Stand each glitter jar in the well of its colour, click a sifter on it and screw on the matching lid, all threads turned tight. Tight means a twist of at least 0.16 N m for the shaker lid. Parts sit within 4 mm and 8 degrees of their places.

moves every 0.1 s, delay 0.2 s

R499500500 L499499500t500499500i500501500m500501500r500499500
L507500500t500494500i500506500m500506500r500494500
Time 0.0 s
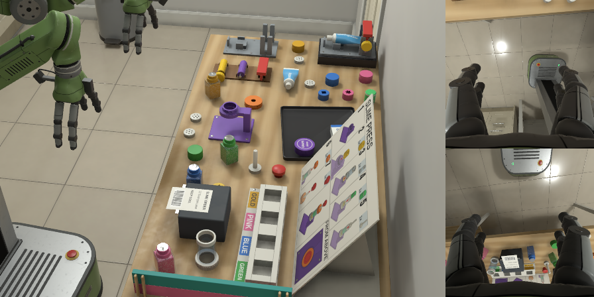C539 R412732555500600500524500597126t518426647i518574647m482574647r482426647e341697544 L439732659500600500476500403126t518574647i518426647m482426647r482574647e369695641

L519501499t500488500i500512500m500512500r500488500
L536502499t500489500i500511500m500511500r500489500
L551503499t500491500i500511500m500511500r500489500
L561504499t500494500i500511500m500511500r500489500e554490507
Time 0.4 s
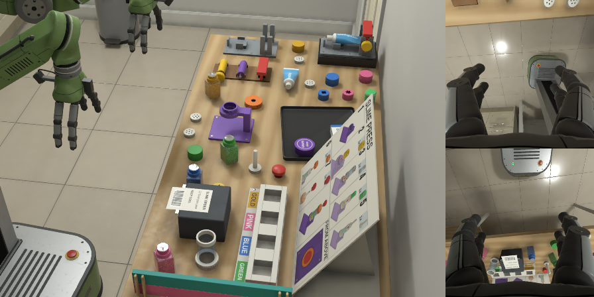C539 R412732555500600500524500597126t518426647i518574647m482574647r482426647e341697544 L445732659500600500476500403113t518565647i518435647m482435647r482565647e372695642

L566504498t500495500i500511500m500511500r500489500e557485506
Re500499500 L566504498t500495500i500511500m500511500r500489500e558486506
L564505498t500493500i500511500m500511500r500489500
L551509498t500492500i500511500m500511500r500489500
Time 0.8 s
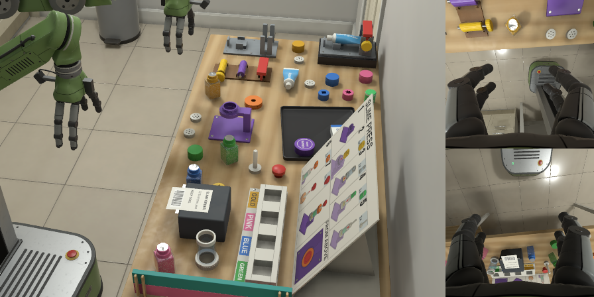C539 R412732555500600500524500597126t518426647i518574647m482574647r482426647e341697544 L467735659498600500476499403094t518557647i518447647m482447647r482553647e394690645

L534515499t500492500i500511500m500511500r500489500
R498499499 L517517499t500491500i500512500m500512500r500488500
L506513499t500491500i500505500m500505500r500495500
L501507500t500492500i500505500m500505500r500495500
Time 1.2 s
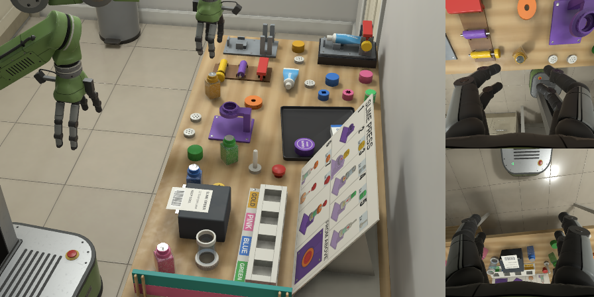C539 R412732555500600500524500597126t518426647i518574647m482574647r482426647e340697543 L490740659498600500476499403069t518546647i518462647m482462647r482538647e414685647

Lt500490500i500503500m500503500r500497500
Lt500494499i500511498m500511498r500489498
Lt500478494i500534488m500534488r500466488
Lt500498500i500502500m500502500r500498500
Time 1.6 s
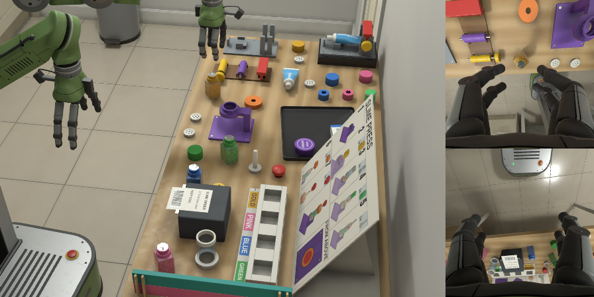C539 R412732555500600500524500597126t518426647i518574647m482574647r482426647e340697543 L491743659500600500476500403051t518535647i518468647m482468647r482532647e415687647

Lt500503501i500489502m500489502r500511502
L498498499
L497498498
Li500497501m500497501r500503501
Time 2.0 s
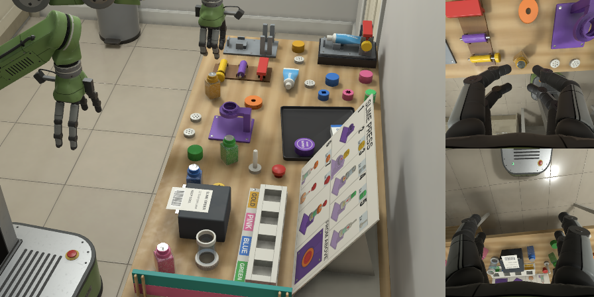C539 R412732555500600500524500597126t518426647i518574647m482574647r482426647e340697543 L491743659500600500476500403039t518530646i518475646m482475646r482525646e415687647

L498498499
hold
hold
L498511499500503500500
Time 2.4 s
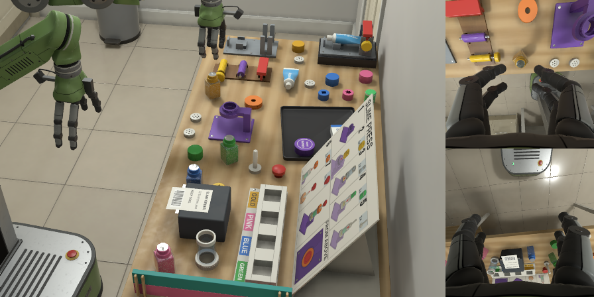C539 R412732555500600500524500597126t518426647i518574647m482574647r482426647e340697543 L491743658500600500475500403046t518531646i518469647m482469647r482531647e414687647

L497522499500507500500
L496527499500508500500
L496524499500506499500
L497518499500503499500
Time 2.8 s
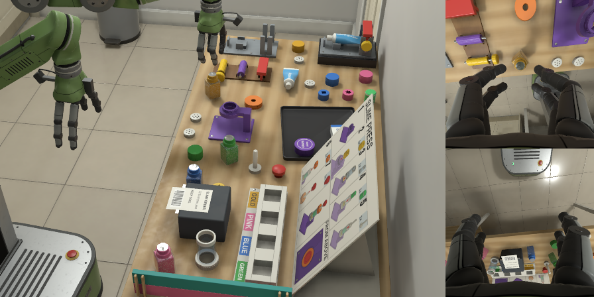C539 R412732555500600500524500597126t518426647i518574647m482574647r482426647e340697543 L490749658500600500469500405046t518531646i518469647m482469647r482531647e414689647

L498510500
L499503500
hold
hold
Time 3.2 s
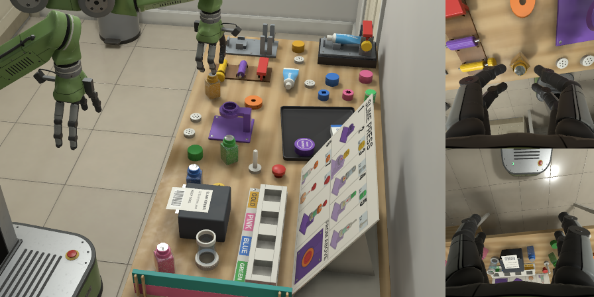C539 R412732555500600500524500597126t518426647i518574647m482574647r482426647e340697543 L490756658500600500466500406046t518531646i518469647m482469647r482531647e413693647

L499509499
L499521499
L499531499
L499534500
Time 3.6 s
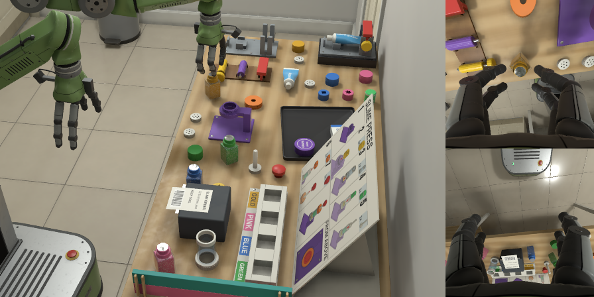C539 R412732555500600500524500597126t518426647i518574647m482574647r482426647e340697543 L490759658500600500466500406046t518531646i518469647m482469647r482531647e413693647

L498531500
L499521500
L499509499
hold
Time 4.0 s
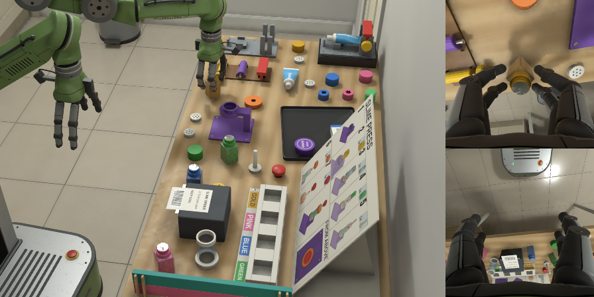C539 R412732555500600500524500597126t518426647i518574647m482574647r482426647e340697543 L490772658500600500466500406046t518531646i518469647m482469647r482531647e414697647

L498499499
Lt500498500i500503500m500503500r500497500
Lt500492500i500509500m500509500r500491500
Lt500488500i500512500m500512500r500488500
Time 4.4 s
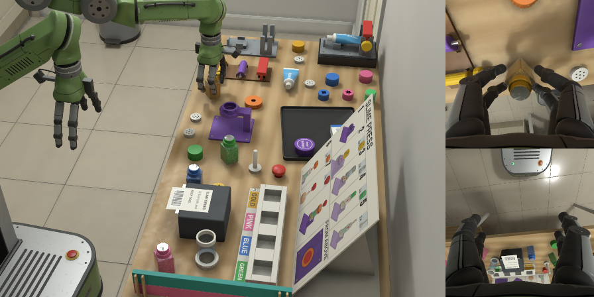C539 R412732555500600500524500597126t518426647i518574647m482574647r482426647e340697543 L490774658500600500466500406046t518531646i518469647m482469647r482531647e414698647

Lt500488500i500512500m500512500r500488500
Lt500498500i500504499m500504499r500496499
Lt500495498i500511496m500510496r500490496
Lt500490496i500516493m500516493r500484493
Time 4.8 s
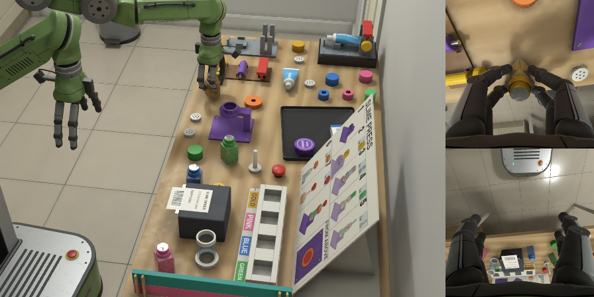C539 R412732555500600500524500597126t518426647i518574647m482574647r482426647e340697543 L490774658500600500466500406023t518520647i518480647m482481647r482519647e414698647

Lt500489496r500484494
Lm500513495
hold
hold
R499503490500503500500t500505500i500495500m500495500r500505500 L499486499
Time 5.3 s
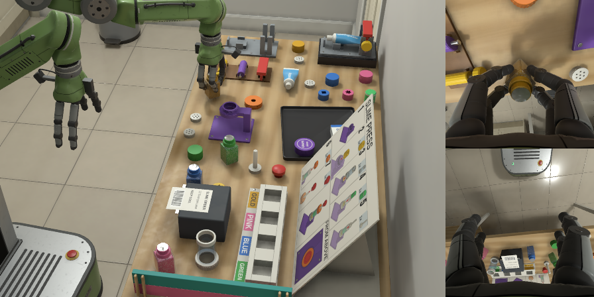C539 R412732555500600500524500597126t518426647i518574647m482574647r482426647e340697543 L490774658500600500466500406020t519518646i518483646m482483645r482518646e414698647

R501506478500507500500t500511500i500489500m500489500r500511500 L499471498500501500500
R502511463500514500500t500511500i500489500m500489500r500511500e502503498 L497455491500502500500i500515494m500514495r500484494e496492496
R503514452500520500500t500509499i500489499m500489499r500511499e503509494 L494446482500503501500t500489495i500518493m500517493r500481492e495489492
R504517446500527499500t500506500i500489500m500489500r500511500e505512493 L491447470500504501500t500487494i500520492m500519492r500479491e494488487
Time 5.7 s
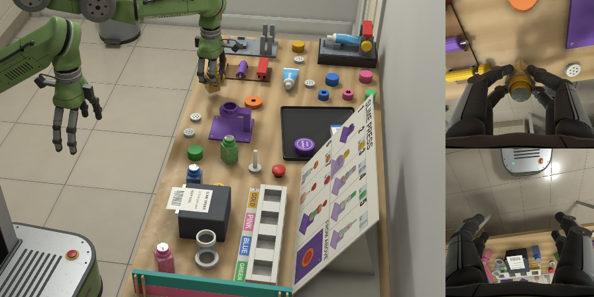C539 R413734549500600500531500595115t518434647i518565647m482565647r482435647e340698543 L490766658500600500465500406020t519518646i518483646m482483645r482518646e413697647

R505517443499531499500t500505500i500489500m500489500r500511500e508508492 L488456459500505501500t500486494i500521491m500520491r500478490e498492492
R505517442499534500500t500506500i500488500m500488500r500512500e511508490 L484472447500507501500t499487495m500520492r500478491e489496478
R505518442499536500500t500507500i500489500m500489500r500511500e515511488 L482487438500508500500e486498474
R506518442499535499500t500508500i500489500m500489500r500511500 L480497434500507501500e485499473
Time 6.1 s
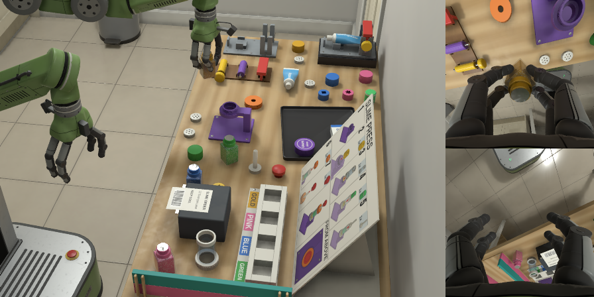C539 R415740530500600501561500579095t518442647i518554647m482554647r482446647e342701540 L487748647500600500460500408019t519517645i518483645m482483645r482517645e410693642

R505517443499533499500t500508500i500488500m500488500r500512500e511509491 L480499433500507501500e489501474
R505516445499529500500t500509500i500488500m500488500r500512500 L480499433500507501500
R505514450499524500500t500509500i500495500m500495500r500505500 L481499434499507500500
R504511460499517499500t500509500i500495500m500495500r500505500 L481500436499506501500
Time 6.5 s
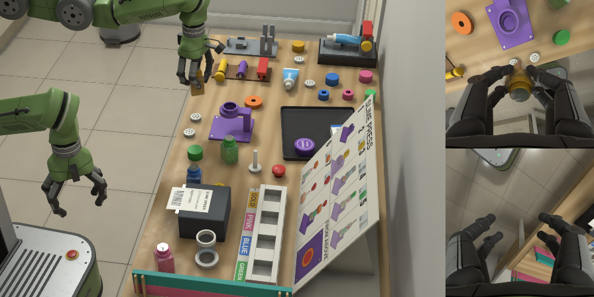C539 R418749502500600501594500535069t518453647i518538647m482538647r482462647e349705534 L479745617500600501449501414019t519517645i518483645m482483645r482517645e404694631

R502508472499510499500t500511500 L482499440499505501500
R500503486499505500500t500505499i500490498m500490498r500510498 L485498453499504500500
Rt500520495i500469490m500469490r500531490 L489499468
R499499502t500503500i500501500m500501500r500499500 L494499484499501500500
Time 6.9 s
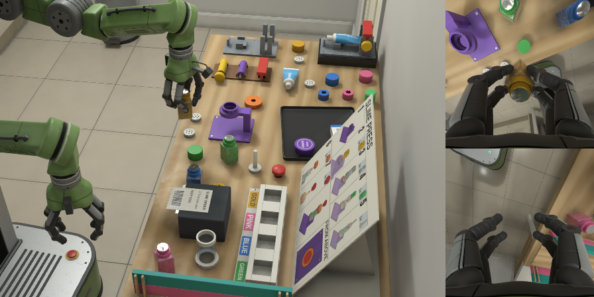C539 R420754487500600501599500514050t518466647i518532647m482532647r482468647e355706527 L472745591500600501442501418019t519517645i518483645m482483645r482517645e401692620

L497499495
hold
Re501506500
hold
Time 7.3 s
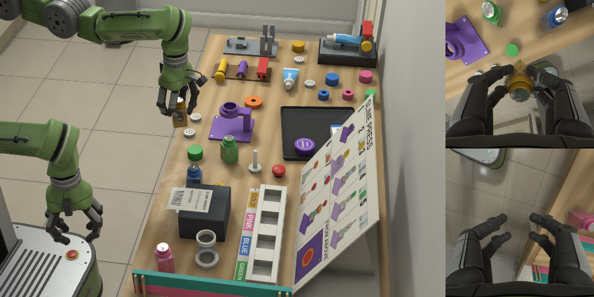C539 R420753487500600500599500513040t518471646i518527646m482527646r482473646e355707527 L470745584500600500441500419019t519517645i518483645m482483645r482517645e400691617

R499499500
hold
hold
R499498501 L499499502
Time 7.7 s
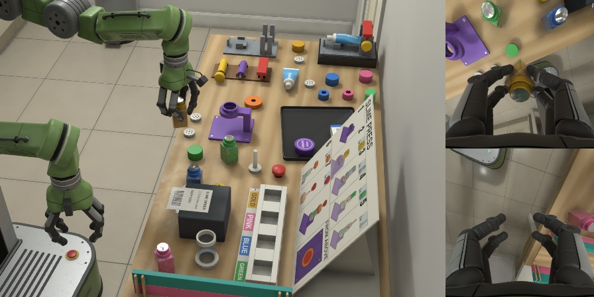C539 R420754487500600500599500514045t518470646i518531646m482531646r482469646e355707527 L470745584500600500441500419019t519517645i518483645m482483645r482517645e400691617

L500499503
hold
R498499501
hold
R499499501
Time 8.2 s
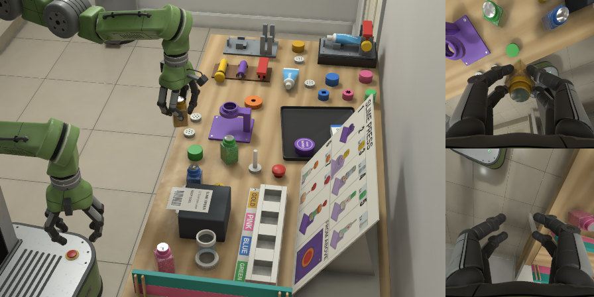C539 R420753487500600500599500514045t518470646i518531646m482531646r482469646e355707527 L470745585500600500441500419019t519517645i518483645m482483645r482517645e400691617

B502502499
B507506495
B516513490
B525520484
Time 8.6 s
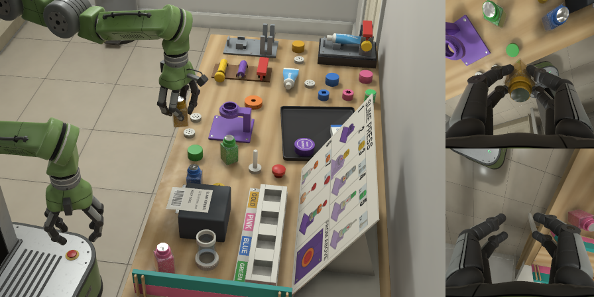C539 R419753487500600500599500513045t518470646i518531646m482531646r482469646e355707527 L470745585500600500441500419019t519517645i518483645m482483645r482517645e400691617

B533526479
B540531475
B546536471
B550539468
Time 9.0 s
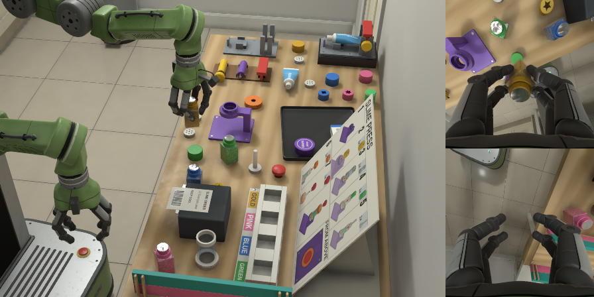C539 R425753488500600500600500509045t518470646i518531646m482531646r482469646e364707530 L480744583500600500438500422019t519517645i518483645m482483645r482517645e413691619

B552541466
B554542465
B555543465
B554541466
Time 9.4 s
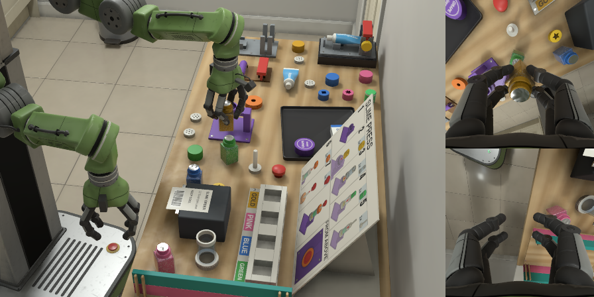C539 R440753489500600500600500500045t518470646i518531646m482531646r482469646e382707537 L503745579500600500431500428019t519517645i518483645m482483645r482517645e438691620

B551540468
B547536470
B541532474
B534527478
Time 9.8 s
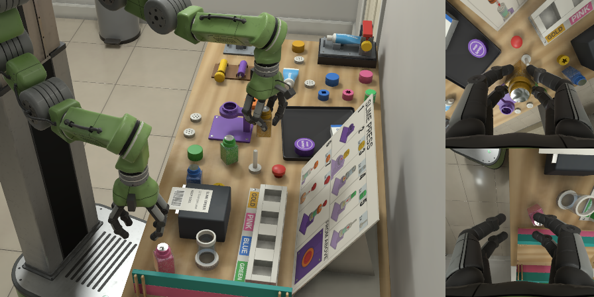C539 R455753489500600500600500490045t518470646i518531646m482531646r482469646e402707542 L527745572500600500424500435019t519517645i518483645m482483645r482517645e466691620

L496498500 B526522483
B519515487
B510508493
hold
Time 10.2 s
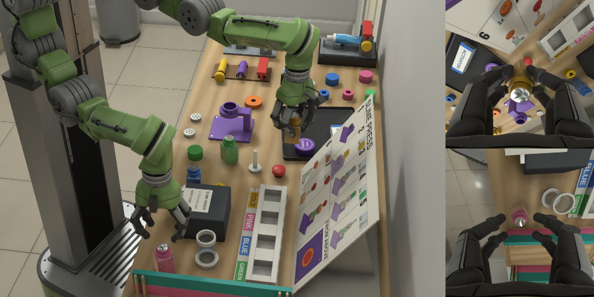C539 R466753488499600500599501483045t518470646i518531646m482531646r482469646e415707545 L543745567500600500420500440019t519517645i518483645m482483645r482517645e485692618

hold
R497499500
hold
hold
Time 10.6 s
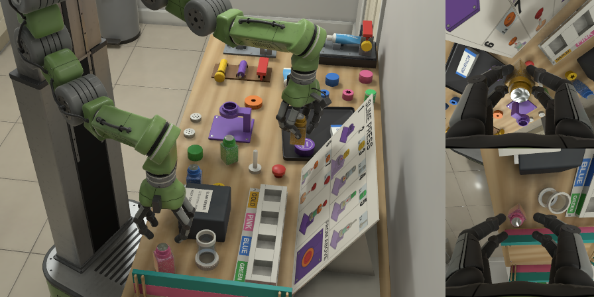C539 R467753488500600500598500482045t518470646i518531646m482531646r482469646e418707546 L545745565500600500419500441019t519517645i518483645m482483645r482517645e488692618

hold
hold
hold
hold
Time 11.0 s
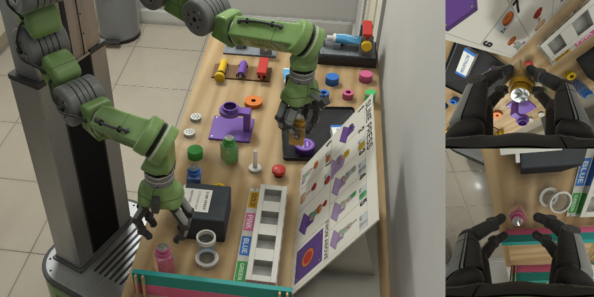C539 R467753488500600500598500482045t518470646i518531646m482531646r482469646e418707545 L545745565500600500419500441019t519517645i518483645m482483645r482517645e488691617

L492497491i501521491m501520492r501479491
L485497478i501521491m501520492r501479491
L476498463i501521491m501520492r501479491
L470502454500499500500i501521492m501520492r501479491
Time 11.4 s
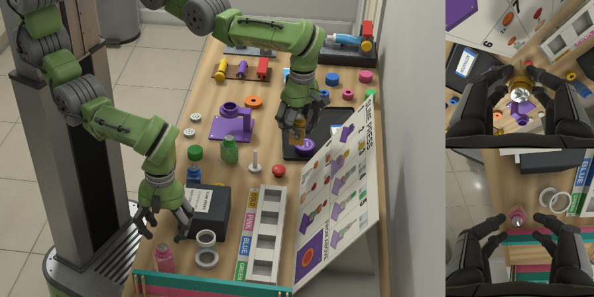C539 R467753488500600500598500482045t518470646i518531646m482531646r482469646e418707545 L544745564500600500419500441019t519517645i518483645m482483645r482517645e488691617

L470511455i501521492m501520492r501479491
L475520463i501521492m501520492r501479491
L484525478i501521491m501520492r501478491
L493523492i501521491m501520492r501478491
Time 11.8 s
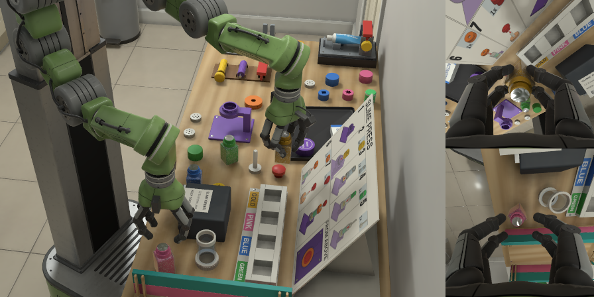C539 R467753488500600500598500482045t518470646i518531646m482531646r482469646e418707545 L534746546500600501420500441019t519517645i518483646m482483645r482517645e486688607

L498516500i501521491m501520492r501479491
L499509502i501521491m501520492r501478491
Li501521491m501520492r501478491
Li501521491m501520492r501478491
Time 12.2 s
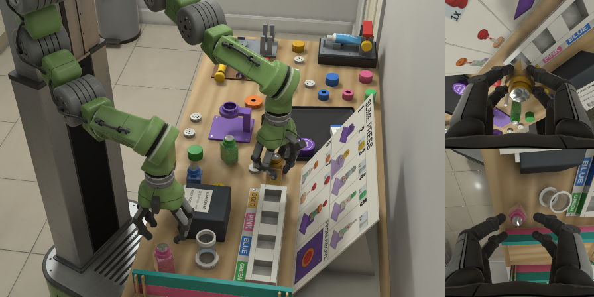C539 R467753488500600500598500482045t518470646i518531646m482531646r482469646e418707545 L529756540500600501420500441018t519518645i518483646m482483646r482517646e485690603

L500499501i501521491m501520492r501478491
Li502521491m502520492r501478491
L500500501i502521491m502520492r502478491
L499507500i502521491m502520492r502478491
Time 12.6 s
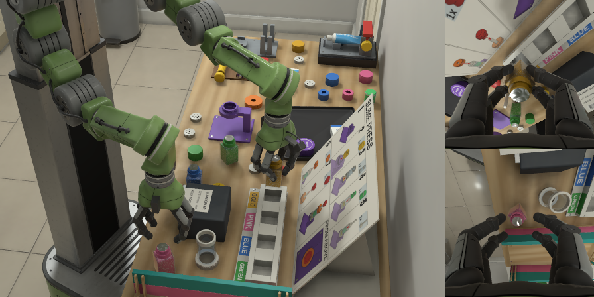C539 R467753488500600500598500482045t518470646i518531646m482531646r482469646e418707545 L529757540500600500420500441018t519518645i518483646m482483646r482517646e485691603

Re501499499 L499514500i502521491m502520492r502478491e501508497
L498516500i502521491m502520492r502478491
L499513500i502521490m502520491r502478490
L499508500i502521490m502520491r502478490
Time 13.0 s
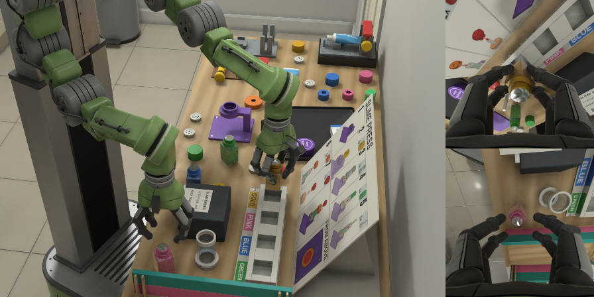C539 R467753488500600500598500482045t518470646i518531646m482531646r482469646e418707545 L529759539500600500420500441018t519518645i518483646m482483646r482517646e485692603

L499505501i502521491m502520491r502478490
Li502520491m502519491r502478490
Li502520491m502519491r502478490
Li502520491m502519492r502478490
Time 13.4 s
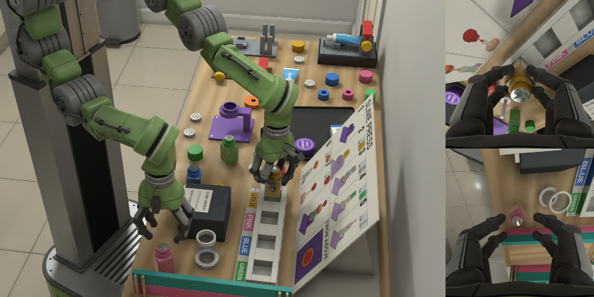C539 R467753488500600500598500482045t518470646i518531646m482531646r482469646e418707545 L529764539500600500420500441018t519518645i518483645m482484646r482517646e485694602

Li502520491m502519492r502478490
L500499502i502520491m502519492r502478490
L500501502i502520491m502519492r502478490
L500504502i502520491m502519492r502478490
L499505502i502520491m502519492r502478490
L499505502i502520491m502519492r502478490
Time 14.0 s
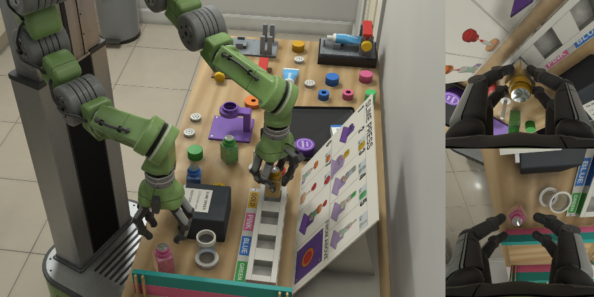C539 R467753488500600500598500482045t518470646i518531646m482531646r482469646e418707545 L529765539500600500420500441018t519518645i518483645m482484645r482517646e485694603

L499505501i502520491m502519492r502478490
L500505501i502520491m502519492r502478490
L500504501i502520491m502519492r502478490
L500504501i502520491m502519492r502478490
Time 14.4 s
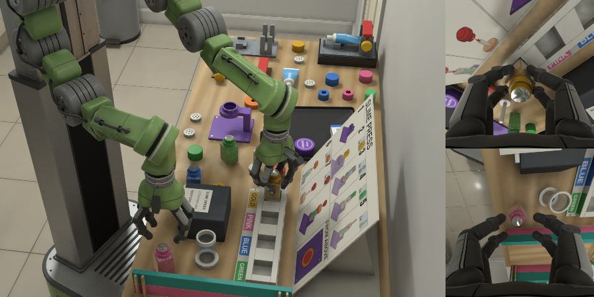C539 R467753488500600500598500482045t518470646i518531646m482531646r482469646e418707545 L529768539500600500420500440018t519518645i518483645m482484645r482517646e485695603

L499505502i502520491m502519492r502478490
L499505502i502520491m502519492r502478490
L499505502i502520491m502519492r502478490
L500504501t499486494i502520491m502519492r502478490
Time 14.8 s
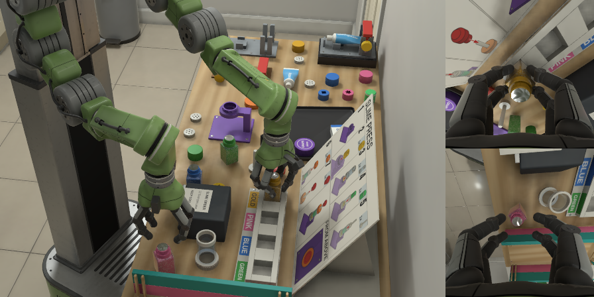C539 R467753488500600500598500482045t518470646i518531646m482531646r482469646e418707545 L529770539500600500420500441018t519518645i518483645m482484645r482517646e485696602

L500504501i502520491m502519492r502478490
L500502501i502520491m502519492r502478490
Li502520491m502519492r502478490
L499500502i502520491m502519492r502478490
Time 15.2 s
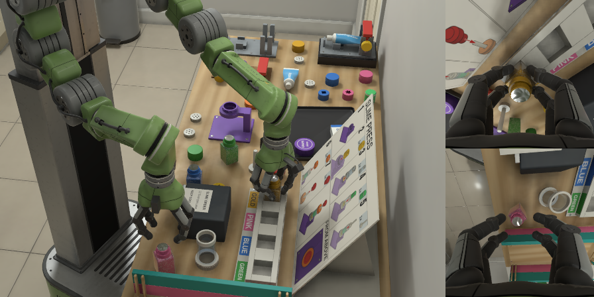C539 R467753488500600500598500482045t518470646i518531646m482531646r482469646e418707545 L529773539500600500420500441018t519518645i518483645m482484645r482517646e486696602

Li502520491m502519492r502478490
Lt499491497i502515495m502514495r501484494
L499501501t500497499i500504499m500504499r500495499
Lt500501500i500499500m500499500r500501500
Lt500501500i500499500m500499500r500501500
Lt500502500i500499500m500499500r500502500
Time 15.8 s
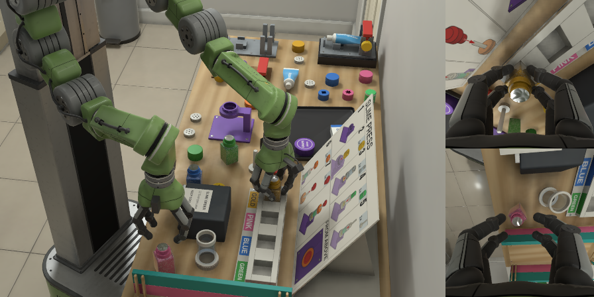C539 R467753488500600500598500482045t518470646i518531646m482531646r482469646e418707545 L529773539500600500420500441020t519518645i518482646m482482646r482518646e486696602

Lt500503500i500498500m500498500r500502500
Lt500504500i500497500m500496500r500504500
Lt500504500i500497500r500504500
Lt500501500r500502500
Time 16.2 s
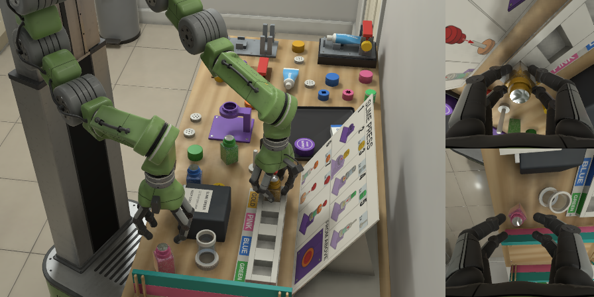C539 R467753488500600500598500482045t518470646i518531646m482531646r482469646e418707545 L529773539500600500420500441026t519521645i518479646m482480646r482520646e486696602

L500496502t500501500i500497500m500497500r500502500
R500496501 L500487502t500501501r500502500
R500494501500499499500 L500475502
R499492502 L500462506
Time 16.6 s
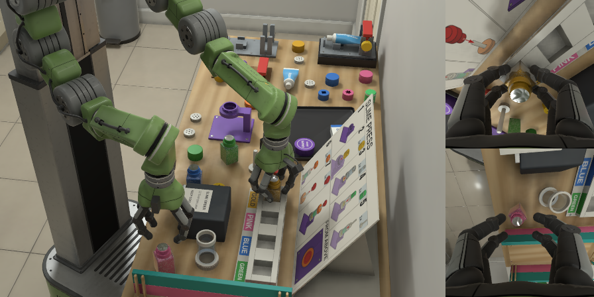C539 R467753488500600500598500482045t518470646i518531646m482531646r482469646e418707545 L529772539500600500420500441032t519524645i518476646m482476646r482524646e485696602

R499493502500499500500 L502457513500499500500
R499493502 L505465530500496500500
R500492501499499500500 L508477546501494501500
R499493501499498500500 L511489558501492501500e494510536
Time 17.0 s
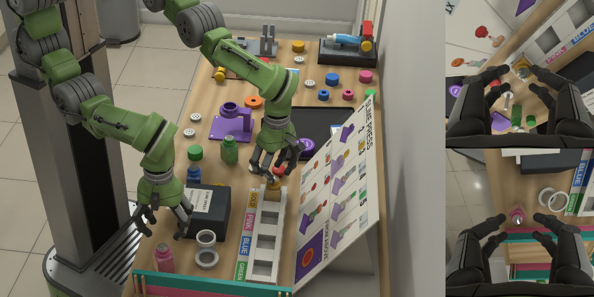C539 R466751488500600500599500483045t518470646i518531646m482531646r482469646e418706545 L530757542501600499420500440034t519525646i518475646m482475646r482525646e484693605

R499494501 L513495563501490500500e493514538
R498495500500499500500 L513499566501489500500
R498496499500498500500 L513500565501489501500
R497497499 L513501564501489501500
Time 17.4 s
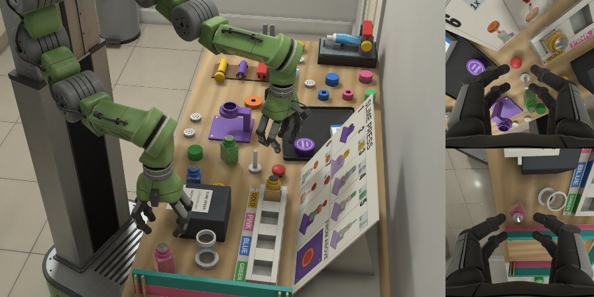C539 R466748488500600500599500485045t518470646i518531646m482531646r482469646e418705545 L534753566501600499428500430034t519525646i518475646m482475646r482525646e481697620

R497497499500498500500 L513500564501488500500
R497497500 L512500565501487500500
R498498500500499500500 L512500565501487500500e491505524
R498500500500499500500 L512500564501487500500e493505521
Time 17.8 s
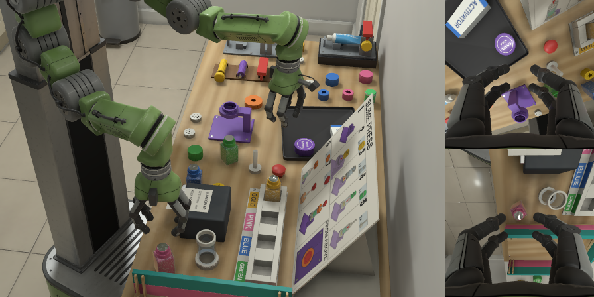C539 R465747487500600500599500488045t518470646i518531646m482531646r482469646e418704545 L540752592500600499441500419034t519525646i518475646m482475646r482525646e476699634

R498503500 L513500565501486500500e495504518
R499504500 L513500565501487500500e498502516
R499505500e501501499 L512501564501487500500e500503514
R499504500 L512500563501487500500
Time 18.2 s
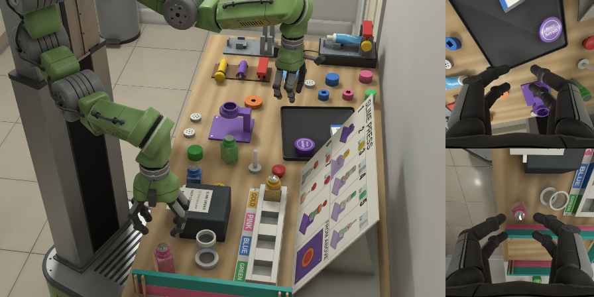C539 R465748487500600500599500489045t518470646i518531646m482531646r482469646e418704545 L545752619500600499458499409034t519525646i518475646m482475646r482525646e472701643

R498504500 L512499564501487500500
R498504500 L512499564501488500500
R499503500 L512500564501489500500
R499502501 L512500563501490500500
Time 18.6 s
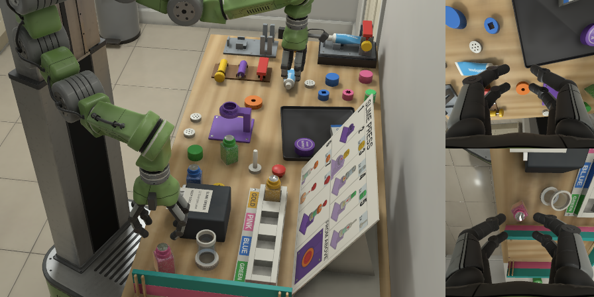C539 R465750486500600500599500489045t518470646i518531646m482531646r482469646e417704545 L550752646500600499475499403034t519525646i518475646m482475646r482525646e473701649

R499501501 L512500563501490499500
R499501500 L512499561501491499500
R499501500 L511500556501493500500
R499501500 L509499544501495500500
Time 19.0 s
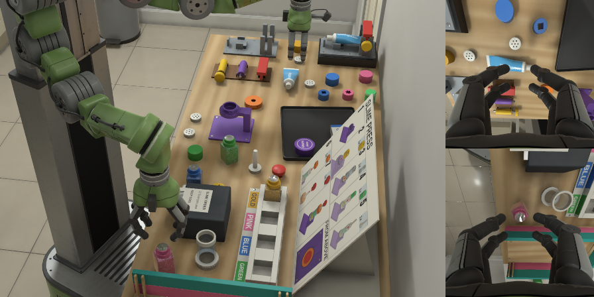C539 R465751486500600500599500489045t518470646i518531646m482531646r482469646e417705545 L554752669500600499488499401034t519525646i518475646m482475646r482525646e479700656

R499501500 L506499531
R499501500 L502499516501499499500
hold
hold
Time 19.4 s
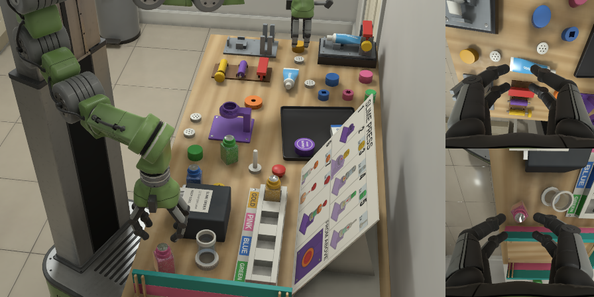C539 R465751486500600500599500489045t518470646i518531646m482531646r482469646e417705545 L558752688500600499495499400034t519525646i518475646m482475646r482525646e486698663

hold
hold
hold
R499500500 L499500499
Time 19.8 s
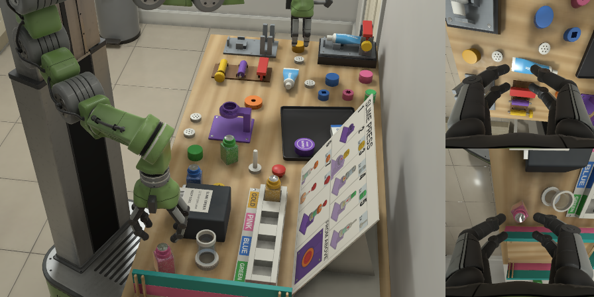C539 R465752486500600500599500489045t518470646i518531646m482531646r482469646e417706545 L558752689500600500496500400034t519525646i518475646m482475646r482525646e486699663

hold
hold
R499502499500501500500
R499512499500509500500
R499523498500518500500
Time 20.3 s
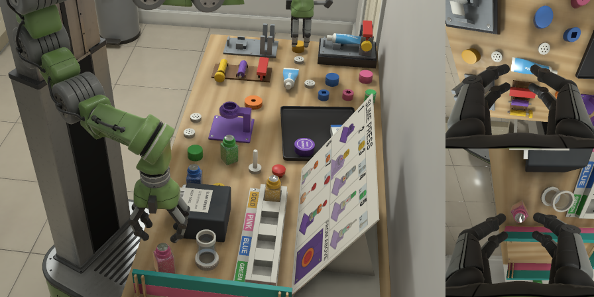C539 R465752486500600500599500489045t518470646i518531646m482531646r482469646e417706545 L558753689500600500496500400034t519525646i518475646m482475646r482525646e486699663

R499535498500521499500e500509500 Le502505500
R499542498500519499500
R499538500499511500500
R499526500499504500500t500503500i500498500m500498500r500502500
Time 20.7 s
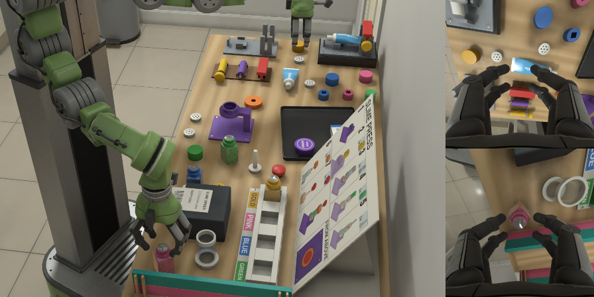C539 R465763485500600501594500466045t518470646i518531646m482531646r482469646e417709545 L558753689500600500496500400034t519525646i518475646m482475646r482525646e486699663

R499512501t500508500i500492500m500492500r500508500
Rt500512500i500488500m500488500r500512500
R499500501t500511500i500488500m500488500r500512500
Rt500502499i500497499m500497499r500503499
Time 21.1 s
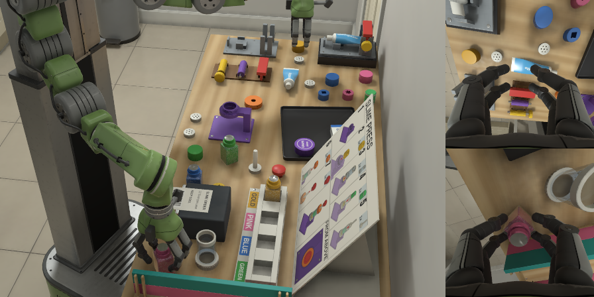C539 R465773485500600500591500460035t518475647i518526646m482526646r482474646e417713545 L558753689500600500496500400034t519525646i518475646m482475646r482525646e486700663

Rt500507498i500490497m500490497r500510497
Rt500512495i500483493m500483493r500516493
Rt500515494i500481492m500480492r500519492
Ri500482493r500518493
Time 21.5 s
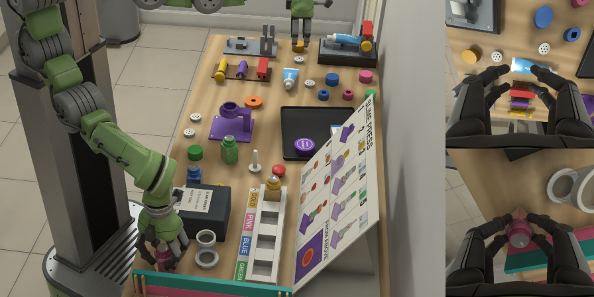C539 R465773486500600500592500460021t519482646i518519646m482519646r482482646e416713546 L558753689500600500496500400034t519525646i518475646m482475646r482525646e486700663

Ri500482493r500518493 L499499500
Ri500481493m500481493
Ri500481492m500481492r500519492
Rt499513495m500480492
R499497500i500480492 L499499501
R499487500 L500498507
R501474501500499499500 L502498514
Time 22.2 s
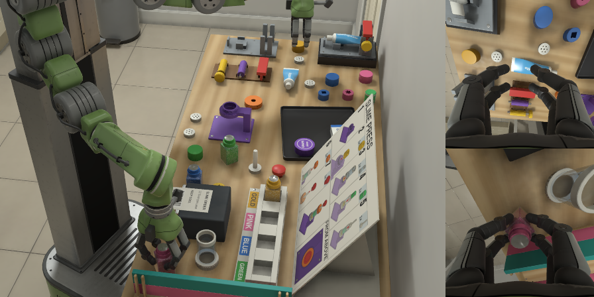C539 R465773486500600500592500460018t519483645i518517645m482517645r482483645e416713546 L558753689500600500496500400034t519525646i518475646m482475646r482525646e486700663

R506457504500492499500 L503498520500499500500
R513447509500483500500t500514494r500520492 L503498522
R524447515500473501500 L503498526500499500500
R534456522500465501500 L504499526
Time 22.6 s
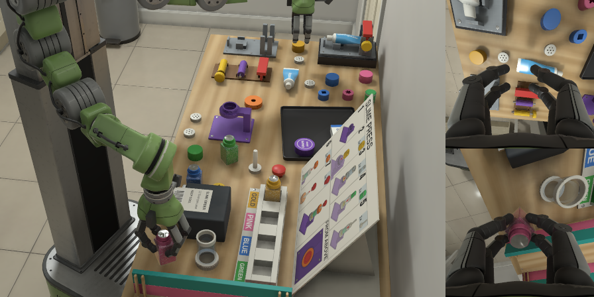C539 R467760486501600499594499467018t519483645i518517645m482517645r482483645e417710546 L560752695500600500496500400034t519525646i518475646m482475646r482525646e488699666

R544472528501460500500 L503504520
R551488532501459500500 L501509511
R554496533500462500500 L500510505
R551498531500467500500e529489503 L500508503
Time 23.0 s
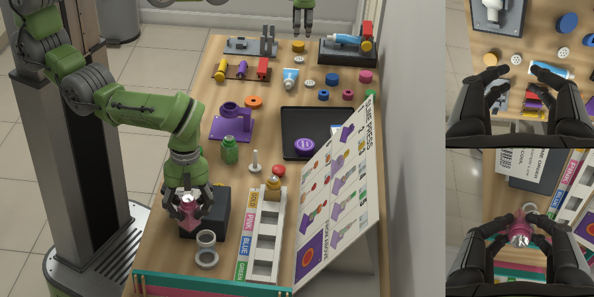C539 R482744497500600500598500518018t519484645i518517645m482517645r482483645e424700545 L561753704500600499497499400034t519525646i518475646m482475646r482525646e492697671

R540498525500477499500e525490502 L499506502500499499500
R528499518501486499500e517493502 L498504501
R513499509 L498501501
R503499503500498499500 L498499500
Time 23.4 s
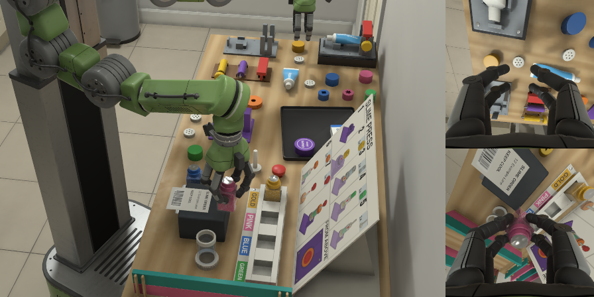C539 R501744508499600499584501555018t519484645i518517645m482517645r482483645e435695546 L562757705500600500497500400034t519525646i518475646m482475646r482525646e492699671

hold
hold
L499499500
hold
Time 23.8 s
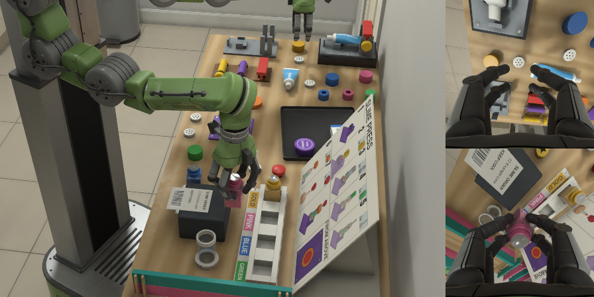C539 R504744510500600500580500559018t519484645i518517645m482517645r482483645e437695547 L561757705500600500498500400034t519525646i518475646m482475646r482525646e492699671

R498499499
hold
R498499499
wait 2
L499508500
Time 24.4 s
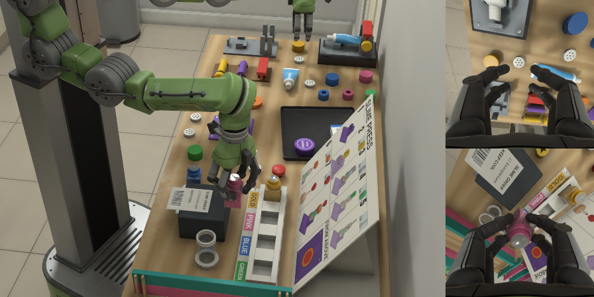C539 R504744510500600500581500559018t519484645i518517645m482517645r482483645e437695547 L562757706500600500498500400034t519525646i518475646m482475646r482525646e492699671

L498518501
Rt499514494i501480491m501480491r501520491 L498528501
Ri501480491m501480491r501520491 L498534502501500500500
Ri501480492m501480492r501520492 L498536501
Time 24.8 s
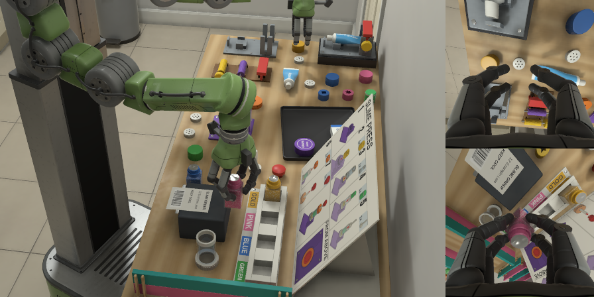C539 R504744510500600500581500559018t519484645i518517645m482517645r482483645e437695547 L561763706500600499498500400034t519525646i518475646m482475646r482525646e492700672

L499534500
L499526500
Ri501480492m501480492r501520492 L499518500
Ri501480491m501480491r501520492 L498508500
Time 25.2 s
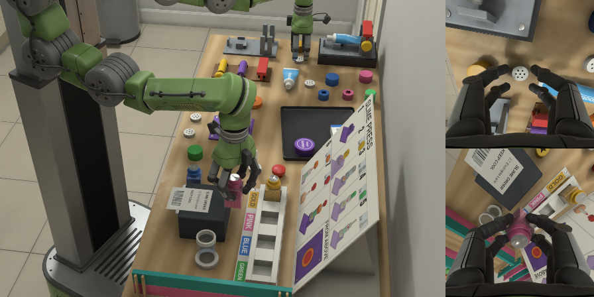C539 R504744510500600500581500559018t519484645i518517645m482517645r482483645e437695547 L561776706499600500498500400034t519525646i518475646m482475646r482525646e493705672

hold
Ri501480491m501480491r501520492
Ri501480492m501480492r501520492 L499499499t500498500i500502500m500502500r500498500
Ri501480492m501480492r501520492 Lt500496500i500504500m500504500r500496500
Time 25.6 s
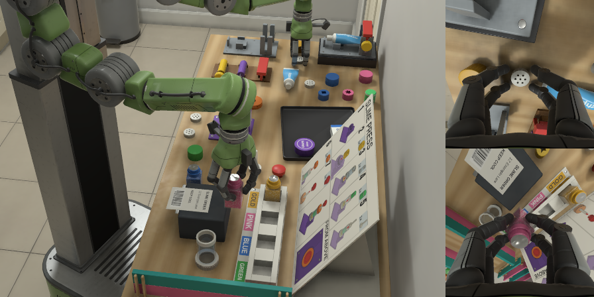C539 R504744510500600500581500559018t519483645i518517645m482517645r482483645e437695547 L561781706500600500498500400034t519525646i518475646m482475646r482525646e493706672

Ri501480492m501480492r501520492 Lt500496500
Ri501480492m501480492r501520492 Lt500496500i500504500m500504500r500496500
Ri501480491m501480491r501520491 Lt500496500i500504500m500504500r500496500
Ri501480491m501480491r501520491 Lt500496500r500496500
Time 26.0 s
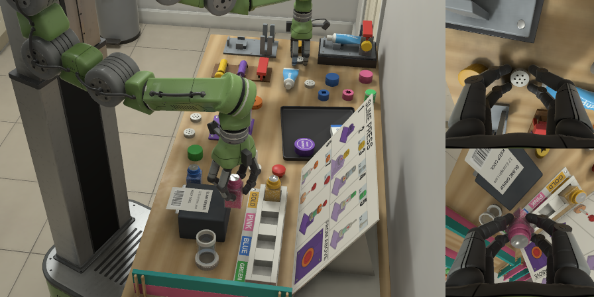C539 R504744510500600500581500559018t519484645i518517645m482517645r482483645e437695547 L561781706500600500498500400027t519522646i518478646m482478646r482522646e493706672

Ri501480491m501480491r501520492 Lt500496500i500504500m500504500r500496500
Ri501480491m501480491r501520492 Lt500496500i500504500m500504500r500496500
Ri501480491m501480491r501520492 L499499500t500496500r500496500
Ri502480492m502480492r502520492 Lt500496500i500504500m500504500r500496500
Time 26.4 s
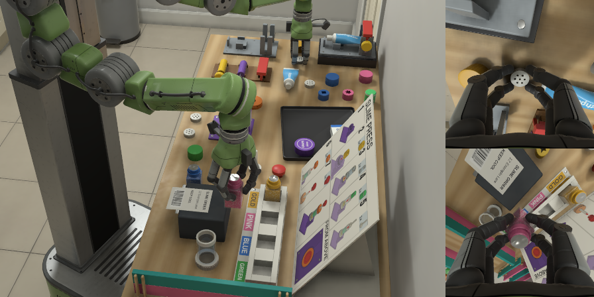C539 R504744510500600500581500559018t519484645i518517645m482517645r482483645e437695547 L561781706500600500498500400017t519516646i518483646m482483646r482517646e493706672

Ri502480492m502480492r502520492 Lt500496500i500504500m500504500r500496500
Ri502480492m502480492r502520492 Lt499500500i500501500m500499500r500499500
Ri502480492m502480492r502520492 Lt499497498i500504498m500504498r500496498
Ri502480491m502480491r502520492 Lt500496498i500506498m500506498r500494498
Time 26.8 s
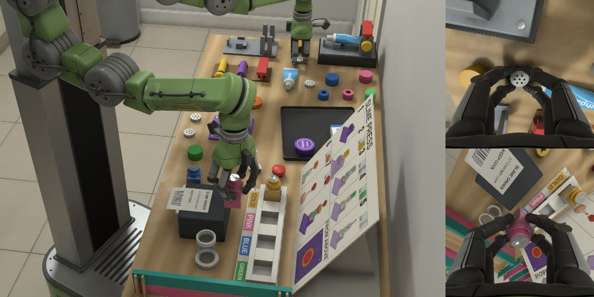C539 R504744510500600500581500559018t519483645i518517645m482517645r482483645e437695547 L561781706500600500498500400011t519513647i518486646m482485646r482514646e493706672

Ri502480491m502480491r502520492 Li500505498r500495498
Rt499514494i502480491m502480491r502520492
Ri502480492m502480492r502520492
Ri502480492m502480492r502520492
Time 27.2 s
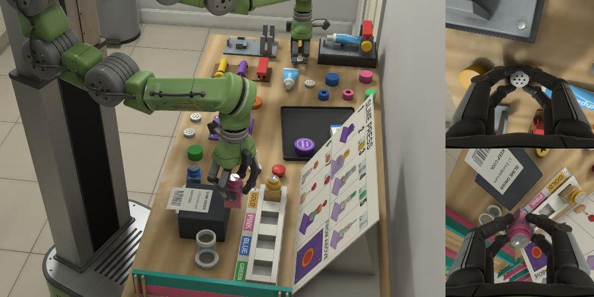C539 R504744510500600500581500559018t519483645i518517645m482517645r482483645e437695547 L561781706500600500498500400009t519512646i518487646m482487646r482513646e493706672

Ri502480492m502480492r502520492
Ri502480491m502480491r502520492
Ri502480491m502480491r502520492
Ri502480491m502480491r502520492
Ri502480492m502480492r502520492 L498498500
Ri502480492m502480492r502520492
Ri502480492m502480491r502520492
Ri502480491m502480491r502520492
Ri502480491m502480491r502520492
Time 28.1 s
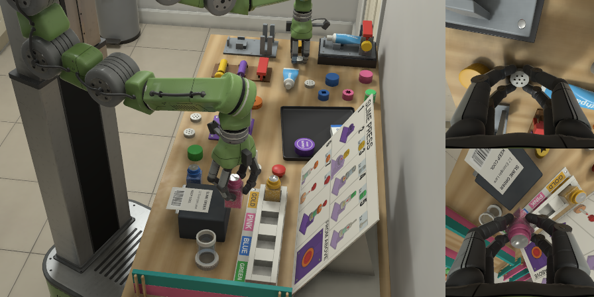C539 R504744510500600500581500559018t519483645i518517645m482517645r482483645e437695547 L561781706500600500498500400009t519512646i518487646m482487646r482513646e493706672

R501500501i502480491m502480491r502520492 L499492499
R506501503i502480492m502480492r502520492 L499480499e499498499
R509501505i502480492m502480492r502520492 L498465495500501500500e497497496
R510500505i502480492m502480491r502520492 L496451487500502500500
R511501505i502480491m502480491r502520492 L494446476500504500500
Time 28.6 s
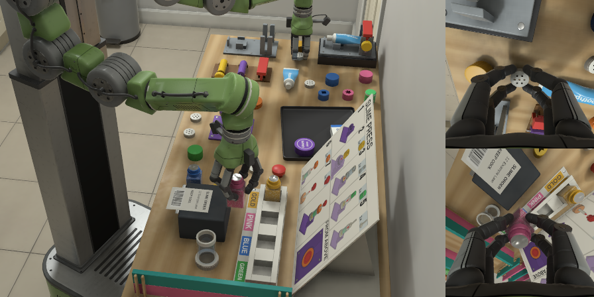C539 R506744511500600500581500559018t519483645i518517645m482517645r482483645e438695546 L561776706500600500498500400009t519512646i518487646m482487646r482513646e492706672

R514502506i502480491m502480491r502520492 L491450464499506501500
R517504508i502480491m502480491r502520492 L488464452499507501500
R519504510i502480492m502480492r502520492 L487482442499507501500
R520504510i502480492m502480492r502520492 L485494435499508501500
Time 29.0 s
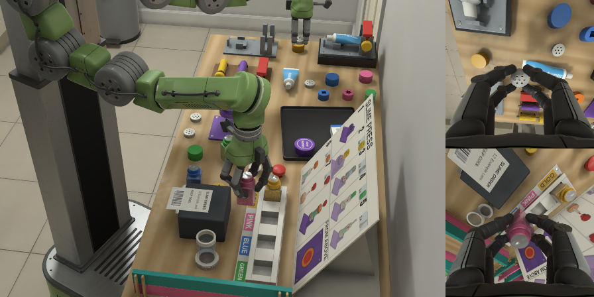C539 R512745514500600500581500559018t519483645i518517645m482517645r482483645e442694546 L559755695501600501491501400009t519512646i518487646m482487646r482513646e488702667

R519505510i502480492m502480491r502520492 L485498432499508501500
R516508508500499499500i502480491m502480491r502520492 L484500432499508501500
R510512505i502480491m502480491r502520492 L484500432499509501500e484502482
R507514504i502480491m502480491r502520492e503504500 L484499432499510500500e487503484
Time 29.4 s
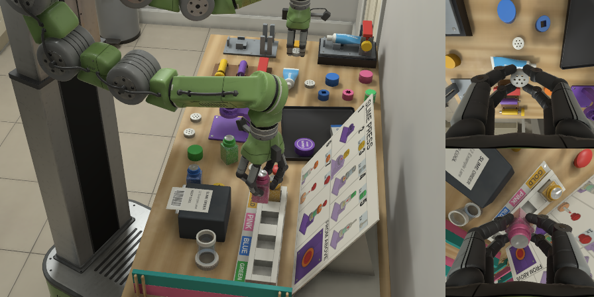C539 R521748518499600500581501559018t519483645i518517645m482517645r482483645e449693547 L554752668500600501480501402009t519512646i518487646m482487646r482513646e479701656

R506516504i502480492m502480491r502520492e505501500 L484499432499510500500
R505514503i502480492m502480492r502520492e505500500 L485499432499509500500
R502513502i502480492m502480492r502520492e503503500 L485500432499509501500
R501511501i502480491m502480491r502520492e502505500 L484501432499509501500e501497491
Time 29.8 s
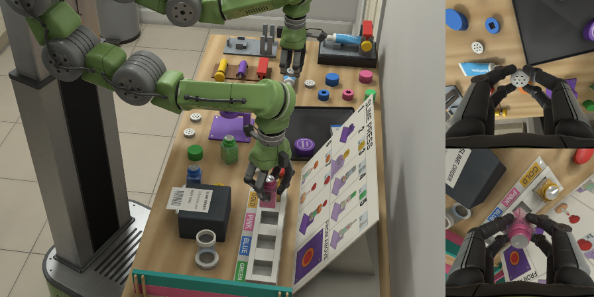C539 R525754520500600500580500560018t519483645i518517645m482517645r482483645e452694547 L548752640501600501467501406009t519512646i518487646m482487646r482513646e472702649

R500510500i502480491m502480491r502520492e501502500 L484500433499509500500e504497483
R498509500i502480491m502480491r502520492 L484499432499508500500e507497481
R498507500i502480492m502480491r502520492 L484499432499507501500e510495477
R499506500i502480492m502480492r502520492e501501500 L485500433499507501500e512495475
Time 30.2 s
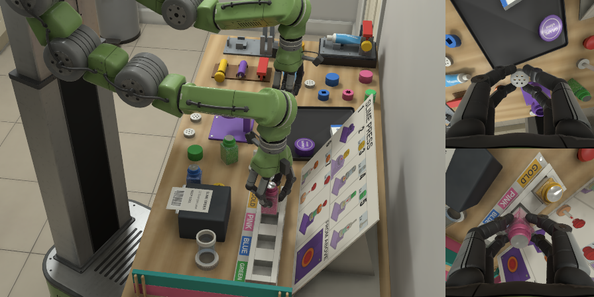C539 R525759520500600500580500560018t519483645i518517645m482517645r482483645e453695547 L543752615500600501457501410009t519512646i518487646m482487646r482513646e471701643

R499503500i502480492m502480492r502520492 L485500435499506500500e512495472
R499502500i502480491m502480491r502520492 L487499444499505500500
R498502500i502480491m502480491r502520492 L489499457499503500500
R498501501i502480491m502480491r502520492 L492499473499502500500
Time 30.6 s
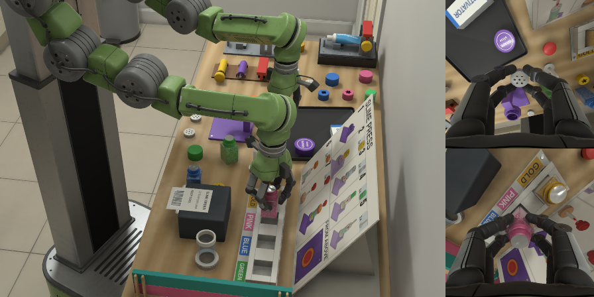C539 R525762520500600500580500560018t519483645i518517645m482517645r482483645e453696547 L537752585500600501447501415009t519512646i518487646m482487646r482513646e476699633

Ri502480492m502480491r502520492
R499499501i502480492m502480492r502520492 L498499498
Ri503480492m502480492r503520492 L499500501499500500500
Ri503480491m503480491r503520492
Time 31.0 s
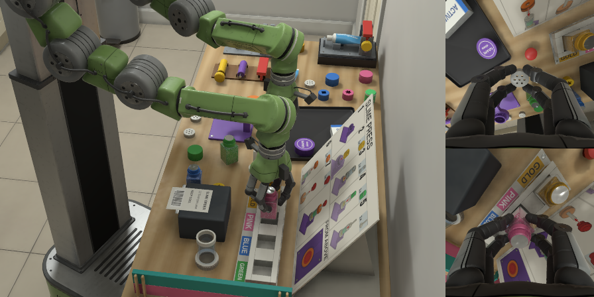C539 R525763520500600500580500560018t519483645i518517645m482517645r482483645e452697547 L535752575500600501445501416009t519512646i518487646m482487646r482513646e478697627

Ri503480491m503480491r503520492
Ri503480491m503480491r503520492
R499499501i503480492m503480491r503520492 L499500501
Ri503480492m503480492r503520492
Ri503480492m503480492r503520492
R499498501i503480491m503480491r503520492
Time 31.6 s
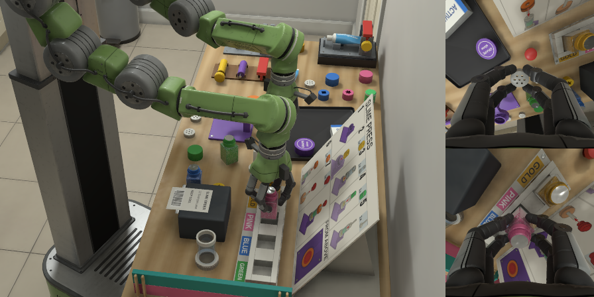C539 R525763520500600500580500560018t519483645i518517645m482517645r482483645e453696547 L535752575500600500445500416009t519512646i518487646m482487646r482513646e478697627

Ri503480491m503480491r503520492
Ri503480491m503480491r503520492
R499502500i503480492m503480491r503520492
R499504500i503480492m503480492r503520492
R499505501i503480492m503480492r503520492
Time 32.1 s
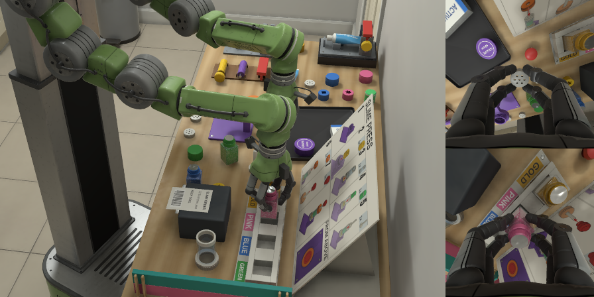C539 R525763520500600500580500560018t519483645i518517645m482517645r482483645e453696547 L535752575500600500445500416009t519512646i518487646m482487646r482513646e478697627

R500504501i503480491m503480491r503520492
R500504501i503480491m503480491r503520492
R499505500i503480491m503480491r503520492
R499505500i503480492m503480491r503520492
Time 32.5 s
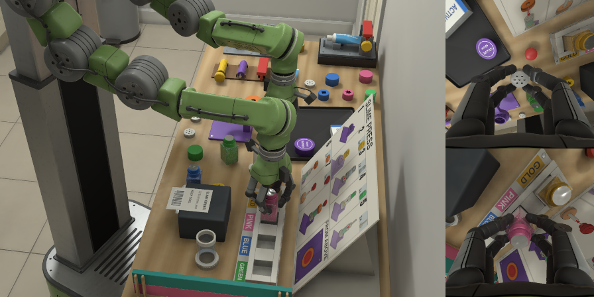C539 R526765520500600500580500560018t519483645i518517645m482517645r482483645e453697547 L535752575500600500445500416009t519512646i518487646m482487646r482513646e478697627

R499505500i503480492m503480492r503520492
R499505501t498514494i503480492m503480492r503520492
R499505501i503480491m503480491r503520492
R499504501t499514494i503480492m503480491r503520492
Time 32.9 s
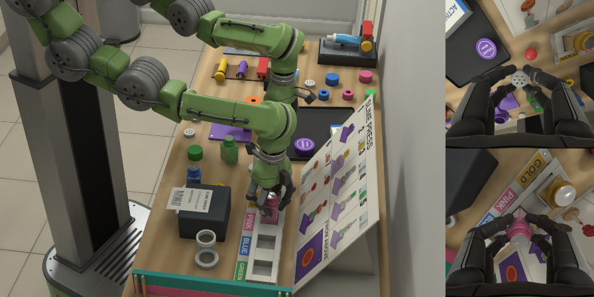C539 R526767520500600500580500560018t519483645i518517645m482517645r482483645e453698547 L535752575500600500445500416009t519512646i518487646m482487646r482513646e478697627

R499504501i503480492m503479491r503520492 Lt499498499m500505497
R499505501i503480492m503479491r503520492
R499505500i503480491m503479491r503520492
R499503500i503480491m503479491r503520492
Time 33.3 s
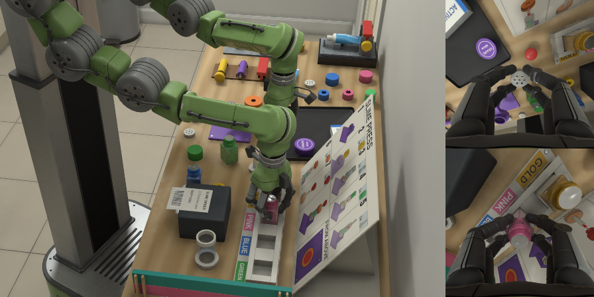C539 R526770520500600500580500560018t518483645i518517645m482517645r482483645e453698547 L535752575500600500445500416009t519512646i518487646m482487646r482513646e478697627

R499501500i503480492m503480491r503520492
Ri503480492m503480491r503520492
Ri503480492m503479491r503520492
Ri503480492m503479491r503520492
Rt499508497i502489496m502488496r502511496
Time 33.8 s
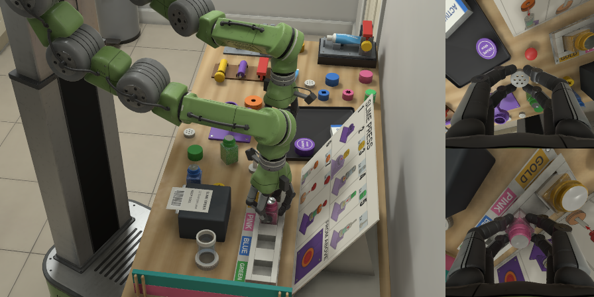C539 R526771520500600500580500560018t518483645i518517645m482517645r482483645e454699547 L535752575500600500445500416010t518513646i518487646m482487645r482513646e478697627

R498501500t500501500i500499500m500499500r500501500
Rt500499500i500501500m500501500r500499500 Lt500497499m500504499
Rt500499500i500501500m500501500r500499500
R499502501t500498500i500501500m500501500r500498500
Rt500497500i500502500m500502500r500498500
Rt500494500i500505500m500505500r500495500
Rt500494501i500506501m500506501r500494501
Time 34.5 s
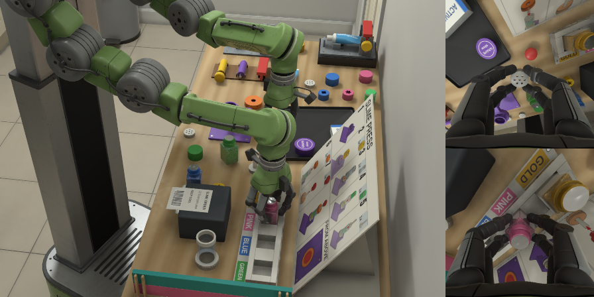C539 R526772520500600500580500560023t519481646i518520646m482520646r482480646e454699547 L535752575500600500445500416009t519512646i518487646m482487645r482513646e478697627

L499499501
R498498501m500502501r500498501
hold
hold
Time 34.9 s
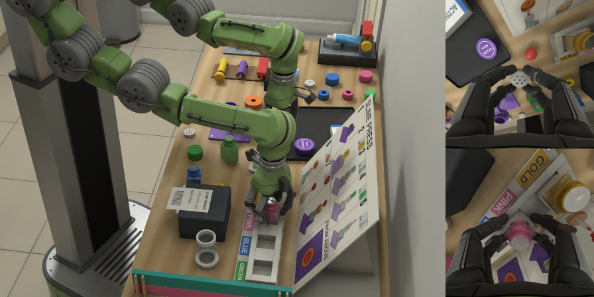C539 R526772520500600500580500560034t519475646i518525646m482526647r482475646e454699547 L535752575500600500445500416009t519512646i518487646m482487645r482513646e478697627

hold
R499487500
R499475500500499500500t500497500i500503500m500502500r500497500
R496463499500496500500t500495500i500505500m500505500r500495500
R490459497500490500500 L498499499
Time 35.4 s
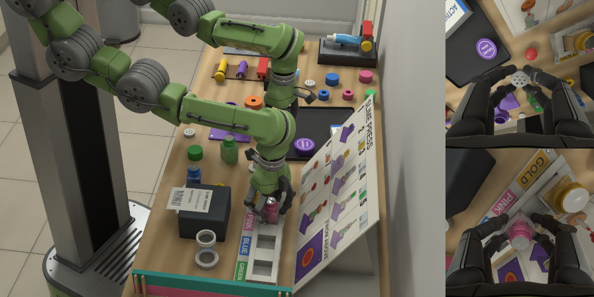C539 R526770520500600500580500560035t519474647i518526647m482526647r482474647e453699547 L535753575500600500445500416009t519512646i518487646m482487645r482513646e478697627

R480465492500475500500 L496497490
R470479487500461501500 L494494478
R465490484500453501500 L491491462
R465496484500451501500 L488488450
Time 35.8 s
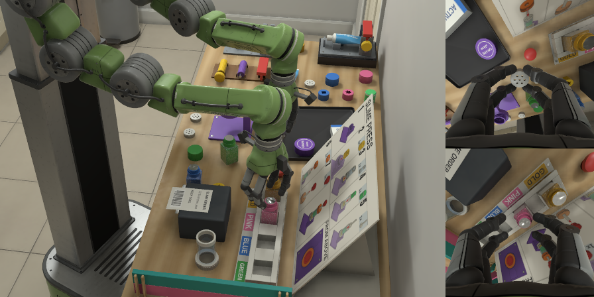C539 R522755518501600500568500573045t519470647i518530647m482531647r482470647e449696547 L534752574500600500445500416009t519512646i518487646m482487645r482513646e478697626

R466499485500450501500 L486486443
R467500486500451501500 L486486441e510481459
R468499487500451501500 L486486441e509480457
R469499487500451501500 L486486442e508478456
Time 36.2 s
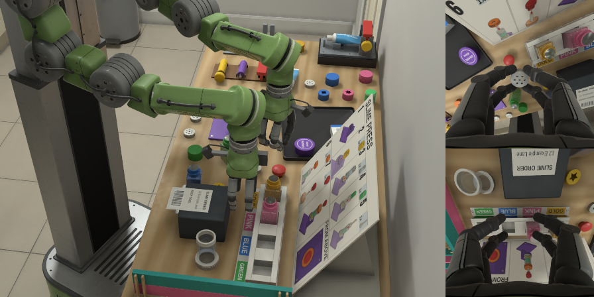C539 R508753512501600500505500600045t519469647i518531647m482531647r482469647e439695547 L530748554500600501445501416009t519512646i518487646m482487645r482513646e482691614

R468499487500451500500 L487490448
R466500486499451500500 L489496457
R464499485499451500500e480501502 L493505472
R463499485500454501500 L496511486
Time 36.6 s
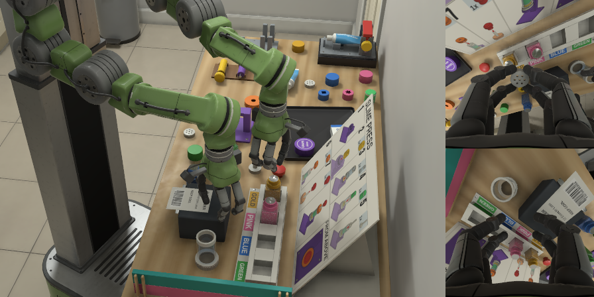C539 R495753506501600501439500579045t519469647i518531647m482531647r482469647e429693548 L525743530500600501445501416009t519512646i518487646m482487645r482513646e485681596

R467498487500463501500 L498512496499501500500
R474498489499474501500 L500506500
R485500495499487501500 L501504502
hold
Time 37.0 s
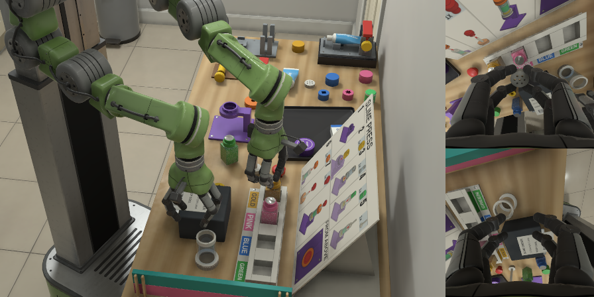C539 R480752498501600501404501528045t519469647i518531647m482531647r482469647e421692549 L523746521500600501445501417009t519512646i518487646m482487645r482513646e486679589

R499499501500499500500 L500499501
hold
Li499504498m499504499r499495498
hold
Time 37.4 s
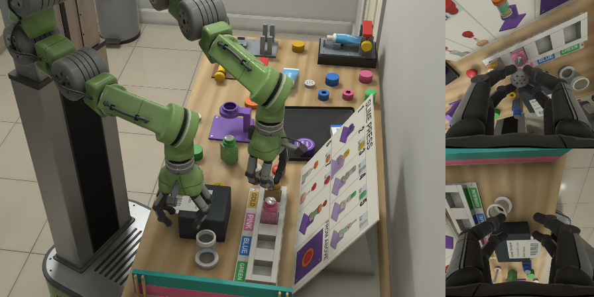C539 R476752497500600500401500516045t519469647i518531647m482531647r482469647e419692549 L523748521500600501444500417009t519512646i518487646m482487645r482513646e486679589

hold
R500499502 L500499503
R501500502 L500499504
hold
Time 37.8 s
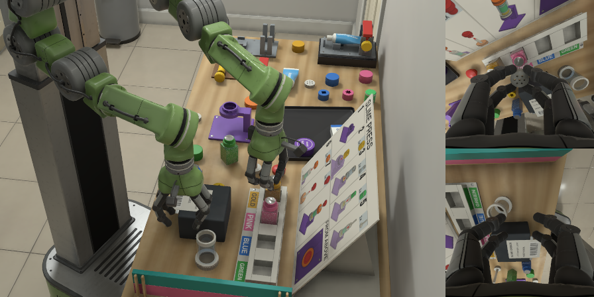C539 R476752497500600500401500516045t519469647i518531647m482531647r482469647e419692549 L523748521500600500444500417009t519512646i518487645m482487646r482513646e486679589

R500499502
hold
Li499504499m499504499r499495498
L501504500
L504514499
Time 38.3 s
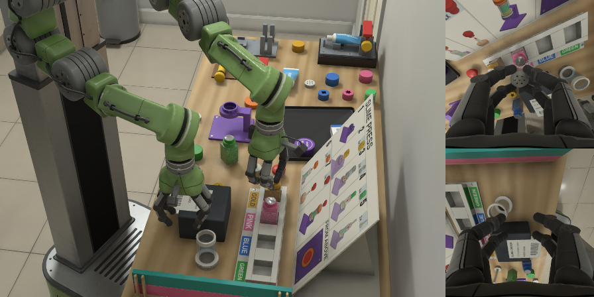C539 R477752497500600500401500516045t519469647i518531647m482531647r482469647e419692549 L523747522500600500444500417009t519512646i518487645m482487646r482513646e486679589

L506523498
L506527498
L504524499499500499500
L501518501i499504498m499505498r499496498
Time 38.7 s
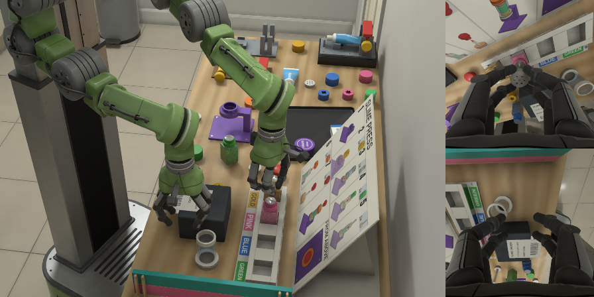C539 R477752497500600500401500516045t519469647i518531647m482531647r482469647e419692549 L525753521499600501444500417010t519512646i518487646m482486646r482512645e487680587

L499511502i499504498m499505498r499496498
L499504502i499504499m499505499r499496499
Lt500497499i499504499m499504499r499495499
Li499504499m499504499r499495499
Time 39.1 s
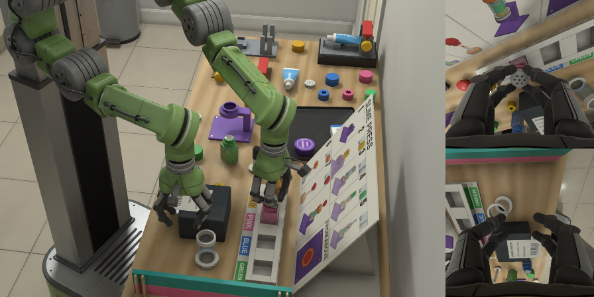C539 R477752497500600500401500516045t519469647i518531647m482531647r482469647e419692549 L526762520500600500445500417009t519512646i518487645m482487646r482513645e489681586

Li499504498m499504498r499495498
Lt500499499i499502499m499502499r499498499
Lt500501500i500500501m500500501r500501500
Li500499500m500499500
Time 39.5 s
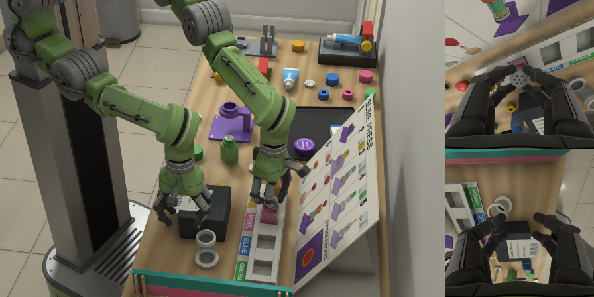C539 R477752497500600500401500516045t519469647i518531647m482531647r482469647e419692549 L526762520500600500444500417010t519512646i518486646m482486646r482513646e489681586

Lt500502500i500498500m500499500r500502500
Lt500502500i500498500m500498500r500502500
Lt500503500i500497500m500497500r500503500
Lt500507500i500493500m500492500r500507500
L499499502m500494500
Li500496500
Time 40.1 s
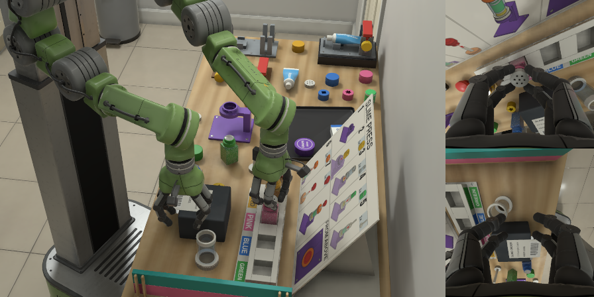C539 R477752497500600500401500516045t519469647i518531647m482531647r482469647e419692549 L526762520500600500444500417015t519515646i518484646m482484646r482515646e489681586

Lt500502501i500499501r500502501
hold
hold
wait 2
L499492502
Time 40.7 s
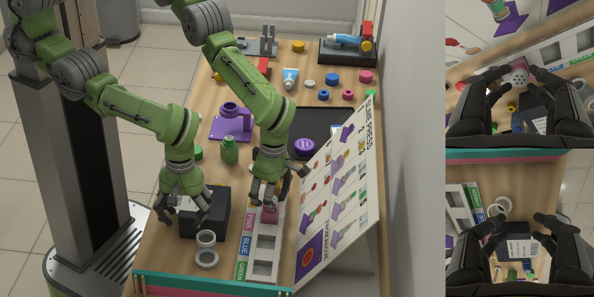C539 R477752497500600500401500516045t519469647i518531647m482531647r482469647e419692549 L526762520500600500444500417028t519522647i518478647m482478646r482522647e488681586

L499486501
L500486495
L500491489
L501495487
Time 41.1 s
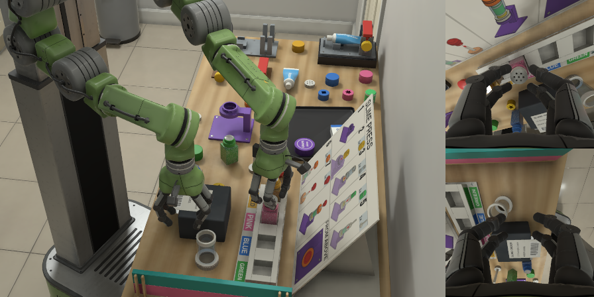C539 R477752497500600500401500516045t519469647i518531647m482531647r482469647e419692549 L526759520500600500444500417028t519522647i518478647m482478646r482522647e488680586

L500498493
hold
hold
hold
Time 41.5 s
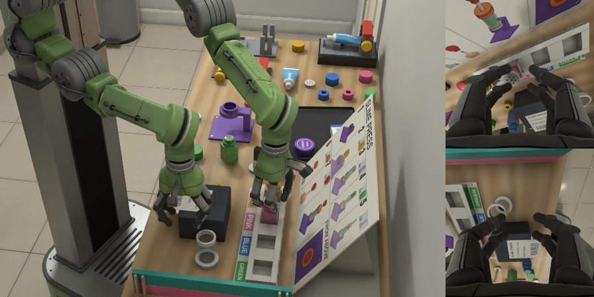C539 R477753497500600500401500516045t519469647i518531647m482531647r482469647e419692549 L526757515500600500444500417028t519522647i518478647m482478646r482522647e490672580

hold
hold
L498499503t500499500
L494499505
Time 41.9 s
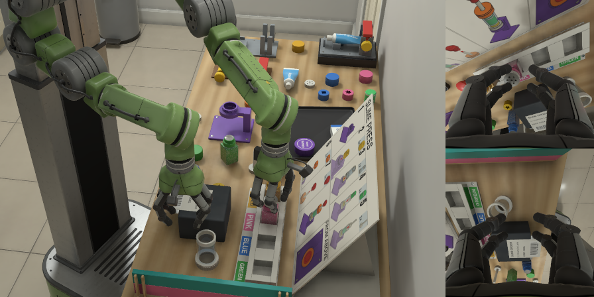C539 R477752497500600500401500516045t519469647i518531647m482531647r482469647e419692549 L526757515500600500444500417028t519522647i518478647m482478646r482522647e490672580

L488498508e489527512
L483499511
L482500512
L486504509
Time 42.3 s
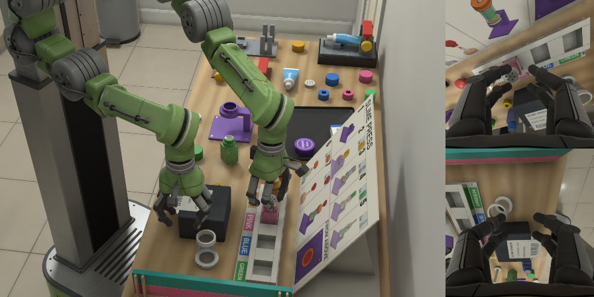C539 R477752497500600500401500516045t519469647i518531647m482531647r482469647e419692549 L523757516500600500445500417027t519521647i518478647m482478646r482522647e488676582

L493509505
L498512502
L499514501
L499517502
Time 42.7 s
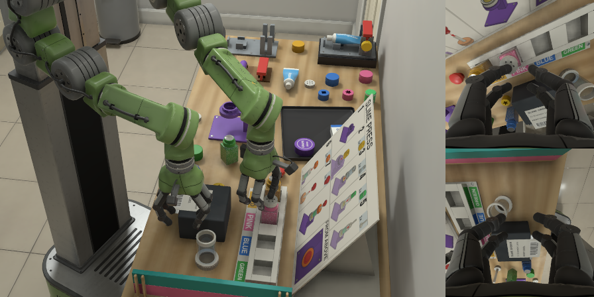C539 R477752497500600500401500516045t519469647i518531647m482531647r482469647e419692549 L519759518501600500445500417026t519521647i518479646m482478646r482522647e484685587

L499519503i500496503
L498519504i500494505
Li500492507
Li500490508
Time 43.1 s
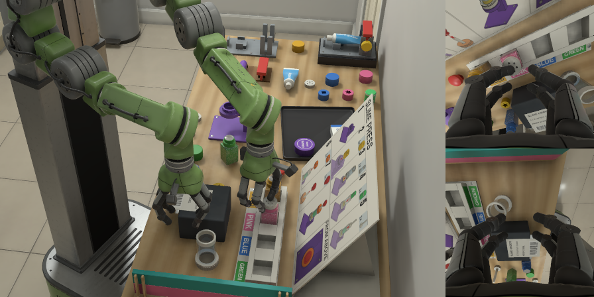C539 R476752498500600500401500516045t519469647i518531647m482531647r482469647e419692549 L520760518503600499445501417021t519521647i518484641m482478646r482522647e484684586

Li500489509
Li500487510
R502500502 L498510504i500486510
R505500507 L498499505t500501500i500485510
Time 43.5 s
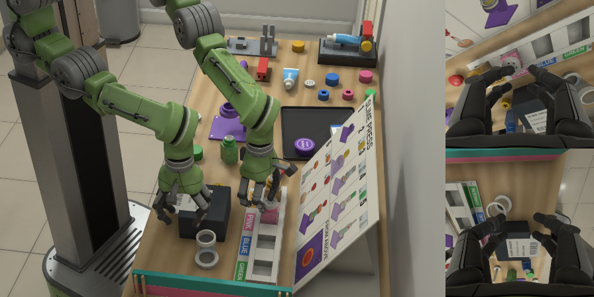C539 R476752498500600500401501516045t519469647i518531647m482531647r482469647e419692549 L520760518503600499445501417022t519521647i518484642m482478646r482522647e484684586

R507499512e500507505 L502490513t500504500i500481507m500497500r500503500e501503503
R507497515 L507483525500499503500i500483504
R506495521e499512507 L512482541i500492500
R506494528e499514508 L515488556499498500500i500506496
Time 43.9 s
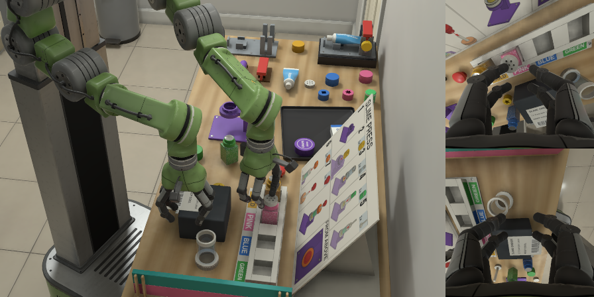C539 R478752500500600500401500516045t519469647i518531647m482531647r482469647e419693550 L519758519501600501444501417034t519523647i518473651m482478646r482522647e484685588

R506494531500499500500e499514508 L517495564500497500500i500510496
R507495530 L519498565501497501500i500508497
R507497530 L521500564501497501500i500504498
R506497531500499500500e497505510 L522501563501496500500
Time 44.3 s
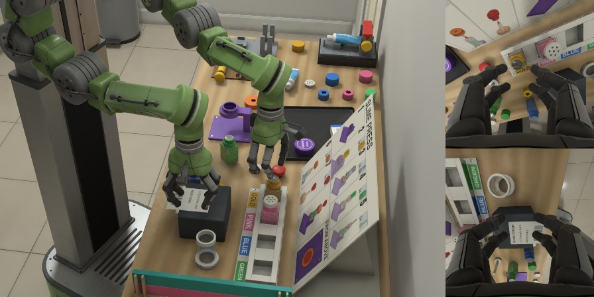C539 R481750511500600500401500515045t519469647i518531647m482531647r482469647e418698554 L526753543501600498448499415037t519525647i518472648m482475646r482525647e482694605

R504495532e495507510 L521501564501496500500
R502495534501499500500 L520500565501496500500
R500495534501499500500 L520499565501496500500
R498495534 L520499565501496500500
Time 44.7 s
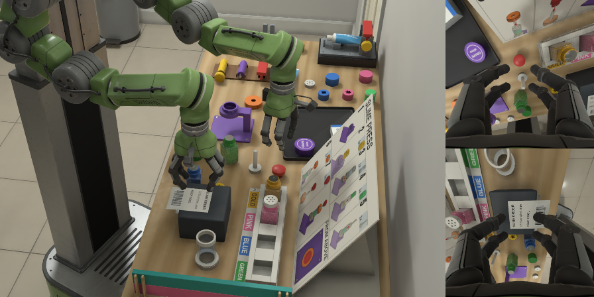C539 R484748524500600499401500514045t519469647i518531647m482531647r482469647e416700559 L535753569500600499452499412034t519525647i518475647m482475646r482525647e480700622

R497496532500499500500 L520500565501496500500
R496497530 L520500564501495500500
R495498529501499500500e492506506 L520500563501495500500e500500512
R494498527e496505503 L519500563501496500500e502503518
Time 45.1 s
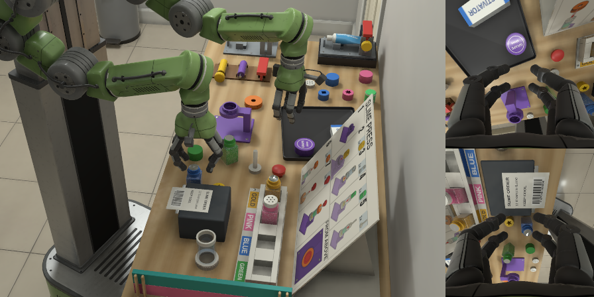C539 R483747537500600499401500513045t519469647i518531647m482531647r482469647e412701563 L542753593500600499457499410034t519525647i518475647m482475646r482525647e478702635

R493501523e497502503 L519500564501496500500e504504517
R494504518500499500500 L520499563501496500500
R495507513 L520499563501497500500
R496509509 L519499563501497499500
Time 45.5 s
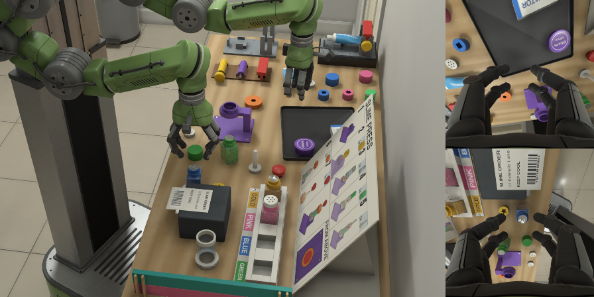C539 R481746548500600500401500512045t519469647i518531647m482531647r482469647e408703565 L551753619500600499463499407034t519525647i518475647m482475646r482525647e478703643

R497508506 L519499562501497499500
R498506504 L518500560501497500500
R499505502 L516499551
R499504501 L512499537501499499500
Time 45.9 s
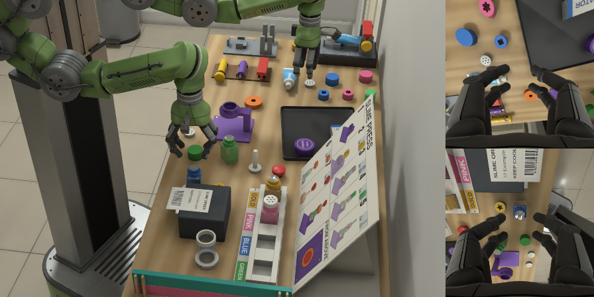C539 R479750552500600500401500511045t519469647i518531647m482531647r482469647e406705566 L560753649500600499468499405034t519525647i518475647m482475646r482525647e483703650

L507499522
R498501500
hold
hold
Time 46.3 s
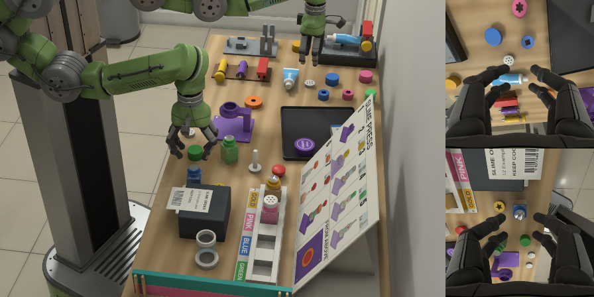C539 R480751553500600500401500511045t519469647i518531647m482531647r482469647e405706566 L564753663500600499469499405034t519525647i518475647m482475646r482525647e488702655

L499499500
hold
R499500499 L499499500
R498500498 L499499498
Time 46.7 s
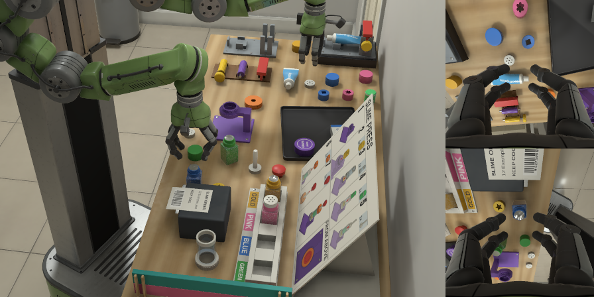C539 R479752553500600500401500511045t519469647i518531647m482531647r482469647e405706566 L564753663500600500469500405034t519525647i518475647m482475646r482525647e488702655

hold
hold
R499500500
hold
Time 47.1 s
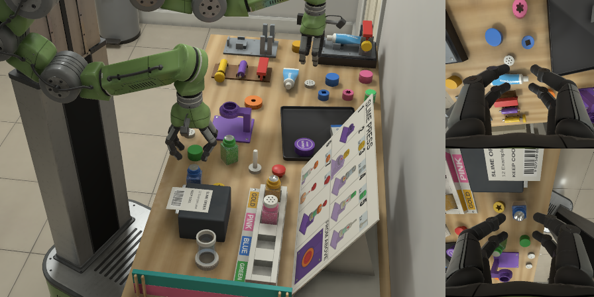C539 R479752552500600500401500511045t519469647i518531647m482531647r482469647e405706566 L564753663500600500469500405034t519525647i518475647m482475646r482525647e488702655

R499502500500496500500
R499509499500482500500
R499516499500467500500
R499519499500456500500
R498521499500454500500
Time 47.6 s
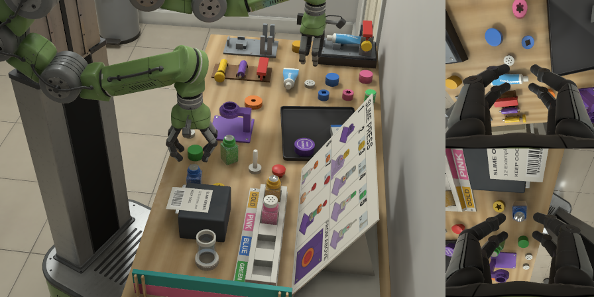C539 R479753552500600500400500506045t519469647i518531647m482531647r482469647e405706566 L564753663500600500469500405034t519525647i518475647m482475646r482525647e488702655

R498527499500464499500
R498532499500476499500
R499529499500488500500e499506500
R499522500t500504500i500496500m500496500r500504500
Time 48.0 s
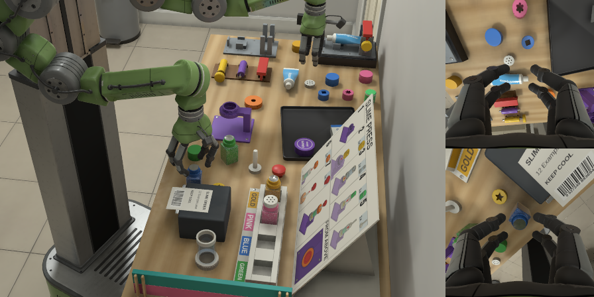C539 R479763552500600500417500444045t519469647i518531647m482531647r482469647e404707567 L564753663500600500469500405034t519525647i518475647m482475646r482525647e488702655

R499511500t500509500i500491500m500490500r500509500
R498504500500501499500t500512500i500488500m500487500r500512500
Rm500491500
R499499500t500505499i500492498m500492498r500508498
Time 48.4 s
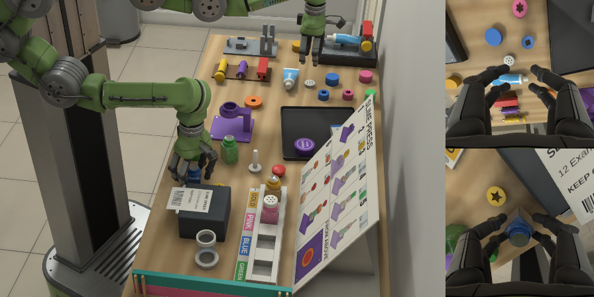C539 R479773552499600500424499435038t519474647i518527647m482527647r482473647e404710567 L564753663500600500469500405034t519525647i518475647m482475646r482525647e488702655

Rt500511496i500484494m500484494r500516494
Rt500517493i500476490m500476489r500524490
Rt500514494i500481492m500480492r500519492
Rt499510496i500485494m500485494r500515494
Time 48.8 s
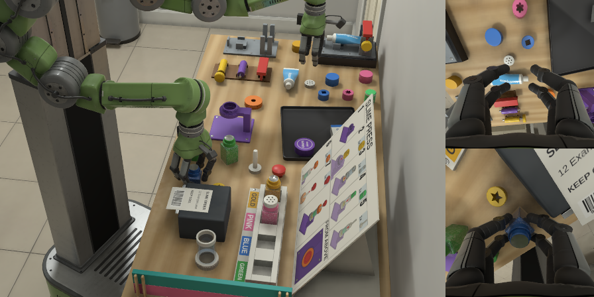C539 R479773552500600500423500436022t519481647i518519646m482519647r482481646e404710567 L564753663500600500469500405034t519525647i518475647m482475646r482525647e488702655

hold
hold
R499488499 L500499505
R500474499 L501500510
R504459495t500511496i500484494m500484494r500516494 L502500513e506505505
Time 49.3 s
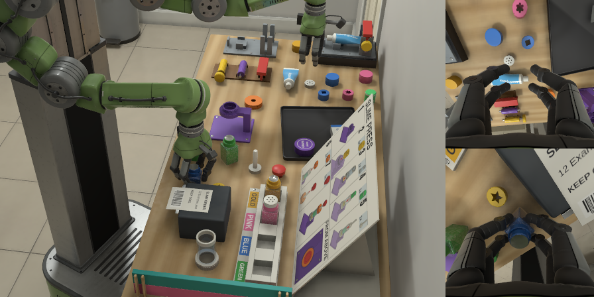C539 R479773552500600500423500436019t519483646i518517646m482517646r482483646e404710567 L564753663500600500469500405034t519525647i518475647m482475646r482525647e488702655

R509450490500501500500 L502500513e506505505
R517449483500502500500t499513495i500482493m500482493r500518493e526482493 L502502511e505502504
R525454476500503500500t499514494i500480491m500479491r500521491e535480489 L502505508e503503503
R534470467500503501500t499515493i500478490m500478490r500522490 L501507506
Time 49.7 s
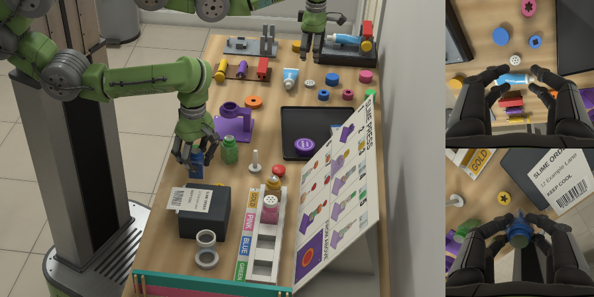C539 R482755549500600500423500436019t519483646i518517646m482517646r482483646e406704566 L566753668500600499469500405034t519525647i518475647m482475646r482525647e490703657

R541484461500503500500 L501506505
R543494458500503500500i500479491 L500505503
R540497460 L499503501
R531498469499501499500 L498502500
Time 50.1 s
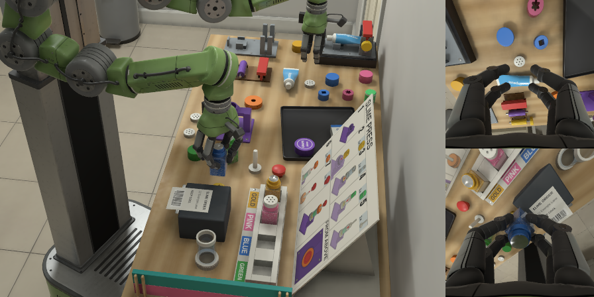C539 R498744535499600500420500440018t519483645i518517645m482517646r482483646e423697560 L567756671500600500469500405034t519525647i518475647m482475646r482525647e491704658

R522499478 L498502501
R510499489
hold
hold
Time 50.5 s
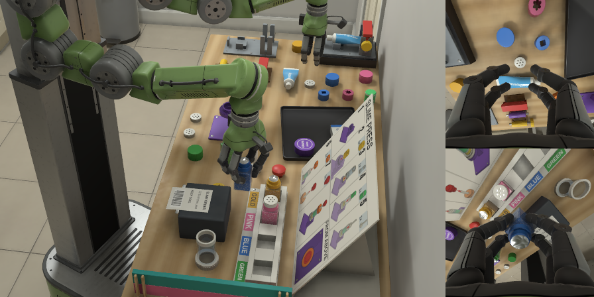C539 R510744524499600500419499441018t519483645i518517645m482517646r482483645e439693552 L567758671500600500469500405034t519525647i518475647m482475646r482525647e491705658

R498500500
L499499499
hold
R499500499 L499499498
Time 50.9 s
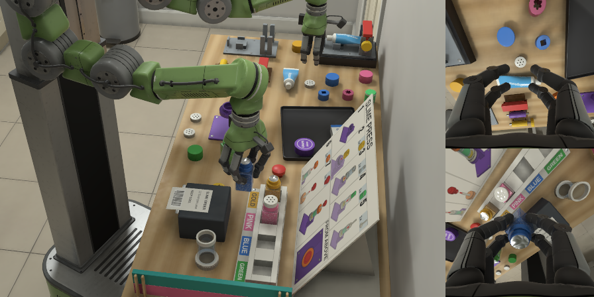C539 R511744523500600500419500441018t519483645i518517645m482517646r482483645e440693551 L567758671500600500469500405034t519525647i518475647m482475646r482525647e491705658

R499500499 L498499498
hold
hold
hold
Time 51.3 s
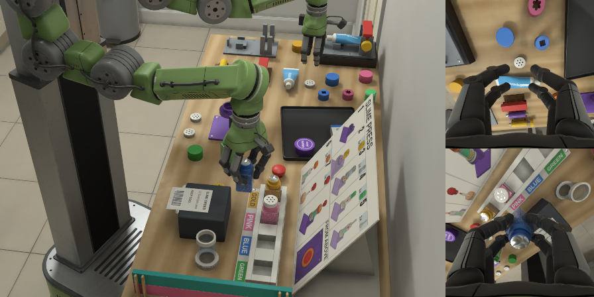C539 R511744523500600500419500441018t519483645i518517645m482517646r482483645e440693551 L567758671500600500469500405034t519525647i518475647m482475646r482525647e491705658

L499512500
L498527500
L498541499
L498546499
L498540500
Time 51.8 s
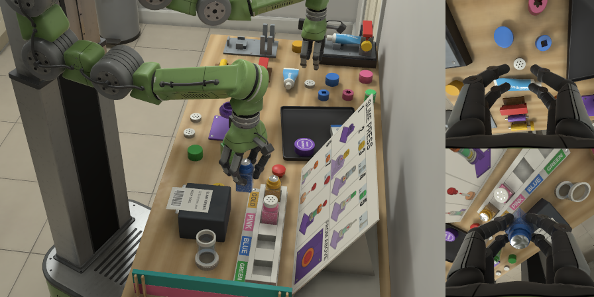C539 R511744523500600500419500441018t519483645i518517645m482517646r482483645e440693551 L567761671500600500469500405034t519525647i518475647m482475646r482525647e490707658

L498529500
L499514500
L498504499
hold
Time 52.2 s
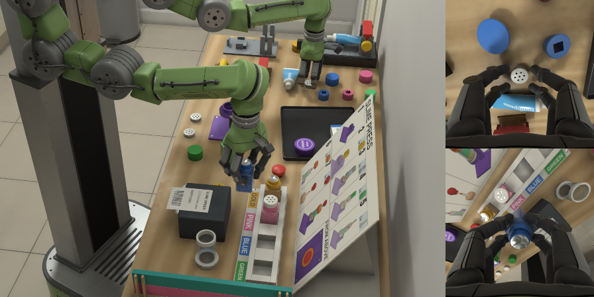C539 R511744523500600500419500441018t519483645i518517645m482517646r482483645e440693551 L566780671500600500469499405034t519525647i518475647m482475646r482525647e490711658

Lt500497500i500503500m500502500r500497500
Lt500494500i500505500m500504500r500495500
Lm500504500r500495500
Lt500494500i500505500m500504500r500495500
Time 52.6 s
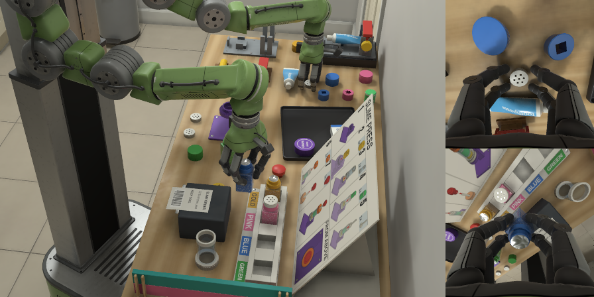C539 R511744523500600500419500441018t519483645i518517645m482517646r482483645e440693551 L566781670500600500469500405034t519525647i518475647m482475646r482524647e490712658

Lt500494500i500505500m500504500r500495500
Lt500494500i500505500m500504500r500495500
Lt500494500i500505500m500504500r500495500
Lt500494500i500505500m500504500r500495500
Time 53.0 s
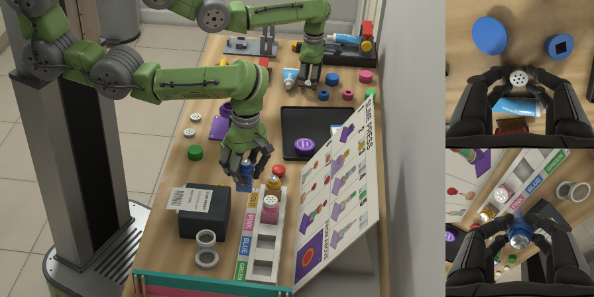C539 R511744523500600500419500441018t519483645i518517645m482517646r482483645e440693551 L566781670500600500469500405019t519517647i518482647m482480646r482519647e490712658

Lt500494500i500505500m500504500r500495500
Lt500499500i500501500m500501500r500499500
Lt500497498i500505498m500506498r500494498
Lt499496498i500507497m500508497r500492497
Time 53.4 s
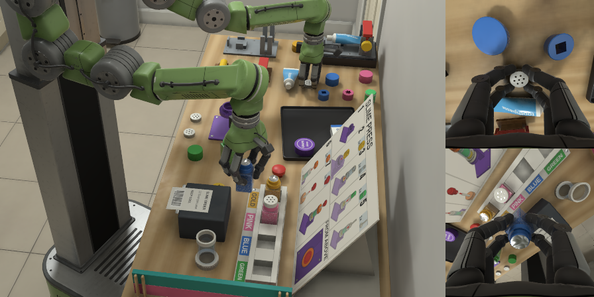C539 R511744523500600500419500441018t519483645i518517645m482517646r482483645e440693551 L566781670500600500469500405007t519510647i518487647m482484647r482515647e490712658

Lt499496498i500506497m500507497r500493497
hold
Lm500505498
hold
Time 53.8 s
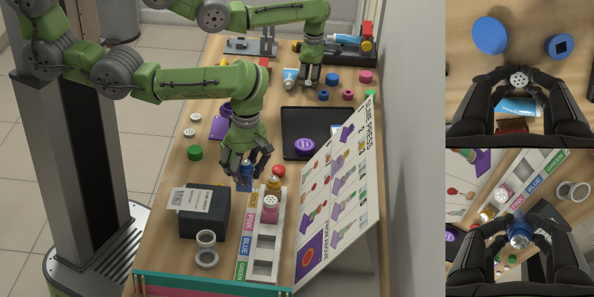C539 R511744523500600500419500441018t519483645i518517645m482517646r482483645e440693551 L566781670500600500469500405004t519509646i518489646m482485646r482514646e490712658

hold
hold
L499499500
hold
L499499501
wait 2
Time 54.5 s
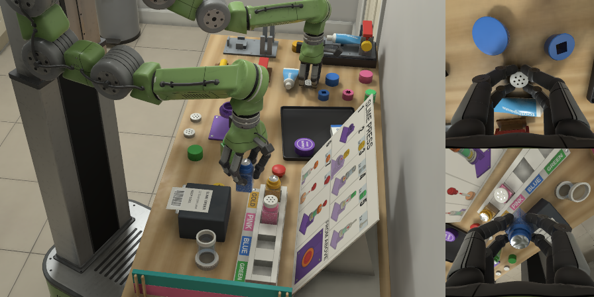C539 R511744523500600500419500441018t519483645i518517645m482517646r482483645e440693551 L566781670500600500469500405003t519508646i518489646m482485646r482513646e490712658

hold
R501500495 L498486499
R504501489 L498471498
R505501486 L497455491500502500500
R505501486 L494446483500505501500
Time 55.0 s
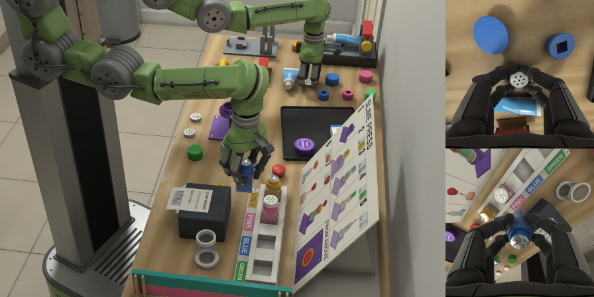C539 R511744522500600500419500441018t519483645i518517645m482517646r482483645e440693551 L566779671500600500469500405003t519508646i518489646m482485646r482513646e490711658

R507502483 L491447471500508501500
R510503479 L488457460500510501500
R511503476 L485474448500512501500e489494483
R511504475 L482488438500514500500e487500481
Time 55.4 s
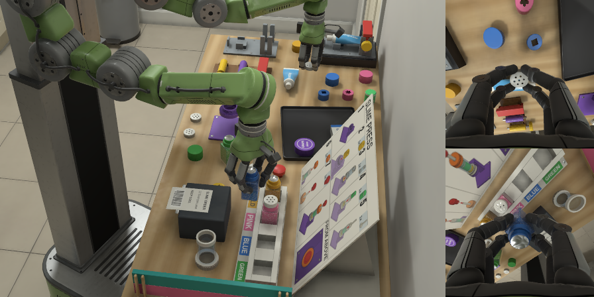C539 R514745516500600500419500441018t519483645i518517645m482517646r482483645e444692547 L564759664501600500463500407003t519508646i518489646m482485646r482513646e488706655

R510507478e509496491 L480497434499515501500e488503481
R508510482500500499500e511495488 L480499433499515501500
R506513487 L480500433499515501500
R504515490 L480499433499515500500
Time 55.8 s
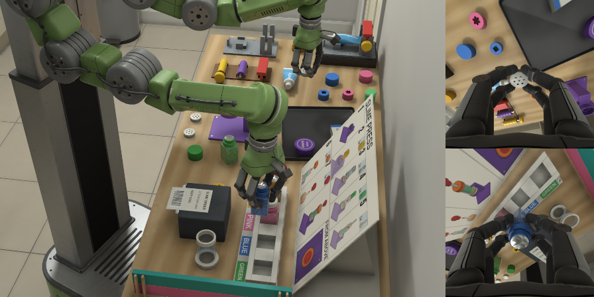C539 R519747507499600500419499441018t519483645i518517645m482517646r482483645e451689541 L559752643501600501448501415003t519508646i518489646m482485646r482513646e482705648

R503516493 L480499433499516500500
R502515494 L480499433499516501500
R501513497 L480499433499515501500
R499512499 L481499433499515500500
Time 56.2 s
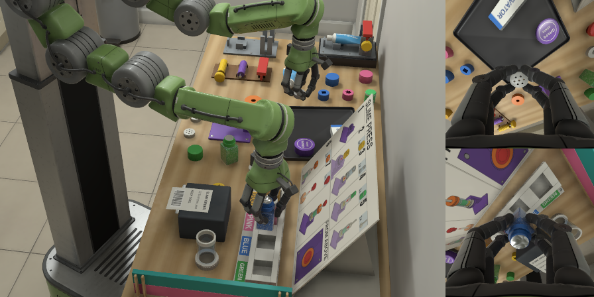C539 R522754501500600500419500441018t519483645i518517645m482517646r482483645e454689538 L551752612501600500429501430003t519508646i518489646m482485646r482513646e479704640

R499510500 L481499433499514500500
R499509500 L480499434499513500500
R499506501i501478491m501479491r501521491 L481499436499511500500
R498504501 L482499440499509500500
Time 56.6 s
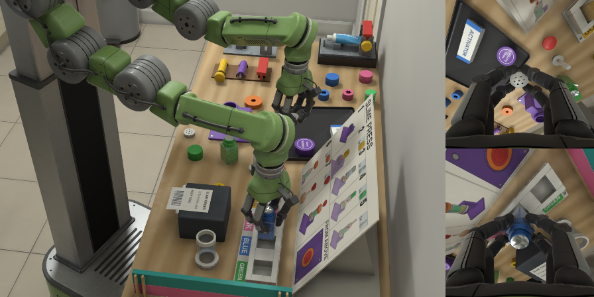C539 R523760500500600500419500441018t519483645i518517645m482517646r482483645e455691537 L543752584500600500415500447003t519508646i518489646m482485646r482513646e481702629

R498503501 L485499451499507500500
R499502501 L489499466499504500500
L494499483
hold
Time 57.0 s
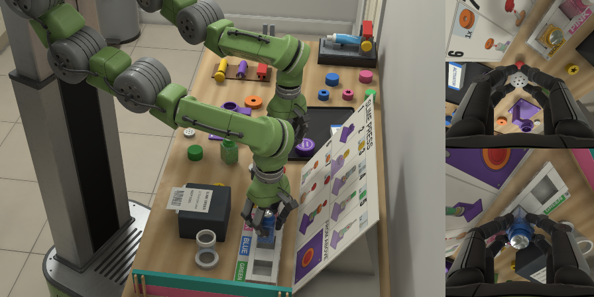C539 R523763500500600500419500441018t519483645i518517646m482517646r482483646e455692537 L536752559500600501409500459003t519508646i518489646m482485646r482513646e484697616

hold
hold
hold
hold
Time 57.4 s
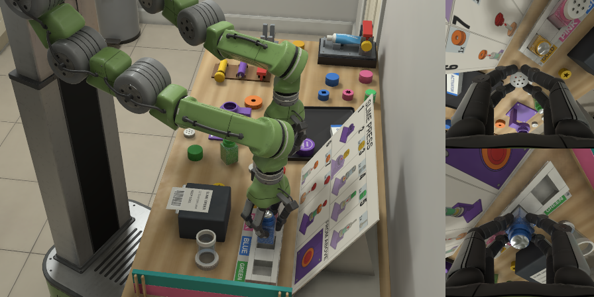C539 R523763500500600500419500441018t519483645i518517646m482517646r482483646e455692537 L535752554500600500408500460003t519508646i518489646m482485646r482513646e484696613

R499498501
L500500501
R499498502
hold
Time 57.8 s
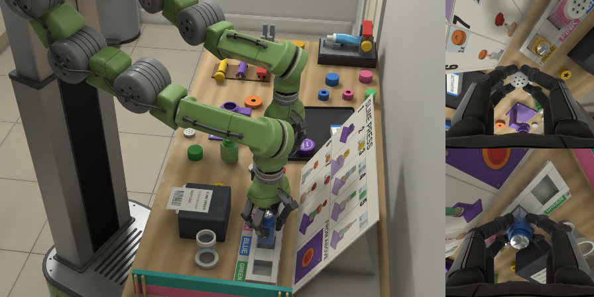C539 R523763500500600500419500441018t519483645i518517646m482517646r482483646e455692537 L535752554500600500408500460003t519508646i518489646m482485646r482513646e484696613

hold
hold
R499500501
R499502501
R499504502
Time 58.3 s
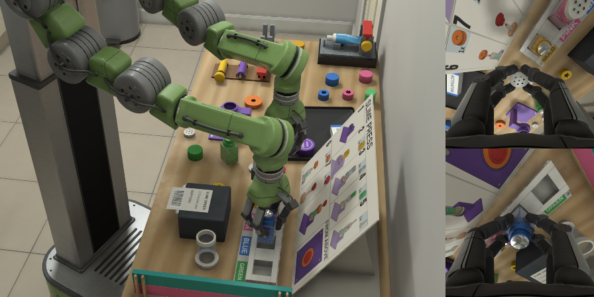C539 R523763501500600500419500441018t519483645i518517646m482517646r482483646e455692537 L535752554500600500408500460003t519508646i518489646m482485646r482513646e484696613

R498505502
R498505502
R499505501
R499504501
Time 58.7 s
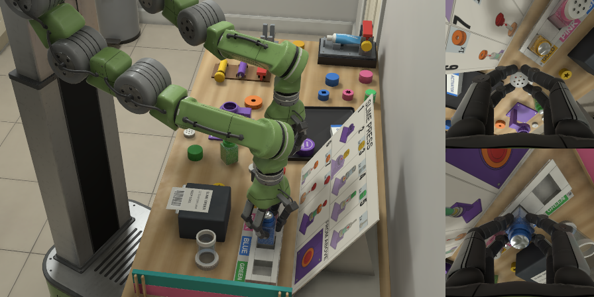C539 R523765501500600500419500441018t519483645i518517646m482517646r482483646e455693538 L535752554500600500408500460003t519508646i518489646m482485646r482513646e484696613

R499504501
R498505501
R499505501
R499505501
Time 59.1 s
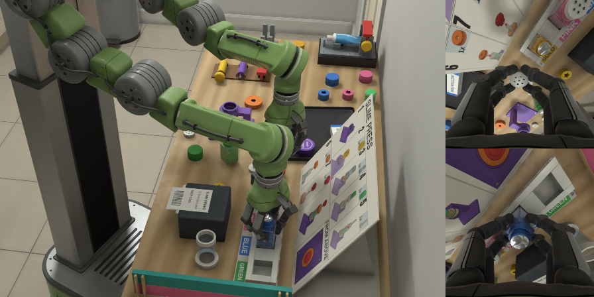C539 R523767501500600500419500441018t519483645i518517646m482517646r482483646e455693537 L535752554500600500408500460003t519508646i518489646m482485646r482513646e484696613

R499504501
R499504501i501478490m501479491r501521491
R499504501
R499504501
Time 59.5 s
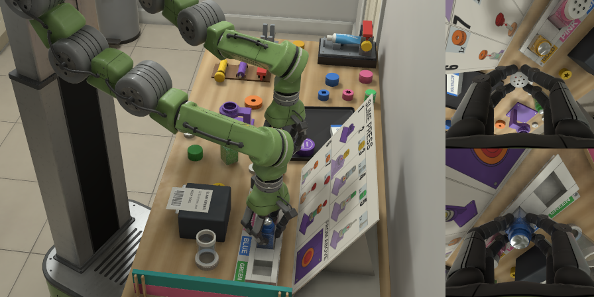C539 R523770501500600500419500441018t519483645i518517646m482517646r482483646e455694537 L535752554500600500408500460003t519508646i518489646m482485646r482513646e484696613

R499503501
hold
Ri501478491m501479491r501521491
Ri501478491m501479491r501521491
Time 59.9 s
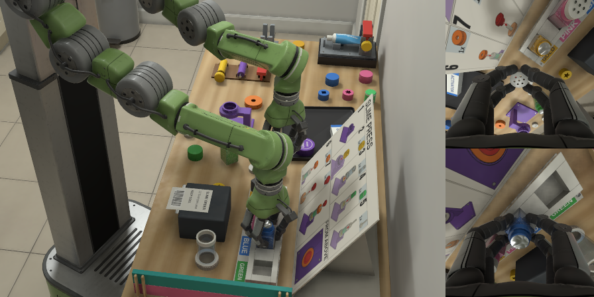C539 R523772501500600500419500441018t519483645i518517645m482517646r482483646e455694537 L535752554500600500408500460003t519508646i518489646m482485646r482513646e484696613

Rt499513495i501481492m501482493r501518493
R498500501t500505498i500492497m500492497r500508497
Rt500499500i500501500m500501500r500499500
R499501501t500499500
Rt500499500i500501500m500501500r500499500
Rt500498500i500502500m500502500r500498500
Rt500496500i500504500m500505500r500496500
Rt499493500i500506500m500507500r500494500
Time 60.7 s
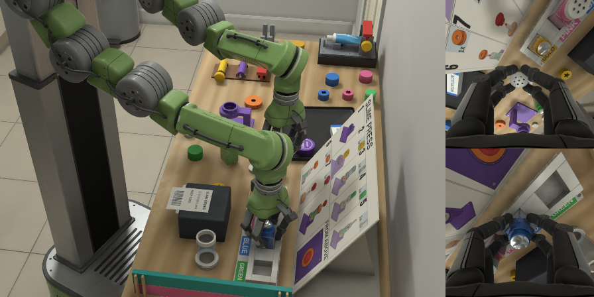C539 R523772501500600500419500441022t519481646i518519646m482519646r482481646e455694537 L535752555500600500408500460003t519508646i518489646m482485646r482513646e484696613

hold
R498498501t499497501i500503501r500497501 L499498502
R498490501 L499491501
R499480501i500500501m500499501 L499483500
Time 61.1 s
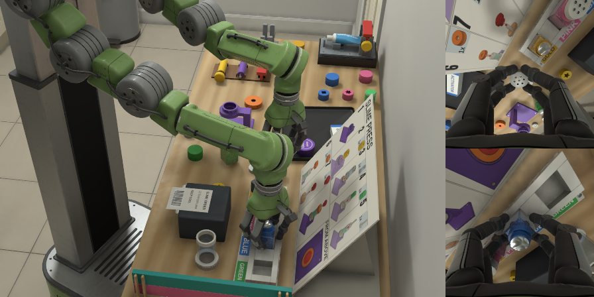C539 R523772501500600500419500441034t519475646i518525646m482525646r482476646e455695537 L535752554500600500408500460003t519508646i518489646m482485646r482513646e484696613

R497467501500499500500t500503499i500495499m500495499r500505499 L496478496e503495494
R493460502500498500500t500501500i500499500m500499500r500501500 L493477492e502496490
R482463503500494500500 L490482485
R468474505500488501500 L487489481
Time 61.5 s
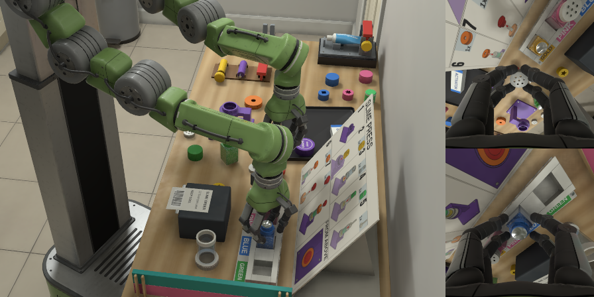C539 R522765501500600500420500440034t518475647i518525647m482525646r482475647e454693538 L535747554500600500408500460003t519508646i518489646m482485646r482513646e485694612

R453486508500482501500 L486499480
R445492509500478501500 L487505481
R443497510500478501500 L490509487
R447499510501481501500 L495510494
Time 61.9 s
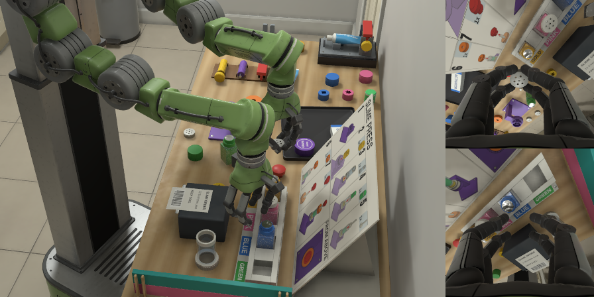C539 R511753503501600499430500428034t518475647i518525647m482525646r482476647e443693542 L530742546500600500408500460003t519508646i518489646m482485646r482513646e484692607

R456500508501486501500 L498509498
R468500506500491502500 L499506500
R483500503 L500502500
R493500502500499501500
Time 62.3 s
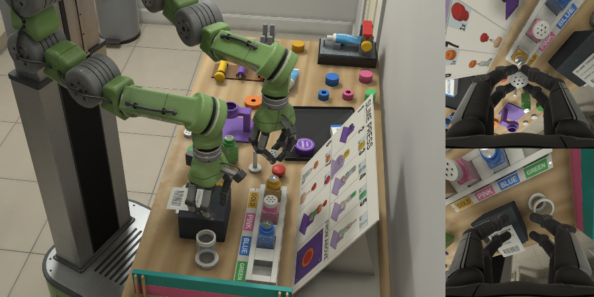C539 R489752506501600500452501412034t518475647i518525647m482525646r482476647e425697550 L528746542500600500408500460003t519508646i518489646m482485646r482513646e484692605

hold
hold
hold
hold
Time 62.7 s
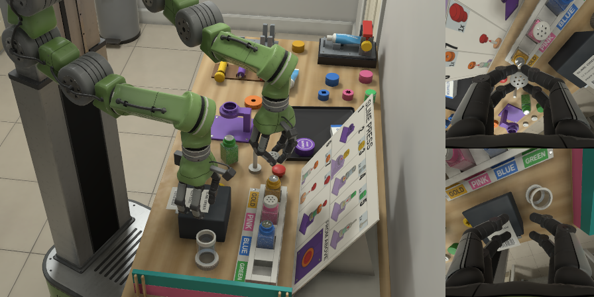C539 R485752507500600500455500411034t518475647i518525647m482525646r482476647e421697552 L528747542500600500408500460003t519508646i518489646m482485646r482513646e484693605

L499499502
L499499502
L499499502
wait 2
L501510497
L502520494
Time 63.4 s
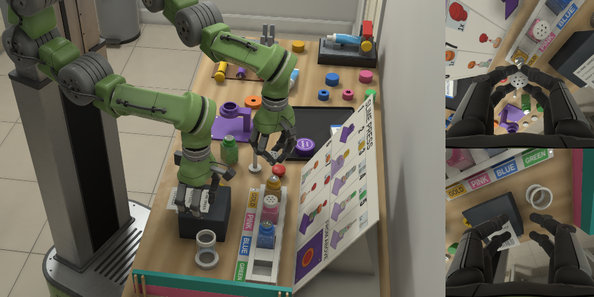C539 R484752507500600500455500411034t518475647i518525647m482525646r482476647e422697551 L528747542500600500408500460003t519508646i518489646m482485646r482513646e483693605

L502527494
L502528495
L501524498
L500516500
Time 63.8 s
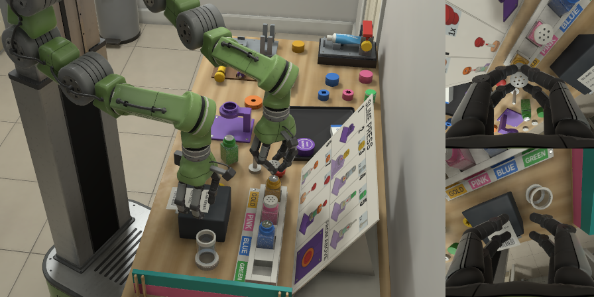C539 R484752507500600500455500411034t518475647i518525647m482525646r482476647e422697552 L528754540500600500408500460003t519508646i518489646m482485646r482513646e485694603

L499508502
hold
hold
Lt500499499i500503499m500505499r500496499
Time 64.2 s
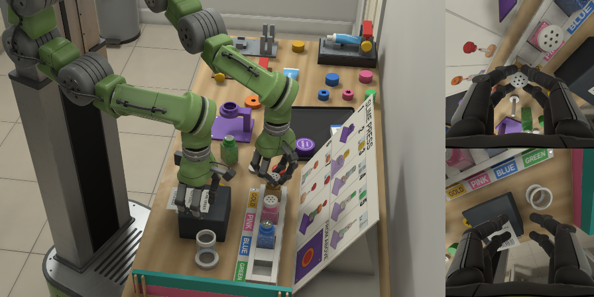C539 R485753507500600500455500411034t518475647i518525647m482525646r482476647e422697552 L529762539500600500408500460003t519508646i518489646m482485646r482513646e485696603

Lt500505500i500497500m500500499r500501500
Lt500511501i500491501m500495501r500507501
Lt499512501i500490501m500493501r500508500
L499499501t499509500i500491501m500493501r500508500
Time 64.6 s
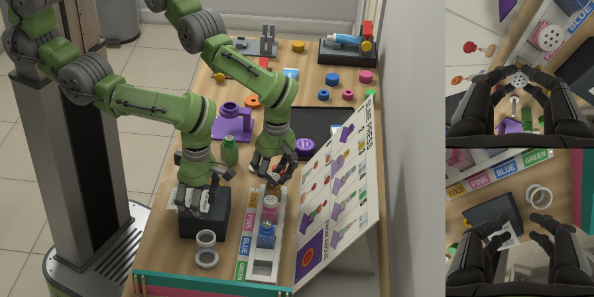C539 R484753507500600500455500411034t518475647i518525647m482525646r482476647e422697551 L529762539500600500408500460008t519511646i518487646m482484646r482514646e485696603

Li500496500m500497500r500504500
Lt500501500
hold
hold
hold
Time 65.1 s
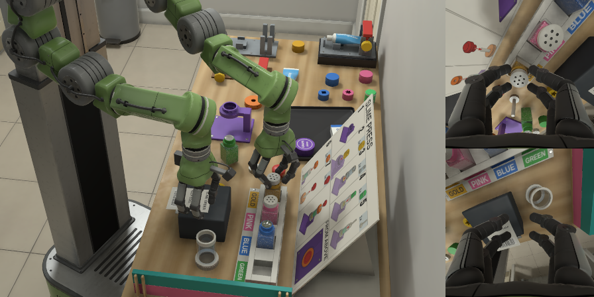C539 R484752507500600500455500411034t518475647i518525647m482525646r482476647e422697552 L529762539500600500408500460028t518522646i518478647m482478647r482522647e485697603

L500492501
L501486501
L506486500
L511491499
L515496497
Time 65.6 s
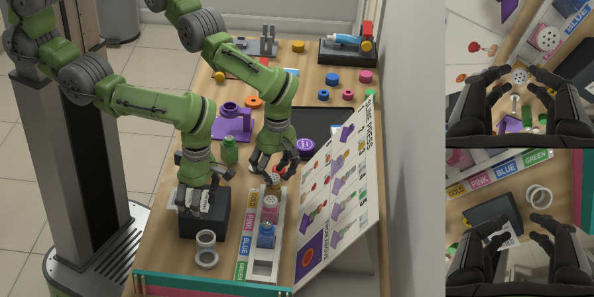C539 R485753507500600500455500411034t518475647i518525647m482525646r482476647e422697552 L529759539500600500408500460028t518522647i518478646m482478647r482522647e485695603

L514502497
L509506499
L503509501
L499512502
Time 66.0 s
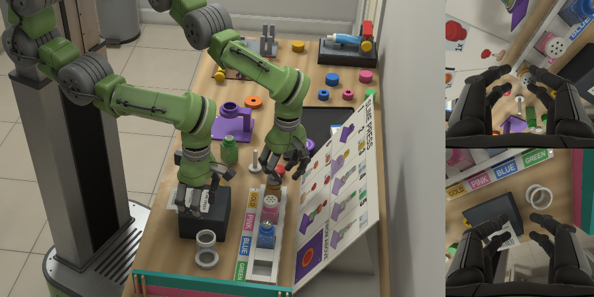C539 R484752507500600500455500411034t518475647i518525647m482525646r482476647e422697552 L535758538500600500408500460028t518522647i518478646m482478647r482522647e489692600

L499515502
L500518502
L501519502r500502503
L501518503r500503505
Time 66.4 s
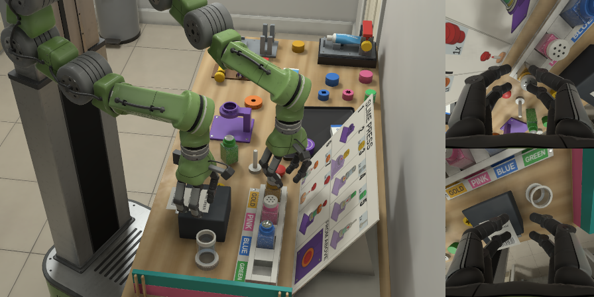C539 R484752507500600500455500411034t518475647i518525647m482525646r482476647e422697551 L535760537500600499408500460028t518522647i518478646m482478647r482521644e490691599

Lr500504506
Lr500504507
Lr500505508
R503500502 L501516503r500506508
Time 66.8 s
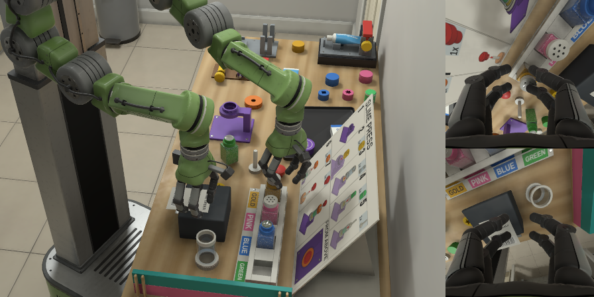C539 R484752507500600500455500411034t518475647i518525647m482525646r482476647e422697551 L535760537499600500408499460028t518522647i518478646m482478647r482520642e491691598

R504500510500499500500 L502506504r500506508e496511505
R506501519 L503496507t500504500i500497500m500497500r500511508
R507500532500498501500 L505487516t500509500i500491500m500491500r500518505
R506497542500498500500e493506515 L508480528t500509500i500491500m500491500r500519502
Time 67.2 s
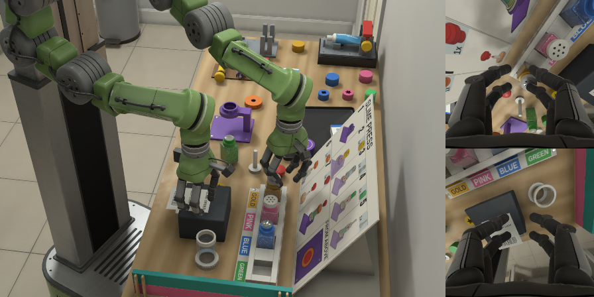C539 R484752509501600500455500411034t518475647i518525647m482525646r482476647e421697552 L535759537499600500408499460028t518522647i518478646m482478647r482520646e491691599

R503497552500498500500e491511516 L512480544r500507498
R502497555500497500500 L515487557500501499500r500497496
R502498556501496500500 L519493562
R502499555501496500500 L522495562r500496498
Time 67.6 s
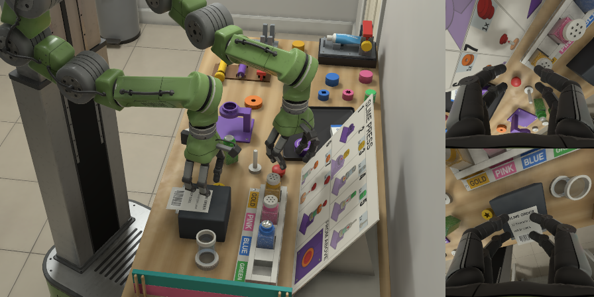C539 R487752527500600499458499409034t518475647i518525647m482525646r482476647e418700558 L540753550500600500408500460046t518531647i518469646m482469647r482537650e489695607

R501500554501496500500 L522498561
R499500554501496500500 L522500561
R496499554501496500500 L521500562e502509527
R493498555501496500500 L520500562e502508525
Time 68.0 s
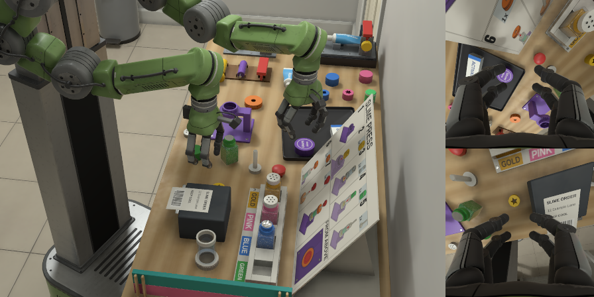C539 R488751551500600499464499407034t518475647i518525647m482525646r482476647e413702564 L549751576500600499408500461047t518532647i518469646m482469647r482532647e488699622

R491498555501496500500e496501504 L520501561500501500500e504507523
R490498554501496500500e494499506 L521500561e506504522
R488499553501496500500e497498503 L520501561e508505521
R486499552501497500500 L521501560
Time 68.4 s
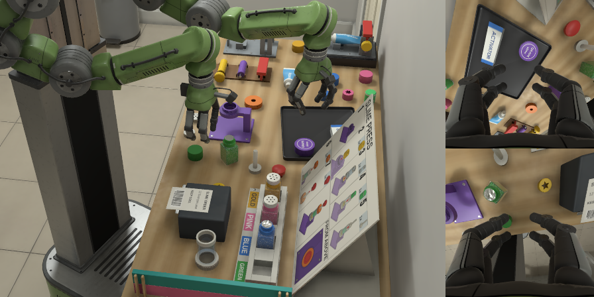C539 R485751574500600499469499405034t518475647i518525647m482525646r482476647e410703568 L558751602500600499408500461047t518532647i518469646m482469647r482532647e489702633

R484500551501497500500 L521501560
R484501549501497500500 L520501560
R485503543501497500500 L520501560
R486506535 L520501560501501500500
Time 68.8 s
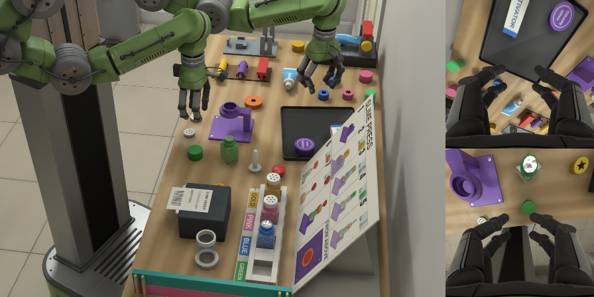C539 R479751595500600499474499403034t518475647i518525647m482525646r482476647e407703570 L567752628500600499408499461047t518532647i518469646m482469647r482532647e492704642

R489511525501499500500 L520500558
R493514516 L518500554
R496511507501499500500 L514499542
R497508502 L509499529
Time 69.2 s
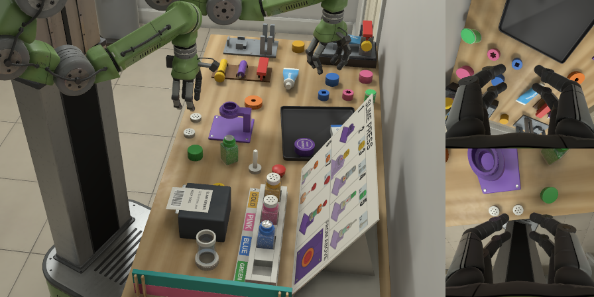C539 R474754609500600499476500403034t518475647i518525647m482525646r482476647e407705572 L576753653499600499407499462047t518532647i518468646m482469647r482532647e499702651

L504498514
R498501500500500500500 L500498504
L499499499501500499500
L498499499
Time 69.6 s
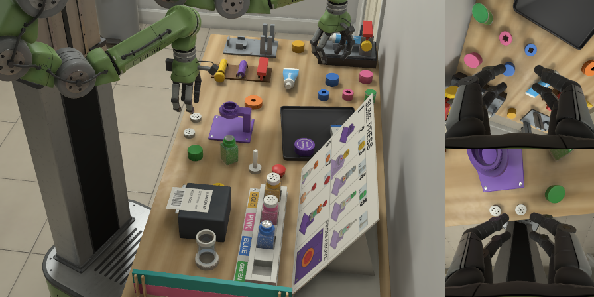C539 R474757610500600500477500403034t518475647i518525647m482525646r482476647e407707572 L579753664499600499407499462047t518532647i518468646m482469647r482532647e504700657

hold
hold
hold
hold
R499500498 L499499498
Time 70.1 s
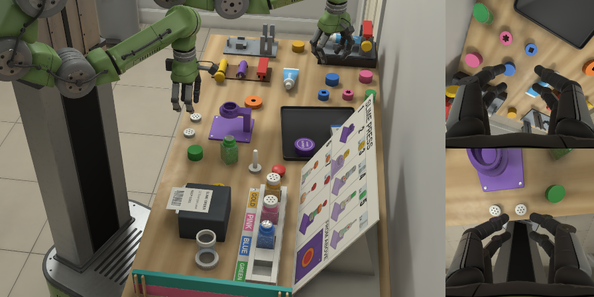C539 R473757610500600500477500403034t518475647i518525647m482525646r482476647e407707572 L579753664500600500407500462047t518532647i518468646m482469647r482532647e503700656

hold
L498499498
R498499499 L498499499
hold
L499499500
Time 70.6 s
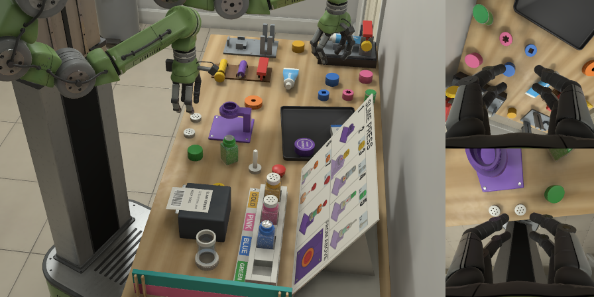C539 R473757610500600500477500403034t518475647i518525647m482525646r482476647e407707572 L579753664500600500407500462047t518532647i518468646m482469647r482532647e503700656

R499504500
R499512499
R499522499
R499531498
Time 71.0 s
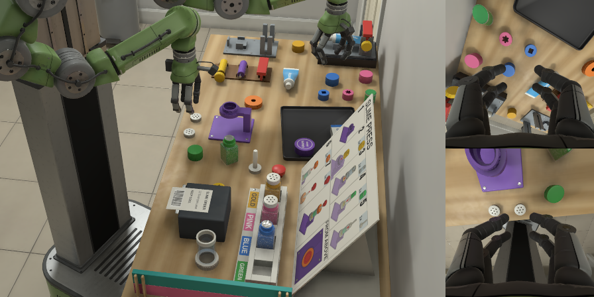C539 R473758610500600500477500403034t518475647i518525647m482525646r482476647e407707572 L579753663500600500407500462047t518532647i518468646m482469647r482532647e503700656

R498537498
R498537498
R498532499
R499523500
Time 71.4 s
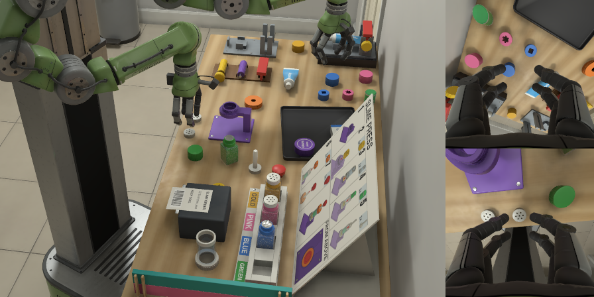C539 R473770609499600500477500403034t518475647i518525647m482525646r482476647e406712572 L579753663500600500407500462047t518532647i518468646m482469647r482532647e503700656

R499515500
hold
hold
hold
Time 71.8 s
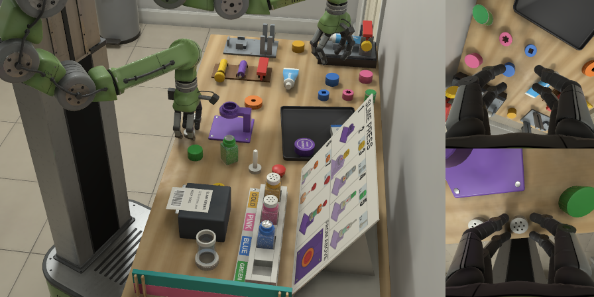C539 R473781609500600500477500403034t518475647i518525647m482525646r482476647e406716572 L579753663500600500407500462047t518532647i518468646m482469647r482532647e503700656

Rt500505500i500495500m500496500r500505500
hold
Rt500505500i500495500m500496500r500505500
Rt500505500i500495500m500496500r500505500
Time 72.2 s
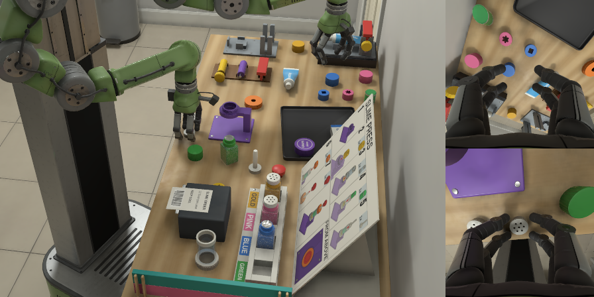C539 R473781609500600500477500403032t518476647i518524647m482524646r482476647e406716571 L579753663500600500407500462047t518532647i518468646m482469647r482532647e503700656

Rt500505500i500495500m500496500r500505500
Rt500505500i500495500m500496500r500505500
Rt500505500i500495500m500496500r500505500
Rt500505500i500495500m500496500r500505500
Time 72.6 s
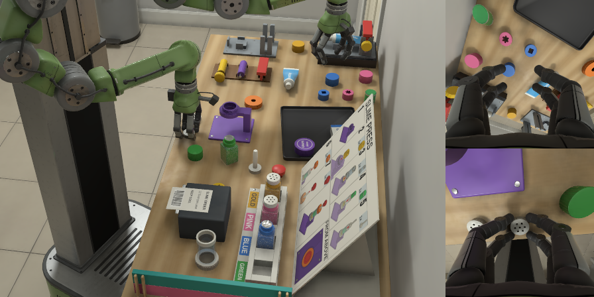C539 R473781609500600500477500403017t518484647i518517647m482519646r482483647e406716571 L579753663500600500407500462047t518532647i518468646m482469647r482532647e503700656

Rt500505500i500498500m500496500r500505500
Rt500502499i500497499m500498499r500503499
Rt500504498i500493497m500493498r500508497
Rt500503498m500493497
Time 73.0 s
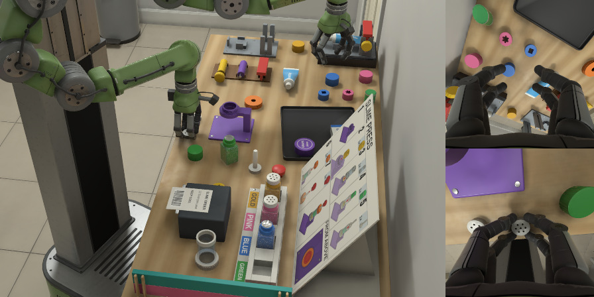C539 R473781609500600500477500403009t518489647i518514647m482516647r482487647e406716571 L579753663500600500407500462047t518532647i518468646m482469647r482532647e503700656

Rr500507497
Rr500506497
Rm500495498
hold
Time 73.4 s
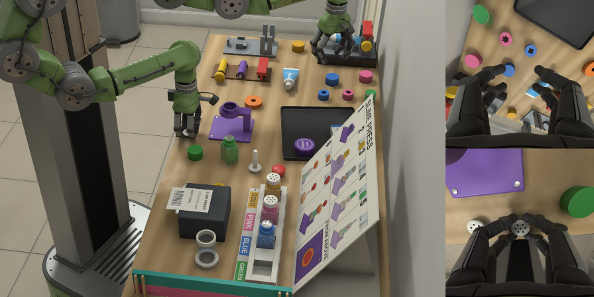C539 R473781609500600500477500403006t518490646i518512646m482515646r482488646e406716571 L579753663500600500407500462047t518532647i518468646m482469647r482532647e503700656

hold
R499488500 L500499503
R499474498 L501499505
R502459492 L502499507e504501503
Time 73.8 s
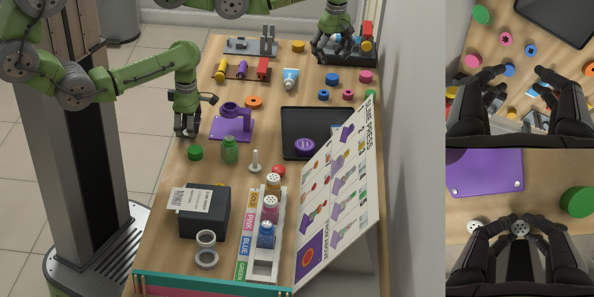C539 R473781609500600500477500403006t519490646i518512646m482514646r482488646e406716571 L579753663500600500407500462047t518532647i518468646m482469647r482532647e503700656

R506449483 L502498507e505503503
R511448472 L503498506
R515454462 L502499506
R519469451 L502500506
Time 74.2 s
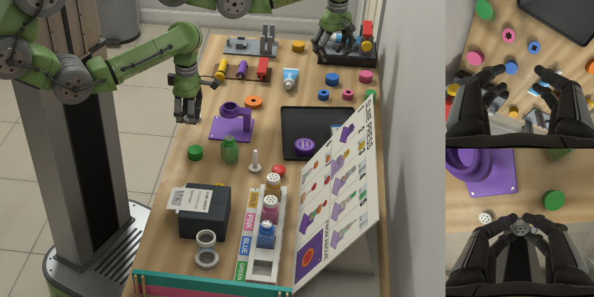C539 R475763604500600500477500403006t519490646i518512646m482514645r482488646e406710571 L581753667500600500407500462047t518532647i518468646m482469647r482532647e505701657

R522483443 L502499506
R523492439 L502500506500501500500
R524494438 L502502506
R524495437 L502502506
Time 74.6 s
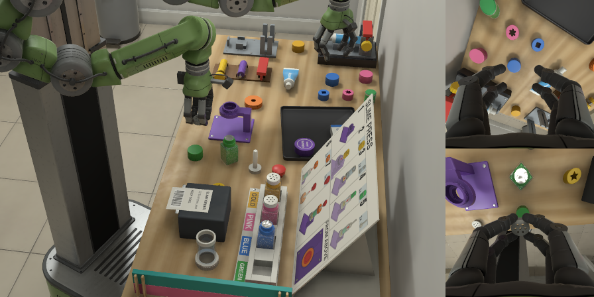C539 R484752584500600501477501403007t519490646i518512646m482514645r482488646e409703570 L582753669500600500407500462047t518532647i518468646m482469647r482532647e506700659

R524495437 L502501506
R523495438 L501501506
R523495438 L501500505
R524495438 L501501504
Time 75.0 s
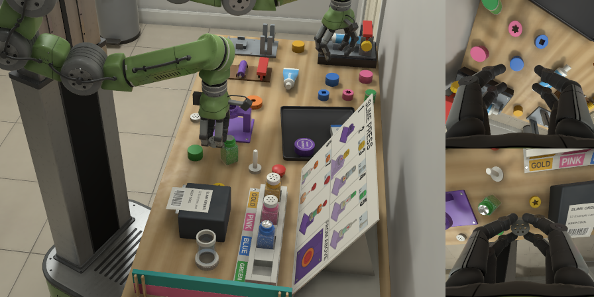C539 R495750558499600501477501403007t519490646i518512646m482514645r482488646e418700566 L584754672499600500407499463047t518532647i518468646m482469647r482532647e508700660

R524495437
R524494437 L499501501
R524494438 L499501501
R523495440 L499501501
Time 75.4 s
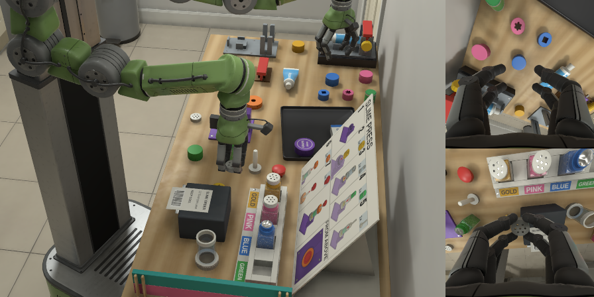C539 R505748532499600501477501403007t519490646i518512646m482514645r482488646e431696558 L584755673500600500407500463047t518532647i518468646m482469647r482532647e508699661

R521495444 L499501500
R516495455
R511496468 L498500500
R505498484
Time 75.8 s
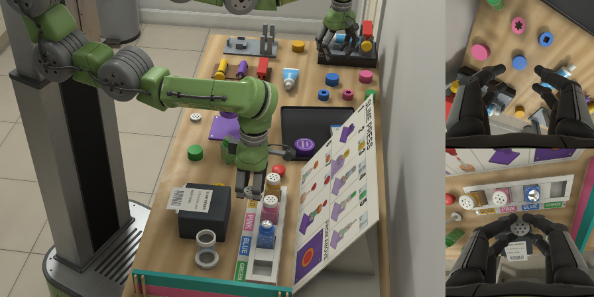C539 R514746511499600501477501403007t519490646i518512646m482514645r482488646e445690545 L585756674500600500407500463047t518532647i518468646m482469647r482532647e509700661

R501498494
L498499500
hold
L499501500
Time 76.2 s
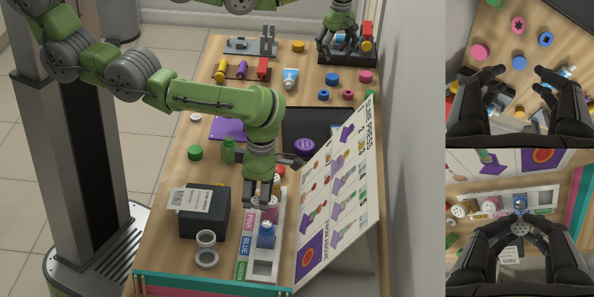C539 R518745503500600500477500403007t519490646i518512646m482514645r482488646e450687540 L585756674500600500407500463047t518532647i518468646m482469647r482532647e508700661

L499512500
L498526500
L498540500
L498546501
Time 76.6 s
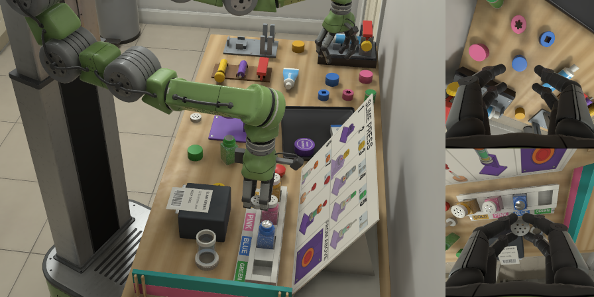C539 R518745503500600500477500403007t519490646i518512646m482514645r482488646e450687540 L584760674499600500407499463047t518532647i518468646m482469647r482532647e509700661

Ri501496499m501496499r501505499 L498540501
L499528500
L499514500
Ri501495498m501496499r501505498
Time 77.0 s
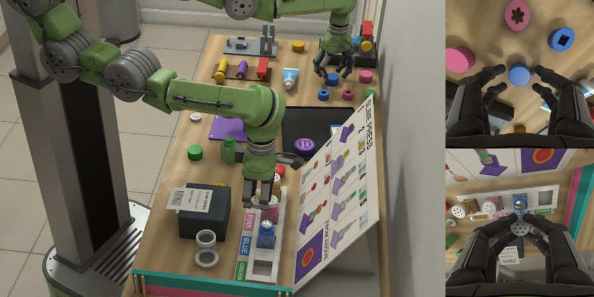C539 R518745503500600500477500403007t519490646i518512646m482514646r482488646e450687540 L585777674499600500407499463047t518532647i518468646m482469647r482532647e509704661

Ri501495498m501495499r501505498
Ri501495498m501495499r501505498 L499498499500500499500t500497500i500503500m500503500r500497500
Ri501495498m501495498r501505498 Lt500492500i500508500m500508500r500491500
Ri501495498m501496498r501505498 Lt500488500i500512500m500512500r500487500
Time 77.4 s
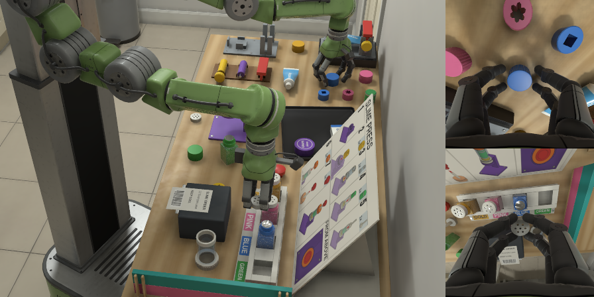C539 R518745503500600500477500403007t519490646i518512646m482514646r482488646e450687540 L584780674500600500407499463047t518532647i518469646m482469647r482532647e509704661

Ri501495498m501496498r501505498 Lt500497500i500502500m500502500r500498500
Ri501496499m501496499r501505498 Lt500495498i500508498m500508498r500492497
Ri501496499m501496499r501505498 L498498500t500497500i500502500m500503500r500497500
Ri501496499m501496499r501505498 Lt500496500i500504500m500504500r500496500
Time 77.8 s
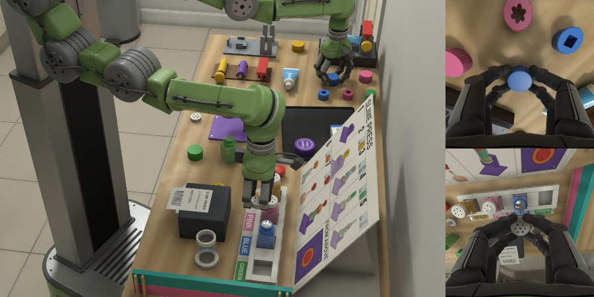C539 R518745503500600500477500403007t519490646i518512646m482514646r482488646e450687540 L585780674500600500407500463030t518523647i518477646m482477647r482523647e509704661

Ri501495498m501495498r501505498 Lt500501500i500500501m500500501r500500501
Ri501495498m501495498r501505498 Lt500496498i500509497m500508497r500492497
Ri501495498m501495498r501505498 Lt500491496i500516494m500516494r500485494
Ri501495498m501496498r501505498 Lt500488496i500518493m500519493r500481493
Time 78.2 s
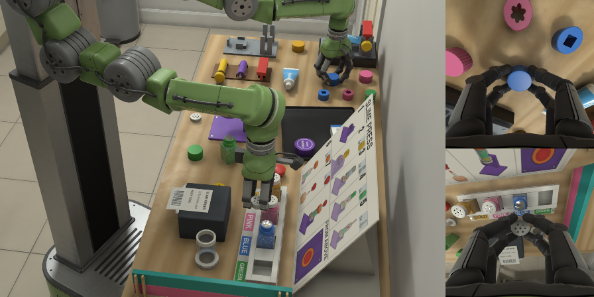C539 R518745503500600500477500403007t519490646i518513646m482514646r482488646e450687540 L585780674500600500407500463026t518521646i518479647m482479647r482520647e509705661

Ri502495498m502496499r502505498 Lm500516494r500482493
Ri502495498m502496499r502505498
Ri502495498m502496499r502505498
Ri502495498m502495498r502505498
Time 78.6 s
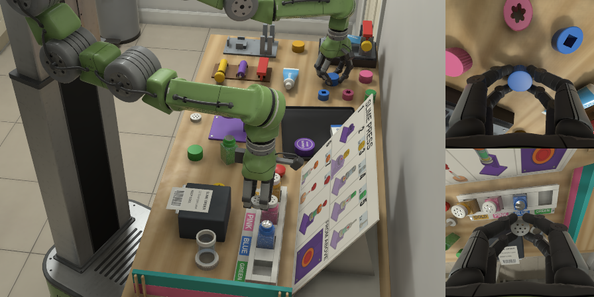C539 R518745503500600500477500403007t519490646i518512646m482514646r482488646e450687540 L585780674500600500407500463020t519518645i518482645m482483645r482518646e509705661

Ri502496498m502495498r502505498 L498497500
R499500500i502496498m502495498r502505498 L498486499
R500500499i502496499m502496499r502505498 L498472498
R500500499i502496499m502496499r502505498 L494456492500499500500
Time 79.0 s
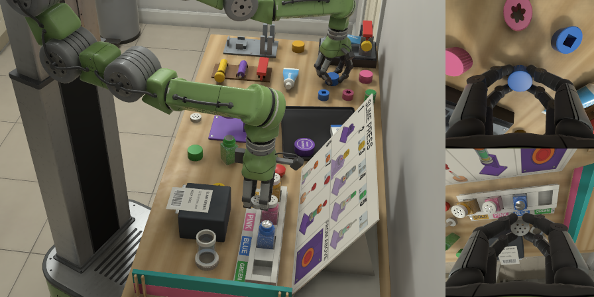C539 R518745503500600500477500403007t519490646i518512646m482514645r482488646e450687540 L584779674500600500407500463020t519518645i518482645m482483645r482518646e509705661

R500500499i502495499m502496499r502505498 L489445483500498500500
Ri502495498m502495498r502505498 L482447472500497500500
R500499499i502495498m502495498r502505498 L475456463500496501500
R500500499i502495498m502495498r502505498 L469474452500495501500e477503480
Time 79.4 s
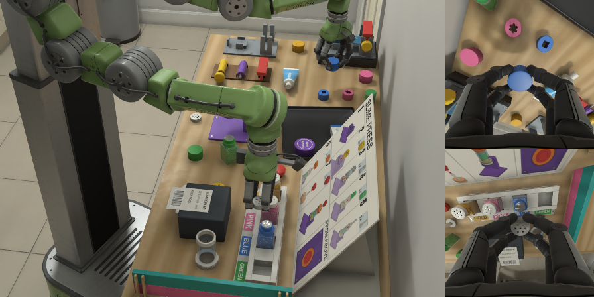C539 R518746502500600500477500403007t519490646i518513646m482514646r482488646e450686539 L582760670501600500408501461020t519518645i518482645m482483645r482518646e505703659

R500500499i502496499m502496499r502505499e502500499 L466489445500494501500e473507478
R500500499i502496499m502496499r502505498 L463498441500494501500
R501499499i502495499m502496499r502505498 L462499440499494501500
R500501500i502495498m502495498r502505498 L462500440499494501500
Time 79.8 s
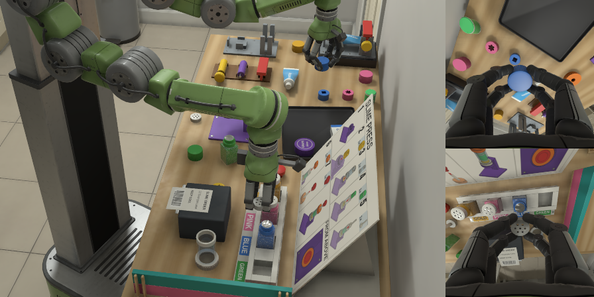C539 R519746502500600500477500403007t519490646i518512646m482514646r482488646e451686539 L570751649501600501411501455020t519518645i518482645m482483645r482518646e495705651

R500500500i502495498m502495498r502505498 L462499441499494501500
Ri502495498m502495498r502505498 L462500440499493501500e480502485
Ri502495498m502496498r502505498 L462500440499493501500
R499500500i502495498m502496499r502505498 L463500440499493501500
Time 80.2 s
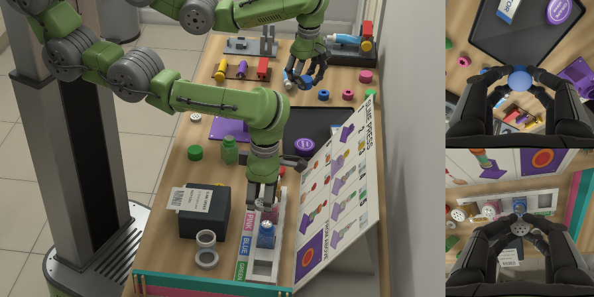C539 R520746502500600500477500403007t519490646i518512646m482514646r482488646e452686539 L554751624501600501415501447020t519518645i518482645m482483645r482518646e482705644

Ri502495498m502496499r502505498 L463499441499494501500
R499500500i502496498m502496499r502505498 L462500441499494501500
Ri502496498m502495498r502505498 L462500441499494501500
R499500500i502496498m502495498r502505498 L462500441500494501500e496495480
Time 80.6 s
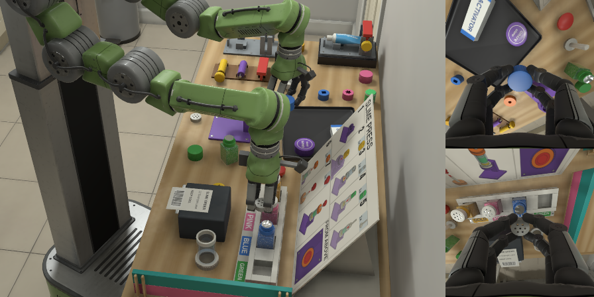C539 R520747502500600500477500403006t519490646i518512646m482514646r482488646e452686539 L541751602501600500420501440020t519518645i518482645m482483645r482518646e475705639

Ri502496499m502495499r502505498 L463499441499495500500e498497477
R499500501i502496499m502496499r502505498e501498499 L464500443499496500500e499497475
R499500501i502495499m502496499r502505498e501497499 L466499446499496501500
Ri502495498m502495498r502505498e501498499 L472499457499497501500
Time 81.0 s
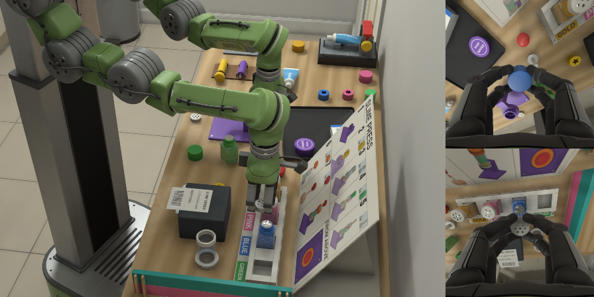C539 R520747501500600500477500403007t519490646i518513646m482514646r482488646e452687539 L525751574501600501426501433020t519518645i518482645m482483645r482518646e472703631

Ri502495498m502495498r502505498 L480500470
R499499501i502495498m502495498r502505498 L489500485499499500500
Ri502496498m502496498r502505498 L496499496
Ri502496498m502496498r502505498 L499499501t499489496i501515494m501514495r501482493
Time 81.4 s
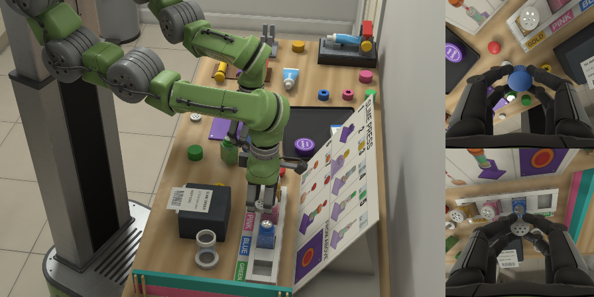C539 R520747501500600500477500403007t519489646i518512646m482514646r482488646e452686539 L515751558500600501428501431020t519518645i518482645m482483645r482518646e472700622

Ri502496499m502496499r502505498
Ri502496499m502496499r502505498
Ri502496499m502496499r502505498
R499499501i502495498m502495498r502505498 L500500502
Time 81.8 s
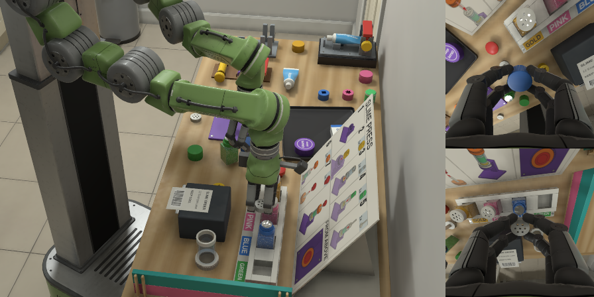C539 R520747501500600500477500403007t519490646i518513646m482514646r482488646e452686539 L514751558500600500428500430020t519518645i518482645m482482646r482518646e472700621

R500499502i502495498m502495498r502505498
Ri502495498m502495498r502505498 L500499502
Ri502495499m502496499r502505499
Ri502495499m502496499r502505499 Li501516494m501515494r501483493
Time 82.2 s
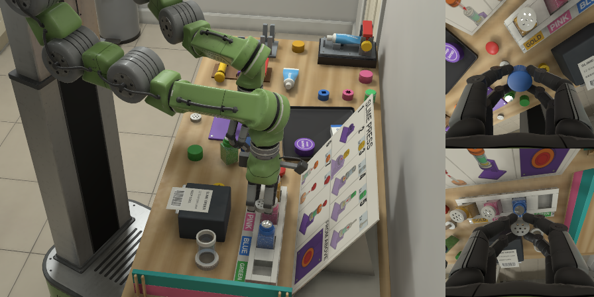C539 R520747502500600500477500403007t519490646i518512646m482514645r482488646e452686539 L514751558500600500428500430020t519518645i518482645m482482646r482518646e471700621

Ri502495498m502496498r502505498
R500505501i502495498m502495498r502505498
R504515500i502495498m502495499r502505498
R506523500i502496498m502496499r502505498
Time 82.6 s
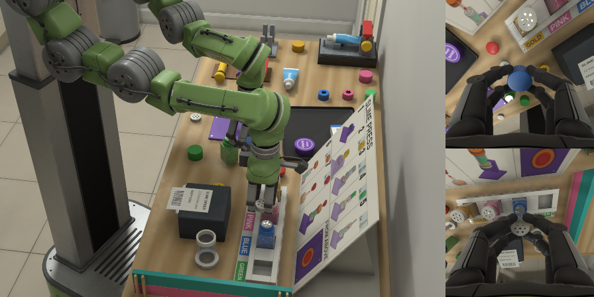C539 R520747502500600500477500403007t519489646i518512646m482514645r482488646e452686539 L515751558500600500428500430020t519518645i518482645m482482646r482518646e472700621

R506527500i502496499m502496499r502505498
R504526501i502496498m502495498r502505498 Li501516494m501515494r501483493
R501519501i502496498m502495498r502505498 Li501515494m501515494r501483493
R499511501i502495498m502495498r502505498 Li501515494m501515494r501483493
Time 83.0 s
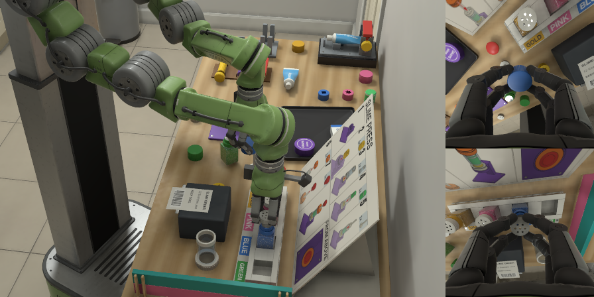C539 R523757501499600500477500403007t519489646i518512646m482514646r482488646e454688538 L515751558500600500428500430020t519518645i518482645m482482646r482518646e472700621

R498504501i502496499m502496499r502505498 Li501516494m501515494r501483493
R498501501500500499500i502495499m502496499r502505498 Li501516494m501515494r501483493
Ri502495499m502496499r502505498 Li501515494m501515494r501483493
Ri502495498m502496498r502505498 Li501515494m501515494r501483493
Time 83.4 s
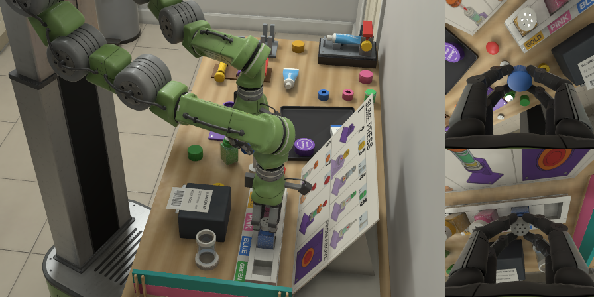C539 R523762501500600500477500403007t519489646i518513646m482514646r482488646e455690538 L514751558500600500428500430020t519518645i518482645m482482646r482518646e472700621

Rt500501499i501498499m501498499r501503499 Li501515494m501515494r501483493
Rt501500500i500500499m500499500r500500501 Li501516494m501515494r501483493
Rt500499500i500501500m500501500r500499500 Li501516494m501515494r501483493
Rt500498500i500502500m500502500r500498500 Li501515494m501515494r501483493
Rt499497500i500502500m500503500r500497499 Li501515494m501515494r501483493
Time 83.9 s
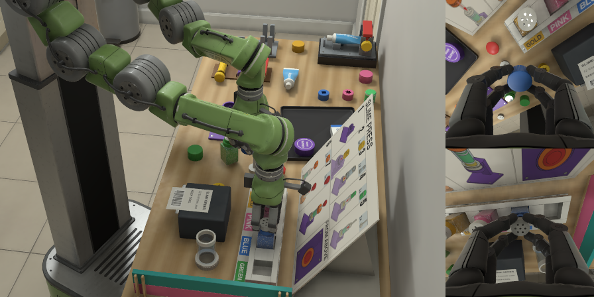C539 R523762501500600500477500403008t519489646i518513646m482514646r482488646e454691538 L515751558500600500428500430020t519518645i518482645m482482646r482518646e472700621

Rt499497500i500503500m500503500r500497500 Li501515494m501515494r501483493
Rt499490500i500508500m500509500r500491500 Li501515494m501515494r501483493
Rt500492501i500509501m500509501r500493501 Li501515494m501515494r501483493
Ri500506501m500505501 Li501515494m501515494r501483493
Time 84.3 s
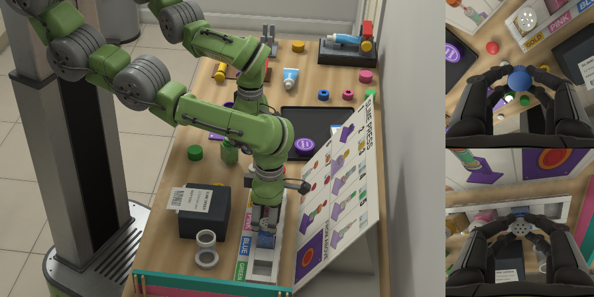C539 R523762501500600500477500403012t519487646i518515646m482517646r482486646e454691538 L515751558500600500428500430020t519518645i518482645m482482646r482518646e472700621

Ri500501500m500500501 Li501515494m501515494r501483493
Rm500498500r500499500 Li501515494m501515494r501483493
Rm500498500 Li501515494m502515494r501483493
Li502515494m502515494r502483493
Li502515495m502515495r502483494
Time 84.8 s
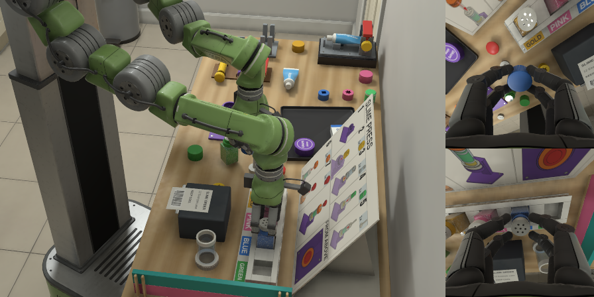C539 R523762501500600500477500403028t519478647i518522646m482523647r482478647e454691538 L515751558500600500428500430020t519518645i518482645m482482646r482518646e472700621

Li502515495m502515495r502483494
R499495501 Li502515494m502515494r502483493
R499489501 Li502516494m502516494r502483493
R501486497 Li502516494m502516494r502483493
R503488491 Li502516494m502516494r502483493
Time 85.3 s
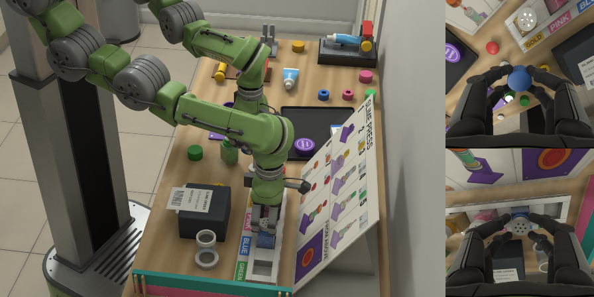C539 R523761501500600500477500403028t519478647i518522646m482522647r482478647e454691538 L515751558500600500428500430020t519517645i518481646m482482646r482518646e472700621

R505493486 Li502516494m502516494r502483493
R506498485 Li502516494m502516494r502483493
R505504489 Li502516494m502516494r502483493
R502508494 Li502516494m502516494r502484493
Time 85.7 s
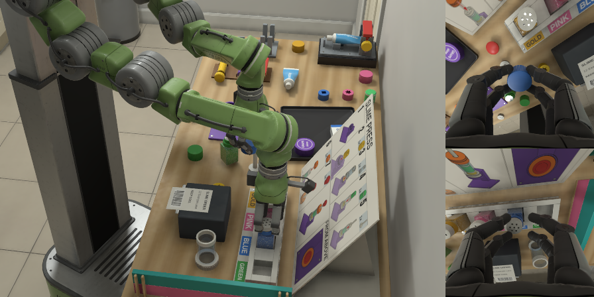C539 R525757497500600500477500403028t519478647i518522646m482522647r482478647e457687535 L514751558500600500428500430020t519517645i518481646m482482646r482518646e472700621

R499511500 Li502516494m502516494r502484493
R498514502 Li502516494m502516494r502484494
R497517501 Li502516494m502516494r502484494
R497519500r500497503 Li502516494m502516494r502484494
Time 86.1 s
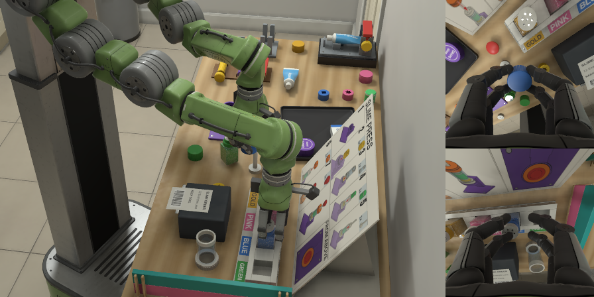C539 R526759495500600501477501403028t519478647i518522646m482522647r482479645e459685533 L514751558500600500428500430020t519517645i518481646m482482646r482518645e472700621

R497519499r500495505 Li502516494m502516494r502484494
R497518498r500494506 Li502516494m502516494r502484494
Rr500492508 Li502516494m502516494r502484494
Rr500491508 Li502516494m502516494r502484494
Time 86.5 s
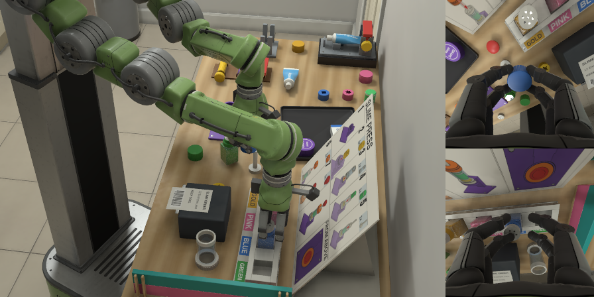C539 R526760496500600501477501403028t519478647i518522646m482522647r482482642e461684532 L514751559500600500428500430020t519517645i518481646m482482646r482518645e472700621

Rr500490509 Li502516494m502516494r502484494
Rr500489509 Li502516494m502516494r502484494
R496513499 L501500494i502516494m502516494r502484494
R496504498r500488509 L501498488500501500500i502516494m502516494r502484494
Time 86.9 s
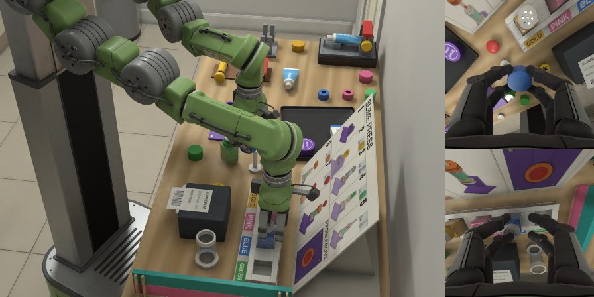C539 R526760495500600502477502403028t519478647i518522646m482522647r482482643e461684532 L514751559500600500428500430020t519517645i518481646m482482646r482518645e472700621

R491495496498501500500t500494500i500505500m500505500r500480507 L500496480i502516494m502516494r502484494
R484486493499502500500t500491500i500509500m500509500r500475504 L498493474500502500500i502516494m502516494r502484494
R473482487499504500500m500508500r500478500 L495491470500502500500t499489495i502516494m502516494r502484494
R462484478499507499500r500497497 L494489469500502500500i502516494m502516494r502484494
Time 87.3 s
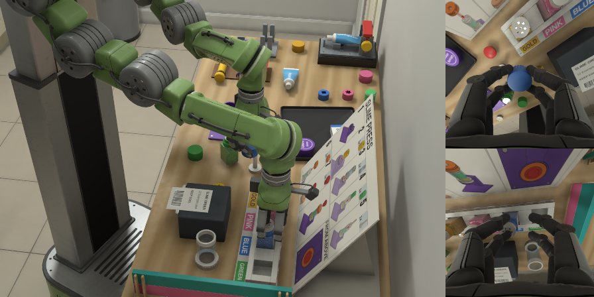C539 R525758493500600501476501403033t519475647i518524646m482525647r482471651e459684532 L515750552500600500427500431020t519517645i518481646m482482646r482518645e473699618

R454492475499509500500r500508496 L495490469499502500500i502516494m502516494r502484494
R454497473499508500500r500511496 L497491470499502499500t499490496i502516494m502516494r502484494
R461499476500506501500 L498493474i502516494m502516494r502484494
R471500482500504501500 L499494480499501500500i502516494m502516494r502484494
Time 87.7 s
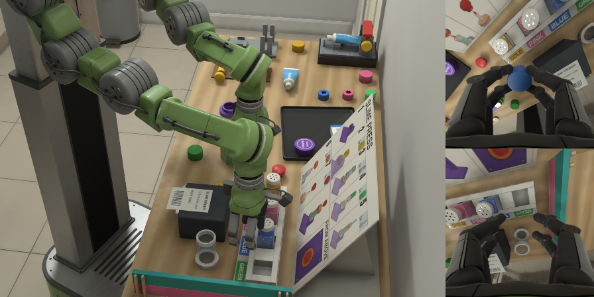C539 R509753484501600500466500406045t519469647i518531646m482531647r482464648e449688531 L513746539500600500425500433020t519517645i518481646m482482646r482518645e476693607

R483499490 L500496488i502516494m502516494r502484494
R492499497500501500500 L500498496i502516494m502516494r502484494
Li502516494m502516494r502484494
Li502516494m502516494r502484494
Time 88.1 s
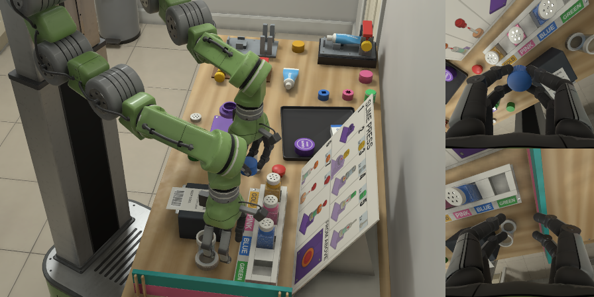C539 R499753476501600500462500408046t519469647i518531646m482531647r482469647e441690529 L513744531500600500424500434020t519517645i518481646m482482646r482518645e478689600

Li502516494m502516494r502484494
Li502516494m502516494r502484494
Li502516494m502516494r502484494 B501500499
Li502516494m502516494r502484494 B507503493
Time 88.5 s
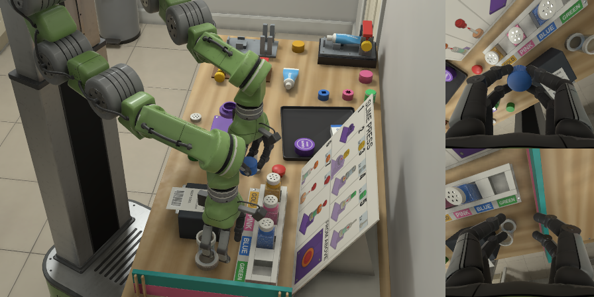C539 R499753477501600500462501408046t519469647i518531646m482531647r482469647e441690529 L513744531500600500424500434020t519517645i518481646m482482646r482518645e478689600

Li502516494m502516494r502484494 B517508482
Li502516494m502516494r502484494 B529514469
Li502516494m502516494r502484494 B538518460
R504501500500500501500 Li502516494m502516494r502484494 B542519457
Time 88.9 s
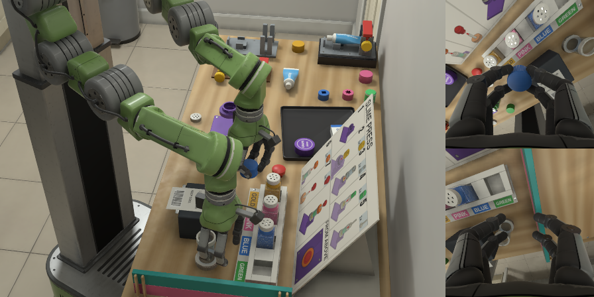C539 R498752474501600500460501409046t519469647i518531646m482531647r482469647e442690528 L513744528501600500423500436020t519517645i518481646m482482646r482518645e481689598

Li502516494m502516494r502484494 B541518458
Li502516494m502516494r502484494 B535516464
Li502516494m502516494r502484494 B524512474
Li502516494m502516494r502484494 B511505487
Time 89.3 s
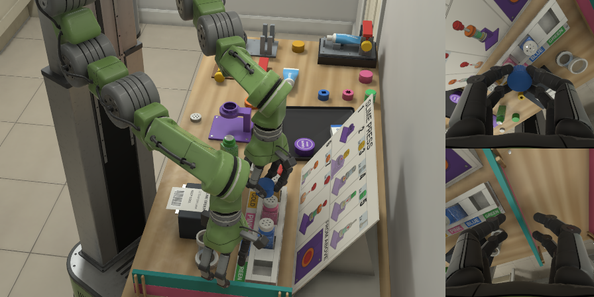C539 R500753460500600500448500415046t519469647i518531646m482531647r482469647e449690521 L522745511499600500415500447020t519517645i518481646m482482646r482518645e496689586

Li502516494m502516494r502484494
Li502516494m502516494r502484494
Li502516494m502516494r502484494
Li502516494m502516493r502484494
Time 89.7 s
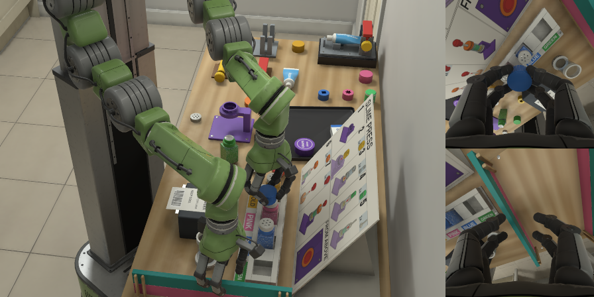C539 R497752456500600500445500417046t519469647i518531646m482531647r482469647e451690519 L522744507500600500413500450020t519517645i518481646m482482646r482518645e500689582

Li502516494m502516493r502484494
Li502516494m502516494r502484494
Li502516494m502516494r502484494
Li502516494m502516494r502484494
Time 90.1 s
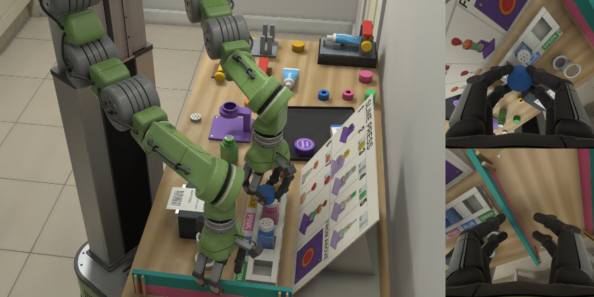C539 R497753457500600500445500417046t519469647i518531646m482531647r482469647e451690519 L522744507500600500413500450020t519517645i518481646m482482646r482518645e500689581

Li502516494m502516494r502484494
Li502516494m502516494r502484494
L500500501500493500500i502516494m502516494r502484494
L500500498500474500500i502516494m502516494r502484494
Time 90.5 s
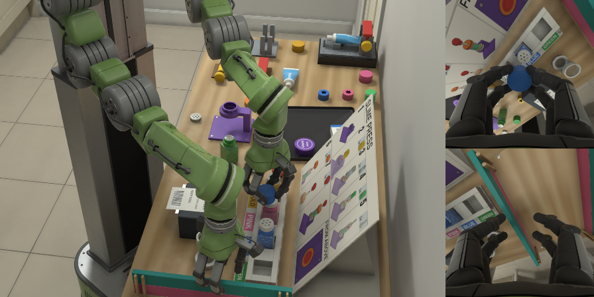C539 R497752456500600500445500417046t519469647i518531646m482531647r482469647e451690519 L522744507500600500413500450020t519517645i518481646m482482646r482518645e500689582

R501499501 L498499495500465500500i503516494m503516494r503484494
L496498493500474500500i503516494m503516494r503484494
L495499493500488500500i503516494m503516494r503484494
L495500494i503516494m503516494r503484494
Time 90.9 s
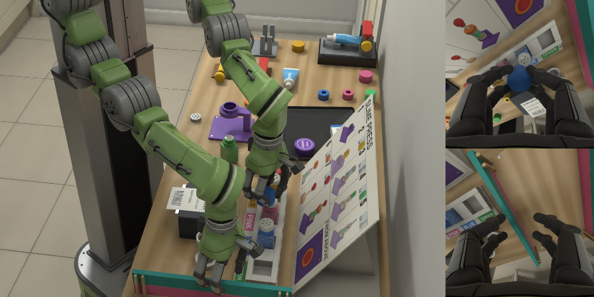C539 R498753456500600500445500417046t519469647i518531646m482531647r482469647e451690519 L522744505500600500435500424020t519517645i518481646m482482646r482518645e500686580

L497500497499499500500i503516494m503516494r503485494
Li503516494m503516494r503485494
Li503516494m503516494r503485494
L500499502500500500500i503516494m503516494r503484494
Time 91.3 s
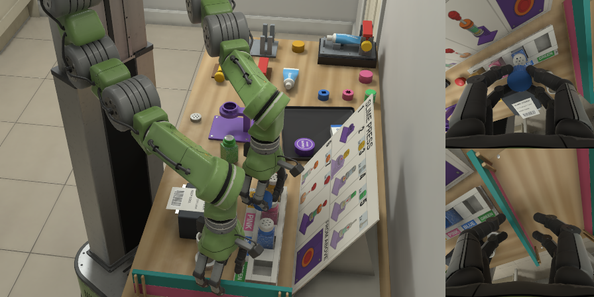C539 R498753456500600500445500417046t519469647i518531646m482531647r482469647e451690519 L520745503500600500441500420020t519517645i518481646m482482646r482518645e500684578

Li503516494m503516494r503485494
Li503516494m503516494r503485494
L501504501i503516494m503516494r503485495
L504515500i503516494m503516494r503485495
L506525499i503516494m503516494r503484494
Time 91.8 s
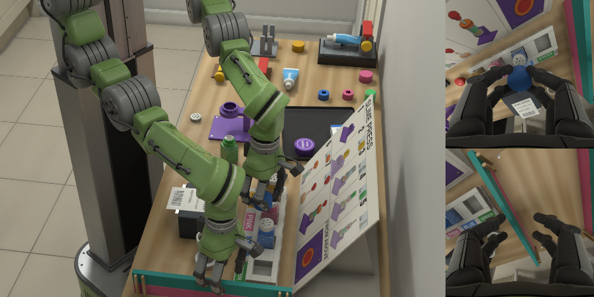C539 R498753456500600500445500417046t519469647i518531646m482531647r482469647e451690519 L520745503500600500441500420020t519517645i518481646m482482646r482518645e500684578

L506532498500500500500i503516494m503516494r503484494
L504533499i503516494m503516494r503484494
L501527501i503516494m503516494r503484494
L500517502i503516494m503516494r503484494
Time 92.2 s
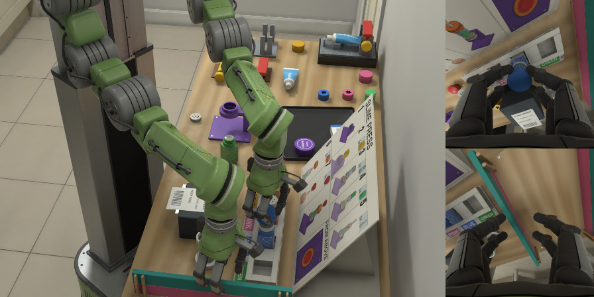C539 R498753456500600500445500417046t519469647i518531646m482531647r482469647e451690519 L522756501500600501441500420020t519517645i518482646m482482646r482518646e501687576

L500507502i503516494m503516494r503484494
Li503516494m503516494r503484494
Li503516494m503516494r503484494
Li503516494m503516494r503484494
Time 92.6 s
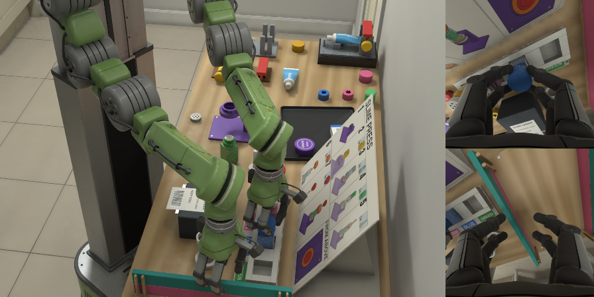C539 R498752456500600500445500417046t519469647i518531646m482531647r482469647e451690519 L522762501500600500441500420020t519517645i518482645m482482646r482518646e502689575

L499501502500505500500i503516494m503516494r503484494
Re501498498 L499501503500516500500i503516494m503515494r503484494e501506499
L499501503500530500500i503516494m503515494r503484494
L500501503500544500500i503516494m503515494r503484494
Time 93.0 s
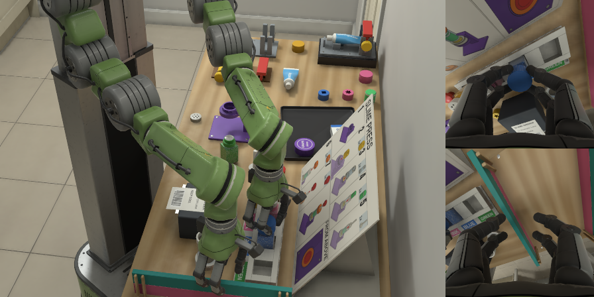C539 R498753456500600500445500417046t519469647i518531646m482531647r482469647e451690519 L522762501500600500439500421020t519517645i518482645m482482645r482518646e502690575

L499501503500553500500i503516494m503515494r503484494
L499501503500557500500i503516494m503515494r503484494
L499502503501558500500i503516494m503515495r503484494
L500502503501558500500i503516494m503515495r503484494
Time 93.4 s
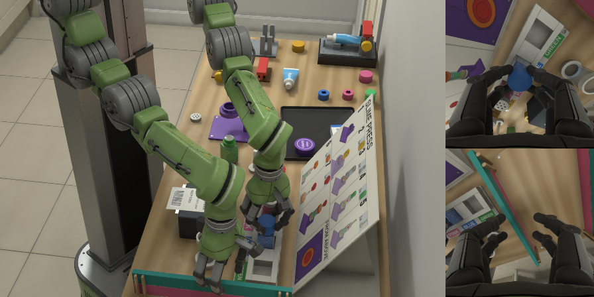C539 R498753456500600500445500417046t519469647i518531646m482531647r482469647e451690519 L522762501500600500403500476020t519517645i518482645m482483645r482518646e502692576

L499501503500558501500i503516494m503515495r503484494
L499501503500558501500i503516494m503515494r503484494
L500502503500558500500i503516494m503516494r503484494
L499502503500558500500i503516494m503516494r503484494
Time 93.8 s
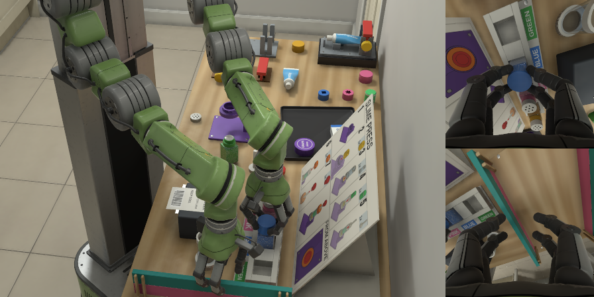C539 R498753456500600500445500417046t519469647i518531646m482531647r482469647e451690519 L522762501500600500412500547020t519517645i518481645m482482646r482518646e502694576

L499501503501558500500i503516494m503515494r503484494
L499501503501558500500i503516494m503515494r503484494
L499502503501558500500i503516494m503515494r503484494
L499502503500558500500i503516494m503515494r503484494
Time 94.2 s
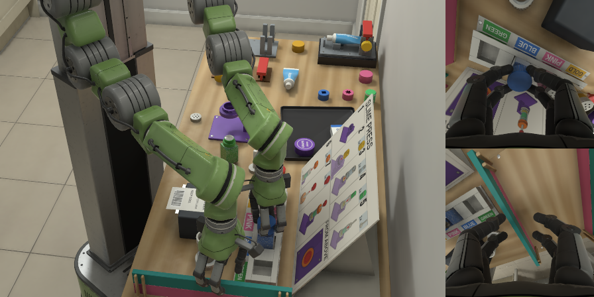C539 R498753456500600500445500417046t519469647i518531646m482531647r482469647e451690519 L522762501500600500485500599020t519517645i518482645m482482645r482518646e502696576

L499501503500558500500i503516494m503515494r503484494
L499501503501557500500i503516494m503515495r503484494
L500502503501557500500i503516494m503515494r503484494
L500502503501558500500i503516494m503515494r503484494
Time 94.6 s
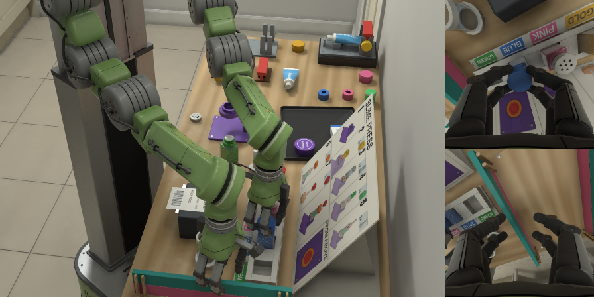C539 R498753456500600500445500417046t519469647i518531646m482531647r482469647e451690519 L522763501500600499555500583020t519517645i518482645m482482645r482518646e501698576

L499501503500558500500i503516494m503515495r503484494
L499501503500557500500i503516494m503515495r503484494
L500502503500558500500i503516494m503515495r503484494
L500502503501558500500i503516494m503515494r503484494
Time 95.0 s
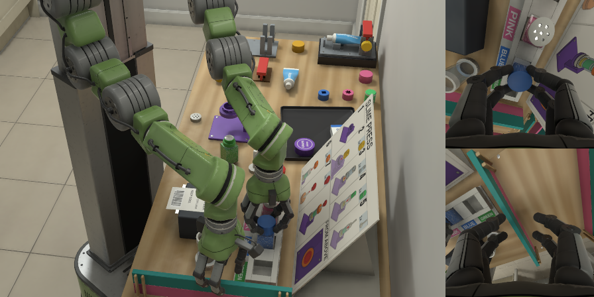C539 R498753456500600500445500417046t519469647i518531646m482531647r482469647e451690519 L522763501500600499600500506020t519517645i518482645m482482645r482518646e501699576

L499501503501557500500i503516494m503515494r503484494
L499501503500557500500i503516494m503515495r503484494
L499501503500558500500i503516494m503515495r503484494
L500502503500558500500i503516494m503515495r503484494
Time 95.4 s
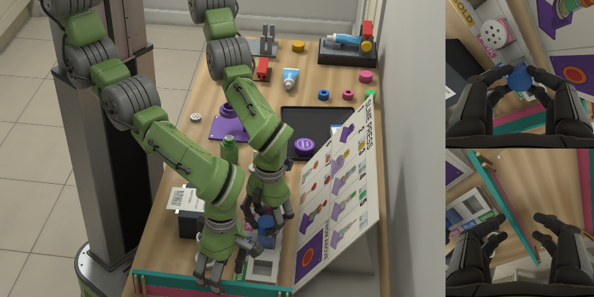C539 R498753456500600500445500417046t519469647i518531646m482531647r482469647e451690519 L522763501500600500578500438020t519518645i518482645m482483645r482518646e502700576

L500502503500552500500i503516494m503515495r503484494
L499501503500537500500i503516494m503515495r503484494
L499501503500521500500i503516494m503515495r503484494
L499501503500509500500i503516494m503515495r503484494
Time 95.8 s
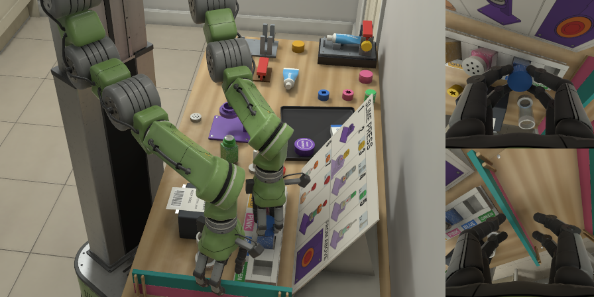C539 R498752456500600500445500417046t519469647i518531646m482531647r482469647e451690519 L523763501500600500503500400020t519518645i518482645m482483645r482518646e502701576

L500501503500503500500i503516494m503515495r503484494
Li503516494m503515495r503484494
Li503516494m503515494r503484494
Li503516494m503515494r503484494
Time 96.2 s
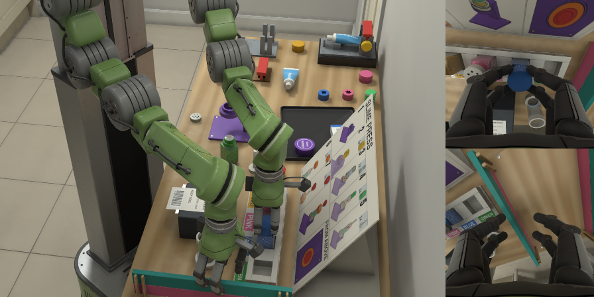C539 R498753456500600500445500417046t519469647i518531646m482531647r482469647e451690519 L523763501500600500490500400020t519518645i518482645m482483646r482518646e502701576

Lt499494498i502510497m502509497r502490497
L499501503500498500500t500499500i500502500m500502500r500498500
L499500503500495500500t500501500i500499500m500499500r500501500
L499501503501493500500t500501500i500498500m500498500r500501500
L500501502501485500500t500501500i500498500m500498500r500501500
L500500502500468500500t500502500i500497500m500498500r500502500
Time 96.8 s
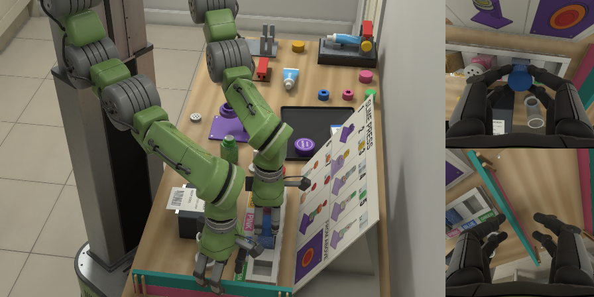C539 R498753456500600500445500417046t519469647i518531646m482531647r482469647e451690519 L522763501500600500495500400023t519520646i518480646m482481646r482520646e501701576

L500499502499454500500t500502500i500497500m500497500r500503500
L500499502500448500500t500502500
L500499502500447500500
L500498502500448500500
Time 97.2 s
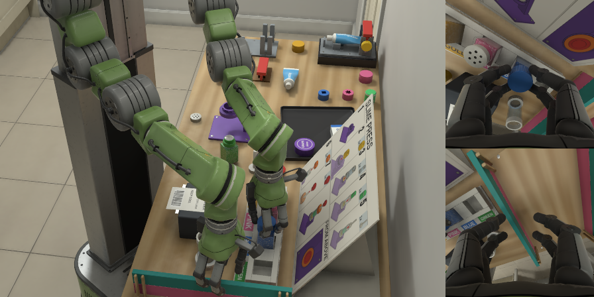C539 R498753456500600500445500417046t519469647i518531646m482531647r482469647e451690519 L522763501500600500543500410029t519522646i518477646m482478646r482523646e501701576

L499499502500448500500t500499500
L500499501500448500500
L500499501500448500500
L500499502500447500500
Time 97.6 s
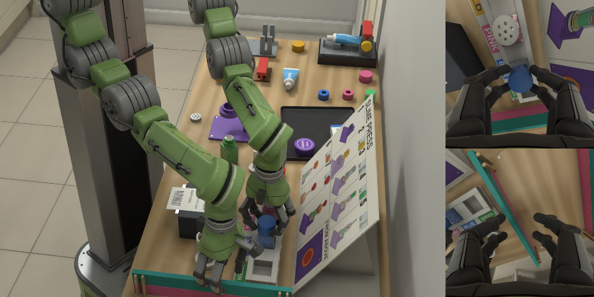C539 R498753456500600500445500417046t519469647i518531646m482531647r482469647e451690519 L522763501500600500594500465030t519523646i518477646m482477646r482524646e502699576

L500499502500447500500t500501500i500499500m500498500r500501500
L500499502500448500500
L500499502500448500500t500502500i500499500
L499499502500448500500i500499500m500499500r500501500
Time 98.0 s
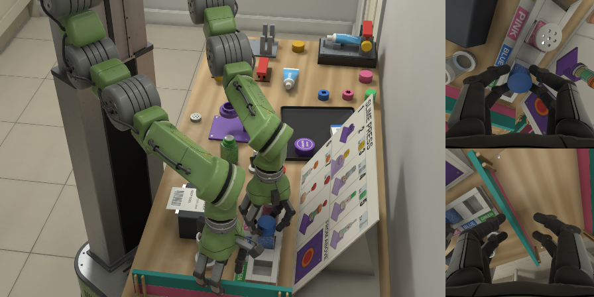C539 R498753456500600500445500417046t519469647i518531646m482531647r482469647e451690519 L522763501500600500592500539030t519523646i518476646m482476646r482524646e502697576

L500499501500447500500t500502500
L500499501500448500500t500502501i500499501m500499501r500501500
L500499502500447500500
L500499502500448500500
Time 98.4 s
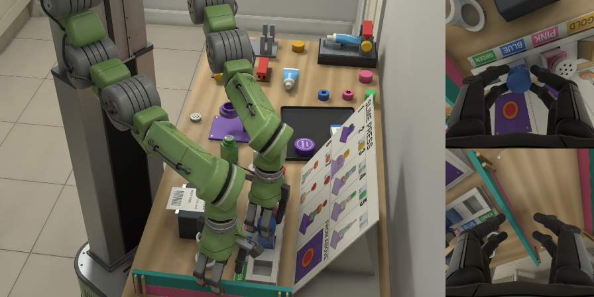C539 R498753456500600500445500417046t519469647i518531646m482531647r482469647e451690519 L522763501500600501539500592034t519525646i518475646m482475646r482525646e502695576

L500499502500448499500
L500499502500448499500
L499499502500447500500
L499499501499447500500
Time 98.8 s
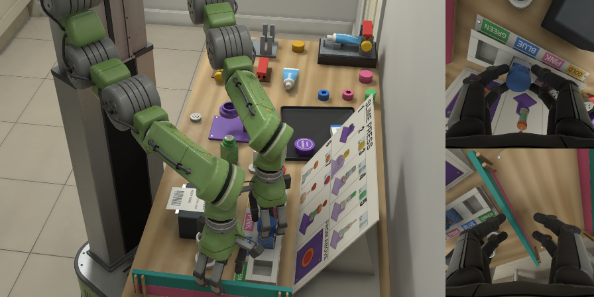C539 R498753456500600500445500417046t519469647i518531646m482531647r482469647e451690519 L523763501500600501466499594036t519526647i518474647m482474647r482526646e502692575

L500499502499448500500
L500499502500448500500
L500499502500454500500t500495500i500505500m500505500r500496500
L500498501500471500500m500506500
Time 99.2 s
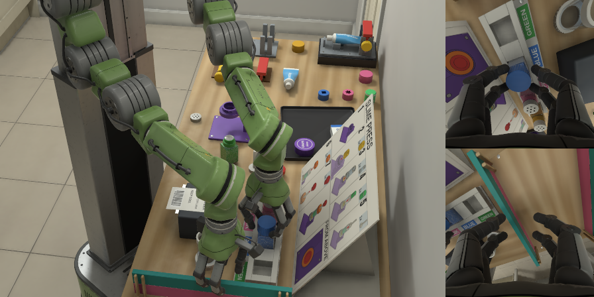C539 R498753456500600500445500417046t519469647i518531646m482531647r482469647e451690519 L522763501500600500410500544036t519526647i518474647m482474647r482526646e502689575

L500500502500487500500t500495500i500506500m500506500r500496500
Lt500496500i500500499m500504500r500496500
L499499502500499500500t500498500i500503499m500503499r500498500
L499499502t500494498i500510497m500509497r500492498
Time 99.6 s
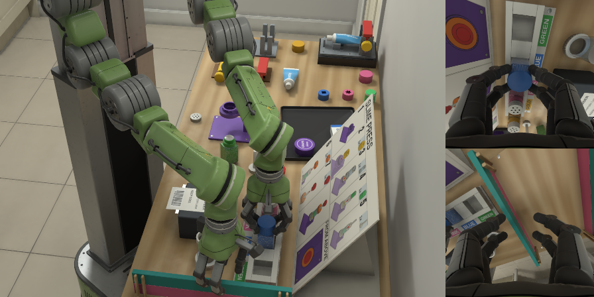C539 R498753456500600500445500417046t519469647i518531646m482531647r482469647e451690519 L523763501500600500400500509027t519521647i518479647m482479647r482522646e502686575

Lt500491496i500516495m500515494r500488495e499524503
Li500514495m500513495r500489496
L500499502t499491497
L500498503t499491497i500512496m500511496
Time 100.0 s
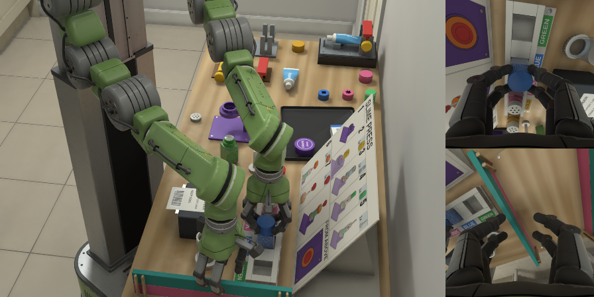C539 R498753456500600500445500417046t519469647i518531646m482531647r482469647e451690519 L522763501500600500400500508022t519520646i518481646m482483646r482518645e502686575

hold
hold
hold
L500499502500512500500
L500499502500526500500
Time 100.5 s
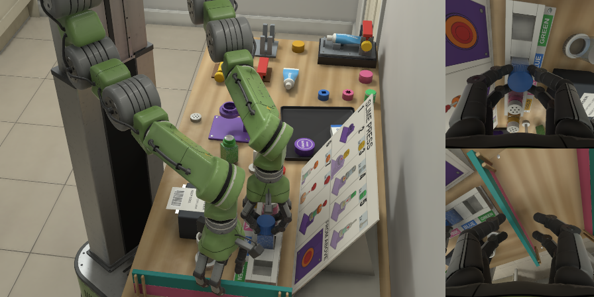C539 R498753456500600500445500417046t519469647i518531646m482531647r482469647e451690519 L522763501500600500400500508022t519520646i518481646m482483646r482518645e502686575

L500499502500541500500
L500499502500551500500
L500499502500556500500t500490496i500513496r500490496
L499499502500557500500t500489496i500515495m500513495r500487495
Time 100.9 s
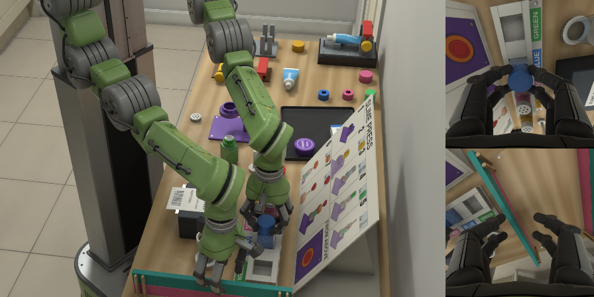C539 R498753456500600500445500417046t519469647i518531646m482531647r482469647e451690519 L523763501500600500409500540022t519520646i518481646m482483646r482518645e502687575

L499499502500557500500t500487495i500517494m500515494r500486494
L499499502500557500500i500518493m500516494r500485494
L500499502500558501500t499487495
L500499502500557501500
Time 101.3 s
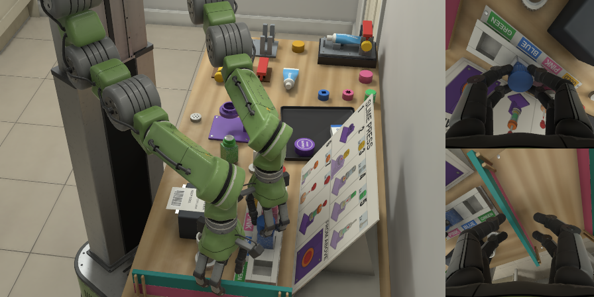C539 R498753456500600500445500417046t519469647i518531646m482531647r482469647e451690519 L523763501500600500458500591022t519519646i518481646m482483645r482518645e502690576

L500499502500557500500
L499499502500557500500
L499499503500558500500
L499499502500557500500
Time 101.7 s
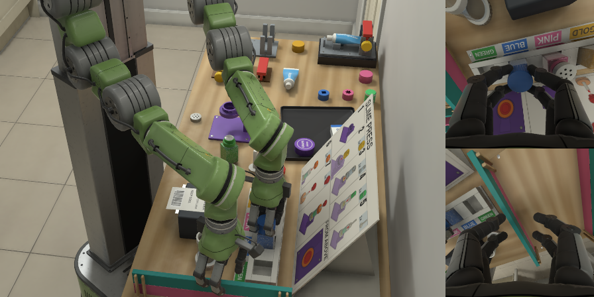C539 R498753456500600500445500417046t519469647i518531646m482531647r482469647e451690519 L523763501500600500547500588022t519519646i518482646m482483645r482517645e502693576

L500499502500557500500
L500499502500557500500
L500499503500557500500
L500499502500555500500
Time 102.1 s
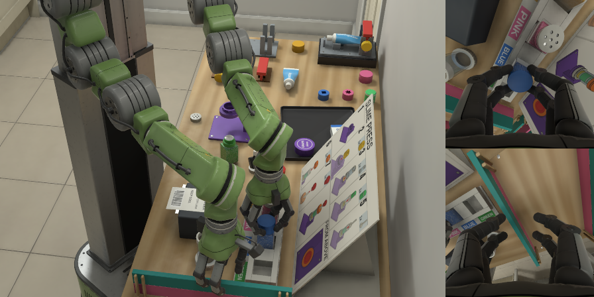C539 R498753456500600500445500417046t519469647i518531646m482531647r482469647e451690519 L522763501500600500597500524022t519519646i518482646m482483645r482517645e502695576

L500499502500542500500
L499499503501528500500
L499499503501521500500
L500499503500519500500
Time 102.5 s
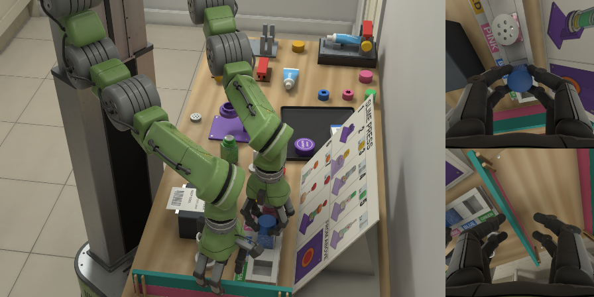C539 R498753456500600500445500417046t519469647i518531646m482531647r482469647e451690519 L523764501500600500588500452022t519519646i518481646m482483645r482517645e502697576

L500499503500515500500
L500499503500510500500
L500499502500507500500
L500499502500507500500
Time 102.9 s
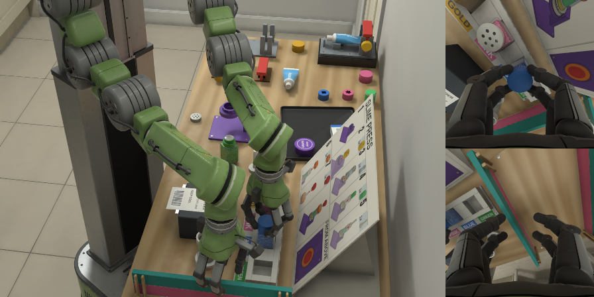C539 R498753456500600500445500417046t519469647i518531646m482531647r482469647e451690519 L522764501500600500572500431021t520518646i518482646m482484645r482518645e501697576

L500499503500507500500
L500499503500507500500
L500499502500507500500m500513495
L500499502501507500500
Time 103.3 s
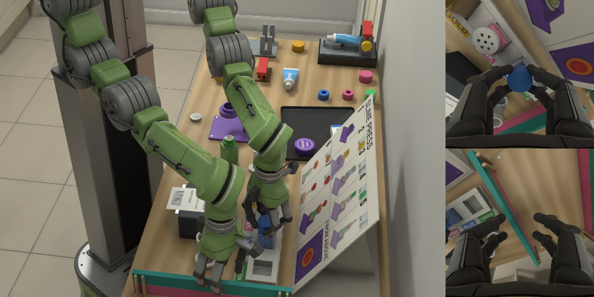C539 R498753456500600500445500417046t519469647i518531646m482531647r482469647e451690519 L522764501500600500566500425020t520518646i518482646m482484645r482518645e501698576

L500499502500500500500
hold
hold
hold
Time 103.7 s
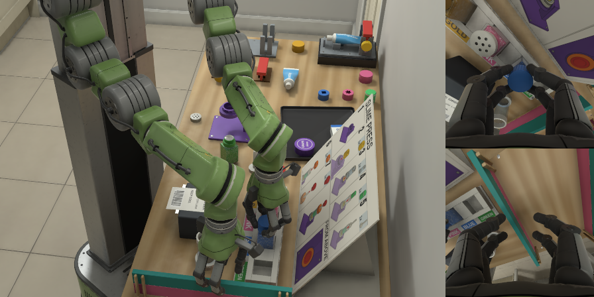C539 R498753456500600500445500417046t519469647i518531646m482531647r482469647e451690519 L522764501500600500562500421020t521518646i518482646m482486645r482518645e501697576

Li501519493m501511496r501485495
hold
L500499502500506500500
L500499502500512500500i501519492m501512495r501486494
L500499502500517500500i501519492m501511495r501485494
L500499502500520500500i501519492m501511496r501485494
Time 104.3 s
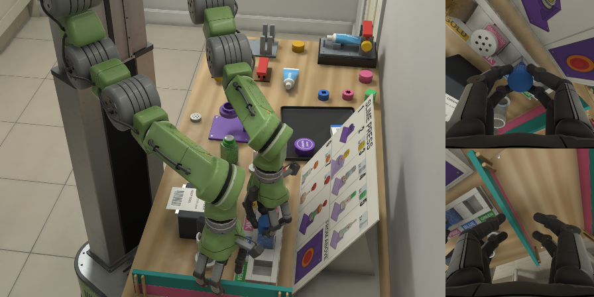C539 R498753456500600500445500417046t519469647i518531646m482531647r482469647e451690519 L522764501500600500561500420020t521518646i518481646m482485645r482517645e501698576

L500499502500520500500i501519493m502511496r501483494
L500499503500518500500t496490496i502518493m502511496r502483494
L501499503500513500500i502518493m502510496r502483494
L500499502500498500500i502518493m502509497r502483494
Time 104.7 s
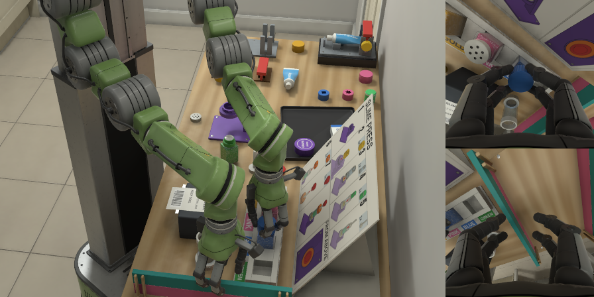C539 R498753456500600500445500417046t519469647i518531646m482531647r482469647e451690519 L522764501500600500540500408017t522516645i518482645m482487645r482518645e502698576

Lt496492496i500517493m500512494r500484494
hold
hold
hold
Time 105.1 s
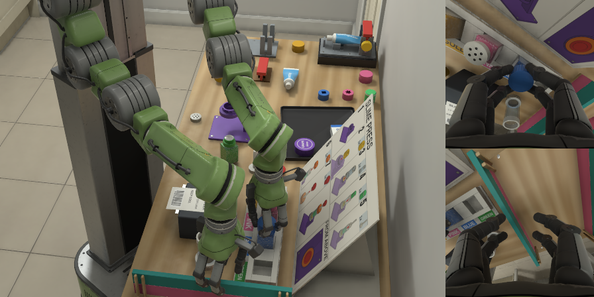C539 R498753456500600500445500417046t519469647i518531646m482531647r482469647e451690519 L522764501499600500539500408018t522516645i518483645m482487645r482518645e502698576

Lt498492497i500513495m500510495r500488495
L500500502t499497499i500505498m500504498r500495498
Lt500501500i500499500m500499500r500501500
Lt499501500i500499500m500498500
Lt499502500i500499500m500497500r500501500
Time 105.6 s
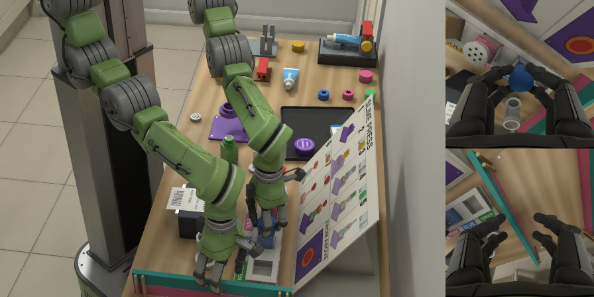C539 R498753456500600500445500417046t519469647i518531646m482531647r482469647e451690519 L522764501500600500538500408018t523516645i518482645m482487645r482518645e502698576

Lt499503500i500498500m500497500r500502500
Lt498506500i500495500m500493500r500505500
Lt498507501i500493501m500489502r500506501
Lt496508501i500495501m500489502r500506501
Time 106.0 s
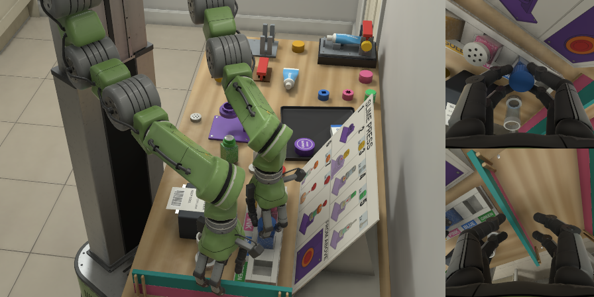C539 R498753456500600500445500417046t519469647i518531646m482531647r482469647e451690519 L522764501500600500537500407023t523519645i518480645m482485645r482521646e502698576

R500499503 L500497501t497504501m500494501r500502501
R500498511 L500487502t498500500
R500498521 L501476504500499499500t499503500i500496500m500496500r500503500
R501497531 L505469513500495499500t500504500i500494500m500495500r500505500
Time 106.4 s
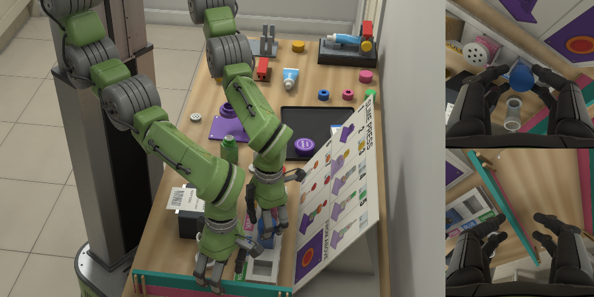C539 R498753456500600500445500417046t519469647i518531646m482531647r482469647e451690519 L522764501500600500537500407037t519527646i518475646m482474647r482527647e502698576

R502496538 L511468524500490500500
R502496544 L519474540500484501500
R502496549 L525481551500479501500
R502497550 L529486557501475500500
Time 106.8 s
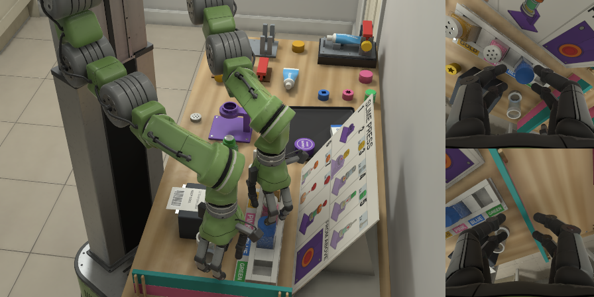C539 R498752467500600500445500417046t519469647i518531646m482531647r482469647e448693527 L524753506501600500544499410045t519530646i518470646m482470647r482531647e502698580

R502497551 L529486558501472500500
R502497551 L529487558501469500500
R502497551 L529487557501467501500
R502497550 L529487557501465501500
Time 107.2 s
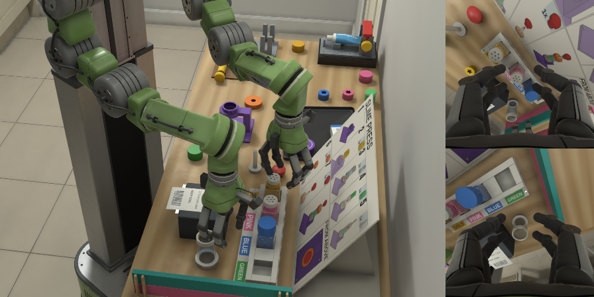C539 R499750488501600499445500417046t519469647i518531646m482531647r482469647e442697541 L535745528500600499571499430046t519531646i518469646m482469647r482531647e503701597

R502497550 L529487557501464500500
R502497551 L529487557501463500500
R501497551e488508518 L529488557501462500500
R501497551 L528490558501461501500
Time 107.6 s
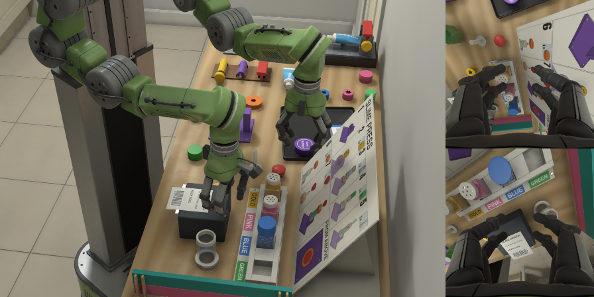C539 R500749509501600499445500417046t519469647i518531646m482531647r482469647e436699552 L547740551500600499596499472046t519531646i518469646m482469647r482531647e503699612

R502497550e494503508 L528493558501460501500e501498520
R502497549 L529500557501460500500e502502517
R501497550e495501506 L529507557501461500500e502504516
R501497551 L529511558501461500500
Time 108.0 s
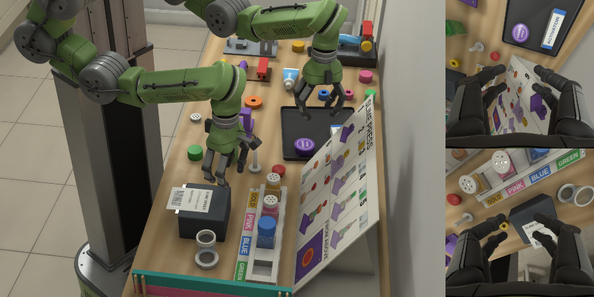C539 R500748530500600499445500417046t519469647i518531646m482531647r482469646e430701559 L559735575500600499596500527046t519531646i518469646m482469647r482531647e502696622

R501497551 L528513558501462500500
R501497550 L528513556501463500500
R502497549 L528513556501464500500
R502498548 L528514556501466499500
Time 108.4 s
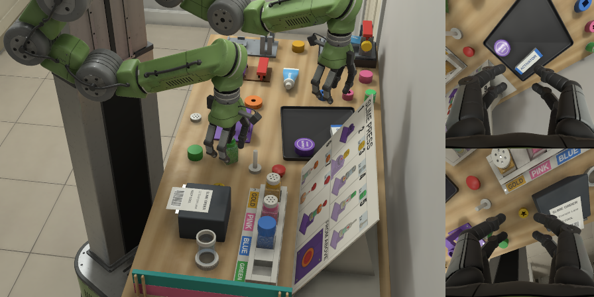C539 R501747551500600499445500417046t519469647i518531646m482531647r482469647e427702563 L571739599500600499567501574046t519531646i518469646m482469647r482532647e503697629

R502499546 L528514556501468499500
R500503538 L528514556501470499500
R500507528 L528513556501472499500
R500510519 L527512554501476499500
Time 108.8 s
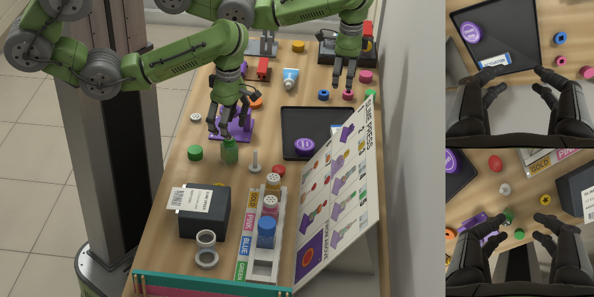C539 R502746572500600499445500417046t519469647i518531646m482531647r482469646e428703566 L583745622499600499524501597046t519531646i518469646m482469647r482532647e509698633

R499511513 L525511550500480499500
R499510507 L520509540500485499500
R499507503500500500500 L513506529501490499500
R498503501 L506502514
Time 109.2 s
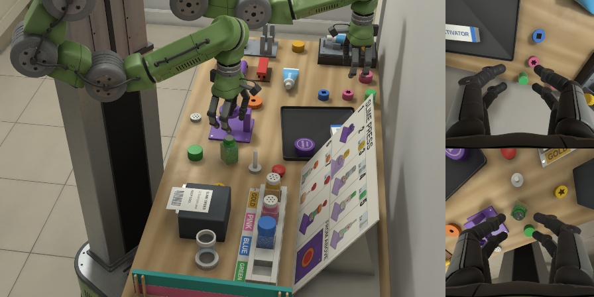C539 R502750581500600500445500417046t519469647i518531646m482531647r482469647e429706567 L595751645499600499488501599046t519531646i518469646m482469647r482532647e519698639

L501500504
L499499500
hold
hold
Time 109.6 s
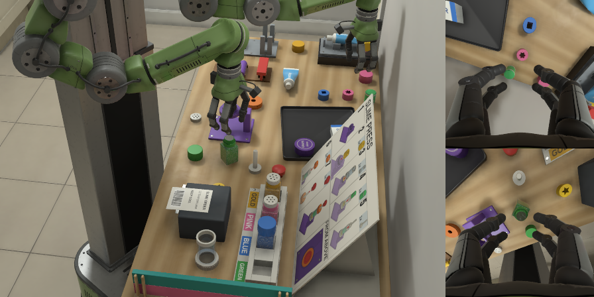C539 R502752582500600500445500417046t519469647i518531646m482531647r482469646e428707567 L599753653500600500479500598046t519531646i518469646m482469647r482532647e523698642

hold
L499499499
L498499498
L498499498
hold
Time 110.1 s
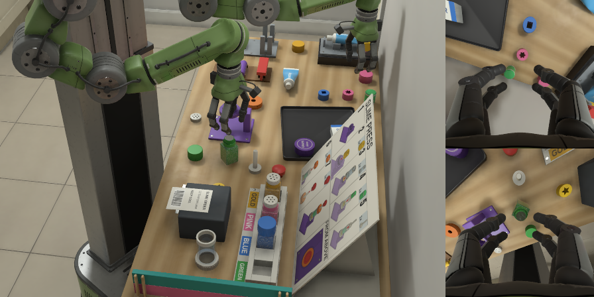C539 R502752582500600500445500417046t519469647i518531646m482531647r482469646e429707567 L599753653500600500480500598046t519531646i518469646m482469647r482532647e523698642

hold
hold
R499512499500490500500
R499525498501480500500e496504499
R498537498501478500500
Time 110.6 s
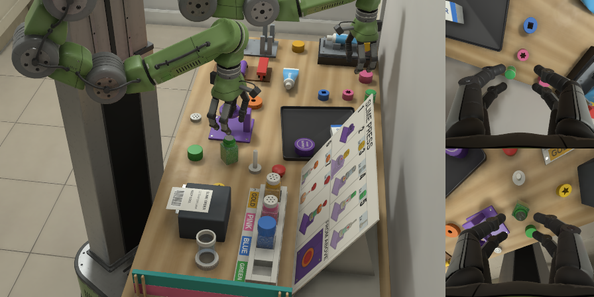C539 R502752582500600500445500417046t519469647i518531646m482531647r482469646e429707567 L599753652500600500480500598046t519531646i518469646m482469647r482532647e523698642

R497541498500482499500
R498536499500489499500
R499525500t500503500i500498500m500497500r500503500
R499513500t500509500i500492500m500491500r500508500
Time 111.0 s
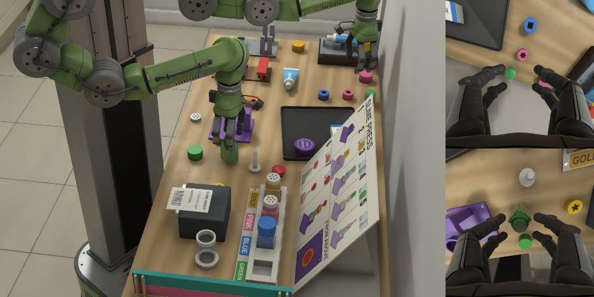C539 R502766581499600500470500405046t519469647i518531646m482531647r482469646e427711567 L599753652500600500480500598046t519531646i518469646m482469647r482532647e523698642

Rt500513500i500488500m500488500r500512500
R498500500t500511500i500488500m500488500r500512500
Ri500495500m500495500r500505500
Rt500501500i500499500m500500499r500505500
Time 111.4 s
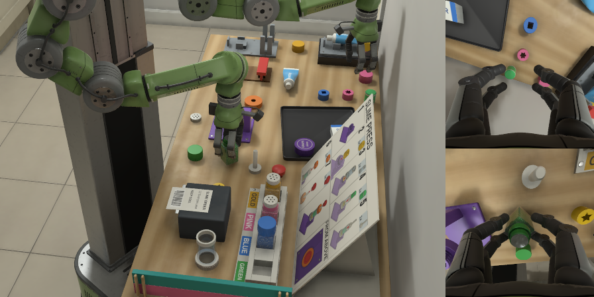C539 R502773581500600500473500404031t519478647i518525647m482524647r482475647e426713566 L599753652500600500480500598046t519531646i518469646m482469647r482532647e523698642

Rt500507497i500491497m500491497r500508497
Rt500514494i500482493m500481492r500517493
Ri500482493m500480493
hold
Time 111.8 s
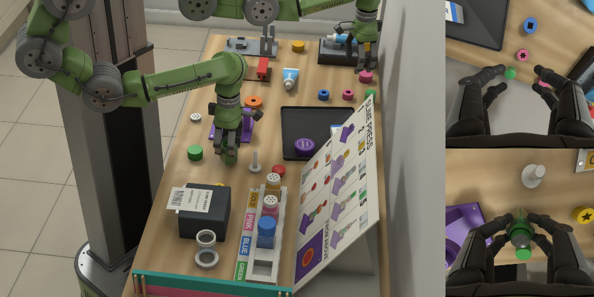C539 R502773581500600500473500404022t519482647i518520647m482520647r482482647e426713566 L599753652500600500480500598046t519531646i518469646m482469647r482532647e523698642

Rm500483494
hold
R499499500
hold
hold
R499499499
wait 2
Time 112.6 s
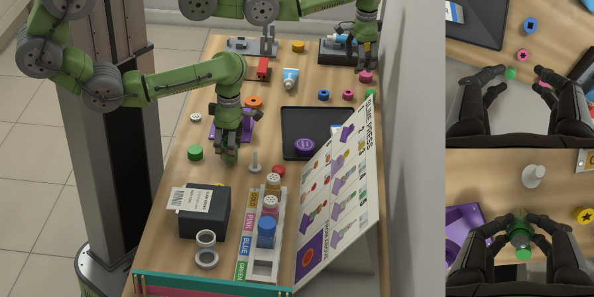C539 R502773581500600500473500404018t519484646i518518646m482518646r482483646e426713566 L599753652500600500480500598046t519531646i518469646m482469647r482532647e523698642

hold
R498488500 L502498505
R499475498 L506498510
R500461494500503500500t499512495i500482493m500482493r500516494 L509497515
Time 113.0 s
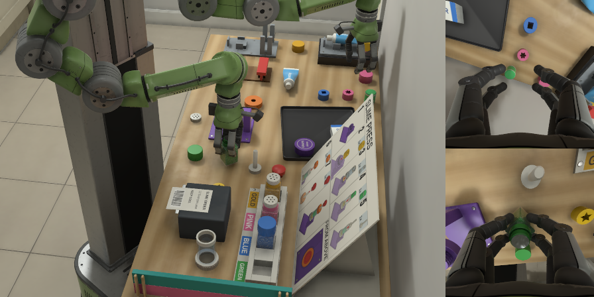C539 R502772581500600500473500404018t519484646i518518646m482518646r482483646e426713566 L599753652500600500480500598046t519531646i518469646m482469647r482532647e523698642

R502452487500506500500t499514495i500480492m500479492r500518493 L511496518500499500500
R504449477500510500500t499516493i500478490m500477490r500521491 L514495521
R507454467500514501500i500477490m500476490r500522490 L516495524
R509469455500517501500 L517496525
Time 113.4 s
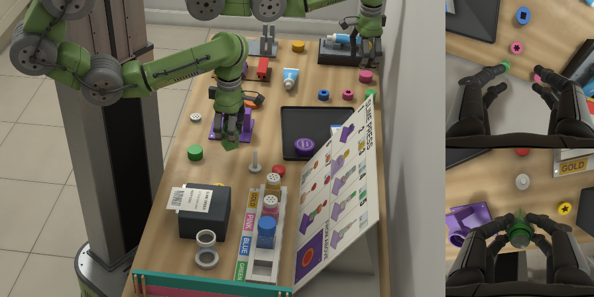C539 R503755577501600501468501405018t519484646i518518646m482518646r482483646e427708566 L603752659499600500479500598046t519531646i518469646m482469647r482532647e527697644

R511484446499518501500t499516493 L516498524
R512493441499518501500 L515500522
R513497439499518500500 L513501519
R513499439500518500500 L508504513
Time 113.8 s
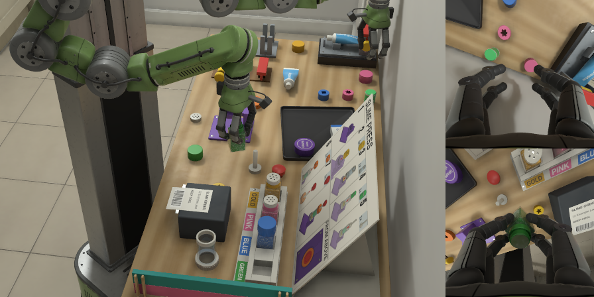C539 R507744558500600501446500416018t519484646i518518646m482517646r482483646e432701564 L611751669499600499479500598046t519531646i518469646m482469647r482532647e535693650

R513499439499518500500 L504507508500499499500
R496499518499495500500 L500500500500500500500
hold
hold
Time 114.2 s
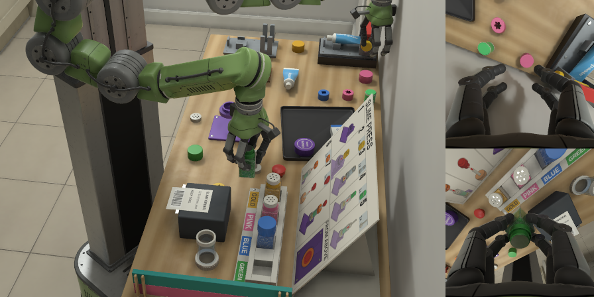C539 R513744535499600501428501430018t519484646i518518646m482517646r482483646e442700557 L613751672500600500479500598046t519531646i518469646m482469647r482532647e539691652

L500500502
R500501499501500500500
L498502498500503500500
L493508500500509499500
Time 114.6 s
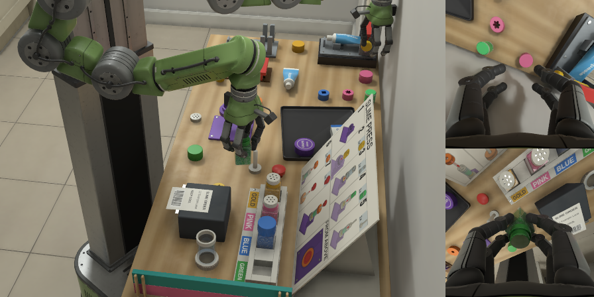C539 R510744547500600500436500423017t519484646i518518646m482517646r482483646e437700561 L613752673499600499479500598046t519531646i518469646m482469647r482532647e539691652

L491518504501514499500
L493527508501517500500
L496532509500518500500
L499534509500517500500
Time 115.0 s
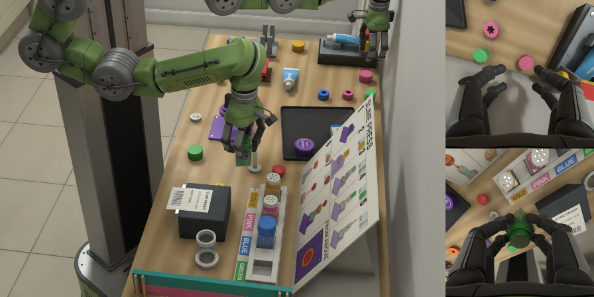C539 R510744546500600501436501423017t519484646i518518646m482517646r482483646e437700561 L612756673500600500490500600046t519531646i518469646m482469647r482532647e537694652

L500533507500514499500
L500528504
L499523502
L498517501
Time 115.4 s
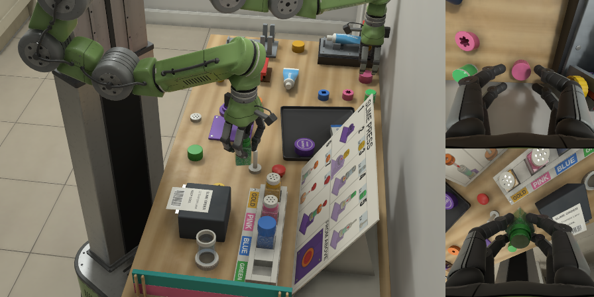C539 R510744546500600501436501423017t519484646i518518646m482517646r482483646e437700561 L611772677499600500516500599046t519531646i518469646m482469647r482532647e538699654

L499512501t500496500i500504500m500504500r500495500
L499508501t500491500i500510500m500510500r500490500
L499505501500500500500t500489500i500512500m500512500r500488500
L499501501t500499500i500502499m500503499r500497499
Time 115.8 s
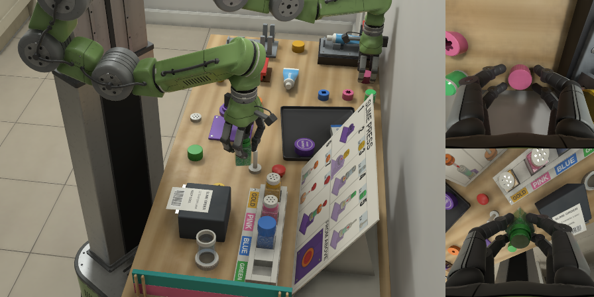C539 R510744546500600501436501423017t519484646i518518646m482517646r482483646e437700561 L611779678500600500516500599042t519529646i518470646m482471647r482529647e539701654

L499499501t500495499i500509498m500509498r500491498
Lt500497500i500503500m500504500r500496500
Lt500496499i500505499m500505499r500495499
Lt500493498i500511497m500510497r500488496
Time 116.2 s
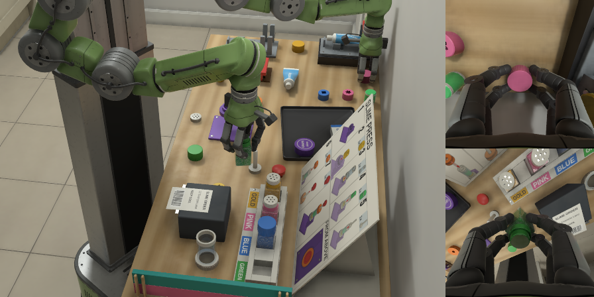C539 R510744546500600501436501423017t519484646i518518646m482517646r482483646e437700561 L612780678499600500516500599028t519522646i518478646m482479646r482521646e540701655

Lt500488495i500519492m500518492r500481492
Li500518493m500517493r500483493
Lm500514494
Lm500512496
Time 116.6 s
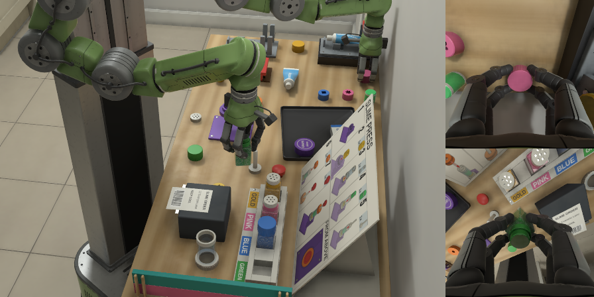C539 R510744546500600501436501423017t519484646i518518646m482517646r482483646e437700561 L612780678500600500516500599021t519519645i518481645m482484645r482517645e540702655

hold
L498498500
Lt499492497i500514495m500511496r500487496
Lt499494498i500510496m500507497r500491497
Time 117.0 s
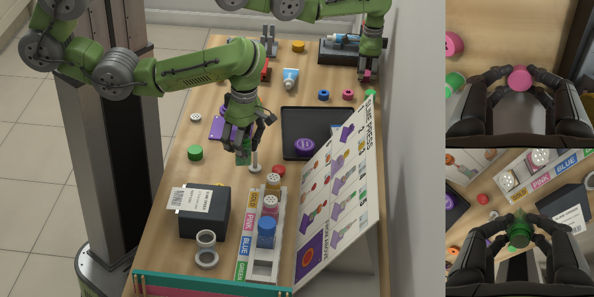C539 R510744546500600501436501423017t519484646i518518646m482517646r482483646e437700561 L612780678500600500516500599021t520518645i518481645m482484645r482517645e540702655

Ri501478490m501477490r501522490 Li500511496m500507498
hold
L498498500t499494498
R499493499i501478490m501477490r501522490 L497489500
R499485498i501478490m501477490r501522490 L496478499
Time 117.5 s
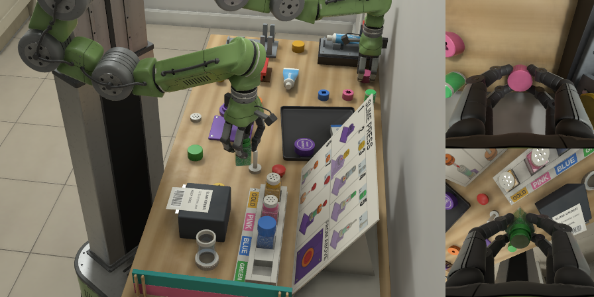C539 R510744546500600501436501423018t519484646i518518646m482517646r482483646e437700561 L611780678500600500516500599022t519519645i518481645m482483645r482517645e539702655

R498481496i501478490m501477490r501522490 L493463495500496500500
R498482493i501478490m501477490r501522490e505494497 L488451488500491500500t499493497i501513495m501510496r501489496e496495497
R500484488500501500500i501478490m501477490r501522490 L483447478500484500500t499491497i501515494m501512495r501487495
R501488483500502500500i501478490m501477490r501522490 L479452468500479500500t499490496i501517493m501514494r501485494
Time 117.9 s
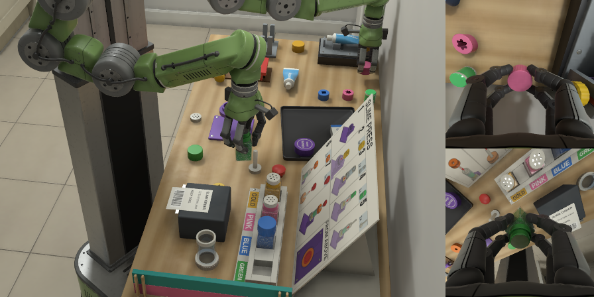C539 R510738545500600501436501423018t519484646i518518646m482517646r482483646e437697560 L610769677500600500512500599022t519519645i518481645m482483645r482517645e537701654

R502494474500503500500i501478490m501477490r501522490 L475466457500475501500
R504501467500504499500i501478490m501477490r501522490 L473481450499473501500i501516494m501513495
R505506462500504499500i501478490m501477490r501522490 L470491445499470501500
R504508460499504500500i501478490m501477490r501522490 L469495443499468501500
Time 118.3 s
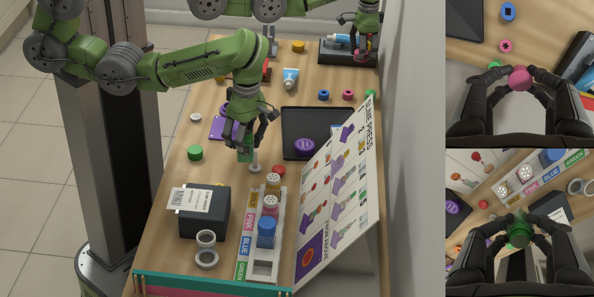C539 R512735536500600501434501425018t519484646i518518646m482517646r482483646e441695558 L601752662501600501481499598021t519519645i518482645m482484644r482517645e527699647

R504508459499505500500i501478490m501477490r501522490 L468497443499466501500
R504509459499505499500i501478490m501477490r501522490 L467497444499465501500e471498484
R505509458500505499500i501478490m501477490r501522490 L466497444499464501500
R505509458500505499500i501478490m501477490r501522490 L466497444499463501500
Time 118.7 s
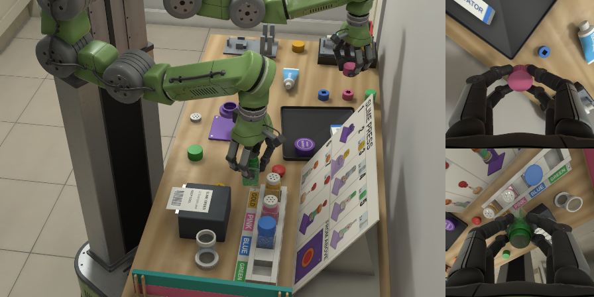C539 R514738519500600501429500430018t519484646i518518646m482517646r482483646e446696552 L589750639501600501439500579021t519519645i518482645m482484645r482517645e514697638

R505509458499505499500i501478490m501477490r501522490 L466497444499463501500
R504510458499505500500i502478490m502477490r502522490 L466497444499463501500
R504511459499505500500i502478490m502477490r502522490 L466497443499463501500
R505512461499505499500i502478490m502477490r502522490 L466497444499463500500
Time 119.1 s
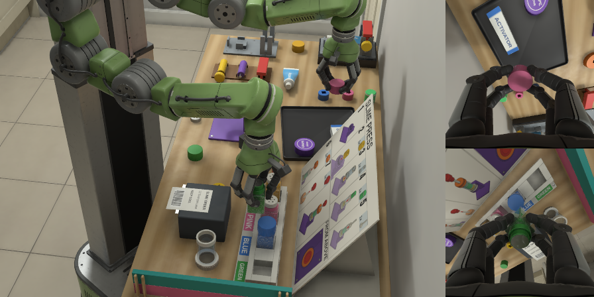C539 R517743502500600501424501435018t519484646i518518646m482517646r482483646e453696543 L576748615500600501407500537021t519519645i518482645m482484645r482517645e502695633

R504515467499504499500i502478490m502477490r502522490 L466498444499464500500
R503519474499503499500i502478490m502477490r502522490 L466497444499465501500
R502523482i502478490m502477490r502522490 L466498444499466501500
R501525488499501499500i502478490m502477490r502522490 L466500445499468501500
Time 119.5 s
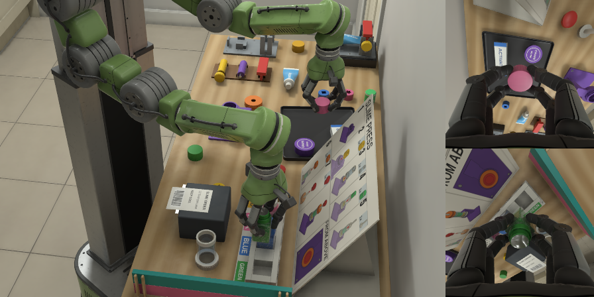C539 R519749486499600502420500440018t519484646i518518646m482517646r482483646e458696533 L562747592501600501401501486021t519519645i518482645m482484644r482517645e496696631

R500523493i502478490m502477490r502522490 L466503444499470500500i501516494m501512496r501485494
R500519498i502478490m502477490r502522490 L466505444499472500500
R500513501i502478490m502477490r502522490 L466507446499476501500
R499510501i502478490m502477490r502522490 L468507449499479501500
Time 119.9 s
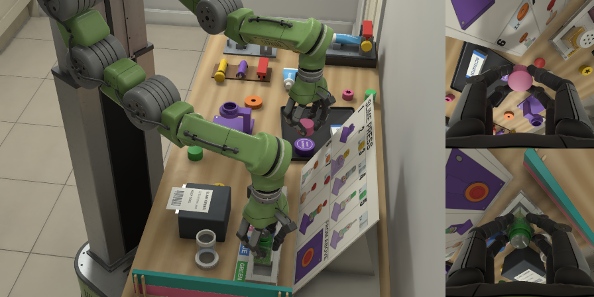C539 R520759481500600501419501441018t519484646i518518646m482517646r482483646e460698530 L549748568500600501417501445021t519519645i518481645m482484645r482517645e496695625

R499507501i502478490m502477490r502522490 L475505459499484500500
R499505501i502478490m502477490r502522490 L481503469499490500500
Ri502478490m502477490r502522490 L489502483499495500500
R500500501i502478490m502477490r502522490 Lt499493498i501511497m501508498r501490497
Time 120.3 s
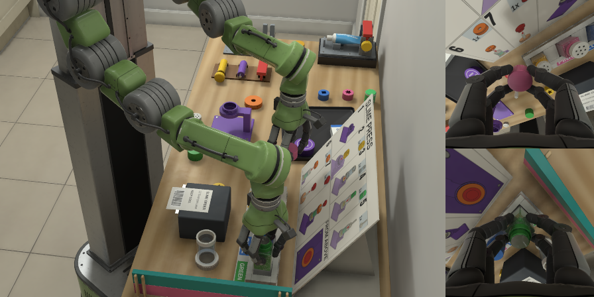C539 R520763481500600501419501441018t519484646i518518646m482517646r482483646e460700530 L538750549500600501435501424021t519519645i518481645m482484645r482517645e498693615

Ri502478490m502477490r502522490 L498500501t499494498i501510497m501507498r501491497
R499499502i502478490m502477490r502522490 Li501511496m501507497r501491497
Ri502478490m502477490r502522490 Li501512496m501508497r501491497
R499499501i502478490m502477490r502522490 Li501512496m501508497r501491497
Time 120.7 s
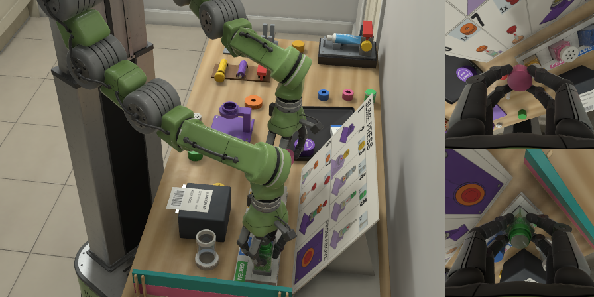C539 R520764481500600501419501441018t519484646i518518646m482517646r482483646e460700530 L536751546500600500437500422022t519519645i518481645m482483645r482517645e498692613

Ri502478490m502477490r502522490
Ri502478490m502477490r502522490 L500500501
Ri502478490m502477490r502522490 L501500501
Ri502478490m502477490r502522490
Ri502478490m502477490r502522490
Ri502478490m502477490r502522490
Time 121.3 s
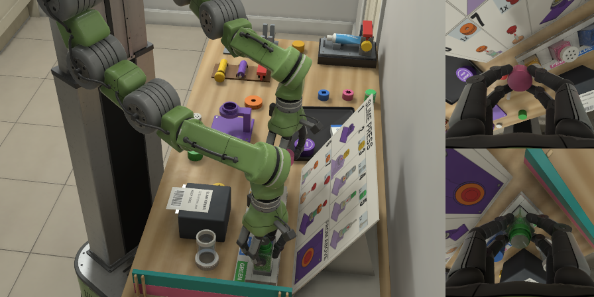C539 R520764481500600501419501441018t519484646i518518646m482517646r482483646e460700530 L536751546500600500437500423022t519519645i518481645m482483645r482517645e498692613

Ri502478490m502477490r502522490
R499500501i502478490m502477490r502522490
R499502502i502478490m502477490r502522490
R498503502499499500500i502478490m502477490r502522490
R498504502i502478490m502477490r502522490
R499505502i502478490m502477490r502522490
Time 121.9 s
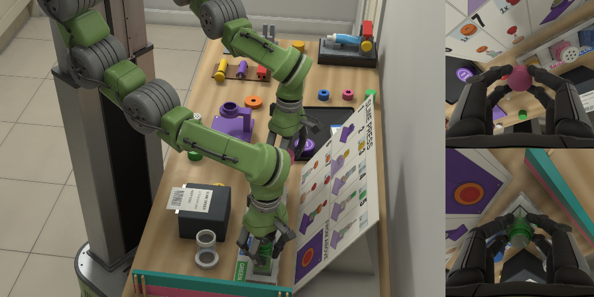C539 R520765481500600501419501441018t519484646i518518646m482517646r482483646e460701530 L536751546500600500437500423022t519519645i518481645m482483645r482518645e498692613

R500505501i502478490m502477490r502522490
R500505501i502478490m502477490r502522490
R499505501i502478490m502477490r502522490
R499505501i502478490m502477490r502522490
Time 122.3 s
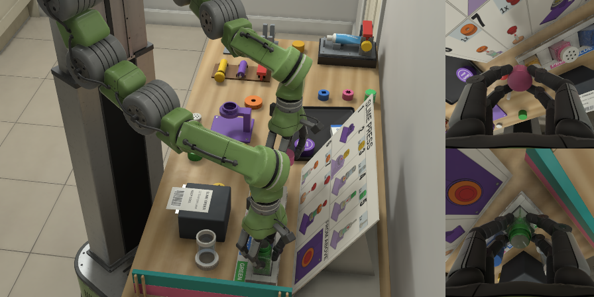C539 R520767482500600500420500440017t519484646i518518646m482517646r482483646e459702530 L536751546500600500437500423022t519519645i518481645m482483645r482518645e498692613

R499504500i502478490m502477490r502522490
R499504500i502478490m502477490r502522490
R499505501i502478490m502477490r502522490
R499505501i502478490m502477490r502522490
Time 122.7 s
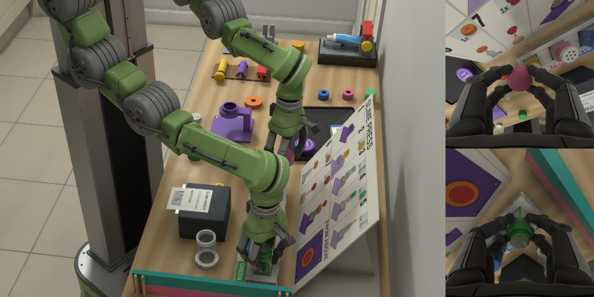C539 R520769481500600500420500440017t519484646i518518646m482517646r482483646e459703530 L536751546500600500437500423022t519519645i518481645m482483645r482518645e498692613

R499504501i502478490m502477490r502522490
R499502501i502478490m502477490r502522490
Ri502478490m502477490r502522490
Ri502478490m502477490r502522490
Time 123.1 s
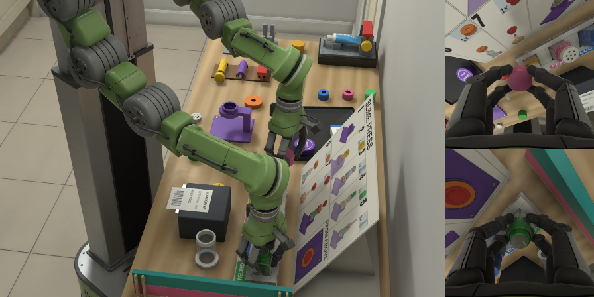C539 R520772481500600500420500440017t519484646i518518646m482517646r482483646e460703530 L536751546500600500437500423022t519519645i518481645m482483645r482518645e498692613

Ri502478490m502477490r502522490
Rt499511495i502485494m502485494r502515494
R499501501t500503499i500496499m500496499r500504499
Rt500499500i500501500m500501500r500499500
Rt500499500i500501500m500501500r500499500
Rt500498500i500501500m500501500r500498500 L499500501
Rt500498500i500502500m500502500r500498500
Rt500493500i500506500m500506500r500494500
Rt499492500i500508500m500507500r500493500
Rt499494500i500505500m500505500r500495500
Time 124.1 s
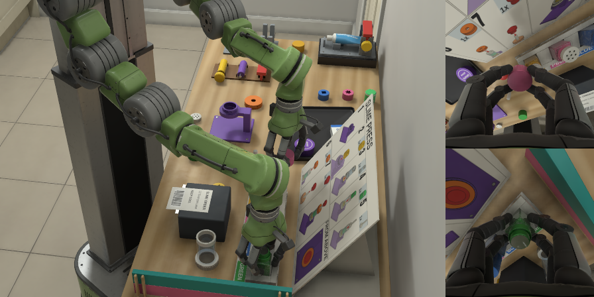C539 R520772481500600500420500440024t519481646i518521646m482520646r482480646e460703530 L536751546500600500437500423022t519519645i518481645m482483645r482518645e498693613

Rt500498500i500501500m500502500
R500494501 L497497497
R500483501t500501500 L493492488500499500500e502501490
R497470501m500499500r500501500 L487486477500498500500e503501481
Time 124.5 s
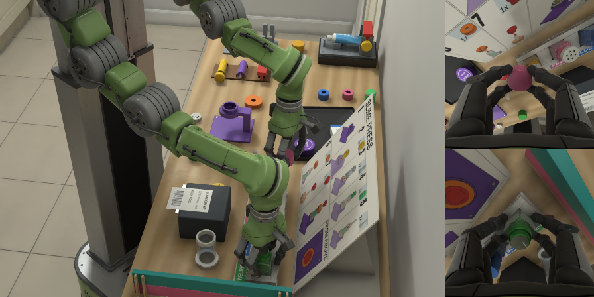C539 R520772482500600500420500440038t518473646i518527646m482526646r482474646e459703530 L536751546500600500437500423022t519519645i518481645m482483645r482518645e498693613

R493459502500499500500t500506498i500492498m500491498r500509498e499494500 L480480465500497500500e503493472
R482459505500498500500t500502500i500498500m500498500r500502500e499498500 L476478459500496500500e502485467
R465472510500496501500t500507498i500490497m500490497r500510497 L477482460499496500500
R451484513500494500500t500498501i500503501m500503501r500496501 L482490469499497500500t500493498i501514495m501510497r501488496
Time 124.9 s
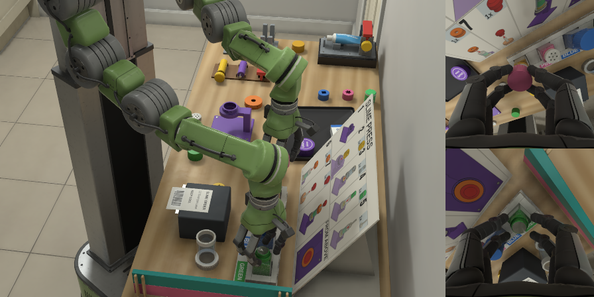C539 R519761482501600500420500440033t519475646i518525646m482524646r482476646e458701531 L531746537500600501439500421022t519519645i518481645m482483645r482518646e499691606

R443493515501493501500t500497501 L488502482t500491497i501516494m501512496r501487495
R447496515501494501500m500506502r500494502 L493509492499499500500t499490496i501518493m501514495r501485494
R459499512501496501500 L498509498t499492497i501515494m501510496r501488495
R474500508500497501500 L500505500t499494498i501511496m501506498r501491497
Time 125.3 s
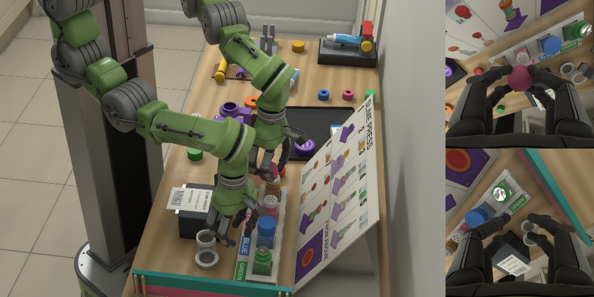C539 R504753485501600499424500435027t519478646i518521645m482521645r482479645e445705539 L524741523500600501442501419022t519519646i518481645m482483645r482517645e499687596

R488500504 Li501511496m501506498r501491497
Li501511496m501507498r501491497
Re501487499 Li501512496m501507498r501490497
Re501488499
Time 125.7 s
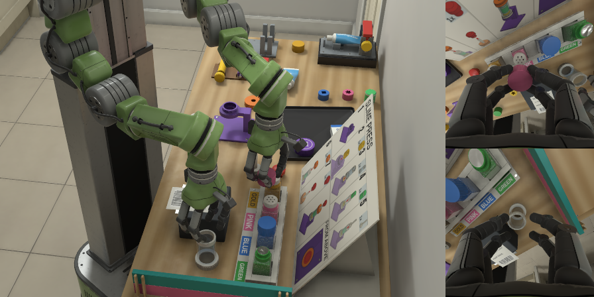C539 R488752489501600499428500431033t519475646i518525646m482525647r482475646e436707544 L523745522500600500443500418022t519520646i518481645m482483645r482518645e499688595

Re501491499
hold
hold
hold
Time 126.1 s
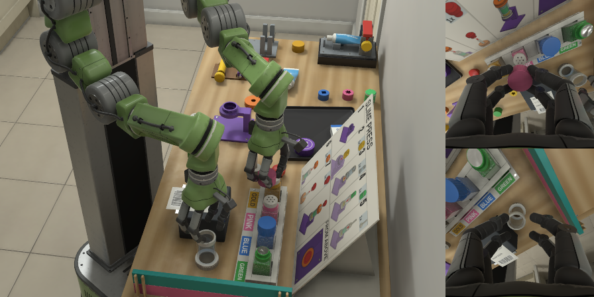C539 R488752489500600500428500431033t519475646i518525646m482525647r482475646e436705544 L523745522500600500443500418022t519520646i518481645m482483646r482518646e499688595

R501500502
hold
hold
hold
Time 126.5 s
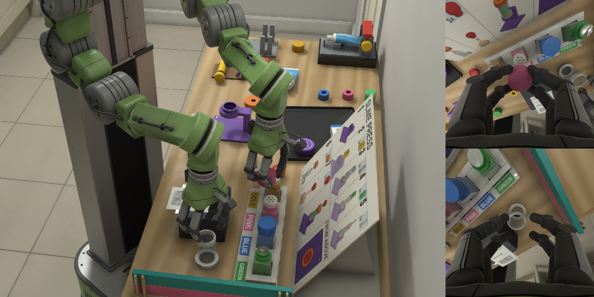C539 R489753489500600500428500431033t519475646i518525646m482525647r482475646e436705544 L523745522500600500443500418022t519520646i518481645m482483646r482518646e499688595

L503511499
L507524496
L507533496t500493498m501509497r501489496
L505533497t500492497i501514494m501511495r501487495
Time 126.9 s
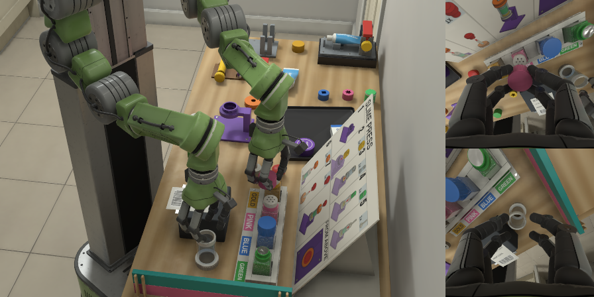C539 R489753489500600500428500431033t519475646i518525646m482525647r482475646e436705544 L524748521500600500443500418022t519520646i518481645m482483646r482518646e499689595

L503528500t499490497i501516494m501513495r501485494
R499499502 L501520501t499489496i501517493m501513495r501484494
Re501494499 L500510502t499491497i501514495m501509497r501487495
L499503502t499492497i501514495m501510497r501487496
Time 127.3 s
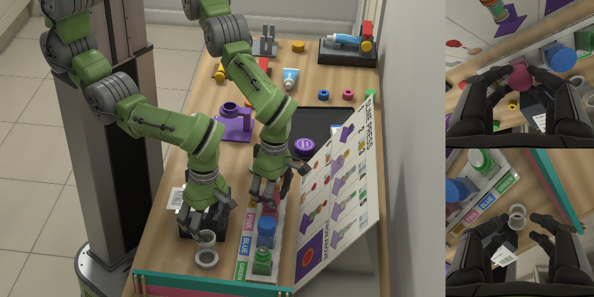C539 R489753489500600500428500431033t519475646i518525646m482525647r482475646e436705544 L526761520499600500443500418022t519519646i518482645m482484645r482517645e500694593

Lt499491497i501515494m501511496r501486495
Lt499490497i501517494m501513495r501484494
L500501501500502500500i501517494m501513495r501484494
L500501501500512500500i501517494m501513495r501484494
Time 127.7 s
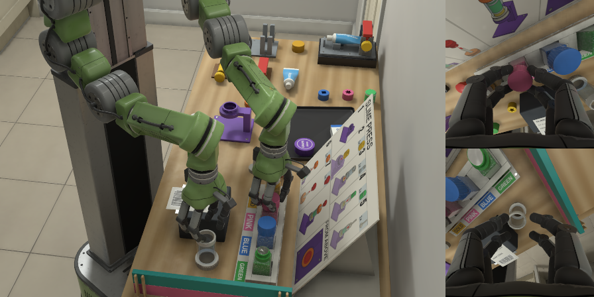C539 R489753489500600500428500431033t519475646i518525646m482525647r482475646e436705545 L526762520500600500443500418021t519519645i518482645m482483645r482518645e500695593

L500501501500525500500i501517493m501513495r501484494
L500501502500540500500e500508499
Re501497499 L499501502500551500500
L499501501500557500500
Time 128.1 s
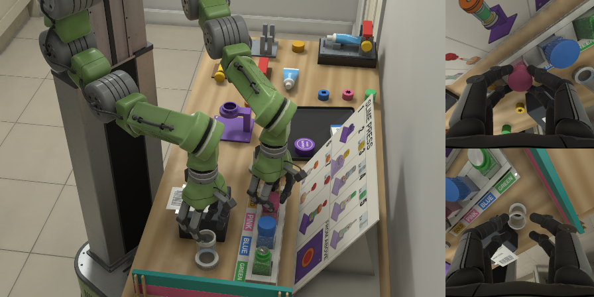C539 R489753489500600500428500431033t519475646i518525646m482525647r482475646e436705545 L526762520500600500429500429021t519519646i518482645m482483645r482518645e500695593

Re500496500 L499501501500558500500e500510499
L499501501500558500500
L499501501500558500500
L500501501500558500500
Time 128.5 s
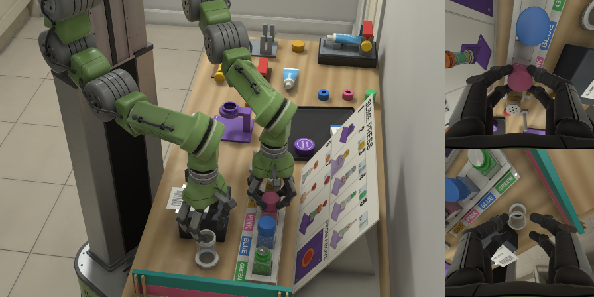C539 R489753489500600500428500431033t519475646i518525646m482525647r482475646e436704545 L526762520500600500400500509021t519519646i518482645m482484645r482518645e500699593

L500501501500558500500
L499501502500557500500
L499501502500557500500
L499501501500558500500
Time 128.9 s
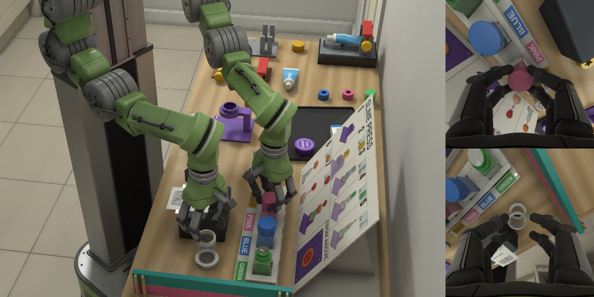C539 R489753489500600500428500431033t519475646i518525646m482525647r482475646e436704545 L526763520500600500440500580021t519519646i518482645m482484645r482518645e500702593

L499501501500558500500
L500501502500557500500
L500501502500558500500
L500501502500558500500
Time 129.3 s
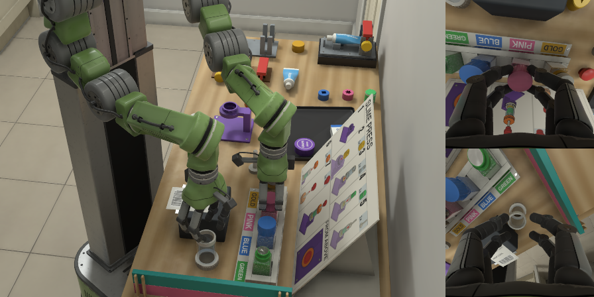C539 R489753489500600500428500431033t519475646i518525646m482525647r482475646e436704545 L526763520500600500508500600021t519519646i518482645m482484645r482518645e500704593

L500501502500557500500
L500501502500557500500
L500501502500558500500
L500501502500558500500
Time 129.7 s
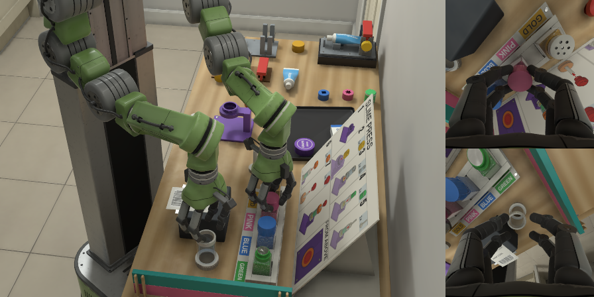C539 R489753489500600500428500431033t519475646i518525646m482525647r482475646e436704545 L526763520500600500585500553021t519519646i518482645m482483645r482517645e500707593

L500501502500558500500
L500501502500558500500
L501501502500557500500
L501501502500557500500
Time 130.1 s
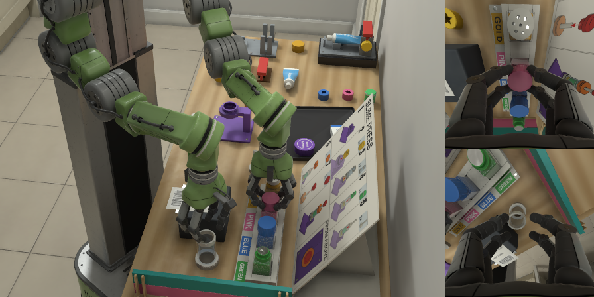C539 R489753489500600500428500431033t519475646i518525646m482525647r482475646e436704545 L526763520500600500596500473021t519519646i518482645m482483645r482517645e500709593

L501501501500558500500
L500501501500558500500
L500501502500555500500t499490496i501516494m501513495r501485494
L500501501500542500500
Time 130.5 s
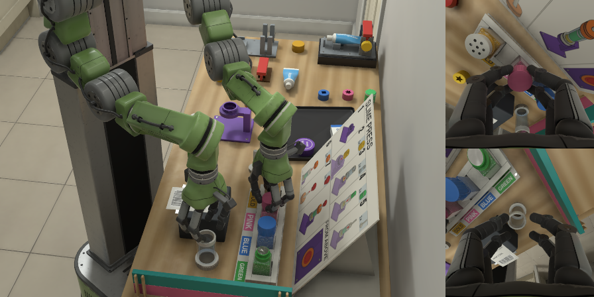C539 R489753489500600500428500431033t519475646i518525646m482525647r482475646e436704545 L526763520500600500545500411021t519519646i518482645m482483645r482517645e500711592

L501501501500527500500
L500501501500513500500
hold
hold
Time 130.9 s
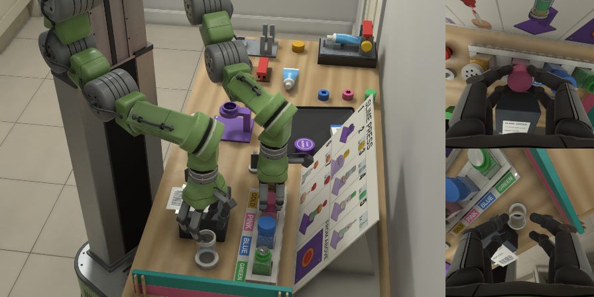C539 R489753489500600500428500431033t519475646i518525646m482525647r482475646e436704545 L526763520499600500494500400021t519518645i518482645m482483645r482517645e501712592

hold
L501500501500498500500t500495498i500509497m500507498r500492498
L501500501500496500500t500501500i500501500m500501500r500499500
L500500501500493499500i500499500m500499500r500501500
L500500502500488499500t500501500i500499500m500498500r500501500
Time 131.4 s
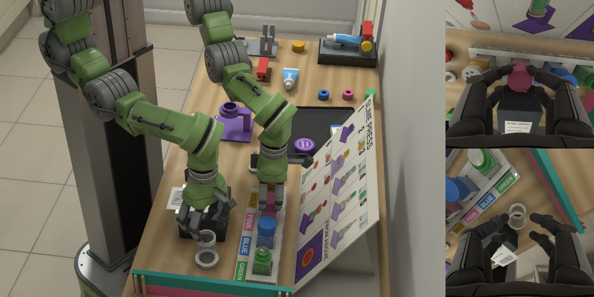C539 R489753489500600500428500431033t519475646i518525646m482525647r482475646e436704545 L526763520499600500493500400021t519519645i518481645m482483645r482517645e501712592

L500500502500471500500t500502500i500498500m500498500r500502500
L500500502500454500500t500502500i500498500m500497500r500503500
L500500501500445500500t500503500i500497500m500497500r500503500
L500499501500443500500t500502500i500498500r500502500
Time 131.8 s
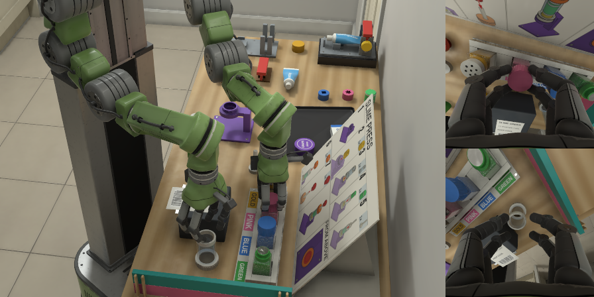C539 R489753489500600500428500431033t519475646i518525646m482525647r482475646e436704545 L526763520500600500515500401026t519521646i518479646m482481645r482519646e500712592

L500499501500443500500t500501500i500499500
L500499501500443500500i500499500m500498500r500502500
L499499501500443500500t499501500m500498500r500502500
L499499502500443500500i500498501m500497501r500503501
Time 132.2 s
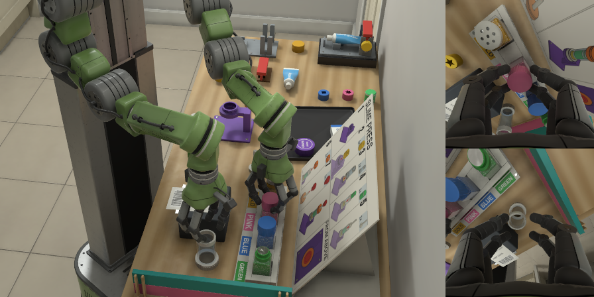C539 R489753489500600500428500431033t519475646i518525646m482525647r482475646e436704545 L526763520500600500576500435031t519524646i518477646m482478645r482522646e500709592

L500499501500443500500t500502501
L500499501500443500500m500498501
L500500501500443500500
L500500501500443500500
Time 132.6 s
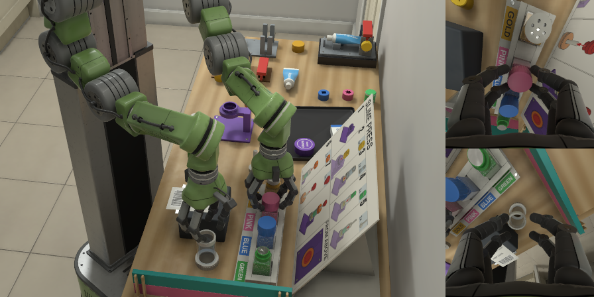C539 R489753489500600500428500431033t519475646i518525646m482525647r482475646e436704545 L526763520500600500598500522034t518525646i518475646m482475646r482525646e500706593

L500499501500443500500
L500499501500443500500
L500499501500443500500
L499499502500443500500
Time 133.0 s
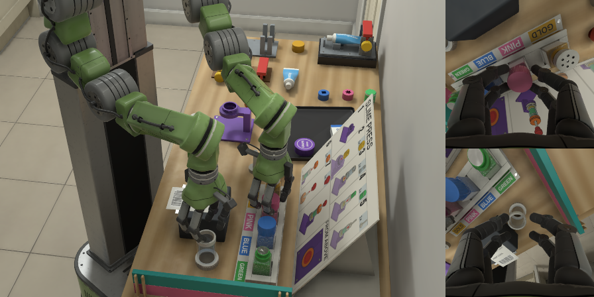C539 R489753489500600500428500431033t519475646i518525646m482525647r482475646e436704545 L526763520500600500558500581036t519526647i518475646m482474647r482525647e500703593

L499499502499443500500
L500499501500443500500
L500499501500442500500
L500499501500443500500
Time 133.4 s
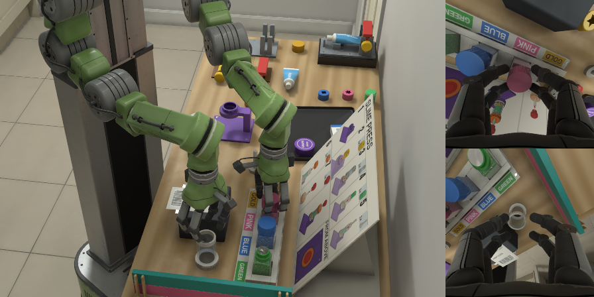C539 R489753489500600500428500431033t519475646i518525646m482525647r482475646e436704545 L526763520500600500470500595036t519526647i518475647m482474647r482525647e500699593

L500500501500443499500
L500499501500446499500t500497500i500503500m500503500r500497500
L499499501500462500500t500495500i500505500m500505500r500495500
L499499501500481500500t500495500r500495500
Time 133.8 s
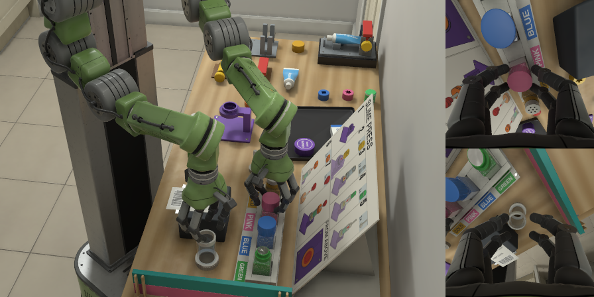C539 R489753489500600500428500431033t519475646i518525646m482525647r482475646e436704545 L526763520500600500409500542036t519526647i518475647m482474647r482525647e500696593

Lt500495500i500505500m500505500r500495500
L500500502499499500500t500497499i500503499m500503499r500496499
L500500502t500494498i500509497m500509497r500491497
L500500502500500500500t500490496i500515494m500515494r500485494
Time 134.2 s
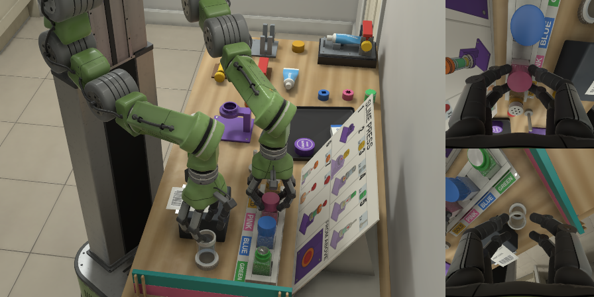C539 R489753489500600500428500431033t519475646i518525646m482525647r482475646e436704545 L526763520500600500400500506025t519520647i518479647m482479647r482521647e500694592

L500499501t500490496i500516494m500516494r500484494
Lm500514495
hold
hold
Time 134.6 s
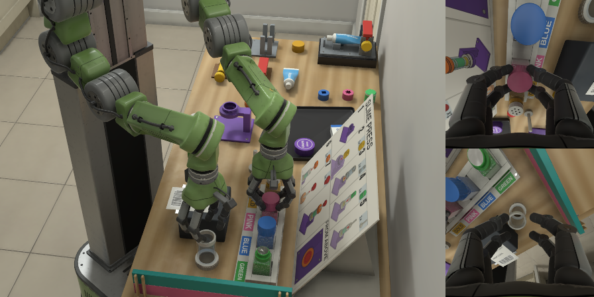C539 R489753489500600500428500431033t519475646i518525646m482525647r482475646e436704545 L526763520500600500400500506020t519518646i518481646m482482645r482519646e500694593

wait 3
L500499502500512500500
L500499502500526500500
L499499501500541500500t499491497i500515495m500514495r500483494
L499499501500551500500
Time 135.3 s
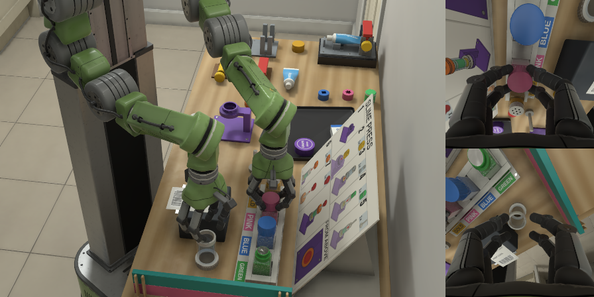C539 R489753489500600500428500431033t519475646i518525646m482525647r482475646e436704545 L526763520500600500400500508020t519518646i518482646m482482645r482519646e500694593

L500499501500556500500t499490497i500517494m500514495
L500499502500557500500t499490496m500515494r500483493
L500499502500557500500
L500499502500558500500t499490496i500517493
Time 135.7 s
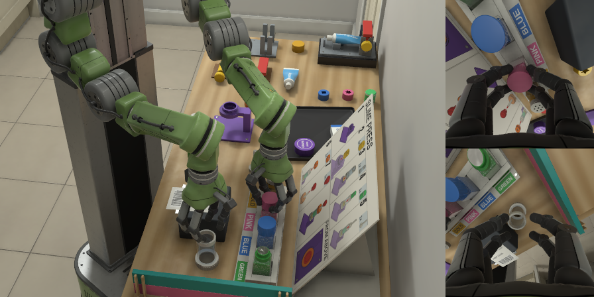C539 R489753489500600500428500431033t519475646i518525646m482525647r482475646e436704545 L526763520500600500431500572020t519517646i518481646m482482645r482518646e500696593

L500500501500557500500
Re501499499 L500500501500557500500e501510499
L500499501500557500500
L500499501500557500500
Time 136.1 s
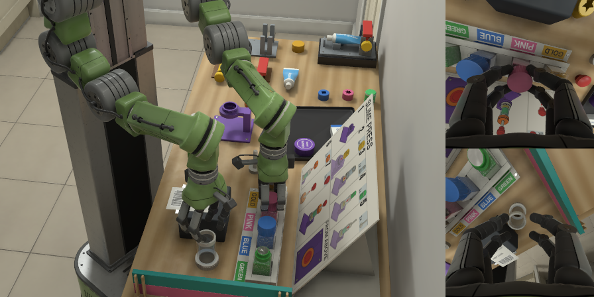C539 R489753489500600500428500431033t519475646i518525646m482525647r482475646e436704545 L526763520500600500507500600019t519517646i518482645m482482645r482518646e500699593

L500499501500557500500
L500499502500557500500
L500499502500557500500
L500499501500557500500
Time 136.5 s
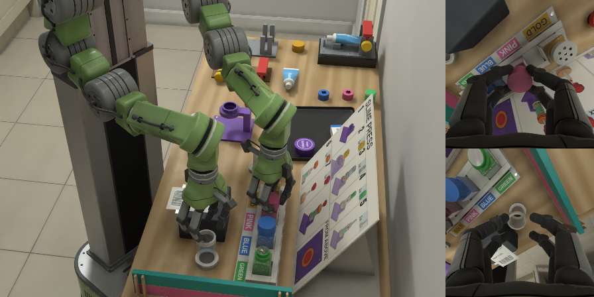C539 R489753489500600500428500431033t519475646i518525646m482525647r482475646e436703545 L526763520500600500571500570019t519517646i518482645m482483645r482518646e500703593

L499500501500558500500
L499500501500555500500
L500499502500542500500
L500499502500528500500
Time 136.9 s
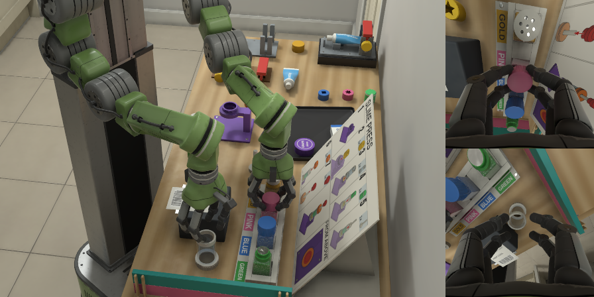C539 R489753489500600500428500431033t519475646i518525646m482525647r482475646e436703545 L526763520500600500599500484019t519517646i518482645m482483645r482518646e500706593

L500499501500520500500
L500499501500519500500
L500499501500520500500
L500499501500519500500
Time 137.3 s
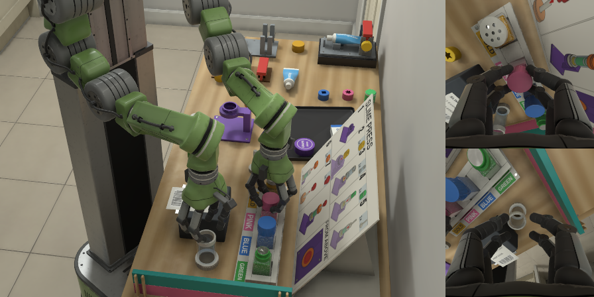C539 R489753489500600500428500431033t519475646i518525646m482525647r482475646e436703545 L526764520500600500580500441019t519517646i518482645m482483645r482518645e500707593

L500499502500514500500
L500499502499510500500
L500499501499508500500
L500498501500507500500
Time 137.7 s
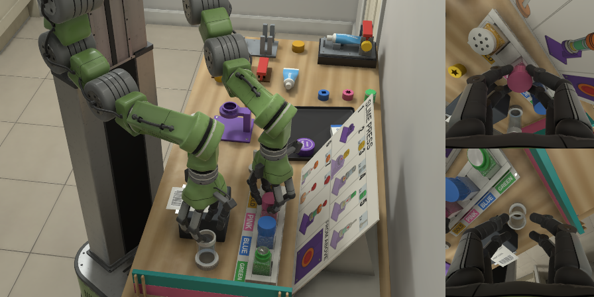C539 R489753489500600500428500431033t519475646i518525646m482525647r482475646e436703545 L526764520500600500563501423019t520517645i518482645m482483645r482518645e500708593

L500498501500507500500
L500499501500507500500i501517493m501513495r501483493
L500499501500499500500
hold
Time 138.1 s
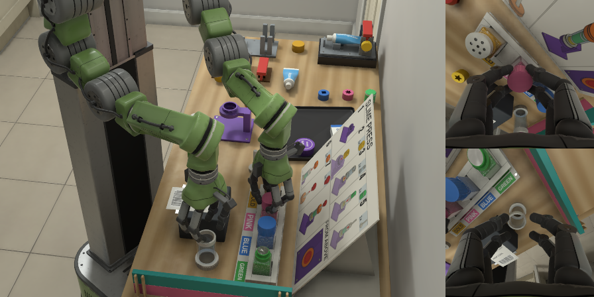C539 R489753489500600500428500431033t519475646i518525646m482525647r482475646e436703545 L526764520500600500557500418019t520516645i518482645m482484645r482518645e500708593

Li501518493m501513495r501484494
hold
Li501518493m501513495r501484494
Lt499492497i501514495m501510497r501487496
L500500501t499497499i500506499m500504499r500495499
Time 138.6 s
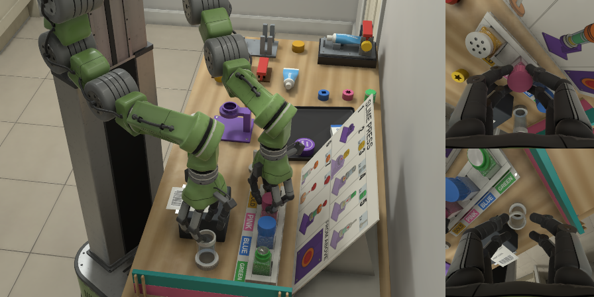C539 R489753489500600500428500431033t519475646i518525646m482525647r482475646e436703545 L526764520500600500557500418019t521516645i518481646m482484645r482517645e500708593

Lt500501500i500499500m500499500r500501500
Lm500499500
Lt500502500i500499500m500498500r500502500
Lt499503500i500498500m500498500r500502500
Lt499506500i500496500m500495500r500505500
L500500502t498507500i500494500m500493500r500507500
Lt498506501i500494501m500492501r500505501
Lt499503501i500498501m500495501
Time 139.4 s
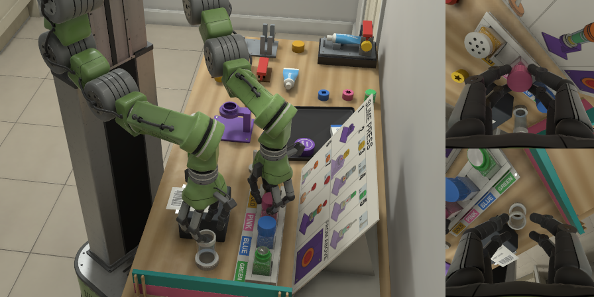C539 R489753489500600500428500431033t519475646i518525646m482525647r482475646e436703545 L526764520500600500557500418027t520521646i518478646m482480645r482521646e500708592

R500499505 L500492501m500498501
R502499512 L500480502i500501500
R503499519 L504470509499494499500t500505500i500495500m500495500r500505500
R504499523 L511467521500482500500
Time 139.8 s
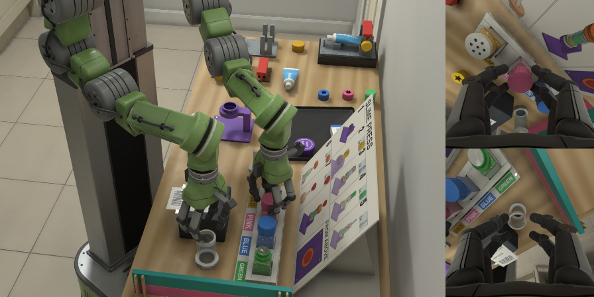C539 R489753490500600500428500431033t519475646i518525646m482525647r482475646e436703545 L526763520499600500557500418037t519527647i518473647m482473646r482526646e500708593

R505499528 L520471535500469500500r500505500
R506499533 L527479546500457500500
R507500537 L530485551500450501500
R507500538500499500500 L529487549501447501500
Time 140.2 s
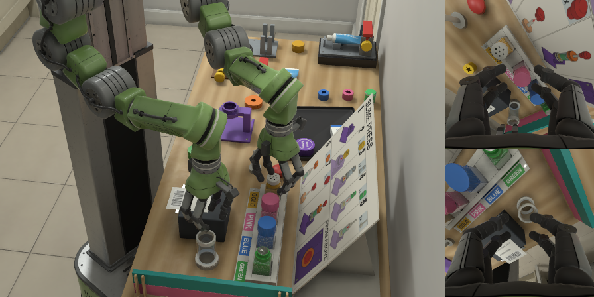C539 R490752499500600500428500431033t519475646i518525646m482525647r482475646e434704550 L530751528500600499575499433046t519531647i518469647m482469646r482530647e501704598

R507500539 L528489546501446501500
R507500539 L526490544501447500500
R507500539 L525490543501447500500e501492521
R507499539 L525489543501447500500e502497517
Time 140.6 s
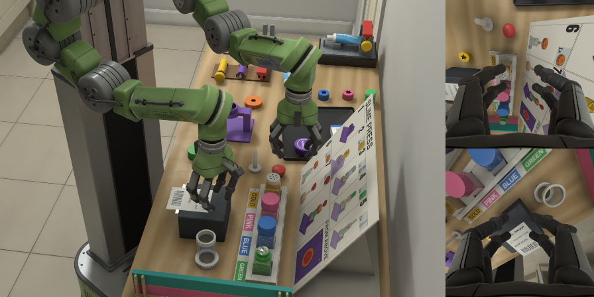C539 R493753514500600499428499430033t519475646i518525646m482525647r482475646e430706556 L543745548500600499600500502047t519531647i518469647m482468646r482532647e501700611

R507500539 L527489545501447501500e503499515
R507500539501499500500 L528489547501447501500e504499514
R507500539 L530489550501448500500e505499514
R507500539 L532490553501450500500
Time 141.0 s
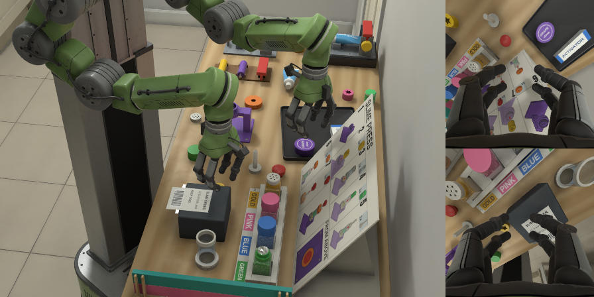C539 R496753531500600499428499430033t519475646i518525646m482525647r482475646e427707561 L553740566500600499571501571047t519531647i518469647m482468646r482532647e502699620

R507500540 L533496556501459500500
R507499539 L534504557501475500500
R507500539 L534512558501488499500
R507500538 L534516557
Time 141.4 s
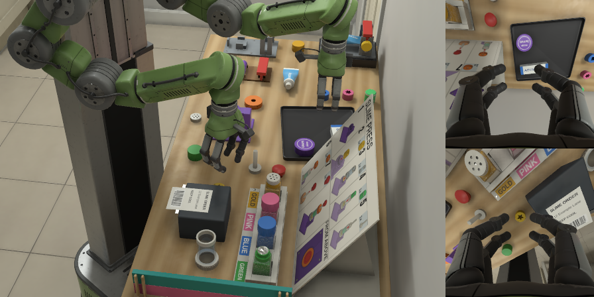C539 R500753547500600499429500429033t519475646i518525646m482525647r482475646e426708563 L567737588499600499508501600047t519531647i518469647m482468646r482532647e503697626

R507499537501499500500 L534518556
R506499536 L534519555
R505500533 L533519555
R504500528 L532518554
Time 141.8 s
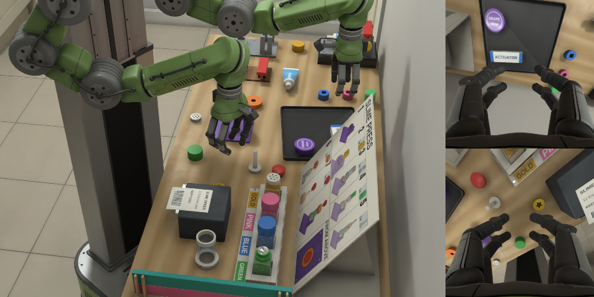C539 R503753563500600499429499429033t519475646i518525646m482525647r482475646e428709565 L581743612499600499497501600047t519531647i518469647m482468646r482532647e509701631

R503500523 L527515546500501499500
R502500519 L520511535
R502499513 L512506521
L505502508
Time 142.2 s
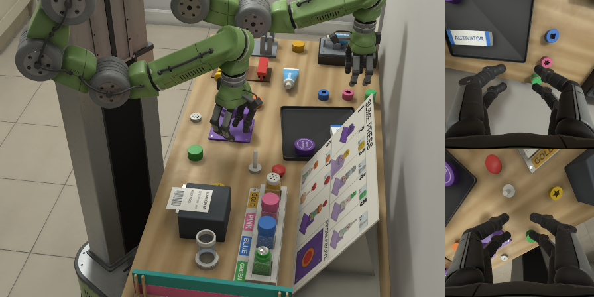C539 R505753576500600499430499429033t519475646i518525646m482525647r482475646e431710566 L595751634499600499497501600047t519531647i518469647m482468646r482532647e519704636

hold
hold
hold
hold
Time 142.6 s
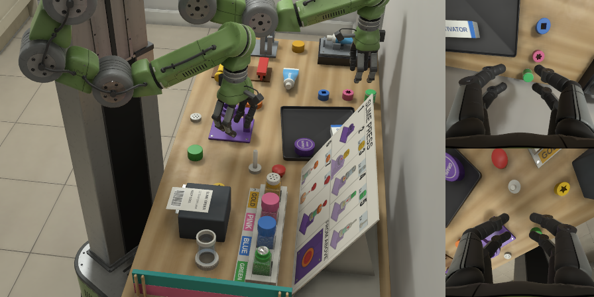C539 R506753579500600500430500429033t519475646i518525646m482525647r482475646e432710567 L598753640500600499498501600047t519531647i518469647m482468646r482532647e522705638

hold
L498500499
R498499499
L498499499
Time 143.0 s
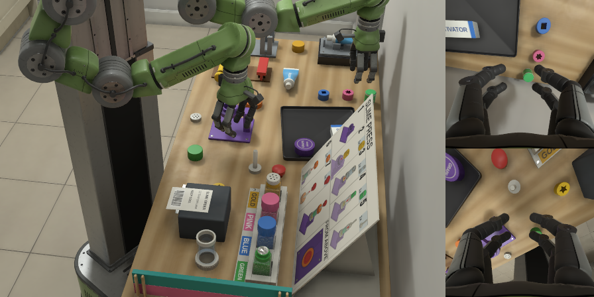C539 R506753579500600500430500429033t519475646i518525646m482525647r482475646e432710567 L598753640500600499498501600047t519531647i518469647m482468646r482532647e522705638

hold
hold
B500500501
B496498509
B489495524
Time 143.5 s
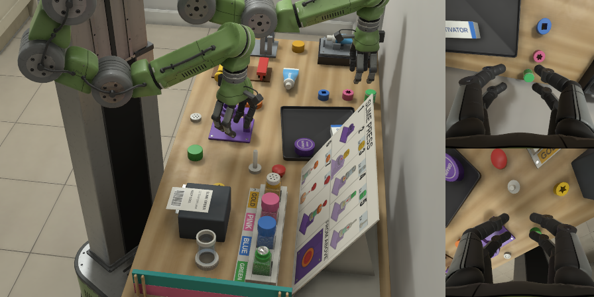C539 R506753579500600500430500429033t519475646i518525646m482525647r482475646e432710567 L598753640500600499498501600047t519531647i518469647m482468646r482532647e522705638

B480491541
B474488555
B469485565
R496499501 B467484569
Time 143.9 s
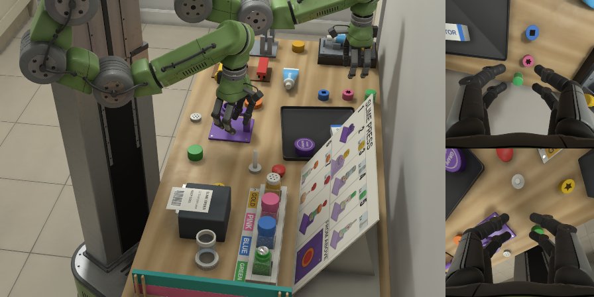C539 R505753584499600500434500425033t519475646i518525646m482525647r482475646e431710568 L593754651500600500492500600047t519531647i518468647m482468646r482532647e516705645

B467484569
B470485565
B475488555
B482491541
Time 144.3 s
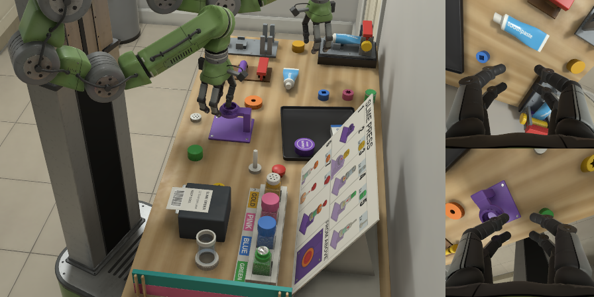C539 R493753603500600500451500413033t519475646i518525646m482525647r482475646e425710572 L566753685500600499472501596047t519531647i518468647m482468646r482532647e494705664

B489495525
hold
hold
hold
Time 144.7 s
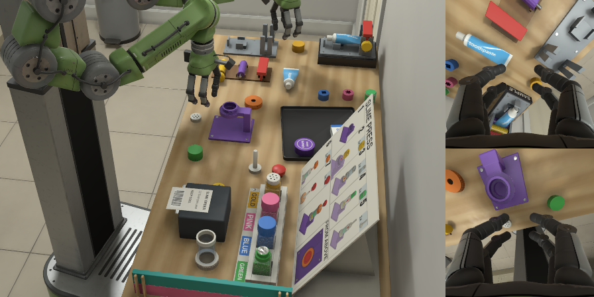C539 R485753612500600500461500408033t519475646i518525646m482525647r482475646e422710574 L548753703501600499461501592047t519531647i518468647m482468646r482532647e479705673

hold
hold
hold
hold
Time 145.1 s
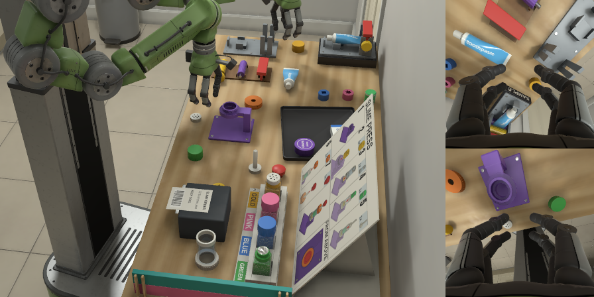C539 R486753613500600500462500407033t519475646i518525646m482525647r482475646e422710574 L549754704500600499460501592047t519531647i518468647m482468646r482532647e479705673

hold
hold
R495498509
R489497520
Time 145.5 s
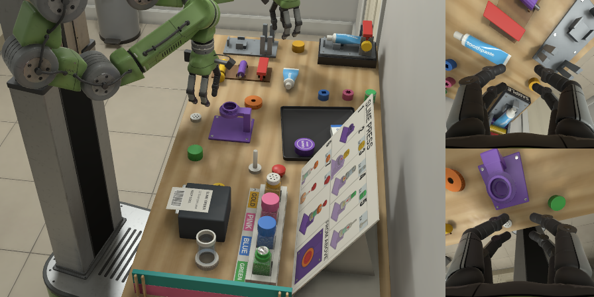C539 R485753613500600500462500407033t519475646i518525646m482525647r482475646e422710574 L548753704500600499460501592047t519531647i518468647m482468646r482532647e478705673

R483497530
R481499534
R485506526
R491513515
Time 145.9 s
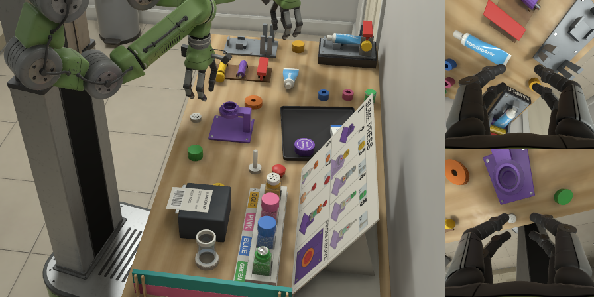C539 R482752620500600500462500407033t519475646i518525646m482525647r482475646e422710576 L548753704500600500460501592047t519531647i518468647m482468646r482532647e478705673

R496514506
R498509502
hold
R498501500
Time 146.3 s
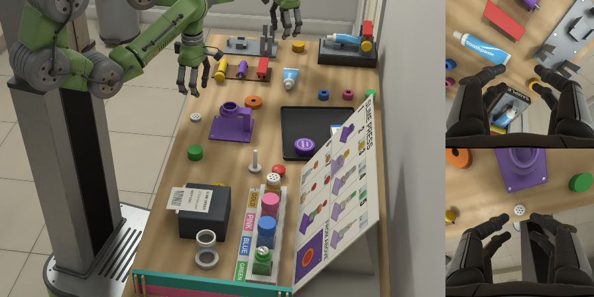C539 R478756628500600499462499407033t519475646i518525646m482525647r482475646e423713578 L548753704500600499460501592047t519531647i518468647m482468646r482532647e478705673

hold
hold
R499508499
R499518499
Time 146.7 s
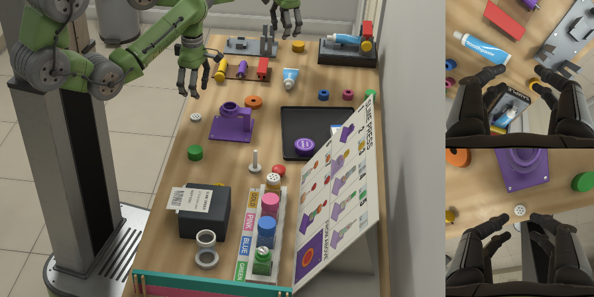C539 R478758628500600500462500407033t519475646i518525646m482525647r482475646e422713578 L548753704500600499460501592047t519531647i518468647m482468646r482532647e478705673

R499528498
R499535498
R498537499
R498534500
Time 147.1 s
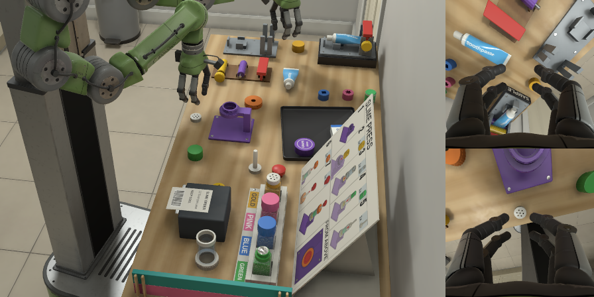C539 R478764628500600500462500407033t519475646i518525646m482525647r482475646e422716577 L548753704500600499460501592047t519531647i518468647m482468646r482532647e478705673

R498527500
R499519499
R499509499
hold
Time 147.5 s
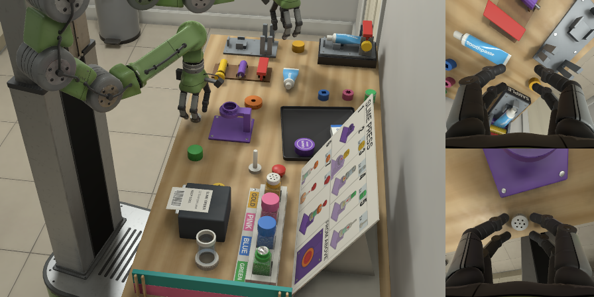C539 R478779628500600499462499407033t519475646i518525646m482525647r482475646e421722576 L548753704500600499460501592047t519531647i518468647m482468646r482532647e478705673

hold
Rt500502500i500498500m500497500r500502500
Rt500505500i500496500m500495500r500504500
Rr500504500
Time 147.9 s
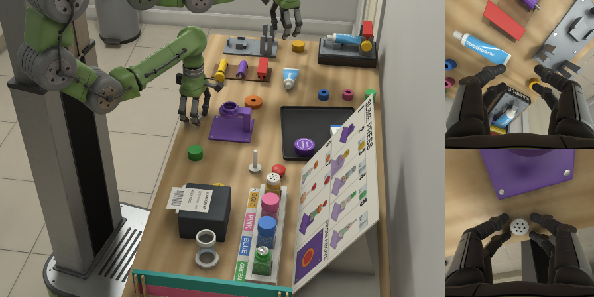C539 R478781628500600500462500407033t519475646i518525646m482525646r482475646e421722576 L548753704500600499460501592047t519531647i518468647m482468646r482532647e478705673

Rt500505500i500496500m500495500r500504500
Rt500505500i500496500m500495500r500504500
Rt500505500i500496500m500495500r500504500
Rt500505500i500496500m500495500r500504500
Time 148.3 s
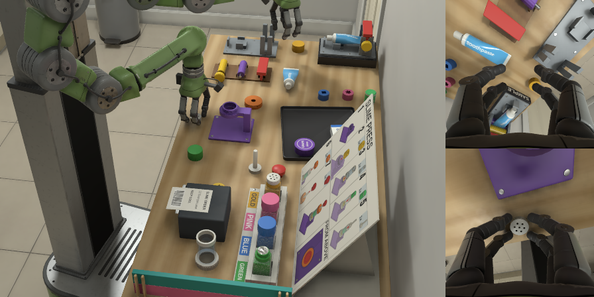C539 R478781628500600500462500407023t519481646i518520646m482520646r482480646e420722576 L548753704500600499460501592047t519531647i518468647m482468646r482532647e478705673

Rt500505500i500496500m500495500r500504500
Rt500505500i500496500m500495500r500504500
Rt500499500i500496500m500501500r500504500
Ri500501500m500501500r500504500
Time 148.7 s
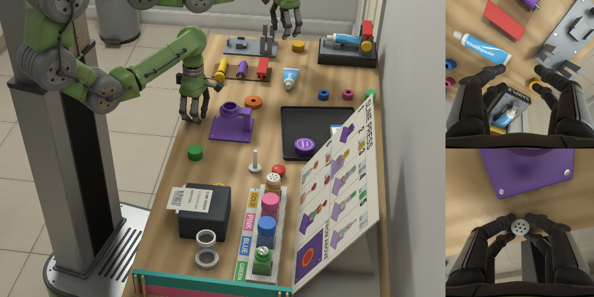C539 R478781628500600500462500407013t519487647i518516646m482515647r482485646e420722576 L548753704500600499460501592047t519531647i518468647m482468646r482532647e478705673

Rt500502500i500499500m500498500r500501500
Rt500506498i500494498m500492498r500505498
hold
Rr500506497
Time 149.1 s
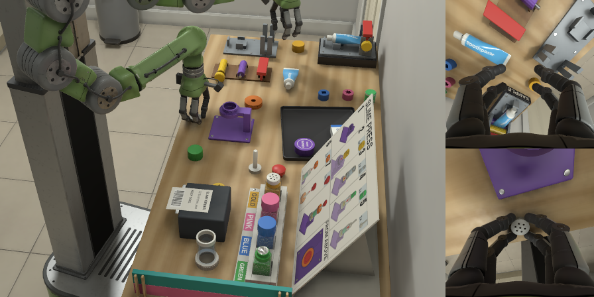C539 R478781628500600500462500407013t519487647i518516647m482515647r482487647e420722576 L548753704500600499460501592047t519531647i518468647m482468646r482532647e478705673

Rr500505498
Rt499504499i500495498
Rr500504499
hold
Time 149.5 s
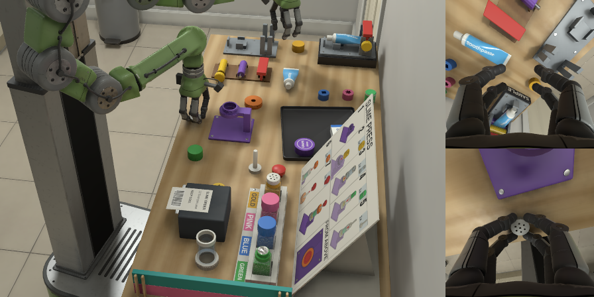C539 R478781628500600500462500407009t519489646i518514646m482513647r482488646e420722576 L548753704500600499460501592047t519531647i518468647m482468646r482532647e478705673

R499498500 L499499500
R499487499 L501498503500496500500
R500473498 L504497507501493500500
R502457491500502500500 L505497509501491500500
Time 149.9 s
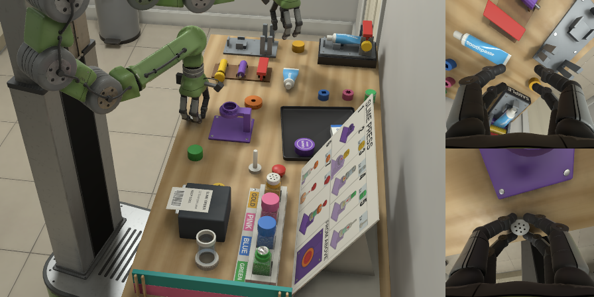C539 R477780628500600500462500407009t519489647i518514646m482513647r482488646e420722576 L548753704500600499460501592047t519531647i518468647m482468646r482532647e478705673

R504447482500505500500i500495498m500494497r500505498 L505497509500490500500
R508449471500508500500 L506497509500488500500
R511457460500509500500 L507496510500486500500
R515474447499510501500 L508496512501483499500
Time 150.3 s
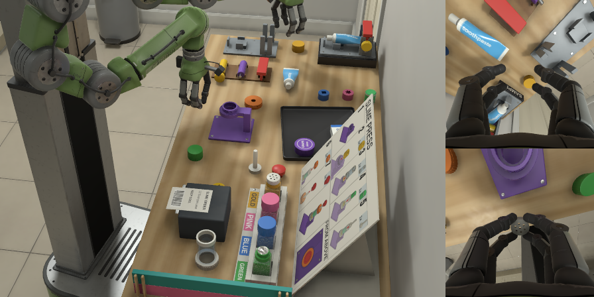C539 R479762623500600501458501409009t519489647i518514646m482512646r482488646e420717575 L551752708500600500447500585047t519531647i518468647m482468646r482532647e481703675

R518489438499512501500 L508496513501481499500
R519497434499513500500 L508497513500480500500
R519499434499514500500 L508497513500480500500
R519500433499514500500 L508497513500480499500
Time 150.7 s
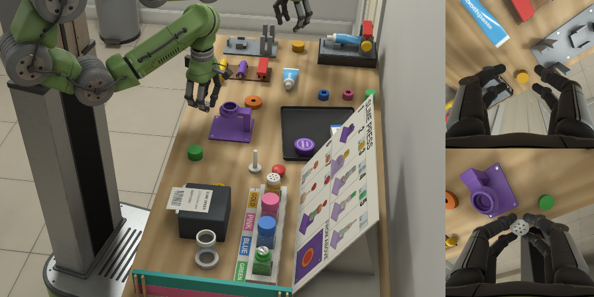C539 R486753601500600501444501417009t519488647i518513646m482512646r482488646e419712571 L554751713500600500428500569047t519531647i518468647m482468646r482532647e485700679

R519500433499514500500 L507498512501480499500
R519500433498514500500 L507498512501480500500
R519500433498515500500 L507498511500481500500
R519500433499515500500 L506501509500484499500
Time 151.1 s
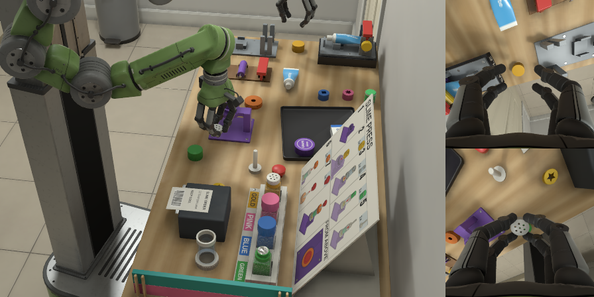C539 R494752577500600502430501428009t519489647i518513646m482512646r482488646e420711567 L558751718500600500412500548047t519531647i518468647m482468646r482532647e490696682

R519500432499515499500 L505504507500488499500
R519500432499514499500 L503506506500491500500
R519499433499513500500t500505498m500495499 L502505505501492500500
R519499433499512500500 L501505504501493499500
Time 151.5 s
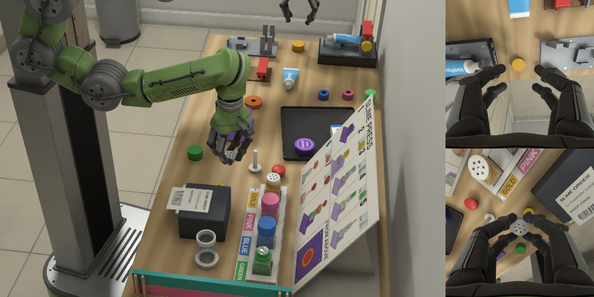C539 R504753546500600501415501447009t519488647i518513646m482512646r482488646e429709562 L561752723500600500403500525047t519531647i518468647m482468646r482532647e493693685

R519499433498511499500 L501505503500495499500
R518500435498510499500 L500504502500497500500
R516499439499509499500 L499502501
R513499450499507499500 L499502500
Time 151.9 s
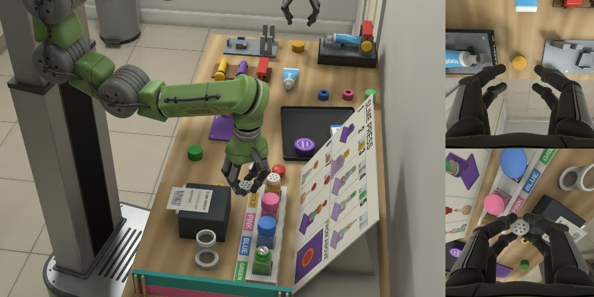C539 R512752519500600501408500461009t519489646i518514646m482513646r482488646e442706552 L562755725500600500401500516047t519531647i518468647m482468646r482532647e494693687

R509499464499504499500 L499502500
R504499481
R500499493
hold
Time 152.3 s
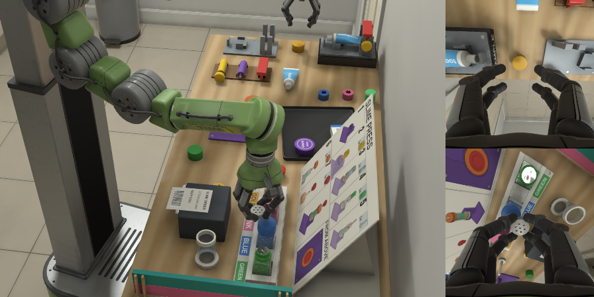C539 R518752501500600501405500469009t519489646i518514646m482513647r482488646e452702541 L562756725500600500401500515047t519531647i518468647m482468646r482532647e495694687

hold
L499507499500486499500
L499516499500471499500
L499520499500461500500
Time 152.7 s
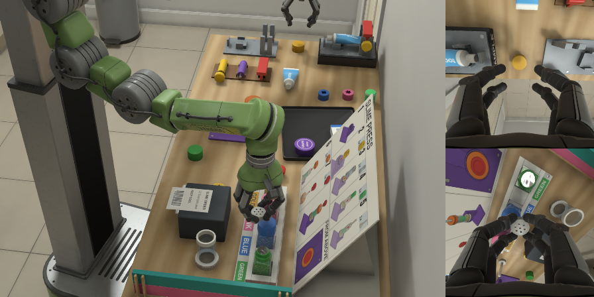C539 R518752500500600500405500469009t519489646i518514646m482513647r482488646e452702540 L562756725500600500401500513047t519531647i518468647m482468646r482532647e495694687

Rt499505498m500494498r500504499 L499518500500456500500
L498518500500454499500
L498519500500456499500
L498524499500463500500
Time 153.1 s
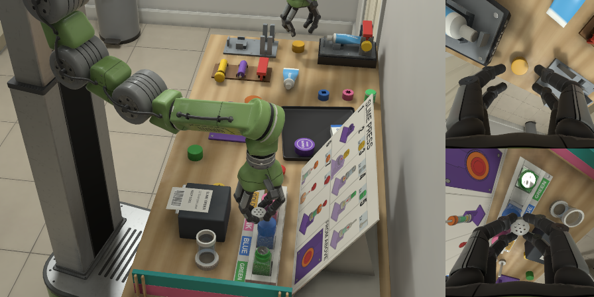C539 R518752500500600500405500469009t519489646i518514646m482512646r482488646e452702540 L562765725500600500410500457047t519531647i518468647m482468646r482532647e495694687

L499527499500471500500
L499525499500484499500
L499519500t500497500i500503500m500502500r500497500
L499510500t500492500i500509500m500508500r500492500
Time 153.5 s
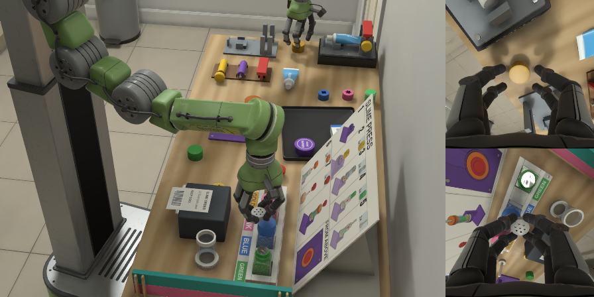C539 R518752500500600500405500469009t519489646i518514646m482512646r482488646e452702540 L562776725500600499441499419047t519531647i518468647m482468646r482532647e496695688

Lt500488500i500512500m500512500r500488500
Lt500492500i500507500m500508500r500492500
Lt500496499i500507498m500506499r500493499
Lt500498500i500503500m500501500r500498500
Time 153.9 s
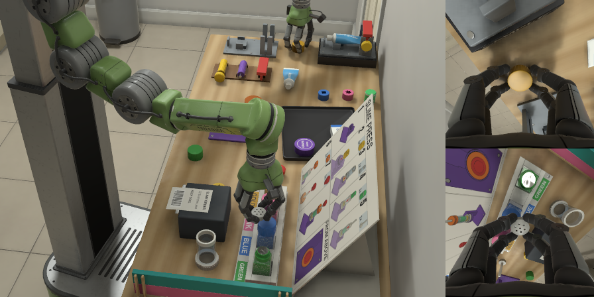C539 R518752500500600500405500469009t519489646i518514646m482512646r482488646e452702540 L562780725501600500442500418028t519522647i518477647m482477646r482523647e497697688

Li500503499m500502499r500497499
Lt500493498i500510497m500510497r500490497
Lt500488495i500517493m500517494r500483493
Li500517494r500484494
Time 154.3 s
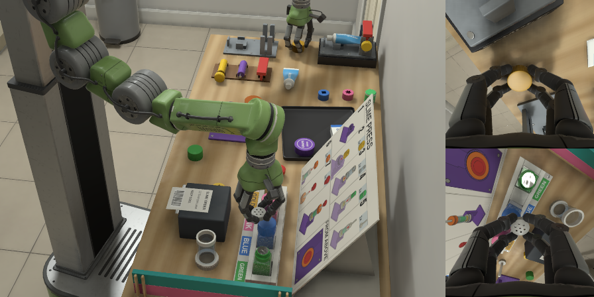C539 R518752500500600500405500469009t519489646i518514646m482512646r482488646e452702540 L562780725501600500442500418024t519520647i518480646m482479646r482520646e497697688

hold
Lm500515495r500484495
Li500517493r500484494
Lt499490496m500516494
Lt499489496r500483494
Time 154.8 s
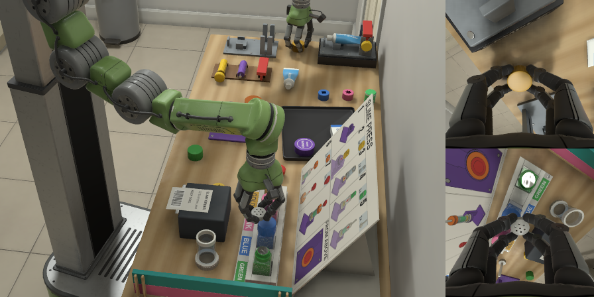C539 R518752500500600500405500469009t519489646i518514646m482512646r482488646e452702540 L562780725501600500442500418020t519518645i518482646m482482645r482518645e497697688

R499499499 L498497499i500518493r500483493
R499497496 L498487499m500517494
R499495493 L498474498e497498496
R499494492 L498459491500499500500
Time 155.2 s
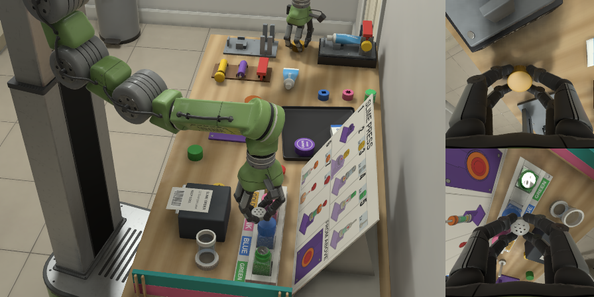C539 R518752500500600500405500469009t519489646i518514646m482512646r482488646e452702540 L562779725501600500442500418020t519518646i518482646m482482646r482518646e497697688

R498494492 L496449483500498501500
R498494492 L494448471500497501500
R499493492 L491455460500497500500
R499493491 L489471448500497500500
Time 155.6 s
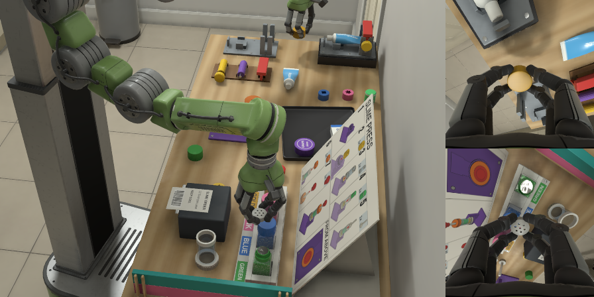C539 R518750497500600500405500469009t519489646i518514646m482512646r482488646e453700538 L562761720501600500444501417020t519518646i518482646m482482646r482518646e493694685

R499493489 L488486440499496501500
R500492488i501496499m501493497r501504498 L487496435499496501500
R500492489 L487499435499496501500e481504473
R499492489 L487500434499495501500
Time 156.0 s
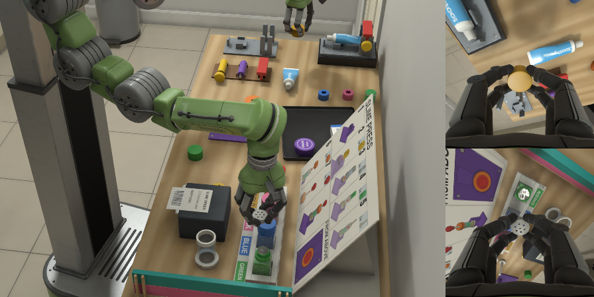C539 R518747493500600500405500469009t519489646i518514646m482512646r482488646e454698536 L558751698501600501448501415020t519518646i518482646m482482646r482518646e485692674

R499492489 L487500435499495501500
R499493490 L487500434499495501500
R499497492 L487500435499495501500
R499500494 L487500434499495500500
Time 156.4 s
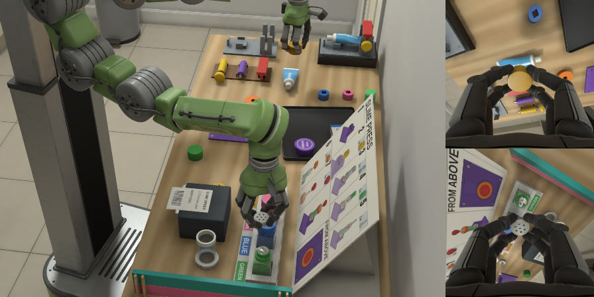C539 R519744489500600500405500469009t519489646i518514646m482512646r482488646e456695533 L553751674501600501453501412020t519518646i518482646m482482646r482518646e476692663

R499502496 L487500435499495500500
R499503497 L488500435499495500500
R500503498 L488500435499496501500
R499503498 L488500435499496501500
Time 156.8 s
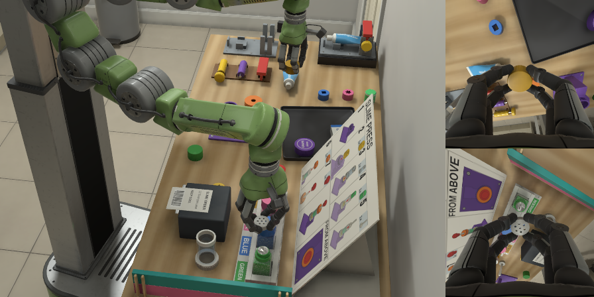C539 R519745486500600500405500469009t519489646i518514646m482512646r482488646e457694531 L548751644501600501460501408020t519518646i518482646m482482646r482518646e471692655

R499503498 L487500435499496500500
R499502499i501495499m501494498r501504499 L487500436499496500500
R499501500 L487499436499496500500
R499501501 L488499438499497500500
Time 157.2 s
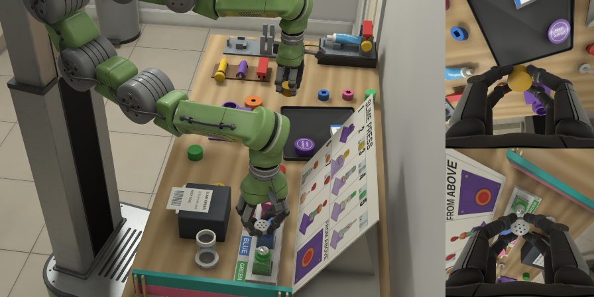C539 R519746484500600500405500469009t519489646i518514646m482512646r482488646e457694530 L544751616501600501465501406020t519518646i518482646m482482646r482518646e472691647

R499501501 L489499443499497500500
R499501501 L491499455
L493499468
R499500501 L496499484
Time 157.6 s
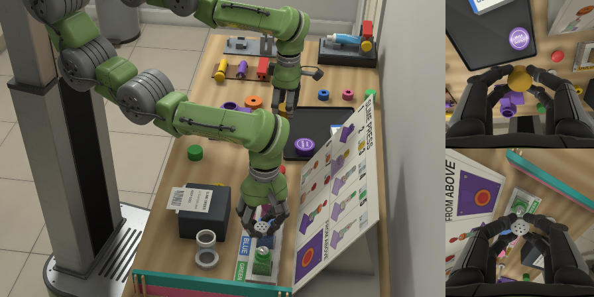C539 R519747484500600500405500469009t519489646i518514647m482512646r482488646e457695530 L539751591500600501470501405020t519518646i518482646m482482646r482518646e476688637

hold
hold
hold
L499500501499500500500
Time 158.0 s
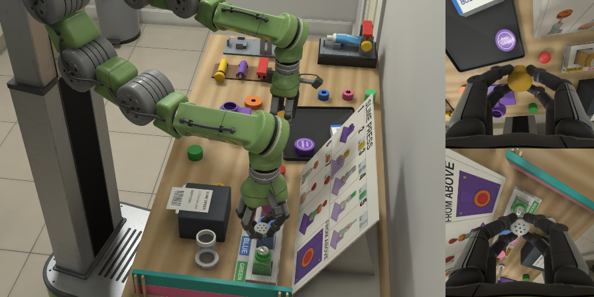C539 R519748484500600500405500469009t519489646i518514647m482512646r482488646e457695530 L538751584500600501470501405020t519518646i518482646m482482646r482518646e477687632

hold
R499499502i501495498m501494498r501504499
R499498503
hold
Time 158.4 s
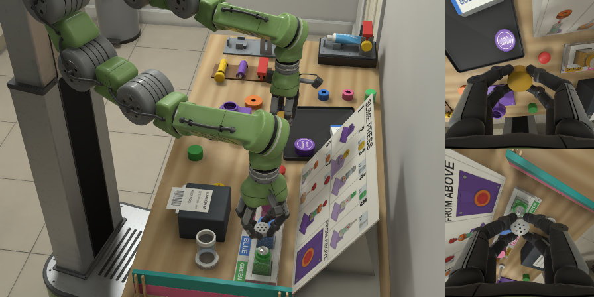C539 R519747484500600500405500469009t519489646i518514647m482512646r482488646e457695530 L538751584500600500470500405020t519518646i518482646m482482646r482518646e477687633

hold
hold
R500509498
R501520495
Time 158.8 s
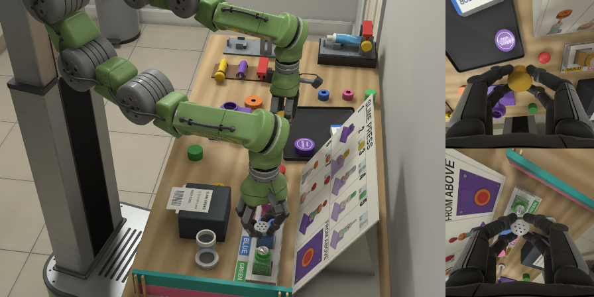C539 R519747484500600500405500469009t519489646i518514646m482512646r482488646e457695530 L538751584500600500470500405020t519518646i518482646m482482646r482518646e477687633

R501527495 L500499501
R501527496
R500522499
R499515501
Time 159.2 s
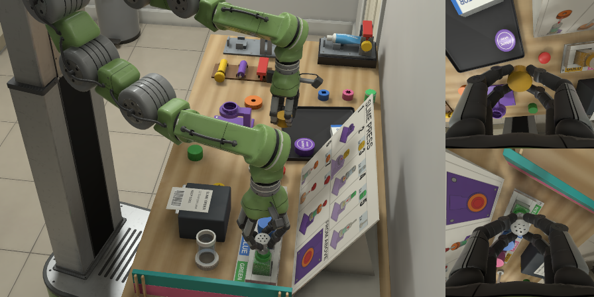C539 R519756482500600500405500469009t519489646i518514646m482512646r482488646e458697529 L538751584500600500470500405020t519518646i518482646m482482646r482518646e477687633

R499507502
hold
hold
hold
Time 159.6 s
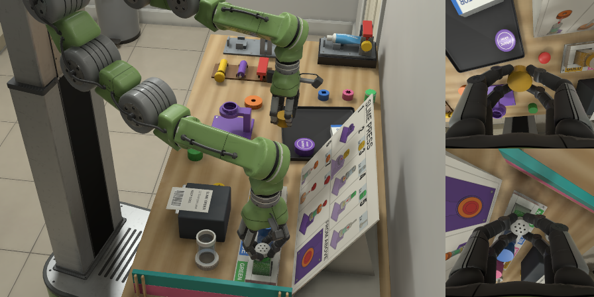C539 R520762482500600500405500469008t519489646i518513646m482512646r482488646e458699529 L538751584500600500470500405020t519518646i518482646m482482646r482518646e477687633

hold
Rt500502499i501497499m501497499r501502499
Rt500501500i500499500m500499500r500501500
Rt500499500i500501500m500501500r500499500
Rt500498500i500502500m500502500r500498500
Rt500498500i500502500m500502500r500497500
Rt500497500i500503500m500503500r500497500
Rt499490500i500509500m500509500r500491500
Ri500510500m500510500r500493500
Rt499494500i500506500m500505500
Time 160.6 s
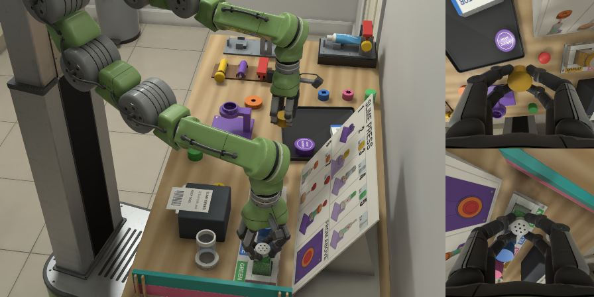C539 R520762482500600500405500469014t519486646i518516646m482515647r482485646e458699529 L538751584500600500470500405020t519518646i518482646m482482646r482518646e477687633

Rt500499500i500500501
Ri500498500
hold
hold
R499492501
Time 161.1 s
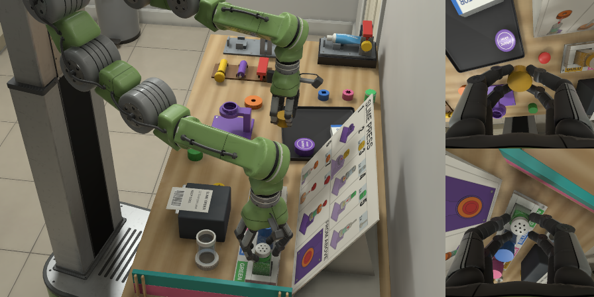C539 R520762482500600500405500469030t518478647i518524647m482523647r482478646e458699529 L538751584500600500470500405020t519518646i518482646m482482646r482518646e477687633

R500486500
R505486498
R511490496500500501500
R515495495
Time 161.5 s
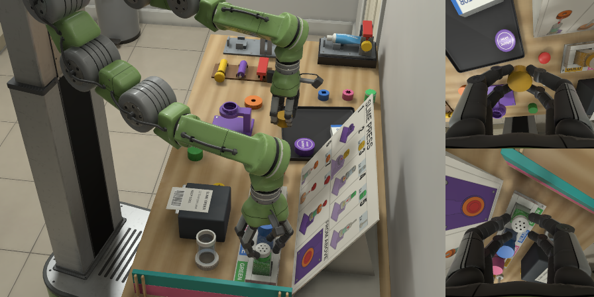C539 R520759482500600500405500469028t518478647i518522647m482522647r482478646e458699529 L538751584500600500470500405020t519518646i518482646m482482646r482518646e477687633

R514501495
R508506498
R502510500
R499511501
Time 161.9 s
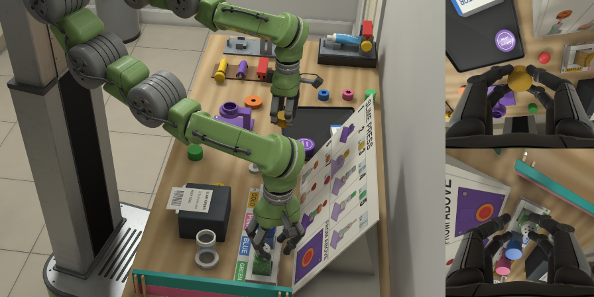C539 R526758479499600500405499469028t518478647i518522647m482522647r482478646e463693526 L538751584500600500470500405020t519518646i518482646m482482646r482518646e477687633

R498515502
R498518502
R499520502m500502503
Rm500502505
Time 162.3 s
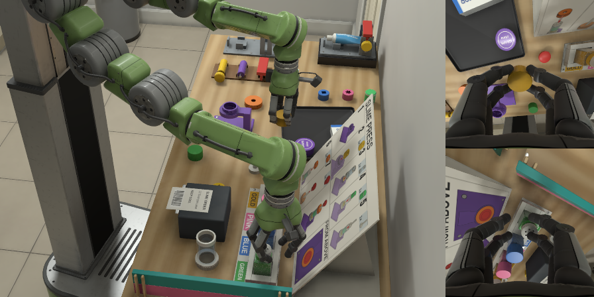C539 R526760479499600500405499469028t518478647i518522647m482521644r482478646e465692525 L537750585500600500470500405020t519518646i518482646m482482646r482518646e477687632

Rm500502506
Rm500503507
Rm500503507
R498516503m500503507
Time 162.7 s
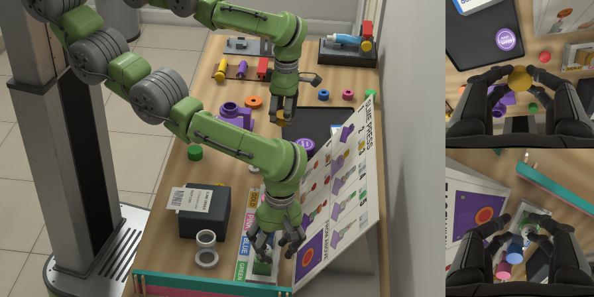C539 R526760479499600500405499469028t518478647i518522647m482521643r482478646e466691524 L538750585500600500470500405020t519518646i518482646m482482646r482518646e477687632

R498508503m500503507
R497497506t500496500i500503500m500508507r500496500
R493488515t500491500i500509500m500516505r500491500
R487481527m500518502r500491500
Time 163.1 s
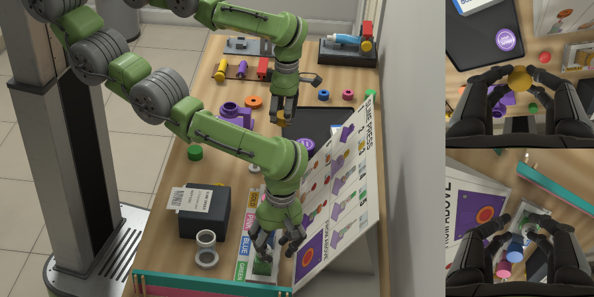C539 R526759479498600500405498469028t518478647i518522647m482521647r482478646e466691524 L538751585500600500470500405020t519518646i518482646m482482646r482518646e477687632

R479481542m500508498
R474488555t500498500m500499496
R472494561m500496497
R474497561m500497498
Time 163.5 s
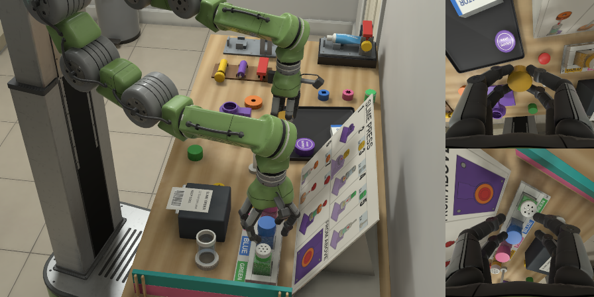C539 R522754488500600500405500469045t518469647i518530647m482536650r482469647e458698533 L539751584500600500470500405020t519518646i518482646m482482646r482518646e477687633

R475498560
R474498561
R473497561
R473497561
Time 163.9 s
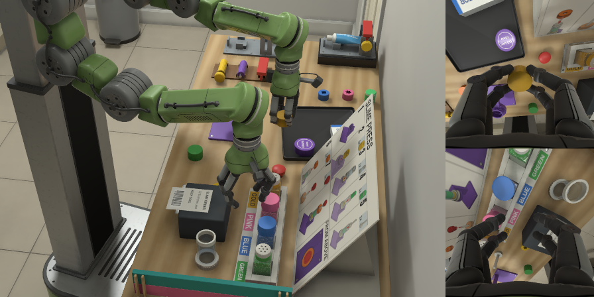C539 R510752516500600499405500469046t518469647i518531647m482532647r482468647e444706548 L538751585500600500470500405020t519518646i518482646m482482646r482518646e477687632

R473497561
R473497561
R473497560e467498517
R473497560
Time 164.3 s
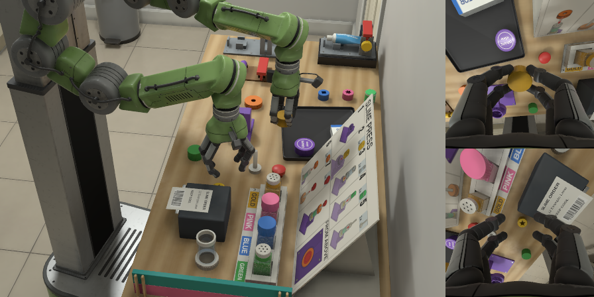C539 R499751541500600499405500469047t518469647i518531647m482532647r482468647e429710560 L538750585500600500470500405020t519518646i518482646m482482646r482518646e477687632

R473497560
R473498560
R475499558
R477502552
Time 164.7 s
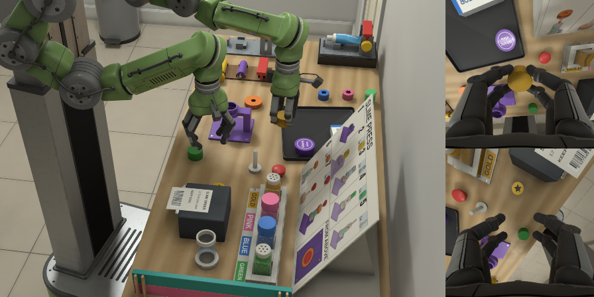C539 R488750566500600499405500469047t518469647i518531647m482532647r482468647e416710566 L538751585500600500470500405020t519518646i518482646m482482646r482518646e477686632

R482509539
R488515524
R494514512
R497509505
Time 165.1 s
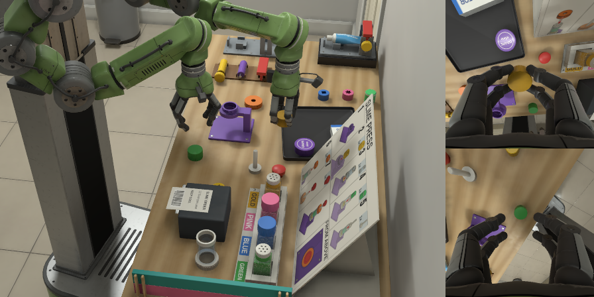C539 R480752584500600499405500469047t518469647i518531647m482532647r482468647e409712566 L538751585500600500470500405020t519518646i518482646m482482646r482518646e477686632

R498504501
R499501501
hold
hold
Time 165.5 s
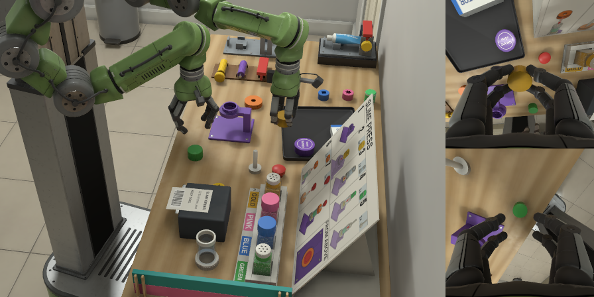C539 R479756586500600500405500469047t518469647i518531647m482532647r482468647e408715566 L538751585500600500470500405020t519518646i518482646m482482646r482518646e477686632

hold
hold
R499500500
hold
R499500500
R499500500
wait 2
R499513500
R499528499500500499500
R499541499
R499546499
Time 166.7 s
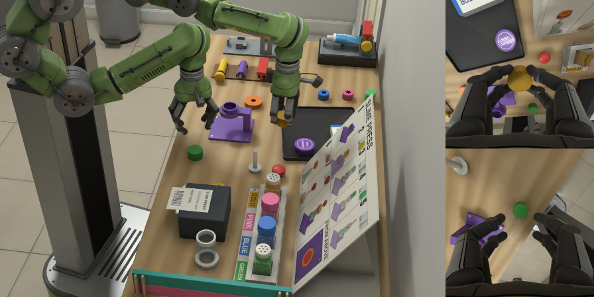C539 R479758586499600500405499469047t518469647i518531647m482532647r482468647e408716565 L538751585500600500470500405020t519518646i518482646m482482646r482518646e477686632

R498540500
R498529501
R499515501
hold
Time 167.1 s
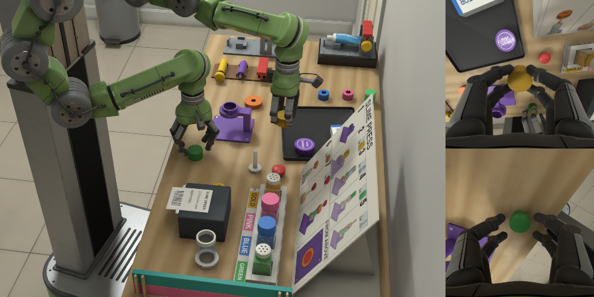C539 R479776585500600500405500469047t518469647i518531647m482532647r482468647e405724565 L538751585500600500470500405020t519518646i518482646m482482646r482518646e477686632

hold
Rt500503500i500497500m500497500r500503500
Rt500508500i500492500m500491500r500508500
Rt500512500i500488500m500488500r500512500
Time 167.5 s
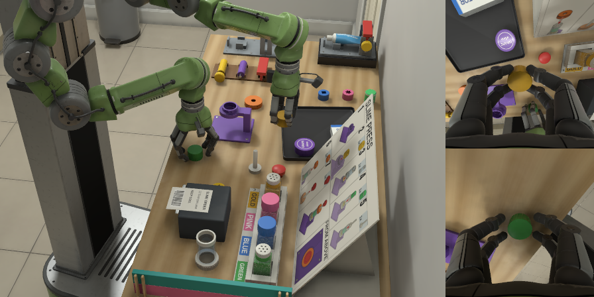C539 R479779586500600500405500469046t518469647i518531647m482531647r482468647e405725565 L538751585500600500470500405020t519518646i518482646m482482646r482518646e477686632

R499500500t500502500i500498500m500498500r500502500
Rt500505499i500492498m500492498r500508498
Rt500503500i500497500m500497500r500502500
Rt500505500i500496500m500495500r500504500
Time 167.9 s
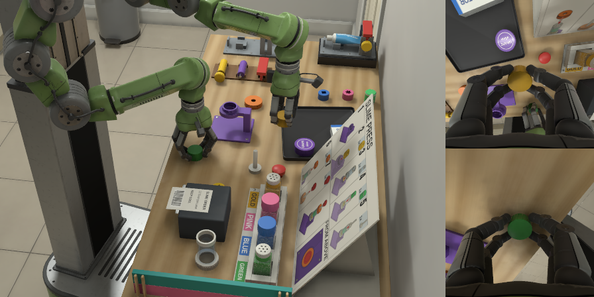C539 R479780586500600500405500469030t518477647i518523647m482523647r482476647e405725565 L538751585500600500470500405020t519518646i518482646m482482646r482518646e477686632

Rt500501500i500499500m500498500r500501500
Rt500505498i500491497m500490497r500509497
Rt500511495i500483493m500483493r500516494
Rt500513495i500482493m500481492r500518493
Rm500483493
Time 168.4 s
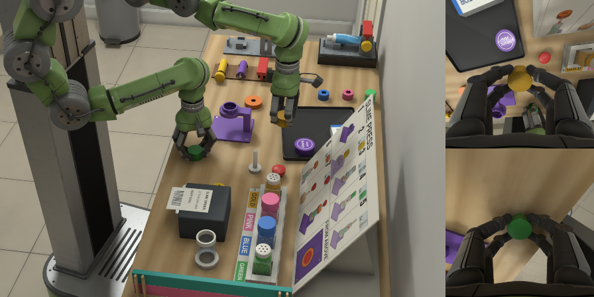C539 R479780586500600500405500469023t519480646i518519646m482519646r482480646e405725565 L538751585500600500470500405020t519518646i518482646m482482646r482518646e477686632

hold
Rr500516494
hold
R499498500
R500488500
R500476499
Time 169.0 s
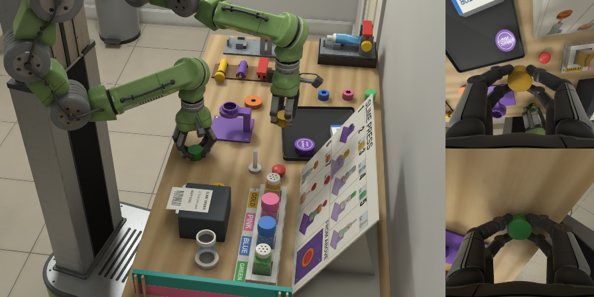C539 R479780586500600500405500469020t519482646i518518645m482518645r482481645e405725565 L538751585500600500470500405020t519518646i518482646m482482646r482518646e477686632

R502461494500498500500
R504452487500496500500
R508449476500493500500
R511454466500490501500
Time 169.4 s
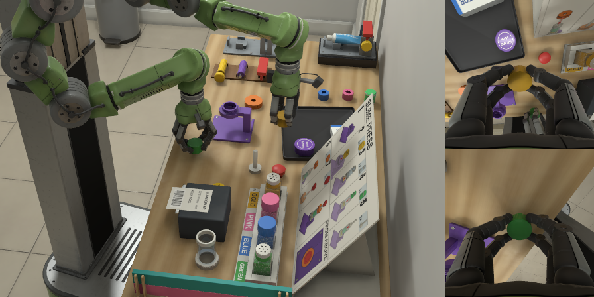C539 R479773585500600500405500469020t519482646i518518645m482518645r482481645e406722565 L538751585500600500470500405020t519518646i518482646m482482646r482518646e477686632

R515468455499489501500
R518481447499488500500 L499499499
R519490442499486500500 L496496489500499500500t500488495r500484494e501503494
R520493440499486500500 L492492476e503506486
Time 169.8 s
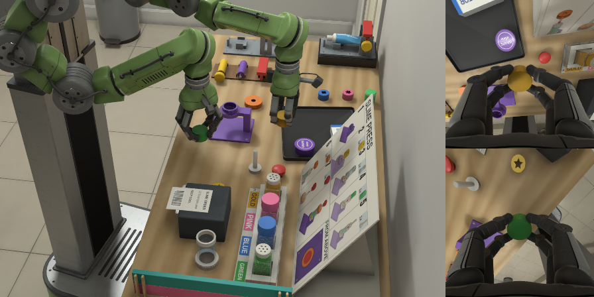C539 R484752571500600501410501457020t519482646i518518645m482518645r482481645e411713566 L538751585500600500470500405020t519518646i518482646m482482646r482518646e477686632

R520495439499486500500 L488487460500498500500e505501477
R520495439499485500500 L484485448500498500500e506495468
R520495439499485499500e530484481 L482482440500497500500e507490462
R520495440499485499500e530484478 L482482439500497500500e507488459
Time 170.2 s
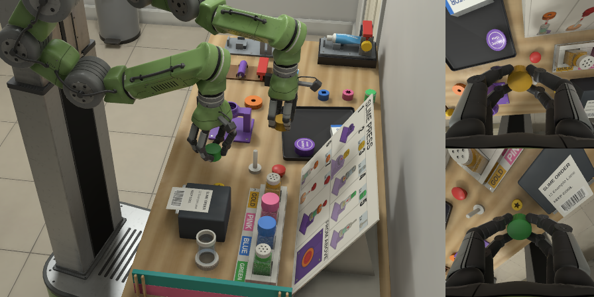C539 R493749546500600501420500440020t519482646i518518645m482518645r482481645e421707563 L536748575500600500472500404019t519517645i518482646m482482646r482518646e478687627

R520494441499485499500 L483484443499497499500e506485461
R520494441499486499500 L484490451499497500500e504481465
R520494441499487499500 L489500467
R520494442499488499500 L494509483
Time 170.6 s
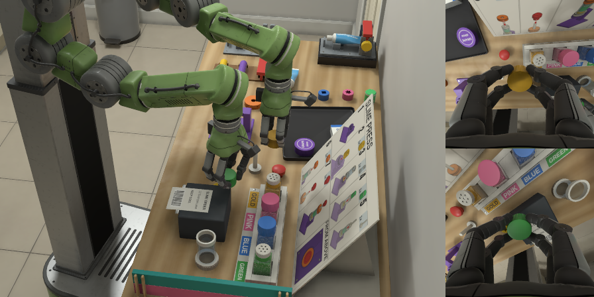C539 R502747521499600501435500424020t519482646i518518645m482518645r482481645e434701554 L529741550500600501476501403019t519517645i518482646m482482646r482518646e481682611

R520494444499490499500 L498512494
R518494448498491499500 L500507499
R514495459498494499500 L499503502
R510496472499496499500
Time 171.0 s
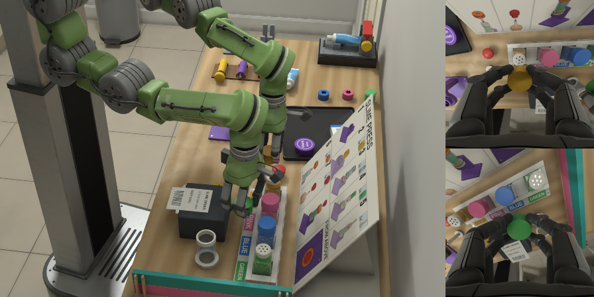C539 R510745496499600501449501414020t519482646i518518645m482518645r482481645e448694539 L526744539500600500477500403019t519517645i518482646m482482646r482518646e482679603

R505497486 L499499502
hold
L499499502
hold
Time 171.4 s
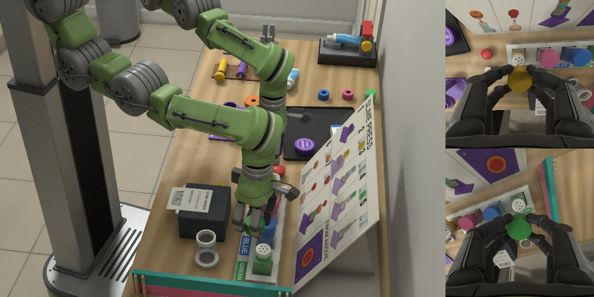C539 R515744483499600501454501411020t519482646i518518645m482518645r482481645e454689530 L526745539500600500477500403019t519517645i518482646m482482646r482518646e482680604

hold
hold
L500499502
R500499502 L500499503
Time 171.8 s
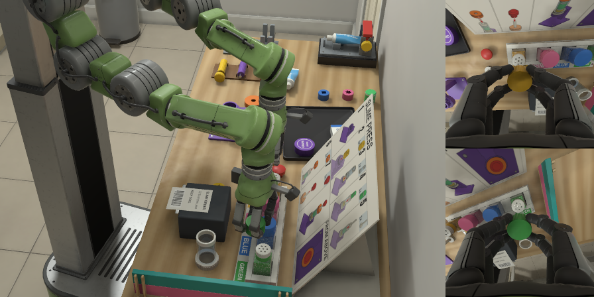C539 R515744483500600500454500411020t519482646i518518645m482518645r482481645e454689531 L526745539500600500477500403019t519517645i518482646m482482646r482518646e482680604

hold
hold
L499499502
hold
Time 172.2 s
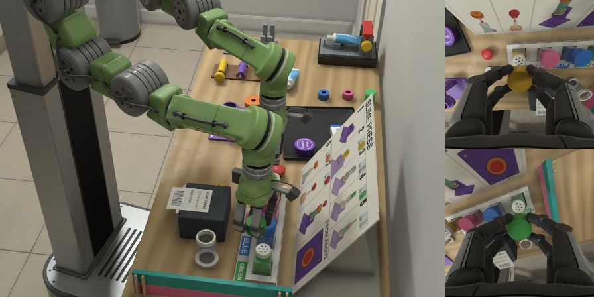C539 R515744483500600500454500411020t519482646i518518645m482518645r482481645e454689531 L526745540500600500477500403019t519517645i518482646m482482646r482518646e482680604

L501505502
Ri501484494m501483493r501515495 L504516501
L506527501
L506533501
Re502498499 L503531502e504515497
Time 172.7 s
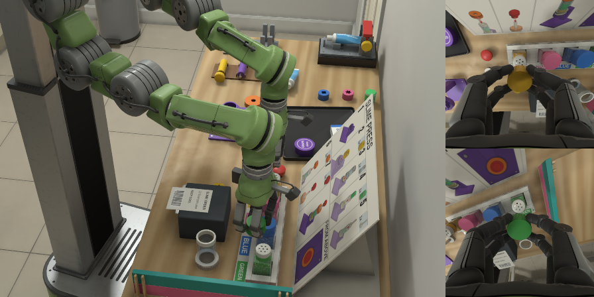C539 R515744483500600500454500411020t519482646i518518645m482518645r482481645e454689531 L527748540500600500477500403019t519517645i518482646m482482646r482518646e483681603

L500525502
L499515502
L499505502
L499501502500500499500
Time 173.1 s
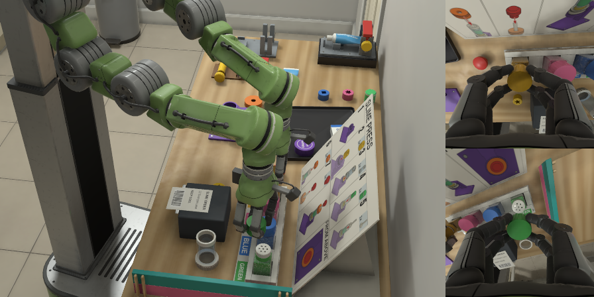C539 R515744483500600500454500411020t519482646i518517645m482517645r482481646e454689531 L529761540500600500477500403019t519517645i518482646m482482646r482518646e484686602

Ri501484494m501484493r501516494
Ri501484494m501484493r501516494
Ri501484494m501484493r501516494 L499500502500506500500
Ri501484494m501484494r501516495 L499500502500518500500
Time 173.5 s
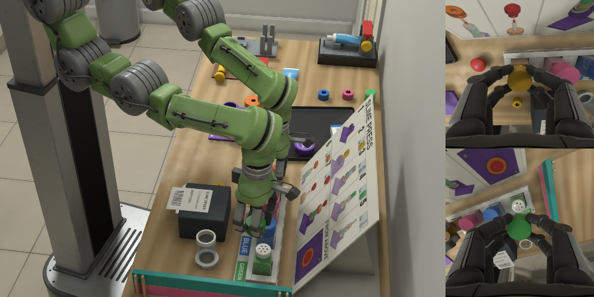C539 R515744483500600500454500411020t519482646i518517645m482517645r482481646e454689531 L529762540500600500477500403019t519517645i518482646m482482646r482518646e484687602

Ri501484494m501484494r501516495 L499500502500533500500
Ri501484494m501484494r501516495 L499500502500546500500
Rt499512495i501484494m501484493r501516494 L499500502500554500500
Ri501484494m501484493r501516494 L499500502500557500500
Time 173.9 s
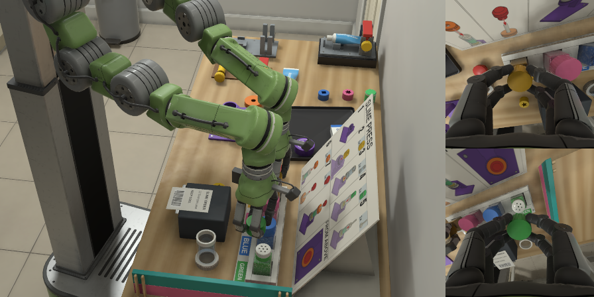C539 R515744483500600500454500411020t519482646i518517645m482517645r482481646e454689531 L529762540500600500454500411019t519517645i518482646m482482646r482518646e484688602

Ri501484494m501484493r501516494 L499500502500558500500
Ri501484494m501483493r501515494 L499500502500557500500
Ri501484494m501483493r501515494 L499500502500557500500
Ri501484494m501483493r501515494 L499500502500557500500
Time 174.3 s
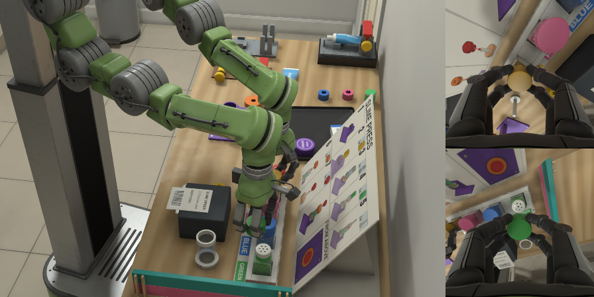C539 R515744483500600500454500411020t519482646i518517645m482518645r482481646e454689531 L529762539500600500404500472019t519517645i518482646m482482646r482518646e484690602

Ri501484494m501483493r501515494 L499500502500558500500
Ri501484494m501483494r501515495 L499500502500557500500
Ri501484494m501483494r501515495 L499500502500557500500
Ri501484494m501483493r501515494 L499500502500558500500
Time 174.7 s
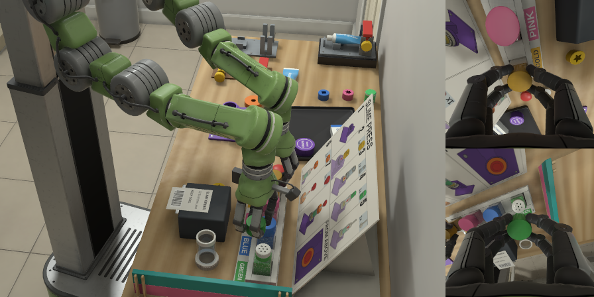C539 R515744483500600500454500411020t519482646i518517645m482518645r482482646e454689531 L529762540500600500414500552019t519517645i518482646m482482646r482518646e484692603

Ri501484494m501483493r501515494 L499500502500557500500
Ri501484494m501483493r501515494 L499500502500557500500
Ri501484494m501483493r501515494 L499500502500557500500
Ri501484494m501483493r501515494 L499500502500557499500
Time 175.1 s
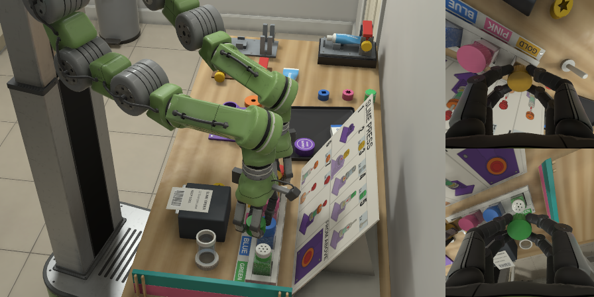C539 R515744483500600500454500411020t519482646i518517645m482518645r482482646e454689531 L529763540500600500480500598019t519517645i518482646m482482646r482518646e484694603

Ri501484494m501483493r501515494 L499500502500557499500
Ri501484494m501483493r501515495 L499500502501557500500
Ri501484494m501483493r501515495 L500500502501557500500t499489496i501519493m501517493r501484494
Ri501484494m501483493r502515495 L499500502500558500500i501519493m501517494r501484495
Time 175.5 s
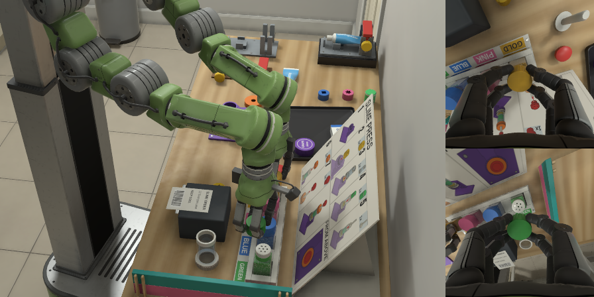C539 R515744483500600500454500411020t519482646i518517645m482518646r482482646e454689531 L529763540501600500550500586019t519517645i518482646m482482646r482518646e483696603

Ri501484494m501483493r502515494 L499500503500558500500i501519493m501517494r501484495
Ri501484494m501483493r502515494 L499500503500557500500i501518493m501516494r501483494
Ri501484494m501483493r502515494 L500500502500557500500i501518493m501516494r501483494
Ri502484494m502483493r502515494 L500500502501557500500i501518493m501516494r501483494
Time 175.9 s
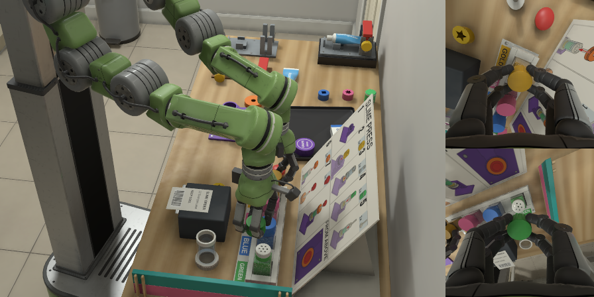C539 R515744483500600500454500411020t519482646i518517645m482518645r482481646e454689531 L529763540500600500599500511019t519518646i518482646m482482645r482518646e483697603

Ri502484494m502483493r502515495 L499500502501557499500i501518493m501516494r501483494
Ri502484494m502483493r502515495 L499500502500557500500i501518493m501516494r501483494
Ri502484494m502483493r502515495 L500500502500550500500i501518493m501516494r501483494
Ri502484494m502483493r502515494 L500500503500537500500i501518493m501516494r501483494
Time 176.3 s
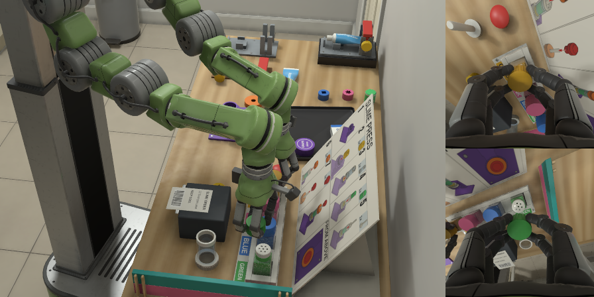C539 R515744483500600500454500411020t519482646i518517645m482518645r482482646e454689531 L529763540500600500582500442019t519518646i518482646m482482645r482518646e483698603

Ri502484494m502483493r502515494 L499500503500522500500i501518493m501516494r501483494
Ri502484494m502483493r502515494 L499500502500509500500i501518493m501516494r501483494
Ri502484494m502483493r502515495 Li501518493m501516494r501483494
Ri502484494m502483493r502515495 Li501518493m501516494r501483494
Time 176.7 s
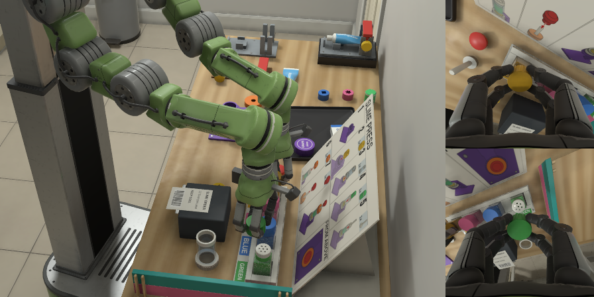C539 R515744483500600500454500411020t519482646i518517645m482518645r482482646e454689531 L529763540500600500529500404019t519518646i518483646m482482645r482518646e484699603

Ri502484494m502483493r502515495 Li501518493m501516494r501483494
Ri502484494m502483493r502515494 Lt499494498i501509497m501508497r501491497
Ri502484494m502483493r502515494 L499499503500497500500t500499500i500501500m500501500r500499500
Ri502484494m502483493r502515494 L499499503500494500500t500501500i500499500m500499500r500501500
Ri502484494m502483493r502515495 L499499502500492500500t500501500i500499500m500499500r500501500
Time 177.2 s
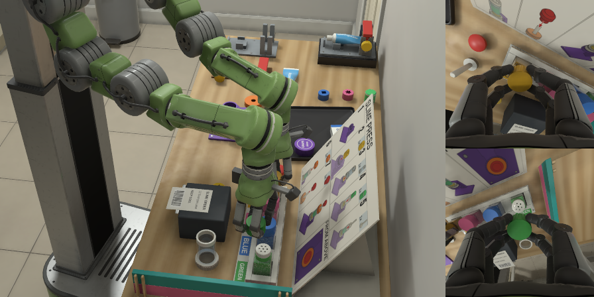C539 R515744483500600500454500411020t519482646i518517645m482518645r482481646e454689531 L529763539500600500527500404020t519518646i518482646m482482646r482519646e484699603

Ri502484494m502483493r502515495 L499499502500481500500t500502500i500498500m500498500r500502500
Ri502484494m502483493r502515495 L499499501500462500500t500502500i500497500m500497500r500502500
Ri502484494m502483493r502515494 L500499501500448500500t500504500i500494500m500495500r500505500
Ri502484494m502483493r502515494 L499499501500443500500t499504500r500505500
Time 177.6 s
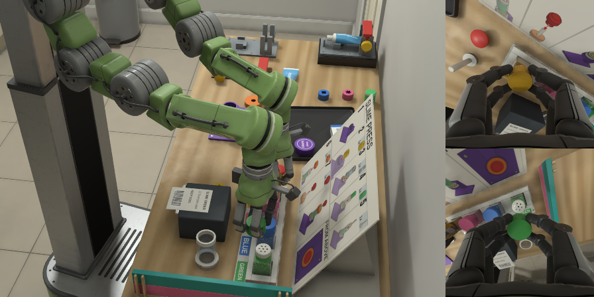C539 R515744483500600500454500411020t519482646i518517645m482518645r482481646e454689531 L529763540500600500536500407024t519521646i518481646m482480646r482521646e483699603

Ri502484494m502483493r502515494 L499499502500443500500
Ri502484494m502483493r502515495 L499499502500443500500m500498500r500501500
Ri502484494m502483493r502515495 L500498502500444499500
Ri502484494m502483493r502515495 L499498501499443499500
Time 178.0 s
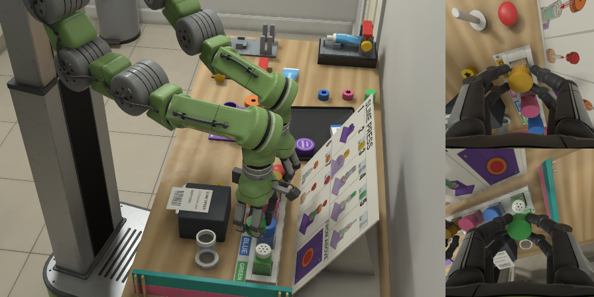C539 R515744483500600500454500411020t519482646i518517645m482518645r482482646e454689531 L529763540500600500590500455034t519525646i518475646m482476646r482526646e484697603

Ri502484494m502483493r502515494 L499499501499443500500
Ri502484494m502483493r502515494 L499500502500444501500
Ri502484494m502483493r502515494 L500498501500444500500
Ri502484494m502483493r502515495 L499499501500443500500
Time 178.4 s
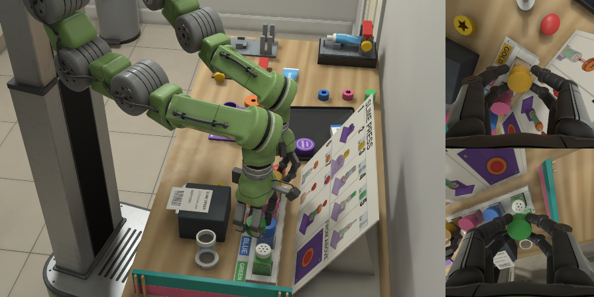C539 R515744483500600500454500411020t519482646i518517645m482518645r482481646e454689531 L529763540501600500589500545035t518526646i518474646m482474646r482526646e483695603

Ri502484494m502483493r502515495 L499499502499443500500
Ri502484494m502483493r502515495 L499499502499443500500
Ri502484494m502483493r502515494 L499499502500443500500
Ri502484494m502483493r502515494 L499499502500443500500
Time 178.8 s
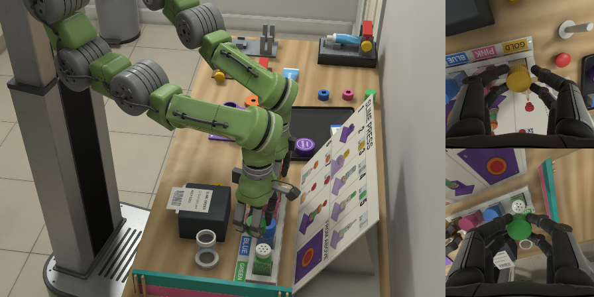C539 R515744483500600500454500411020t519482646i518517645m482518645r482481646e454689531 L529763540500600500528500596035t518526646i518474646m482474646r482526646e484692603

Ri502484494m502483493r502515494 L499499501500444500500
Ri502484494m502483493r502515495 L499499502500443500500
Ri502484494m502483493r502515495 L499498502499443500500
Ri502484494m502483493r502515495 L499499502499443499500
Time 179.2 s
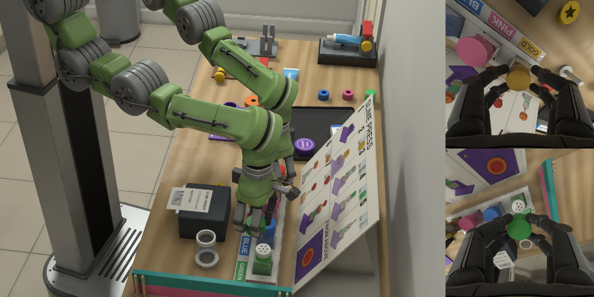C539 R515744483500600500454500411020t519482646i518517645m482518645r482482646e454689531 L529763540500600500449500586035t518526646i518474646m482474646r482526646e484689602

Ri502484494m502483493r502515495 L499499502500443500500
Ri502484494m502483493r502515494 L499499501500444500500
Ri502484494m502483493r502515494 L499499501500454500500t500496500i500504500m500504500r500496500
Ri502484494m502483493r502515494 L499499501500472500500
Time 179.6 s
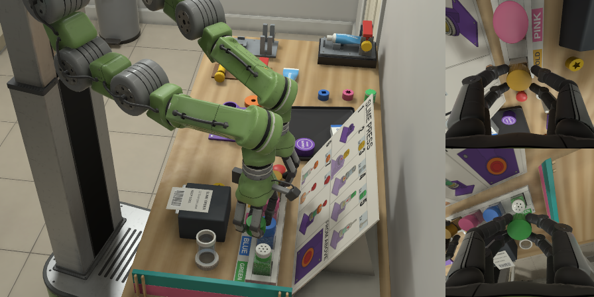C539 R515744483500600500454500411020t519482646i518517645m482518645r482481646e454689531 L529763540500600500402500520035t518526646i518474646m482474646r482526646e484685602

Ri502484494m502483493r502515495 L499499502500488500500t500496500i500504500r500496500
Ri502484494m502483493r502515495 Lt500496500i500504500m500504500r500496500
Ri502484494m502483493r502515495 Lt500501500i500504500r500496500
Ri502484494m502483493r502515495 Lt500501500i500499500m500503501
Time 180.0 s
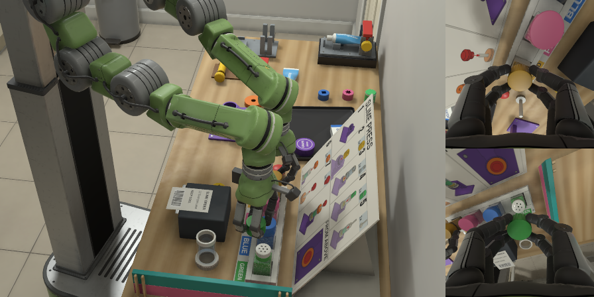C539 R515744483500600500454500411020t519482646i518517645m482518645r482482646e454689531 L529763540500600500403500474029t518522646i518478646m482478646r482523646e485682601

Ri502484494m502483493r502515495 Lt500494498i500507498m500505498r500494498
Ri502484494m502483493r502515494 Lt500489497i500514496m500511496r500488496
Ri502484494m502483493r502515494 L499499502499507500500t500489497i500514496m500511496r500488496
Ri502484494m502483493r502515494 L499499502499518500500
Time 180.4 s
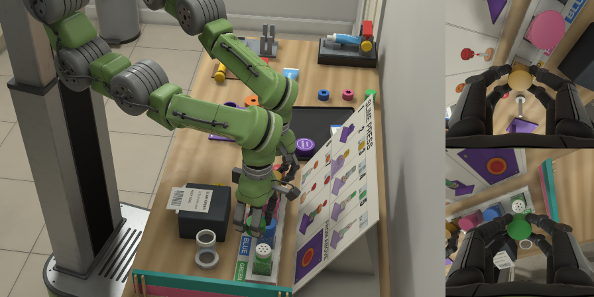C539 R515744483500600500454500411020t519482646i518517645m482518645r482481646e454689531 L529763540500600500403500474027t518522646i518479646m482481646r482519646e485682601

Ri502484494m502483493r502515495 L499499502500532500500i500513495
Ri502484494m502483493r502515495 L499499501500546499500
Ri502484494m502483493r502515495 L499499502500555500500
Ri502484494m502483493r502515495 L499499502500557500500t500490496i500515494m500511496r500489495
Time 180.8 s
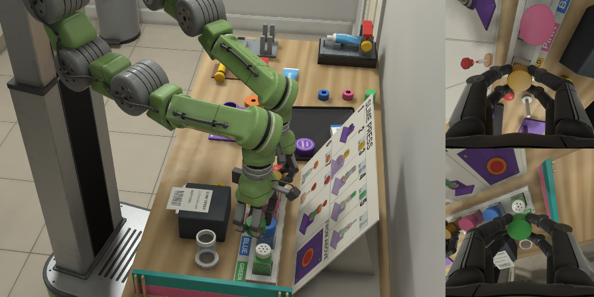C539 R515744483500600500454500411020t519482646i518517645m482518645r482482646e454689531 L529763540500600500400500499024t518520646i518480646m482483645r482517646e485683602

Ri502484494m502483493r502515495 L499499502500557500500t500489496i500517494m500513496r500487495
Ri502484494m502483493r502515495 L499499502500557500500t500487495i500519493m500514494r500485494
Ri502484494m502483493r502515494 L499499502500558500500
Ri502484494m502483493r502515494 L499499502500558500500
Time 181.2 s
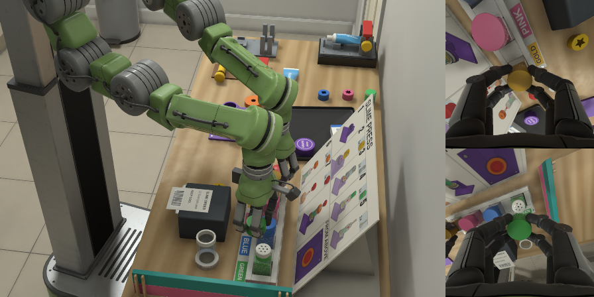C539 R515744483500600500454500411020t519482646i518517645m482518645r482481646e454689531 L529763540500600500423500563023t519520646i518480646m482483645r482517645e484687602

Ri502484494m502483493r502515494 L499499502501557500500m500513495
Ri502484494m502483493r502515495 L499499502501557500500
Ri502484494m502483493r502515495 L498499502500558500500
Ri502484494m502483493r502515495 L498499502500557500500
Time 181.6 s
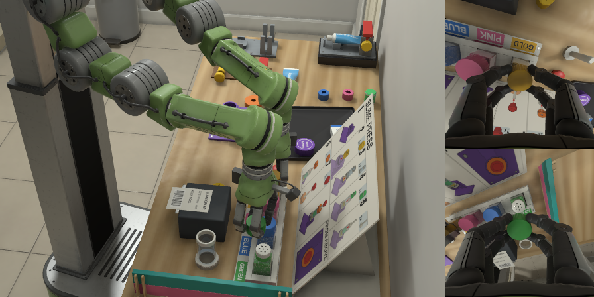C539 R515744483500600500454500411020t519482646i518517645m482518645r482482646e454689531 L529763540500600500505500600023t519520646i518481646m482484645r482516645e484689602

Ri502484494m502483493r502515495 L499499503500557500500
Ri502484494m502483493r502515495 L499499502500557500500
Ri502484494m502483493r502515495 L499499502500557500500
Ri502484494m502483493r502515494 L499499502501557499500
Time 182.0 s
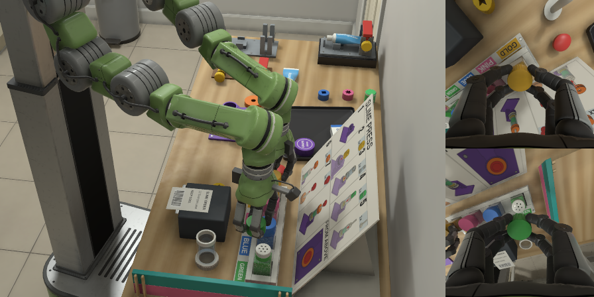C539 R515744483500600500454500411020t519482646i518517645m482518645r482481646e454689531 L529763540500600500577500563023t519520646i518481646m482484645r482516645e484692603

Ri502484494m502483493r502515494 L499499502500549499500
Ri502484494m502483493r502515495 L499499502500535500500
Ri502484494m502483493r502515495 L500499503501524500500i501519492m501512496
Ri502484494m502483493r502515495 L500499503501520500500
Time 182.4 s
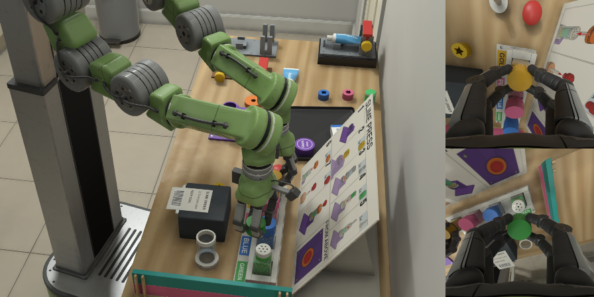C539 R515744483500600500454500411020t519482646i518517645m482518645r482481646e454689531 L529763539501600500599499490023t519519646i518481646m482484645r482516645e483694603

Ri502484494m502483493r502515495 L500499503500519500500
Ri502484494m502483493r502515495 L500499503500519500500
Ri502484494m502483493r502515495 L500499503500517499500
Ri502484494m502483493r502515494 L500499503500512499500t498488495i501520492m501510496r501486494
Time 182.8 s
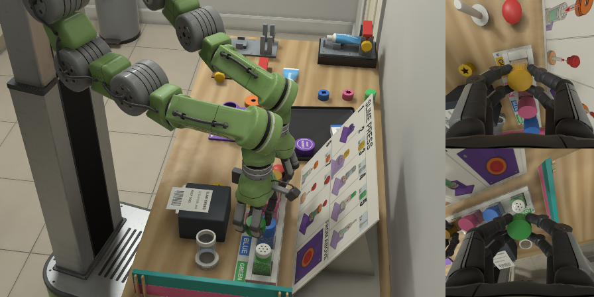C539 R515744483500600500454500411020t519482646i518517645m482518645r482481646e454689531 L529763539500600500591500460023t520519646i518480646m482485645r482516645e484695603

Ri502484494m502483493r502515494 L500499503500508500500
Ri502485494m502483493r502515495 L500499503501507500500i501520492m501509497r501486494
Ri502484494m502483493r502515495 L499499502500499500500i501520492m501509497r501486495
Ri502484494m502483493r502515495 Li501520492m501509497r501486495
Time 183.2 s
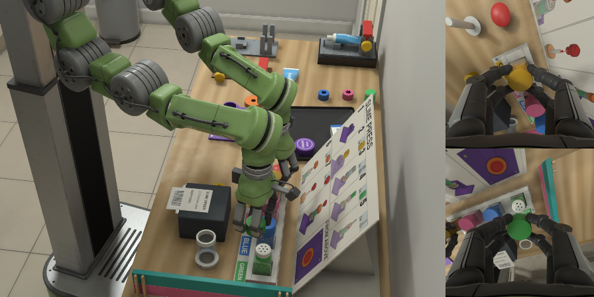C539 R515744483500600500454500411020t519482646i518517645m482518645r482481646e454689531 L529763539500600499583499445022t520519646i518481646m482486644r482516645e484695603

Ri502484494m502483493r502515495 Li501520492m501509497r501486495
Ri502484494m502483493r502515495 Li502520492m502510497r502486495
Ri502485494m502483493r502515495 Li502520492m502509497r502486495
Ri502485494m502483493r502515494 Lt499490496i501516494m501508497r501489496
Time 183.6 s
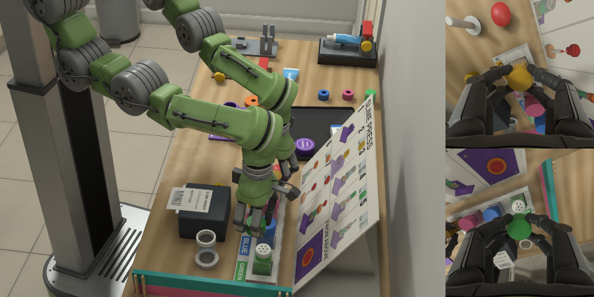C539 R515744483500600500454500411020t519482646i518517645m482518645r482481646e454689531 L529763539500600499583500445022t520519646i518481646m482485645r482516645e484695603

Ri502484494m502483493r502515494 Lt499496499i501506498m501503499r501496499
Ri502484494m502483493r502515495 L499500502t500501500i500499500m500499500r500501500
Ri502484494m502483493r502515495 Lt500501500i500499500r500501500
Ri502484494m502483493r502515495 Lt500502500i500499500m500498500r500501500
Ri502485494m502483493r502515495 Lt499502500i500498500m500498500r500502500
Ri502485494m502483493r502515495 Lt499504500i500496500m500496500r500504500
Ri502485494m502483492r502515494 Lm500496500r500504500
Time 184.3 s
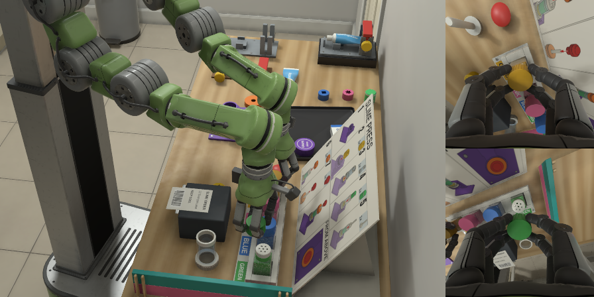C539 R515744483500600500454500411020t519482646i518517645m482518645r482481646e454689531 L528763539500600499583500445026t521521646i518479646m482483645r482518645e484695603

R499499501500498500500i502484494m502483492r502515494 L499498502i500499500m500498500
R500498501500484500500i502485494m502483493r502515494 L499489502t500500499
R500498500500469500500i502485494m502483493r502515495 L500479502t500499500r500499500
R501499499500468500500i502484494m502483493r502515495 L502473506r500499500
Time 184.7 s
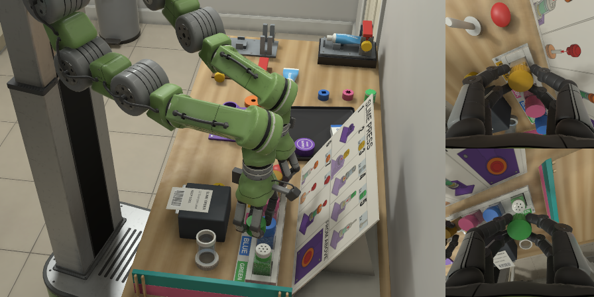C539 R515744483500600500455500411020t519482646i518517645m482518645r482481646e454689531 L529764540500600500583500445033t520525646i518475646m482480645r482522645e483695603

R502500498500476500500i502484494m502483493r502515495 L504473512m500499500r500500499
R502500498500487499500i502485494m502483493r502515494 L507482517t499501500i500499500m500497500r500503500
R501501500i502485494m502483493r502515494 L509493520m500496501r500504501
Ri502485494m502483493r502515494 L506499516501500500500t499502500m500496501
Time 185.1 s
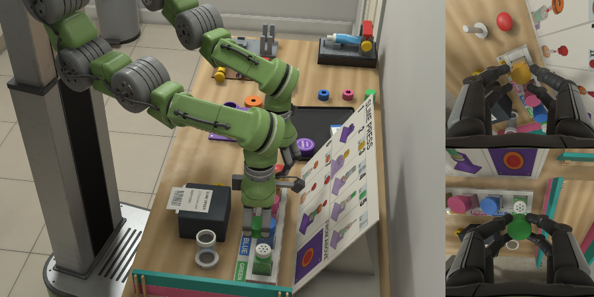C539 R516744482500600501491501400020t519482646i518517645m482518645r482481646e455686530 L529756541500600499583499445032t520524646i518476646m482480645r482521645e483694605

Ri502484494m502483493r502515495 Li500499500m500497501r500502501
Ri502484494m502483493r502515495 Lt500501501m500498501
Ri502484494m502483493r502515495
Ri502485494m502483493r502515494
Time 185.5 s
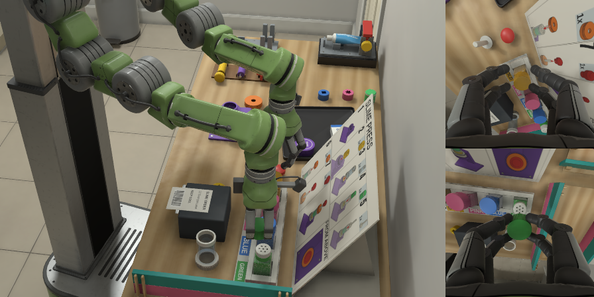C539 R517745482500600501498501400020t519482646i518517645m482518645r482482646e455686529 L532752547500600500583500444035t519525646i518475646m482475646r482525646e484695608

Ri502485494m502483493r502515494
Ri502485494m502483493r502515494
R499498502i502484494m502483493r502515495
Ri502484494m502483493r502515495
Ri502484494m502483494r502515495
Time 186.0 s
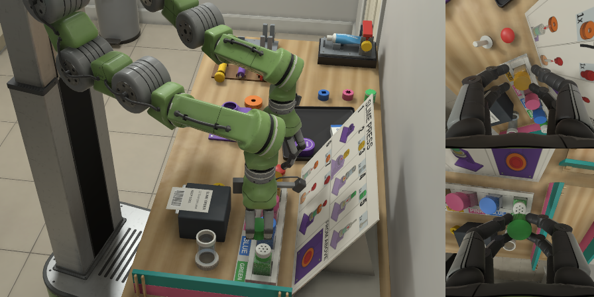C539 R517745482500600501498501400020t519482646i518517645m482518645r482482646e455686529 L532752547500600500583500444035t519526647i518475646m482474647r482525646e484695608

Ri502485494m502483494r502515495
Ri502484494m502483493r502515494
R501504501i502484494m502483493r502515495
R505515501499500500500i502484494m502483493r502515495
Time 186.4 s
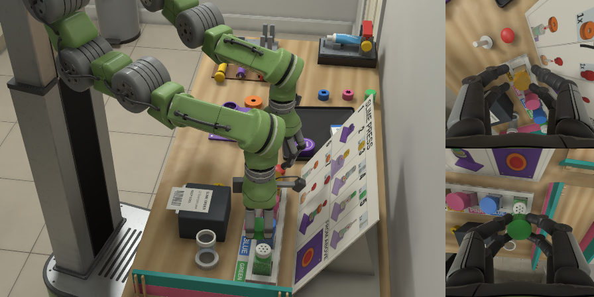C539 R517745482500600501498501400020t519482646i518517645m482518645r482481646e455686529 L532752547500600500583500444035t519526647i518475646m482474647r482525646e484695608

R507526501i502484494m502483493r502515495
R506532501i502484494m502483493r502515494
R503531502i502484494m502483493r502515494
R501526502i502484494m502483493r502515495
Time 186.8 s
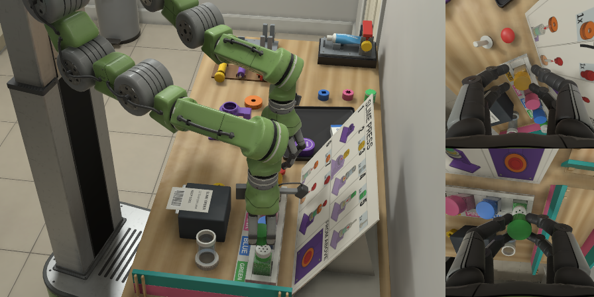C539 R518751482500600500498500400020t519482646i518517645m482518645r482481646e457688529 L532752547500600500583500444035t519526647i518475646m482474647r482525646e484695608

R499516502i502484494m502483493r502515495
R499506502i502484494m502483493r502515495
Ri502484494m502483493r502515495
Ri502484494m502483493r502515495
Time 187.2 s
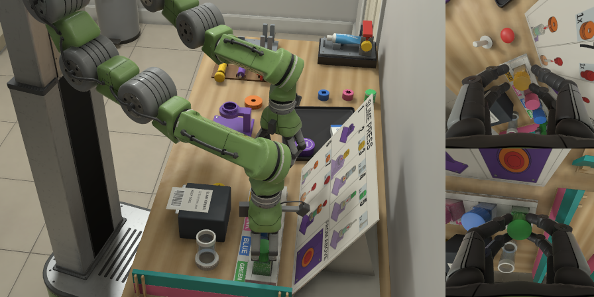C539 R520762482500600500498500400020t519482646i518517645m482518645r482481646e458692529 L532753547500600500583500444035t519526647i518475646m482474647r482525646e484695608

Ri502484494m502483493r502515495
R499501501500506501500i502484494m502483493r502515495
R499501501500517501500i502484494m502483493r502515495
R499500502500531500500i502484494m502483493r502515495
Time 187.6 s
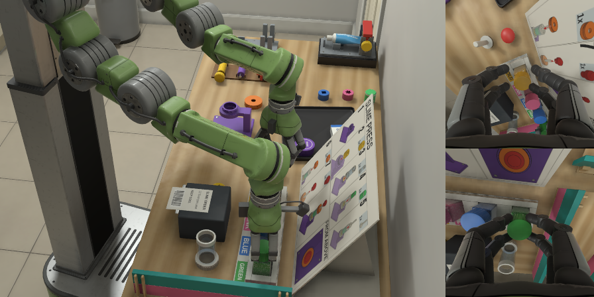C539 R520762482500600500498500400020t519482646i518517645m482518645r482481646e458693529 L532752547500600500583500444035t519526647i518475646m482474647r482525646e484695608

R499501502500545500500i502484494m502483493r502515495
R498501502500554500500i502484494m502483493r502515495
R498501502500557500500i502484494m502483493r502515495
R499501502500558500500i502484494m502483493r502515495
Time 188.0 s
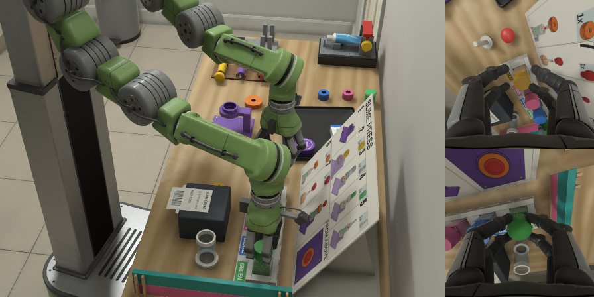C539 R520762481500600500458500409020t519482646i518517645m482518645r482482646e458694528 L532752547500600500583500444035t519526647i518475646m482474647r482525646e484695608

R499501502500558500500i502484494m502483493r502515495
R499501502500558501500i502484494m502483493r502515495
R499501502500558501500i502484494m502483493r502515495
R499501502500558500500i502484494m502483493r502515495
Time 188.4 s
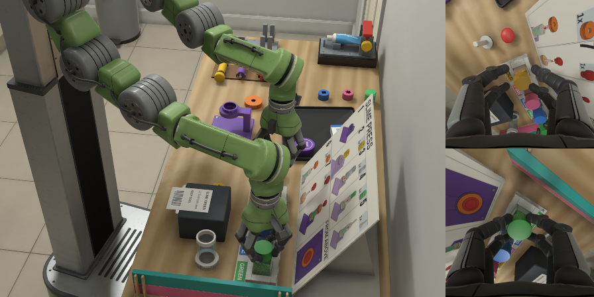C539 R520762481501600500405501469020t519482646i518517645m482518645r482482646e458697529 L532752547500600500583500444035t519526647i518475646m482474647r482525646e484695608

R499501502500558500500i502484494m502483493r502515495
R498501502500557501500i502484494m502483493r502514495
R499501502500557501500i502484494m502483493r502515495
R499501502500558500500i502484494m502483493r502515495
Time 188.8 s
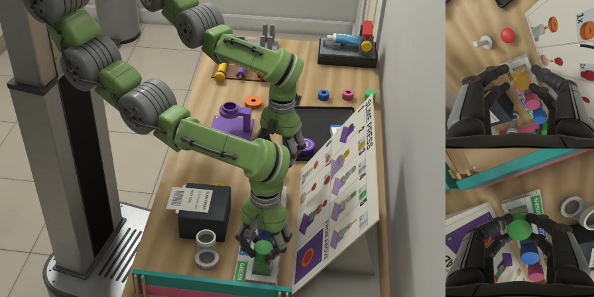C539 R520762481501600500413500550020t519482645i518517645m482518645r482482646e458700529 L532752547500600500583500444035t519526647i518475646m482474647r482525646e484695608

R499501502500558500500i502484494m502483493r502514495
R499501502500558500500i502484494m502483493r502515495
R499501502500558500500i502484494m502483493r502515495
R499501502500558500500i502484494m502483493r502515495
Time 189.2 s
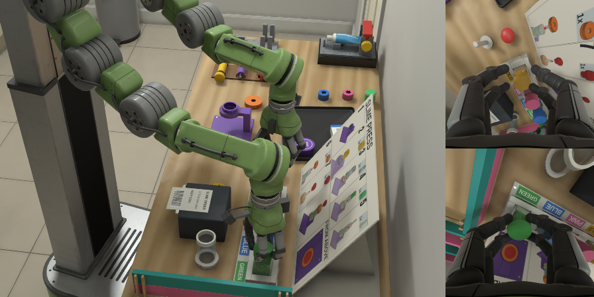C539 R520762482500600500478500597020t519482645i518517645m482518645r482482646e458702529 L532752547500600500583500444035t519526647i518475646m482474647r482525646e484695608

R498501501501558500500i502484494m502483493r502515495
R498501501501558500500i502484494m502483493r502515495
R498501502500558500500i502484494m502483493r502515495
R498501502500558500500i502484494m502483493r502514495
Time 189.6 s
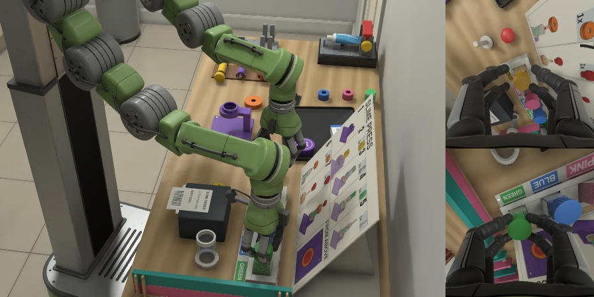C539 R520763482500600499557500582020t519482645i518517645m482518645r482482646e458704529 L532752547500600500583500444035t519526647i518475646m482474647r482525646e484695608

R498501502501558500500i502484494m502483493r502515495
R498501502501558500500i502484494m502483493r502515495
R498501502500558500500i502484494m502483493r502515495
R498501502500558500500i502484494m502483493r502514495
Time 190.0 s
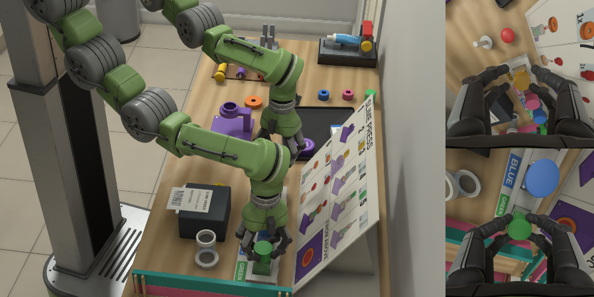C539 R520763482500600500599500513020t519482645i518517645m482518645r482482646e458705529 L532752547500600500583500444035t519526647i518475646m482474647r482525646e484695608

R499501502500558500500i502484494m502483493r502514495
R499501502500551500500i502484494m502483493r502514495
R498501502500536500500i502484494m502483493r502515495
R498500502500520500500i502484494m502483493r502515495
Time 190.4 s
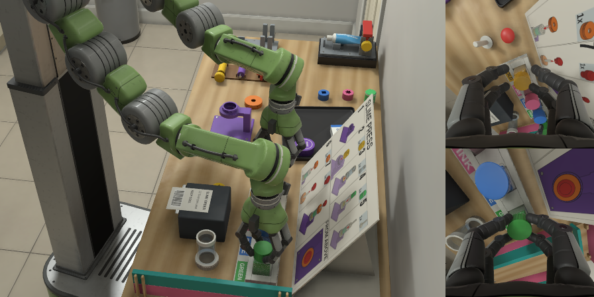C539 R520763481500600500577500436020t519482645i518517645m482518645r482482646e458706529 L532752547500600500583500444035t519526647i518475646m482474647r482525646e484695608

Ri502484494m502483493r502514495
R498500502500503500500i502484494m502483493r502514495
Ri502484494m502483493r502514495
Ri502484494m502483493r502514495
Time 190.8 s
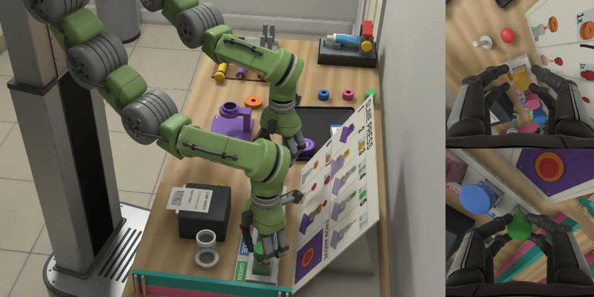C539 R520763481500600500550500414020t519482645i518517645m482518645r482482646e458707529 L532752547500600500583500444035t519526647i518475646m482474647r482525646e484695608

R499500502500499500500t499506498i501491497m501490497r501508498
R499500502500497500500t500501500i500499500m500499500r500501500
R499500502500495500500t500499500i500501500m500501500r500499500
R498500502500493500500t500499500i500501500m500501500r500499500
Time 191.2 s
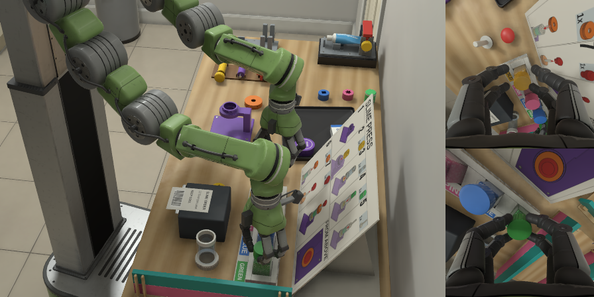C539 R520763481500600500550500414021t518481646i518518645m482518646r482481646e458707529 L532752547500600500583500444035t519526647i518475646m482474647r482525646e484695608

R498500502500484500500t500498500i500501500m500502500r500498500
R499500502500467500500t500497500i500502500m500502500r500498500
R499499501500453500500t500496500i500503500m500503500r500497500
R499498501500448500500t500498500
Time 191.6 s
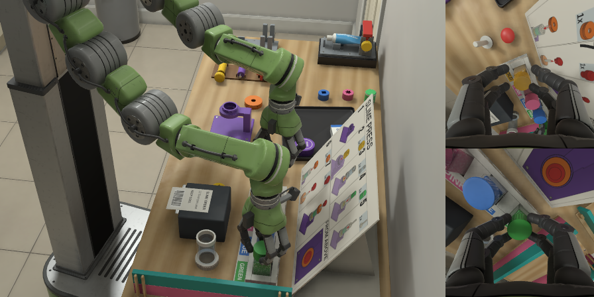C539 R520763482500600500566500425026t519479646i518521646m482521646r482479646e458707529 L532752547500600500583500444035t519526647i518475646m482474647r482525646e484695608

R499498501500448500500i500502500m500502500r500498500
R499498502500447500500t500499500i500502500m500502500r500498500
R499499502500447500500i500502500m500502500
R499499501500448500500t500498501i500502501
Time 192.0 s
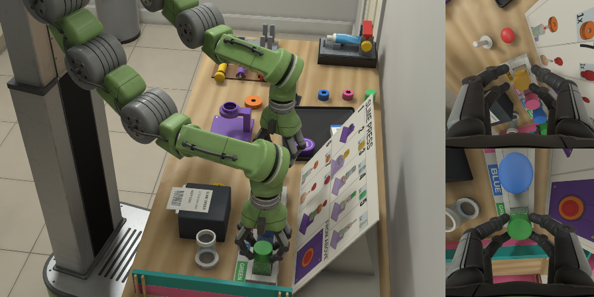C539 R520763481500600500598500480031t519476646i518523646m482523646r482476646e458706529 L532752547500600500583500444035t519526647i518475646m482474647r482525646e484695608

R499499501499448500500m500502501r500499501
R500498501499448500500
R499499502500447500500r500499500
R499499502500447500500
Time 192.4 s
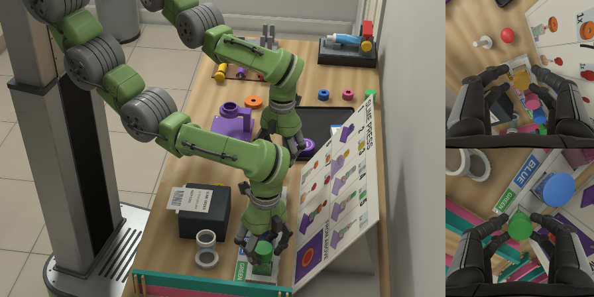C539 R520763481500600500585500553035t519474647i518525647m482525646r482475646e458705529 L532752547500600500583500444035t519526647i518475646m482474647r482525646e484695608

R499499502500448500500
R499498501500448500500
R499498501500448500500
R499499501500448500500
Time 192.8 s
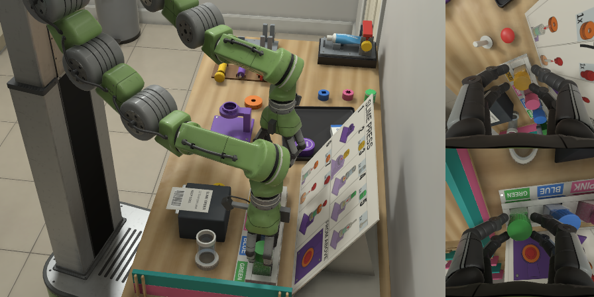C539 R520763482500600500515500599036t519474647i518526647m482526647r482474646e458704529 L532752547500600500583500444035t519526647i518475646m482474647r482525646e484695608

R499499502499448500500e502491500
R499499502499447500500 Le501501498
R499499502500447500500
R499500502500447500500
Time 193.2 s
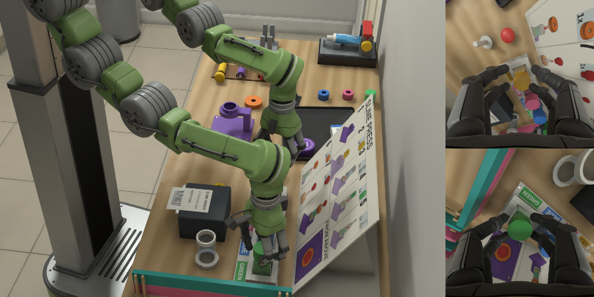C539 R519763482500600500451500587036t519474647i518526647m482526647r482474646e458702529 L532753547500600500583500445035t519526647i518475646m482474647r482525646e484695608

R500497500500448500500
R499499501500448500500
R499498501500448500500
R499499502500448500500
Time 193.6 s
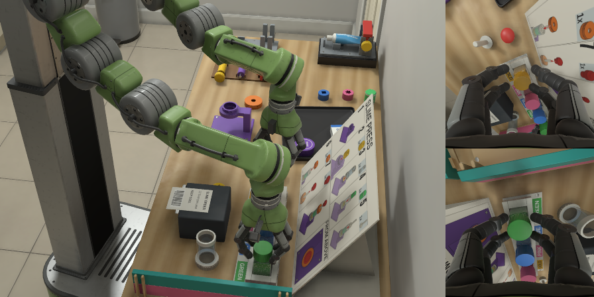C539 R520763482500600500404500528036t519474647i518526647m482526647r482474646e458700529 L532752547500600500583500445035t519526647i518474646m482474647r482525646e484696608

R499499502500455500500t500506500i500495500m500494500r500504500
R499499502500472500500
R499498501500487499500t500506500i500495500m500494500r500504501
Ri500496500m500496500r500504501e502495498
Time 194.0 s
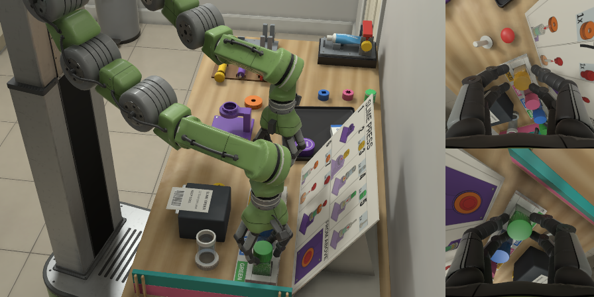C539 R519763482499600500411499453030t519477647i518523647m482524647r482476646e458698529 L532752547500600500583500444035t519526647i518474646m482474647r482525646e484696608

Ri500498500r500501500
Rt500506498i500493498m500493498r500506498
Rt500509497i500488496m500488496r500511496
R499499502500506500500t500509496i500488495m500488495r500511496
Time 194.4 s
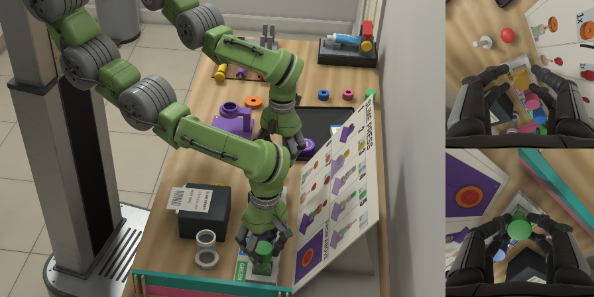C539 R520763482500600500415500448024t519480647i518520647m482520647r482479647e458697529 L532752547500600500583500444035t519526647i518474646m482474647r482525646e484696608

R500498501500517500500i500489496
R500498501499531500500m500490496
R499499502499545500500t499509497i500488496m500488496r500512496
R499499502500553500500t499511496i500486495m500486495r500513495
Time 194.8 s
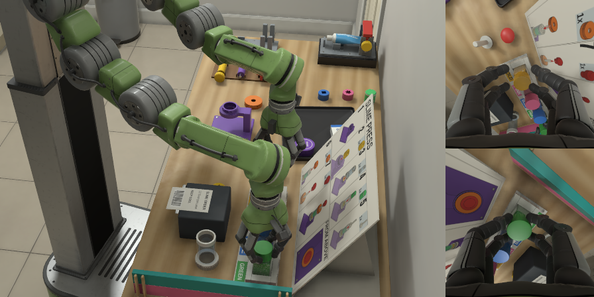C539 R520763481500600500407500463021t519482646i518518646m482518646r482480646e458698529 L532752547500600500583500444035t519526647i518474646m482474647r482525646e484696608

R499498502500556500500t499512496i500484494m500484494r500516494
R499498501500557500500t500513495i500482493m500482493r500517494
R499499501500557500500
R499499502500558500500
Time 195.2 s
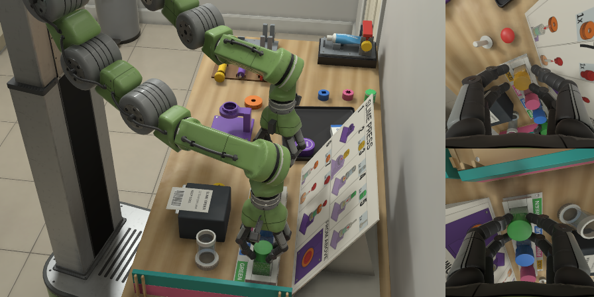C539 R520763482500600500407500537020t519482646i518518646m482518646r482481646e458700529 L532752547500600500583500444035t519526647i518474646m482474647r482525646e484696608

R499499502500558500500
R499499501500557500500
R499499501500557500500
R499499502500557500500
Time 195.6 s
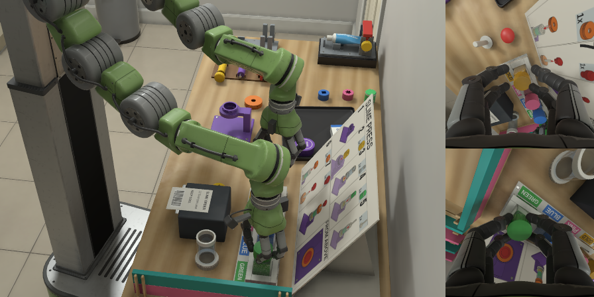C539 R520763482500600500466500594019t519483646i518518646m482517646r482481646e458702529 L532752547500600500583500444035t519526647i518474646m482474647r482525646e484696608

R499498502500557500500
R499498501500557500500
R499499501500557500500
R499499502500558500500
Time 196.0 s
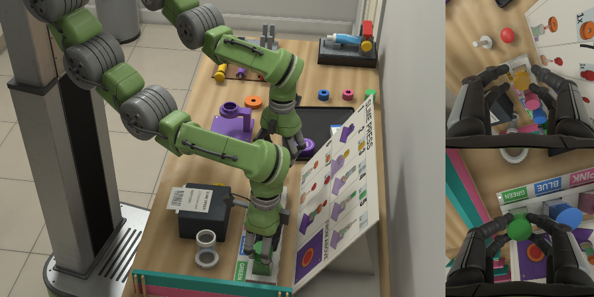C539 R520763482500600500545500589019t519482646i518518646m482517646r482481646e458704529 L532753547500600500583500444035t519526647i518474646m482474647r482525646e484696608

R499498502500557500500
R499498501500551500500
R499499501500537500500
R498499502500525500500t499511496i500484494m500484494r500514495
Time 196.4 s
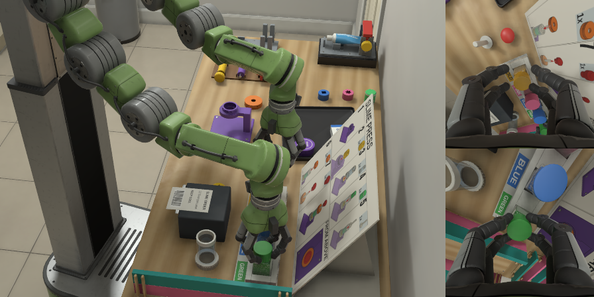C539 R520763482500600500593500536019t519483646i518518646m482517646r482481646e458705529 L532753547500600500583500444035t519526647i518474646m482474647r482525646e484696608

R498499502500520500500t499513495i500483493m500482493r500516494
R498499502500517500500
R498499501500512500500
R499499502500509500500
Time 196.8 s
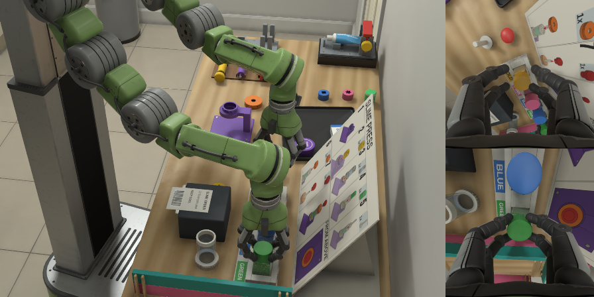C539 R520763482500600500600500491019t519482646i518518646m482518646r482481646e458706529 L532753547500600500583500445035t519526647i518474646m482474647r482525646e484696608

R499499502500507500500
R499499502500507500500
R498499502500507500500
R498499502500507500500
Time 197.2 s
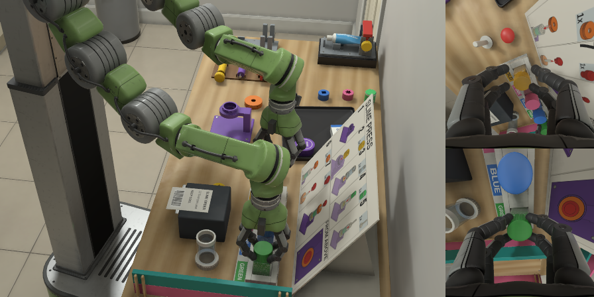C539 R520763482500600500598500479019t519482646i518518646m482518646r482482646e458706529 L532752547500600500583500444035t519526647i518474646m482474647r482525646e484696608

R499499502500507500500
R499498502500508500500m500481492r500514495
R499498502500508500500
R499499501500499500500
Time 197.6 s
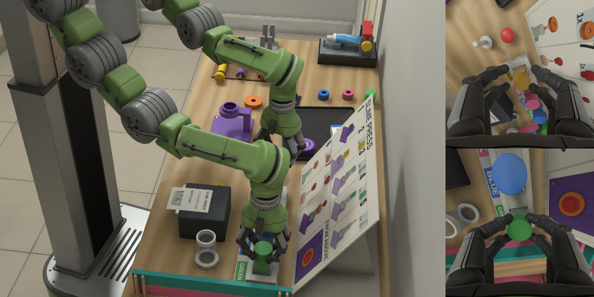C539 R520763482500600500596500472019t518482646i518517646m482518646r482482645e458706529 L532753547500600500583500444035t519526647i518474646m482474647r482525646e484696608

hold
hold
hold
hold
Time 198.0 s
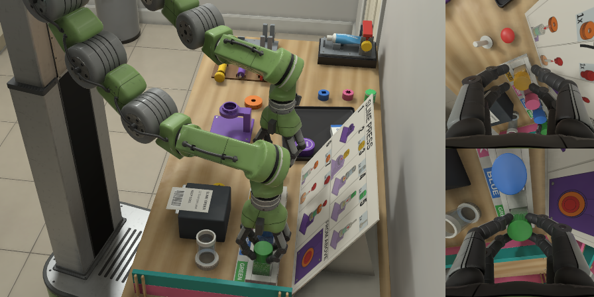C539 R520763482500600500596500471019t519482646i518517646m482518646r482482646e458706529 L532752547500600500583500444035t519526647i518474646m482474647r482525646e484696608

R499498502500508500500
R499498502500515500500
R499499502500518500500
R499498501499519500500i500485494m500479491
R498498501499519500500
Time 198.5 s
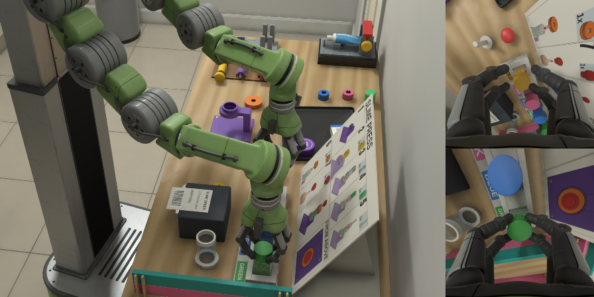C539 R520763482500600500593500462017t519483646i518516645m482519646r482482646e458706529 L532753547500600500583500444035t519526647i518474646m482474647r482525646e484696608

R499498501500516500500t500512495i500486495m500480492r500513495
R499499501500498500500t500511496i500488495m500481493
hold
hold
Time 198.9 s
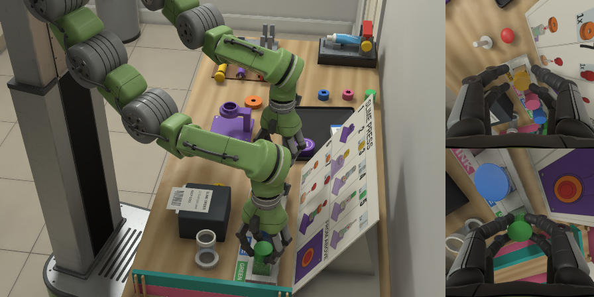C539 R520764482500600500583500444015t519484646i518515645m482520646r482481646e458706529 L532753547500600500583500445035t519526647i518474646m482474647r482525646e484696608

hold
hold
Rt499507497i500491497m500484494r500513496
R499499501t500503499i500497499m500494498r500505499
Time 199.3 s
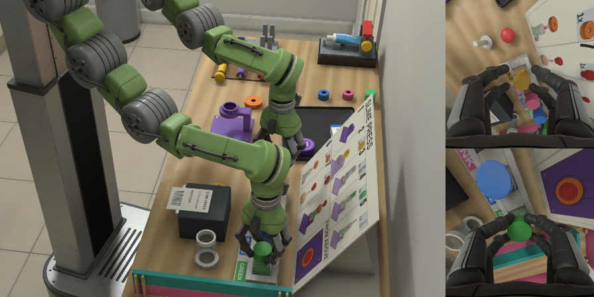C539 R520764482500600500586500448014t519485645i518515645m482519646r482480646e458706529 L532752547500600500583500444035t519526647i518474646m482474647r482525646e484696608

Rt500499500i500501500m500501500r500499500
Rt500499500m500501500
Rt500498500i500502500m500501500r500498500
Rt500498500i500503500m500502500r500498500
Rt500494500i500507500m500504500r500495500
R499499502t499493501i500509501m500506500r500495500
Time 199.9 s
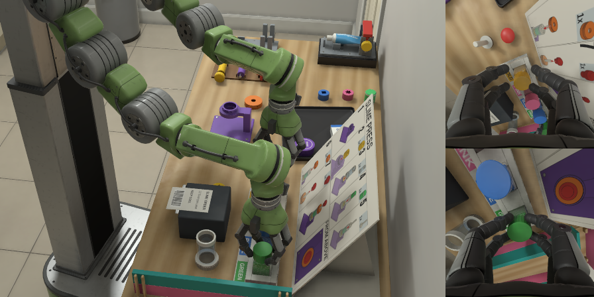C539 R520764482500600500586500448017t519483646i518516645m482522646r482477647e458706529 L532752547500600500583500444035t519526647i518474646m482474647r482525646e484696608

Rt499494501i500510502m500504500r500497500
Ri500505501m500501500r500501500
R499492502i500501501m500499500
R499482502t500499500i500499500r500501500
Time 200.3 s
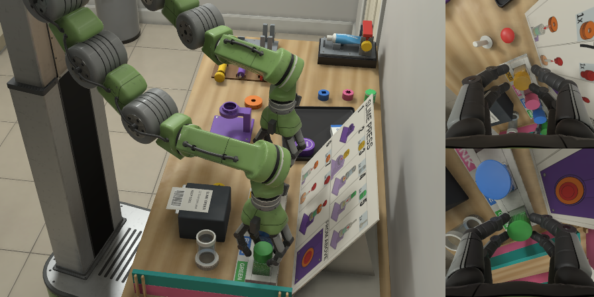C539 R520764482500600500585500448033t519476646i518525646m482527647r482473647e458706529 L532753547500600500583500444035t519526647i518474646m482474647r482525646e484696608

R495468505
R487458510
R479455517
R472459523
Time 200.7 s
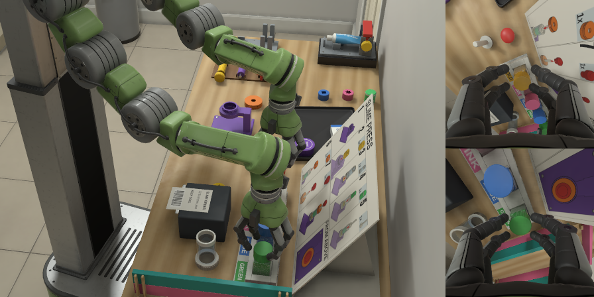C539 R519757482500600500586500448036t518474647i518526647m482526647r482474647e458705529 L532753547500600500583500444035t519526647i518474646m482474647r482525646e484696608

R473467523
R478476519
R486485512
hold
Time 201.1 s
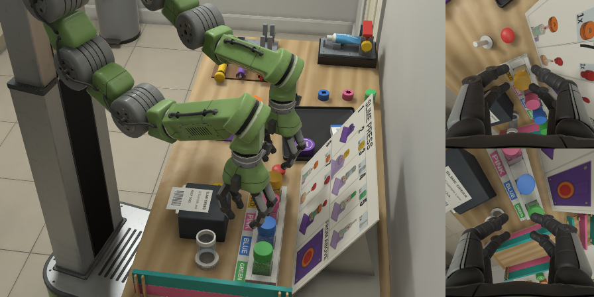C539 R509741490501600499585499448036t518474647i518526647m482526647r482474647e451705534 L532752547500600500583500444035t519526647i518474646m482474647r482525646e484696608

hold
hold
hold
L494489508
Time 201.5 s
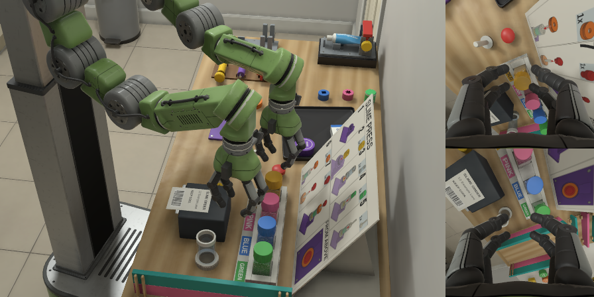C539 R506737492500600499585500448036t518474647i518526647m482526647r482474647e448703536 L532752547500600500583500444035t519526647i518474646m482474647r482525646e484696608

L489479515
L482472524
L477470530
L478473529
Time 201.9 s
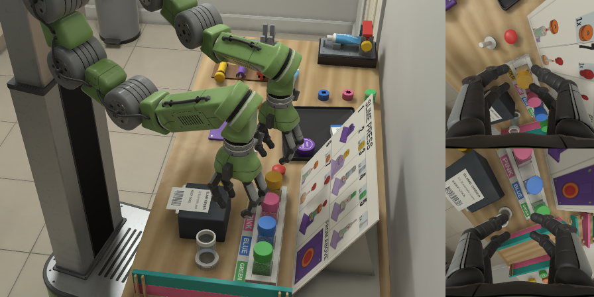C539 R506737492500600500585500448036t518474647i518526647m482526647r482474647e448702536 L530749549501600500583499444035t519526647i518474646m482474647r482525646e482696610

L483480522
L491489512
hold
hold
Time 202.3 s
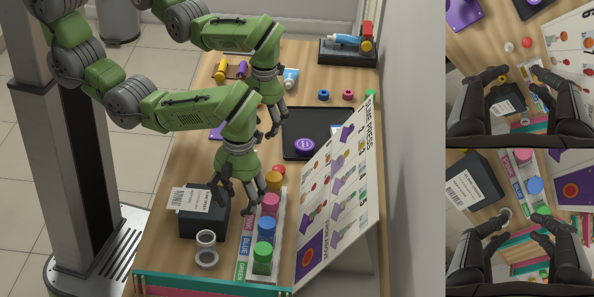C539 R506737493500600500585500448036t518474647i518526647m482526647r482474647e449702536 L522738560501600499583499445036t519526647i518474646m482474647r482525646e475697619

hold
L499499502
hold
hold
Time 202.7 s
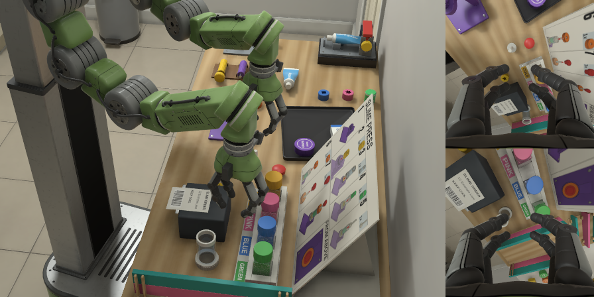C539 R506737492500600500585500448036t518474647i518526647m482526647r482474647e449702536 L521737561500600500583500445036t519526647i518474646m482474647r482525646e475696619

hold
hold
hold
hold
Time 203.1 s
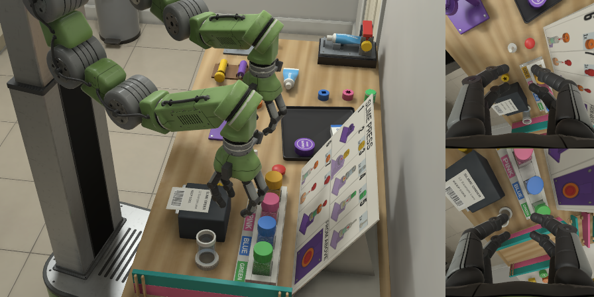C539 R506737493500600500585500448036t518474647i518526647m482526647r482474647e448702536 L521737561500600500583500445036t519526647i518474646m482474647r482525646e475696619

hold
hold
hold
hold
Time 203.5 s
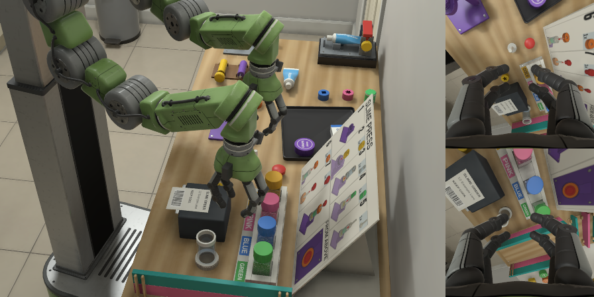C539 R506737492500600500585500448036t518474647i518526647m482526647r482474647e449702536 L521737561500600500583500445036t519526647i518474646m482474647r482525646e475696619

hold
hold
hold
hold
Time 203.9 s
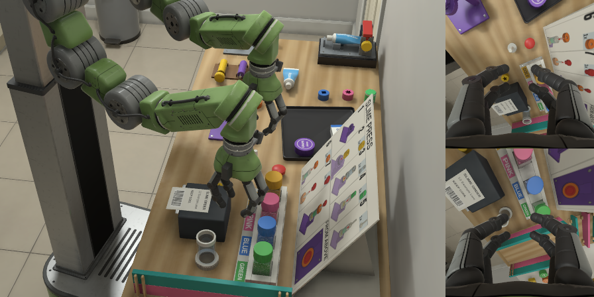C539 R506737492500600500585500448036t518474647i518526647m482526647r482474647e448702536 L521737561500600500583500445036t519526647i518474646m482474647r482525646e475696619

done
